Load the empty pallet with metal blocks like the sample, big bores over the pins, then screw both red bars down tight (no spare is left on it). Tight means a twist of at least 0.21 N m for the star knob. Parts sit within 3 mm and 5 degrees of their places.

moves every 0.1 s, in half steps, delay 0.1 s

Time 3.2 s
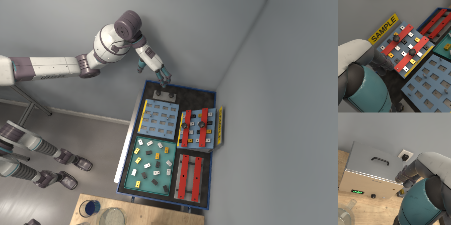C565 R443669204499600500587501450119t521486652i530630654m506630655e326641155 L489679381500600500413500550119t521513652i530370654m506370654e397708416

hold
L505500490499500499500e498496507
L511498474493502495500e495490515
L523496445486506491500e493480528
L533490414478510488500e504490507
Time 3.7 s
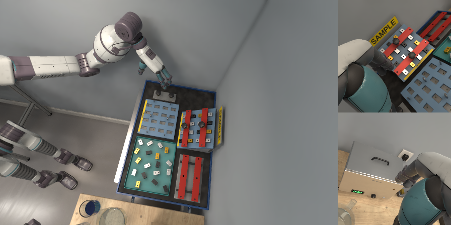C565 R444669204499600500587501450119t521486652i530630654m506630655e326641155 L491678375503600496414504551119t521514652i530370654m506370654e396706418

L535484390474514486500
L536476376472516484500
L531466370472516484500
L524460368474516486500
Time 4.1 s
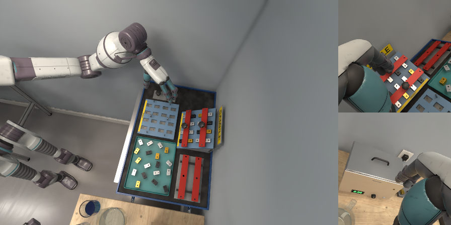C565 R444669204499600500587501450119t521486652i530630654m506630655e327641155 L498674351510597479421521557119t521514652i530370654m506370654e402707410

L515452371477516489500
L508444374478516488500e542504419
L502438377479518489500e543500416
L496436377482518489500e541496417
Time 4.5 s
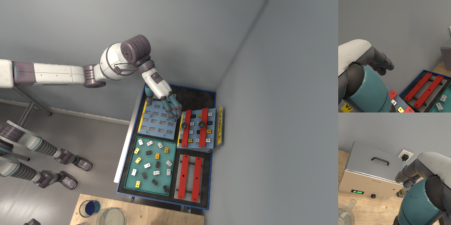C565 R443669204499600500587500450119t521486652i530630654m506630655e327640155 L500663325514592463430535562119t521514652i530370654m506370654e411708394

L492432381483518491500
L486426383485518489500
L482418390485518489500
L476416393486518488500
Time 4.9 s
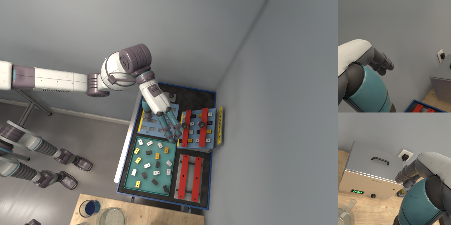C565 R444669204499600500587501450119t521486652i530630654m506630655e326641155 L498648301514587453441546566119t521514652i530370654m506370654e419703379

L470414398489518488500e538468423
L466412399489520488500
L462406405492518488500
L458404409492518488500
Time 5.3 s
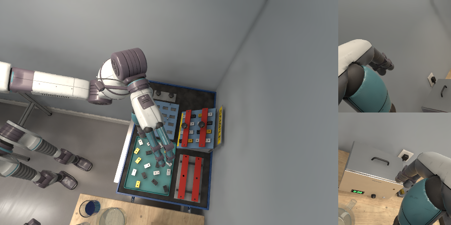C565 R444670204499600500587501450119t521486652i530630654m506630655e326641155 L491631281515583446453554570119t521514652i530370654m506370654e427696364

L452402414494518487500
L449402419494518487500
L444398423494516484500e526442431
L440396428495516483500e523438430
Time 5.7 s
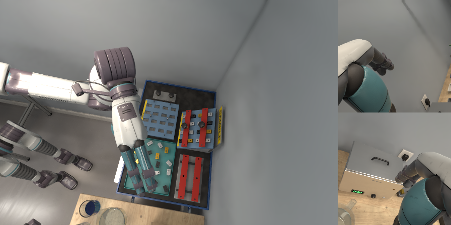C565 R444669204499600500587501450119t521486652i530630654m506630655e326641155 L481610264515579441467560573119t521514652i530370654m506370654e433683351

L434398430498514483500e520434433
L431396436498514483500
L428396441498514483500
L425396447500514482500
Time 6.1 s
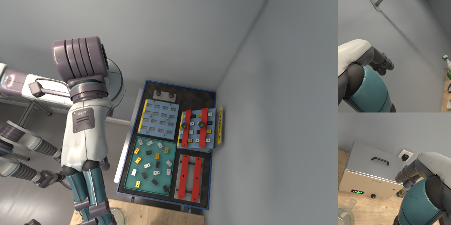C565 R444669204499600500587501450119t521486652i530630654m506630655e326641155 L468589250519577439482564575119t521514652i530370654m506370654e437669339

L422394452501512480500
L417394456500512479500
L413396460501510477500
L411398464501510477500
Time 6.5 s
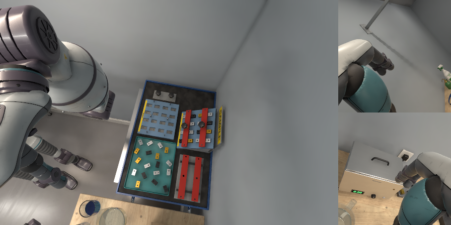C565 R444670204499600500587501450119t521486652i530630654m506630655e326641155 L452568241525575438498564576119t521514652i530370654m506370654e439650329

L409398471501508477500e494404454
L411404476503506476500e489406458
L423420483504504480500
L445444490502502487500
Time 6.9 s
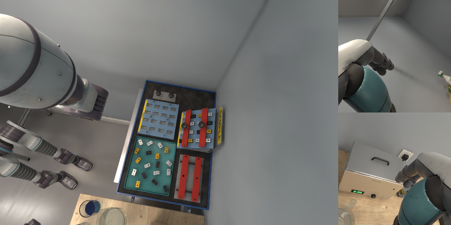C565 R443669204499600500587501450119t521486652i530630654m506630655e326640155 L435549236533572439511562578119t521514652i530370654m506370654e437631321

L472470496499502493500
L492490500
hold
L501500501500500500500
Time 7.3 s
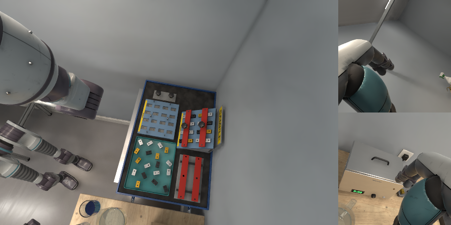C565 R444670204499600500587501450119t521486652i530630654m506630655e326641155 L432545236535570438514562578119t521514652i530370654m506370654e437628320

hold
L497498500
B502504503
B506509508
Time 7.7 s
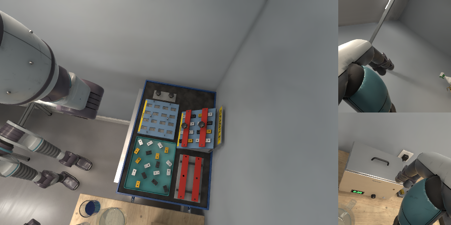C565 R444669205500600500587500450119t521486652i530630654m506630655e327641155 L431545236536570439513561578119t521514652i530370654m506370654e437627321

B511516515
B515523520
B519529525
B522533528
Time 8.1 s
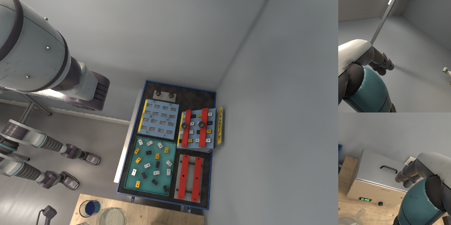C565 R457670216500600500589501455119t521486652i530630654m506630655e343641161 L444545247539571441509561579119t521514652i530370654m506370654e445627332

B523536531
B524538533
B524538534
B524538534
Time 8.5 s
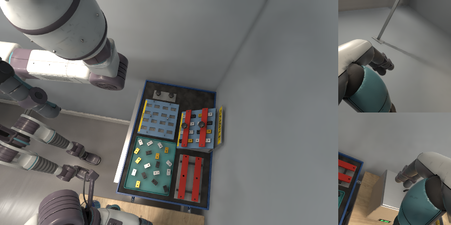C565 R484669244499600500593501464119t521486652i530630654m506630655e372640175 L467545273544570445501561579119t521514652i530370654m506370654e457627354

B523536532
B522534529
B519529526
B516524521
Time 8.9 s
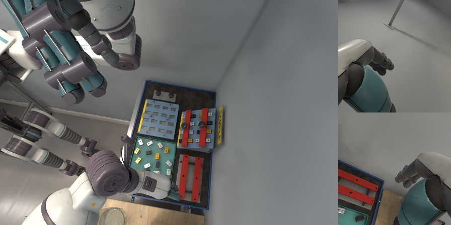C565 R501670264499600500596501471119t521486652i530630654m506630655e397640190 L482545293548570448496562579119t521514652i530370654m506370654e467627375

B512518516
B508512510
hold
hold
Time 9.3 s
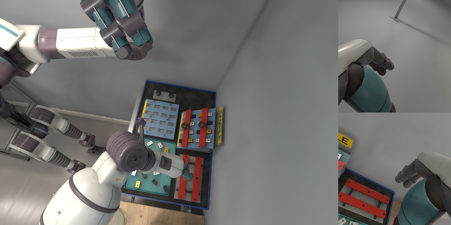C565 R508670274499600499597501474119t521486652i530630654m506630655e407640196 L488545302550570449493562578119t521514652i530370654m506370654e471627384

hold
hold
hold
hold
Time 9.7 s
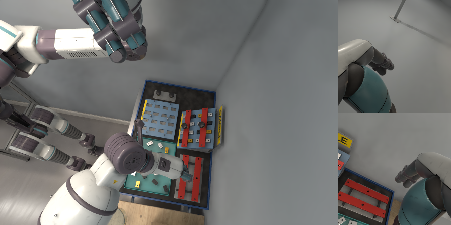C565 R506669273500600500597500474119t521486652i530630654m506630655e406641195 L487545300550570450493561579119t521514652i530370654m506370654e470627383

hold
hold
hold
hold
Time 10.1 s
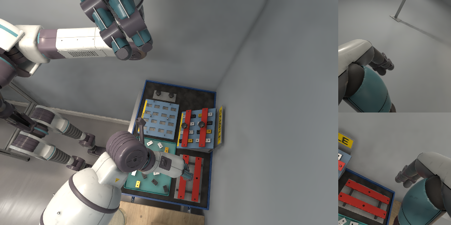C565 R507669274499600500597501474119t521486652i530630654m506630655e407641196 L487545301550570449493561579119t521514652i530370654m506370654e470627384

hold
hold
R499506501499496501500
R497512500498490504500
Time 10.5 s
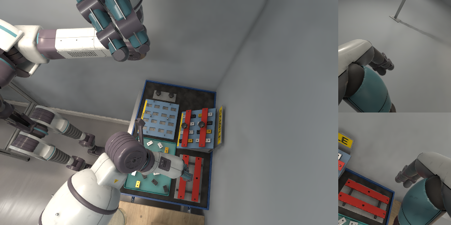C565 R507670274499600499597501476119t521486652i530630654m506630655e406641196 L487545301550570449493561579119t521514652i530370654m506370654e470627384

R492520497498482507500
R488526495498474510500e486500488
R482534495498468513500e482498484
R481538493498462513500e481500482
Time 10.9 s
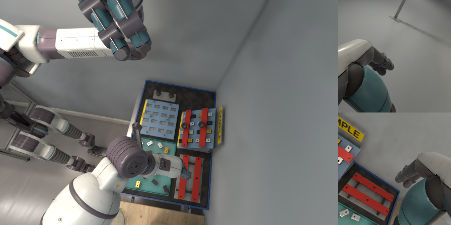C565 R504676273492600497600508494119t521486652i530630654m506630655e404641194 L487545301550570449493561579119t521514652i530370654m506370654e470627384

R478544493498458513500e477506480
R476544492502452511500e474508477
R476542492504450510500e471506477
R475544487505450506500e470508476
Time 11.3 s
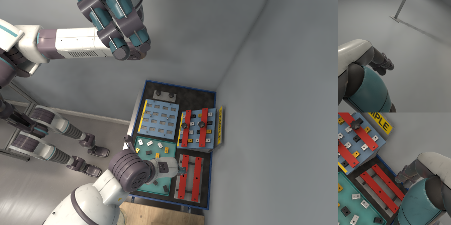C565 R499683271487599493596515523119t521486652i530630654m506630655e399642189 L487545301550570449493561579119t521514652i530370654m506370654e470627384

R478540488506450503500e470506476
R481538485508452500500e469506477
R484536488509456498500e470508479
R488530487510460493500e470506479
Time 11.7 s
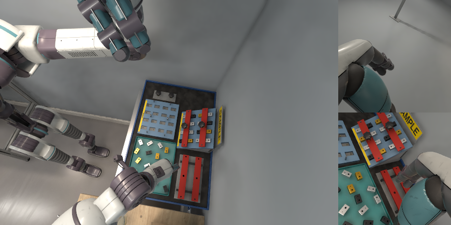C565 R496691269489599493583513554119t521486652i530630654m506630655e393643185 L487545301550570449493561579119t521514652i530370654m506370654e470627384

R489526488509464492500e471506480
R492524485509470492500e474506483
R495516488509476492500e478504485
R496514490509480492500e481504488
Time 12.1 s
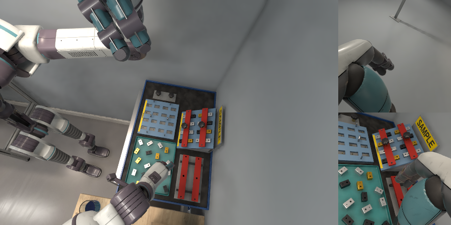C565 R494695266496600497570505572119t521486652i530630654m506630655e388644182 L487545301550570449493561579119t521514652i530370654m506370654e470627384

R498512491505486493500e486504491
R500506494503490494500e490502495
hold
hold
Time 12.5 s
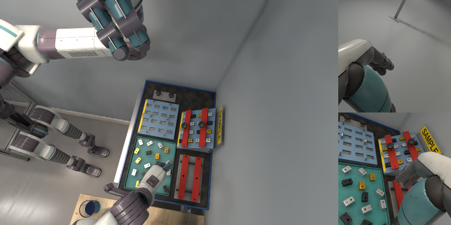C565 R494697265500600500564500577119t521486652i530630654m506630655e386645180 L487545301550570449493561579119t521514652i530370654m506370654e470627384

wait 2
Rm500499500
Ri498500500m500485501
Ri495500500m500447484
Ri493500499m502430455
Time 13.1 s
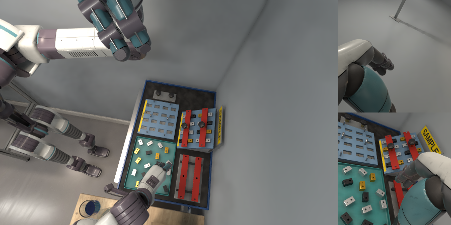C565 R494697265500600500564500577119t521486652i529630654m506621655e386645180 L487545301550570449493561579119t521514652i530370654m506370654e470627384

Ri494500499m503444446
Rm502476459
Rm501494482
Rm500498492
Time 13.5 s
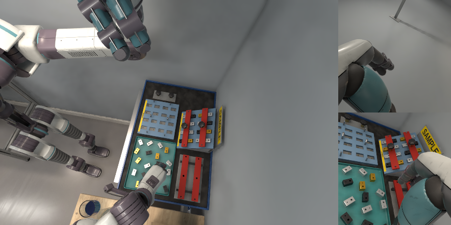C565 R494697265500600500564500577086t521486652i522629653m508555600e386645180 L487545301550570449493561579119t521514652i530370654m506370654e470627384

Rm500500494
hold
hold
hold
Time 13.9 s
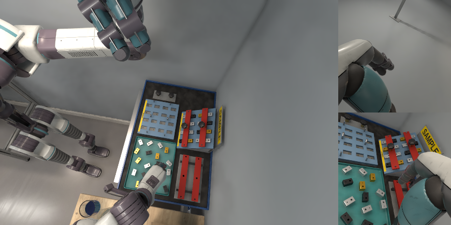C565 R494697265500600500564500577086t521486652i522629653m508555593e386645180 L487545301550570449493561579119t521514652i530370654m506370654e470627384

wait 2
R500512500500506500500t500503501i499489502
R500524500501512499500t500507501i499486502
R500538500t500510501i500485501
R500542500500504500500t500511500i500488500
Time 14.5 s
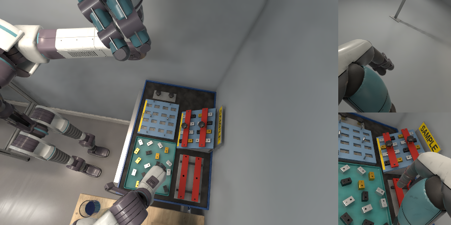C565 R494702265500600500568499573069t522495653i521614654m508555593e385646180 L487545301550570449493561579119t521514652i530370654m506370654e470627384

R500546500t500510500i500489500
R500546500t500510500i500489500
R500546500t500511500i500489500e500514500
R500546500t500511500i500489500e500512500
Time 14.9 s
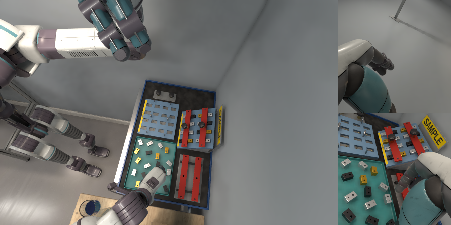C565 R494711265500600500568500573052t522506653i521602654m508555593e386650180 L487545301550570450493561579119t521514652i530370654m506370654e470627384

R500544500t500512500i501489500
R500544500t500512500i501489500
R500544500t500511500i501489500
R500546500t500510500i500495500
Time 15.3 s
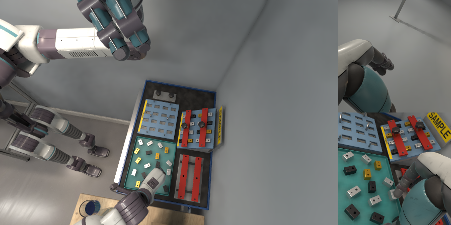C565 R494719265500600500568500573032t522520653i522589654m508555593e386654181 L487545301550570449493561579119t521514652i530370654m506370654e471627384

R501540501t500510500i500496500
R500536500t500510500i500497500
R500522500t500500499
Rt500507498i501489498m500500498
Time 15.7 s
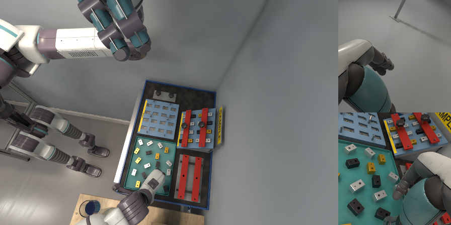C565 R494727265500600500568500573019t522530653i523584655m508555593e386657181 L487545301550570449493561579119t521514652i530370654m506370654e471627384

Rt500501500i500499500m501500500
Rt500502501m500500501
Rt500501501
Rt501504499i501495499m500500499
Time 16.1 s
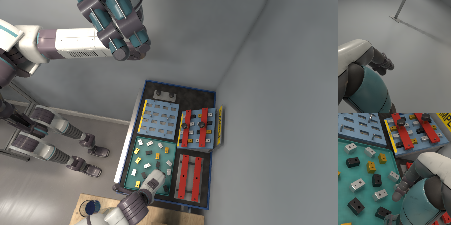C565 R494727265500600500568500573017t521531653i523583654m508555593e386657181 L487545301550570449493561579119t521514652i530370654m506370654e471627384

Rt501513497i502486497m500499496
Rt500502500i500499500m500499500
Rt499497501i499506501m500500502
hold
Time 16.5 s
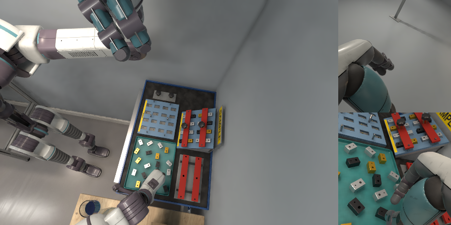C565 R494727265500600500568500573009t522537652i524578654m508554592e386657181 L487545301550570449493561579119t521514652i530370654m506370654e471627384

Ri499505501
hold
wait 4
R500502500
hold
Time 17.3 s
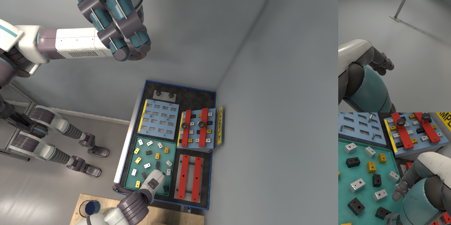C565 R494727265500600500568500573016t521533653i523583655m509554593e386657181 L487545301550570449493561579119t521514652i530370654m506370654e471627384

hold
hold
R504512502500504500500
R508524503500506500500
R507532502e505508506
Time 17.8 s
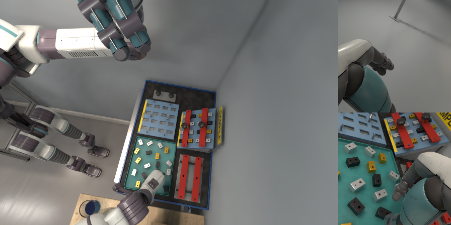C565 R495729266500600500570500572016t521533653i523583655m509554593e386658182 L487545301550570449493561579119t521514652i530370654m506370654e471627384

R504530502e503506503
R501518499
hold
hold
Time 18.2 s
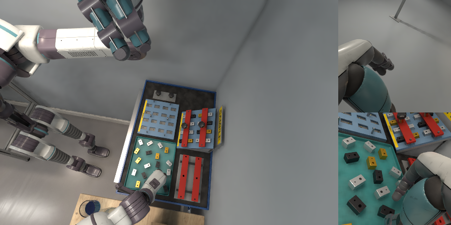C565 R495733266500600500570500571016t521533653i523583655m509554593e387659182 L487545301550570450493561579119t521514652i530370654m506370654e471627384

hold
hold
R500518500t500503500i500496500
R503530500t500505500i500495500
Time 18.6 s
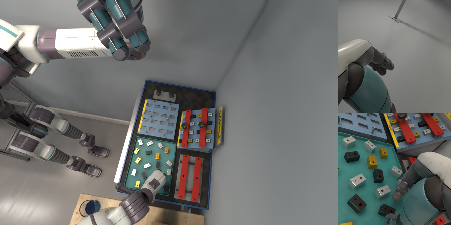C565 R495733266500600500570500571015t521533653i523583655m509554593e387660183 L487545301550570449493561579119t521514652i530370654m506370654e470627384

R501530499i501495500
R501516499t500504500i501495500
Rt500503500i501495500
Rt500503500i500495500
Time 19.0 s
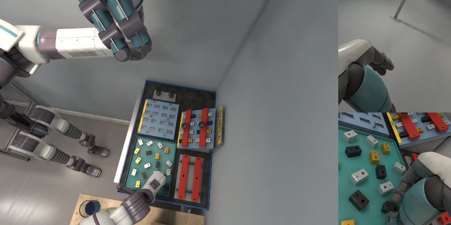C565 R496738266500600500570500571007t521538653i524577655m509554593e387662183 L487545301550570449493561579119t521514652i530370654m506370654e471627384

Rt500504500i500495500
Rt500502500i500497499m500500499
Rt501507498i502492497m500500497
Rt501513496i502487495m500499496
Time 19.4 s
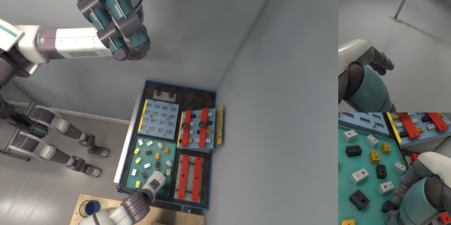C565 R496738266500600500570500571005t521539653i524574655m509555592e387662183 L487545301550570449493561579119t521514652i530370654m506370654e471627384

Rt501514495i502486495m500499496
R500496500t501515496i502486496m500500496
R500480500t502514496m500500496
R500456503500498500500m500500496
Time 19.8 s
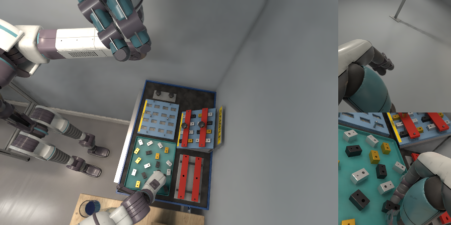C565 R496737266500600500570500571003t521541653i524573655m509554587e387661183 L487545301550570449493561579119t521514652i530370654m506370654e471627384

R500428518500496500500i502485495m500500496e506466497
R498414542500494500500e518460505
R499430582500488500500m500500496e540470523
R498462617500482500500e562488541
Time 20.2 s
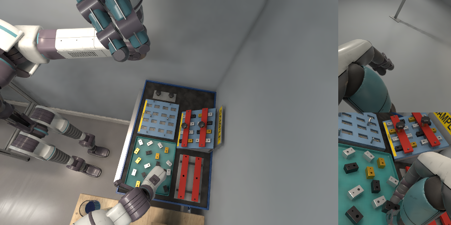C565 R496722273501600500567499574003t521541653i524573655m509554583e390655184 L487545300550570450493561579119t521514652i530370654m506370654e470627384

R500488643500478500500m500500497e578502559
R502496649500478500500m500501498e583506568
R501496650500478500500e582506576
R498500650500478500500e581506583
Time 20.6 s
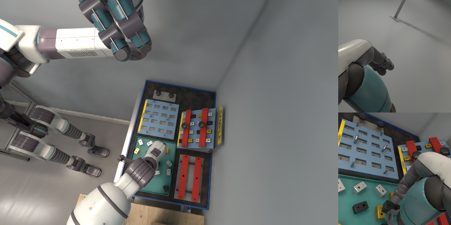C565 R496721303500600500555500584003t521541653i524573655m509555580e407655197 L488545301550570450493561579119t521514652i530370654m506370654e471627384

R496500651500478500500e579508590
R498498653500478500500e576508596
R499500651501478499500e573510601
R499500651501478499500e568510605
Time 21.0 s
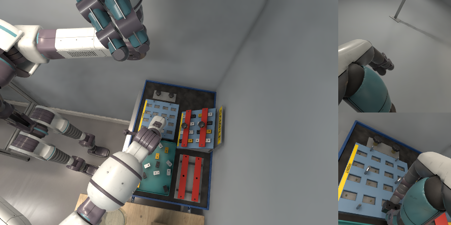C565 R496721333500600500541500591003t521541653i524573655m509555580e422657216 L487545301550570450493561579119t521514652i530370654m506370654e470627384

R499500649501478499500e564508612
R498498647500478500500e556508616
R499502630501482499500e544510608
R497512607501484499500e532516592
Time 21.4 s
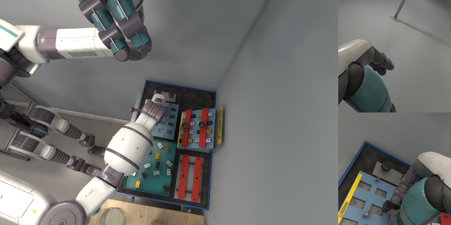C565 R496721362500600500527500596003t521541653i524573655m509555580e434659239 L487545301550570450493561579119t521514652i530370654m506370654e470627384

R499534565
R500550530501496499500
R501550504
R500534497
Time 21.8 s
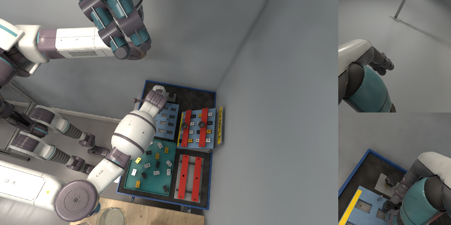C565 R496729371500600500523500597003t521541653i524573655m509555580e436664248 L487545301550570449493561579119t521514652i530370654m506370654e471627384

R500518497
hold
hold
hold
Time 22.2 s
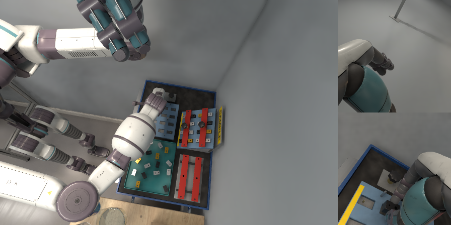C565 R496731371500600500523499597003t521541653i524573655m509555580e436666248 L487545301550570449493561579119t521514652i530370654m506370654e470627384

hold
R503504500500502500500
R506510500
R503514500500502500500
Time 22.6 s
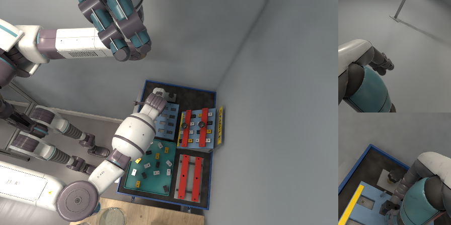C565 R496732371500600500524500597003t521541653i524573655m509555580e436666248 L487545301550570450493561579119t521514652i530370654m506370654e470627384

R500514500
R500510500
R500508500
R500504500
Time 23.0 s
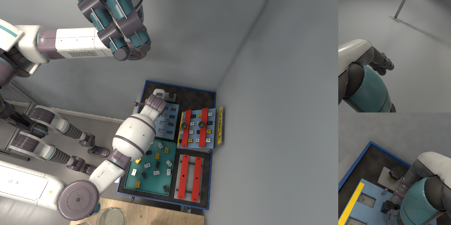C565 R496735371500600500524500597003t521541653i524573655m509555580e435668249 L487545301550570449493561579119t521514652i530370654m506370654e470627384

R500502500
hold
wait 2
R500502500t501507498i501493498
R500502500499500501500t501500500i500499500
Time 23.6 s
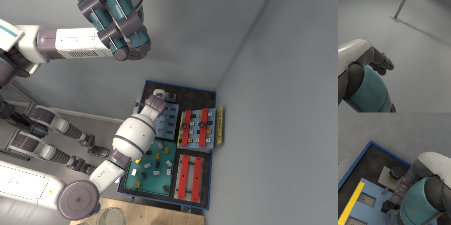C565 R496735371500600500524499597003t521541653i524573655m509555580e435668249 L487545301550570449493561579119t521514652i530370654m506370654e470627384

Rt500499500i500501500
hold
Rt500500499i500501500
R500498500t500499500i500502500e501490499
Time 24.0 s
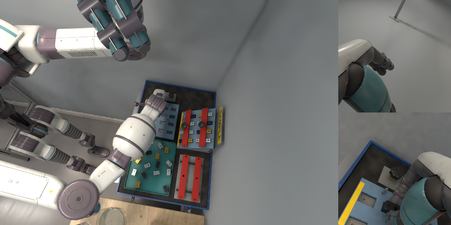C565 R496735371500600500524500597006t521538653i524574655m509555580e435668249 L487545301550570449493561579119t521514652i530370654m506370654e470627384

R500484500t500496500i499506500m500500501
R500464500t500493500i499511499m500499506
R502438493500502500500t500495500i499508500m500499505
R504426480500504500500t500498500i499504500m500497506
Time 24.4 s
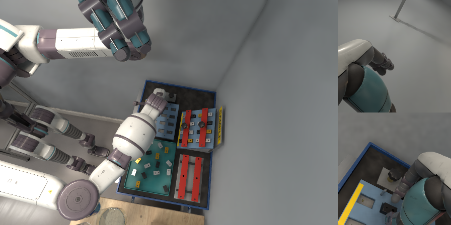C565 R496730371500600500525500597014t521533653i523582654m509554583e436664248 L487545301550570449493561579119t521514652i530370654m506370654e470627384

R511440450500510500500m500500507e493460453
R518468419500518500500i500499500e482470433
R523492388500524500500m500502505e470484414
R528496373500526500500e461490406
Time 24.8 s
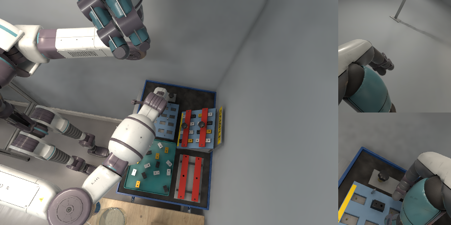C565 R499721360500600500533500594016t521533653i523584655m509554590e433658236 L487545301550570449493561579119t521514652i530370654m506370654e471628384

R528498364500528500500m500500502e455490406
R528500364501528501500e452490411
R528500367501528501500
R531498367500528500500
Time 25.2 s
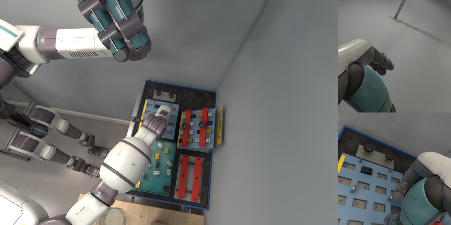C565 R504720333500600500551499586016t521533653i523584655m509554593e423656217 L487545300550570449493561579119t521514652i530370654m506370654e471627384

R528500367499528501500e450490429
R528504367499528501500e451490434
R529514371500528500500e453496442
R526528382500526500500e457506452
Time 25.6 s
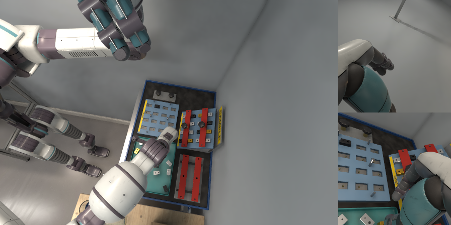C565 R510720306500600500567500575016t521533653i523584655m509554593e413655204 L487545301550570449493561579119t521514652i530370654m506370654e471627384

R519544410497520500500
R513554443497512500500
R505552476
R503536492
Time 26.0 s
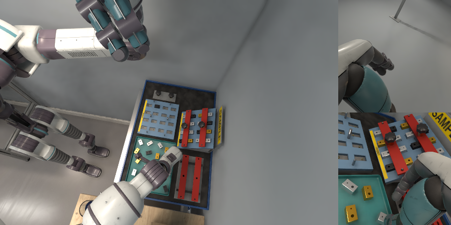C565 R513731289500600500575500566016t521533653i523584655m509554593e408659200 L487545300550570450493561579119t521514652i530370654m506370654e470627384

R503514500
R500506500
hold
hold
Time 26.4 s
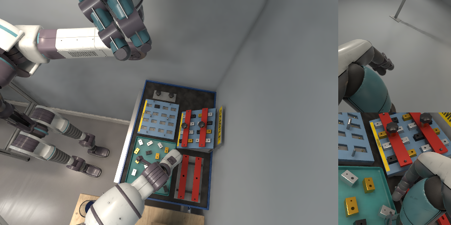C565 R513733289500600500575500566016t521533653i523584655m509554593e408660200 L487545301550570449493561579119t521514652i530370654m506370654e470627384

hold
R496510501501502499500t500503500i500497500
R493518501t500501500i500498500
R493526501t501506499i501493499m500500498
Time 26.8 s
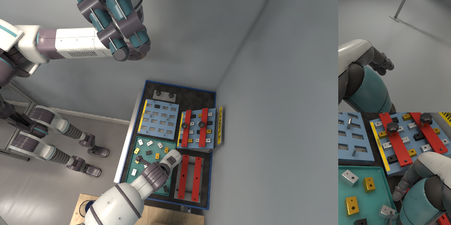C565 R513734289500600500576500565014t521534653i523582655m509554593e408661199 L487545301550570449493561579119t521514652i530370654m506370654e470627384

R497522500t500501500i500498500m500501500
R500516500t500502500i500497500
Rt501507498i501493498m500500498
Rt500500501i500501500m500500501
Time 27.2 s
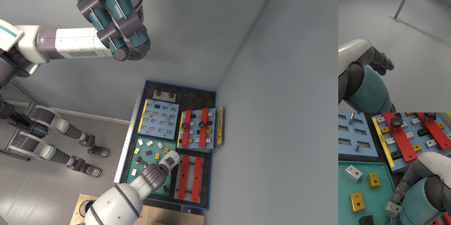C565 R512738289500600500576500565010t521536653i523579655m509555592e407663200 L487545301550570449493561579119t521514652i530370654m506370654e470627384

Rt500499501
Rt499497501
Rt500501500i500499500
R500502500t500505500i500496500
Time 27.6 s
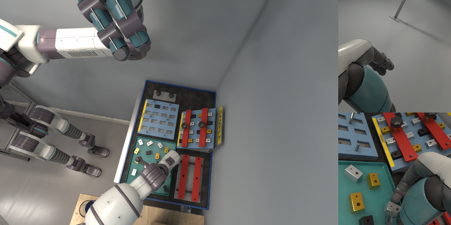C565 R512737289501600500576500565010t521537653i523579655m509555593e407663200 L487545301550570449493561579119t521514652i530370654m506370654e470627384

hold
Rt500505500i500497500
Rt500501500i500501500
Rt501505498i501495498m500500499
Rt501511497i502489497m500499496
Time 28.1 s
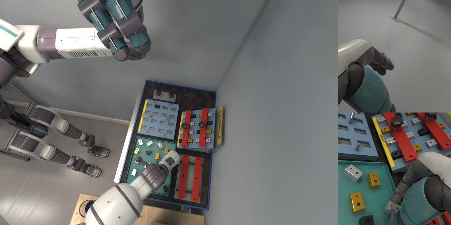C565 R512738289501600500576499565005t521541654i523577655m509555593e407663200 L487545301550570449493561579119t521514652i530370654m506370654e470627384

Rt501514495i502485495
R500492500i502486496m500500496
R500476500t501514496m500500496e503482497
R500452506m500500496e506470497
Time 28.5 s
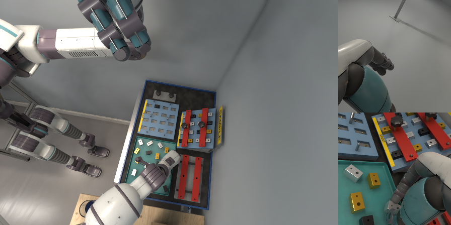C565 R512736289501600500576499565002t521542653i524575654m509554588e407662199 L487545301550570449493561579119t521514652i530370654m506370654e471627384

R500426518499496501500m500500496e510460502
R502420544499490501500m500500496e523464517
R506436578500482500500e540476539
R508468611501476501500t502513496m500500496e556492562
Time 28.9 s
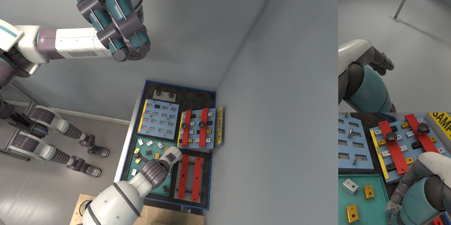C565 R513723295501600500573500568002t521542653i524575654m509554583e412655202 L487545300550570449493561579119t521514652i530370654m506370654e470627384

R513488631501470501500e565504581
R514496638499468501500e567510593
R511500638500468500500m500501498e564514598
R508500638500468500500e560514605
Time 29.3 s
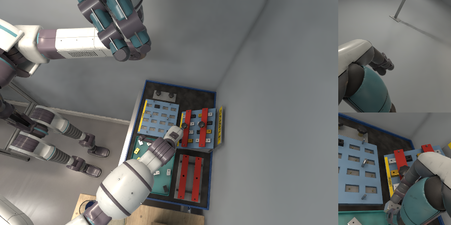C565 R515720321500600500557501582002t521542653i524575654m509554580e425656220 L488545301550570450493561579119t521514652i530370654m506370654e471627384

R510498636501468499500e554514610
R510498639501468499500e550514619
R508502638500470500500e546516623
R509504627499472499500e538514619
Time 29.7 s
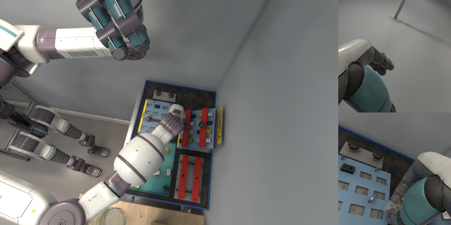C565 R517720348499600500537500593003t521542653i524575654m509555579e435659244 L487545301550570450493561579119t521514652i530370654m506370654e470627384

R510510601500478497500e526514600
R508522568501484499500e515518573
R501542534e505526541
R499548511
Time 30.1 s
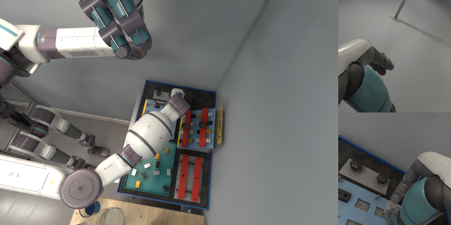C565 R519724367499600500523500597003t521542653i524575654m509555579e439663260 L487545301550570449493561579119t521514652i530370654m506370654e471627384

R501540499500500497500
R501526499
hold
hold
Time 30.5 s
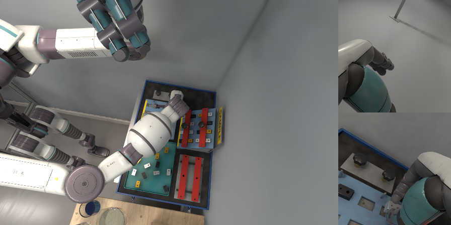C565 R519731367500600500523500597003t521542653i524575654m509555579e439667261 L487545300550570450493561579119t521514652i530370654m506370654e471627384

R499498501
hold
hold
R500506497500502500500
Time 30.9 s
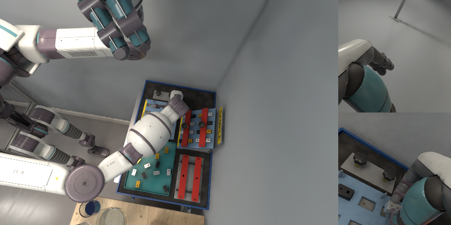C565 R519731368500600500523500597003t521542653i524575654m509555579e439666261 L487545301550570449493561579119t521514652i530370654m506370654e470627384

R502512496500504500500
R500516497
R500516500
R500514500
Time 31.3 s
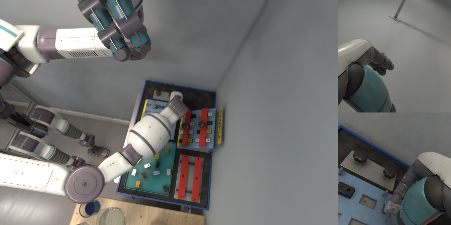C565 R519733367500600500525500597003t521542653i524575654m509555579e438668260 L487545301550570449493561579119t521514652i530370654m506370654e470627384

R500510500
R500504500
hold
hold
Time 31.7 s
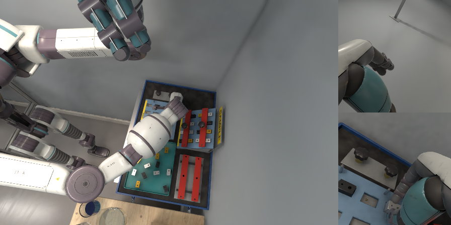C565 R519735367500600500525500597003t521542653i524575654m509555579e438669261 L487545301550570449493561579119t521514652i530370654m506370654e470627384

R500502500t501507498i501492498
Rt500501500i500499500
Rt500499500i500501500
hold
Rt500500499i500501500
R500498500t500499500i500502500
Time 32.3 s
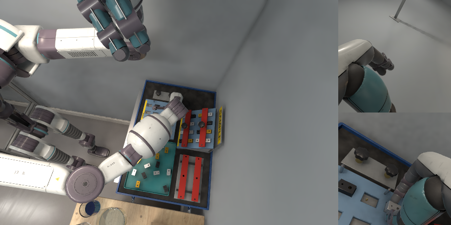C565 R519735367500600500525500597005t521540653i524576654m509555579e438669261 L487545301550570449493561579119t521514652i530370654m506370654e470627384

R500480500t500496500i499505500
R500458497t501492500i499508500m500501504
R498432489500494500500t500494500i499505500m500500507e506462486
R491426475500484500500t500496500m499501509e504462480
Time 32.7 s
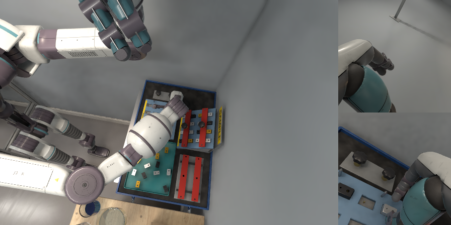C565 R519728366500600500524500597015t521534653i523583654m509556582e439665259 L487545301550570449493561579119t521514652i530370654m506370654e470627384

R483444445500462500500m500499505e497480473
R476474414500442503500m500500503e493504468
R468496386500424503500m500500503e490514468
R466502372500416503500e493510474
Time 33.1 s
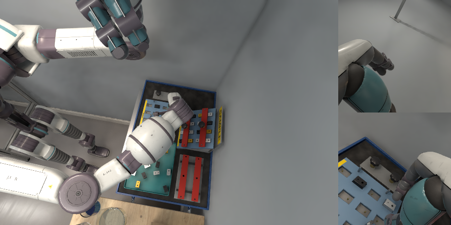C565 R514720351501600500488500599016t521533653i523583655m509555588e437664252 L487545301550570450493561579119t521514652i530370654m506370654e471628384

R463500369499410501500m500500503e494498481
R462500368497410503500m500500502e498490489
R459502370496408504500e501486489
R460502369496410504500m500499502e499482484
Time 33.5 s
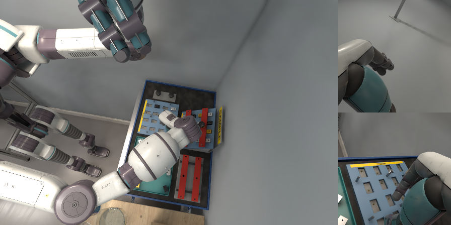C565 R506720325502600501433500574016t521533653i523583655m509555591e436663247 L487545301550570449493561579119t521514652i530370654m506370654e470627384

R461512373496412504500e497482479
R465522381496418504500e497468473
R474542405497436503500e497478479
R481556437497456503500e498488489
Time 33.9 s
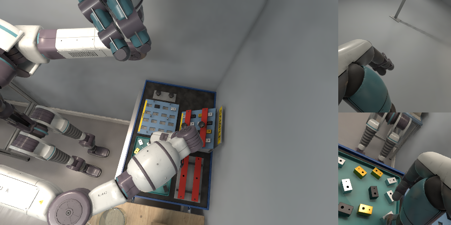C565 R499724302501600502404501529016t521533653i523583655m509554593e434658240 L487545300550570449493561579119t521514652i530370654m506370654e471627384

R489556470497476503500e500496503
R496540490e505494509
R501520499
hold
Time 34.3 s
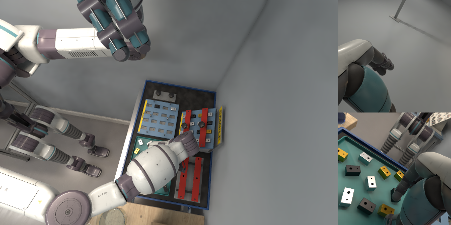C565 R498732298500600501402500518016t521533653i523583655m509554593e435658241 L487545301550570449493561579119t521514652i530370654m506370654e470627384

R499502499
hold
hold
R497518500500504500500t500503500i500498500
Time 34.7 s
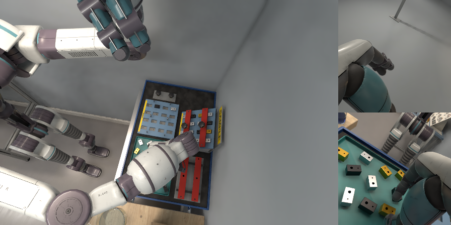C565 R498732298500600500402500518016t521533653i523583655m509554593e435658241 L487545301550570449493561579119t521514652i530370654m506370654e470627384

R496530501t500504500i500496500
R496530501500504500500
R500514500t500503500i500496500
R501504499t500503500i500496500
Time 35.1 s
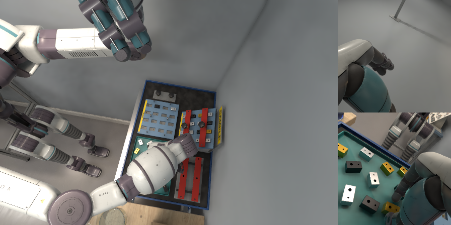C565 R497737298500600500402500521010t521537653i523580655m509554593e434661240 L487545301550570449493561579119t521514652i530370654m506370654e471627384

Rt500503500i500496500
Rt500503500i501496500
Rt500503500i501496500
Rt500499500i501496500
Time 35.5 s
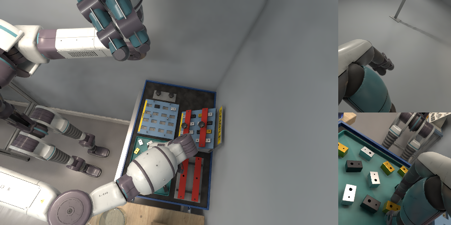C565 R497737298500600500402500521005t522539653i524576655m509554593e434661240 L487545301550570449493561579119t521514652i530370654m506370654e470627384

Rt500504499i500496499m500500499
Rt501510497i501491497m500500496
R500498500t502516495i502487495
R500482500m500500496
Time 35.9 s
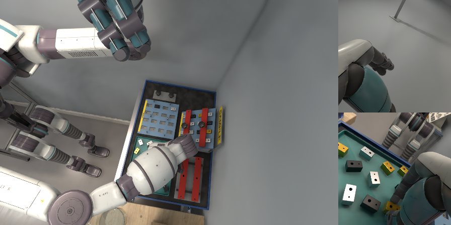C565 R497737298500600500402500521003t522540653i524574654m509554590e434661240 L487545301550570449493561579119t521514652i530370654m506370654e471627384

R500462503500502500500i502487496m500500496
R502432511500508500500m500500496e503462494
R503418527500516500500m500500496e506456497
R508426557500536500500i502486495m500500496e507470507
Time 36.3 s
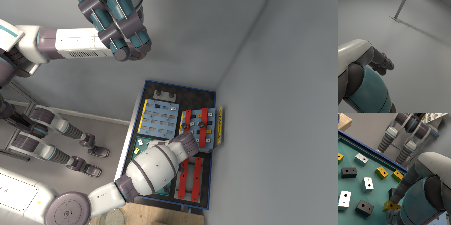C565 R498726300500600500403500526003t522541652i524574655m509554585e434655239 L487545301550570449493561579119t521514652i530370654m506370654e470627384

R511458587500554500500e508496517
R516484610501570501500m500500496e507510520
R519494620501578501500e505512514
R519500628503582500500e502512511
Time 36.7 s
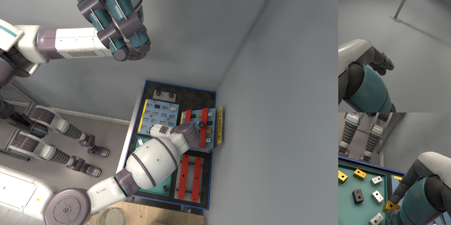C565 R501720320500600499424501565003t522541652i524574654m509555581e436655243 L487545301550570450493561579119t521514652i530370654m506370654e470627384

R517500630501584499500t501513497m500501498e501510507
R517498630503584497500e500502506
R516498628503584497500e502494509
R516500628504582496500e506484513
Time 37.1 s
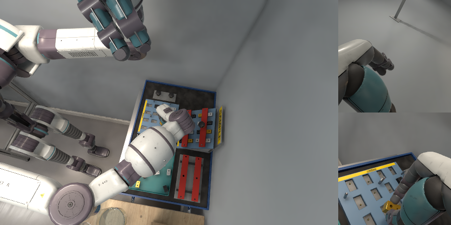C565 R505720349499600498479502598003t521541653i524574654m509556579e437654247 L487545301550570450493561579119t521514652i530370654m506370654e470627384

R516500623504578496500e510472520
R515508603504566496500e510472526
R512518578504550496500e508478527
R506536543503530497500e505498517
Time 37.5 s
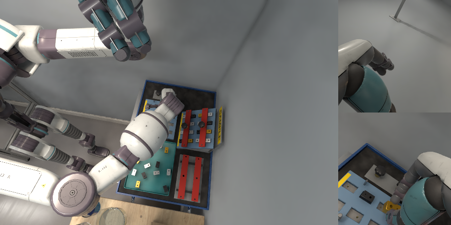C565 R508721367499600499517502598003t521541653i524574654m509556579e440649253 L487545301550570449493561579119t521514652i530370654m506370654e470627384

R500552518e501520510
R500550503503504497500e499526501
R503534500
R501516499
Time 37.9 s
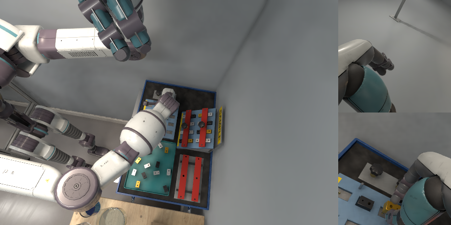C565 R509731369500600500523500597003t521541653i524574654m509556579e440652255 L487545300550570449493561579119t521514652i530370654m506370654e470627384

hold
hold
hold
hold
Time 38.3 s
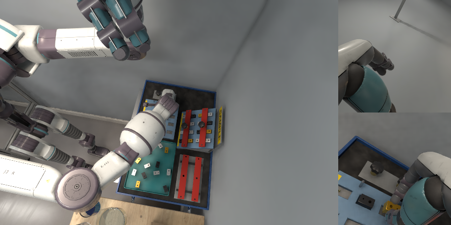C565 R508731369500600500523500597003t521541653i524574654m509556579e440653255 L487545301550570449493561579119t521514652i530370654m506370654e470627384

R501506499500504500500
R503512500500508500500
R500516500500508500500
R499514501
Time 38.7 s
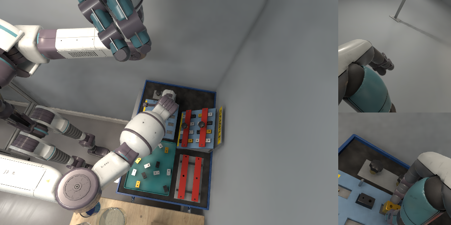C565 R508733369500600500527500596003t521541653i524574654m509556579e439653255 L487545301550570449493561579119t521514652i530370654m506370654e470627384

R500512500t502514496i502487496
R500508500
R500506500
hold
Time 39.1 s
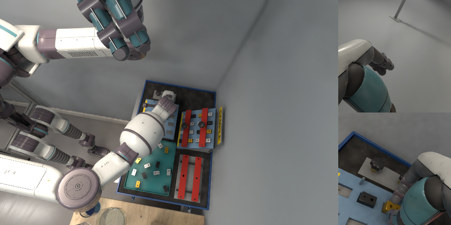C565 R508735369500600500527500596003t521541653i524574654m509556579e439654255 L487545301550570449493561579119t521514652i530370654m506370654e470627384

hold
hold
Rt501507498i501493498
R500502500t501500500i500499500
Rt500499500i500501500
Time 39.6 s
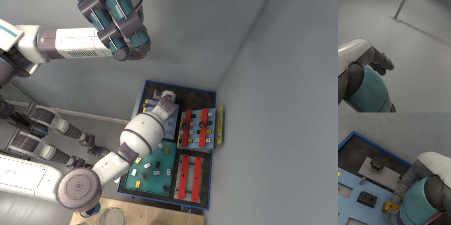C565 R509735369500600500527500596005t522539653i524574655m509556579e439654255 L487545301550570449493561579119t521514652i530370654m506370654e470627384

hold
Rt500500499i500502500
R500498500t500499500
R500482500t500495500i499506500m500500501
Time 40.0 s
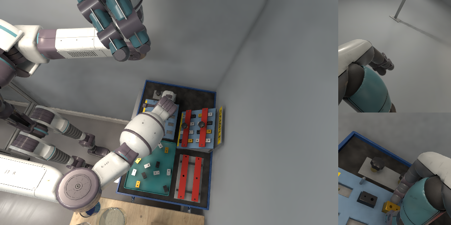C565 R508735369500600500527500596007t522539653i524576655m509556579e439654255 L487545301550570449493561579119t521514652i530370654m506370654e470627384

R500464500t500494500i499508500m500500502
R498438491500496500500m500499509e502462487
R493426480500492500500t500498500m500500507e498458477
R481440449500480500500m500500507e490478453
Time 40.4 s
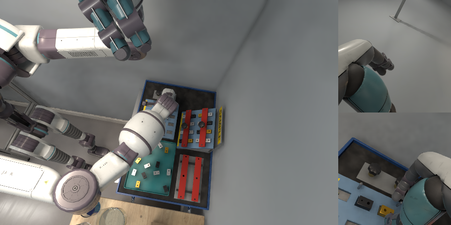C565 R508724367501600500525500597016t521533653i523583655m509555586e439648252 L487545301550570449493561579119t521514652i530370654m506370654e470627384

R467466419499466501500e479508432
R459492389500456503500m500500503e470530416
R454498374500450503500m499500503e466532415
R453500367500446503500e462526419
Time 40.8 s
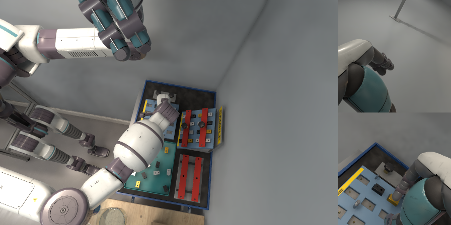C565 R500720348501600500498500600016t521533653i523584655m509555590e434651236 L487545301550570449493561579119t521514652i530370654m506370654e471627384

R449504368500444503500m500500502e463522426
R448512374500446503500m500500502e464520436
R455526384497452503500e467520446
R465546410497462503500e476526468
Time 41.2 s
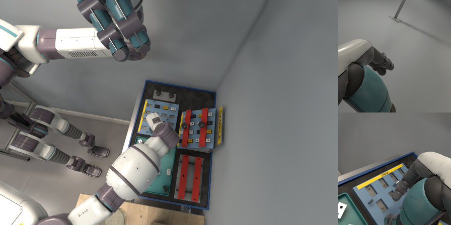C565 R490722323501600501463500593016t521533653i523584655m508555592e426655222 L487545301550570449493561579119t521514652i530370654m506370654e470627384

R479560441497474503500m500500501e485530484
R490554471e494526497
R498536491e501516504
R499518501e503506506
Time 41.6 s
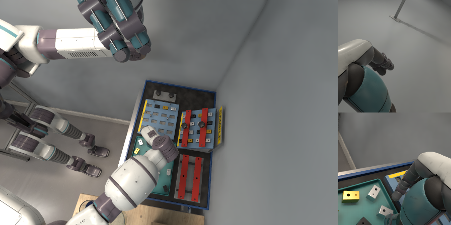C565 R487732315500600500452500588016t521533653i523584655m509555593e424660219 L488545300550570450493561579119t521514652i530370654m506370654e471627384

R499506501499500501500
hold
hold
hold
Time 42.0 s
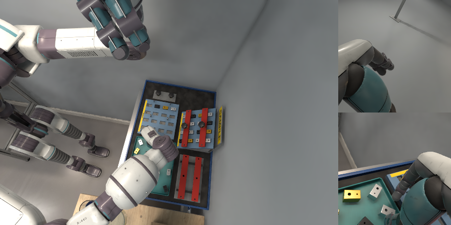C565 R487732315500600500452500588016t521533653i523584655m509555593e424660220 L487545301550570449493561579119t521514652i530370654m506370654e470627384

R500520497t500503500i500497500
R500534497500498500500t500504500i500496500
R499534499t500504500i500496500
R500514500t500504500i500496500
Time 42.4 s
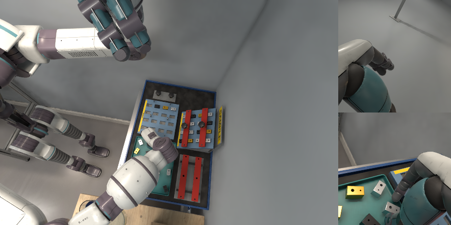C565 R487737315500600500451500587011t521536653i523580655m509555593e424664220 L487545301550570450493561579119t521514652i530370654m506370654e471627384

R500504500t500503500i501496500
Rt500503500i501496500
Rt500503500i501496500
Rt500504500i500496500
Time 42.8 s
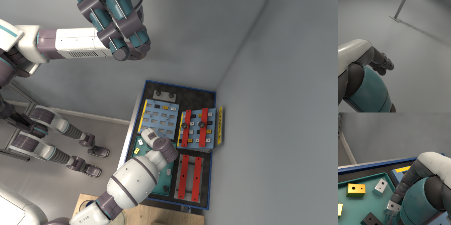C565 R487738315500600500451500587005t522540653i524576655m509555593e424664220 L487545301550570449493561579119t521514652i530370654m506370654e470627384

Rt499500500i499500500
Rt500505498i500495498m500500498
Rt501511496i502489496m500499496
R500496500t502514495i503486495
R500480500i502487496m500500496
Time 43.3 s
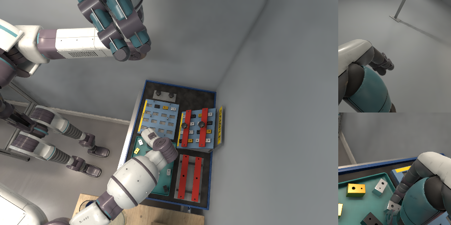C565 R487738315500600500451500587003t521541652i524575654m509554590e424664220 L487545301550570449493561579119t521514652i530370654m506370654e471627384

R500458503500502500500m500500496e502474493
R499430517500506500500t501513497m500500496e505460493
R497414538500514500500m500500496e507452499
R495430578500528500500m500500496e513462515
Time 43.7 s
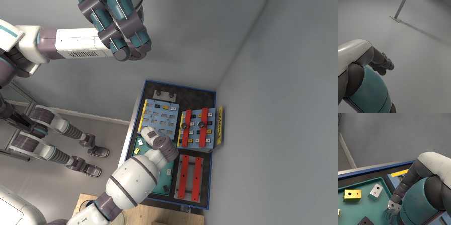C565 R487726318500600500456500590002t521542653i524574654m509554585e424657219 L487545300550570449493561579119t521514652i530370654m506370654e471627384

R493458614500540500500e521472529
R489488640501548501500t502513496m500500496e529480544
R491496648503552500500e533476551
R492498650501554499500e535464563
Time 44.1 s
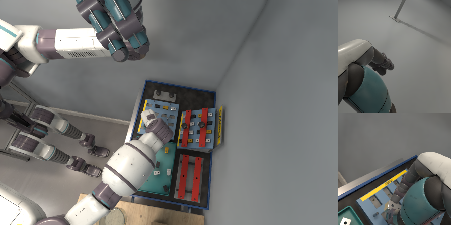C565 R485720340499600499481501598002t521542653i524575654m509554581e430651228 L487545301550571450493561579119t521514652i530370654m506370654e471627384

R490500647503554497500m500501498e536456573
R489506631503548497500e533456575
R492514604503538497500e526464568
R497534565503524497500
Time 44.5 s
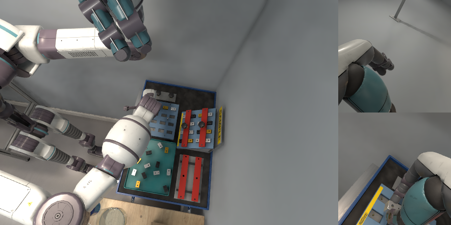C565 R484721367499600499515501599003t521542653i524575654m509555579e437642243 L487545301550570449493561579119t521514652i530370654m506370654e470627384

R498552531503512497500
R501550507
R501538499
R500518497
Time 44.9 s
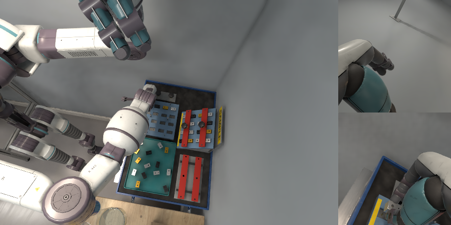C565 R484729373499600500523500597003t521542653i524575654m509555578e438646246 L488545301550570450493561579119t521514652i530370654m506370654e471627384

hold
R499500501
hold
hold
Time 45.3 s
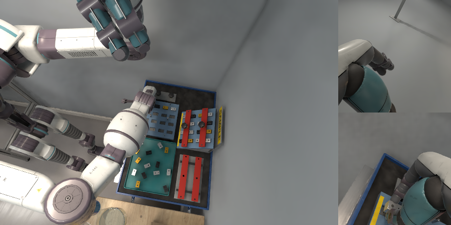C565 R484731373500600500523500597003t521542653i524575654m509555578e438647246 L487545301550570449493561579119t521514652i530370654m506370654e470627384

R501508499500504500500
R501514499500506500500
R500516500e501498504
R500516500
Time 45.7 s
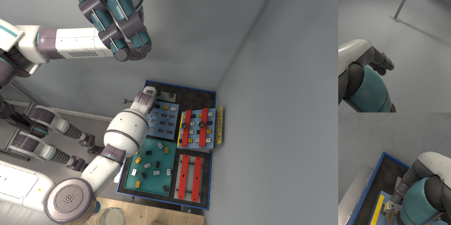C565 R484733373500600500525500597003t521542653i524575654m509555578e438647247 L487545301550570450493561579119t521514652i530370654m506370654e470627384

R500512500
R500510500
R500506500
hold
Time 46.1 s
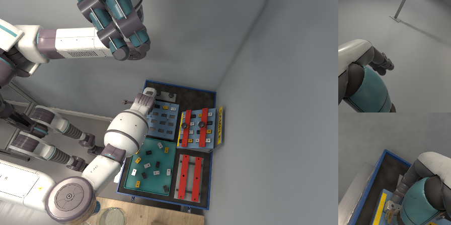C565 R484735373500600500525500597003t521542653i524575654m509555578e438648247 L487545301550570449493561579119t521514652i530370654m506370654e470627384

hold
hold
Rt501506498i501493498
R500504500t499500500i500499500
Rt500499500i500501500
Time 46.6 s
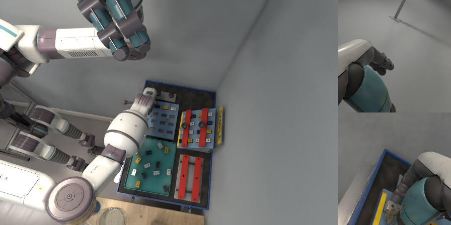C565 R484735373500600500525500597004t521541653i524575654m509555578e438648247 L487545301550570449493561579119t521514652i530370654m506370654e470627384

hold
R500502500t501500500i500502500
R500498500t501499500i500502500
R500482500t500495500i499506500m500500501
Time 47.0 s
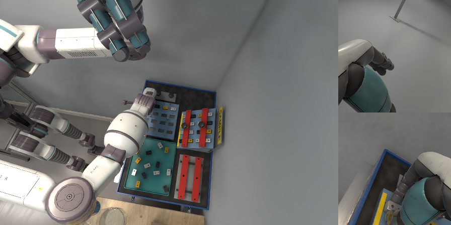C565 R484735373500600500525500597006t521540653i524577654m509555578e438648247 L487545301550570450493561579119t521514652i530370654m506370654e470627384

R501460499t501493500i499508500m500500502
R501432489500494500500t500494500i499506500m500499509e498464486
R498424474500484500500i499502500m500500507e493476474
R498442448500466500500t500499500m500500507e482532457
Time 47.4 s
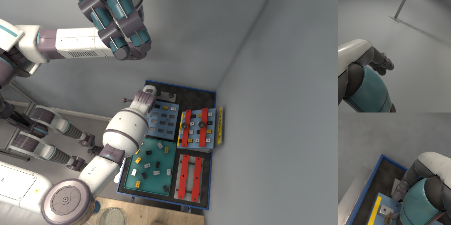C565 R484724371501600500521500598016t521533653i523584654m509555585e437643244 L487545301550570449493561579119t521514652i530370654m506370654e470627384

R500474419499448501500i500499500e474574448
R500496390499430501500m500500503e470602449
R502500371499418501500m500500503e472580460
R500502363498412504500e480548472
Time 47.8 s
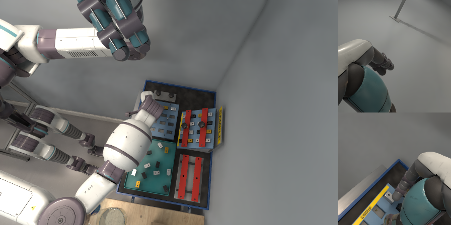C565 R483720351501600500477500597016t521533653i523583654m509555589e431659233 L488545300550570450493561579119t521514652i530370654m506370654e471628384

R500500363497410503500m500500503e489514485
R496502364497410503500e496498493
R496502364497410503500m500500502e500480494
R497500362496410504500e503466494
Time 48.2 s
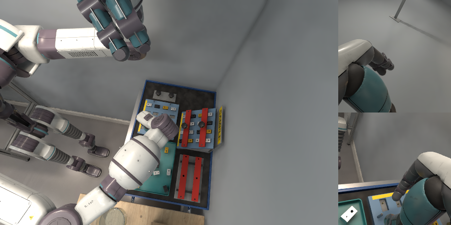C565 R482720324501600502425500566016t521533653i523583654m509555592e429660229 L487545301550570449493561579119t521514652i530370654m506370654e470627384

R500502363494410503500e503466492
R500502363494410503500e502452487
R499502364496410501500e501414483
R498504367496414501500e497392481
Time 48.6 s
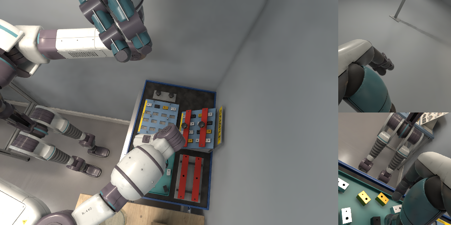C565 R482721297501600502401500511016t521533653i523583654m509555593e429650225 L488545300550570450493561579119t521514652i530370654m506370654e471627384

R498512372496418501500e492400483
R495536396496434501500e492450485
R498556426496452501500e494492487
R501558459496472501500
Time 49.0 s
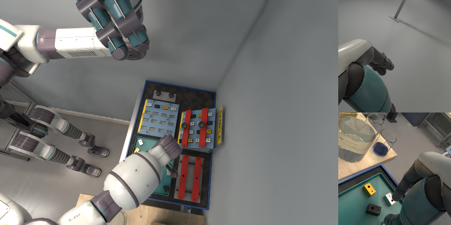C565 R481726276500600501406501466016t521533653i523583654m509555593e427638221 L487545301550570449493561579119t521514652i530370654m506370654e470627384

R501546483
R502522496
R499508501
hold
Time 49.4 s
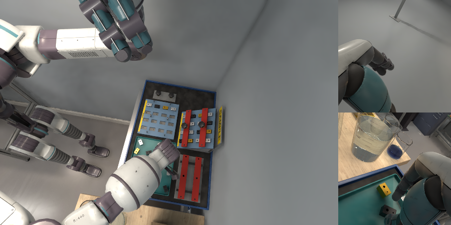C565 R482732273499600500408500461016t521533653i523583654m509555593e427641221 L487545301550570449493561579119t521514652i530370654m506370654e471627384

hold
hold
hold
hold
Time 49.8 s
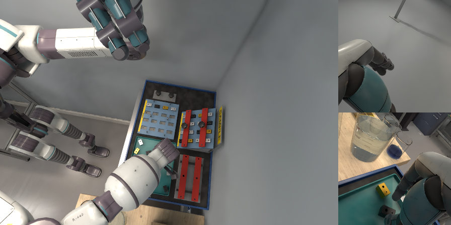C565 R481732274500600500408499461016t521533653i523583654m509555593e427641221 L487545301550570450493561579119t521514652i530370654m506370654e471627384

hold
R500500500
hold
hold
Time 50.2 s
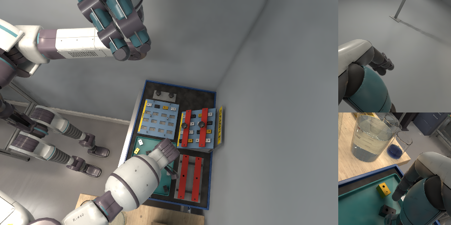C565 R481732274500600500408500461016t521533653i523583654m509555593e427641221 L487545301550570449493561579119t521514652i530370654m506370654e471627384

hold
R500518503500502500500
R498534504500504500500t500504500i500497500
R498534504
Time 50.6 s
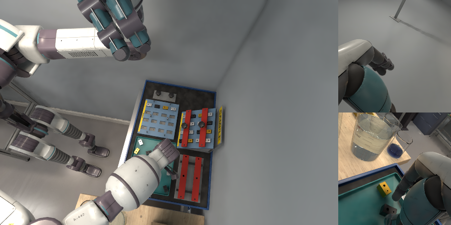C565 R481736274499600500408499462015t521533653i523582654m509555593e427643222 L487545301550570449493561579119t521514652i530370654m506370654e471627384

R500516500i500496500
R501502499t500503500i500496500
Rt500503500
Rt500503500i501496500
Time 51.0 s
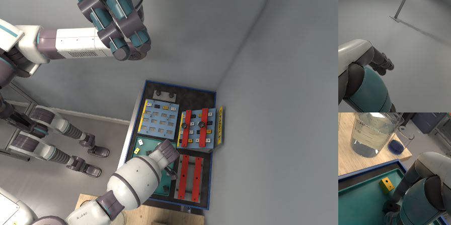C565 R481738274500600500407499462008t522538653i523578655m509555593e427644222 L487545301550570449493561579119t521514652i530370654m506370654e471627384

Rt500503500i501496500
Rt500503500
Rt500499500i499500500
Rt500504499i500495499m500500499
R500498500t501510497i502489497m500499496
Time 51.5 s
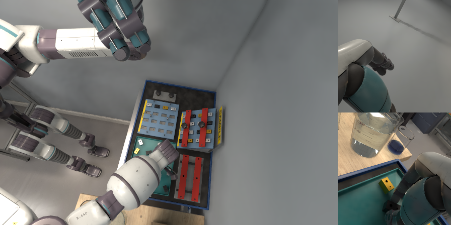C565 R481738274500600500407500462006t521539653i524576655m509555593e427644222 L487545301550570449493561579119t521514652i530370654m506370654e471627384

R500482500t501514496i502486495e499484499
R501462501t501514496m500500496e497472497
R505432509500508500500t501515496i502487496m500500496e497460497
R507416523500518500500m500500496e501462504
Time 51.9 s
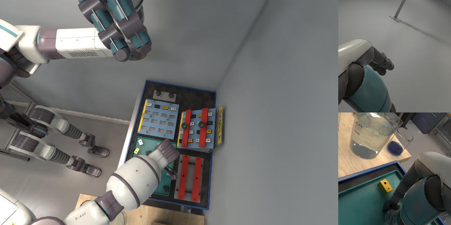C565 R482733274500600500407500462003t521541653i524574654m509554588e427640222 L487545301550570449493561579119t521514652i530370654m506370654e470627384

R520430546500534500500i502487496m500500496e512478522
R532456571500552500500t502513496i502486495m500500496e522498539
R542486591501570501500e528520552
R548496604501580501500m500500496e527528554
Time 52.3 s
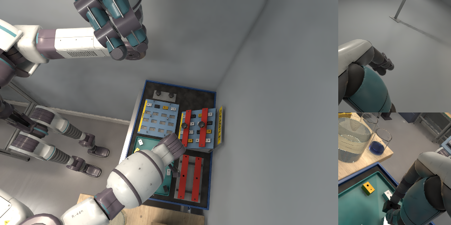C565 R486720285500600499401500489002t521541653i524574655m509554583e431638228 L487545301550570450493561579119t521514652i530370654m506370654e471628384

R552500609501584499500e523526549
R548502610501586499500e518524541
R545502610501586499500t502514496m500501498e513520532
R547498609503586497500e509514525
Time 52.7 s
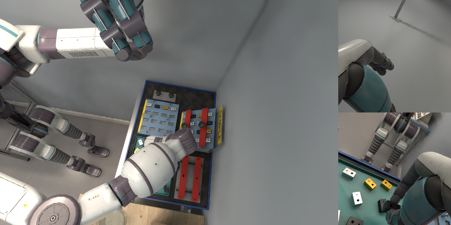C565 R496721306499600498411500546003t521541653i524574654m509554580e435643238 L488545301550571450493561579119t521514652i530370654m506370654e471627384

R550498609503584497500e506508519
R550502609503586497500e505504514
R549504612503586497500e506498513
R549500612504586496500e505486514
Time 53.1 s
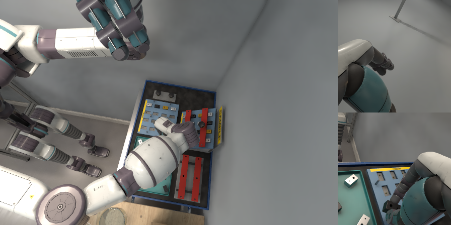C565 R506721328498600498452501587003t521541653i524574654m509555579e437643244 L487545301550571450493561579119t521514652i530370654m506370654e471627384

R548498607504584496500e507476520
R543500601504578496500e508466527
R535506584502564496500
R527518562502548496500
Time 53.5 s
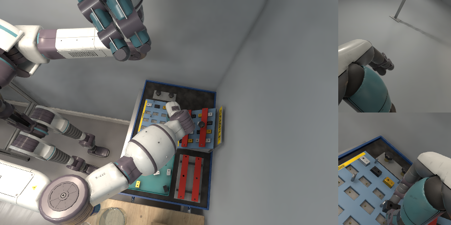C565 R515720349498600499505501600003t521541653i524574654m509555578e439637251 L487545301550570450493561579119t521514652i530370654m506370654e470627384

R517536536502530496500
R509552516503514497500
R503550503
R501536499e500518500
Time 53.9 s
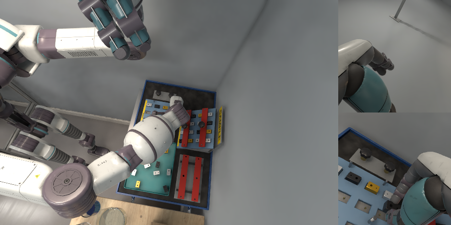C565 R518728355499600499523501597003t521541653i524574654m509555578e440640254 L487545301550570449493561579119t521514652i530370654m506370654e471627384

hold
hold
R499500501
hold
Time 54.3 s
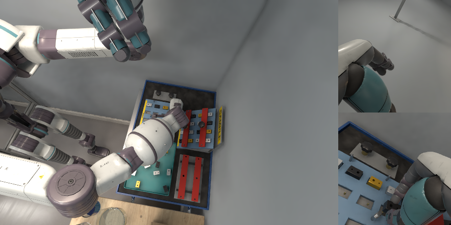C565 R518731355500600500523500597003t521541653i524574654m509555578e440640254 L487545301550570449493561579119t521514652i530370654m506370654e471627384

hold
R500508497500502500500
R502512496500506500500
R500516497
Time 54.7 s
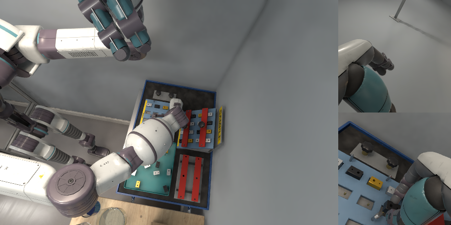C565 R518732355500600500524500597003t521541653i524574654m509555578e440641254 L487545301550570449493561579119t521514652i530370654m506370654e471627384

R500514500
R499514501
R500510500
hold
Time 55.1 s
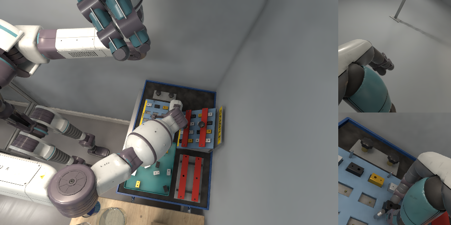C565 R518735355499600500525500597003t521541653i524574654m509555578e440642254 L487545301550570449493561579119t521514652i530370654m506370654e471627384

hold
R500504500t501507498i501493498
R500506500t500499500i500499500
R500506500499500499500i500501500
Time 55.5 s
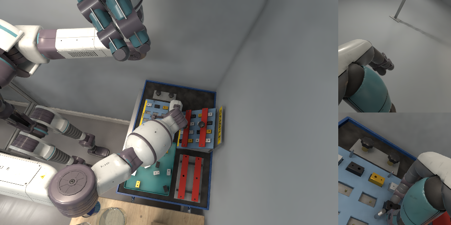C565 R518735355500600500525500597004t521540653i524574654m509555578e440643254 L487545301550570449493561579119t521514652i530370654m506370654e471627384

hold
R500504500t500500499i500502500
R500500500t500499500i500502500
R500484500t500495500i499506500m500500501
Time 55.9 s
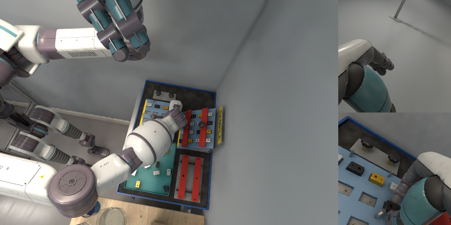C565 R518735355500600500525500597007t521538653i524575654m509555578e440642254 L487545301550570450493561579119t521514652i530370654m506370654e471627384

R500462500500498500500t500494500i498509500m500500502e497472494
R497434497500494500500m500499509e496460490
R489422491500486500500t500498500m500500507e494462484
R477444480500470500500i500500501m500500507e493494477
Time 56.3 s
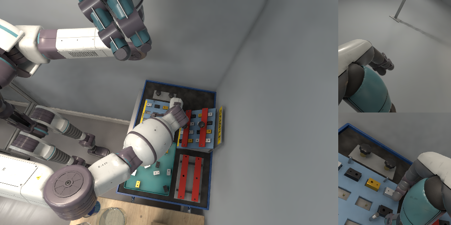C565 R518724354501600500521500598016t521533653i523584654m509554585e440636252 L487545301550570449493561579119t521514652i530370654m506370654e471627384

R466472469500452500500m499501504e494522478
R453496456500432503500e495544483
R445500448500416503500m500500503e498542491
R439502444500408503500e500532503
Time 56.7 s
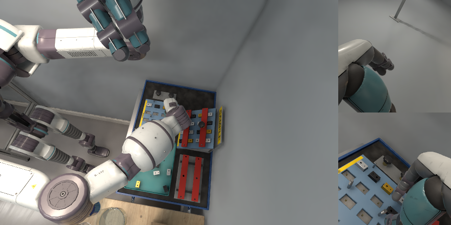C565 R509720346501600500478500598016t521533653i523583655m508555589e438641247 L487545301550570449493561579119t521514652i530370654m506370654e470627384

R436502444499408501500m500500502e502520511
R436500444497408503500m500500502e503508516
R435500446497408503500e505502517
R435504446496408504500m500499502e505498514
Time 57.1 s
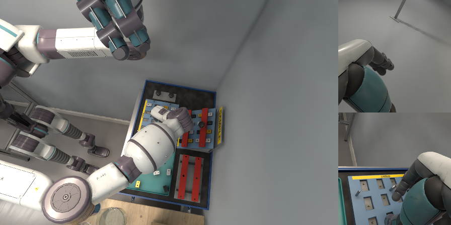C565 R496720335502600501425501566015t521533653i523583655m509555592e438644248 L487545301550570449493561579119t521514652i530370654m506370654e470627384

R438502443497408503500e504490510
R438502443497406503500e501482504
R436502444496408501500e500480497
R440510449494414503500e499484493
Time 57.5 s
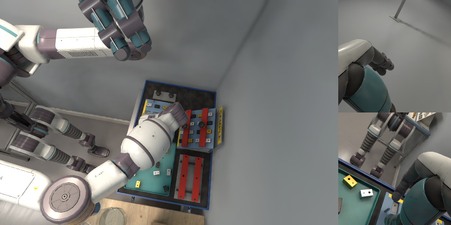C565 R483720324501600502400501508015t521533653i523583655m509554593e438641247 L487545301550570449493561579119t521514652i530370654m506370654e470627384

R447520453494424503500e498490491
R461542465497444503500e499506496
R474558477497462503500e499518501
R488556489e501524507
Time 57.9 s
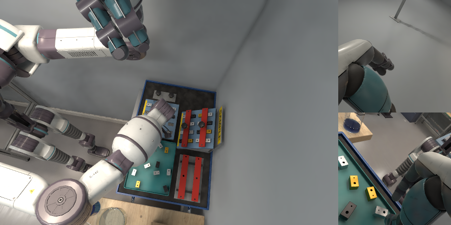C565 R475727317500600501405501467015t521533653i523583655m509554593e437641245 L487545301550570449493561579119t521514652i530370654m506370654e470627384

R496540498497492500500
R501518501
hold
hold
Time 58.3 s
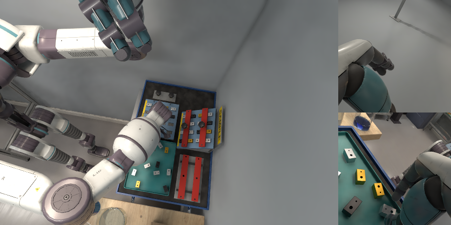C565 R474733316500600500407500464015t521533653i523583655m509554593e438644246 L487545301550570449493561579119t521514652i530370654m506370654e470627384

hold
hold
hold
R501516499i500497500
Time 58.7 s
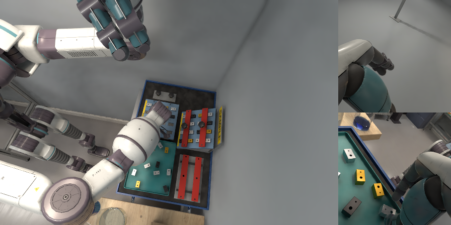C565 R474733316500600500407500464015t521533653i523583655m509554593e438644246 L487545301550570450493561579119t521514652i530370654m506370654e470627384

R501530499501502501500t501504501i501494500
R500530497i501494500
R501516499i501494500
Rt500506500i500494500
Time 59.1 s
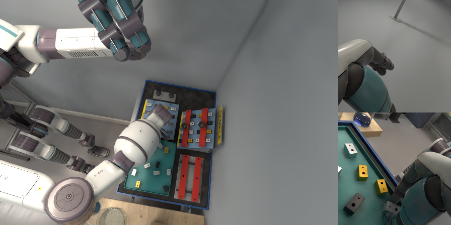C565 R475737316500600500406500465008t522537654i524577655m509554593e438647246 L487545301550570450493561579119t521514652i530370654m506370654e470627384

Rt500506500i501494500
Rt500506500i501494500
Rt500506498i501494498m500500499
Rt501511496i502488495m500500496
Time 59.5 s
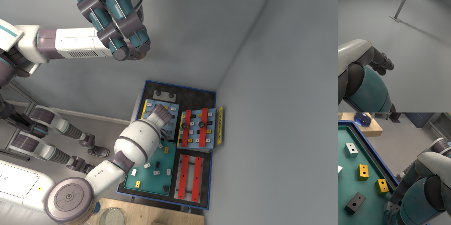C565 R474737316500600500406500465004t522539654i524573656m509554593e438647246 L487545301550570449493561579119t521514652i530370654m506370654e470627384

R500502500t501516494i502484493
Rm500500496
R500496500m500500496
R500482500m500500496
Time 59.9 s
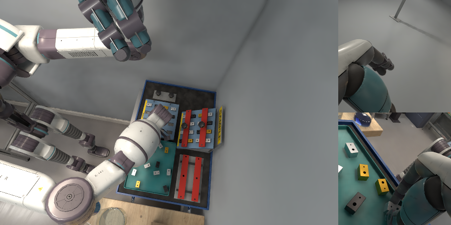C565 R475738316500600500406500465003t521540653i524572655m509554588e438647246 L487545301550570449493561579119t521514652i530370654m506370654e470627384

R500462500m500500496e500474494
R504434504500506500500e500458494
R507418510500514500500t502516496m500500496e499454496
R514430522500532500500e500472500
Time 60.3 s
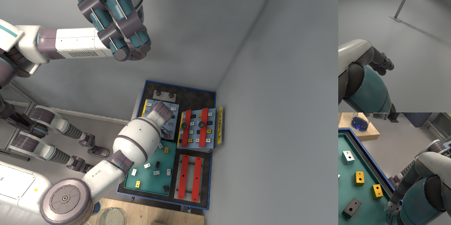C565 R475726317500600500405500469003t521540653i524572655m509554584e438640245 L487545301550570449493561579119t521514652i530370654m506370654e471627384

R524458532500548500500i503485495m500500496e502494509
R533486546501566501500e505514512
R541496552501578501500m500501497e502518509
R544500555501586501500e500520503
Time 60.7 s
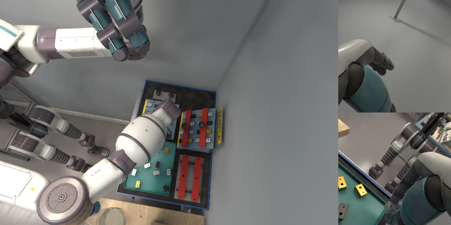C565 R481720325500600500401500510003t521540653i525573655m509555580e438641247 L487545301550570450493561579119t521514652i530370654m506370654e470627384

R544500557501588499500e497518494
R544500557501588499500e496512487
R542500556501588499500e494508481
R544502555503588497500e493502477
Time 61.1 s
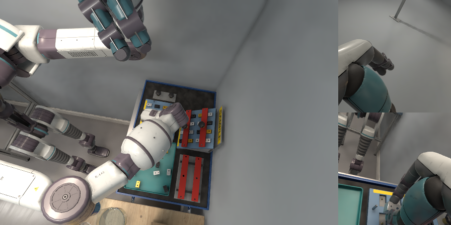C565 R490720337499600498424500565003t521540653i525573655m509555579e438643247 L487545301550570450493561579119t521514652i530370654m506370654e471627384

R545500556503588497500e491492475
R544502557503588497500t503515496e493484477
R542502559503586497500e495474483
R541500555504582496500e498460491
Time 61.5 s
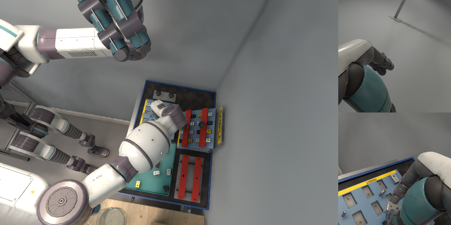C565 R499721348499600498475502597004t522540653i525573655m509555579e438640245 L487545301550570450493561579119t521514652i530370654m506370654e471627384

R538498552504576496500e500448503
R529506541503562497500e501452510
R520518531503546497500e503464516
R512538516503526497500e504490513
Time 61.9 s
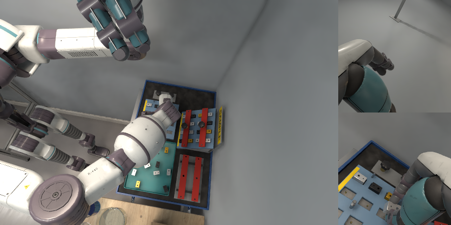C565 R505722356499600499518501598004t522540653i525573655m509555579e438631247 L487545301550570450493561579119t521514652i530370654m506370654e471627384

R508550506502512496500
R500550500
R500536500
R501514499t503516495
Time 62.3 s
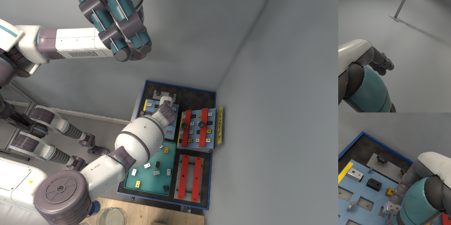C565 R506730357500600500523500597004t522540653i525573655m509555579e439634249 L488545301550570450493561579119t521514652i530370654m506370654e471627384

hold
hold
hold
hold
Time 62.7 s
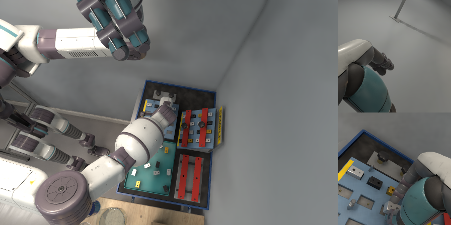C565 R506731357500600500523500597003t522540653i525573655m509555579e439634249 L487545301550570449493561579119t521514652i530370654m506370654e470627384

R501506501500506500500
R501512501501512501500
R500514503500510500500
R500514500500506500500
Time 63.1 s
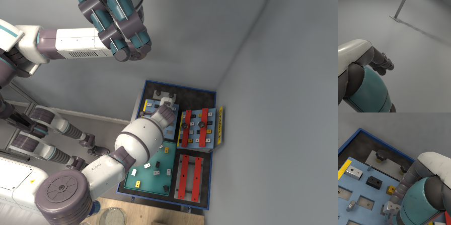C565 R506733357500600500529500596003t522540653i525573655m509555579e439633249 L487545301550570449493561579119t521514652i530370654m506370654e471627384

R500512500
R501510499
hold
hold
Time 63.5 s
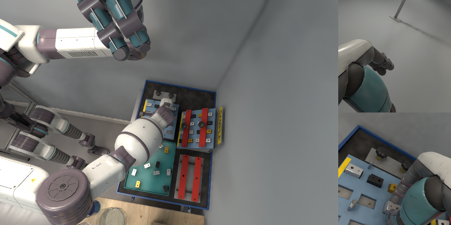C565 R506735357500600500529500596003t522540653i525573655m509555579e439634250 L487545301550570449493561579119t521514652i530370654m506370654e471627384

hold
R500502500t503512497i501488497
R500504500t501504499i500496499
Rt500499500i500501500
hold
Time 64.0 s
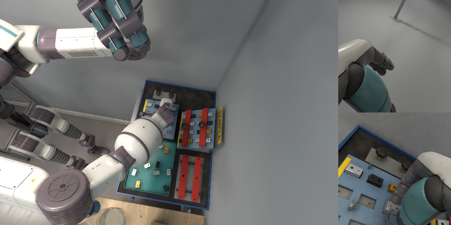C565 R506735357500600500529500596005t522539653i525573655m509555579e439634250 L487545301550570449493561579119t521514652i530370654m506370654e471627384

Ri500501500
R500500500t500500499i500502500
R500484500t500498500i500504500e500482503
R500464500t500494500i499509500m500499504
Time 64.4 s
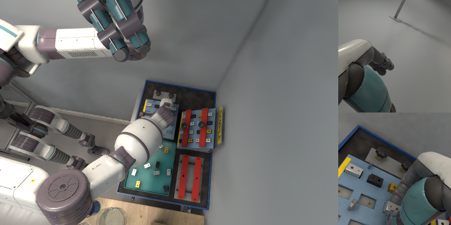C565 R506735357500600500529500596007t522538653i525575655m509555579e439634250 L487545301550570450493561579119t521514652i530370654m506370654e471627384

R499436493499504499500t499493500i498509500m500498508
R496428477500510500500t499496500i498506500m500498509e486432478
R494442443500526500500i499502500m500500508e475420458
R492470410499540501500t500501500m500501506e465426437
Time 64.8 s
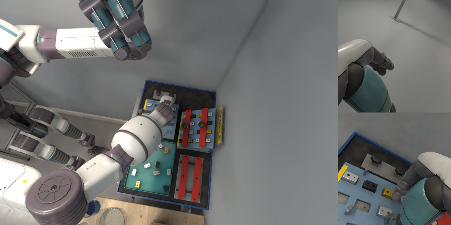C565 R506722355501600500534500594016t521532653i523584655m509553587e436620245 L487545301550570449493561579119t521514652i530370654m506370654e470627384

R489492392500550500500i500499500e461420441
R489500392501552501500m500500503e461388478
R489500407500546500500m500500502e466372520
R491502436499532501500e478396544
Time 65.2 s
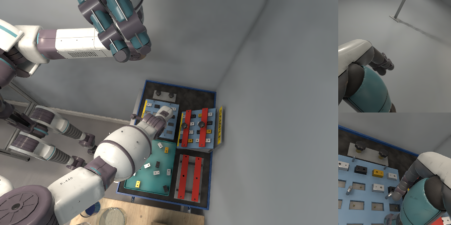C565 R504720333500600501564499577015t521533653i523583655m509554592e428600240 L487545300550570449493561579119t521514652i530370654m506370654e471627384

R492508461499520501500e488420559
R497508467499516501500e493440558
R496510466499516501500e493464531
R498508464499516501500e491502475
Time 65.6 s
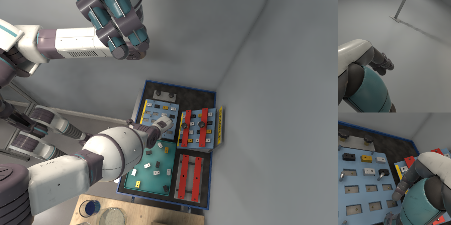C565 R502722325500600500574500567015t521533653i523583655m509554593e426587249 L487545301550570449493561579119t521514652i530370654m506370654e471627384

R496508466500516500500e492534434
R496512463500516500500e491548422
R499524460499518499500e492574408
R498546459500520500500e491608395
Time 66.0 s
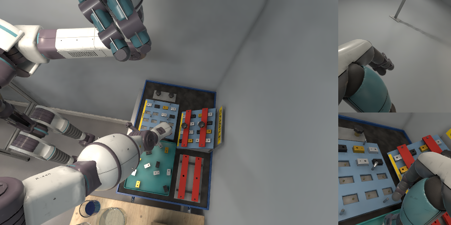C565 R502723317500600500581500558015t521533653i523583655m509554593e424596234 L487545300550570449493561579119t521514652i530370654m506370654e470627384

R496556469500516500500e495610413
R501540483e497576449
R503514497e498534480
hold
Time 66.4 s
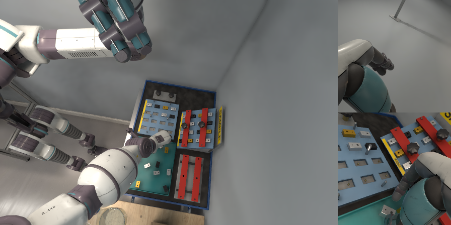C565 R502732312500600500586500551015t521533653i523583655m509554593e424612222 L487545300550570450493561579119t521514652i530370654m506370654e471627384

R497502503
hold
hold
hold
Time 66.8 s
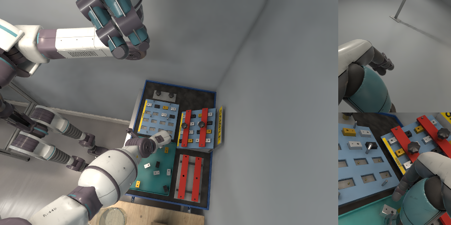C565 R501733312500600500586500551015t521533653i523583655m509554593e424613222 L487545301550570449493561579119t521514652i530370654m506370654e471627384

hold
Re496518487
Re493542471
Re489562461
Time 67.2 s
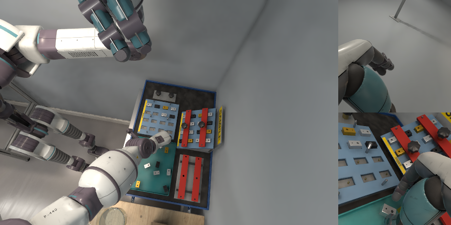C565 R501733312500600500586500551015t521533653i523583655m509554593e423616219 L487545301550570449493561579119t521514652i530370654m506370654e471627384

R500500500e486568461
Re485570462
Re485572465
Re486576470
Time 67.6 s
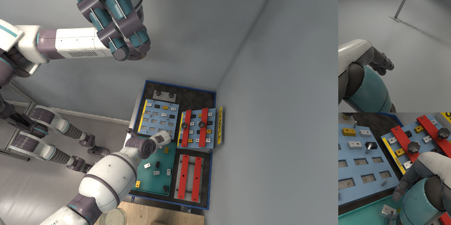C565 R501732312500600500586500551015t521533653i523583655m509554593e420630212 L487545300550570449493561579119t521514652i530370654m506370654e471627384

Re483574472
R501498499e485556481
Re492532491
hold
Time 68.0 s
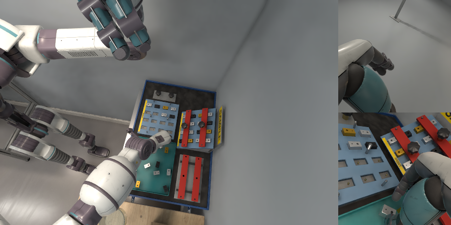C565 R501733312500600500586500551015t521533653i523583655m509554593e418641208 L487545301550570449493561579119t521514652i530370654m506370654e470627384

hold
hold
hold
R500518500500502500500t500501500i500498500
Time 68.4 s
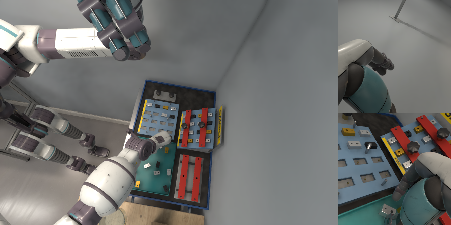C565 R501733312500600500586500551015t521533653i523583655m509554593e418641208 L487545301550570449493561579119t521514652i530370654m506370654e470627384

R501532499500504500500t500504500i500495500
R500532500500504500500t500505500i500494500
R501514499i501494500
Rt500504500i501494500
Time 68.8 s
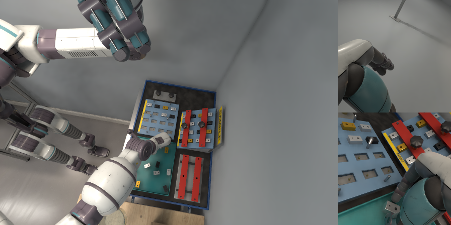C565 R501738312500600500587500549009t522537653i523578655m509554593e418645209 L487545301550570450493561579119t521514652i530370654m506370654e470627384

Rt500504500i501494500
R499500501t500504500i501494500
Rt500502499i500496499
Rt500508498i501491497m500500497
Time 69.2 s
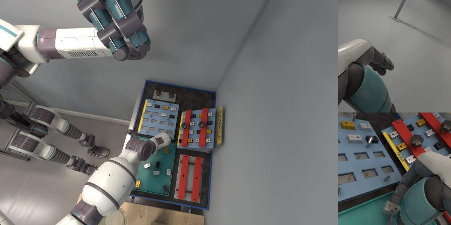C565 R501738312500600500587500549005t522539654i524574656m509554593e418645209 L487545301550570449493561579119t521514652i530370654m506370654e470627384

Rt501514496i502486495m500499496
Rt501516495i502486494
R500498500t502517495i503485495m500500496
R500484500m500500496
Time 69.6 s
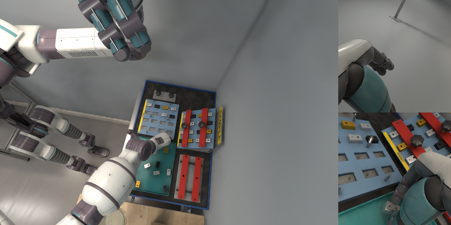C565 R501738312500600500587500549003t521540653i524573655m509553589e418645209 L487545301550570449493561579119t521514652i530370654m506370654e470627384

R500464503t502515496m500500496
R499436511500494500500i502484495m500500496e501454501
R494420527500486500500e507440507
R491428559500470500500m500500496e518446526
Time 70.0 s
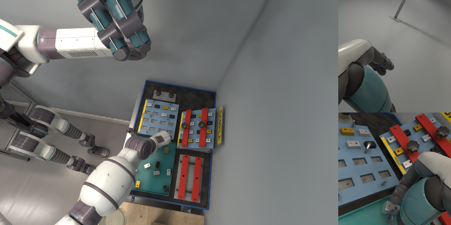C565 R501729313500600500586500551003t521540653i525573655m509554584e418637209 L487545300550570450493561579119t521514652i530370654m506370654e470627384

R485454591499454501500e533468546
R484480617499442501500m500501497e546490566
R482492629500436500500e550510576
R479500632501434501500e549534585
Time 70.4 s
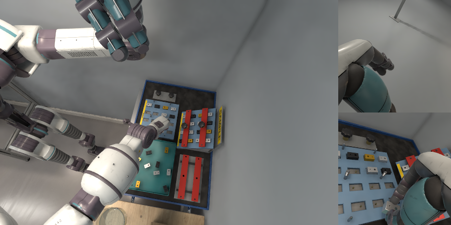C565 R498721332500600499565501576003t521540653i524573655m509554580e426634221 L487545301550570450493561579119t521514652i530370654m506370654e471627384

R481500625501436501500m500501498e546548587
R485506603501448501500e537552577
R486520577503460500500e528552561
R492536542501478499500
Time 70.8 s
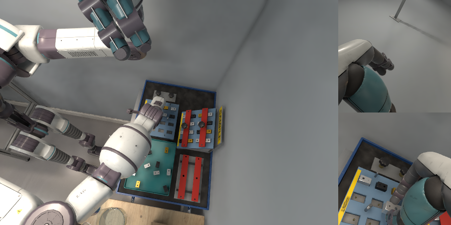C565 R495722355499600499530501595004t521540653i524573655m509555578e434644236 L487545301550570450493561579119t521514652i530370654m506370654e471627384

R496546517
R500544500500498500500
R500530500
R500516500
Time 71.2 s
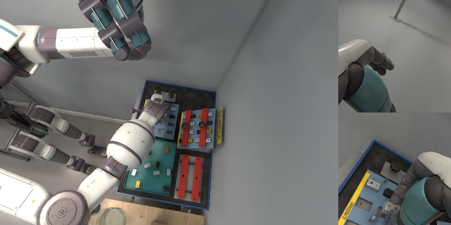C565 R494730359500600500523500597004t521540653i524573655m509555578e435650239 L487545301550570450493561579119t521514652i530370654m506370654e471627384

hold
hold
Rt503516496
hold
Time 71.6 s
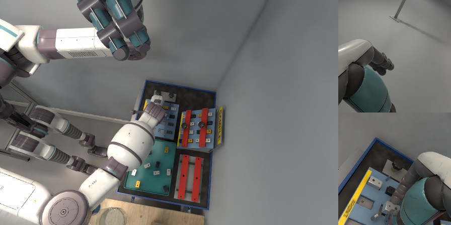C565 R494731359500600500523500597004t521540653i524573655m509555578e435650239 L487545301550570449493561579119t521514652i530370654m506370654e471627384

hold
hold
R500498500
hold
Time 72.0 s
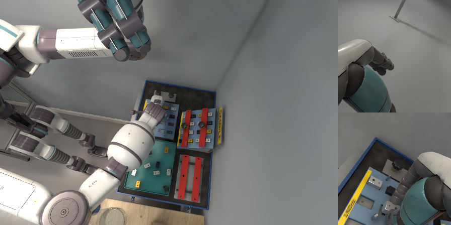C565 R494731359500600500523500597003t521540653i524573655m509555578e435650239 L487545301550570449493561579119t521514652i530370654m506370654e471627384

hold
hold
R501506501500506500500
R501512501500512500500
R500516503
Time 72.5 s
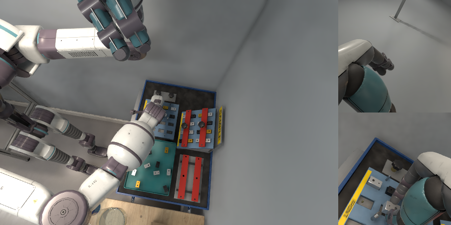C565 R494732359500600500527500596003t521540653i524573655m509555578e435650239 L487545301550570449493561579119t521514652i530370654m506370654e471627384

R500516500500504500500
R500514500
R500510500e500498503
hold
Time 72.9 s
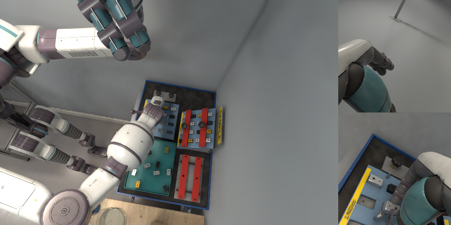C565 R494734360500600500528500596003t521540653i524573655m509555578e435651239 L487545301550570449493561579119t521514652i530370654m506370654e471627384

hold
R500502500
hold
hold
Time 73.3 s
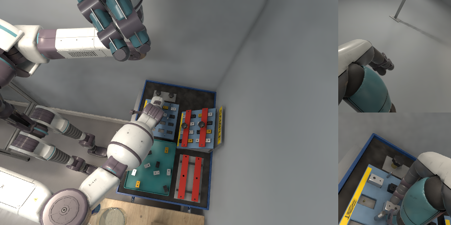C565 R494735360500600500528500596004t521540653i524573655m509555578e435650239 L487545301550570449493561579119t521514652i530370654m506370654e470627384

Rt502508498i501492498
R500502500t499500500i500499500
Rt500499500i500501500
R500504500
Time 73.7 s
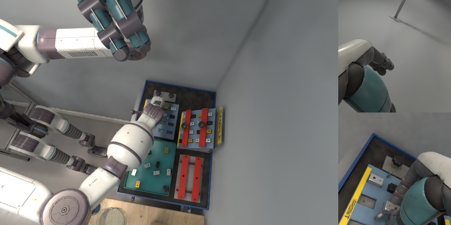C565 R494735360500600500528500596006t521538654i524573656m509555578e435650239 L487545301550570449493561579119t521514652i530370654m506370654e470627384

R500502500t500500499i500501500
R500498500i500502500
R500484500t500496500i499506500m500500501
R501466499t500492500i498512499m500500502
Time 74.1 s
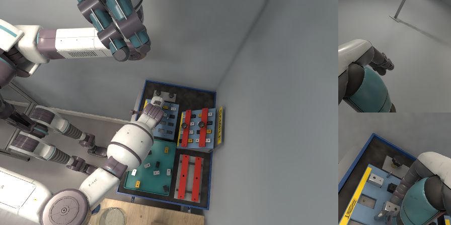C565 R494734360500600500528500596008t521537653i524576655m509555578e435650239 L487545301550570450493561579119t521514652i530370654m506370654e470627384

R499438493500496500500t501493500i499509499m500499508
R494426481500490500500t500498500i499504500m500499506e493466477
R487442450500476500500m500498509e484488458
R484468417500462500500t500502500i500499500m500500508e473516441
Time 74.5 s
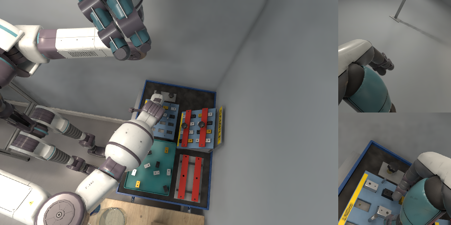C565 R493721355501600500521500598017t521532653i523584655m509554586e433645234 L487545301550570449493561579119t521514652i530370654m506370654e470627384

R479492387500448503500e465542432
R477498370500438503500m500500503e462542434
R475500361500434503500m500500501e463534441
R473502363499434501500e466524450
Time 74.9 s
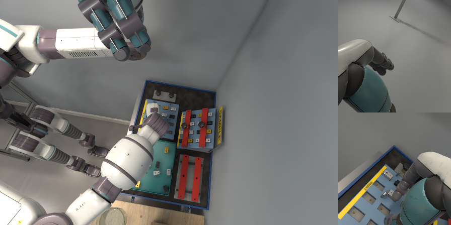C565 R489720335501600500487500599016t521533653i523583655m509554592e426652221 L487545300550570449493561579119t521514652i530370654m506370654e471627384

R472502364497434503500e471514459
R472502364497434503500e476506465
R473502363497434503500e479498468
R475504361497432503500e480492472
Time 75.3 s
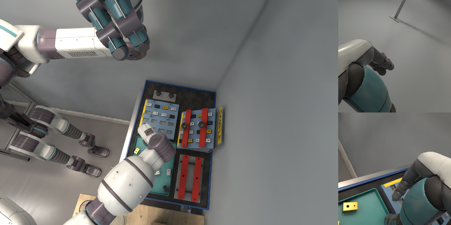C565 R483720308502600501445500584016t521533653i523583655m509554592e419654212 L487545301550570449493561579119t521514652i530370654m506370654e471627384

R475502361497432503500e482488474
R473504363496434504500e480486472
R473514371494438503500e479490473
R476528381496442501500e480496475
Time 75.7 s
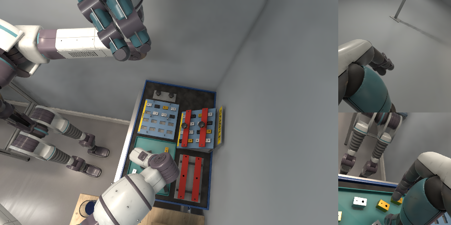C565 R477721277501600502411500546016t521533653i523583655m509554592e414652205 L487545301550570449493561579119t521514652i530370654m506370654e471627384

R482546408496456501500e485506484
R488560438497470503500
R494554470
R501534489496494501500
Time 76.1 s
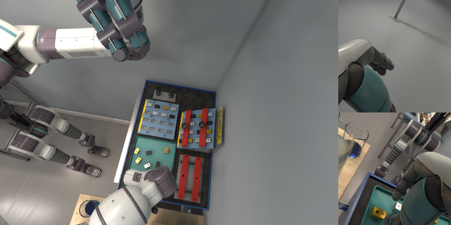C565 R474729264500600502403500525016t521533653i523583655m509554592e412655202 L487545301550570450493561579119t521514652i530370654m506370654e471627384

R500516500
hold
hold
hold
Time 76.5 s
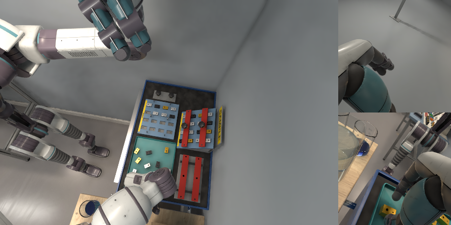C565 R474732263500600500403500524016t521533653i523583655m509554592e412656203 L487545301550570449493561579119t521514652i530370654m506370654e471627384

hold
hold
R501518501500502500500t500501500i500499500
R501532504500504500500t500505500i500496500
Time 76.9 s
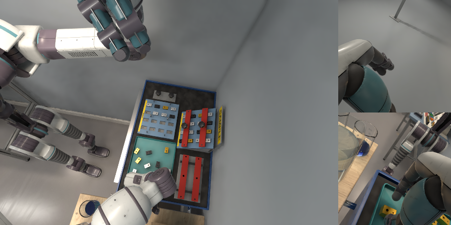C565 R474733263500600500403500524016t521533653i523583655m509554592e412656203 L487545301550570450493561579119t521514652i530370654m506370654e471627384

R501534504
R501516501t500504500i501496500
R503504500501500499500t500504500i501495500
Rt500504500
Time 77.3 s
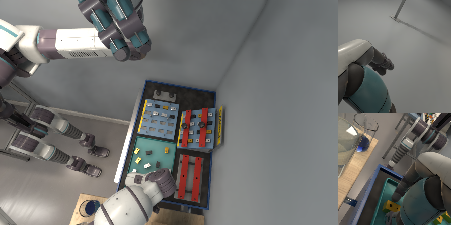C565 R474738264500600500403500526009t522538653i523579655m509554592e412659204 L487545301550570449493561579119t521514652i530370654m506370654e471627384

Rt500504500i500496500
Rt500504500i500495500
Rt500503499i500497499
Rt500508497i501492497m500500497
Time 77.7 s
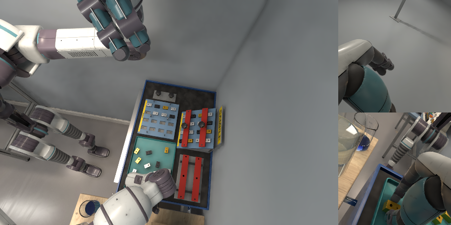C565 R474738264500600500403500526004t522540654i524576655m509554592e412659204 L487545301550570449493561579119t521514652i530370654m506370654e471627384

Rt501514495i502487495m500499496
R500496500i502486495
R500480500t501514496m500500496e500484497
R499460501500502500500m500500496e500474494
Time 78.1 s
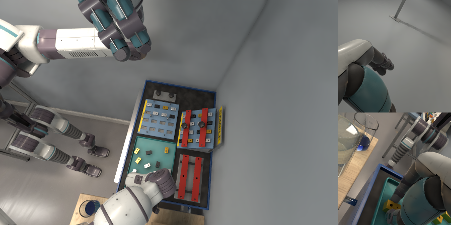C565 R474738264500600500403500526002t521542653i524575654m509553589e412658203 L487545301550570449493561579119t521514652i530370654m506370654e471627384

R499432514500508500500m500500496e502466496
R501416534500516500500i502487496m500500496e504466499
R505428571500530500500e512478511
R509456605500546500500t502513496m500500496e519494521
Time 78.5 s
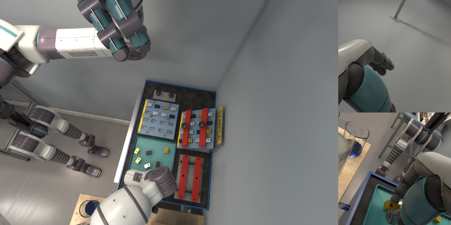C565 R475724268501600500406501533002t521542653i524575654m509553584e413652203 L487545301550570449493561579119t521514652i530370654m506370654e470627384

R509486632501558501500e523510528
R511496641501564501500e523512528
R511500644503566500500m500501498e520514528
R509500645504566499500e518512526
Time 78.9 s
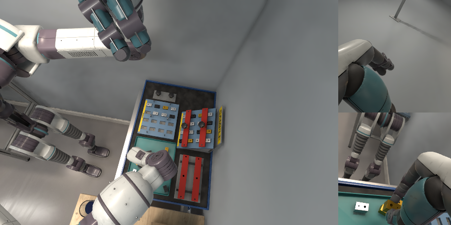C565 R477720294500600498426501567002t521542653i524575654m509553580e418653210 L488545301550570450493561579119t521514652i530370654m506370654e471627384

R509498645504566499500e520506528
R508500643504566499500m500502499e522502531
R509502645503566497500e524494535
R511500646503566497500e528484542
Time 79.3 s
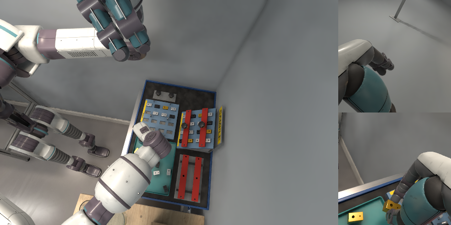C565 R479720323499600498463501593003t521542653i524575654m509555579e423653217 L487545301550570450493561579119t521514652i530370654m506370654e470627384

R511498646504566496500e533472551
R508502641506564497500e538462560
R506506621504556496500
R506514597503544497500
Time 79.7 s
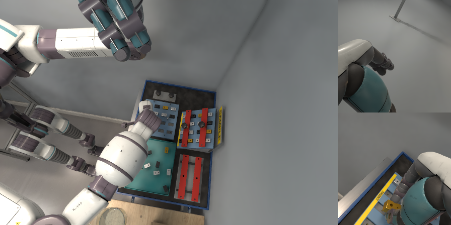C565 R481720351499600499507501600003t521542653i524575654m509556578e431645230 L487545301550570450493561579119t521514652i530370654m506370654e470627384

R504534558503526497500
R502550526503512497500e507516520
R500550503e501522504
R500534500e500514503
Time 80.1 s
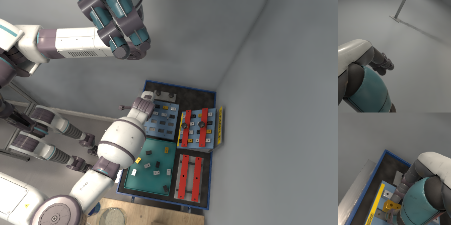C565 R482728361499600499523501597003t521542653i524575654m509556578e434646235 L487545301550570449493561579119t521514652i530370654m506370654e470627384

R501518499
hold
hold
hold
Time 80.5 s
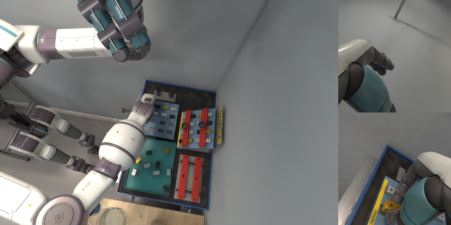C565 R482731361500600500523500597003t521542653i524575654m509556578e434647236 L487545301550570449493561579119t521514652i530370654m506370654e470627384

hold
R499506499500504500500
R499512499500508500500
R497516500
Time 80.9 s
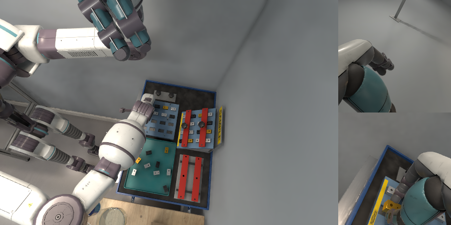C565 R482732361500600500525500597003t521542653i524575654m509556578e434647235 L487545301550570449493561579119t521514652i530370654m506370654e470627384

R497516500
R500514500
R501510499
hold
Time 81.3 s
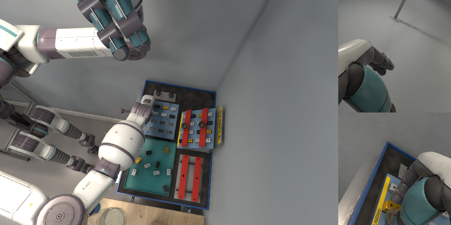C565 R482734361500600500526500596003t521542653i524575654m509556578e434649236 L487545301550570449493561579119t521514652i530370654m506370654e470627384

R500504500
hold
hold
hold
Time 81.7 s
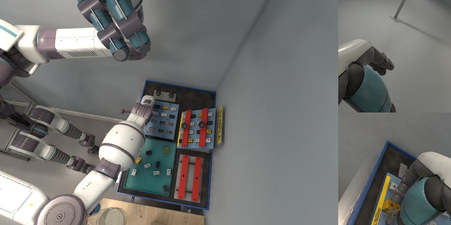C565 R482735361500600500526500596003t521542653i524575654m509556578e434649236 L487545301550570449493561579119t521514652i530370654m506370654e470627384

Rt501507498i501493498
R499504501t501500500i500499500
Rt500499500i500501500
hold
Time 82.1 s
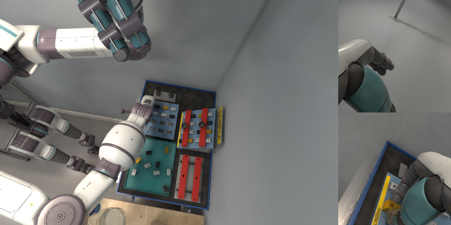C565 R482735361500600500526500596006t521540653i524575654m509556578e434649236 L487545301550570449493561579119t521514652i530370654m506370654e470627384

R500502500t500500499i500502500
R500498500t501499500
R500484500t500495500i499506500m500500501
R499466499t501493500i499508500m500500502
R499440493500498500500t500495500i499505500m500498509e496462487
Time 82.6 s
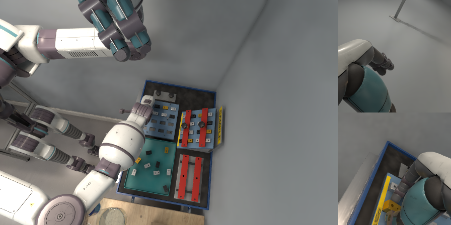C565 R482733361500600500526500596010t521537653i523579654m509556579e434647235 L487545301550570450493561579119t521514652i530370654m506370654e470627384

R497428481500492500500m499498510e493462477
R495438450500478500500t500499501m499498509e481486458
R489466419499462501500m500499505e469522439
R487490387500448503500m500500503e460544429
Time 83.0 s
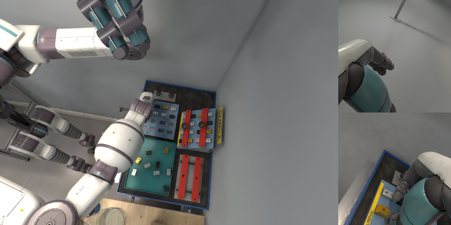C565 R481721355501600500517500599015t521533653i523583654m508554589e430644227 L487545301550570449493561579119t521514652i530370654m506370654e470627384

R485500370500440503500m500501503e458548430
R486502362500436503500e459540437
R483500362499434501500e463528447
R482502363499434501500e468518459
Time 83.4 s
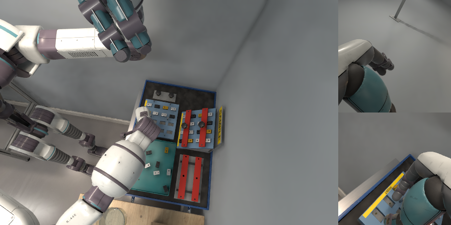C565 R478720329501600501476499597016t521533654i523583654m509554592e421652214 L487545300550570449493561579119t521514652i530370654m506370654e471627384

R481504366497436503500e472508466
R483516370497438503500e479506473
R486530380496442504500e483508481
R489548407496456504500e491516490
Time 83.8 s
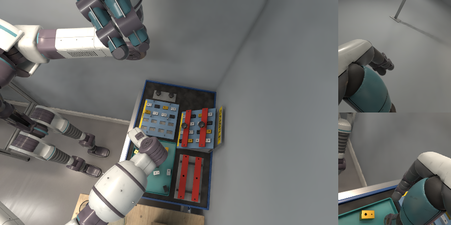C565 R473722300501600502434500575016t521533654i523583654m509554593e415654207 L487545301550570449493561579119t521514652i530370654m506370654e470627384

R495556440497472503500e496520498
R497552473496486501500
R499536493
R499516501
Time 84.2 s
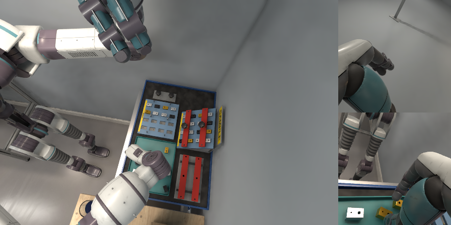C565 R473731292500600501424500566016t521533654i523583654m509554593e415658206 L487545300550570450493561579119t521514652i530370654m506370654e471627384

R499508501
hold
hold
hold
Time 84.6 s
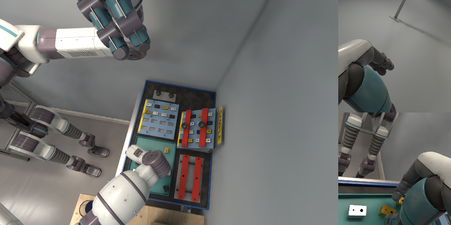C565 R473733293500600500424500565016t521533654i523583654m509554593e415658207 L487545301550570449493561579119t521514652i530370654m506370654e470627384

R501518501t500505500i500498501
R504532502t500506500i500496501
R503532503t500506500i501495500
R503516500t500505500i501493500
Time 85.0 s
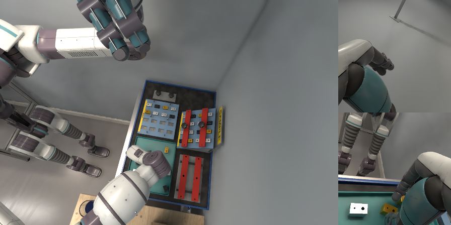C565 R473737293500600500424500565010t521537654i523581655m508554593e415661208 L487545301550570450493561579119t521514652i530370654m506370654e471627384

R501504499t500505500i501493500
Rt500505500
Rt500502499i500497499
Rt501507497i501492497m500500499
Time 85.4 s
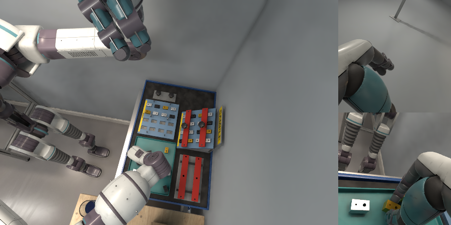C565 R473738293500600500424500565004t521541654i524576656m508554593e415661208 L487545301550570449493561579119t521514652i530370654m506370654e470627384

Rt501513496i502487496m500499496
Rt502516495i503484495
Rm500500496
R500496500m500500496
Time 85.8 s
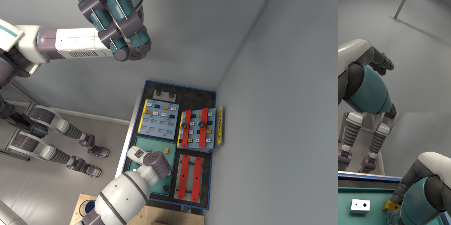C565 R473738293500600500424500565002t521542653i524574655m508554589e415661208 L487545301550570449493561579119t521514652i530370654m506370654e471627384

R499482501m500500496
R501462501m500500496e502478496
R509434510500506500500e506464497
R521418524501514501500m500500496e511458506
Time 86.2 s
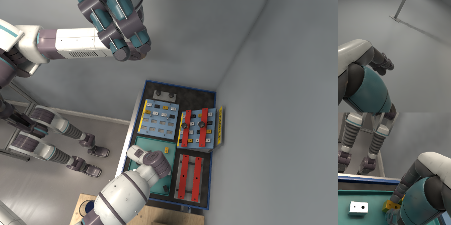C565 R474731293500600500425501566002t521542653i525574655m509554584e416658207 L487545301550570449493561579119t521514652i530370654m506370654e471627384

R543428553501532501500e522470521
R564456577500548500500m500500496e531484537
R580484598500558500500e538498552
R589494605500564500500m500501498e540498556
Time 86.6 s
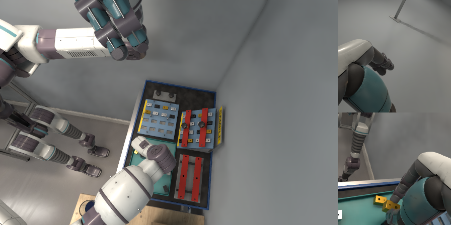C565 R485721307499600499447500585002t521542653i525574655m509554580e421653214 L487545301550571450493561579119t521514652i530370654m506370654e471627384

R592498611501566499500e538496560
R589502611501568499500e536494561
R589500608502568496500e536488564
R587498605502566496500e535482566
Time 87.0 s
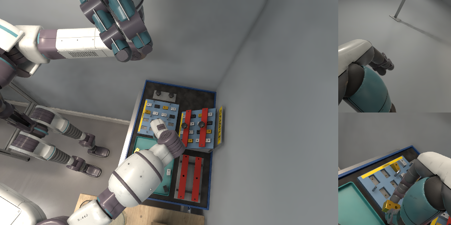C565 R501720326498600499485501599002t521542653i525574655m509555579e430652228 L487545301550570450493561579119t521514652i530370654m506370654e471627384

R573506590502556496500e529484560
R557518570502542496500e521492551
R535538539502526496500e511508530
R515550516502512496500e502522514
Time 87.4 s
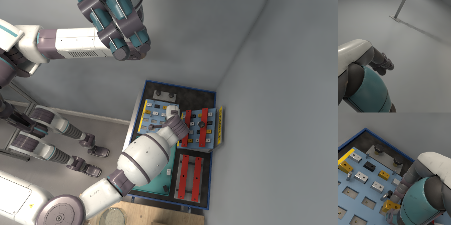C565 R515722342498600499520501598002t521542653i525574655m509555579e435650239 L487545301550570450493561579119t521514652i530370654m506370654e470627384

R503550503e498526504
R499536499
R501516499
hold
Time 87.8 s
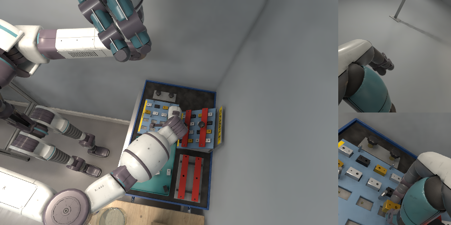C565 R516730343500600500523500597002t521542653i525574655m509555579e435654240 L487545300550570450493561579119t521514652i530370654m506370654e470627384

hold
hold
Rt503515496m500501500
R499504499500504500500
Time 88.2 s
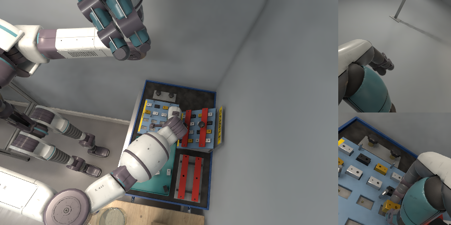C565 R516731343500600500523500597002t521542653i525574655m509555579e435654240 L487545301550570449493561579119t521514652i530370654m506370654e470627384

R501508499500508500500
R501512499500508500500
R500514500
R500516500
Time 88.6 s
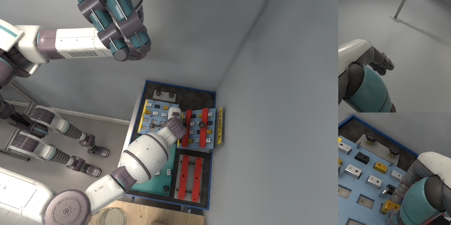C565 R516733343500600500527500596003t522542653i525574655m509556579e435654240 L487545301550570449493561579119t521514652i530370654m506370654e470627384

R500512500
R500508500
hold
hold
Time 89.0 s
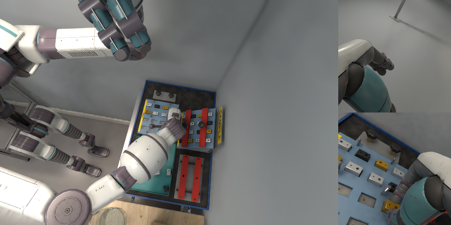C565 R516735343500600500527500596003t522542653i525574655m509556579e435656240 L487545301550570449493561579119t521514652i530370654m506370654e470627384

hold
hold
Rt502508498i501492498
R500504500t500501500i500500501
Rt500499500i500501500
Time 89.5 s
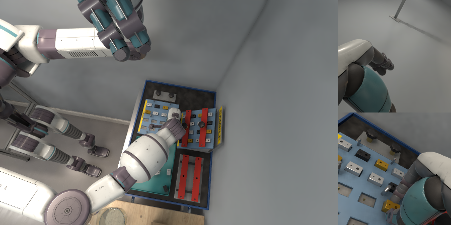C565 R516735343500600500527500596004t522541653i525574655m509556579e435656240 L487545301550570449493561579119t521514652i530370654m506370654e470627384

hold
R500504500t500500499i500502499
R500500500i500502500
R500484500t500496500i499506500m500500501
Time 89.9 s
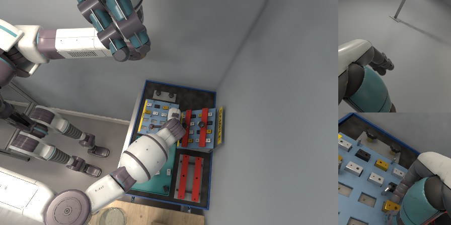C565 R516735343500600500527500596006t522539653i525576655m509556579e435656240 L487545301550570450493561579119t521514652i530370654m506370654e470627384

R499464501t500493500i498509500m500501504e502472496
R493436504t500495500i499506500m500498509e502454490
R481426509i499502500m500499509e499448487
R452442524m500500504e495456483
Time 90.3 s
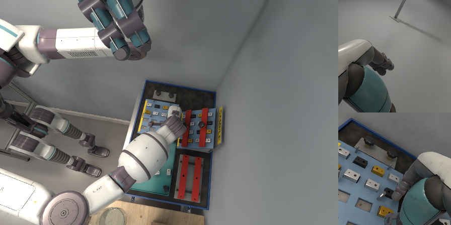C565 R515724344500600500527500596015t521534653i523583655m509554587e435648238 L487545301550570449493561579119t521514652i530370654m506370654e470627384

R424468541500498500500m500500503e494462481
R397490556500496500500m500500503e497466484
R386498559500494500500m500500503e499466490
R391504558m500500503e499470499
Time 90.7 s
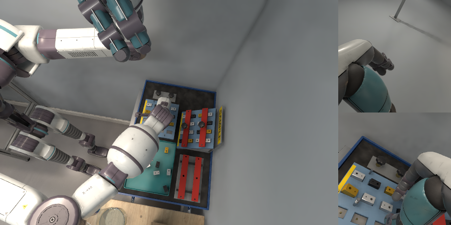C565 R496720354501600500525500597014t522534653i523583655m509555590e434641235 L487545301550570449493561579119t521514652i530370654m506370654e471627384

R408508548501496501500e501478504
R437526532m500500502e502498509
R468542515e504516507
R491542505
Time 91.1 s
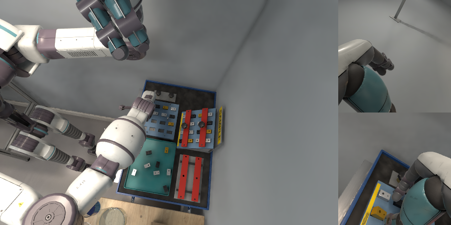C565 R483725361501600500523500597014t522534653i523583655m509555592e434639236 L487545301550570449493561579119t521514652i530370654m506370654e470627384

R500532500
R501518499
R500506500
hold
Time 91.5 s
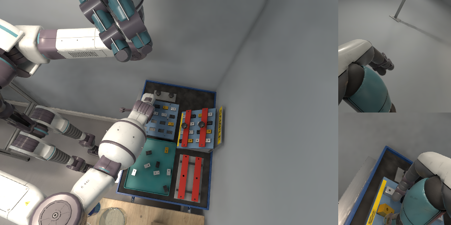C565 R483729361500600500523500597014t522534653i523583655m509555593e434641236 L487545301550570449493561579119t521514652i530370654m506370654e471627384

hold
hold
R501518501t500503500i501496500
R501534501500498500500t500504500i501494500
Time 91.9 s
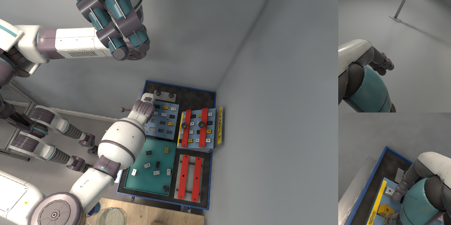C565 R483730361500600500523500597014t522534653i523582655m509555593e434642237 L487545301550570449493561579119t521514652i530370654m506370654e470627384

R500534500t500504500
R501516499t499504500i500494500
Ri500495500
R499502501t500503500i501494500
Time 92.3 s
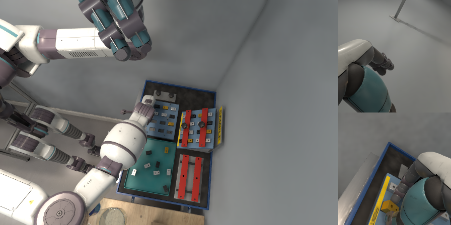C565 R483734361500600500523500597006t521539653i524575655m509555593e435645237 L487545301550570449493561579119t521514652i530370654m506370654e470627384

Rt501501500i501497499
Rt501507498i501492497m500500498
Rt502513496i502487495m500499496
R500500500t502515495i502486495
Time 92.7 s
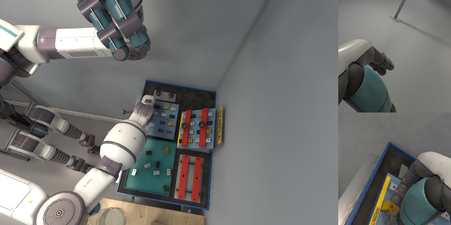C565 R483735361500600500523500597004t521539653i524573655m509555591e435646237 L487545301550570449493561579119t521514652i530370654m506370654e470627384

Rt502515496m500500496
R500498500i502486495m500500496
R500492500m500500496
R500488500m500500496
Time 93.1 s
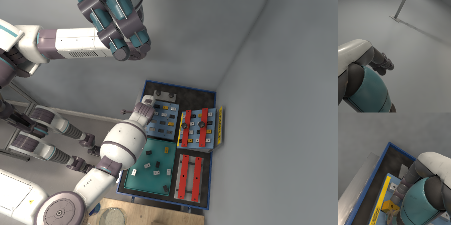C565 R483734361500600500523500597003t521540653i524573655m509554586e435645237 L487545301550570449493561579119t521514652i530370654m506370654e470627384

R500482500e500482500
R500482500m500500496
R500484500
R500492500m500500496
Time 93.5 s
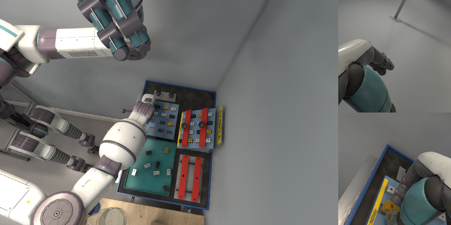C565 R483731361500600500523500597003t521540653i524573655m509554581e435642237 L487545301550570449493561579119t521514652i530370654m506370654e470627384

hold
hold
Rm500501499
hold
hold
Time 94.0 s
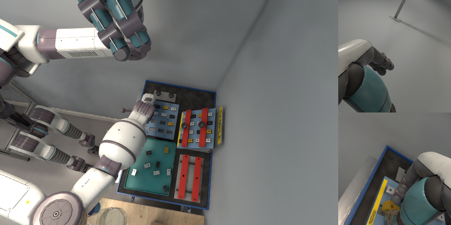C565 R483731361500600500523500597004t521540653i524573655m509555579e435642237 L487545301550570449493561579119t521514652i530370654m506370654e470627384

R496500501498502489500
R493500501497502476500
R489498502496502469500
R487500501496502469500
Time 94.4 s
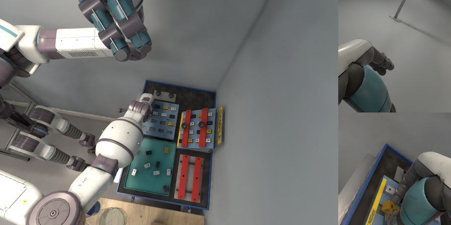C565 R483730361513599498524499597004t521540653i524573655m509555579e434636237 L487545301550570449493561579119t521514652i530370654m506370654e470627384

R487502501496500469500
R491502502496500471500e498518489
R496506501498502480500e499520493
R500508500
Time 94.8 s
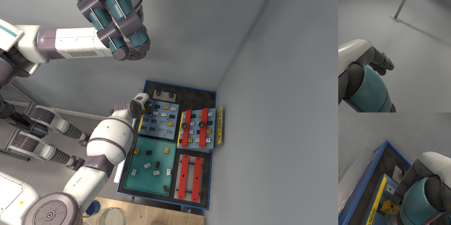C565 R481731361532595495524496597004t521540653i524573655m509555579e434638235 L487545301550570450493561579119t521514652i530370654m506370654e471627384

R501514499
R500516500
R499516501
R500510500
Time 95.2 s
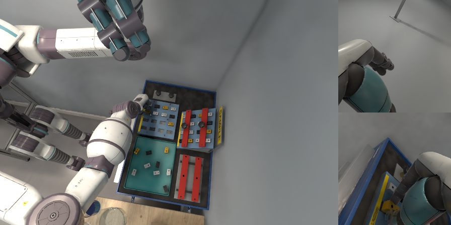C565 R482734361532595495524496597004t521540653i524573655m509555579e434640235 L487545301550570449493561579119t521514652i530370654m506370654e471627384

R500506500
hold
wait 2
R500502500t501507498i501493498
Rt500501500i500499500
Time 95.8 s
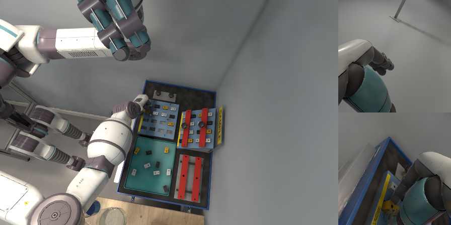C565 R482735361532595495524496597004t521540653i524573655m509555579e434641235 L487545301550570449493561579119t521514652i530370654m506370654e471627384

R500502500t500499500i500501500
hold
Rt500499500i500500499
R500498500t501498500i500501500
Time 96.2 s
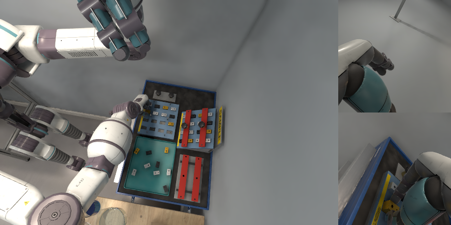C565 R482735362532595495524497597006t521539653i524575655m509555579e434641235 L487545301550570449493561579119t521514652i530370654m506370654e471627384

R500482500t500494500i499505500m500500501
R500462497499498501500t501491500i499508500m500500502
R505442490500494508500t500495500m500499509e496432498
R507432483502490520500t500499500m500499506e491432490
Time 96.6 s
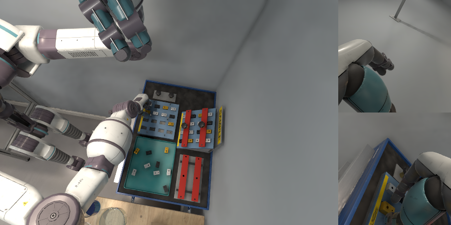C565 R482730361531595495524497597015t521533653i523581655m509555580e434634235 L487545301550570449493561579119t521514652i530370654m506370654e471627384

R511444471502484523500i500501500m500497506e487456479
R512470457500476521500m500500506e487484474
R517490447500470518500m500500506e487516468
R520492444500468518500m500502505e488546465
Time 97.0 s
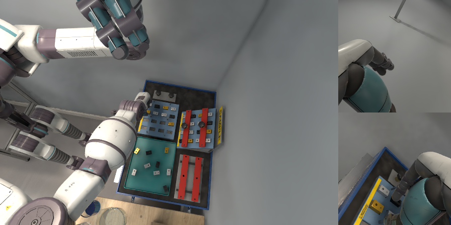C565 R483721355519598499511499599015t521533653i523584655m509553589e431629230 L487545301550570449493561579119t521514652i530370654m506370654e470627384

R522496435499462520500e487572468
R523498418495452521500
R526500404493444522500
R527500390495434518500e503552506
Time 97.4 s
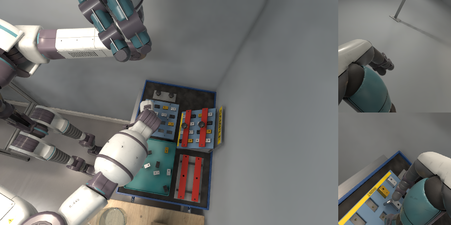C565 R486720340506600501482501598016t521533653i523583655m509555593e429643225 L487545301550570449493561579119t521514652i530370654m506370654e470627384

R531502376495424510500e505532512
R534502362497418503500e508514517
R534502359497416503500e511502525
R531508361497418503500e515498529
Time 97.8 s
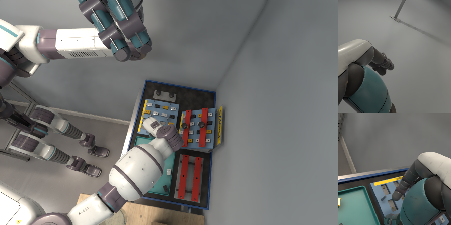C565 R492720315501600501436500577016t521533653i523583655m509555593e429648227 L487545301550570449493561579119t521514652i530370654m506370654e470627384

R529520368496420501500e517500531
R525538391496434501500e514508528
R520554423493452501500e511516527
R509558457493474501500e509522522
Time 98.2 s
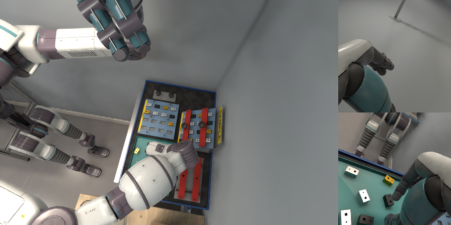C565 R497725291500600502407499537016t521533653i523583655m509555593e432650231 L487545301550570449493561579119t521514652i530370654m506370654e470627384

R504544483494488500500
R502522496
hold
hold
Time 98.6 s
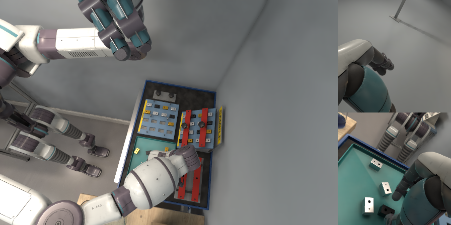C565 R498732287500600500404500529016t521533653i523583655m509555593e432652233 L487545301550570449493561579119t521514652i530370654m506370654e470627384

hold
R500502500
hold
hold
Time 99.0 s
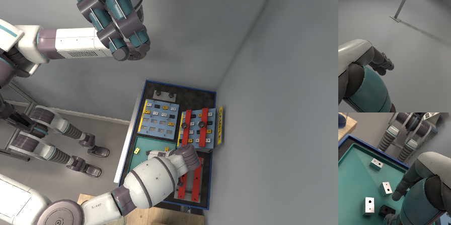C565 R498732287500600500404500529016t521533653i523583655m509555593e432652233 L487545301550570449493561579119t521514652i530370654m506370654e471627384

R500500500
hold
hold
hold
R501518501500504500500t500501500i500498500
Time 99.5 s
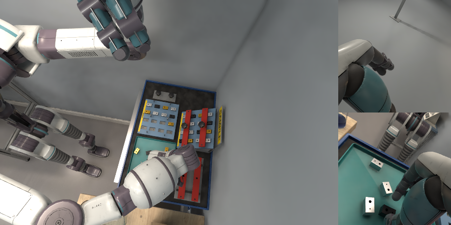C565 R498732287500600500404500529016t521533653i523583655m509555593e432652233 L487545301550570449493561579119t521514652i530370654m506370654e470627384

R501532504500506500500t500504500i500496500
R500532503i500496500
R501516501i500495500
Rt500503500i501495500
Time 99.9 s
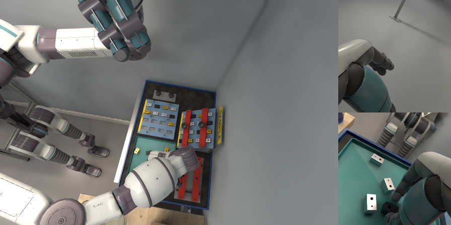C565 R498737288500600500405500532010t521537653i523580655m509555593e432656234 L487545301550570450493561579119t521514652i530370654m506370654e471627384

Ri501495500
Rt500503500i501495500
Rt500503500i500495500
Rt500499500i500499500
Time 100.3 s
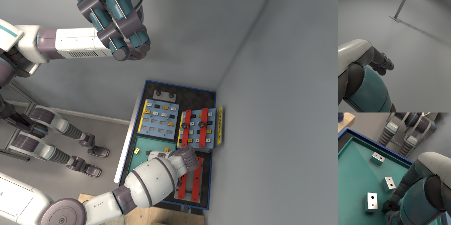C565 R498738288500600500405500532006t521538653i524575655m509555593e432656234 L487545301550570449493561579119t521514652i530370654m506370654e470627384

Rt501505499i501494498m500500499
Rt501511497i502489496m500499496
R500498500t501515496i502486495
R500480500m500500496
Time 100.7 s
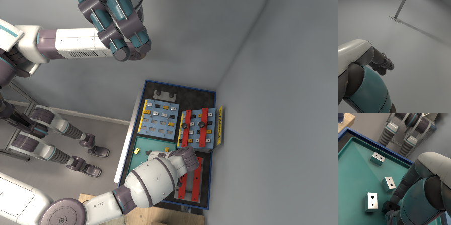C565 R498738288500600500405500532004t522539653i524573655m509554590e432656234 L487545301550570449493561579119t521514652i530370654m506370654e471627384

R501458501500502500500t501515496i502486496m500500496e500474492
R502428511500510500500t502515496m500500496e498458489
R501414528500522500500m500500496e498458489
R504428558500542500500m500500496e499472493
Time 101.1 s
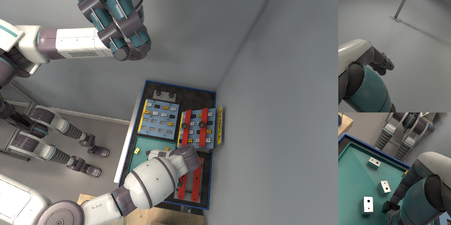C565 R499725290501600499408501538003t521540653i524573655m509554585e432649232 L487545301550570449493561579119t521514652i530370654m506370654e470627384

R507462585501562501500e499492496
R510492610503578500500m500500496e497508494
R514496620503586500500e495506488
R512498624503590500500e492500485
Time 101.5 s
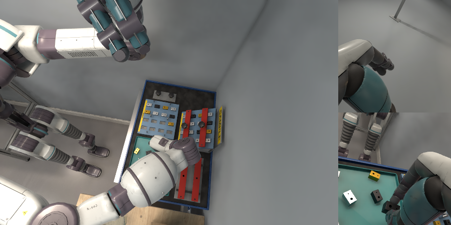C565 R500721307500600498431501572003t521540653i524573655m509554581e432648231 L487545301550570450493561579119t521514652i530370654m506370654e471627384

R511500625504592499500i502486495m500501498e494492487
R509500624504592496500e495480491
R511498620504588496500e501462501
R508504601506576497500e507458510
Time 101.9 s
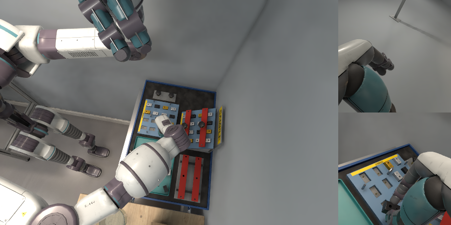C565 R503720331499600498487502599004t521540653i524573655m509555579e432643232 L487545301550570449493561579119t521514652i530370654m506370654e470627384

R506516581506558497500
R505534547503536497500
R503550521503516497500
R501552504
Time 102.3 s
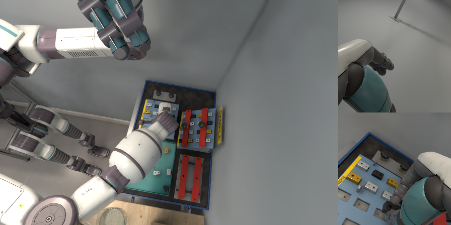C565 R504724345499600499522501598004t521540653i524573655m509555578e434640236 L487545301550570449493561579119t521514652i530370654m506370654e470627384

R500538500e501518501
R500518500e500500503
Re500498503
hold
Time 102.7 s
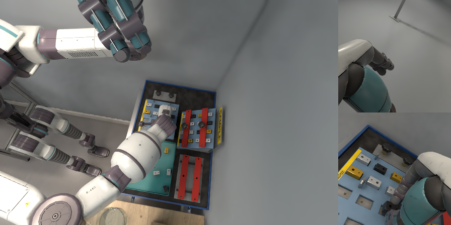C565 R505731345500600500523500597004t521540653i524573655m509555578e434642236 L487545300550570450493561579119t521514652i530370654m506370654e470627384

hold
hold
hold
R500500497
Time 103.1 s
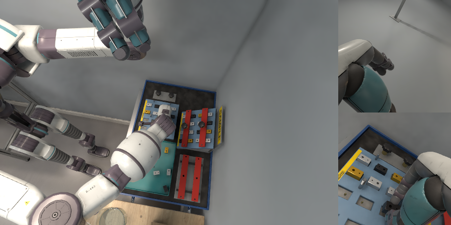C565 R504731346500600500523500597004t521540653i524573655m509555578e434642236 L487545301550570449493561579119t521514652i530370654m506370654e470627384

R500498497
hold
hold
hold
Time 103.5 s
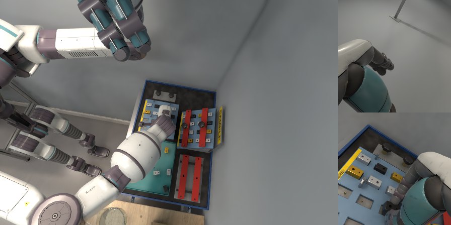C565 R504731345500600500523500597004t521540653i524573655m509555578e434642236 L487545301550570449493561579119t521514652i530370654m506370654e470627384

hold
R503506500500506500500
R504512502500508500500
R501516501
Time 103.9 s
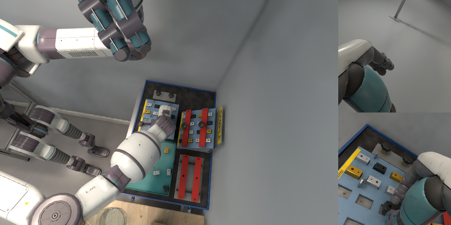C565 R505732345500600500526500597004t521540653i524573655m509555578e434642236 L487545301550570449493561579119t521514652i530370654m506370654e470627384

R501516501500502500500
R500512500
R500508500
R500504500
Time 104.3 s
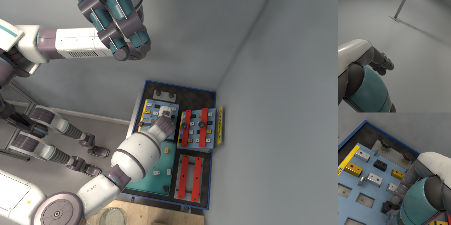C565 R505735345500600500526500596004t521540653i524573655m509555578e434643236 L487545301550570449493561579119t521514652i530370654m506370654e470627384

hold
hold
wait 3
R500502500t501507498i501493498
R500504500t500499500i500499500
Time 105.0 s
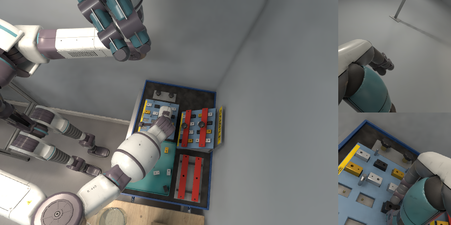C565 R505735346500600500526500596004t521540653i524573655m509555578e434644236 L487545301550570449493561579119t521514652i530370654m506370654e470627384

Ri500501500
hold
R500502500t500501500i500502500
R500498500t500500499i500502500
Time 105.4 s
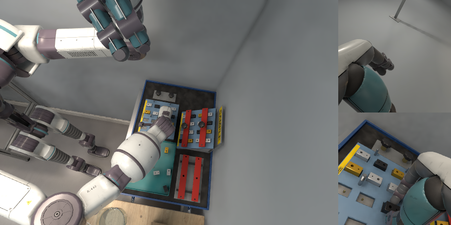C565 R505735345500600500526500596007t521537653i524574655m509555578e434644236 L487545301550570450493561579119t521514652i530370654m506370654e470627384

R500484500t500496500i499507500m500500501
R500466500t500492500i498511500m500500502
R500440492t501494500i499508500m500499509e496458490
R498428480499498499500t500498500m500499506
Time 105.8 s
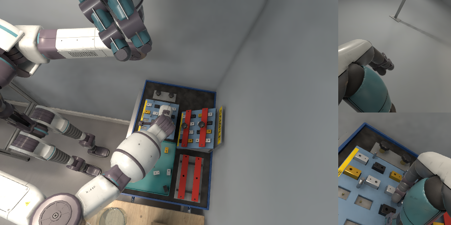C565 R505727344500600500526500596017t521531653i523583655m509554584e434640235 L487545301550570449493561579119t521514652i530370654m506370654e471627384

R494440452500492500500t500501500m499500507
R490468420499488501500
R490490388500484503500t500501500e462518422
R488496371500480503500m500500503e455520417
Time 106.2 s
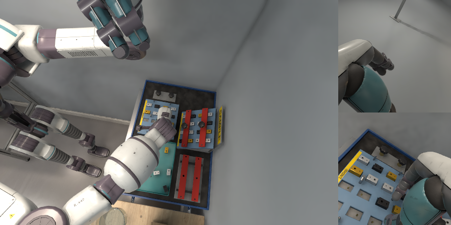C565 R503720331501600500519500598017t521532653i523584655m508555588e428638224 L487545301550570449493561579119t521514652i530370654m506370654e471627384

R487500361501478501500e449524419
R486502362499478501500m500500503e449524425
R486498365499480501500m500500503e450520432
R484506366500480503500e452520441
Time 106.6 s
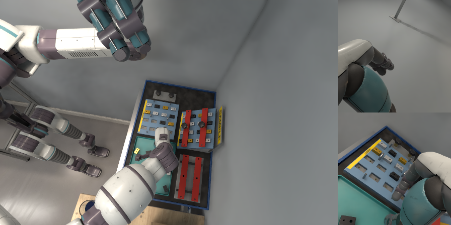C565 R500720304501600500505500600016t521533653i523584655m508554591e418642208 L487545300550570449493561579119t521514652i530370654m506370654e471627384

R487516369500480503500e456520448
R489528378499482501500e461522460
R491550409497486503500e476532476
R495558440499490501500e488532489
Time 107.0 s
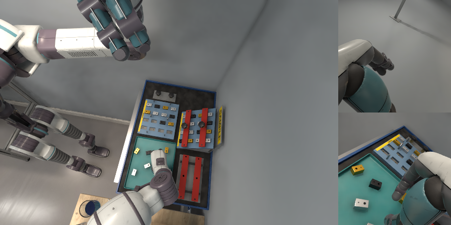C565 R498725280501600500493500600016t521533653i523584655m508554593e410647199 L487545300550570449493561579119t521514652i530370654m506370654e470627384

R497550473e497524500
R499536490
R501516501
hold
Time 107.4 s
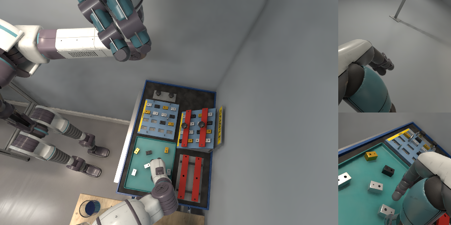C565 R497732277500600500490500600016t521533653i523584655m508554593e409651199 L487545301550570449493561579119t521514652i530370654m506370654e470627384

hold
hold
hold
R500500500
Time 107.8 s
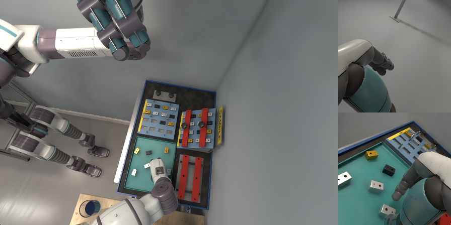C565 R497733277500600500490500600016t521533653i523584655m508554593e409651200 L487545301550570449493561579119t521514652i530370654m506370654e470627384

hold
hold
R499500501
hold
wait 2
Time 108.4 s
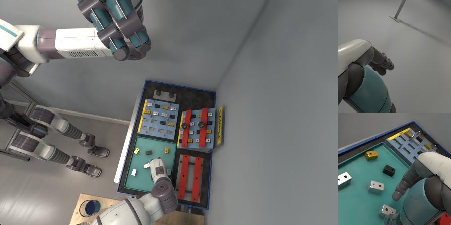C565 R497733277500600500490500600016t521533653i523584655m508554593e409651199 L487545301550570449493561579119t521514652i530370654m506370654e470627384

R503516500t500503500i500496500
R503532500t500504500i500495500
R501534501t500504500i500495500
R501518501t500504500i501495500
Rt500504500i501495500
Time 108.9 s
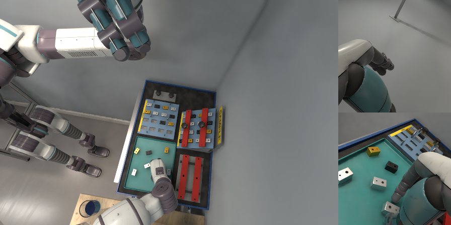C565 R497738277500600500491500600010t521536653i523579655m508554593e410654200 L487545301550570450493561579119t521514652i530370654m506370654e470627384

Ri501495500
Rt500504500i500495500
Rt500501499i500498499
Rt501507498i501493497m500500498
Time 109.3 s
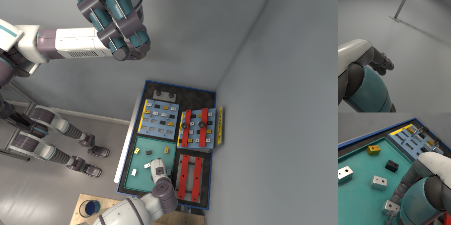C565 R497738277500600500491500600005t521539653i524575655m508555593e410654201 L487545301550570449493561579119t521514652i530370654m506370654e470627384

Rt501513496i502488495m500499496
Rt501515496i502486496
R500496500m500500496
R500482500i502487496m500500496
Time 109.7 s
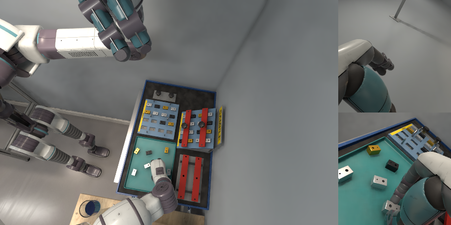C565 R497738277500600500490500600003t521540653i524573654m508554589e410654200 L487545301550570449493561579119t521514652i530370654m506370654e470627384

R500460503t502513496m500500496e500474494
R499432514500502500500m500500496e500458494
R497416535500506500500e504450499
R493428573500510500500m500500496e512458511
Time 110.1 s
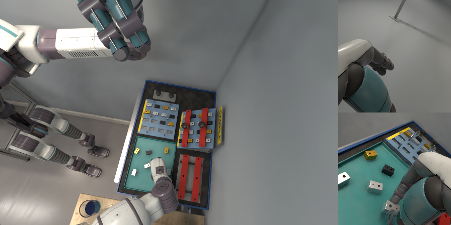C565 R497728279500600500491500600003t521540653i524573655m509554584e410647199 L487545300550570450493561579119t521514652i530370654m506370654e470627384

R489458610501514501500e526470525
R487488635500518503500m500500496e538480539
R491494643500520500500e543478548
R490498647501518499500m500501498e545476556
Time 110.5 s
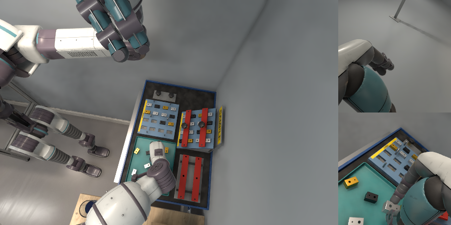C565 R495721305499600499504501600003t521540653i524573655m509554580e417641207 L487545301550570450493561579119t521514652i530370654m506370654e471627384

R487498647501518499500e548472565
R485498645501520499500e549470575
R486498642501520499500e548466580
R489504623501516499500e541470576
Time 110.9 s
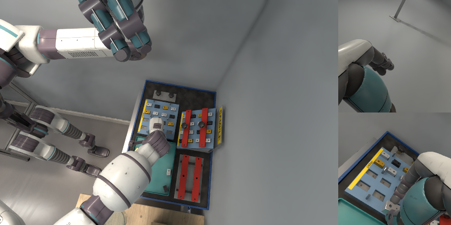C565 R493720330499600499515501599003t521540653i524573655m509555579e427635222 L487545301550570450493561579119t521514652i530370654m506370654e470627384

R492518599501512499500e535482566
R497536559501508499500e522502542
R499548525e512518522
R500546503
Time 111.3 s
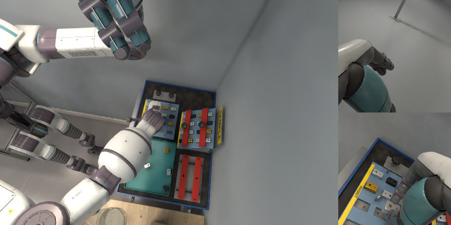C565 R492726348499600499523501597003t521540653i524573655m509555579e432634232 L487545301550570449493561579119t521514652i530370654m506370654e471627384

R499534499
R501516499
hold
hold
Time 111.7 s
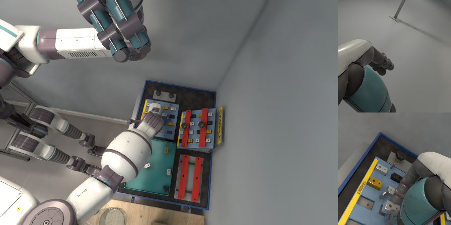C565 R492731347499600500523501597003t521540653i524573655m509555579e433637232 L487545300550570450493561579119t521514652i530370654m506370654e471627384

R500502500
hold
hold
hold
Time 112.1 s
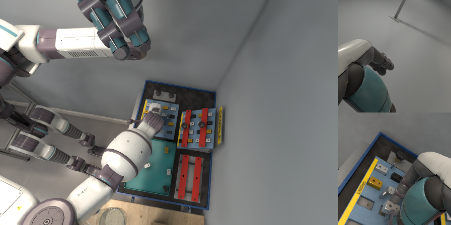C565 R492731347500600500523501597003t521540653i524573655m509555579e433638232 L487545301550570449493561579119t521514652i530370654m506370654e471627384

hold
R500500500
hold
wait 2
R501506499501506499500
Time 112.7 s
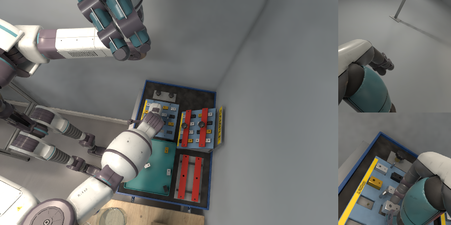C565 R492731347500600500523501597003t521540653i524573655m509555579e433638232 L487545301550570449493561579119t521514652i530370654m506370654e471627384

R503512500501512499500
R503514500
R501514501
R500512500
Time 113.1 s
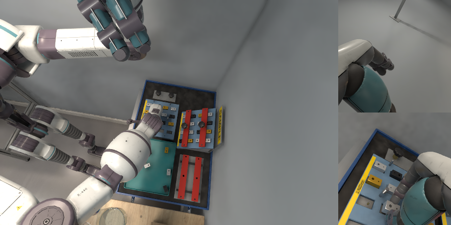C565 R493733347500600500528500596003t521540653i524573655m509555579e433637232 L487545301550570449493561579119t521514652i530370654m506370654e470627384

R500510500
hold
hold
R500500500
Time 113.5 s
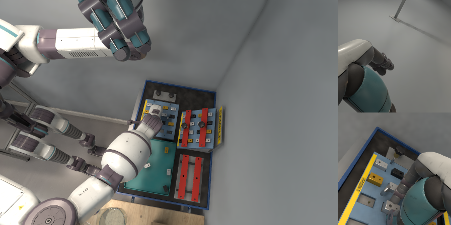C565 R493735347500600500528500596003t521540653i524573655m509555579e433638232 L487545301550570449493561579119t521514652i530370654m506370654e471627384

Rt503513496m500501500
hold
hold
R500502500t502510497i502490497
Rt500503499i500497499
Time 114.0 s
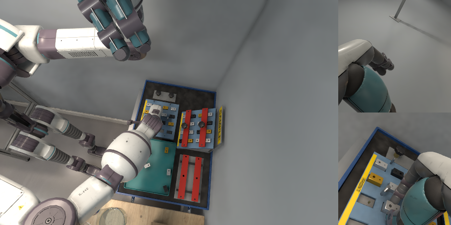C565 R493735347500600500528500596004t522540653i524573655m509556579e433638232 L487545301550570449493561579119t521514652i530370654m506370654e471627384

Rt499500500i500501500
Rt500499500
Ri500501500
R500498500t501500500i500501500
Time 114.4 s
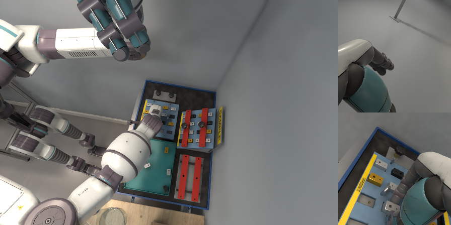C565 R493735347500600500528500596007t521538653i524574655m509556579e433638232 L487545301550570449493561579119t521514652i530370654m506370654e471627384

R500482500t500498500i499504500e500480503
R500462497t501494500i499509500m500498503
R499434490500498500500t500494500m500499504
R496426474499494501500t500497500m500499509
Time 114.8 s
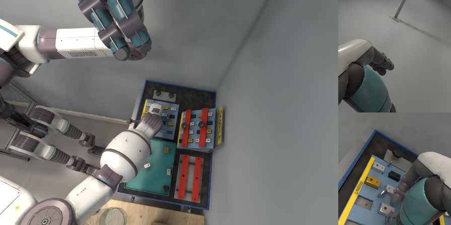C565 R493728347500600500528500596014t522533653i523582655m509555581e432634231 L487545301550570449493561579119t521514652i530370654m506370654e470627384

R492444440499482501500m500501506e474498448
R491470406500472500500m500500504e463524426
R487494375501464501500m500500503e452548414
R486500359501460501500m500500503e448550415
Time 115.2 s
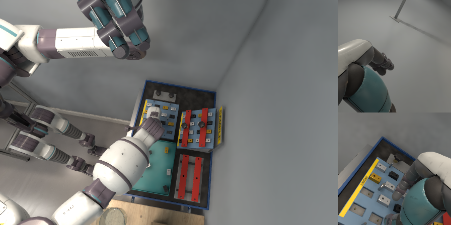C565 R490720331501600500511500599016t521533653i523584655m509555587e425637218 L487545301550570449493561579119t521514652i530370654m506370654e471628384

R485498352499456501500e446540425
R482502355499456501500m500500503e451534437
R482512360499458501500e456528448
R484526369497462503500m500500502e464526460
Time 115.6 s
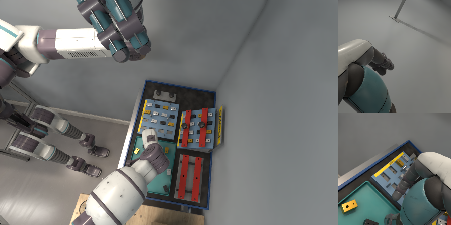C565 R486721298501600501479499598016t521533653i523584655m509554591e414644203 L487545301550570449493561579119t521514652i530370654m506370654e470627384

R490546396497470503500m500500502e477530475
R494560427498478504500e491532490
R496556466
R499538487
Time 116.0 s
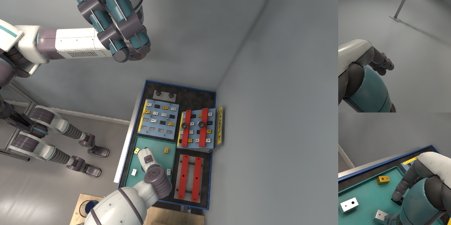C565 R485731286500600501467499594016t521533653i523584655m509554593e410650200 L488545300550571450493561579119t521514652i530370654m506370654e471628384

R500516500
hold
hold
hold
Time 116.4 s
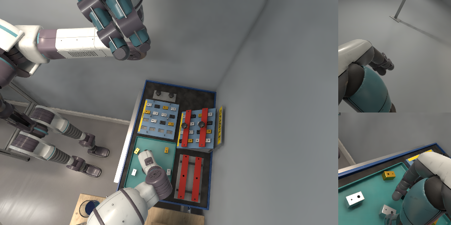C565 R485732286500600500466500594016t521533653i523584655m509554593e410651200 L487545301550570449493561579119t521514652i530370654m506370654e471627384

hold
hold
R501500501
hold
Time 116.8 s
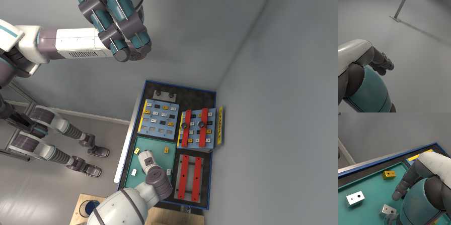C565 R485733286500600500467500594016t521533653i523584655m509554593e410651200 L487545301550570450493561579119t521514652i530370654m506370654e471627384

R500500503
hold
hold
hold
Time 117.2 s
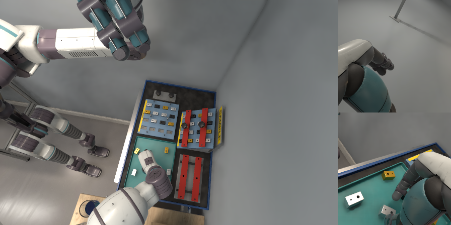C565 R485733286500600500466500594016t521533653i523584655m509554593e411651200 L487545301550570449493561579119t521514652i530370654m506370654e471627384

R501516499t500502500i500498500
R504532499499498499500t500504500i500496500
R503532500
R501516501t500503500i500496500
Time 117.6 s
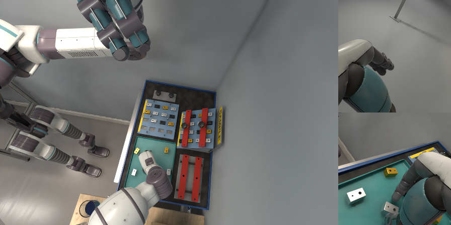C565 R485737286500600500466500594011t522536653i523581655m509554593e411654201 L487545301550570450493561579119t521514652i530370654m506370654e471627384

Rt500503500i501496500
Rt500503500i501496500
Rt500503500i501496500
Rt500503500i500496500
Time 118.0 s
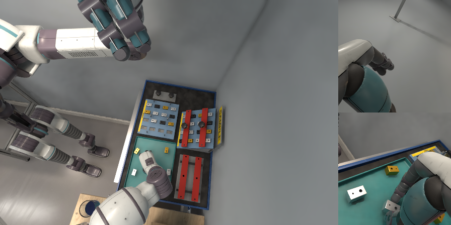C565 R485738286500600499466501594006t522539653i524576655m509554593e411654201 L487545301550570449493561579119t521514652i530370654m506370654e471627384

Rt500503500i500496500
Rt500504499i500496499m500500499
Rt500509497i501491497m500499496
R500498500t501514496i502486495
R500484500i502487495m500500496
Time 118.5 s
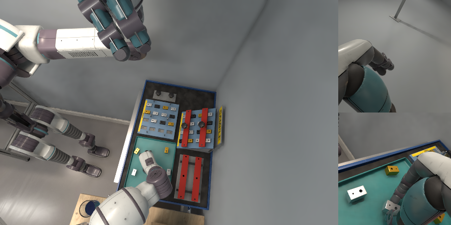C565 R485738286500600499466501594003t521541653i524574655m509554590e411654201 L487545301550570449493561579119t521514652i530370654m506370654e471627384

R501464501t502514496i503486495m500500496e499478496
R499436511500504500500i502487496m500500496e499462496
R497418530501508501500m500500496e500454497
R494426565501516501500m500500496e508458506
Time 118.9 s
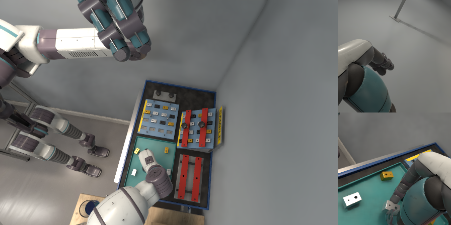C565 R485726288500600500468500595003t521541653i524574655m509554585e411647200 L487545301550570449493561579119t521514652i530370654m506370654e470627384

R491454597500524500500e519470518
R489484623500532500500m500500496e528478528
R490492633501536499500e533474537
R487498638501536499500e539472549
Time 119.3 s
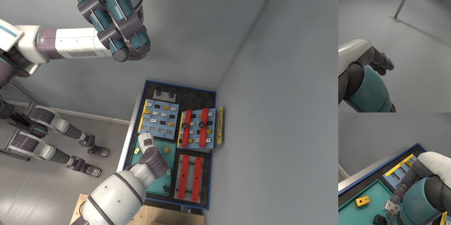C565 R483721310499600499488501599003t521541653i524574655m509554581e416641206 L487545301550570450493561579119t521514652i530370654m506370654e471627384

R487498638501536499500m500501498e542464559
R487498638501536499500e546454569
R486502634503534497500e547448576
R489510613503530497500e540454571
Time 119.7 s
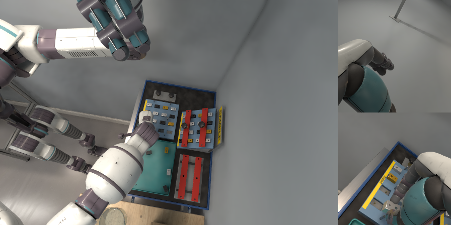C565 R481720338499600499512501599003t521541653i524574655m509555579e426633220 L487545301550570450493561579119t521514652i530370654m506370654e470627384

R493518585503522497500e531464561
R496534547501514499500e521490541
R498548518e512514522
R501546501e507524507
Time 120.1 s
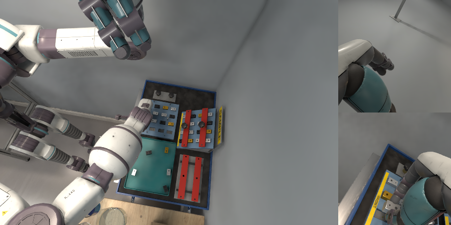C565 R480727350499600499523501597003t521541653i524574655m509555579e431630230 L487545301550570449493561579119t521514652i530370654m506370654e470627384

R501530499e503516503
R500518500501500499500e500508500
Re500502500
hold
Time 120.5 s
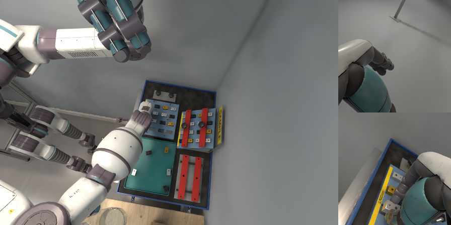C565 R480731349500600500523500597003t521541653i524574655m509555579e431632230 L487545301550570449493561579119t521514652i530370654m506370654e470627384

hold
hold
R503506497500502500500
R503512497500504500500
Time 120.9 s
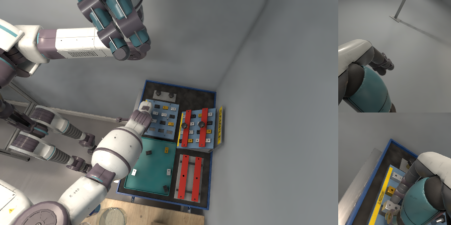C565 R480731349500600500524500597003t521541653i524574655m509555579e431632230 L487545301550570449493561579119t521514652i530370654m506370654e470627384

R501516499500504500500
R500514500
R500512500
R500508500
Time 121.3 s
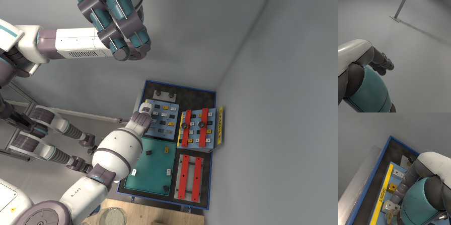C565 R481734349500600500525500597003t521541653i524574655m509555579e432633231 L487545301550570449493561579119t521514652i530370654m506370654e470627384

R500504500
hold
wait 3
R500502500t502511497i502490497
Rt501504499i501496499
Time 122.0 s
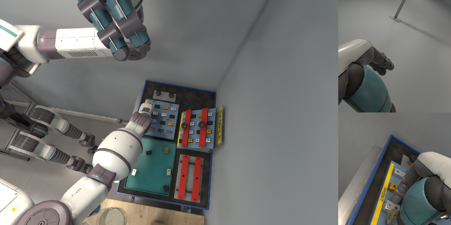C565 R481735349500600500525500597003t521541653i524574655m509555579e432633231 L487545301550570449493561579119t521514652i530370654m506370654e470627384

Rt500499500i500501500
hold
Rt500499500
R500498500i499502500
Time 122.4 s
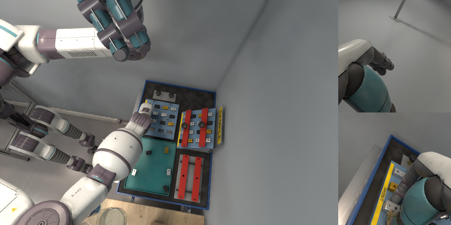C565 R481735349500600500525500597006t521538653i524575655m509555579e432633231 L487545301550570449493561579119t521514652i530370654m506370654e470627384

R500482500t500498500i499504500
R501462499t500494500i499508500m500500502e495478494
R500436492500496500500m500500505e490470482
R496426477500486500500t500496500m500497507e482482468
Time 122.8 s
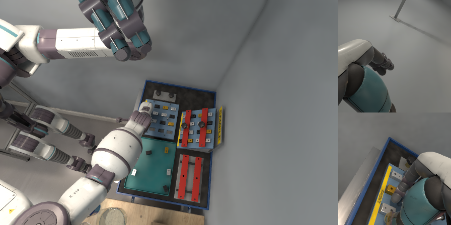C565 R481728349501600500524500597014t521534653i523582655m509555581e431630229 L487545301550570449493561579119t521514652i530370654m506370654e470627384

R490444447501468501500m500499509e473524443
R489470416500452500500m500500506e465558432
R485494387500436503500m500501505e461576430
R482500373500426503500e463568441
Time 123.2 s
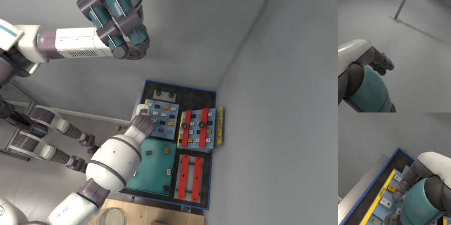C565 R478720334501600500495500600015t521533653i523583655m509554590e424638217 L487545301550570449493561579119t521514652i530370654m506370654e471628384

R480500364500420503500m500500503e467550454
R479502363499418501500e475532466
R479500363497418503500e481514476
R479502363494418503500e487504482
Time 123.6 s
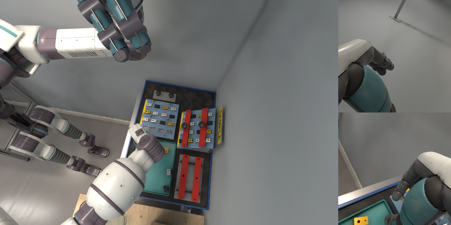C565 R474720307501600502443499582015t521533653i523583655m509554592e417645208 L487545301550570449493561579119t521514652i530370654m506370654e471627384

R480512364494420503500e488498487
R480524370496422501500e489500488
R484542396497438503500e495508494
R488556427496456504500e500518500
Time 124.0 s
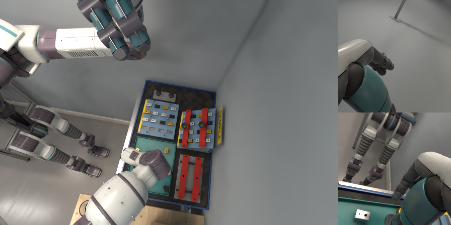C565 R469724282501600502410500544016t521533653i523583655m509554592e414646204 L487545301550570449493561579119t521514652i530370654m506370654e470627384

R493556463494476503500e505520506
R499542487e505516509
R500522500
hold
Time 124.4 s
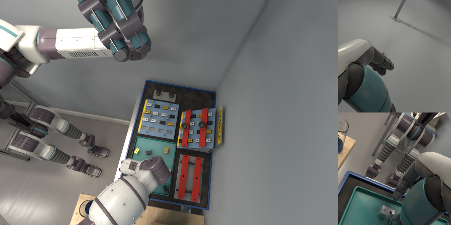C565 R469732278500600500406500534016t521533653i523583655m509554592e415649205 L487545301550570449493561579119t521514652i530370654m506370654e470627384

hold
hold
hold
R503518500t500502500i500498500
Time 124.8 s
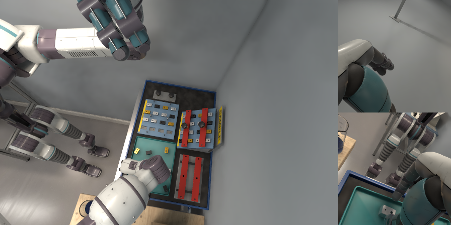C565 R468732278500600500406500534016t521533653i523583655m509554592e415649205 L487545301550570449493561579119t521514652i530370654m506370654e470627384

R506534500t500504500i500496500
R503532500
R503516500t500504500i500496500
Rt500503500i500496500
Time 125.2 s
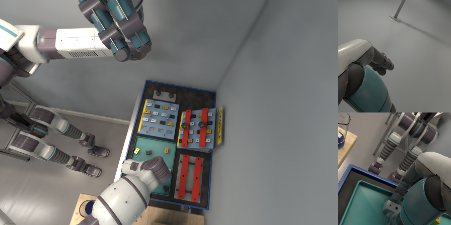C565 R469738278500600500406500534010t521537653i523580655m509554592e415652206 L487545301550570450493561579119t521514652i530370654m506370654e470627384

Rt500503500i500496500
Rt500503500i500495500
Rt500503500i500495500
Rt500499500i500498500
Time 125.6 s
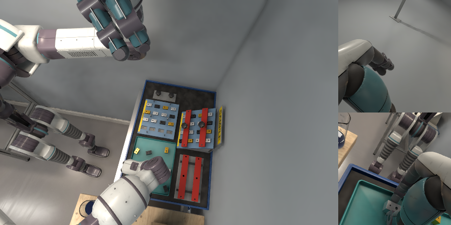C565 R469738278500600500406500534005t521539653i524575655m509554592e415652206 L487545301550570449493561579119t521514652i530370654m506370654e470627384

Rt501504499i501495498
Rt501510497i502490496m500500496
R500498500t501516495i502486495
R500482500i502488496m500500496
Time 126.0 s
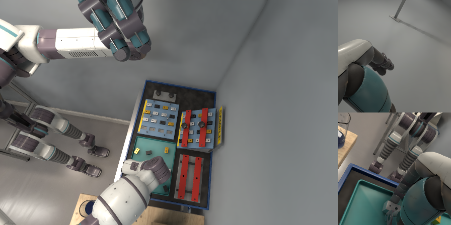C565 R469738278500600500406500534003t521540653i524573654m509554589e415652206 L487545301550570449493561579119t521514652i530370654m506370654e470627384

R501458501500502500500t502514496i502488496m500500496e497474494
R511428512500510500500m500500496e502462496
R523414528500522500500i502487496m500500496e507458505
R547432558501544501500m500500496e517476519
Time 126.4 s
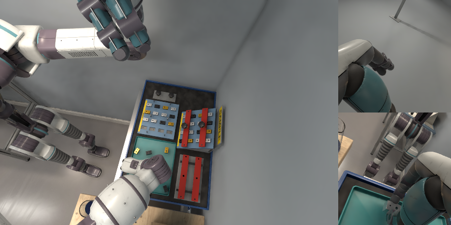C565 R471725280500600500409500540003t521541652i524573654m509554585e416646206 L487545301550570449493561579119t521514652i530370654m506370654e471627384

R569462583501564501500e528492534
R584488602501578501500m500500496e533508543
R591498609500584500500e530510543
R593498612501586499500e528504542
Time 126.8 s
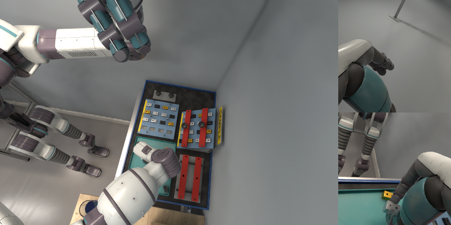C565 R487720299499600499439500579003t521541652i524573654m509554580e422646214 L488545301550570450493561579119t521514652i530370654m506370654e471627384

R592500611502586496500m500501498e528498542
R589500611502586496500e528490542
R589500608503584494500e527480545
R579506596503574494500e526476547
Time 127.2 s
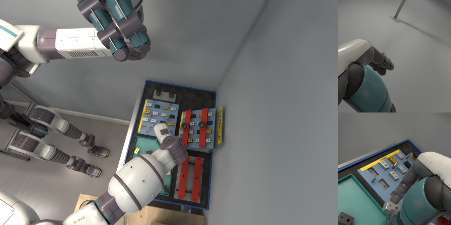C565 R505720320498600499493501600003t521541652i524573654m509555579e429643225 L487545301550570450493561579119t521514652i530370654m506370654e471627384

R564516577503560494500e522480542
R540534547502538496500
R517550522502518496500
R504552504502506496500
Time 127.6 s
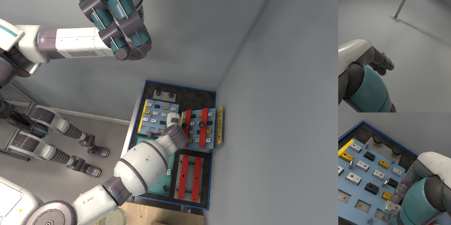C565 R514726332499600499522501597003t521541652i524573654m509555579e433642232 L487545301550570449493561579119t521514652i530370654m506370654e470627384

R500540497
R500518497
R500508500
hold
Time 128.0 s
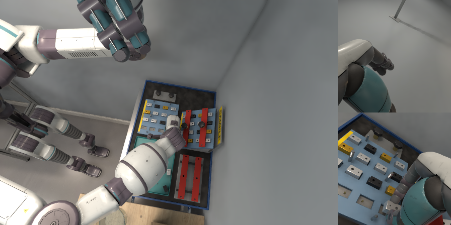C565 R514731331500600500523500597003t521541652i524573654m509555579e432646232 L487545300550570450493561579119t521514652i530370654m506370654e470627384

hold
R500500500
R500502500500504500500
R500508500500508500500e500490500
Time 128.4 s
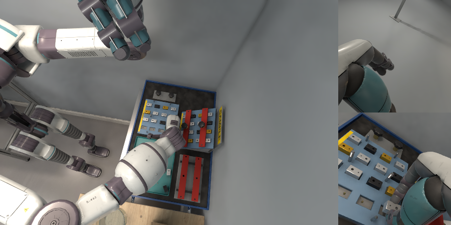C565 R514731332500600500524500597003t521541652i524573654m509555579e432646232 L487545301550570449493561579119t521514652i530370654m506370654e470627384

R500514500500508500500
R499516501
R499516501500502500500
R500512500
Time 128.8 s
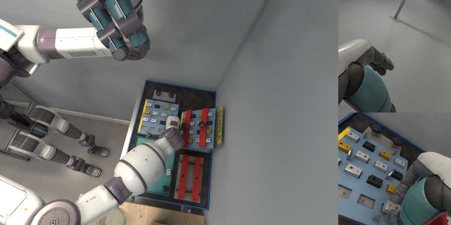C565 R514734332500600500527500596003t521541652i524573654m509555579e432646232 L487545301550570449493561579119t521514652i530370654m506370654e470627384

R501504499
hold
hold
hold
hold
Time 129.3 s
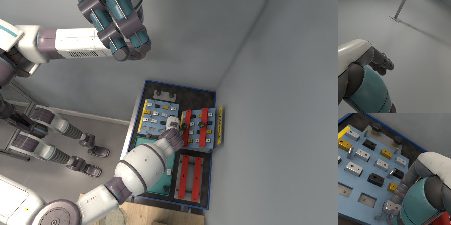C565 R514735331500600500528500596003t521541652i524573654m509555579e432646232 L487545301550570449493561579119t521514652i530370654m506370654e470627384

R501502501t502507498i501494498
R500504500t500501500i500500501
Rt500499500i500501500
hold
Rt500499500i500501500
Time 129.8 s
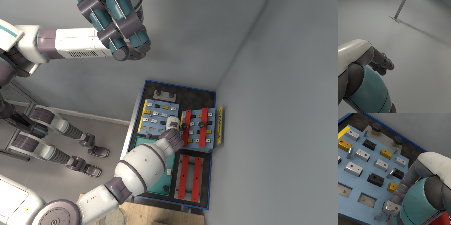C565 R514735331500600500528500596006t521538653i524574655m509555579e432647232 L487545301550570449493561579119t521514652i530370654m506370654e470627384

R501498501i500502500
R500484500t500496500i499507500m500500501
R500464500t500494500i498510500m500500502
R500438494500504500500i499507500m500498509e496454490
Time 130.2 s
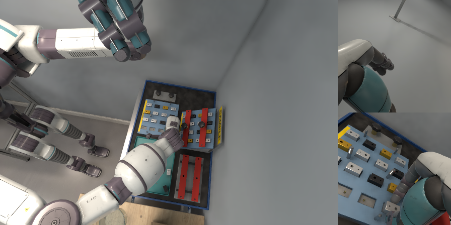C565 R514733332500600500528500596010t521536653i524578654m509555579e432645231 L488545301550570450493561579119t521514652i530370654m506370654e471627384

R499426487501510501500t500498500i499503500m499499511e492440483
R498442464501526501500m499499509
R497470443500542500500m500501505
R498492426499554501500m500500503
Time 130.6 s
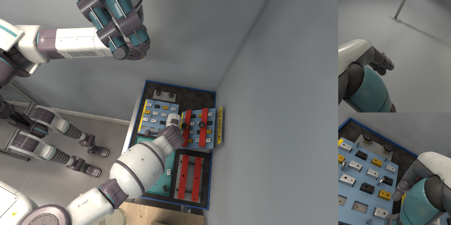C565 R514721327500600500539500592015t521533653i523584655m508554590e429632225 L487545301550570449493561579119t521514652i530370654m506370654e470627384

R498496423500558500500m500501503e472396474
R498500426500558500500e476382497
R498500435500552500500e481382517
R497500443499546501500
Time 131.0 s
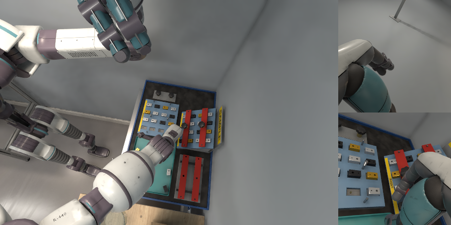C565 R514720312500600500572500570016t521533653i523584655m509554593e424610223 L487545300550570449493561579119t521514652i530370654m506370654e471627384

R499500445499544501500e487418528
R499500442499546501500e483464493
R498502429500554500500e473522443
R500500416500562500500e465566410
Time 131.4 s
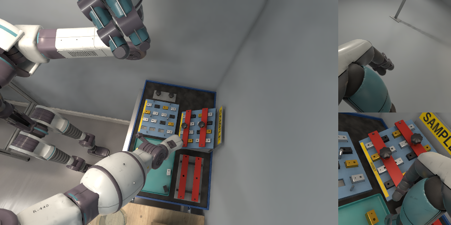C565 R513721299499600500592501539016t521533653i523584655m508555593e420603222 L487545302550570449493561579119t521514652i530370654m506370654e470627384

R502504409499566499500e465584410
R500518411499566499500e475570436
R498538429499556499500
R501552453499540499500
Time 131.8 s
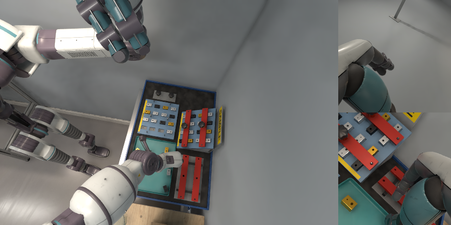C565 R513723282500600501600500501016t521533653i523584655m508555593e414616208 L487545300550570450493561579119t521514652i530370654m506370654e470627384

R501556477499522501500
R499546490499510501500
R500524497e508510506
hold
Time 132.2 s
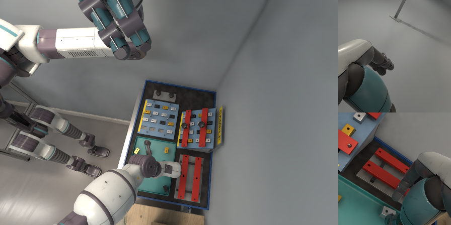C565 R513732278500600501599500487016t521533653i523584655m508555593e416622208 L488545301550570449493561579119t521514652i530370654m506370654e471627384

R499502501
hold
hold
hold
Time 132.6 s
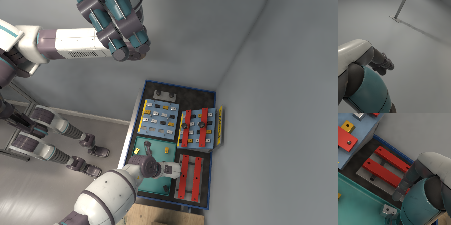C565 R513733278500600500599500487016t521533653i523584655m508555593e416622208 L487545301550570449493561579119t521514652i530370654m506370654e471627384

R501502499
R500508497500494500500
R499512496500490500500
R496516496500492500500
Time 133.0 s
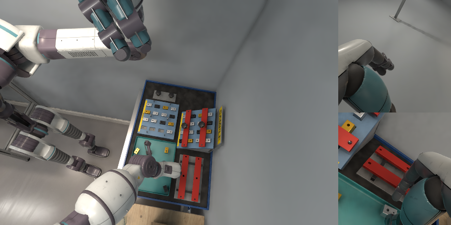C565 R513734278500600500599500489016t521533653i523584655m508555593e416623208 L487545301550570449493561579119t521514652i530370654m506370654e471627384

R496512498500496500500
R489508499
R483502502
R479500500
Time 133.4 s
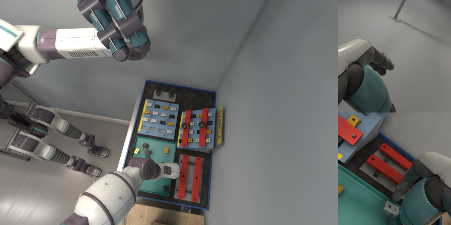C565 R511736277500600500600500492016t521533653i523584655m508555593e415624206 L487545301550570449493561579119t521514652i530370654m506370654e471627384

R480500502
R482500500
R486500502
R490502501e497494500
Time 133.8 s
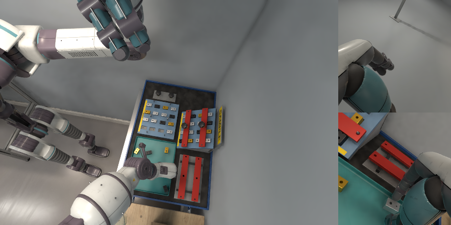C565 R507736278500600500600500492016t521533653i523584655m508555593e413624204 L487545301550570449493561579119t521514652i530370654m506370654e471627384

hold
R507498499
R516498499
hold
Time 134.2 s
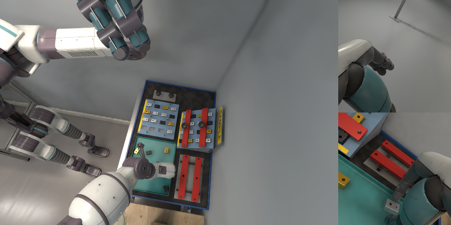C565 R507736278500600500600500492016t521533653i523584655m508555593e414623205 L487545301550570449493561579119t521514652i530370654m506370654e470627384

hold
R501500499
hold
hold
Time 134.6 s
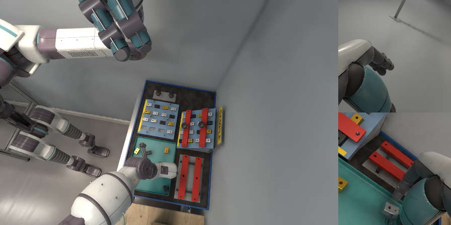C565 R509735278500600500600500492016t521533653i523584655m508555593e414623206 L487545301550570450493561579119t521514652i530370654m506370654e470627384

R499502499t500503500i500497500
R499506499500502500500t500501500i500499500
R499510499t501506499i501494499m500500498
R500510500t500501500i500498500m500499500
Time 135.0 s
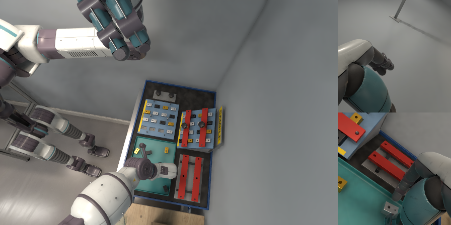C565 R509736277500600500600500491013t521535653i523582655m508555593e414624205 L487545301550570449493561579119t521514652i530370654m506370654e470627384

R501506499t500502500i500497500m500499500
R500502500t501506499i501494499m500500498
Rt500498500i500501500m500501500
Rt500503499i500496499m500501499
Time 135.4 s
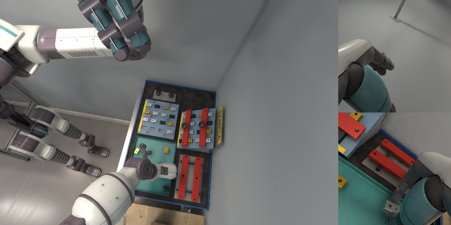C565 R509737277500600500600500491006t522539652i524577654m509554591e414625205 L487545301550570449493561579119t521514652i530370654m506370654e470627384

Rt499497501i499504501m500500502
Ri500502501
Rt500498501
Rt500502500i500498500
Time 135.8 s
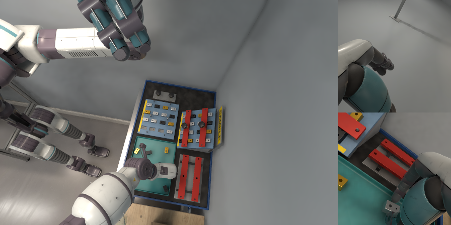C565 R509737277500600500600500491010t521536653i523580655m509554593e414625205 L487545301550570449493561579119t521514652i530370654m506370654e470627384

R500502500t500505500i500495500
Ri500495500
Rt500504500i501495500
Rt500501499i500497499
Rt501507498i501492497m500500498
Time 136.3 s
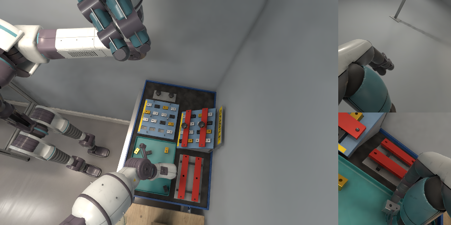C565 R509738277500600500600500491004t521540653i524576655m509554593e414625205 L487545301550570449493561579119t521514652i530370654m506370654e470627384

Rt501513496i502487495m500499496
Rt502515496i503486496
R500490500i502487496m500500496
R500472500m500500496
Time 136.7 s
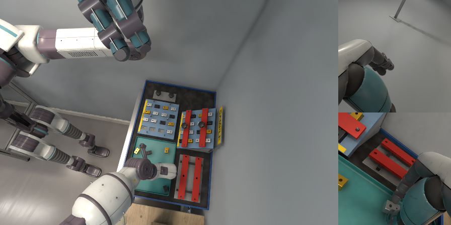C565 R509738277500600500600500491002t521541653i525574655m509553589e414625205 L487545301550570449493561579119t521514652i530370654m506370654e470627384

R500444506499496499500m500500496e492460500
R499418517500488500500m500500496e487440501
R494420541500470500500e491440505
R491446570500450500500m500500496e501454516
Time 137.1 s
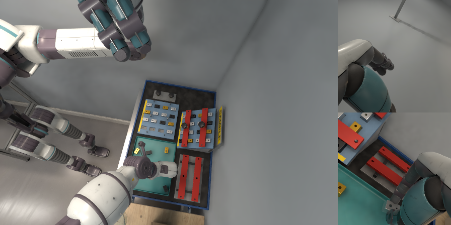C565 R508723281501600500600499500003t521541653i524574655m509554584e412615205 L487545301550570449493561579119t521514652i530370654m506370654e470627384

R487478593499434501500e517470531
R490492603500426503500m500500496e527470545
R489500601501426501500e536458564
R491502592501434501500m500501498e534470561
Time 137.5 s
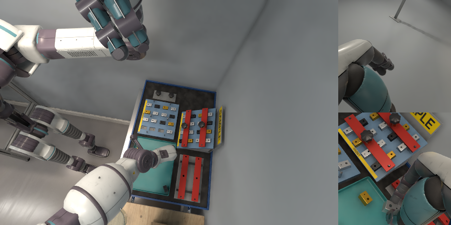C565 R506721297500600499591501541003t521541653i524574655m509554580e417608214 L487545301550570450493561579119t521514652i530370654m506370654e471627384

R492496580503442500500e525518528
R493498573503446500500e516582491
R489504574503442500500e520636477
R492502580501438501500e523638496
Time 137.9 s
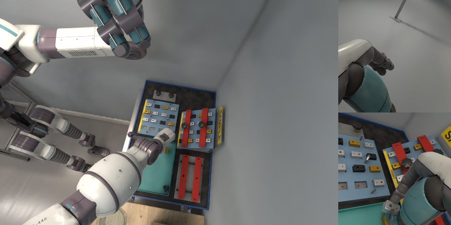C565 R504721314500600499567501574003t521541653i524574655m509555579e422620216 L487545301550570449493561579119t521514652i530370654m506370654e470627384

R493502582501436501500e529614523
R492508580501442501500e532586541
R492518566503454500500e528568542
R494538541500472500500
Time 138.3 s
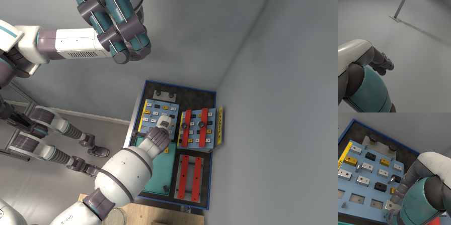C565 R503721330500600499532501595003t521541653i524574655m509555579e428638223 L488545300550570450493561579119t521514652i530370654m506370654e471627384

R498548515500488500500
R499548501
R500534497
R501516499
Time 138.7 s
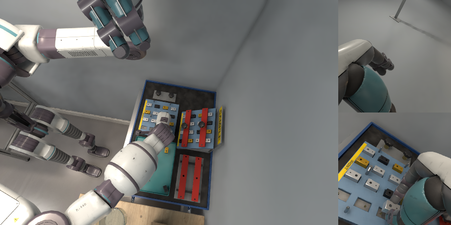C565 R502730334500600500523500597003t521541653i524574655m509555579e429645226 L487545301550570450493561579119t521514652i530370654m506370654e470627384

hold
hold
hold
R500506500500502500500
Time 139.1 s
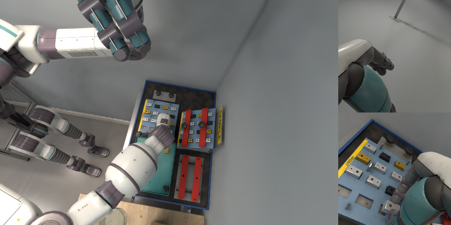C565 R503731334500600500523500597003t521541653i524574655m509555579e429646226 L487545301550570449493561579119t521514652i530370654m506370654e470627384

R500510500501506499500
R500514500
R500514500
R500512500
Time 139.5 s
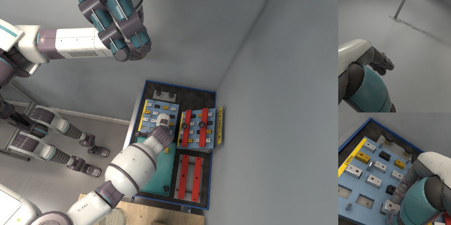C565 R503733333500600500526500597003t521541653i524574655m509555579e429647225 L487545301550570450493561579119t521514652i530370654m506370654e470627384

R500508500
R500504500e503494503
Re503492503
hold
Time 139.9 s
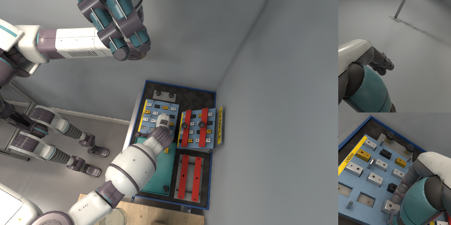C565 R503735334500600500526500597003t521541653i524574655m509555579e429646226 L487545301550570449493561579119t521514652i530370654m506370654e470627384

R500500500
hold
Rt501507498i501494498
R500502500t500499500i500499500
R500502500499500501500i500501500
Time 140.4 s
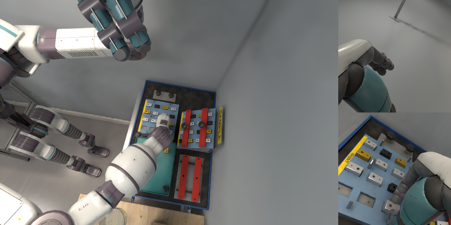C565 R503735334500600500526500597004t521540653i524574655m509555579e429646226 L487545301550570449493561579119t521514652i530370654m506370654e470627384

hold
Rt500500499i500501500
R500500500t500499500i500502500
R500490500t500495500i499506500m500500501
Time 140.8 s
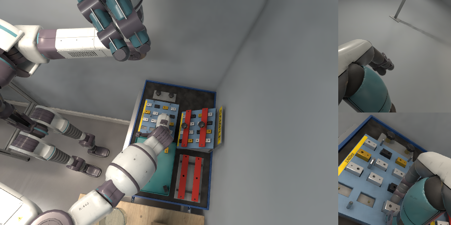C565 R503735334500600500526500597006t521538653i524575655m509555579e429646226 L487545301550570449493561579119t521514652i530370654m506370654e470627384

R500472500t501493500i499509500m500498504
R501448499500504500500t501495500i499507500m500499509
R502428496500508500500i499503500m500500506e494450487
R502434487500520500500m500500504e490436482
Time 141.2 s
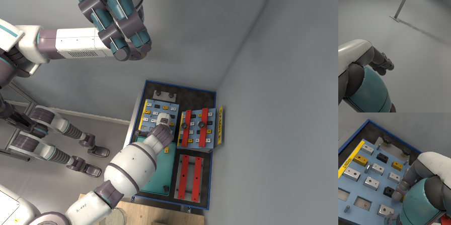C565 R503726333500600500529500596016t522533653i523584655m509553586e429641224 L487545301550570449493561579119t521514652i530370654m506370654e470627384

R505456476500536500500m500500503e487426479
R509484468500548500500m500500503e485420484
R509496465500554500500m500500503e488414495
R510498467500554500500m500500503e488412505
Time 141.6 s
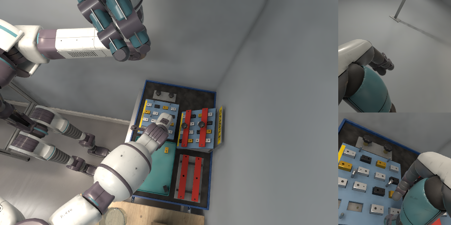C565 R504720327500600500556500583016t522532653i523583655m509553589e426625222 L487545301550570449493561579119t521514652i530370654m506370654e471627384

R509498468500554500500m500500503e489442499
R506502468500556500500e488496481
R508502464500558500500m500501502e485544462
R513500458500562497500e485564460
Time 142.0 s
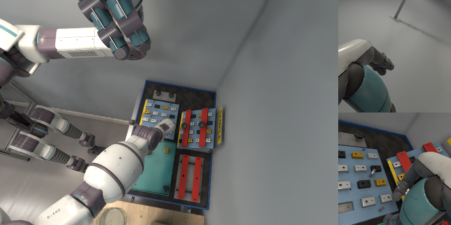C565 R506720321499600500583501556016t522532653i523583655m509553592e424622219 L487545301550570449493561579119t521514652i530370654m506370654e470627384

R517500450499574499500e490552474
R516502446499582499500e499534493
R517508450499582499500e507522507
R512524460499572499500e513522518
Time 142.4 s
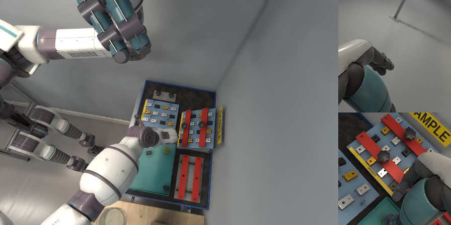C565 R509721310500600501600500507016t522532653i523583655m509554593e422629215 L487545300550570449493561579119t521514652i530370654m506370654e470627384

R509548471497552500500e517532522
R505560479497532500500e516538518
R503554489497516500500e512534513
R502536496e508522509
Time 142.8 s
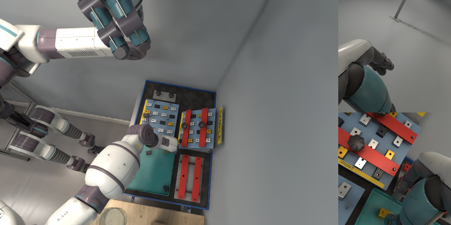C565 R510731306500600501598500480016t522532653i523583655m509554593e425636218 L488545301550571450493561579119t521514652i530370654m506370654e471628384

R501514499
R497504500
hold
hold
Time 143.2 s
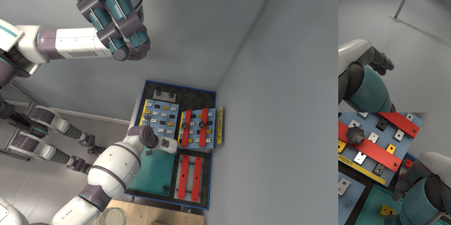C565 R510732306500600500598500480016t522532653i523583655m509554593e425637219 L487545301550570449493561579119t521514652i530370654m506370654e471627384

hold
hold
hold
R500500500
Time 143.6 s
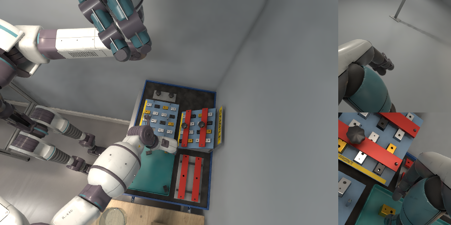C565 R510733306500600500598500480016t522532653i523583655m509554593e426637219 L487545301550570450493561579119t521514652i530370654m506370654e471627384

hold
hold
hold
R500504497t500499500
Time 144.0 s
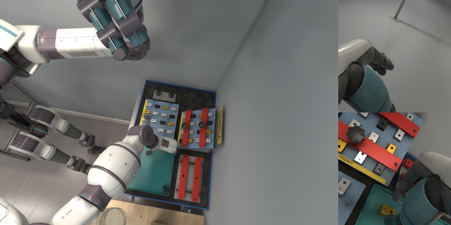C565 R510733306500600500598500480016t522532653i523583655m509554593e426637219 L487545301550570449493561579119t521514652i530370654m506370654e471627384

R499518499t500503500i501497500
R499530499t500504500i501496500
R497530500
R501516499t500503500i500496500
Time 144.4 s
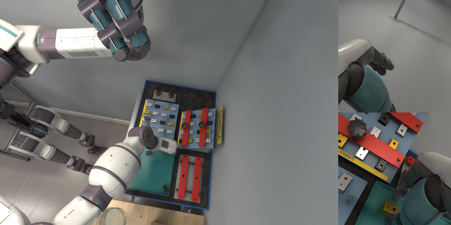C565 R509737306500600500598500480011t522536653i524580655m509554593e426641219 L487545301550570450493561579119t521514652i530370654m506370654e471627384

Rt500503500i500496500
Ri500496500
Rt499503500i500496500
Rt499503500i500496500
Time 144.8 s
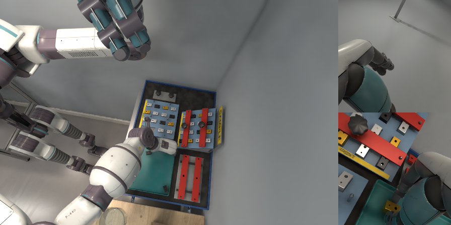C565 R510738305500600500598500480006t522538653i524576655m509554593e426641219 L487545301550570449493561579119t521514652i530370654m506370654e471627384

Rt500503500i500501500
Rt500502499i500497499
Rt501507498i501492497m500500497
R500498500t501512496i502486495m500499496
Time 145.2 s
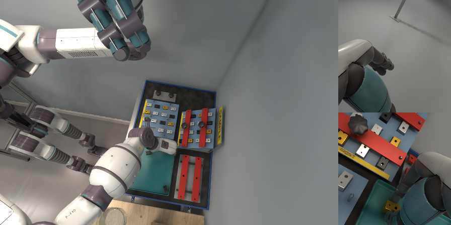C565 R510738305500600500598500480004t521540653i524575655m509554592e426641219 L487545301550570449493561579119t521514652i530370654m506370654e471627384

R500484500t501513496i502485495
R499464501t501513496i502487496m500500496e497472497
R497434506500494500500m500500496e493454493
R492416510500486500500m500500496e488444487
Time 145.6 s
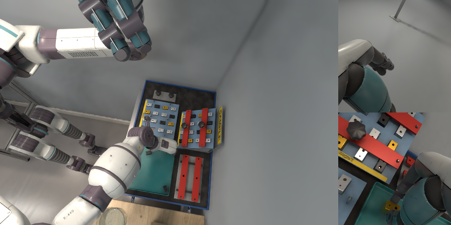C565 R509729306501600500598499482003t521541652i524574654m509554586e425636218 L487545301550570449493561579119t521514652i530370654m506370654e471627384

R486428521500470500500m500500496e484454482
R478454533501452501500e484468479
R471480542500434503500t502512497m500500496e484480479
R465494551500422503500e487486482
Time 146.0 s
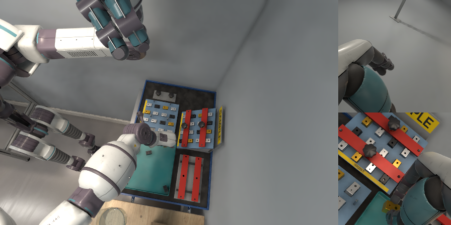C565 R506721312500600499599500511003t521541652i524574654m509554583e422629215 L487545301550570449493561579119t521514652i530370654m506370654e470627384

R463498558500416500500m500501497e492484491
R463498558503416500500e500476503
R466500552503424500500e506464516
R471498545503434500500t502513496m500501498e509474519
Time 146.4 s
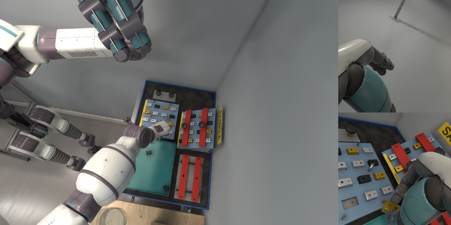C565 R498721323501600499578500562003t521541653i524573654m509555580e422624215 L487545301550570450493561579119t521514652i530370654m506370654e471627384

R474500543501438501500
R474502540503438503500e510550505
R475502541503438503500e507598496
R477506534501446501500e507608499
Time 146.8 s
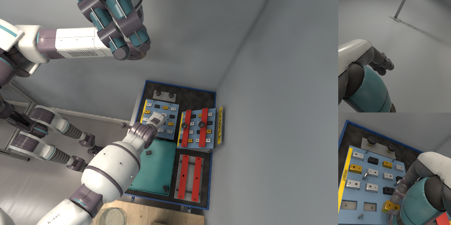C565 R493720331501600499545500589003t521541652i524574654m509556578e424631217 L487545301550570449493561579119t521514652i530370654m506370654e470627384

R480514529501456501500e510584508
R486528521501470501500e509554513
R492544512501484501500
R497550506
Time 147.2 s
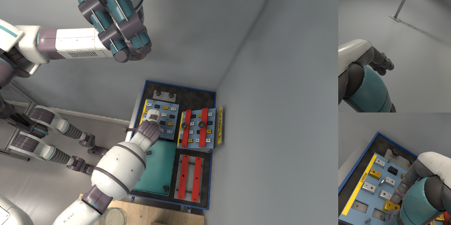C565 R490725335500600500523500597003t521541652i524574654m509556578e425644219 L487545301550570449493561579119t521514652i530370654m506370654e470627384

R500540500
R501522499
R500508497
hold
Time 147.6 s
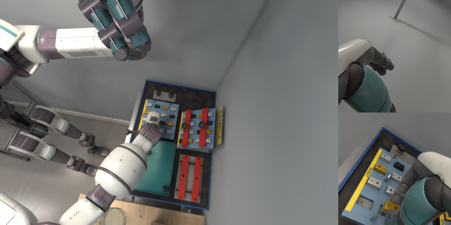C565 R490731335500600500523500597003t521541652i524574654m509556578e425648219 L487545301550570449493561579119t521514652i530370654m506370654e470627384

hold
R499500501
hold
hold
hold
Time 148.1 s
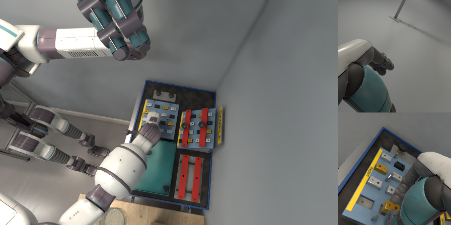C565 R490731336500600500523500597003t521541652i524574654m509556578e425648219 L487545301550570449493561579119t521514652i530370654m506370654e470627384

hold
R499500501
R501504501500502500500
R503510500
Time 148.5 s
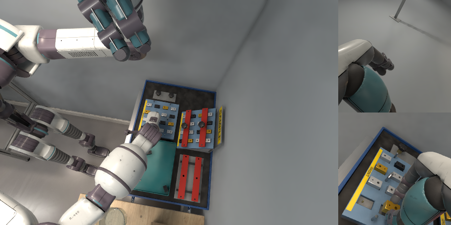C565 R490731336500600500524500597003t521541652i524574654m509556578e425648219 L487545301550570449493561579119t521514652i530370654m506370654e470627384

R503514500500502500500
R500516500
R500512500
R500508500
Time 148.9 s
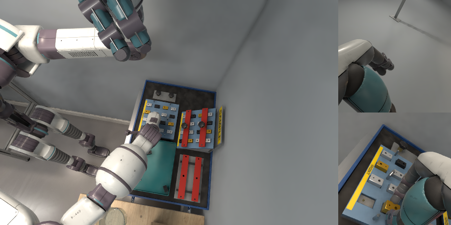C565 R490734336500600500524500597003t521541652i524574654m509556578e425650220 L487545301550570450493561579119t521514652i530370654m506370654e470627384

hold
R500500500
hold
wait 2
R500502500t502510497i501490497e503490503
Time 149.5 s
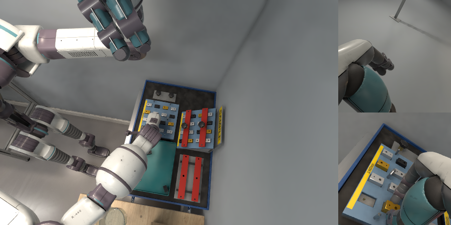C565 R490735336500600500524500597004t521541652i524574654m509556578e425650220 L487545301550570449493561579119t521514652i530370654m506370654e470627384

Rt501503499i501497499e503490503
Rt500499500i500501500
hold
Rt500499500i500501500
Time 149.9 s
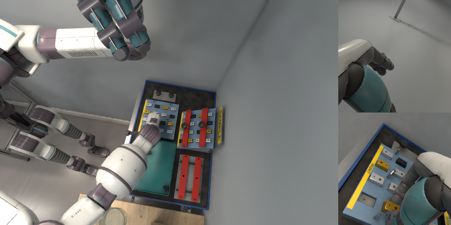C565 R490735336500600500524500597006t521539653i524575654m509556578e426649220 L487545301550570449493561579119t521514652i530370654m506370654e470627384

R500496500i500501500
R500480500t500498500i499503500
R500460500500502500500t500495500i499506500m500498503
R500436497500506500500i499506500m500499505
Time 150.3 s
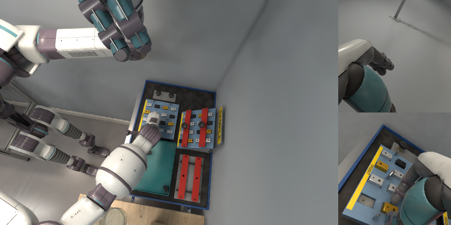C565 R490731336500600500525500597009t521537653i523578654m509555579e426647220 L487545301550570449493561579119t521514652i530370654m506370654e470627384

R499428496499512501500i499505500m500499510
R499442487500528500500m499500510e491432484
R495472483500544500500
R496492477500554500500m500499504e484446479
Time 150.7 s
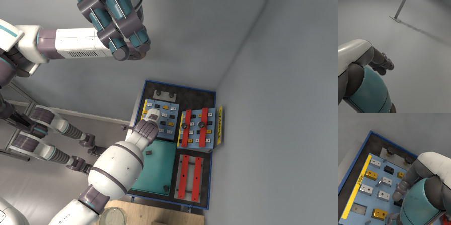C565 R490720333500600500542500591014t521534653i523583654m508554590e424634216 L487545301550570449493561579119t521514652i530370654m506370654e470627384

R496498477500556500500m500500503e482498474
R496500474500558500500e482526471
R496502471500564500500e486530475
R499498469499570499500e488522484
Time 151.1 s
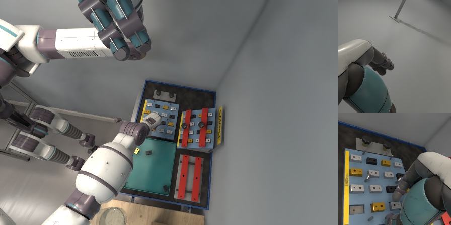C565 R489720327499600500579501562014t521534653i523583654m508554593e420636211 L487545300550570449493561579119t521514652i530370654m506370654e471628384

R499498469499578499500e495522494
R497498467499584499500e501522504
R493504466499588499500e513524515
R495502464499588499500e520518525
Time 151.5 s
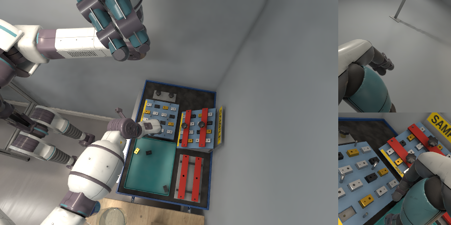C565 R488720322500600501599500516014t521534653i523583654m508554593e420640211 L487545301550570449493561579119t521514652i530370654m506370654e470627384

R496502463497588500500e526516535
R496500463497590500500e529514544
R495500462496590501500e531518550
R493502463497590503500e530522551
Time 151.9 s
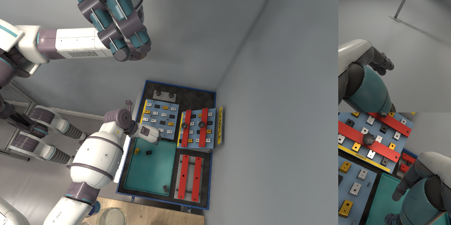C565 R488720313501600502586500449014t521534653i523583654m508554593e424644218 L487545301550570450493561579119t521514652i530370654m506370654e471627384

R493504463497588503500e531512553
R495502464497588503500e534468558
R496508466496584504500e535434563
R496514469496576504500e529424562
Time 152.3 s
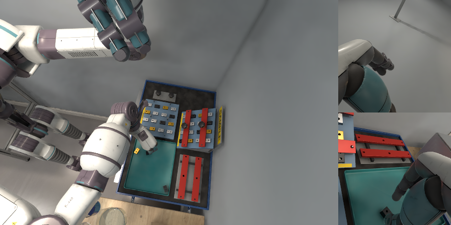C565 R487721306501600501543501410014t521534653i523583654m508554593e430640227 L487545301550570450493561579119t521514652i530370654m506370654e471627384

R494534476496560504500e523444555
R495552483497542503500e518486541
R498556491499524501500e513516526
R497548494
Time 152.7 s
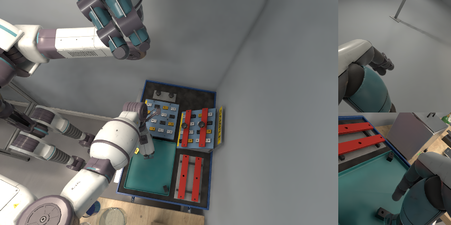C565 R486730303501600500519500402014t521534653i523583654m508554593e434635235 L487545301550570450493561579119t521514652i530370654m506370654e470627384

R501524499
hold
hold
hold
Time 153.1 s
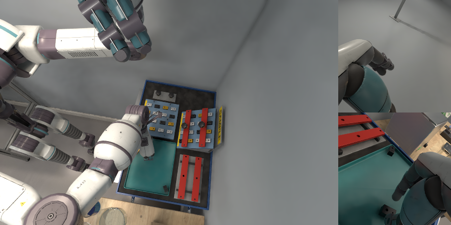C565 R486732302501600500518500402014t521534653i523583654m508554593e434637235 L487545301550570450493561579119t521514652i530370654m506370654e470627384

hold
R499518499501504501500i500499500
R497534497501508501500t500503500i500496500
R496532498
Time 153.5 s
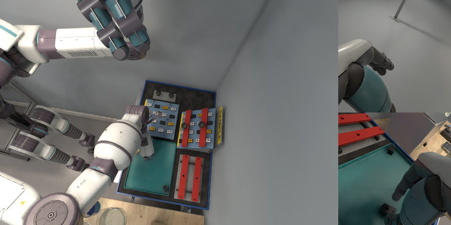C565 R485736302500600500516500401014t521534653i523582655m508554593e434640236 L487545301550570449493561579119t521514652i530370654m506370654e470627384

R500516500i500496500
Rt500503500i501496500
Ri501496500
Ri501496500
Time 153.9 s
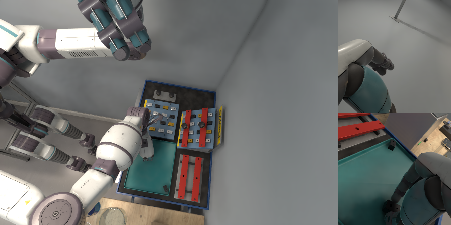C565 R485738302500600500515500401007t522538653i524577655m508554593e434641236 L487545301550570449493561579119t521514652i530370654m506370654e470627384

Rt500503500i500496500
Ri500496500
Rt500498500i499500500
Rt501504499i501495498m500500499
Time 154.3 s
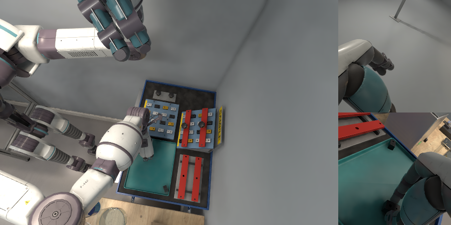C565 R485738302500600500515500401005t521539653i524575655m508554593e434641236 L487545301550570449493561579119t521514652i530370654m506370654e470627384

R500498500t501510497i502490496m500500496
R500482500t501514496i502486495
R500462500i502488496m500500496
R500432503500494500500m500500496e496452493
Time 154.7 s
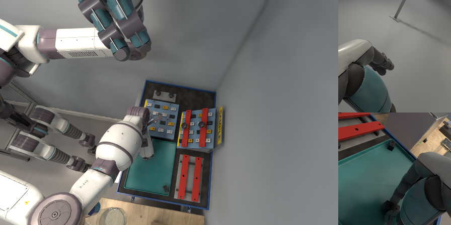C565 R485733302500600500515500401003t521540652i524573654m508554588e434640235 L487545301550570449493561579119t521514652i530370654m506370654e470627384

R498416507499484501500m500500496e495438491
R496426517499466501500m500500496e492440488
R493456522500450500500m500500496e489456485
R493482531500434500500e487464479
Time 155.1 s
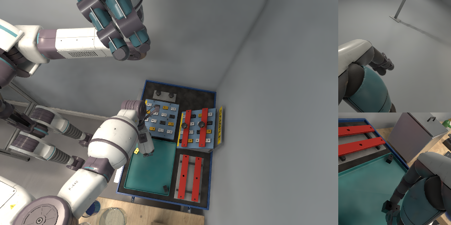C565 R485721305500600500535500406003t521540652i524573654m509554584e432629233 L487545301550570449493561579119t521514652i530370654m506370654e470627384

R494494532500422500500m500500496e484468474
R492500536500416500500e482472468
R491500538501414499500e478476461
R491498538503414500500t502513497m500501498e474478456
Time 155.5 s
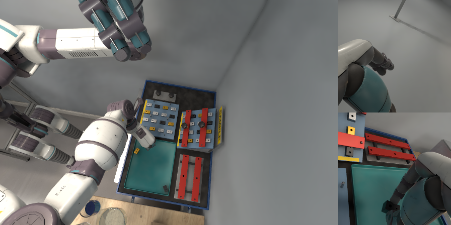C565 R484721312500600499580500439003t521540652i524573654m509554580e429623228 L487545301550570449493561579119t521514652i530370654m506370654e471627384

R491498538503414500500e470484455
R491500538503414500500e468488453
R491498538503414500500e470490455
R491500538503414500500e474490459
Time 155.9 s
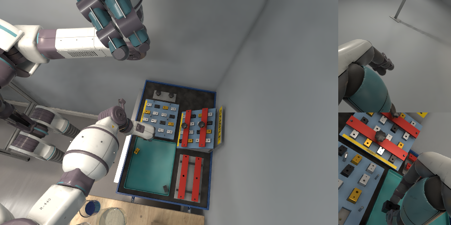C565 R482720320500600498600500495004t521540653i524573654m509555579e424619221 L487545301550570449493561579119t521514652i530370654m506370654e470627384

R491502538503414500500e478488466
R494500538506414500500e481478479
R492498536504414502500e489464497
R494500532504424502500e498454515
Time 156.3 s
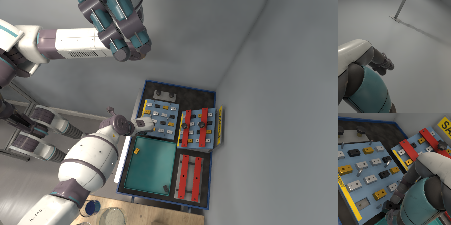C565 R480721327500600498586501552004t521540653i524573654m509555579e421614218 L487545300550570449493561579119t521514652i530370654m506370654e470627384

R494500529504434502500
R496500525503442503500
R497498521501452501500
R499498520503460500500e509496516
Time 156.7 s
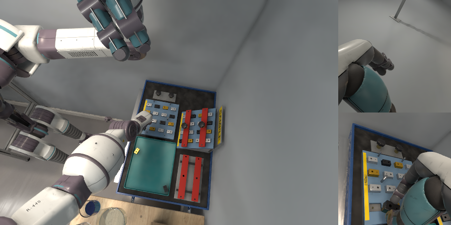C565 R479720333500600499557501582004t521540653i524573654m509555579e423603226 L487545301550570450493561579119t521514652i530370654m506370654e470627384

R499500517503462500500e507560478
R499502514501462501500e507602456
R498504513501462501500e504616459
R498516513501466501500
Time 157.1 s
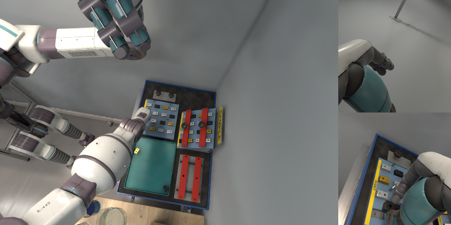C565 R479721336500600499534501594004t521540653i524573654m509555579e424618220 L487545300550570450493561579119t521514652i530370654m506370654e470627384

R498534510500476500500
R500548508500488500500
R498548504t503512496m500501500
R499536501
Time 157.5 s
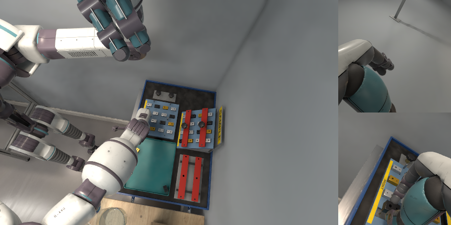C565 R478729338499600500523500597004t521540653i524573654m509555579e426631220 L487545301550570449493561579119t521514652i530370654m506370654e470627384

R501516499
hold
hold
hold
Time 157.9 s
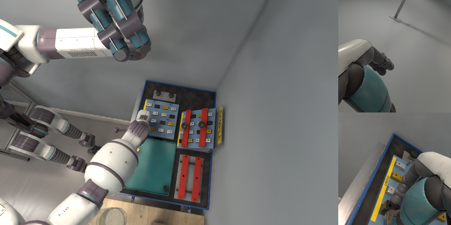C565 R478731338500600500523500597004t522540652i524573654m509556579e426632220 L487545300550570450493561579119t521514652i530370654m506370654e470627384

hold
hold
R503506497
R506512497e503502503
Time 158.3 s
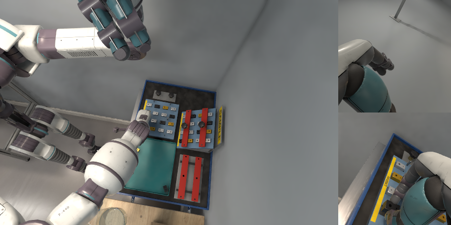C565 R478731338500600500523500597004t522540652i524573654m509556579e426632220 L487545301550570449493561579119t521514652i530370654m506370654e470627384

R504516499
R501512501
R499512501
R500508500
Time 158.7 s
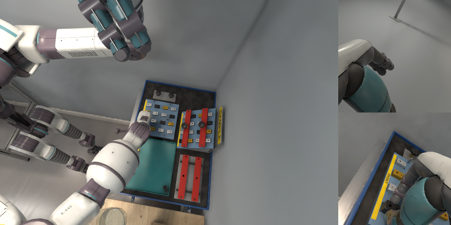C565 R479734338500600500523500597004t522540652i524573654m509556579e426633221 L487545301550570449493561579119t521514652i530370654m506370654e470627384

R500506500
hold
hold
hold
Rt501506498i501494498
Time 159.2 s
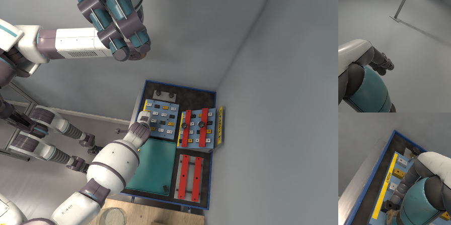C565 R479735338500600500523500597004t522540652i524573654m509556579e427634221 L487545301550570449493561579119t521514652i530370654m506370654e470627384

R500502500t500501500i500499500
Rt500499500i500501500
hold
Rt501500500i500502500
R500498500t501500500
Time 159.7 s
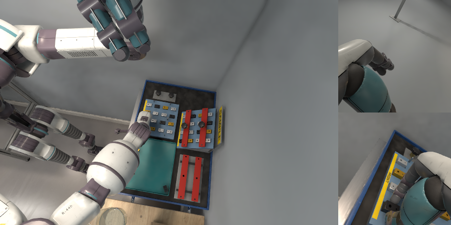C565 R479735338500600500523500597007t522538653i524574654m509556579e427634221 L487545301550570449493561579119t521514652i530370654m506370654e470627384

R500492500t500496500i499507500m500500501
R500482500t500491500i498512500m500501504
R500474500t499493500i498510500m500498508
R500474500m500500507
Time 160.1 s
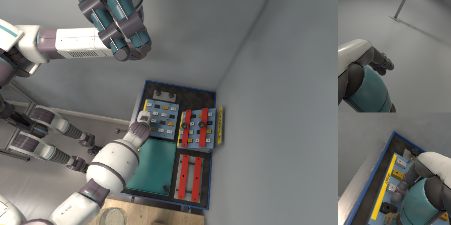C565 R479732337500600500523500597019t522531653i523585654m509556583e426632221 L487545301550570449493561579119t521514652i530370654m506370654e470627384

R500484500m500499505
R500494500m500500503
Rm500500503
Rm500500503
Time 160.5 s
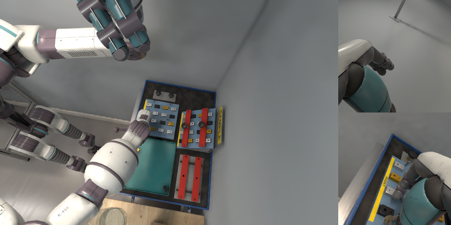C565 R479730338500600500523500597020t521530653i522586654m509555588e426632220 L487545301550570449493561579119t521514652i530370654m506370654e470627384

Rm500500503
R500490500t500495501i499505501
R500472497500502500500m500500502e497478497
R508456485500510500500m500500502e489458488
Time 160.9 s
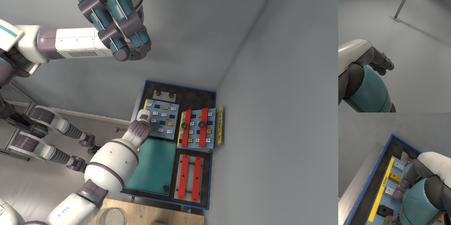C565 R479728337500600500524500597025t521527653i522590655m509555591e426630220 L487545301550570449493561579119t521514652i530370654m506370654e470627384

R520452463500522500500t500498500i500501500e478442479
R539460433500540500500
R557478405500558500500
R571496388500568500500
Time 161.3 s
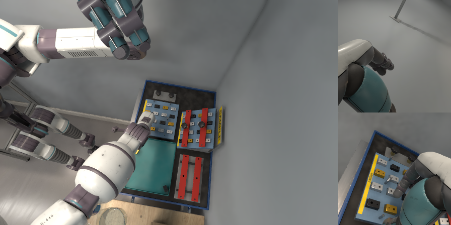C565 R486720325500600500548500588028t521525653i522591655m509555593e420617215 L487545301550570449493561579119t521514652i530370654m506370654e470627384

R580502385500572500500e471470467
R585500388500572500500
R591502389499574499500
R595496390497574497500
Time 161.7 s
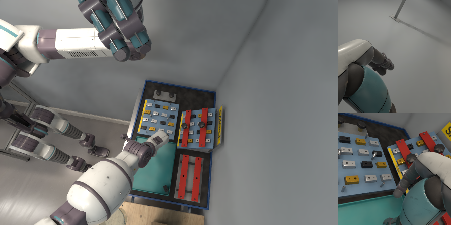C565 R505720300499600501587501549028t521525653i522591655m509555593e415614209 L487545301550570449493561579119t521514652i530370654m506370654e471627384

R599498392497576497500e499518493
R600504399499574499500e511522509
R601512406499572499500e523524522
R590526421497564497500e530530530
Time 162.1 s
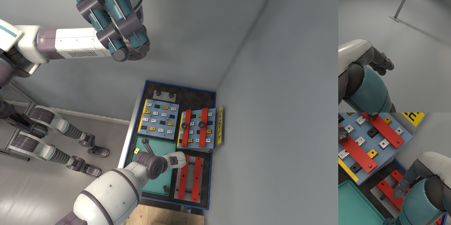C565 R522721282499600502600501506028t521525653i522591655m509555593e416618210 L487545301550570449493561579119t521514652i530370654m506370654e470627384

R567548443496548498500e532540530
R541556465496528498500e526542525
R521544484497512497500e515530516
R504526496497504497500
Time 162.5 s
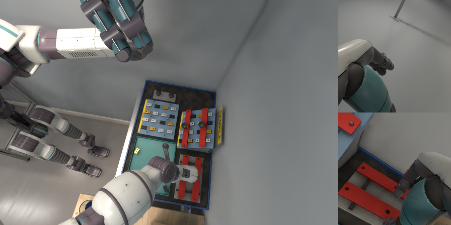C565 R532730273499600501599501483028t521525653i522591655m509555593e421625214 L488545301550570449493561579119t521514652i530370654m506370654e470627384

hold
R497508503
hold
hold
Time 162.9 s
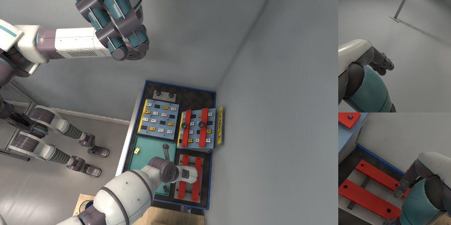C565 R531731273500600500598500482028t521525653i522591655m509555593e422626215 L487545301550570449493561579119t521514652i530370654m506370654e470627384

hold
hold
R499510499t500504500i500495500
R500522497t500506500i501493500
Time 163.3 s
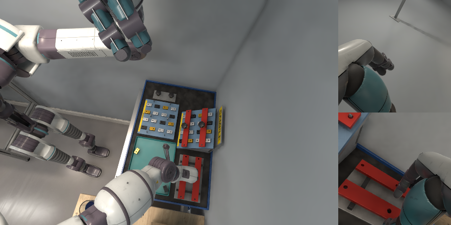C565 R531733273500600500598500483025t521527653i522589655m509555593e422626215 L487545301550570449493561579119t521514652i530370654m506370654e470627384

R500530497
R501524499t500505500i501493500
R501514499t500504500i501494500
Rt500504500i500494500
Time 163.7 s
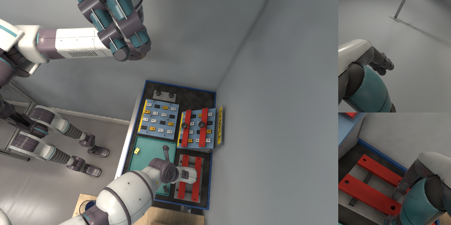C565 R531737273500600500598500483016t521532653i523582655m509555593e422630215 L488545301550570450493561579119t521514652i530370654m506370654e470627384

Rt500501500i500498500
Rt500509497i501490497m500499499
Rt501518495i503482494m500499496
Rt502524493i504476492
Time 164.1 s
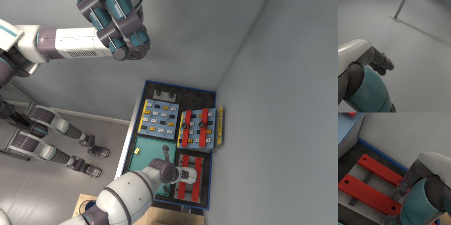C565 R531737273500600500598500483014t521532653i523580655m509554591e422630215 L487545301550570449493561579119t521514652i530370654m506370654e470627384

Rm500500496
R500496500t503524493m500500496
R500482500m500500496
R496462501m500500496e495472494
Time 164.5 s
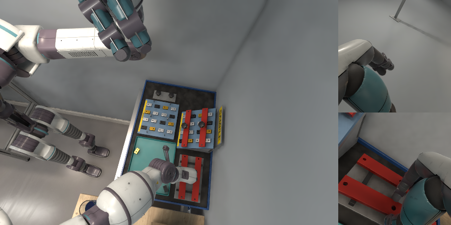C565 R531736273500600500598500483013t521533653i523579655m509554586e422629215 L487545301550570449493561579119t521514652i530370654m506370654e470627384

R479442503e484456485
R453436510m500500496e474450475
R423450519e465456464
R394474528m500500496e464468460
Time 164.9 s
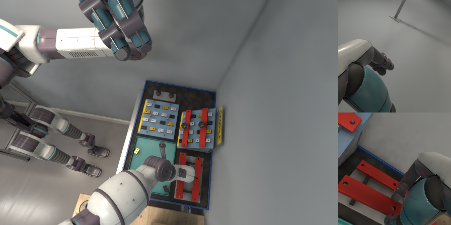C565 R524724274501600500598499482013t521533653i523579655m509554582e417620210 L487545301550570449493561579119t521514652i530370654m506370654e470627384

R379496542e469482466
R384498553m500501498e478486479
R396500572e496490498
R407502592e516494521
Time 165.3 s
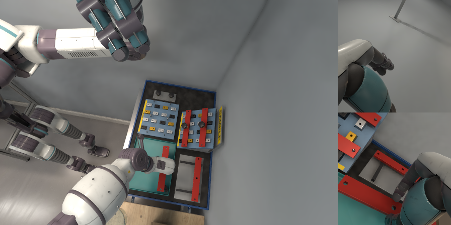C565 R501724285501600500598499482013t521533653i523579655m509555579e413617205 L487545300550570449493561579119t521514652i530370654m506370654e470627384

R432502610e539498546
R460498623e553500571
R490500630e563504591
R510502631e565508603
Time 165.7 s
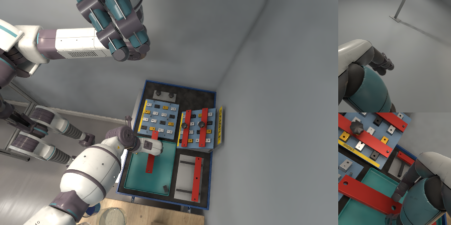C565 R491724308501600500598499482014t521533653i523579655m509555579e422618218 L487545301550570450493561579119t521514652i530370654m506370654e470627384

R532500628e562512608
R545500624e558514609
R556498619e551516610
R559500611t504524493m500501500e543520607
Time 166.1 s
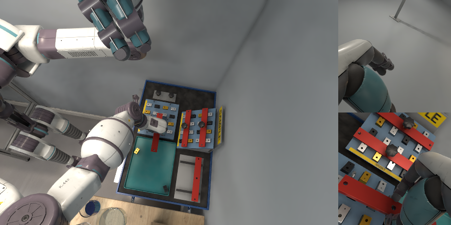C565 R500724333499600499598500482014t521533653i523579655m509555579e434621240 L487545301550571450493561579119t521514652i530370654m506370654e471627384

R560498597501500499500e533520594
R553498579e524518578
R533508548e516520550
R517512522e507516526
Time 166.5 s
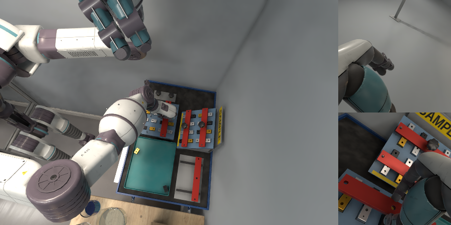C565 R510725349499600500598501482014t522533653i523579655m509556579e440625256 L487545301550571450493561579119t521514652i530370654m506370654e471627384

R506508503
R501504499
hold
hold
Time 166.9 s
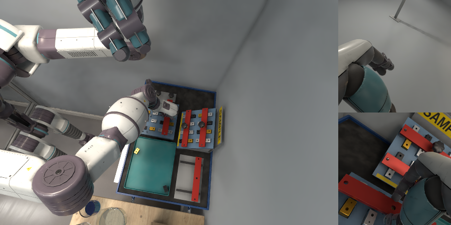C565 R511726350500600500598500482014t522533653i523579655m509556579e440626257 L487545300550570450493561579119t521514652i530370654m506370654e470627384

hold
R503502500500502500500
R504502499500504500500
R503502500500504500500
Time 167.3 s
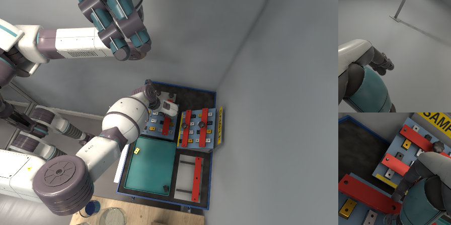C565 R511726350500600500598500481014t522533653i523579655m509556579e440626258 L487545301550570449493561579119t521514652i530370654m506370654e470627384

hold
R500500500
hold
hold
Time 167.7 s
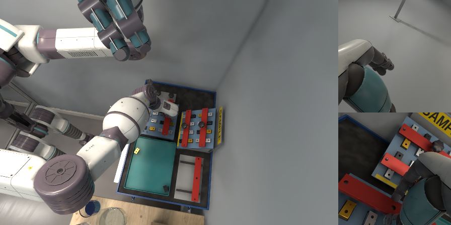C565 R511727350500600500598500480014t522533653i523579655m509556579e440626258 L487545301550570449493561579119t521514652i530370654m506370654e470627384

hold
R500502500
hold
R500504500
R500504500
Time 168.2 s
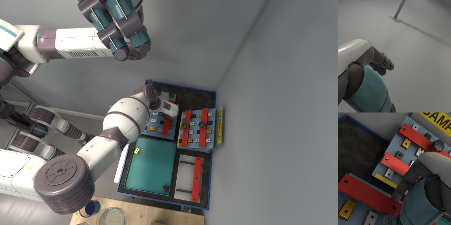C565 R511727350500600500598500480014t522533653i523579655m509556579e440627258 L487545301550570449493561579119t521514652i530370654m506370654e470627384

hold
R500504500
R500504500
R499506499
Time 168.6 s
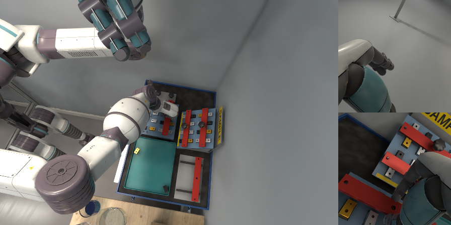C565 R512728350500600500598500480014t522533653i523579655m509556579e440628258 L487545301550570449493561579119t521514652i530370654m506370654e470627384

R500504500
R500504500
R500508500
R500510500
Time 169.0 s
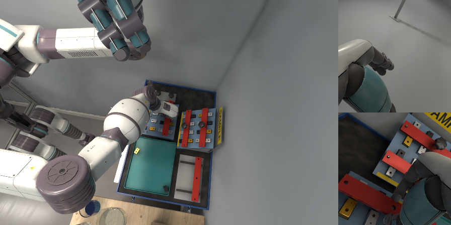C565 R511729350500600500598500480014t522533653i523579655m509556579e440629258 L487545301550570449493561579119t521514652i530370654m506370654e470627384

R500512500
R500510500
R500512500
R500512500e503502506
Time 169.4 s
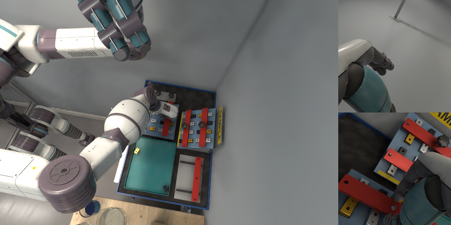C565 R511732350500600500598500480014t522533653i523579655m509556579e441630258 L487545301550570449493561579119t521514652i530370654m506370654e470627384

R500512500
R500508500
hold
hold
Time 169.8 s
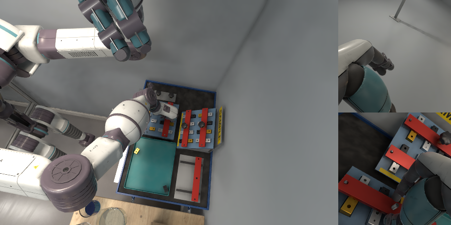C565 R512734350500600500598500480014t521533653i523579655m509556579e441631259 L487545301550570449493561579119t521514652i530370654m506370654e470627384

hold
R499504501t503518496i502483495
Rt501506499i501494499
Rt500499500i500501500
R500498500
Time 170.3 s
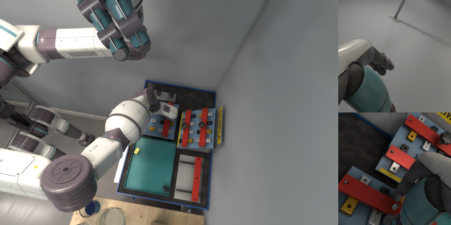C565 R511734350500600500598500480016t521532653i523581655m509556579e441631259 L487545301550570449493561579119t521514652i530370654m506370654e470627384

R500484500t500499500
R499462499t500499500i500500499
R496438490t500497500i500502500e492456483
R491428475t500494500i499508500m500499504e486448470
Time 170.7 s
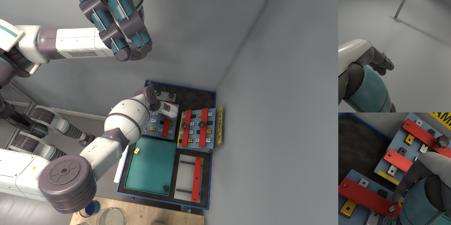C565 R511728349500600500598500481018t521531653i523582654m509556579e440627257 L488545301550570449493561579119t521514652i530370654m506370654e471627384

R482444441t500493500i499509500m500498508e479454441
R472472409t500496500i499507500m500498509e470468414
R470496377m500499509e462480389
R473500363e452484381
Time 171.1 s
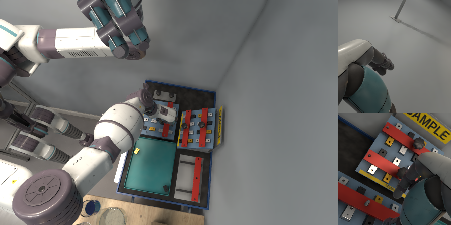C565 R506720334501600500598499481027t521525653i522590655m509554588e435620242 L487545301550570449493561579119t521514652i530370654m506370654e471628384

R484500353m500501504e444486381
R496500355499498501500e441490389
R516498359e441494402
R535500363e448498418
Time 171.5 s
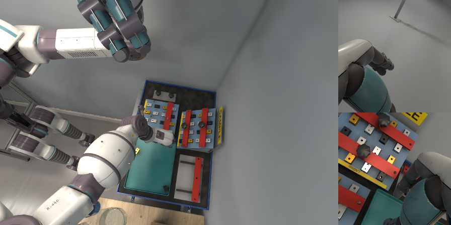C565 R505720304501600500598499481027t521525653i522591655m509555592e423618219 L487545300550570449493561579119t521514652i530370654m506370654e470627384

R562500374501500501500e461502441
R584504384e478508463
R607502404e498514491
R620500421500498500500e516522515
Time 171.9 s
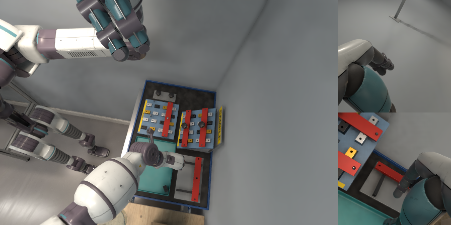C565 R520720281499600500598501482027t521525653i522591655m509555592e418619211 L487545300550570450493561579119t521514652i530370654m506370654e471627384

R628506444e531530537
R624516458e541542552
R598538477e540552550
R569550487e532552541
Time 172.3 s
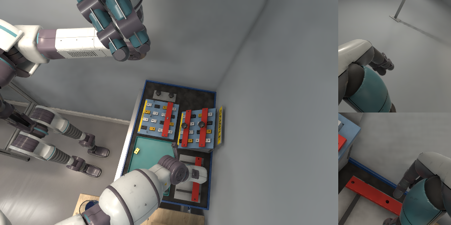C565 R545725271498600501598502483027t521525653i522591655m509555592e425627220 L487545301550570450493561579119t521514652i530370654m506370654e470627384

R534550496
R513536499
R501516501
R497508503
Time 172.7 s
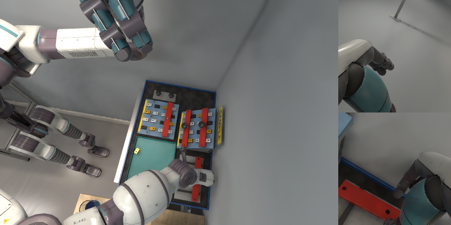C565 R548731270499600500598501482027t521525653i522591655m509555592e428633223 L487545301550570449493561579119t521514652i530370654m506370654e470627384

hold
hold
hold
hold
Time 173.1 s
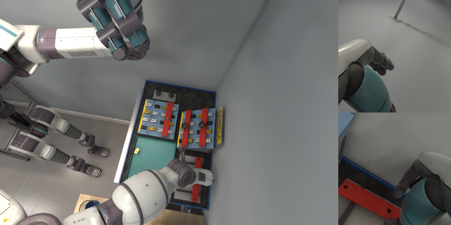C565 R548731270500600500598500482027t521525653i522591655m509555592e428633223 L487545301550570449493561579119t521514652i530370654m506370654e470627384

R499512499t500501500i500498500
R500522497t500505500i500495500
R500530497i500495500
R501524499t500504500i500495500
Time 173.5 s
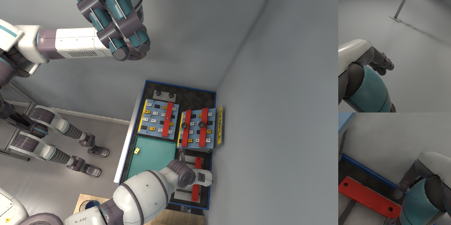C565 R548735270500600500598500482022t521529653i522587655m509555592e428636224 L487545301550570450493561579119t521514652i530370654m506370654e470627384

R500514500t500503500i501494500
Rt500503500
Rt500503500i501494500
Rt500504500i500499500
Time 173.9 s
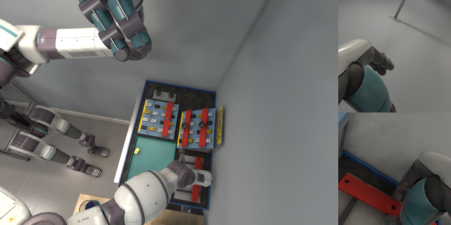C565 R548737270500600500598500482017t521531653i523582655m509555592e428637224 L487545301550570449493561579119t521514652i530370654m506370654e470627384

Rt500501500i500498500
Rt501508498i501490497m500500499
Rt502517496i503481495m500499496
R500498500t502523493i504476492
R500482500i504478493m500500496e500484500
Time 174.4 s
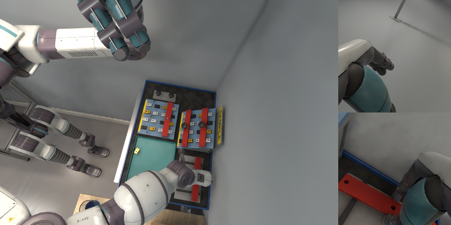C565 R548737270500600500598500482014t522533653i523580655m509554590e428637224 L487545301550570449493561579119t521514652i530370654m506370654e470627384

R496462501t502524493i504477492m500500496e495470494
R479440503m500500496e484454479
R451434509m500500496e472446463
R416450514e462446448
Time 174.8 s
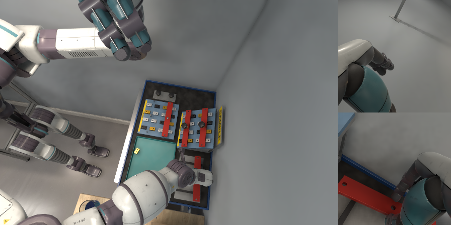C565 R546729270500600500598500482013t521534653i524579655m509554585e425629220 L488545301550570449493561579119t521514652i530370654m506370654e470627384

R388476523m500500496e456456443
R371496527e456468443
R370500531t504523493m500500497e459476448
R372500537t504523494m500501498e461480457
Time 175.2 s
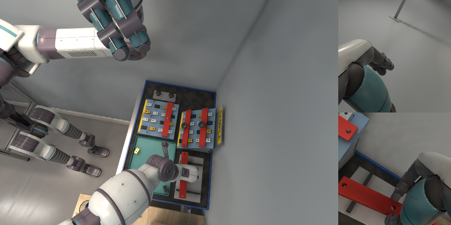C565 R524724275501600500598499482013t520534653i524579655m509554581e416621208 L487545301550570449493561579119t521514652i530370654m506370654e471627384

R372500543e468484467
R374500552e477488478
R377502557e488492487
R383504568e500496500
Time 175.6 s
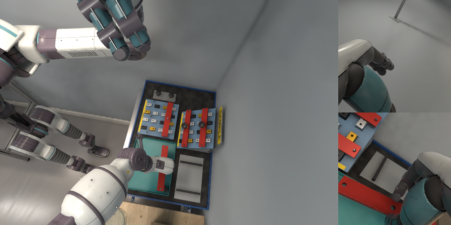C565 R499724284501600500598499482014t521533653i524579655m509555579e411619203 L487545301550570449493561579119t521514652i530370654m506370654e471627384

R393502578e512498516
R404500594e532500538
R418502606e548502559
R441504620e565508581
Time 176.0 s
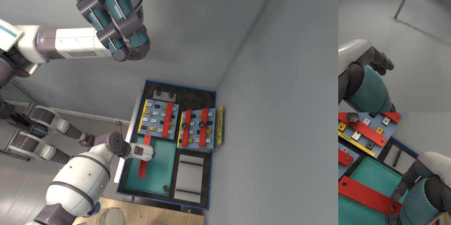C565 R478724300501600500598499482014t521533653i524579655m509555579e416619209 L487545300550570450493561579119t521514652i530370654m506370654e471627384

R471500629t505523493m500501499e570508599
R497500632e572510613
R519500631e566512618
R537500628e558516618
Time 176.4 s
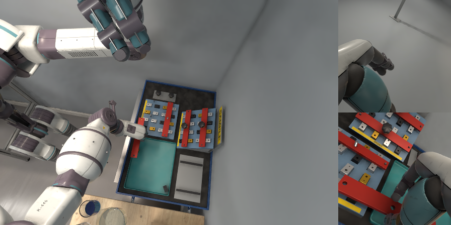C565 R473724326500600500598500482014t523533653i524579655m509556579e430621230 L487545301550570450493561579119t521514652i530370654m506370654e471627384

R550498622e548516613
R556498603e536514600
R551502583e527516581
R536506551
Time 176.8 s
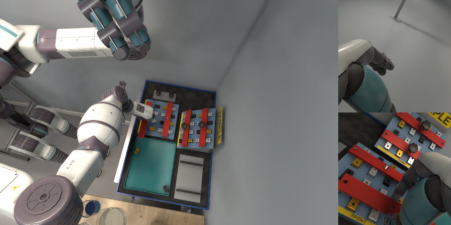C565 R483724349499600499598501482014t523534653i524579655m509556578e438624251 L487545301550570450493561579119t521514652i530370654m506370654e470627384

R517512525
R506510503
R501504499
hold
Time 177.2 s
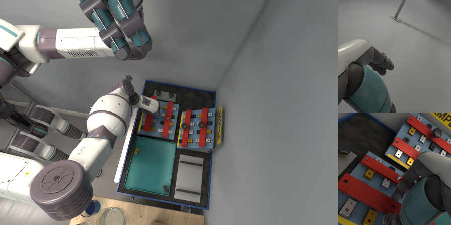C565 R487726354499600500598501482014t523534653i524579655m509556578e439626254 L487545301550570450493561579119t521514652i530370654m506370654e471627384

hold
hold
R501500499
R503502497
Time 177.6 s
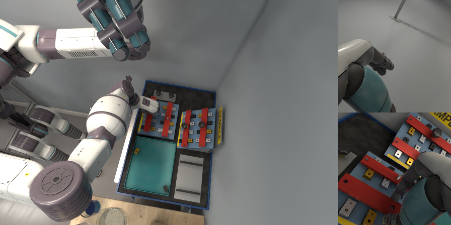C565 R487726354500600500598500482014t523534653i524579655m509556578e439627254 L487545301550570449493561579119t521514652i530370654m506370654e470627384

R503504497
hold
hold
R499502501
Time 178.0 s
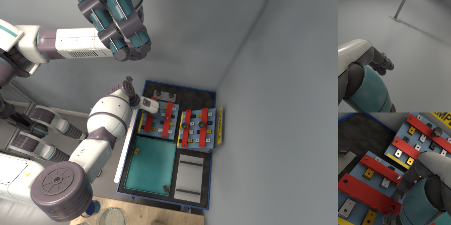C565 R487727353500600500598500482014t523534653i524579655m509556578e439627254 L487545301550570450493561579119t521514652i530370654m506370654e470627384

R499504501
R500506500
hold
R500504500
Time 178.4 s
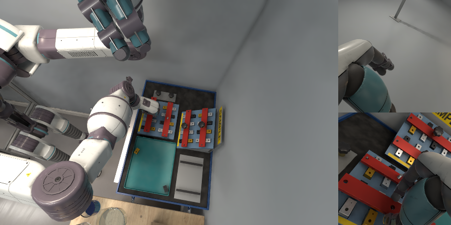C565 R487728354500600500598500482014t523534653i524579655m509556578e440628254 L487545301550570449493561579119t521514652i530370654m506370654e470627384

hold
R500504500
R500504500
R500510500
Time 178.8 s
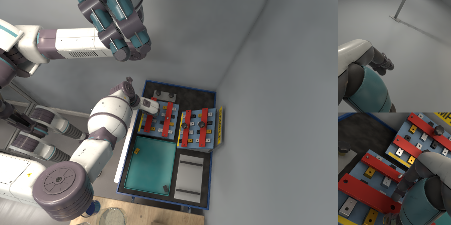C565 R487729354500600500598500482014t523534653i524579655m509556578e440629254 L487545301550570449493561579119t521514652i530370654m506370654e470627384

R500512500
R500512500
R499512499
R499512499e501502504
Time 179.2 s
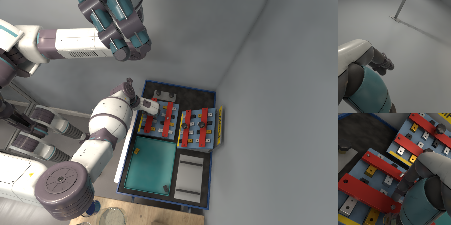C565 R487731354500600500598500482014t523534653i524579655m509556578e440630254 L487545301550570449493561579119t521514652i530370654m506370654e470627384

R500512500
R500510500
R500508500
R500504500
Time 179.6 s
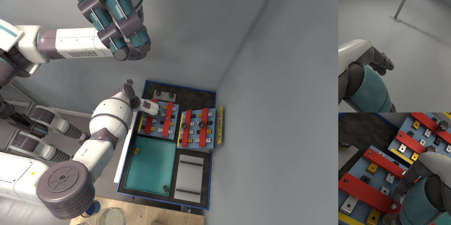C565 R487733354500600500598500482014t523534653i524580655m509556578e440631255 L487545301550570449493561579119t521514652i530370654m506370654e471627384

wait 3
R500502500t501512497i501488497
Rt501500500i500499500
Rt500499500i500501500
R500498500
R500482500t500499500i500501500
R500460500
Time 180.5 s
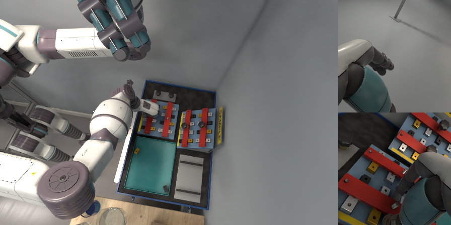C565 R487734354500600500598500482017t523532653i524582655m509556578e440631254 L487545301550570449493561579119t521514652i530370654m506370654e471627384

R501440504499494499500t500495500i500504500m500500501e493458493
R501438510500486500500t499492500i498509500m500499506e492452491
R504454526500466500500t499494500m500500507e493464490
R509482537500448500500t499497500m500500507e495486488
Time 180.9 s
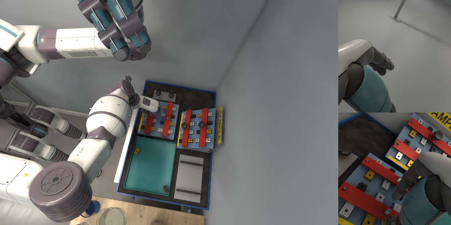C565 R487722355500600500599500489025t522526653i523588655m509555582e439623253 L487545301550570449493561579119t521514652i530370654m506370654e470627384

R514498552500428500500t499500500m500500507e498496489
R517500560501416501500m500499506e498496491
R515500562501412501500m500499505e499496501
R514500560503414500500e500478521
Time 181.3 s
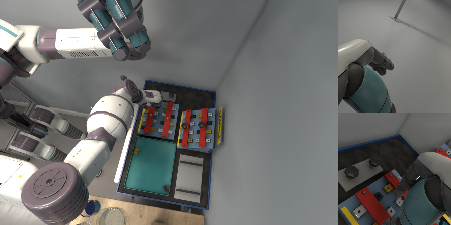C565 R490722366500600499592501538028t521525653i522591655m509555590e439622253 L488545301550570450493561579119t521514652i530370654m506370654e471627384

R513498553503424500500m499500502e503470533
R510500544503438500500e505482533
R509502537503448500500
R512500535503452500500
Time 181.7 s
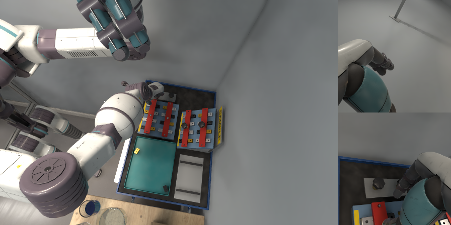C565 R492722376500600499563501578027t521525653i522591655m508555593e439618259 L487545301550570450493561579119t521514652i530370654m506370654e471627384

R511500536503450500500
R509500537503450500500e511616498
R508500536501450501500e508640500
R509500537501446501500e504646523
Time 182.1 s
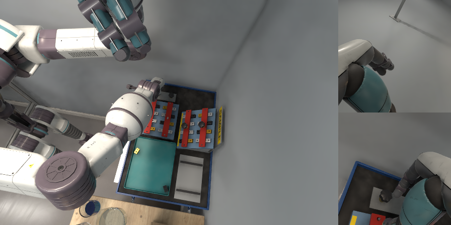C565 R494721383501600500533500594027t521525653i522591655m508555593e441637260 L487545301550570450493561579119t521514652i530370654m506370654e470627384

R513502545500438500500e501642558
R512508546500436500500e500614584
R509526537500450500500
R506536524499468499500
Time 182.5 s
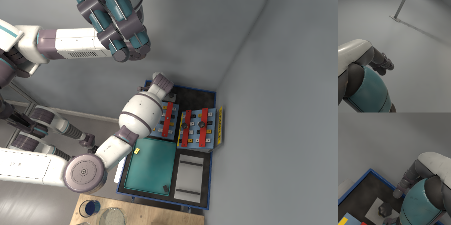C565 R496722391500600501492499600027t521525653i522591655m508555593e442660273 L487545301550570450493561579119t521514652i530370654m506370654e471627384

R504538510499486499500
R500528503
R500514497
hold
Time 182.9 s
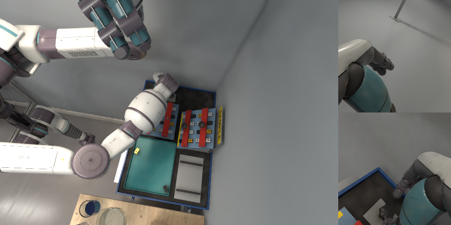C565 R497729393500600500483500599027t521525653i522591655m508555593e441664277 L487545301550570449493561579119t521514652i530370654m506370654e471627384

R500502500
hold
hold
hold
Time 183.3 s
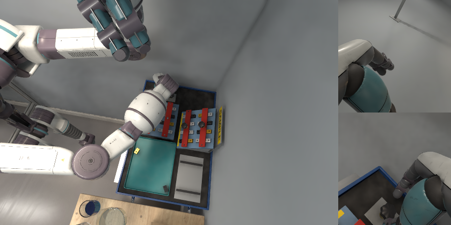C565 R497729393500600500483500599027t521525653i522591655m508555593e441664277 L487545301550570449493561579119t521514652i530370654m506370654e471627384

hold
R501498499
hold
hold
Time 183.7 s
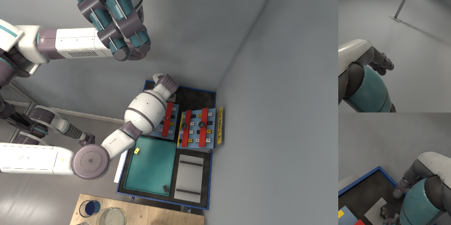C565 R497729393500600500483500599027t521525653i522591655m508555593e441664277 L487545301550570449493561579119t521514652i530370654m506370654e471627384

hold
R500512503t500503500i500495499
R501524504500498500500t500505500i500493499
R500530503i500494500
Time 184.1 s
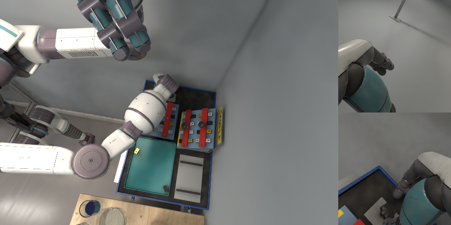C565 R497731394500600500483500598023t522527653i522588655m508555593e441666278 L487545301550570450493561579119t521514652i530370654m506370654e471627384

R503524500t500504500i500496500
R501514499t500503500i501496500
R500506500t500503500i501495500
Rt500504500
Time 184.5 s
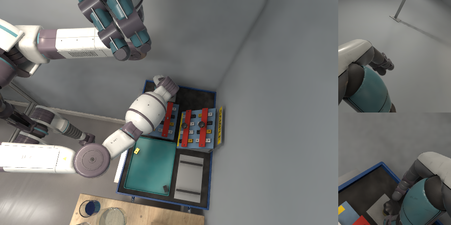C565 R497735394500600500482500598017t522531653i523583655m508555593e440668279 L487545301550570449493561579119t521514652i530370654m506370654e471627384

Rt500501500i499500500
Rt500506499i500494499m500500499
Rt501513497i502487496m501499496
Rt501518495i503481494
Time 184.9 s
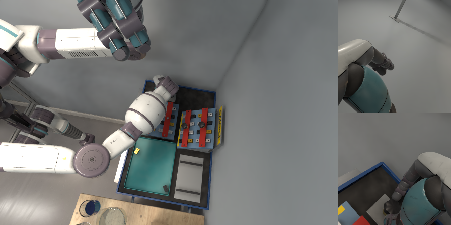C565 R497734394500600500482500598015t522533653i523581655m508555591e440668279 L487545301550570449493561579119t521514652i530370654m506370654e471627384

R500496500m500500496
R500482500t501519495m500500496e503482497
R500464500i503483495m500500496
R499438496500494500500m500500496
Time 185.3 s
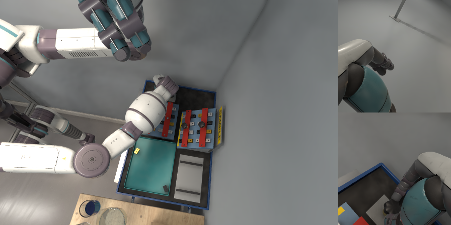C565 R497731394500600500482500598013t521533653i523580654m509554586e441665278 L487545301550570449493561579119t521514652i530370654m506370654e470627384

R496424490500488500500m500500496
R495436480500472500500
R493462468499454501500m500500496e505484517
R489488458499436501500e503494533
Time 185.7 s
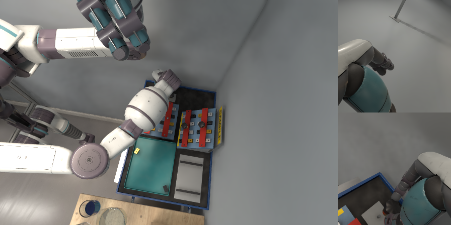C565 R496719390501600500465500594013t521533653i524580654m509554582e442660278 L487545301550570449493561579119t521514652i530370654m506370654e470627384

R488498451499424501500e502494544
R486500448499416501500t502519495m500501498e500492554
R483502445497414503500e500488557
R483500445496412501500e500484554
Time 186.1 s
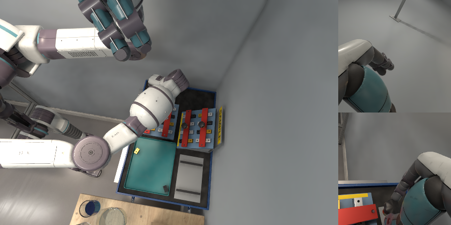C565 R493719380501600501421500561014t521534653i524580654m509555579e442659286 L487545301550570450493561579119t521514652i530370654m506370654e471627384

R484500444496412501500e500480548
R484500444496412501500e499480541
R484502444496414501500e500480527
R483500445496414501500e501478513
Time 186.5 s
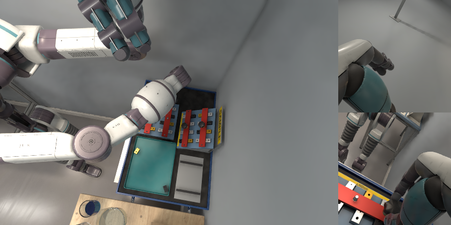C565 R490719367501600502400501499014t521534653i524580654m509555579e442656292 L487545301550570449493561579119t521514652i530370654m506370654e471627384

R483502445496414501500e501478499
R486500445497418500500e504468486
R488500451497426500500t503519495e504456480
R489500461497442500500e504460483
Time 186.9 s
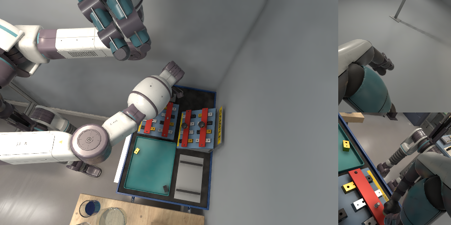C565 R487719357500600501415501447014t521534653i524580654m509555579e443649289 L487545301550570449493561579119t521514652i530370654m506370654e470627384

R490504474496460501500e504474486
R495508486497478500500e502490493
R499514496e500502500
R501510499
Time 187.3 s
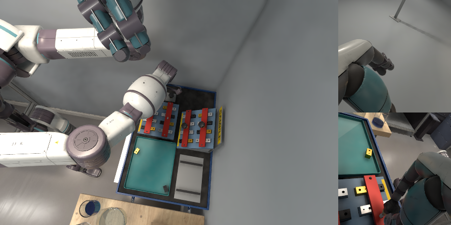C565 R486720354500600500423500436014t522534653i524580654m509555579e443646286 L487545301550570449493561579119t521514652i530370654m506370654e470627384

R500506500499500501500
hold
hold
hold
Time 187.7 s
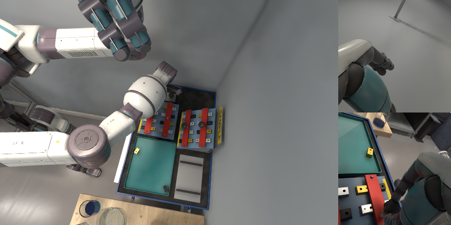C565 R486721354500600500423500436014t522534653i524580654m509555579e443647287 L487545301550570449493561579119t521514652i530370654m506370654e470627384

hold
R500502503
R500504503
R500504503
R500504500
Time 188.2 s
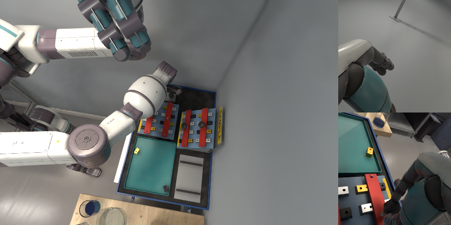C565 R486721355500600500423500436014t522534653i524580654m509555579e443647288 L487545301550570449493561579119t521514652i530370654m506370654e470627384

R500504500
hold
R500504500
hold
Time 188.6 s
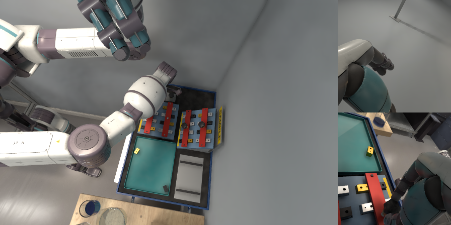C565 R486722355500600500423500436014t522534653i524580654m509555579e443648288 L487545301550570449493561579119t521514652i530370654m506370654e470627384

R500504500
R500504500
R500506500
R500508500
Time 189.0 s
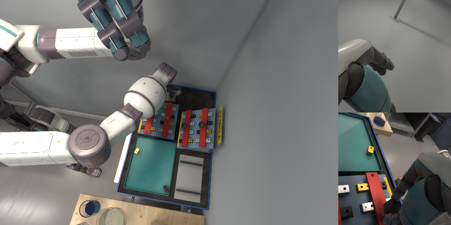C565 R486723355500600500423500436014t522534653i524580654m509555579e443648288 L487545301550570449493561579119t521514652i530370654m506370654e470627384

R500508500
R500508500
R500508500
hold
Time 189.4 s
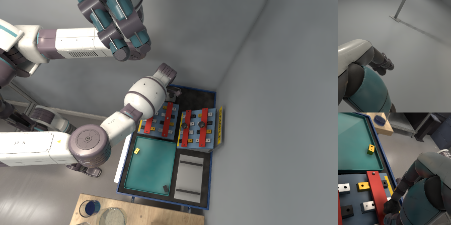C565 R486725355500600500423500436014t522534653i524580654m509555579e443650288 L487545301550570449493561579119t521514652i530370654m506370654e470627384

R500504500
hold
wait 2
R500500500501528499500t503520495i502482495
R501498499501560499500i502481494e501516477
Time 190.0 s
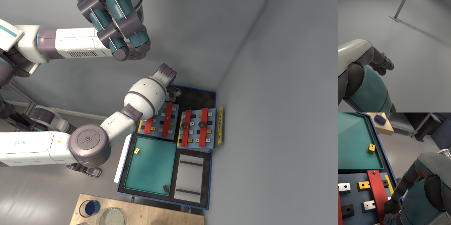C565 R486725355500600500423500437014t522534653i524580654m509555579e443650288 L487545301550570449493561579119t521514652i530370654m506370654e470627384

R501500499501592499500t503521494
R501500499500610500500e498528438
R501498499501622501500
R503500497503624500500e487526387
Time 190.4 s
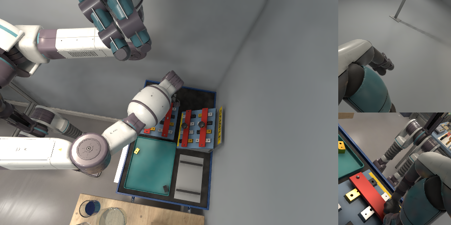C565 R486725355501600499400501497014t522534653i523580654m509555579e442656276 L487545301550570449493561579119t521514652i530370654m506370654e470627384

R502498496504624502500
R502498496506624500500e473514360
R502500496504620499500
R501498499504614499500e467490371
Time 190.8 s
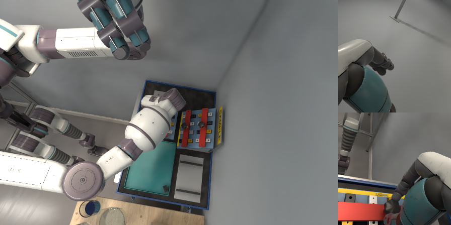C565 R487725355500600498432501573014t522534653i523580654m509555579e438658252 L487545301550570449493561579119t521514652i530370654m506370654e470627384

R500498497504602499500
R500498497504590499500e473468414
R499498499504580499500
R499498499504572499500e484442452
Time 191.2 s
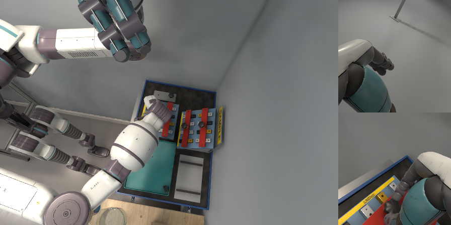C565 R487725355499600498493502600014t522534653i523581654m509555579e433652235 L487545301550570449493561579119t521514652i530370654m506370654e470627384

R499498499503564497500
R499498499503560497500
R497498500501558499500e496456487
R497498500501558499500
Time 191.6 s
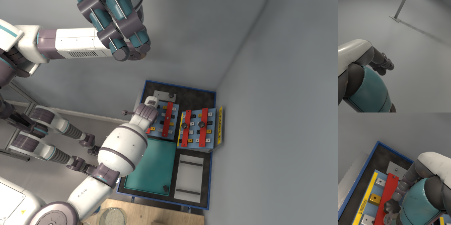C565 R487725354500600500542500591014t522534653i523581654m509555579e432641231 L487545301550570449493561579119t521514652i530370654m506370654e470627384

R497500500500558500500
R497498500499560499500
R499498501499562499500
R499498501500568497500
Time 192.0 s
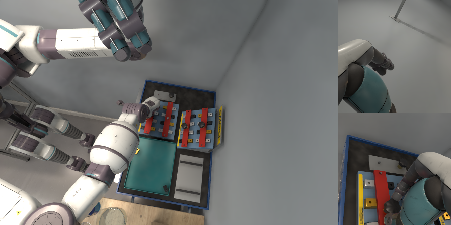C565 R487726354499600500571501570013t522534653i523581654m509555579e432641231 L487545301550570449493561579119t521514652i530370654m506370654e471627384

R500498500500580497500
R499498501499592499500e520528552
R499498501499606499500
R499498501499616499500e533526599
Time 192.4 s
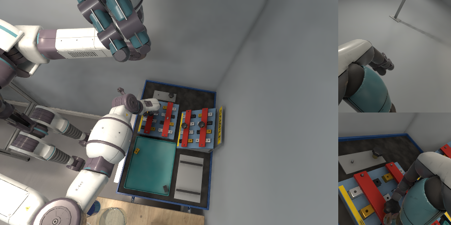C565 R487726354499600501598501520014t523534653i523581654m509555579e435648239 L487545300550570450493561579119t521514652i530370654m506370654e470627384

R499498501497622500500
R500498503496624501500e529538625
R500498503494622500500
R500498503494620500500e514542620
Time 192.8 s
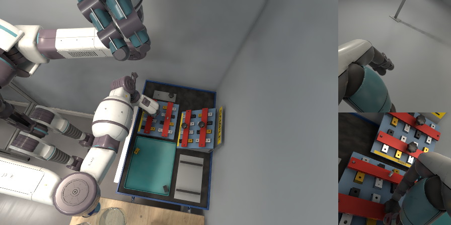C565 R487726354499600502580502441014t522534653i523580654m509555579e440657260 L487545301550570450493561579119t521514652i530370654m506370654e470627384

R500498503496606501500e515498603
R500498503496588501500e514454584
R501498501496558501500e511450557
R500498500497528500500
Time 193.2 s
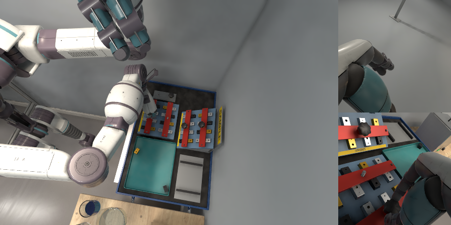C565 R486726354500600501525501403014t522534653i523581654m509555579e443654276 L487545301550570450493561579119t521514652i530370654m506370654e470627384

R500498500
hold
hold
Rt501513497i502487497
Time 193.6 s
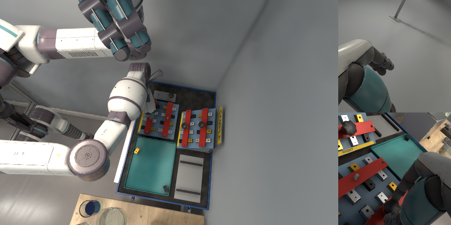C565 R486726354500600500518500402014t522534653i523580654m509555579e443653277 L487545301550570450493561579119t521514652i530370654m506370654e471627384

R501496501500494500500t500503499i500497499
R503498500500470500500t500499500i500501500
R501500499500442500500e498484459
R501500499500412500500t500499500e491506427
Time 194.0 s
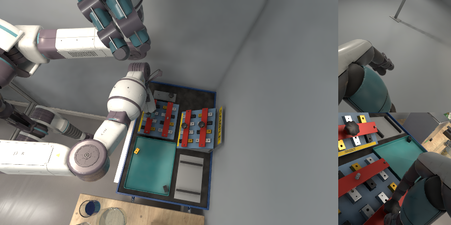C565 R487725354500600500531500405016t522532653i523583655m509555579e443651274 L487545301550570449493561579119t521514652i530370654m506370654e471627384

R500500497500390500500t500499500i500501500e487506402
R500500497500378500500t500497500i500503500
R500498497501376499500t500496500i500504500e479458381
R499498499503376500500t500496500
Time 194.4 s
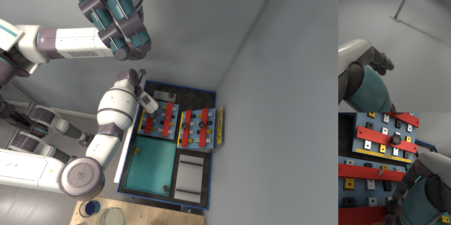C565 R487725354500600498592500461021t522529653i523585655m509555579e440648254 L487545301550570449493561579119t521514652i530370654m506370654e470627384

R499500499503376500500t499498500m500499503e468464384
R500502500503384500500t499500500i499501500m500500507
R500500500504394502500m500498509e472472421
R500498500504408502500m500499509
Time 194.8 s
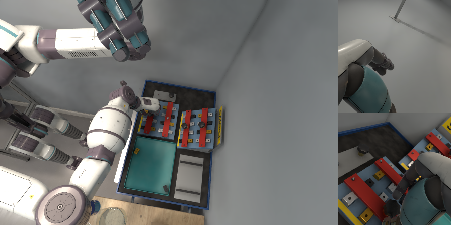C565 R487726354500600497595500531023t522527653i522587655m509555583e434641236 L487545301550570449493561579119t521514652i530370654m506370654e471627384

R500498500504424502500m500500507e482468465
R499502501504436502500
R501500501504440502500
R501502501503442503500m500500502
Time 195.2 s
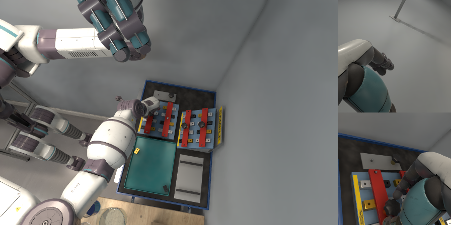C565 R487725354501600498563500578023t521528653i522587655m509554591e432635232 L487545301550570449493561579119t521514652i530370654m506370654e470627384

R503500500503444503500
R503498500503446503500e500544494
R501500501503446503500e498590491
R499502501501444501500e494620500
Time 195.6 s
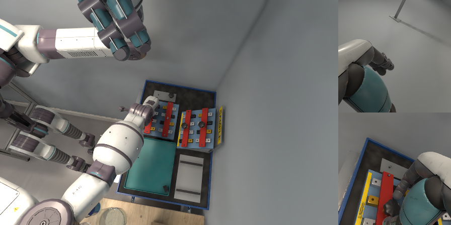C565 R488725354501600499533500594022t521528653i522587655m509554593e432643231 L487545301550570449493561579119t521514652i530370654m506370654e471627384

R500500500500436500500e498618518
R500498500499424501500
R497504503500416503500
R500502503499406501500
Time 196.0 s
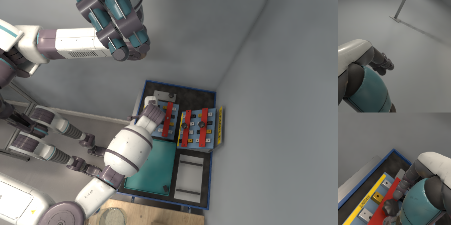C565 R487725354501600500486500599022t521528653i522587655m509554593e433661238 L487545300550571450493561579119t521514652i530370654m506370654e471627384

R500500503497396503500e533510608
R498500504496386501500
R497500503496380501500e535480641
R497502503496376501500
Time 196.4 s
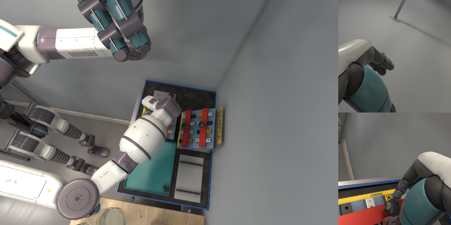C565 R487725354501600502424500565022t521528653i522587655m509554593e439662260 L487545301550570450493561579119t521514652i530370654m506370654e470627384

R497498503494376500500e521464634
R497500503494376500500
R497498500493376498500e510458598
R497500500493390498500
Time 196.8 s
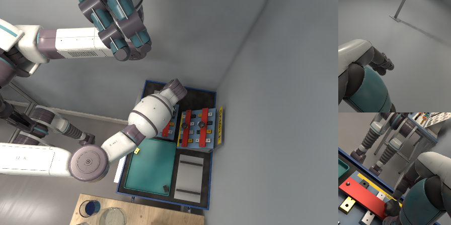C565 R487726355500600503401500484022t521528653i522587655m509554593e442656282 L487545301550570450493561579119t521514652i530370654m506370654e470627384

R500498500493410498500e505462544
R500498500494442500500
R500498500496474498500
hold
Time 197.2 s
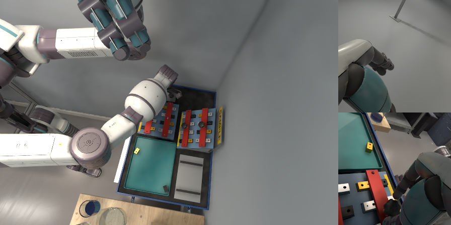C565 R486725355499600501424500435022t521528653i522587655m509554593e443652287 L487545301550570450493561579119t521514652i530370654m506370654e471627384

R501500499499500499500
hold
R500500500
Rt500502500i500498500
R500502500t500505500i501495500
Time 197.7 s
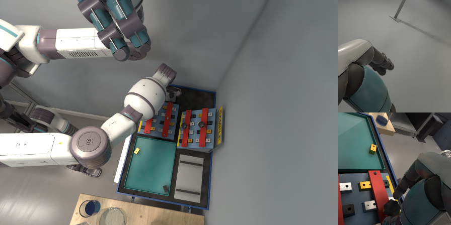C565 R486725355500600500424500435022t522528653i522587655m509554593e443651287 L487545301550570449493561579119t521514652i530370654m506370654e471627384

hold
Rt500504500i501495500
Rt500499500i500495500
Rt500501500i500499500
R499500499500508500500t501509498i501492498m500500498
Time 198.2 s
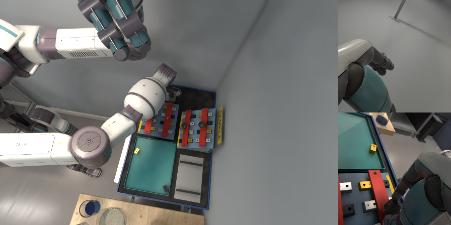C565 R486725354500600500424500435017t521531653i523582655m509554593e443651287 L487545301550570449493561579119t521514652i530370654m506370654e471627384

R500500500500534500500t501518496i502485495m500499496
R500500500500564500500t502522494i503481494e497520481
R500500500500594500500m500500496
R500498500503614500500t503521494i503481494m500500496e495532435
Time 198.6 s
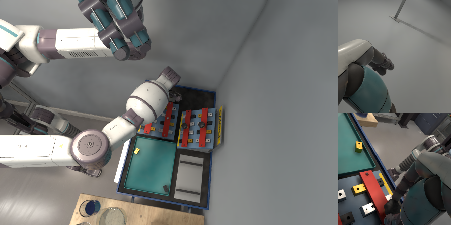C565 R486726355501600499402500479013t520533653i524580654m509554588e443655284 L487545301550570449493561579119t521514652i530370654m506370654e470627384

R501500499503624500500m500500496
R501498499503624500500m500500496e486530386
R501498499503624500500m500500496
R504498499506622500500e473520363
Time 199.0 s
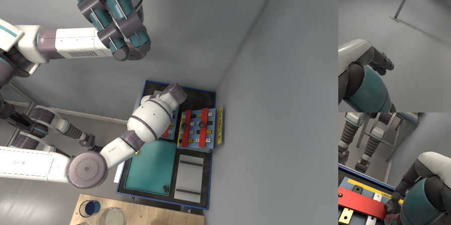C565 R487726355501600498414502551013t520534653i523581654m509554584e440661264 L487545301550570449493561579119t521514652i530370654m506370654e470627384

R503498497506620500500m500500496
R503498497504614499500e464498374
R501498499504600499500
R501498499506588497500t505520495m500502499e473472414
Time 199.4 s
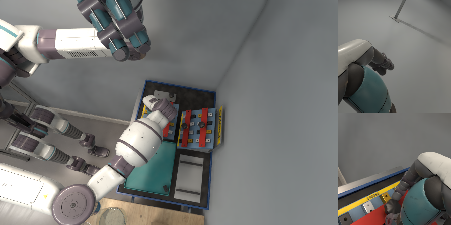C565 R487726355499600498474502597013t520534653i523581654m509554580e434661241 L487545301550570449493561579119t521514652i530370654m506370654e470627384

R501498499504580496500
R501498499503574497500
R500498500503568497500
R500498500503564497500e492470473
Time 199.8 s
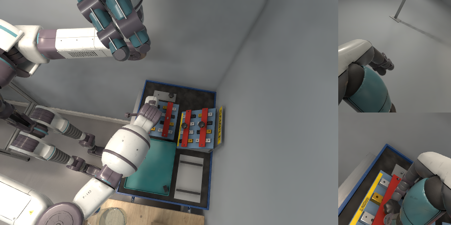C565 R487726354499600499527501596014t522534653i523581654m509556579e431653231 L487545301550570449493561579119t521514652i530370654m506370654e470627384

R499498499501562499500
R499498499501564499500
R500498500500566500500
R500498500500566497500
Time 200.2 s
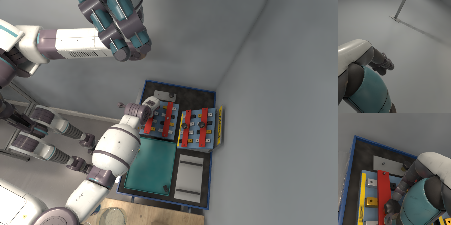C565 R487726354499600500570501572014t522534653i523581654m509556579e430651228 L487545301550570449493561579119t521514652i530370654m506370654e471627384

R500498500500572497500
R500498500499584499500
R500498500499594499500e518528553
R500498500499606499500
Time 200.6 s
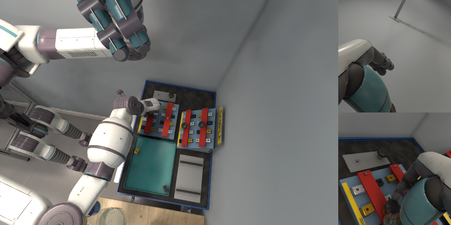C565 R487726354499600501596501529014t522534653i523581654m509556579e432657234 L487545300550570450493561579119t521514652i530370654m506370654e471627384

R500498500499616499500e532528601
R500498500497622500500
R500498500494624500500e529540628
R499498501494618500500
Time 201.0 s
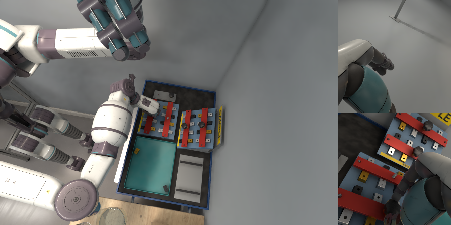C565 R487726354500600503587502450015t521533653i523580654m509556579e437665254 L487545301550570450493561579119t521514652i530370654m506370654e470627384

R499498501496608501500e521496613
R499498501496596501500e526430598
R499498501494586503500e527398586
R499498501494568503500e518424567
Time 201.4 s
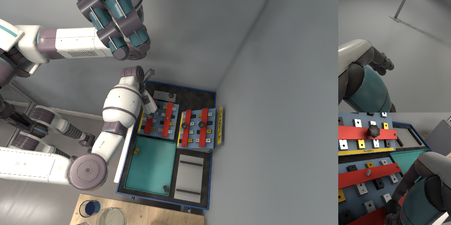C565 R487726354501600501529501404014t521533653i523580654m509556579e442658272 L487545301550570450493561579119t521514652i530370654m506370654e470627384

R500498500497538503500
hold
R500498500
R500498500499500501500
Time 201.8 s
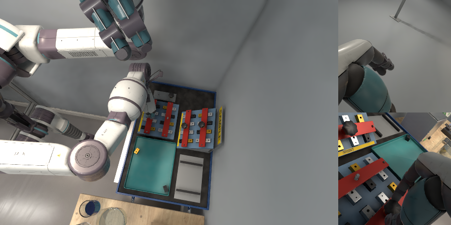C565 R487726354500600500519500402014t521533653i523580654m509556579e443654277 L487545300550570450493561579119t521514652i530370654m506370654e471627384

Rt504518496i502484496m500500499
Rt502508499i501493499
R500498500500498500500t499500500i500500499m500500501e500490500
R500498500500478500500t500499500i500500499m500500501e502478487
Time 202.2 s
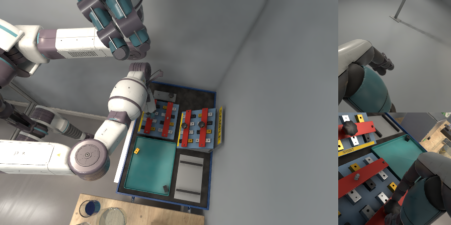C565 R487726354500600500519500402015t521533653i523582655m509556579e443653277 L487545301550570449493561579119t521514652i530370654m506370654e471627384

R500500500500448500500t500499500i500500499e499482466
R500500497500416500500t500499500i500499500e494508433
R500500497500394500500t500498499i500502500e488510406
R500500497500382500500t500496499i500504500
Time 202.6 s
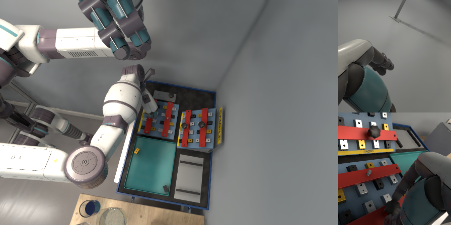C565 R487726354500600499564500423018t521531653i523583654m509556580e442652266 L487545301550570449493561579119t521514652i530370654m506370654e470627384

R500498497501376499500
R501496499503376500500t500497500m500499504e475456380
R499500499503376500500t500499501m500500507
R499498501503384500500t501500501m500500507e467468398
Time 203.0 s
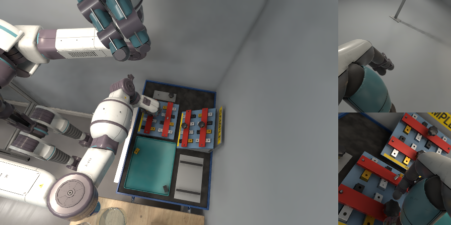C565 R487726354500600498600500498023t520527653i523587654m509555583e438645245 L487545301550570449493561579119t521514652i530370654m506370654e471627384

R500500500504394502500i499501501m500500507
R501496501504404502500m500499506e475470439
R500500500504420502500m499499505
R501500501504434502500m499500503
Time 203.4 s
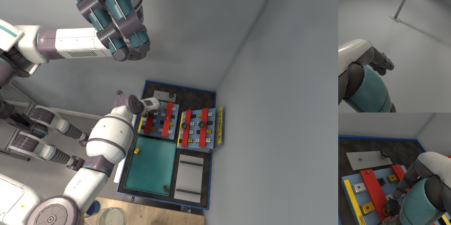C565 R487726354500600498580501560023t521528653i522588655m509554591e433639233 L487545300550570449493561579119t521514652i530370654m506370654e471627384

R500500500504440502500e493472490
R501500501503440503500
R501498501504442502500
R501500501503444503500
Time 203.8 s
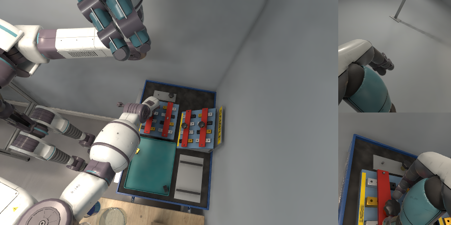C565 R487726355500600499549501587023t521528653i522588655m508554592e432634232 L487545301550570449493561579119t521514652i530370654m506370654e470627384

R503500500501446501500e499570493
R503498500501446501500e497604497
R500502500501438501500e495632510
R500500500500428500500e501612534
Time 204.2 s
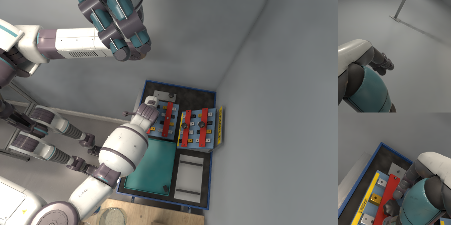C565 R487726354501600500505500600023t521528653i522588655m508554592e432652232 L487545300550570450493561579119t521514652i530370654m506370654e471627384

R500500500499420501500
R500500503499412501500
R498502504499402501500e532518598
R498502504497392503500
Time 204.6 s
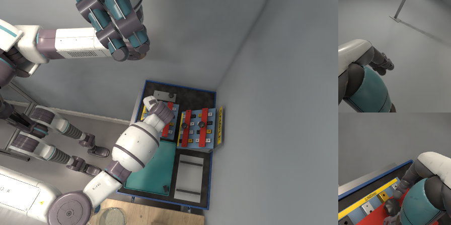C565 R487726354501600501453500588023t521528653i522588655m508554592e435664245 L487545301550570450493561579119t521514652i530370654m506370654e470627384

R497500503497384503500e537486631
R497500503496380501500
R497500503496378501500e526468636
R497498503494376500500
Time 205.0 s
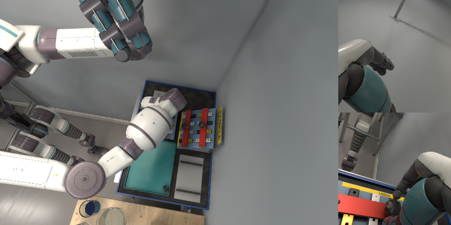C565 R487726354500600502404500527023t521528653i522588655m508554592e441661269 L488545301550571450493561579119t521514652i530370654m506370654e471627384

R497498503494376500500e510460610
R497498503496386498500
R499496501496404498500
R499498499496432498500e501472534
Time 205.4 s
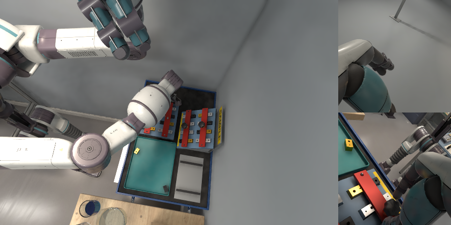C565 R486726355499600502413501452023t521528653i522588655m508554592e443655285 L487545301550570449493561579119t521514652i530370654m506370654e470627384

R500500497496464498500
R501498499496488498500
hold
hold
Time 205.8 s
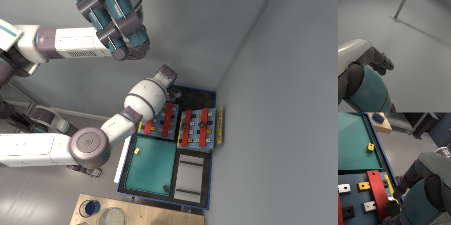C565 R486726354500600500421500438023t521528653i522588655m508554592e443652287 L487545301550571450493561579119t521514652i530370654m506370654e470627384

hold
R500500500
Rt500504500i501495500
R500502500t500506500i501493500
Ri501493500
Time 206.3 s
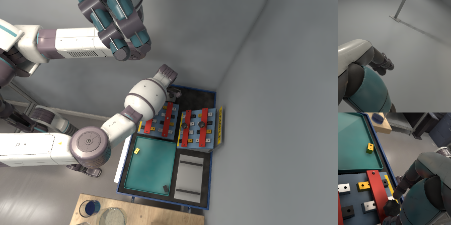C565 R486726354500600500421500438018t521531654i523584655m508554592e443652287 L487545301550570449493561579119t521514652i530370654m506370654e470627384

Rt500501500i501493500
R500498500i500496500
Rt501508498i501492498m500500499
R500500500500512500500t501517496i502485495m501500496
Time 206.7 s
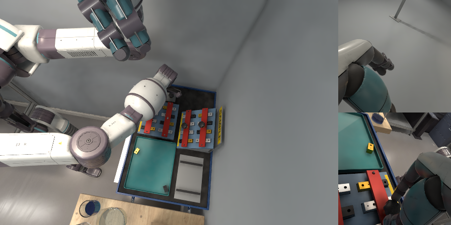C565 R486726354500600500421500438016t521531654i523581656m508554592e443652287 L487545301550570449493561579119t521514652i530370654m506370654e470627384

R501500501500540500500t502523494i503479493
R501500501500572500500m500500496e500522473
R500500500500598500500t502522494i503478493m500500496
R503500500501614499500m500500496e495532423
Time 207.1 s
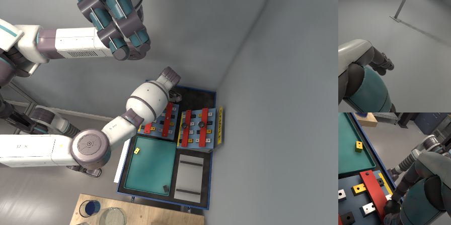C565 R486726355500600499405500468013t521534653i523580655m509555588e443656283 L487545301550570449493561579119t521514652i530370654m506370654e471627384

R503498500503622500500m500500496
R501498499503624500500e484528380
R503500497504624502500m500500496
R504498499504620499500e470516363
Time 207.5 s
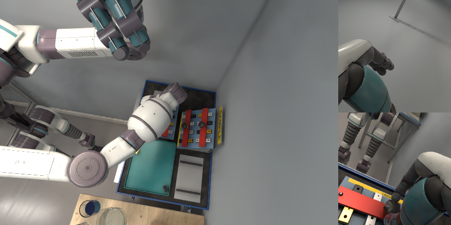C565 R487726355500600498413501549013t521534653i523580655m509555584e440662262 L487545301550570449493561579119t521514652i530370654m506370654e470627384

R504498499504614499500t503521494m500500496
R503498497504606499500e465494383
R501498499506594497500
R501498499504584496500m500501499e474468421
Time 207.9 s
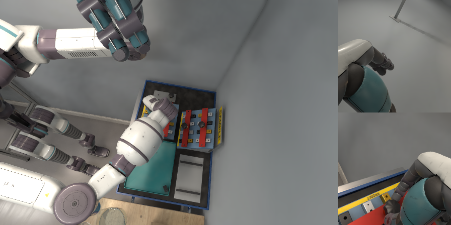C565 R487726355499600498472502596013t521534653i523580655m509555579e434661240 L487545301550570449493561579119t521514652i530370654m506370654e470627384

R501498499503580497500
R501498499503574497500
R501498499503568497500
R500498500501564499500e493472477
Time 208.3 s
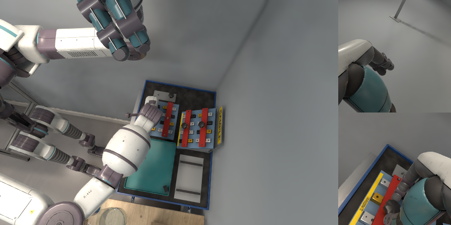C565 R487726355499600499525501597014t522534653i523580655m509556579e431653230 L487545301550570449493561579119t521514652i530370654m506370654e470627384

R500498500501564499500
R500498500501566499500
R500498500501566499500
R500498500500568500500
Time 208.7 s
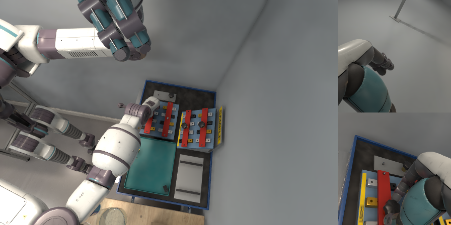C565 R487726354499600500565500576014t522534653i523580655m509556579e430652229 L487545301550570449493561579119t521514652i530370654m506370654e470627384

R500498500499576499500
R500498500499586499500e516528542
R500498500499596499500
R500498500497608500500e530528586
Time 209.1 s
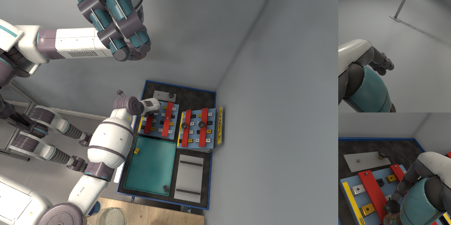C565 R487726354499600501597501523014t521533653i523580655m509556579e432658235 L487545301550570450493561579119t521514652i530370654m506370654e471627384

R500498500497618500500
R500498500497624500500e530536623
R499498501496622501500
R499498501494614500500e519530623
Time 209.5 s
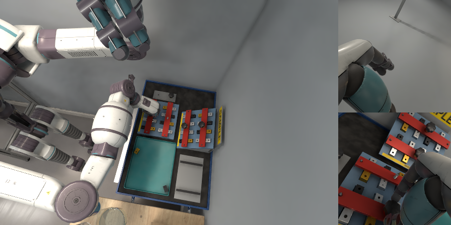C565 R487726354500600503588501453014t521533653i523579655m509556579e437667256 L487545301550570450493561579119t521514652i530370654m506370654e470627384

R497500503494606503500e525464612
R497498503494596503500e530410596
R500498503496584501500e524402583
R499498501497556503500e513440556
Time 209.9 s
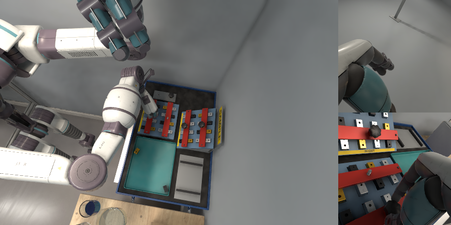C565 R487726354501600501536501407014t520533653i523579655m509556579e442656274 L487545301550570450493561579119t521514652i530370654m506370654e470627384

R499498501497526503500
hold
hold
hold
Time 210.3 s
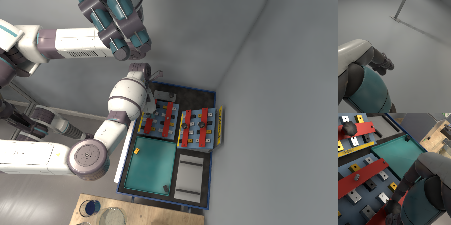C565 R487726354501600500519500402014t520533653i523580655m509556579e443653277 L487545301550570450493561579119t521514652i530370654m506370654e470627384

hold
hold
Rt505522494i503479493
R498498504
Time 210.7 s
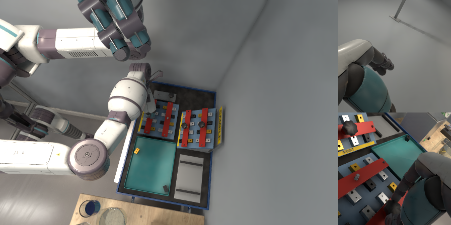C565 R487726354500600499519499402014t520533653i523580655m509556579e443653278 L487545301550570449493561579119t521514652i530370654m506370654e470627384

hold
hold
hold
Rt503514497i502486496
R499496501501496501500t501503499i501496499
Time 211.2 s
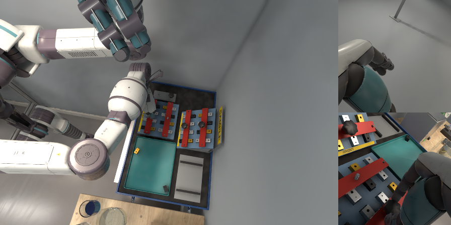C565 R487726354500600499519499402014t521534653i523580655m509556579e443653278 L487545301550570450493561579119t521514652i530370654m506370654e470627384

R499498501501472501500t500499500i500501500
R500500500500444500500e501486459
R500498500500414500500t500499500e495504429
R501500499500394500500t500498500i500499500e489506405
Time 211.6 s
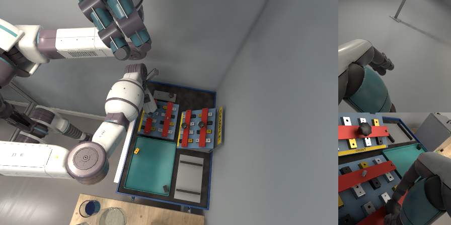C565 R487726355499600499551500414017t521533653i523584655m509556579e442652271 L487545301550570449493561579119t521514652i530370654m506370654e471627384

R501498499501382499500t500496500i500502499
R501498499501380499500t500494500i500505499m500499505e480458386
R500498500503380500500t500496500i499506499m500500507
R500500500503380500500t500498500i499503500m500500507e469464385
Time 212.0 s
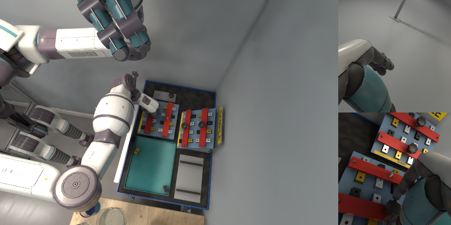C565 R487726355500600498598500478023t521528653i522588654m509555583e439646250 L487545301550570449493561579119t521514652i530370654m506370654e471627384

R499500499504384502500m500500508
R500500497504392502500t500501500i500499500m500500507e469468415
R501500499504406502500m500500503
R503498500504422502500m500500502
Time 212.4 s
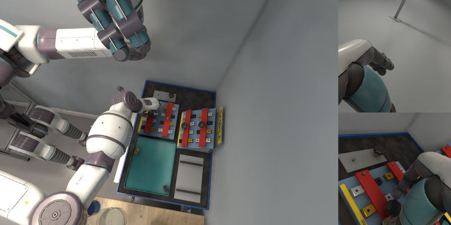C565 R487726354500600498586501551023t521528653i522588655m509555591e434640235 L487545300550570449493561579119t521514652i530370654m506370654e471627384

R501500501504432502500m500500502e488472478
R500500500504436502500
R504498499504440502500
R503500497503444503500
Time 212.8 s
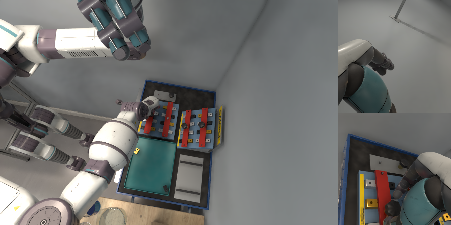C565 R487726355501600499555500584023t521528653i522588654m509555593e432634233 L487545301550570449493561579119t521514652i530370654m506370654e470627384

R504500499503446503500
R503500500501446501500e499574496
R501500501500442503500e497616500
R500500500500434503500e498634515
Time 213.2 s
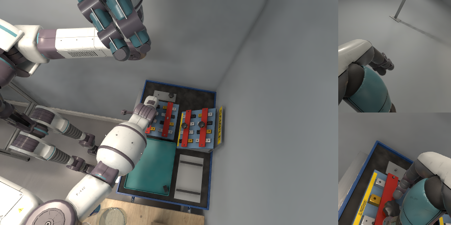C565 R487726355501600499519500598023t521528653i522588654m509555593e432647232 L487545301550570450493561579119t521514652i530370654m506370654e470627384

R500500500500428503500
R501500501500420503500
R500500503499410501500
R498502504499400501500e531516604
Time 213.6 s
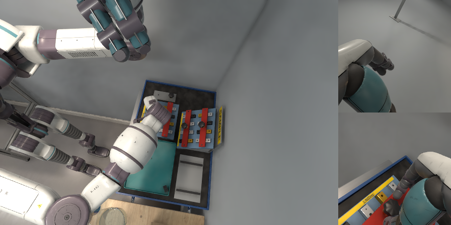C565 R487726355501600501465500594023t521528653i522588654m509555593e434663242 L487545300550570450493561579119t521514652i530370654m506370654e471627384

R497502503497390503500
R499498501496382501500e534482636
R497500503496380501500
R499500501494380500500e523466633
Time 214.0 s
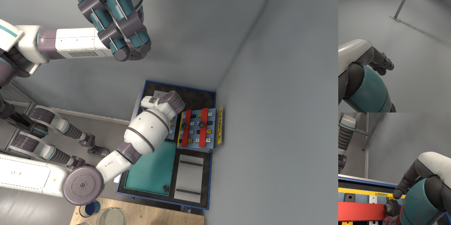C565 R487726355501600502409500541023t521528653i522588654m509555593e440662265 L487545301550570450493561579119t521514652i530370654m506370654e470627384

R497500503494380500500
R499498501494384500500e509460600
R497498500494400500500
R499496499493424498500
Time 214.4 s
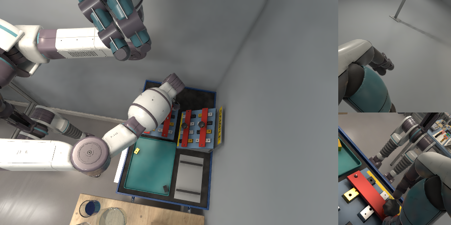C565 R486726355499600502407500464023t521528653i522588654m509555593e443655284 L487545301550570449493561579119t521514652i530370654m506370654e470627384

R499500499494456497500
R501498499496484498500
hold
hold
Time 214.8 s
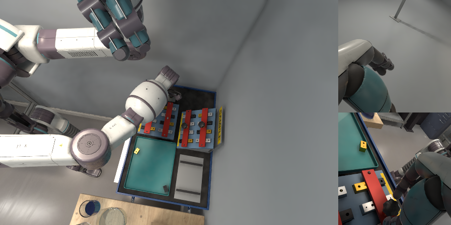C565 R486726355500600500415500447023t521528653i522588654m509555593e443654287 L487545301550570450493561579119t521514652i530370654m506370654e470627384

hold
hold
R500502500t500502500i500499500
Rt500504500i500496500
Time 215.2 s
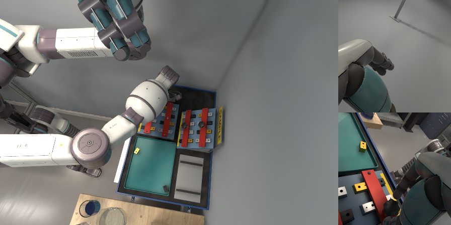C565 R486726355500600500415500447023t521529653i522588654m509555593e443654287 L487545301550570449493561579119t521514652i530370654m506370654e470627384

Rt500504500
Rt500504500i500496500
Rt500504500i501496500
R500498500500504500500t500499500i500496500
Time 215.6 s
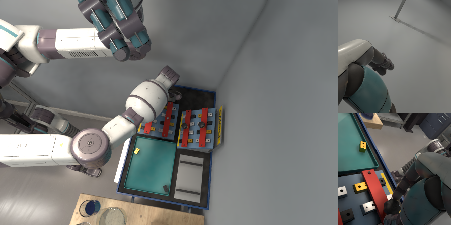C565 R486726355500600500415500447017t521532653i523583655m509555593e443654287 L487545301550570449493561579119t521514652i530370654m506370654e470627384

R500498500500528500500t500498500i500496500
R500500500500558500500t500505499
R501502499501592499500t501515497i502488497m500499497
R503502497501614499500t502524494i503480494m500499496e494536419
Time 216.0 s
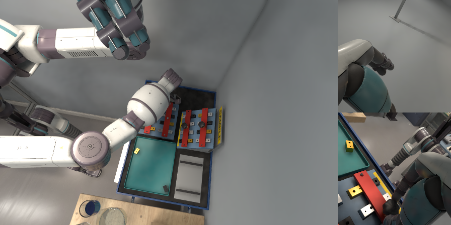C565 R486726355501600499400501491014t520533653i523580655m509554591e442658283 L487545301550570449493561579119t521514652i530370654m506370654e470627384

R504500496503624500500t504525493i504478493
R502500496503626500500t505525493i504478493m500500496e481532374
R502500496503628500500i504477492m500500496
R502498496504626502500t506525493m500500496e466520358
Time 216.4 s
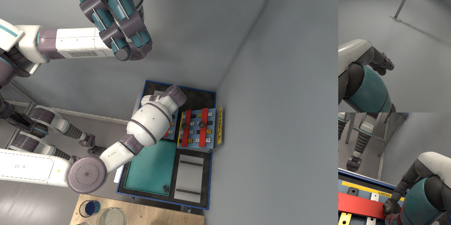C565 R487726355501600497421502562013t518534653i524580655m509554587e439664261 L488545301550570449493561579119t521514652i530370654m506370654e470627384

R500498494506616500500m500500496
R499498496506604497500e465496383
R497498497506592497500m500500496e470472404
R496498498504582499500
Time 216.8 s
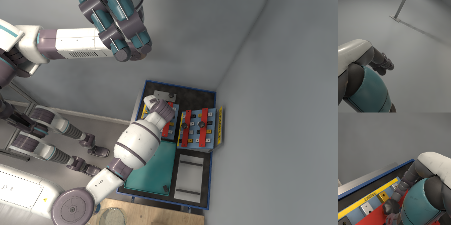C565 R488726355500600498484502599012t519534653i524580654m509554583e433662239 L488545301550570449493561579119t521514652i530370654m506370654e470627384

R496498498504572499500t507525493m500501497e484452444
R496498501504568499500
R496498501503566497500e494444470
R496498501501564499500e498440483
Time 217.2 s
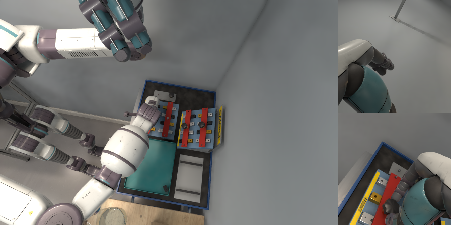C565 R488726354500600499532501595013t519534653i524580654m509555580e431652230 L488545300550570449493561579119t521514652i530370654m506370654e470627384

R494498503501562499500
R494500503501560499500
R494500503501564499500
R496498504501572499500e505518512
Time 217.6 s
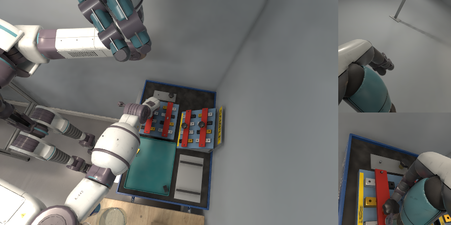C565 R488726354499600500569501573013t519535653i524580654m509555580e431648229 L487545301550570449493561579119t521514652i530370654m506370654e470627384

R496498504500578497500t508525493i503478493m500501499
R496498504500584497500
R497498506499598499500e525530564
R497498506499602499500
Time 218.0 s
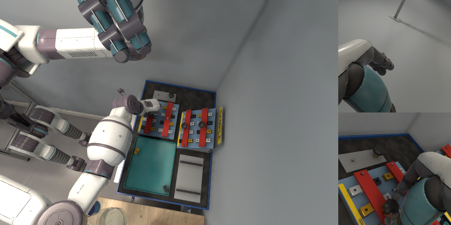C565 R487726353499600501598501522013t521535653i523580655m509556579e433654236 L487545300550570450493561579119t521514652i530370654m506370654e470627384

R498498507497588497500e527520584
R500498508497572497500
R501498507496562498500
R501498507497558500500e516518566
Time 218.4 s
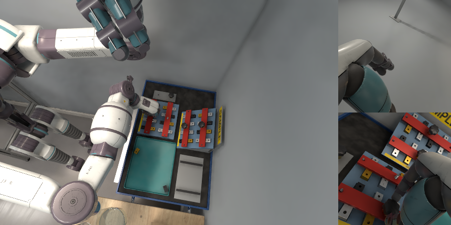C565 R487726353500600501595501468013t519535653i523580655m509556579e437659249 L487545300550570450493561579119t521514652i530370654m506370654e470627384

R503498506497550500500
R503498506499538499500
R503498506499520499500t509525493
hold
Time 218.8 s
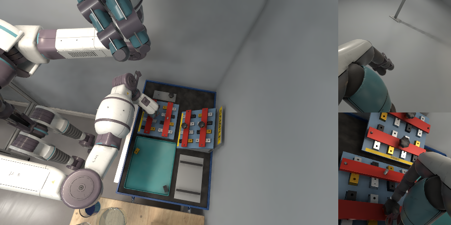C565 R486726354500600501583501444013t518535653i523580655m509556579e439662257 L487545301550570450493561579119t521514652i530370654m506370654e471627384

hold
hold
R503498506499512499500t510525493e505496517
R503498506499524499500e510482529
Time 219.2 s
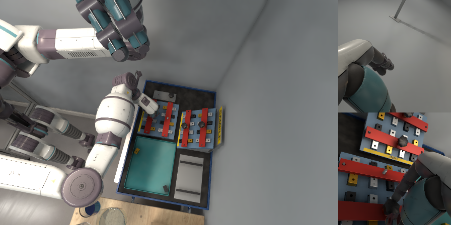C565 R486726354500600500582500442013t519535653i523580655m509556579e439662258 L487545300550570450493561579119t521514652i530370654m506370654e471627384

R503498506500534500500e513464542
R504498504500540500500e512470546
R504498504499546501500
R504498504499544501500t511525492
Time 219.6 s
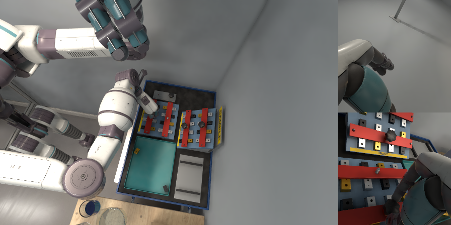C565 R486726354500600500561501420013t518535653i523581655m509556579e441658265 L487545301550570450493561579119t521514652i530370654m506370654e470627384

R504498504499528499500
R503498503499512499500
hold
hold
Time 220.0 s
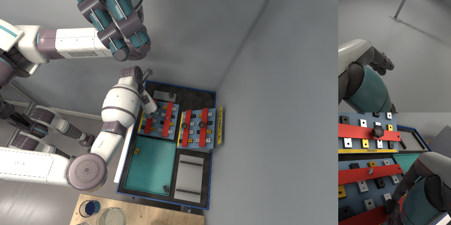C565 R486726354500600500554500416013t518535653i523581655m509556579e441661268 L487545301550570450493561579119t521514652i530370654m506370654e470627384

Rt513525493
R503498503500506500500
R503498503500514500500
R503498503500522500500e504496523
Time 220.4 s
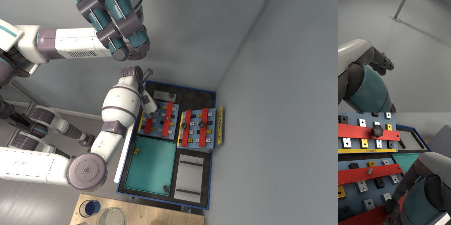C565 R486726354500600500551500414013t518535653i523581655m509556579e441661269 L487545300550570450493561579119t521514652i530370654m506370654e470627384

R504498504500530500500e507480529
R503498503499528499500t514525492i503478493e506474527
hold
hold
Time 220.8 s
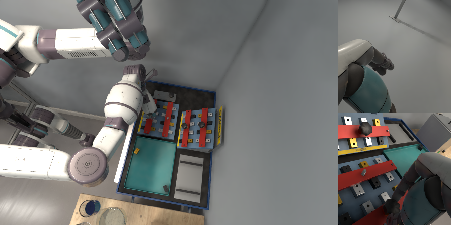C565 R486726354501600500537500407013t518535653i523581655m509556579e442658273 L487545301550570449493561579119t521514652i530370654m506370654e470627384

R504498502
hold
Rt511519495i502484495
Rt504507499i501494499
R504500502t500499500i500501500
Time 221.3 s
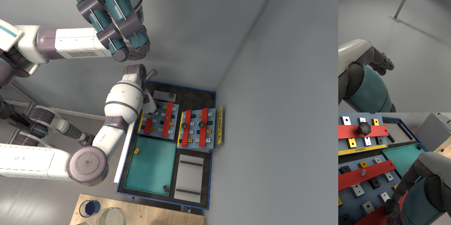C565 R486726354500600500537500407013t518535653i523581655m509556579e442658273 L487545301550570450493561579119t521514652i530370654m506370654e470627384

hold
R501496501t501499500
R501480501500492500500i500500499
R501462501500478500500t501497500i500502500
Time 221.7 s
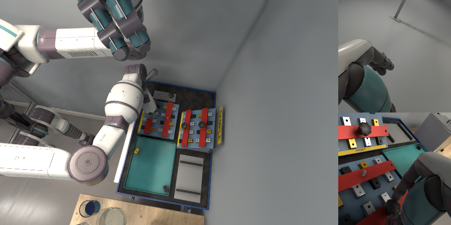C565 R486726354500600500537500407017t518533653i523583655m509556579e442657273 L487545301550570450493561579119t521514652i530370654m506370654e470627384

R503450503500454500500t501494500i499506500m500499504e505444466
R505452509500436500500t502492500i499508500m500498508e501436456
R517468522500424500500m500498509e499456457
R532486538501418501500t502497500m500499509e496478466
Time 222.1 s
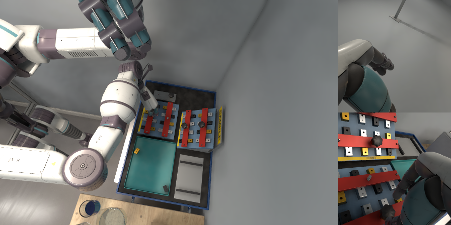C565 R488717356500600499566499425025t519527653i522590655m509554584e442646266 L487545301550570449493561579119t521514652i530370654m506370654e470627384

R547502555501416501500e498500477
R557502567501416499500m499501504e498504486
R561500574501416499500e499504496
R561498577501414499500e497524497
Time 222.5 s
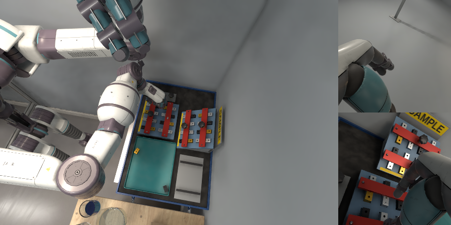C565 R497716367499600499596500472028t521525653i522591654m509554592e442646264 L488545301550570450493561579119t521514652i530370654m506370654e470627384

R561498577504414499500m500500501e493568501
R561504574504416499500e494576508
R559514565504418499500
R555524558504424499500
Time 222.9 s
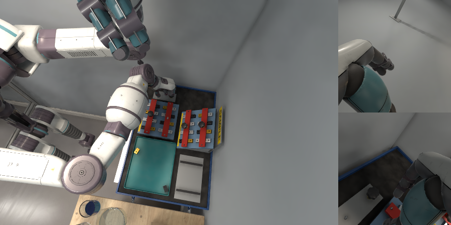C565 R509716382499600498595502530028t521525653i522592654m508554592e442656268 L487545301550570450493561579119t521514652i530370654m506370654e471627384

R540544545506440497500
R524558530506460497500
R509556513504480499500
R504538504e497520506
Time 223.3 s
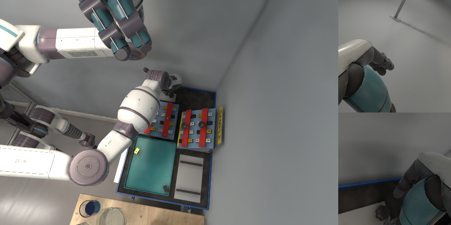C565 R516725390500600499578501563028t521525653i522592654m508554593e441663273 L487545301550570450493561579119t521514652i530370654m506370654e471627384

R501518499501498499500
hold
hold
hold
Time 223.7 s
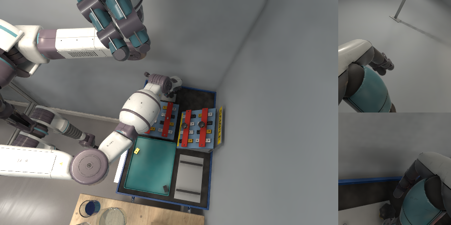C565 R517729390500600500576500565028t521525653i522592654m508554593e441663273 L487545301550570450493561579119t521514652i530370654m506370654e470627384

hold
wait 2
R500502500
hold
hold
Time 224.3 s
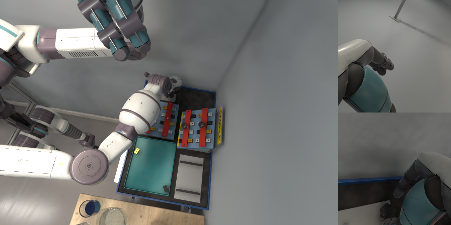C565 R517729390500600500576500564028t521525653i522592654m508554593e441664273 L487545301550570449493561579119t521514652i530370654m506370654e470627384

hold
R503512500t501502500i500499500
R504522499t500505500i500496500
R501528499
R501522499t500504500i500496500
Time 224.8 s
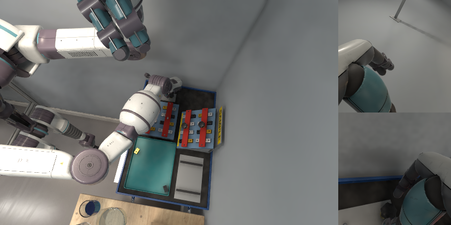C565 R517732390500600500576500565024t521528653i522590655m508554593e440666274 L487545301550570450493561579119t521514652i530370654m506370654e471627384

R501514499t500504500i500496500
Ri500496500
Rt500504500i500496500
Rt500504500i500496500
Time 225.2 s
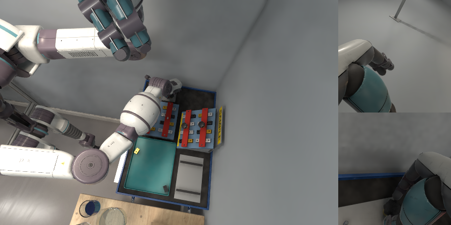C565 R517734390500600500576500564018t521532653i522585655m508554593e440667274 L487545301550570449493561579119t521514652i530370654m506370654e470627384

Rt500504500i500496500
R500500500t500500499i500499500
Rt501507498i501493498m500500499
R500496500t501514496i502486496m500499496
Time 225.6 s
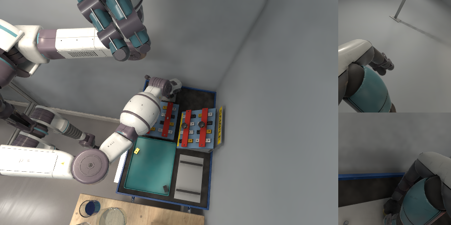C565 R517734390500600500576500564015t521533653i523583655m508554592e440667274 L487545301550570449493561579119t521514652i530370654m506370654e470627384

R500480500t502518495i503482495
R500458500m500500496
R499432493500492500500m500500496e506460486
R498422486500482500500t502517496m500500496e505456476
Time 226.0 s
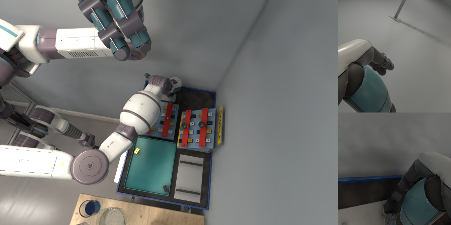C565 R517727389500600500575500566013t521535652i523582654m508554587e441663272 L487545301550570449493561579119t521514652i530370654m506370654e471627384

R496438469500462500500m500500496
R492470456500444503500m500500496
R493494444500432503500e495508462
R494498446501430501500m500500496e494514473
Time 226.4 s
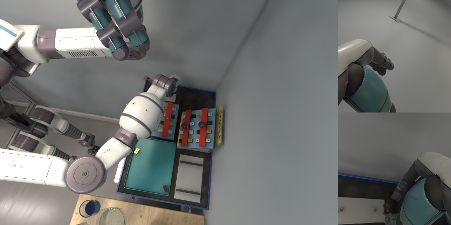C565 R515719382500600499549501587013t521535653i523582654m509554582e441660265 L487545301550570449493561579119t521514652i530370654m506370654e470628384

R494498443501428501500e494522487
R490502441500422503500e496526504
R489502437500418503500m500502498e500510518
R489502434500412503500e507482532
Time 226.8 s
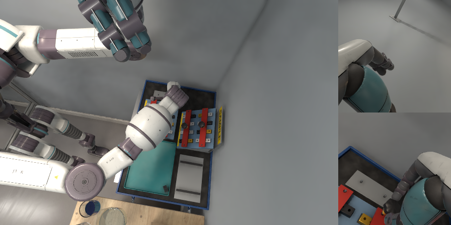C565 R514719370501600500499500600013t521535653i523582654m509554579e440664264 L487545301550570449493561579119t521514652i530370654m506370654e471627384

R491500430499408501500e510470547
R491500430499408501500e511474560
R489502434497414503500e511482566
R491502449497430503500
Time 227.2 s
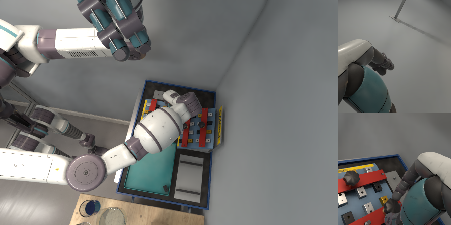C565 R512719356501600501441500581014t521535653i523582654m509556578e441659272 L487545301550570450493561579119t521514652i530370654m506370654e470627384

R493502463497450503500
R497508479497472503500
R498514491496486501500
R499514499
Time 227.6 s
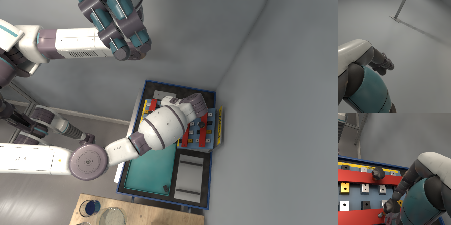C565 R511720351500600501424499565014t521535653i523582654m509556578e442659278 L487545301550570450493561579119t521514652i530370654m506370654e470627384

hold
hold
hold
hold
R501502499
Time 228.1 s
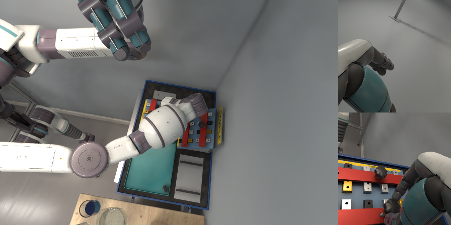C565 R511721351500600500423500564014t521535653i523582654m509556578e442659279 L487545301550570449493561579119t521514652i530370654m506370654e470627384

R503504497
R503506497
hold
R500504500
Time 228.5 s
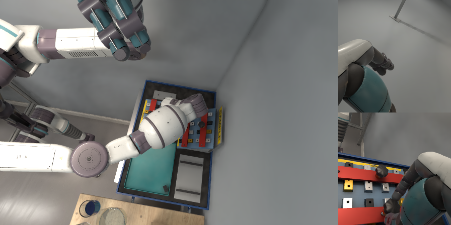C565 R511722350500600500423500564014t521535653i523582654m509556578e442659279 L487545301550570449493561579119t521514652i530370654m506370654e470627384

hold
R500504500
R500504500t503517496
R500504500
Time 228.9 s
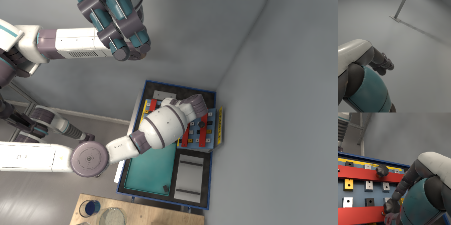C565 R511722351500600500423500564014t521535653i523582654m509556578e442660280 L487545301550570449493561579119t521514652i530370654m506370654e470627384

R500504500
R500506500
R500508500
R500508500
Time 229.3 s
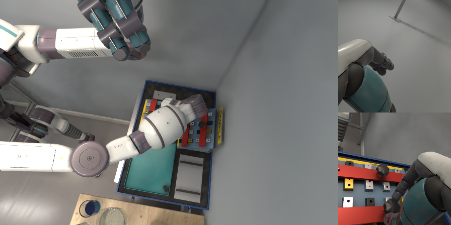C565 R511723351500600500423500564014t522535653i523582654m509556578e442660280 L487545301550570449493561579119t521514652i530370654m506370654e470627384

R500506500
R500508500
R500508500
hold
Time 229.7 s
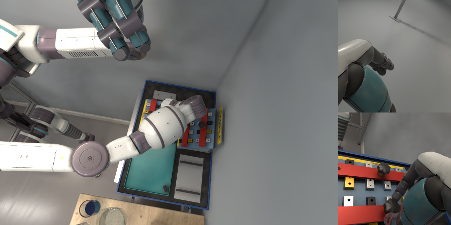C565 R511725351500600500423500564014t521534653i523582654m509556578e442661280 L487545301550570449493561579119t521514652i530370654m506370654e470627384

R501502499
hold
hold
R499502499500528500500t503519495e497504452
R499500499500558500500i502482495
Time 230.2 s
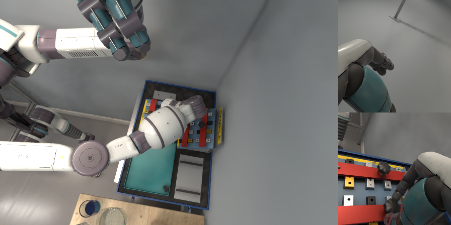C565 R511725351500600500424500565014t522534653i523582654m509556578e442661278 L487545301550570449493561579119t521514652i530370654m506370654e470627384

R499500496500586500500t503520494
R500500497501600499500e475518358
R500500497504600499500e473496363
R499500499504592499500
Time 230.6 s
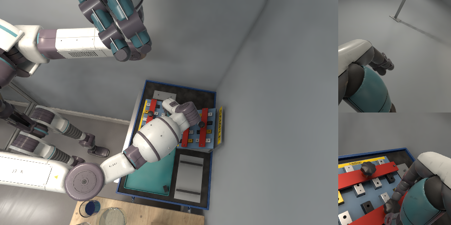C565 R511725351500600498473502596014t522534653i523581654m509556578e438663253 L487545300550570449493561579119t521514652i530370654m506370654e471627384

R499500499504586499500e478466410
R499500501503578497500
R497500500503570497500
R497500500501564499500
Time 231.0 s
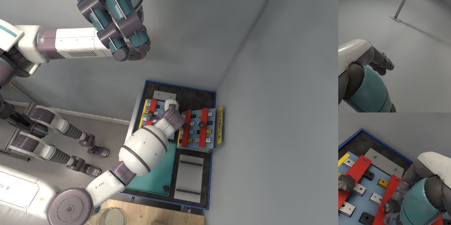C565 R511725350500600499535501594014t522534653i523581654m509556578e434655239 L487545301550570449493561579119t521514652i530370654m506370654e470627384

R497500500503564500500e496468474
R499500501501564499500e494504481
R497500500500566500500e491544490
R499500501500568500500e490572501
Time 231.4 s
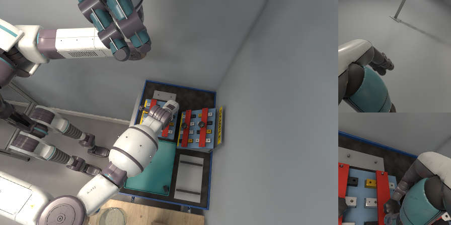C565 R511725350500600500568500574014t521534653i523581654m509556578e433655235 L487545301550570449493561579119t521514652i530370654m506370654e471627384

R500500500499574499500e489586515
R500500500499584499500
R500498500499596499500
R500498500499606499500
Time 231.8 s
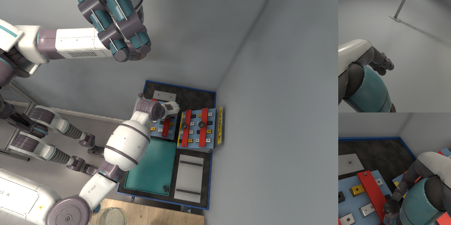C565 R511725350499600501596501529014t522534653i523581654m509556578e432668240 L487545300550570450493561579119t521514652i530370654m506370654e470627384

R500500500499616499500e526520598
R501498501497620500500
R500500503496622501500e529500630
R500500503496622501500e533456632
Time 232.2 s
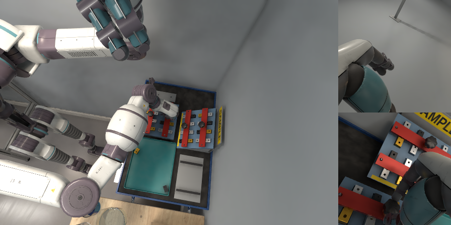C565 R511726350500600502588502452014t522534653i523581654m509556578e437672260 L487545301550570450493561579119t521514652i530370654m506370654e470627384

R500500503496622501500e533426629
R500500503496620501500e523430627
R500500503496614504500e515436621
R501500501497592503500e509442600
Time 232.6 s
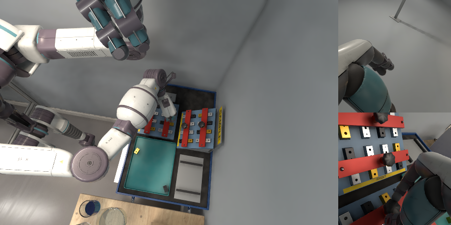C565 R510725350501600501524501403014t521534653i523581654m509556578e442659284 L487545301550570450493561579119t521514652i530370654m506370654e470627384

R500500500497566503500e502454571
R500500500499536501500
hold
hold
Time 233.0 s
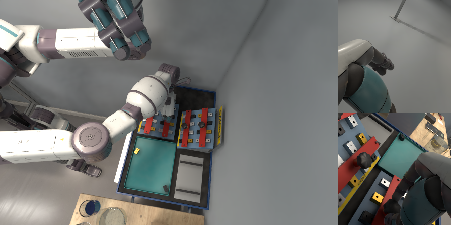C565 R510725350500600500484500401014t521534653i523581654m509556578e442654293 L487545301550570449493561579119t521514652i530370654m506370654e470627384

hold
hold
Rt502512498i501491498
R501498499500496500500t500501500i500499500
R501500499500474500500t500499500i500501500e504482478
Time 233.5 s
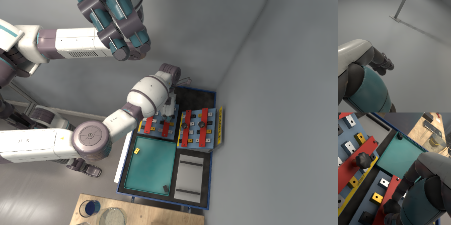C565 R510725350500600500484500401015t521533653i523581654m509556578e442654293 L487545301550570449493561579119t521514652i530370654m506370654e470627384

R501502499500444500500
R500502497500412500500t500499500e504486418
R500500497500392500500i500501500e499510391
R500498497503382500500t500496500i500503500e492530372
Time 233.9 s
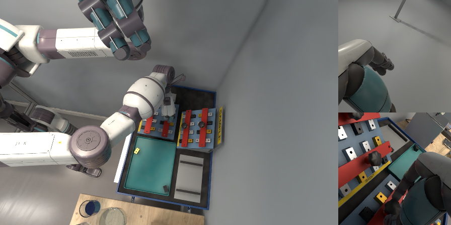C565 R511726350500600499528499404018t521532653i523583654m509556578e443651279 L487545301550570449493561579119t521514652i530370654m506370654e470627384

R500498497503380500500i499504500e484538366
R501498499501380499500i499502500m500499503e479528366
R501500499503380497500i499502500m500498508
R501500499504380499500i500501500m500498509e471488381
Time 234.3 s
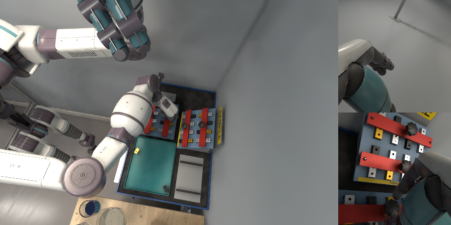C565 R511725350499600498590500456022t521528653i522586654m509555580e440656255 L487545300550570449493561579119t521514652i530370654m506370654e471627384

R501498499503384500500m500499509
R500496500504396499500m500500503e473484419
R499502501506410500500m500500503
R501502501504418502500m500500503
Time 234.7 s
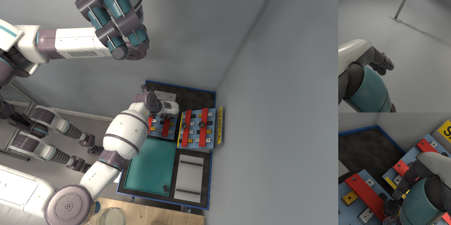C565 R511726350500600498595500530022t521528653i522588655m509554589e435652239 L487545301550570449493561579119t521514652i530370654m506370654e470627384

R503498500504426502500
R503498500504432502500
R503498500504436502500m500501502
R504498502504436502500m500501501
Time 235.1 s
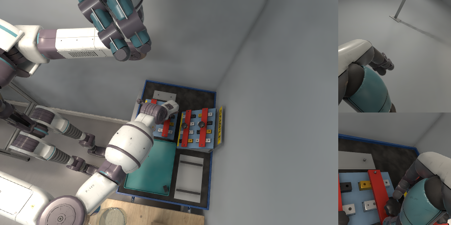C565 R511726350500600499569501573022t521528653i522588655m509553592e433652236 L487545301550570449493561579119t521514652i530370654m506370654e470627384

R503498500501436501500
R501500501501434501500e507530526
R501500501501432501500e512524537
R503500503501428501500
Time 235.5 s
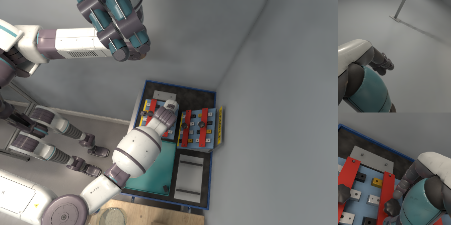C565 R511725350501600499530500595023t521528653i522588655m509554593e434658240 L487545301550570450493561579119t521514652i530370654m506370654e471627384

R500500503500420503500
R500500503500414503500e523522595
R500500503500406503500
R500500503497398503500
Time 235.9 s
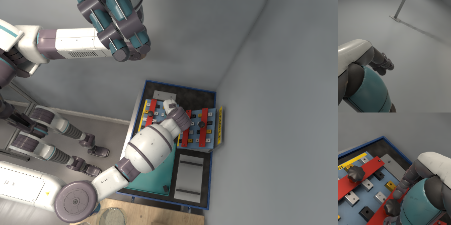C565 R511725350501600501475500597023t521528653i522588655m509554593e438663256 L487545300550570450493561579119t521514652i530370654m506370654e470627384

R497502506497406503500e524482643
R497500506497426503500
R499498501496456501500
hold
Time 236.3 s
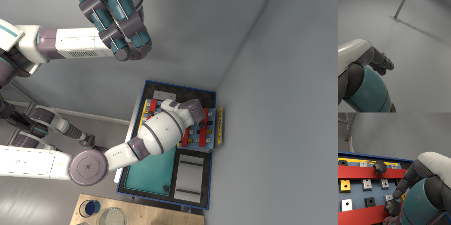C565 R511725351500600502425499567023t521528653i522588655m509554593e442660278 L488545301550570449493561579119t521514652i530370654m506370654e471627384

R499500496497496500500
hold
hold
R500498503499500501500t500502500i500499500
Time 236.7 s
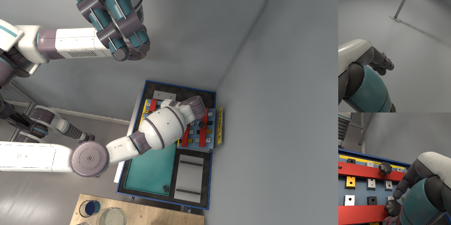C565 R511725350500600500423500563023t521528653i522588655m509554593e442660279 L487545300550570450493561579119t521514652i530370654m506370654e471627384

Rt500505500i500496500
R500500503
Rt500504500i500496500
Rt500499500i500496500
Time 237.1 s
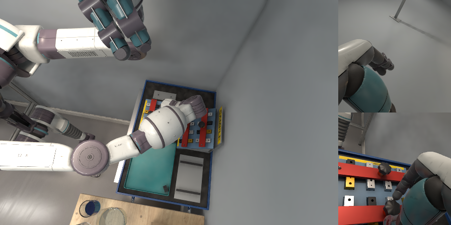C565 R511725351500600500423500563017t521532653i523584655m509554593e442660280 L487545301550570449493561579119t521514652i530370654m506370654e471627384

R500500500500504500500i500496500
R501500501500528500500i500499500
R503502500500556500500t501508499i501494499m500500499e492512413
R502502496500584500500t501516496i502487496m500500496
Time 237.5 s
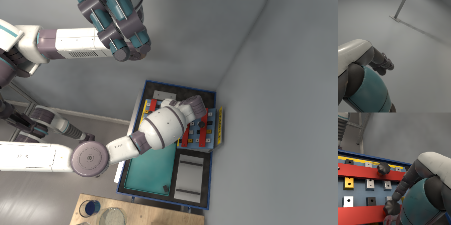C565 R511726351500600499435501576017t521531653i523582655m509554592e441661273 L487545301550570449493561579119t521514652i530370654m506370654e471627384

R500498494501600499500t502522494i503481494e476510357
R499498496504600499500t503520495m500500496
R499496499504592499500t504520495i503481494m500500496e475472385
R499496499504586499500m500500496
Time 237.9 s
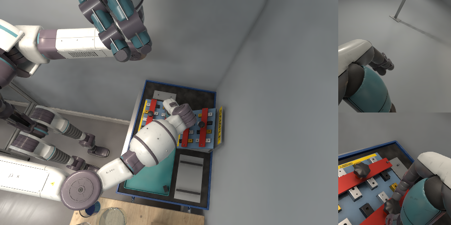C565 R512726350499600498496502600013t519534652i523581654m509554587e437660249 L487545300550570449493561579119t521514652i530370654m506370654e471627384

R499496499503576497500t505519495m500500496e484444428
R497498500503568497500m500500496
R497498500503564497500
R497496500503562500500m500500496e492474473
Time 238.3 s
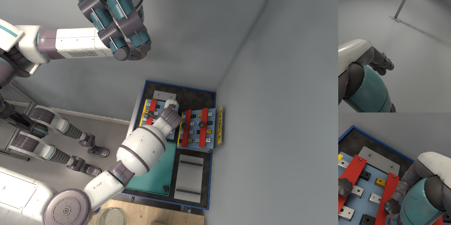C565 R512726350500600499539501592013t519534653i523580654m509555583e435649238 L487545301550570449493561579119t521514652i530370654m506370654e470627384

R497496500501562499500e491510478
R497498500501564499500e489544485
R497496500500566497500t506519495m500501498e489562494
R499496501500572497500e490588509
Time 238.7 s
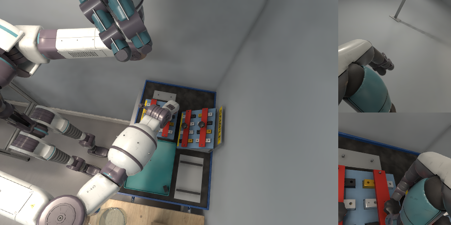C565 R511726350499600500574501567013t519534653i523581654m509555580e433655236 L488545301550570449493561579119t521514652i530370654m506370654e470627384

R499496501499586499500e494590529
R499496501499600499500
R499496501499612499500
R499496501497618497500e526520598
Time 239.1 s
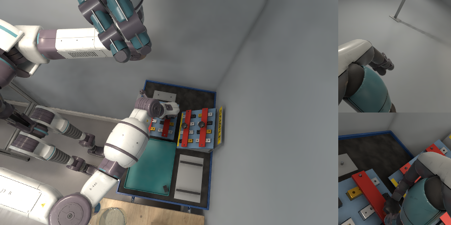C565 R511726350498600501599502513014t521534653i523581654m509556578e433669244 L487545300550570450493561579119t521514652i530370654m506370654e470627384

R500496503496622498500
R500496503496622498500e530496629
R498498504496622501500e534454631
R501498504494622500500e533428632
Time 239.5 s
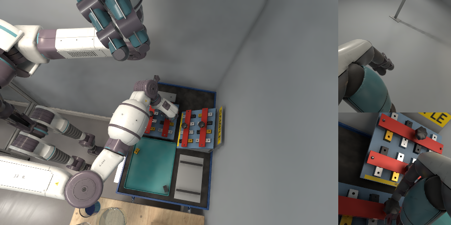C565 R511726350499600502576502435014t521534653i523580654m509556578e439669266 L487545301550570450493561579119t521514652i530370654m506370654e470627384

R501498504494620500500e522438631
R501498504496614501500e512438624
R501496501497594503500e508440601
R501496501496568501500e505450574
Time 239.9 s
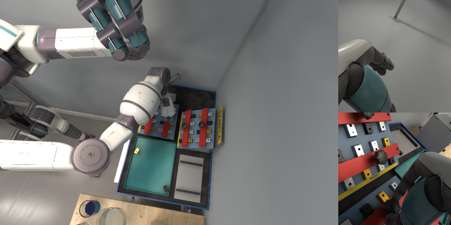C565 R510726350500600501507501400014t520534653i523581654m509556578e442657288 L487545301550570450493561579119t521514652i530370654m506370654e470627384

R501496501497536500500
R503496500499514501500
hold
hold
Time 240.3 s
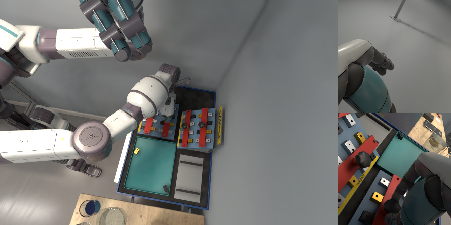C565 R510726350500600500484500401014t520534653i523581654m509556578e443654293 L487545301550570449493561579119t521514652i530370654m506370654e471627384

hold
Rt503511498i501489498
R501496499500496500500t500501500i500499500
R501496499500472500500t500499500i500501500e503480479
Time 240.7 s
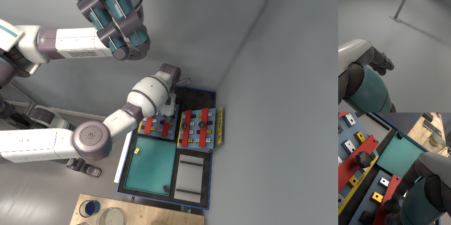C565 R510726350500600500485500401015t520534653i523582655m509556578e442654293 L487545301550570449493561579119t521514652i530370654m506370654e471627384

R501500499500444500500
R503498497500412500500t500499500e504486418
R500500497500392500500i500500499e500510390
R500500497501382499500t500496500i500503500e492530372
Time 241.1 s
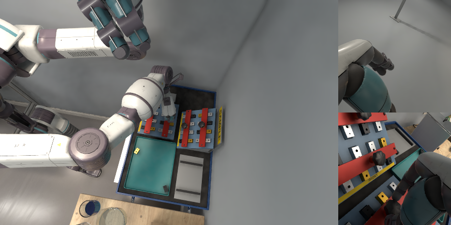C565 R511726350499600499538500407017t520532653i523583654m509556578e443652280 L487545301550570449493561579119t521514652i530370654m506370654e471628384

R502498496501380499500e484536366
R501498499503380500500e477526367
R500500500503380500500m500499506
R503496500504380499500t501500500i500501500m500500507e472486380
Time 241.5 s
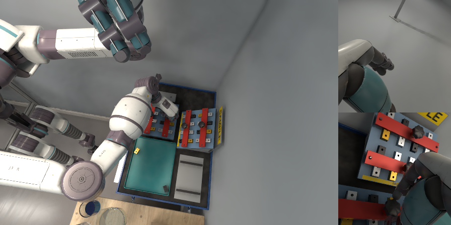C565 R511726350499600498594500466022t520528653i523586655m509555579e439656255 L487545300550570449493561579119t521514652i530370654m506370654e471627384

R501498499504384499500t501500500i499502500m500500507
R499500499506396500500m500500508e473488416
R501500499506410500500m500500507
R503498500504418502500m500500503
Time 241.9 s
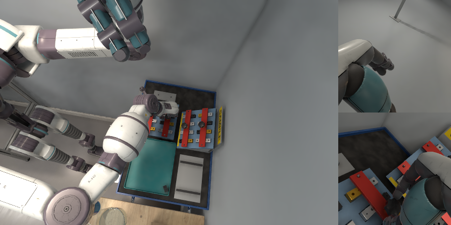C565 R511726350500600498593501537023t521528653i522588655m509555590e435652239 L487545300550570449493561579119t521514652i530370654m506370654e470627384

R501500501504426502500m500500502
R501500501504430502500m500500502
R504498499504434502500
R504498499503436500500
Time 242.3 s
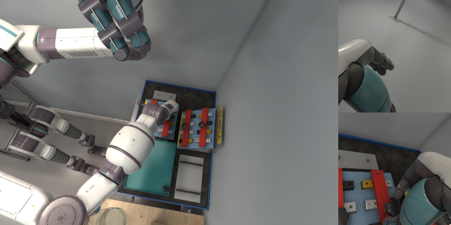C565 R511726350500600499559501581023t521528653i522588655m509555593e433653236 L487545301550570449493561579119t521514652i530370654m506370654e470627384

R503498500501436501500
R501500501501434501500e508528527
R501500501503432503500
R503500503501428501500e516528556
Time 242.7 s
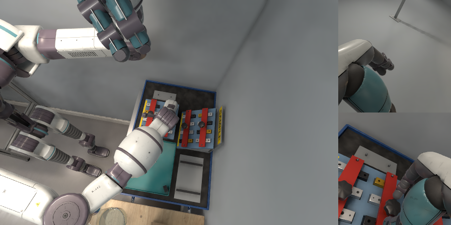C565 R511726350501600500517500599023t521528653i522588655m509555593e434658240 L487545301550570450493561579119t521514652i530370654m506370654e471627384

R500500503500420503500
R500498503499412501500
R497502503498404504500e529506622
R500502503497396503500
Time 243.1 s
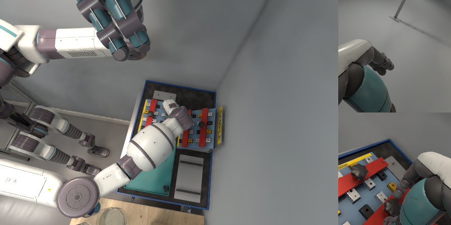C565 R511726350501600501464500593023t521528653i522588655m509555593e439663257 L487545300550570450493561579119t521514652i530370654m506370654e470627384

R500498503497408503500
R498498504497430503500
R497498503497460503500
hold
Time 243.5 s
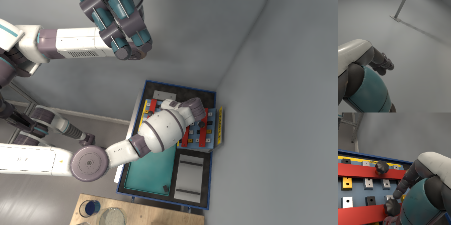C565 R511726351500600501424499564023t521528653i522588655m509555593e442661279 L487545301550570449493561579119t521514652i530370654m506370654e471627384

R499498496
R500500497497500500500
hold
Rt500502500i500498500
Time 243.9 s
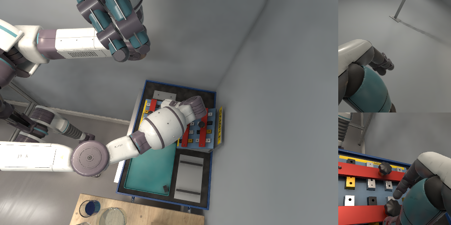C565 R511726350500600500423500563023t521528653i522588655m509555593e442660280 L487545300550570450493561579119t521514652i530370654m506370654e471627384

Rt500504500i500495500
R500502500t500504500
Rt500504500i501495500
R500500497t500499500i501495500
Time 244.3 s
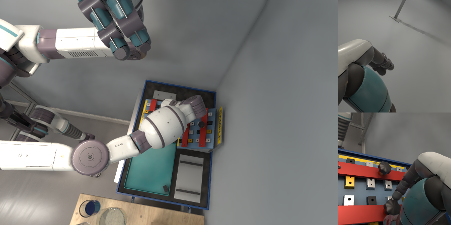C565 R511726351500600500423500563017t521532653i523583655m509555593e442660281 L487545301550570449493561579119t521514652i530370654m506370654e471627384

R500498500
R500498500500508500500t501505499i501495499
R500500500500532500500t501513497i501488496m500500496e498500448
R503500497500562500500t502521495i503481494
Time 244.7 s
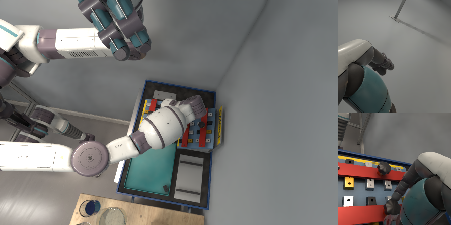C565 R511726351500600499428500570015t521532653i523581654m509555592e442661277 L487545301550570449493561579119t521514652i530370654m506370654e471627384

R502498496501588499500t502520495
R502498496501602499500t502520495i503481494m500500496e473510357
R500498497504600499500m500500496e474490370
R501498499504590499500m500500496e476468393
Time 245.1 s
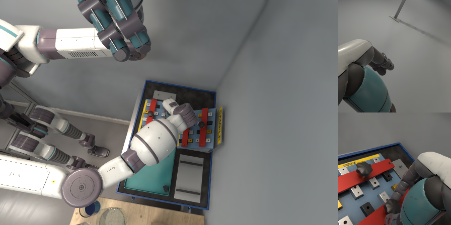C565 R511726351499600498491502600013t520534653i524581654m509555586e438661252 L487545300550570449493561579119t521514652i530370654m506370654e470627384

R500498500504582499500m500500496
R499498499503574497500e485450435
R499498499503568497500m500500496
R499498499503564497500e492452467
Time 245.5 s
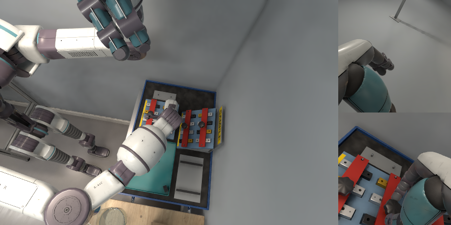C565 R511726350500600499541501591013t520534653i524581654m509555582e435651240 L487545301550570449493561579119t521514652i530370654m506370654e470627384

R499498499503562500500t504519495m500500497e493482474
R499498499501562499500e491516481
R499498499501564499500e491546487
R499498499500566497500e489566497
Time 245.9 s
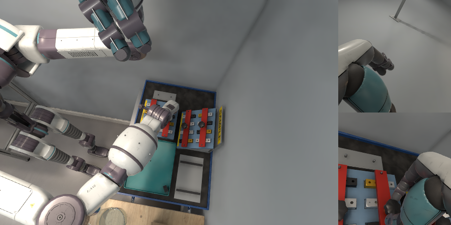C565 R511726350499600500572501570013t520534653i523581654m509555579e433653236 L487545301550570449493561579119t521514652i530370654m506370654e470627384

R499498499500574497500e489594512
R499498499499590499500e495586534
R500498497499604499500
R501496499497614497500
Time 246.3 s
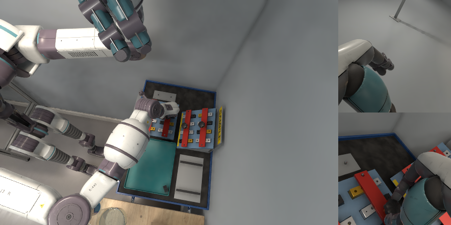C565 R511726350498600501598501518013t521534653i524581654m509555579e433668241 L487545301550570450493561579119t521514652i530370654m506370654e470627384

R500498500497618497500e527522602
R500498500496622498500
R500498500496622501500e530490629
R499498501496622501500e534446631
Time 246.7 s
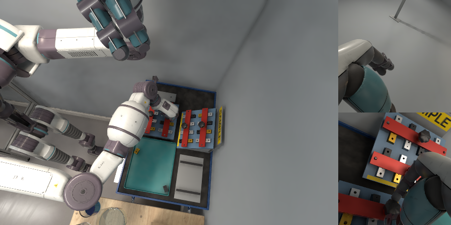C565 R511726350499600502580502440014t521534653i523580654m509555579e437672262 L487545301550570450493561579119t521514652i530370654m506370654e471627384

R499498501494620500500e530426629
R499498501496618501500e520440630
R500498503496612501500e512438621
R500498503497588503500t505520495m500501499e509440597
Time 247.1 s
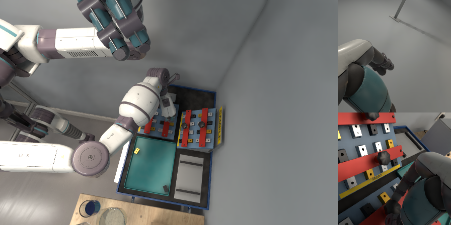C565 R511726350501600501512501401014t520534653i523580654m509555579e442659285 L487545301550570449493561579119t521514652i530370654m506370654e470627384

R499498501497560503500e505454568
R500498500497530503500
R500498500499512501500
hold
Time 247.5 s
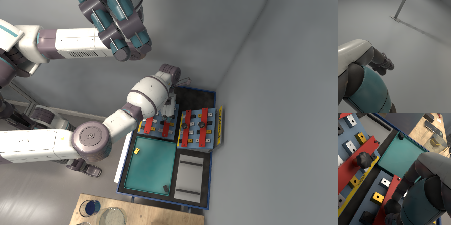C565 R511726350500600500484500401014t520534653i523580654m509556578e442654293 L487545301550570450493561579119t521514652i530370654m506370654e470627384

hold
Rt505519495i503483495
R500498500t502509498i501492498
R500496500499496501500t499500500i499500500
R501498499499472501500t500499500i499500500
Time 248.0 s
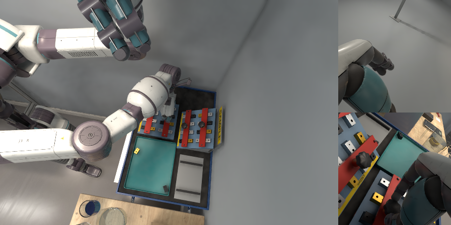C565 R511726350500600500485500401015t520533653i523581654m509556578e442654293 L487545301550570449493561579119t521514652i530370654m506370654e470627384

R501500499500444500500i500501500
R500500497500414500500t500499500e506484417
R500500497501394499500t500499500i500501500e501502394
R500500497501384499500t500496500i500503500e492526375
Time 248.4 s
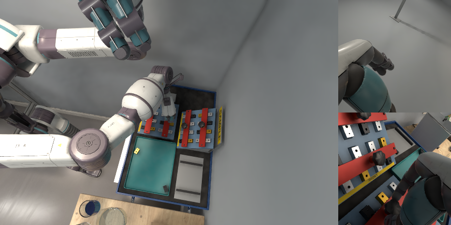C565 R511726350499600499546499411018t521531653i523583655m509556578e443652280 L487545301550570449493561579119t521514652i530370654m506370654e471627384

R500498497501382499500i500504499e484532369
R500498497501382499500i500502500e478526369
R501500499503382500500i500501500m500499506
R501498499503382500500i499501500m500499507e472490380
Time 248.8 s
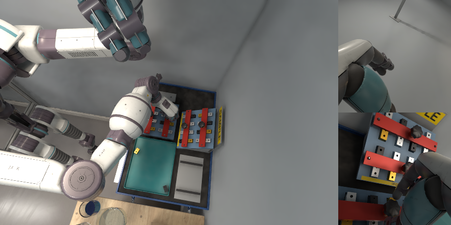C565 R511726350499600498593500463023t521528653i523586654m509556579e439656255 L487545301550570449493561579119t521514652i530370654m506370654e471627384

R500498500503384500500i499501500m500500507
R500498500504394499500m500500507e473486414
R500500500506408500500m500500507
R503500500504418502500i500501500m500500503
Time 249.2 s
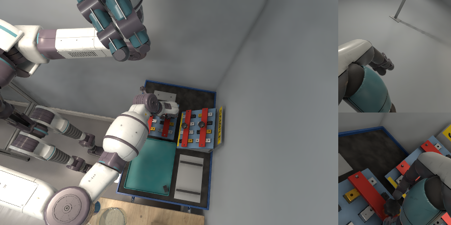C565 R511726350500600498594500535023t521528653i522587654m509555589e435652239 L487545300550570449493561579119t521514652i530370654m506370654e470627384

R503500500503426503500m499500503
R503500500504432502500
R501498501504436502500
R501500501504436502500m500500501
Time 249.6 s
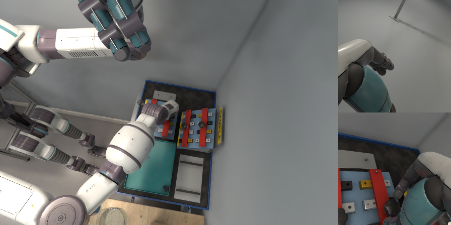C565 R511726350501600498566501575023t521528653i522588654m508555592e433652236 L487545301550570449493561579119t521514652i530370654m506370654e470627384

R501498501503436503500
R503500500503436503500e506532524
R501502501501434501500e511526536
R501500501501428501500
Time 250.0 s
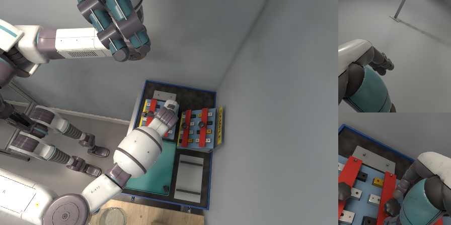C565 R511726350501600499527500596023t521528653i522588654m508555592e434658240 L487545301550570450493561579119t521514652i530370654m506370654e470627384

R500500503500422503500
R500500503500416503500e524522589
R500502503499406501500
R500500503499398501500
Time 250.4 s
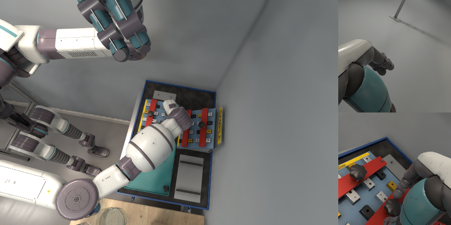C565 R511726350501600500469500595023t521528653i522588654m508555593e438663255 L487545300550570450493561579119t521514652i530370654m506370654e471627384

R498500504497404503500
R497498506497420503500e519476634
R497498503497450503500
R497498500496478501500
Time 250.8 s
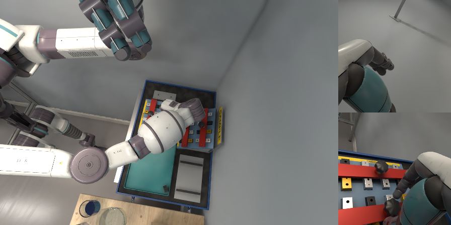C565 R511726351500600502424499565023t521528653i522588654m508555593e442660278 L487545301550570449493561579119t521514652i530370654m506370654e470627384

hold
hold
R501498499499500501500
R501500501
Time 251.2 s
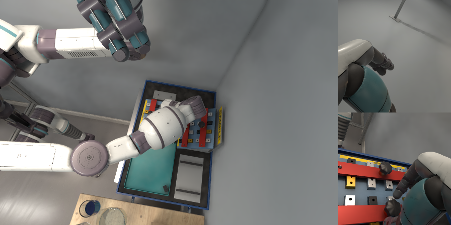C565 R511726350500600500423500563023t521528653i522588654m508555593e442660280 L487545300550570450493561579119t521514652i530370654m506370654e470627384

hold
hold
R500502503t501503500i500498500
R500502503t500505500i500496500
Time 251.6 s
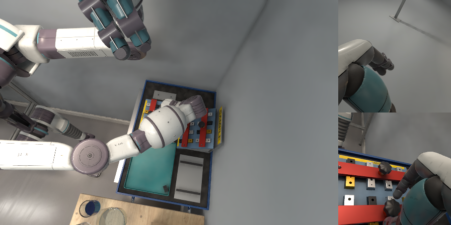C565 R511726351500600500423500563022t521529653i522588654m508555593e442660281 L487545301550570449493561579119t521514652i530370654m506370654e470627384

R500502503
Rt500504500i500496500
R500498503t500498500i500496500
R499498501500504500500t500498500i500496500
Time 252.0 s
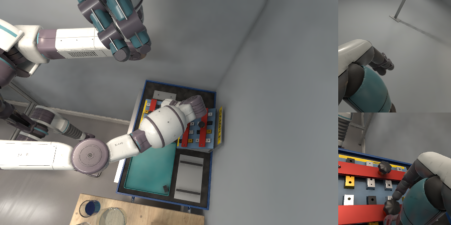C565 R511726351500600500423500563017t521531653i523584655m508555593e442660281 L487545301550570449493561579119t521514652i530370654m506370654e470627384

R500498500500528500500i500496500
R501500499500556500500i500496500e493512409
R502500496501584499500i500496500
R502498496501600499500t501505499e476510354
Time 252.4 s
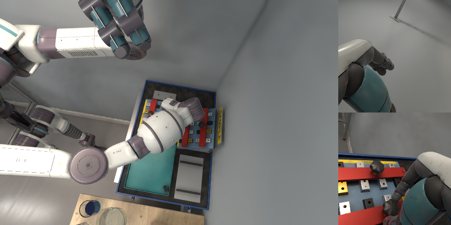C565 R511726352500600498448502585018t521529653i523580655m508555593e441662267 L487545301550570449493561579119t521514652i530370654m506370654e471627384

R502498496504600499500t501513497i501490497m500500497
R499496499504592499500t502520495i503482494m500499496e476472387
R499498501504586499500t502520495i504479493
R499496501503576497500t503520495m500500496e485444430
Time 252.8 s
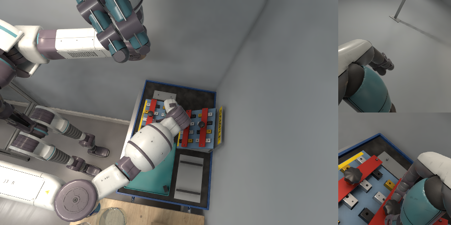C565 R512726351499600498510502599014t520532652i524579655m508554589e436657245 L487545300550570449493561579119t521514652i530370654m506370654e471627384

R497498500503568497500m500500496
R497498500503562497500m500500496
R497498500504562499500t505521495m500500496e493476474
R497498500501564499500e490510480
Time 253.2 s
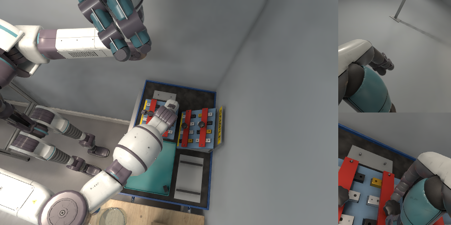C565 R512726350499600499553501585013t518533652i525579655m508554584e435648238 L487545301550570449493561579119t521514652i530370654m506370654e470627384

R496498501501564499500t506520495m500500496e489544485
R499498501500566497500e490564495
R497498503500572497500t507520495i502479493m500501497e490590509
R499496501500586497500e494590529
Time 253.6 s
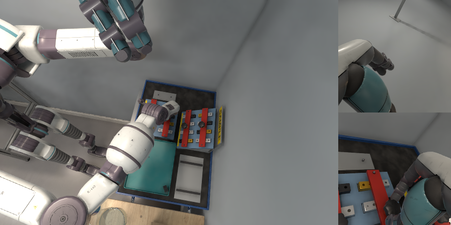C565 R511726350499600500589501546014t519533652i524579655m509555580e433660237 L488545300550570450493561579119t521514652i530370654m506370654e470627384

R499496501499600499500
R497496503499612499500
R498496504497618497500e525522599
R498496504497620497500
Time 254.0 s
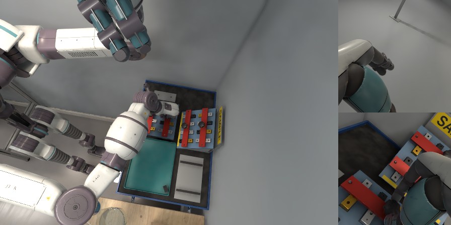C565 R511726350499600501598502482014t520533653i523579655m509555580e435671249 L487545301550570450493561579119t521514652i530370654m506370654e470627384

R497498506496622498500e529500630
R498498507496622501500e534456633
R498498507496622501500e533430635
R498498507496620501500e522438631
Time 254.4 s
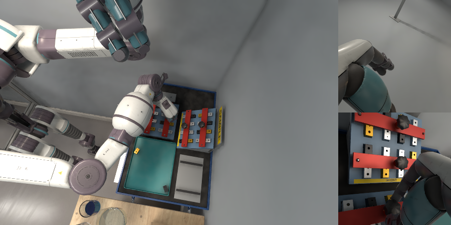C565 R511726350500600502552502415014t520533653i523580655m509555580e440666273 L487545300550570450493561579119t521514652i530370654m506370654e470627384

R500498508496614501500t506519495i503480493m500501499e513438625
R500498508496592501500e507440604
R501498507496566501500e505452577
R501496504497536500500
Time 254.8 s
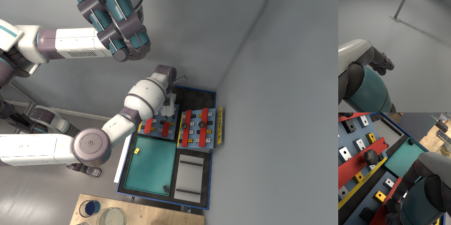C565 R510726350500600500490500400014t521535652i523581655m509556579e442655292 L487545301550570450493561579119t521514652i530370654m506370654e470627384

hold
hold
hold
hold
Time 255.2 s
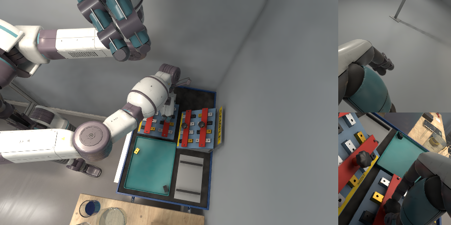C565 R510726350500600500484500401014t522535652i523581655m509556579e442655294 L487545301550570450493561579119t521514652i530370654m506370654e471627384

Rt502509498i502487497
R503496503500496500500t500501500i500499500
R503496503500472500500t500499500i500501500e502480482
R501498501500444500500
R501500499500412500500t500499500i500499499e504484421
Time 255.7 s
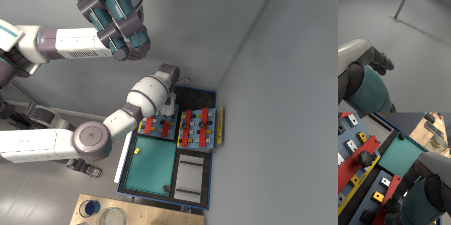C565 R511726351500600499496499400016t522534653i522585655m509556579e443652290 L487545301550570449493561579119t521514652i530370654m506370654e470627384

R500502497501392501500t500498500i500499499e500510392
R501500499501382501500t500495500i500502499e494530374
R503498497501380499500t500496500i500502500e484538366
R501498499501378499500t500498500i500502500e479526366
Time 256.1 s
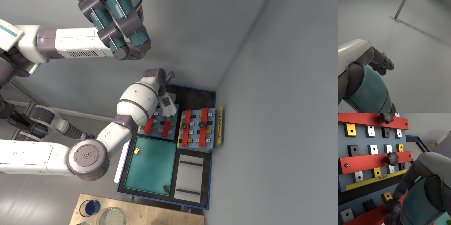C565 R511726351499600499564500423020t521531653i522586654m509556579e442655268 L487545301550570449493561579119t521514652i530370654m506370654e471628384

R501498499501378499500t500499500i500502500m500499506
R501496499503382500500m500498509e474486381
R501498499503386500500t500499501m500498509
R501498499506396500500m500500507e475486415
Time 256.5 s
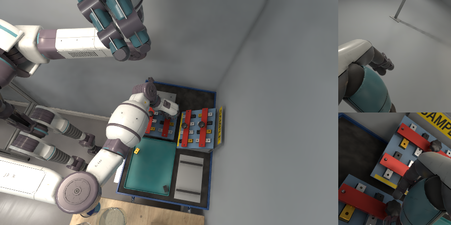C565 R511726351499600497600500496022t521529653i522588654m509554585e437654246 L487545301550570449493561579119t521514652i530370654m506370654e471627384

R501500499506408500500m500500506
R501500499504418502500m500500503
R503500500504426502500m500500502
R503498500504432502500m500500501
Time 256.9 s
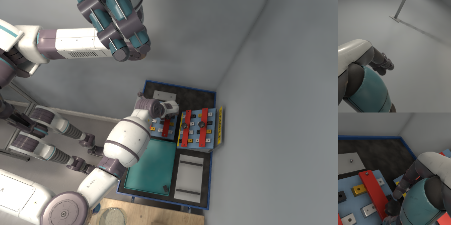C565 R511726351500600498580501561022t521529653i523588654m509554592e434652237 L487545301550570449493561579119t521514652i530370654m506370654e471627384

R503498500504436502500
R503498500501438501500
R503500500501438501500
R501500501503436503500e506528527
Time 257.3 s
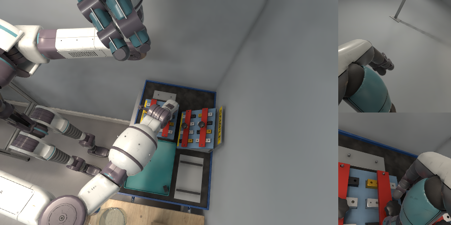C565 R511726351501600499551501586022t521529653i523588654m509554592e434656238 L487545301550570450493561579119t521514652i530370654m506370654e471627384

R501502501503434503500
R503498503501430501500e514526552
R501502501500422503500
R501500501499414501500
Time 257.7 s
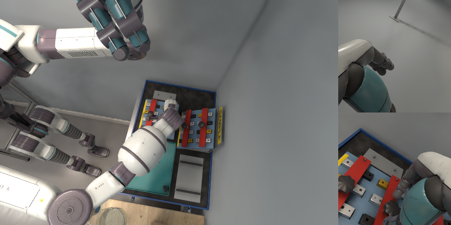C565 R511726351501600500506500600022t521529653i523588654m509554592e436661247 L487545301550570450493561579119t521514652i530370654m506370654e471627384

R500500503497406503500
R500498503497398503500e528488642
R498500504497404503500
R497498503497426503500
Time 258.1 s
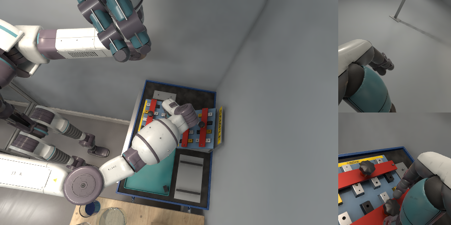C565 R511726351501600501437500578022t521529653i523588654m509554592e441662270 L487545301550570450493561579119t521514652i530370654m506370654e471627384

R497498503497454503500
R499498499496478501500
R500498497
hold
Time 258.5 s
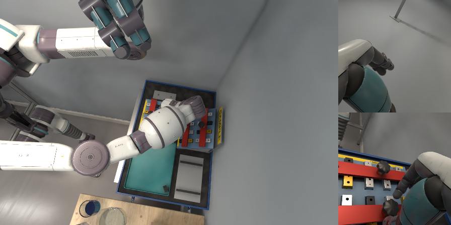C565 R511726351500600500422500563022t521529653i523588654m509554592e442660281 L487545301550570449493561579119t521514652i530370654m506370654e471627384

hold
R500502500t500502500
Rt500506500i500496501
hold
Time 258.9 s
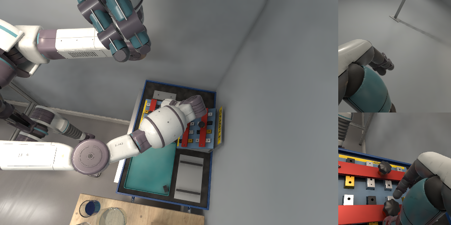C565 R511726351500600500422500563021t521529653i523588654m509554592e442660281 L487545301550570450493561579119t521514652i530370654m506370654e471627384

Rt500501500i500495500
Ri501494500
R499500499500506500500i501493500
R500500500500530500500i501494500e497502452
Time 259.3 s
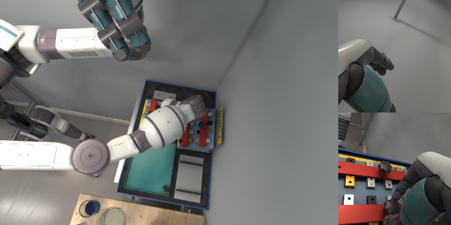C565 R511726351500600499422500563017t521531654i523582655m509554592e442660281 L487545301550570449493561579119t521514652i530370654m506370654e471627384

R501500499500558500500t500506499i500495499
R503498497501582499500t502516496i502487496m500500497
R502500496501598499500t503525493i503479492m500499496e476512360
R500498497504598499500t504527492i504477491
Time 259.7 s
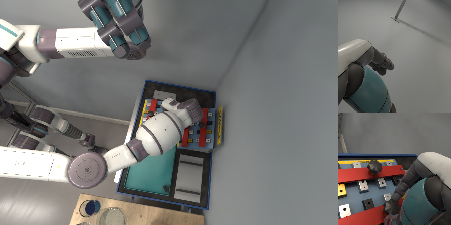C565 R512727351500600497464502593013t520533653i524580655m509554590e439662260 L487545301550570449493561579119t521514652i530370654m506370654e471627384

R499496499504590499500i504476492m500500496e476476387
R499496499504584499500m500500496e481456407
R497496500503578497500m500500496
R497496500503568497500m500500496
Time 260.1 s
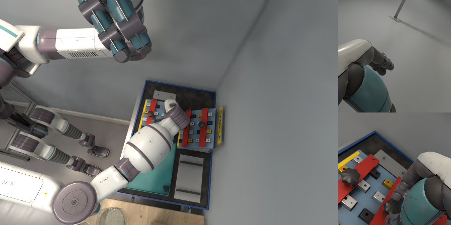C565 R512727351499600498516502599013t520534653i524580655m509554586e436655242 L487545301550570449493561579119t521514652i530370654m506370654e471627384

R496496501503562497500e492442467
R496498501504560499500t506525493m500500496
R496498501501560499500e497466484
R497498503501562499500m500501497e495514488
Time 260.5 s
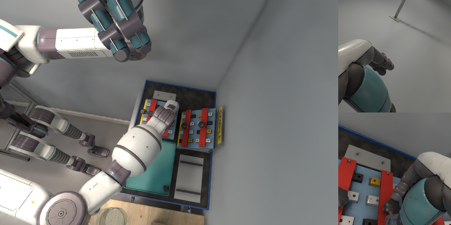C565 R512727350500600500556501583013t519534653i524580655m509554582e435646237 L487545301550570449493561579119t521514652i530370654m506370654e470627384

R497498503501564499500e492556491
R497496503501564499500e494562500
R497496503499570499500t508525493m500501499
R497496503499580499500
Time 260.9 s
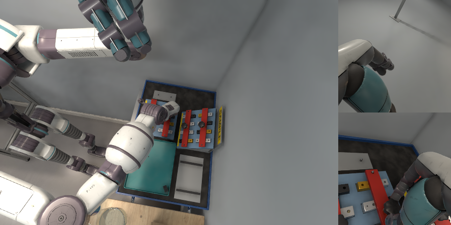C565 R512727350499600500586501551013t519534653i524580655m509555579e434655237 L488545300550570450493561579119t521514652i530370654m506370654e471627384

R498496504499588499500
R497496506499584499500e518510559
R497496506497572497500
R500496506496564498500
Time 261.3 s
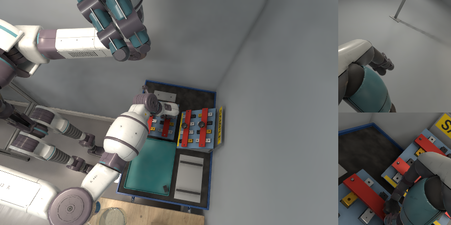C565 R511727349499600501600501497013t521534653i524580655m509556579e436658246 L487545301550570450493561579119t521514652i530370654m506370654e470627384

R500496506497562500500e517508563
R500496506499560499500
R500496506499560499500
R501496507497554500500e511508563
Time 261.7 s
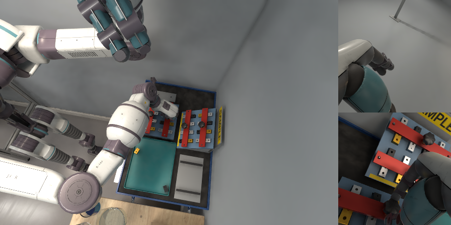C565 R511727349500600501590500456013t520534653i524580655m509556579e439662257 L487545300550570450493561579119t521514652i530370654m506370654e471627384

R503496506497546500500
R503496506497528500500
hold
R501496504500504500500t508525493
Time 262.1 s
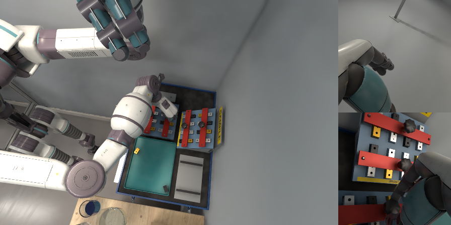C565 R511727350500600500575500434013t520534653i524580655m509556579e440663264 L487545301550570450493561579119t521514652i530370654m506370654e471627384

hold
hold
R503496506499512499500
R503496506499526499500
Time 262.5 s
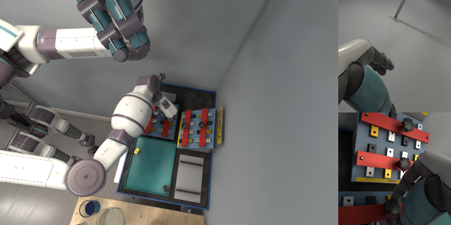C565 R511727350500600500573500432014t521534653i524580655m509556579e440663265 L487545300550570450493561579119t521514652i530370654m506370654e471627384

R503496506500540500500
R503496506500548500500e504504555
R503498506500554500500e507484561
R503496506499552499500e505480560
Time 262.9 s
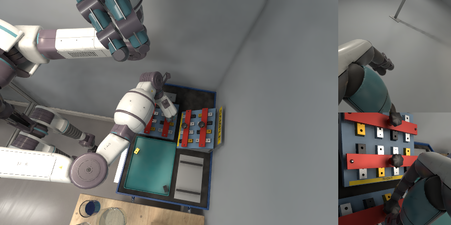C565 R510727350500600500553500415013t521534653i524580655m509556579e441664274 L487545300550570450493561579119t521514652i530370654m506370654e471627384

R504496504497534500500t509525492
R504496504499514501500
hold
hold
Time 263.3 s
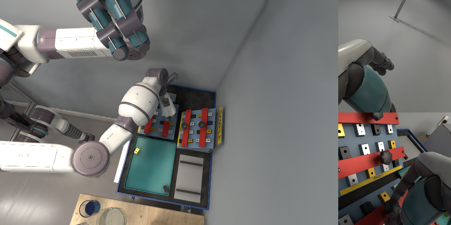C565 R510727350499600499535500406013t520535653i524581655m509556579e441663279 L487545301550570450493561579119t521514652i530370654m506370654e470627384

hold
R504496504501508499500
R504498504501518499500e503488519
R504498504500528500500e504478531
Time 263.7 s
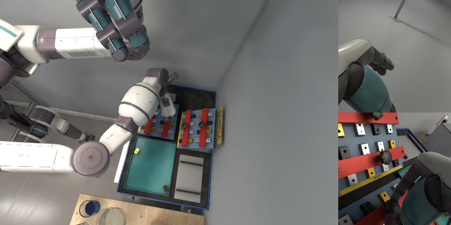C565 R510727350500600500530500405013t521535653i524581655m509556579e441663281 L487545300550570450493561579119t521514652i530370654m506370654e470627384

R504496504500534500500
R504496504500538500500e504480540
R504496504500536500500t510524493i503475491e505472538
R506496503499524499500
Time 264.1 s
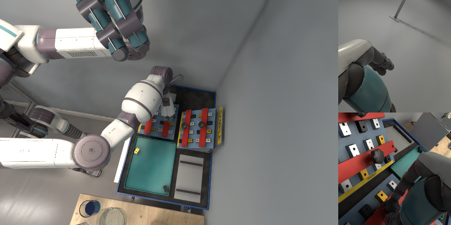C565 R510727350500600500509500400013t521535653i524581655m509556579e442659287 L487545301550570450493561579119t521514652i530370654m506370654e471627384

hold
R504496502
hold
hold
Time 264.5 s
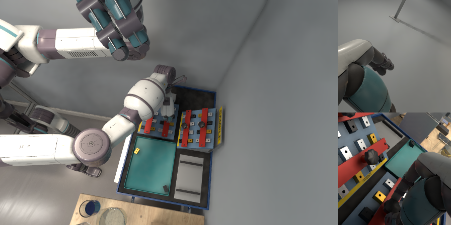C565 R510726350500600499502499400013t521535653i523581655m509555579e442658289 L487545301550570450493561579119t521514652i530370654m506370654e471627384

R504496502500510500500e501486513
R504498502500520500500e500478524
R504496502500532500500e501474534
R503496503500534500500e501476537
R504498502500526500500
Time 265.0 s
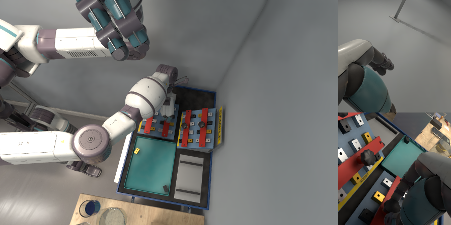C565 R510726350500600499488500401013t522535653i523581655m509555579e442654294 L487545301550570450493561579119t521514652i530370654m506370654e470627384

R504496502
hold
hold
Rt505512497i501487496
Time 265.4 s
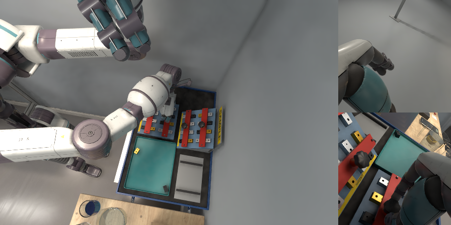C565 R510726350500600499480499402013t521535653i524581655m509555579e442654295 L487545301550570450493561579119t521514652i530370654m506370654e471627384

R504496502500498500500t500501500i500500501
R504496502500476500500t500499500i500501500
R503498500500450500500
R501500499500424500500t501499500i501499499e506488430
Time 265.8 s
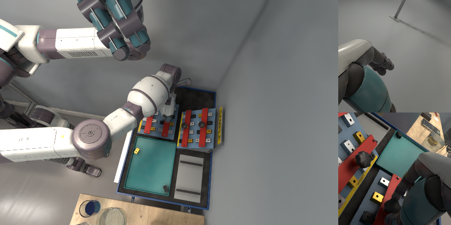C565 R511726351500600499491499400016t520533653i523584656m509555579e443652291 L487545301550570449493561579119t521514652i530370654m506370654e470627384

R500500497500406500500t500499500i500499499e502504407
R499498499501396501500t500495500i500503500m500500501e497518392
R500498497503394500500t500493500i499506499m500499506e489534383
R501498499503396500500t500495500m500500507e485528382
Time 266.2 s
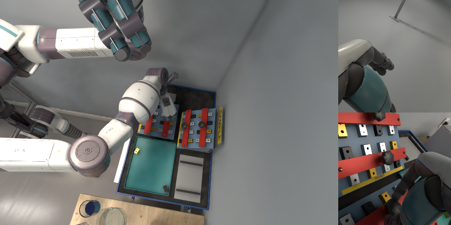C565 R511726350499600499553499415020t521530653i523585655m509555579e442654272 L487545301550570449493561579119t521514652i530370654m506370654e470627384

R501500499501400499500t500499500i499502500m500500507
R501496499501418499500m500500507
R501496499503444497500i500499500m500500506
R500500500503472500500m500500503
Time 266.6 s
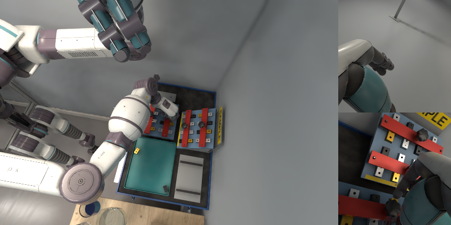C565 R511726350500600498593500463024t521528653i522589655m509555589e439655255 L487545300550570449493561579119t521514652i530370654m506370654e470627384

R500502503503490500500m500500502
R501500501m500500502
hold
hold
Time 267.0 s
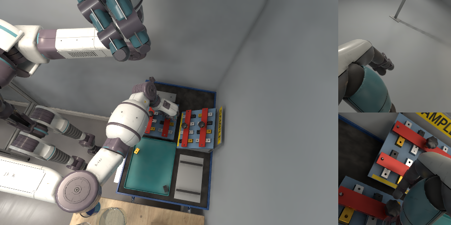C565 R511726350500600499595500470023t521528653i522588655m509555592e439655253 L487545301550570449493561579119t521514652i530370654m506370654e471627384

hold
Rt500502500i500499500
R499498499t500505500i500496500
hold
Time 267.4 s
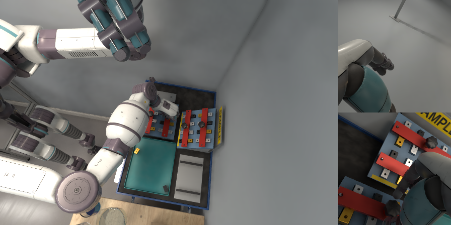C565 R511726350500600499595500470022t521529653i522588655m509555592e439655253 L487545301550570449493561579119t521514652i530370654m506370654e470627384

R500500500t500504500i500496500
Rt500504500i500496500
Rt500499500i500496500
R501500499500510500500i500496500
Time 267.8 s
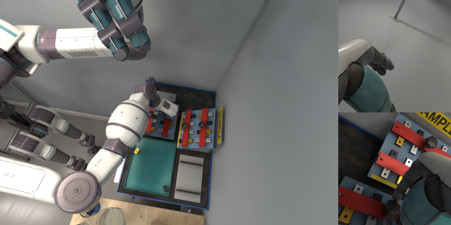C565 R511726350500600499595500470016t521533653i523583655m509555592e439655253 L487545301550570449493561579119t521514652i530370654m506370654e470627384

R501500499500524500500t501505499e506500522
R500502500500538500500t502516497i502489497m500500497
R499500501500546500500t502525494i503481494m500499496
R500500503500550500500t503526492i503478492e507512553
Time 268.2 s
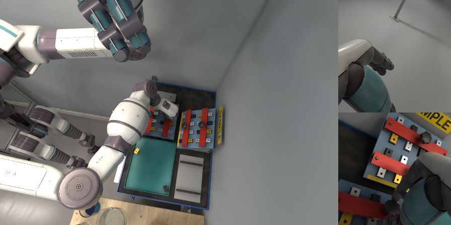C565 R511726350500600500588500453014t520533653i523581655m509555591e440657259 L487545301550570450493561579119t521514652i530370654m506370654e471627384

R500500500499546501500t505526492i503477492m500500496
R500500500497530500500t508526493m500500496
R499500499497514500500t511525493m500500496
Rm500500496
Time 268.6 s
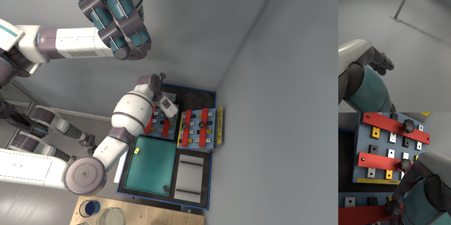C565 R511726350500600500573500432012t514535653i523580654m509554586e441658266 L487545301550570449493561579119t521514652i530370654m506370654e470627384

R499498499500502500500
Rt512526493i503478493m500500496
R500500500500506500500
R500500500500516500500t512526492m500501497
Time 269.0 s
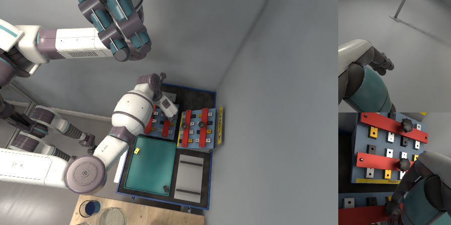C565 R511726350500600500573500432012t516534653i523580654m509554582e441658266 L487545301550570450493561579119t521514652i530370654m506370654e470627384

R500500500500528500500
R499500501500538500500
R499500501500534500500t513526492m500501499e502506538
R501500501499520501500
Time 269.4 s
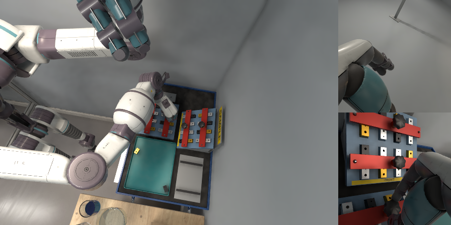C565 R511726350500600500559500419012t515535653i523580654m509555580e441661271 L487545301550570450493561579119t521514652i530370654m506370654e470627384

hold
Rt515526492i503479493
hold
R501500501500504500500
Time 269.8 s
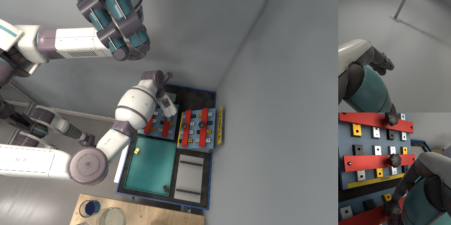C565 R511726350500600500555500416013t516535653i523580654m509556579e441660273 L487545301550570450493561579119t521514652i530370654m506370654e470627384

R501500501500510500500
R500500503500516500500
R500500503500524500500t516526492
R500500503500528500500
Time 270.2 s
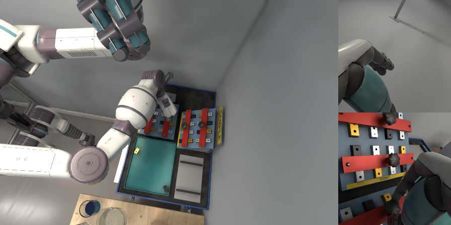C565 R511726350500600500547500412013t516535653i523580654m509556579e441661275 L487545301550570450493561579119t521514652i530370654m506370654e470627384

R500500503500522500500
hold
R501500501t517526492
hold
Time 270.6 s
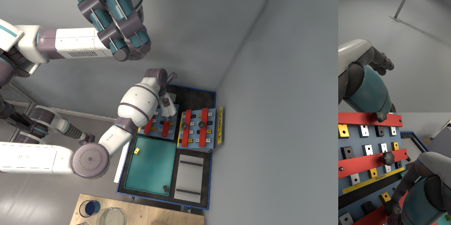C565 R511726350500600500540500408013t516535653i523580654m509556579e441662278 L487545301550570450493561579119t521514652i530370654m506370654e470627384

hold
Rt509513497i501489497
Rt499500500i500499500
Rt500499500i500501500
R501496501500500500500
R500480503500490500500t502499500i500501500
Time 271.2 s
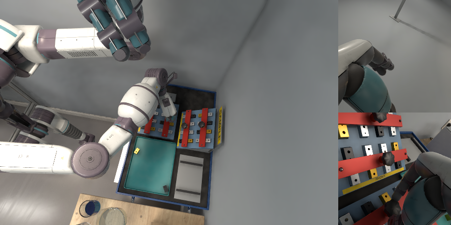C565 R511726350500600500540500408016t514533653i523583655m509556579e441662278 L487545301550570450493561579119t521514652i530370654m506370654e470627384

R500456500500476500500
R499416496500454500500t501495500i499503500m500500501e506436441
R494392487500434500500t503492500i499508500m500499506e503418411
R486398470500420500500t504489500i499511500m500500507e492422381
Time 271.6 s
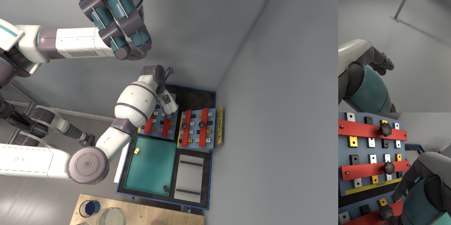C565 R510709349500600499569499428024t517527653i522588655m509555582e442652268 L487545301550570449493561579119t521514652i530370654m506370654e470627384

R480430451501414501500t504489501i499512500m500500507e476444357
R472466431501414501500i500507500m500500507e459468338
R468486416501414501500i500504500m500499506e442486328
R461500409501412501500t501499500i500501500m500499505e428498328
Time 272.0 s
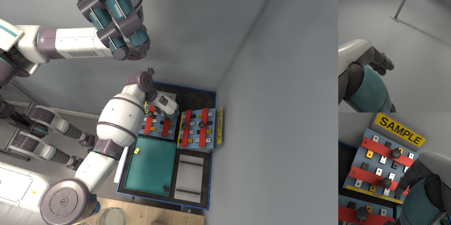C565 R505702338500600498596499472037t520518654i522597655m509555590e435643239 L487545301550570449493561579119t521514652i530370654m506370654e470627384

R461500406503412503500e418500334
R459500407503412503500e412502348
R461500409504414502500e409504366
R465500416504420502500e415488391
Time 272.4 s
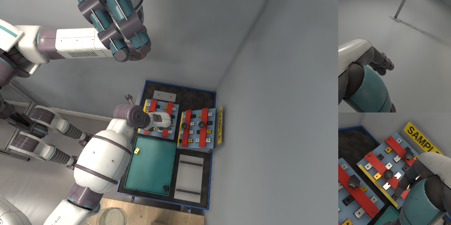C565 R497702320501600498595500532037t521519653i522598655m509555592e419643209 L487545301550570449493561579119t521514652i530370654m506370654e471627384

R470500422503426503500e425484414
R472500431503430503500e438492434
R475504436503432503500
R478502442503436503500
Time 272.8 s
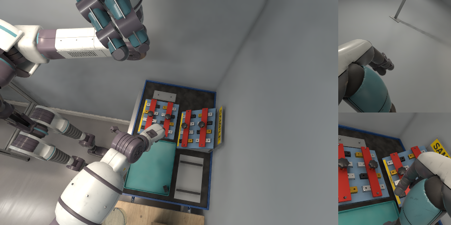C565 R491702306501600499568500573037t521519653i522598655m509555592e406641195 L487545301550570449493561579119t521514652i530370654m506370654e471627384

R485500454501450501500
R489502470501466501500
R494504487500482503500
hold
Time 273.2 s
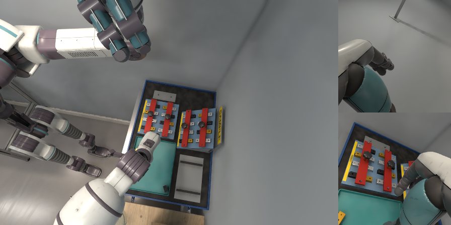C565 R489702299501600500546500589037t521519653i522598655m509555592e402645192 L487545300550570450493561579119t521514652i530370654m506370654e471627384

hold
hold
hold
hold
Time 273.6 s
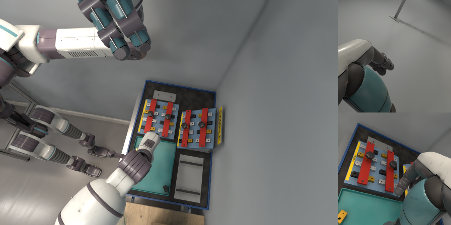C565 R489702299500600500546500589037t521519653i522598655m509555592e402645192 L487545301550570449493561579119t521514652i530370654m506370654e471627384

hold
R500500497
hold
hold
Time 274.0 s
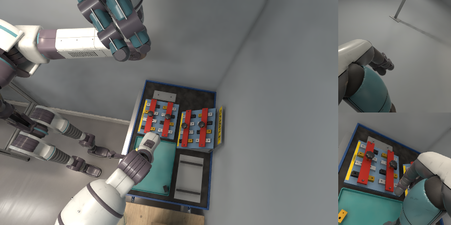C565 R489702299500600500546500589037t521519653i522598655m509555592e402645192 L487545301550570449493561579119t521514652i530370654m506370654e471627384

hold
hold
hold
hold
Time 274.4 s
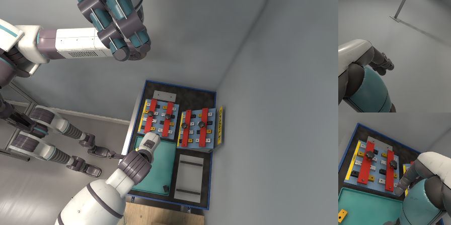C565 R489702299500600500546500589037t521519653i522598655m509555592e402645192 L487545301550570449493561579119t521514652i530370654m506370654e471627384

hold
hold
hold
hold
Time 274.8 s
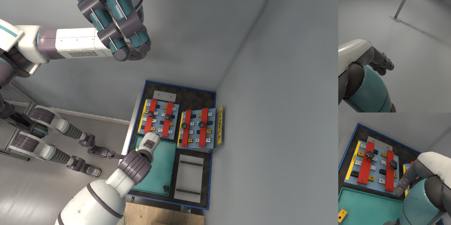C565 R489702299500600500546500589037t521519653i522598655m509555592e402645192 L487545301550570449493561579119t521514652i530370654m506370654e471627384

done
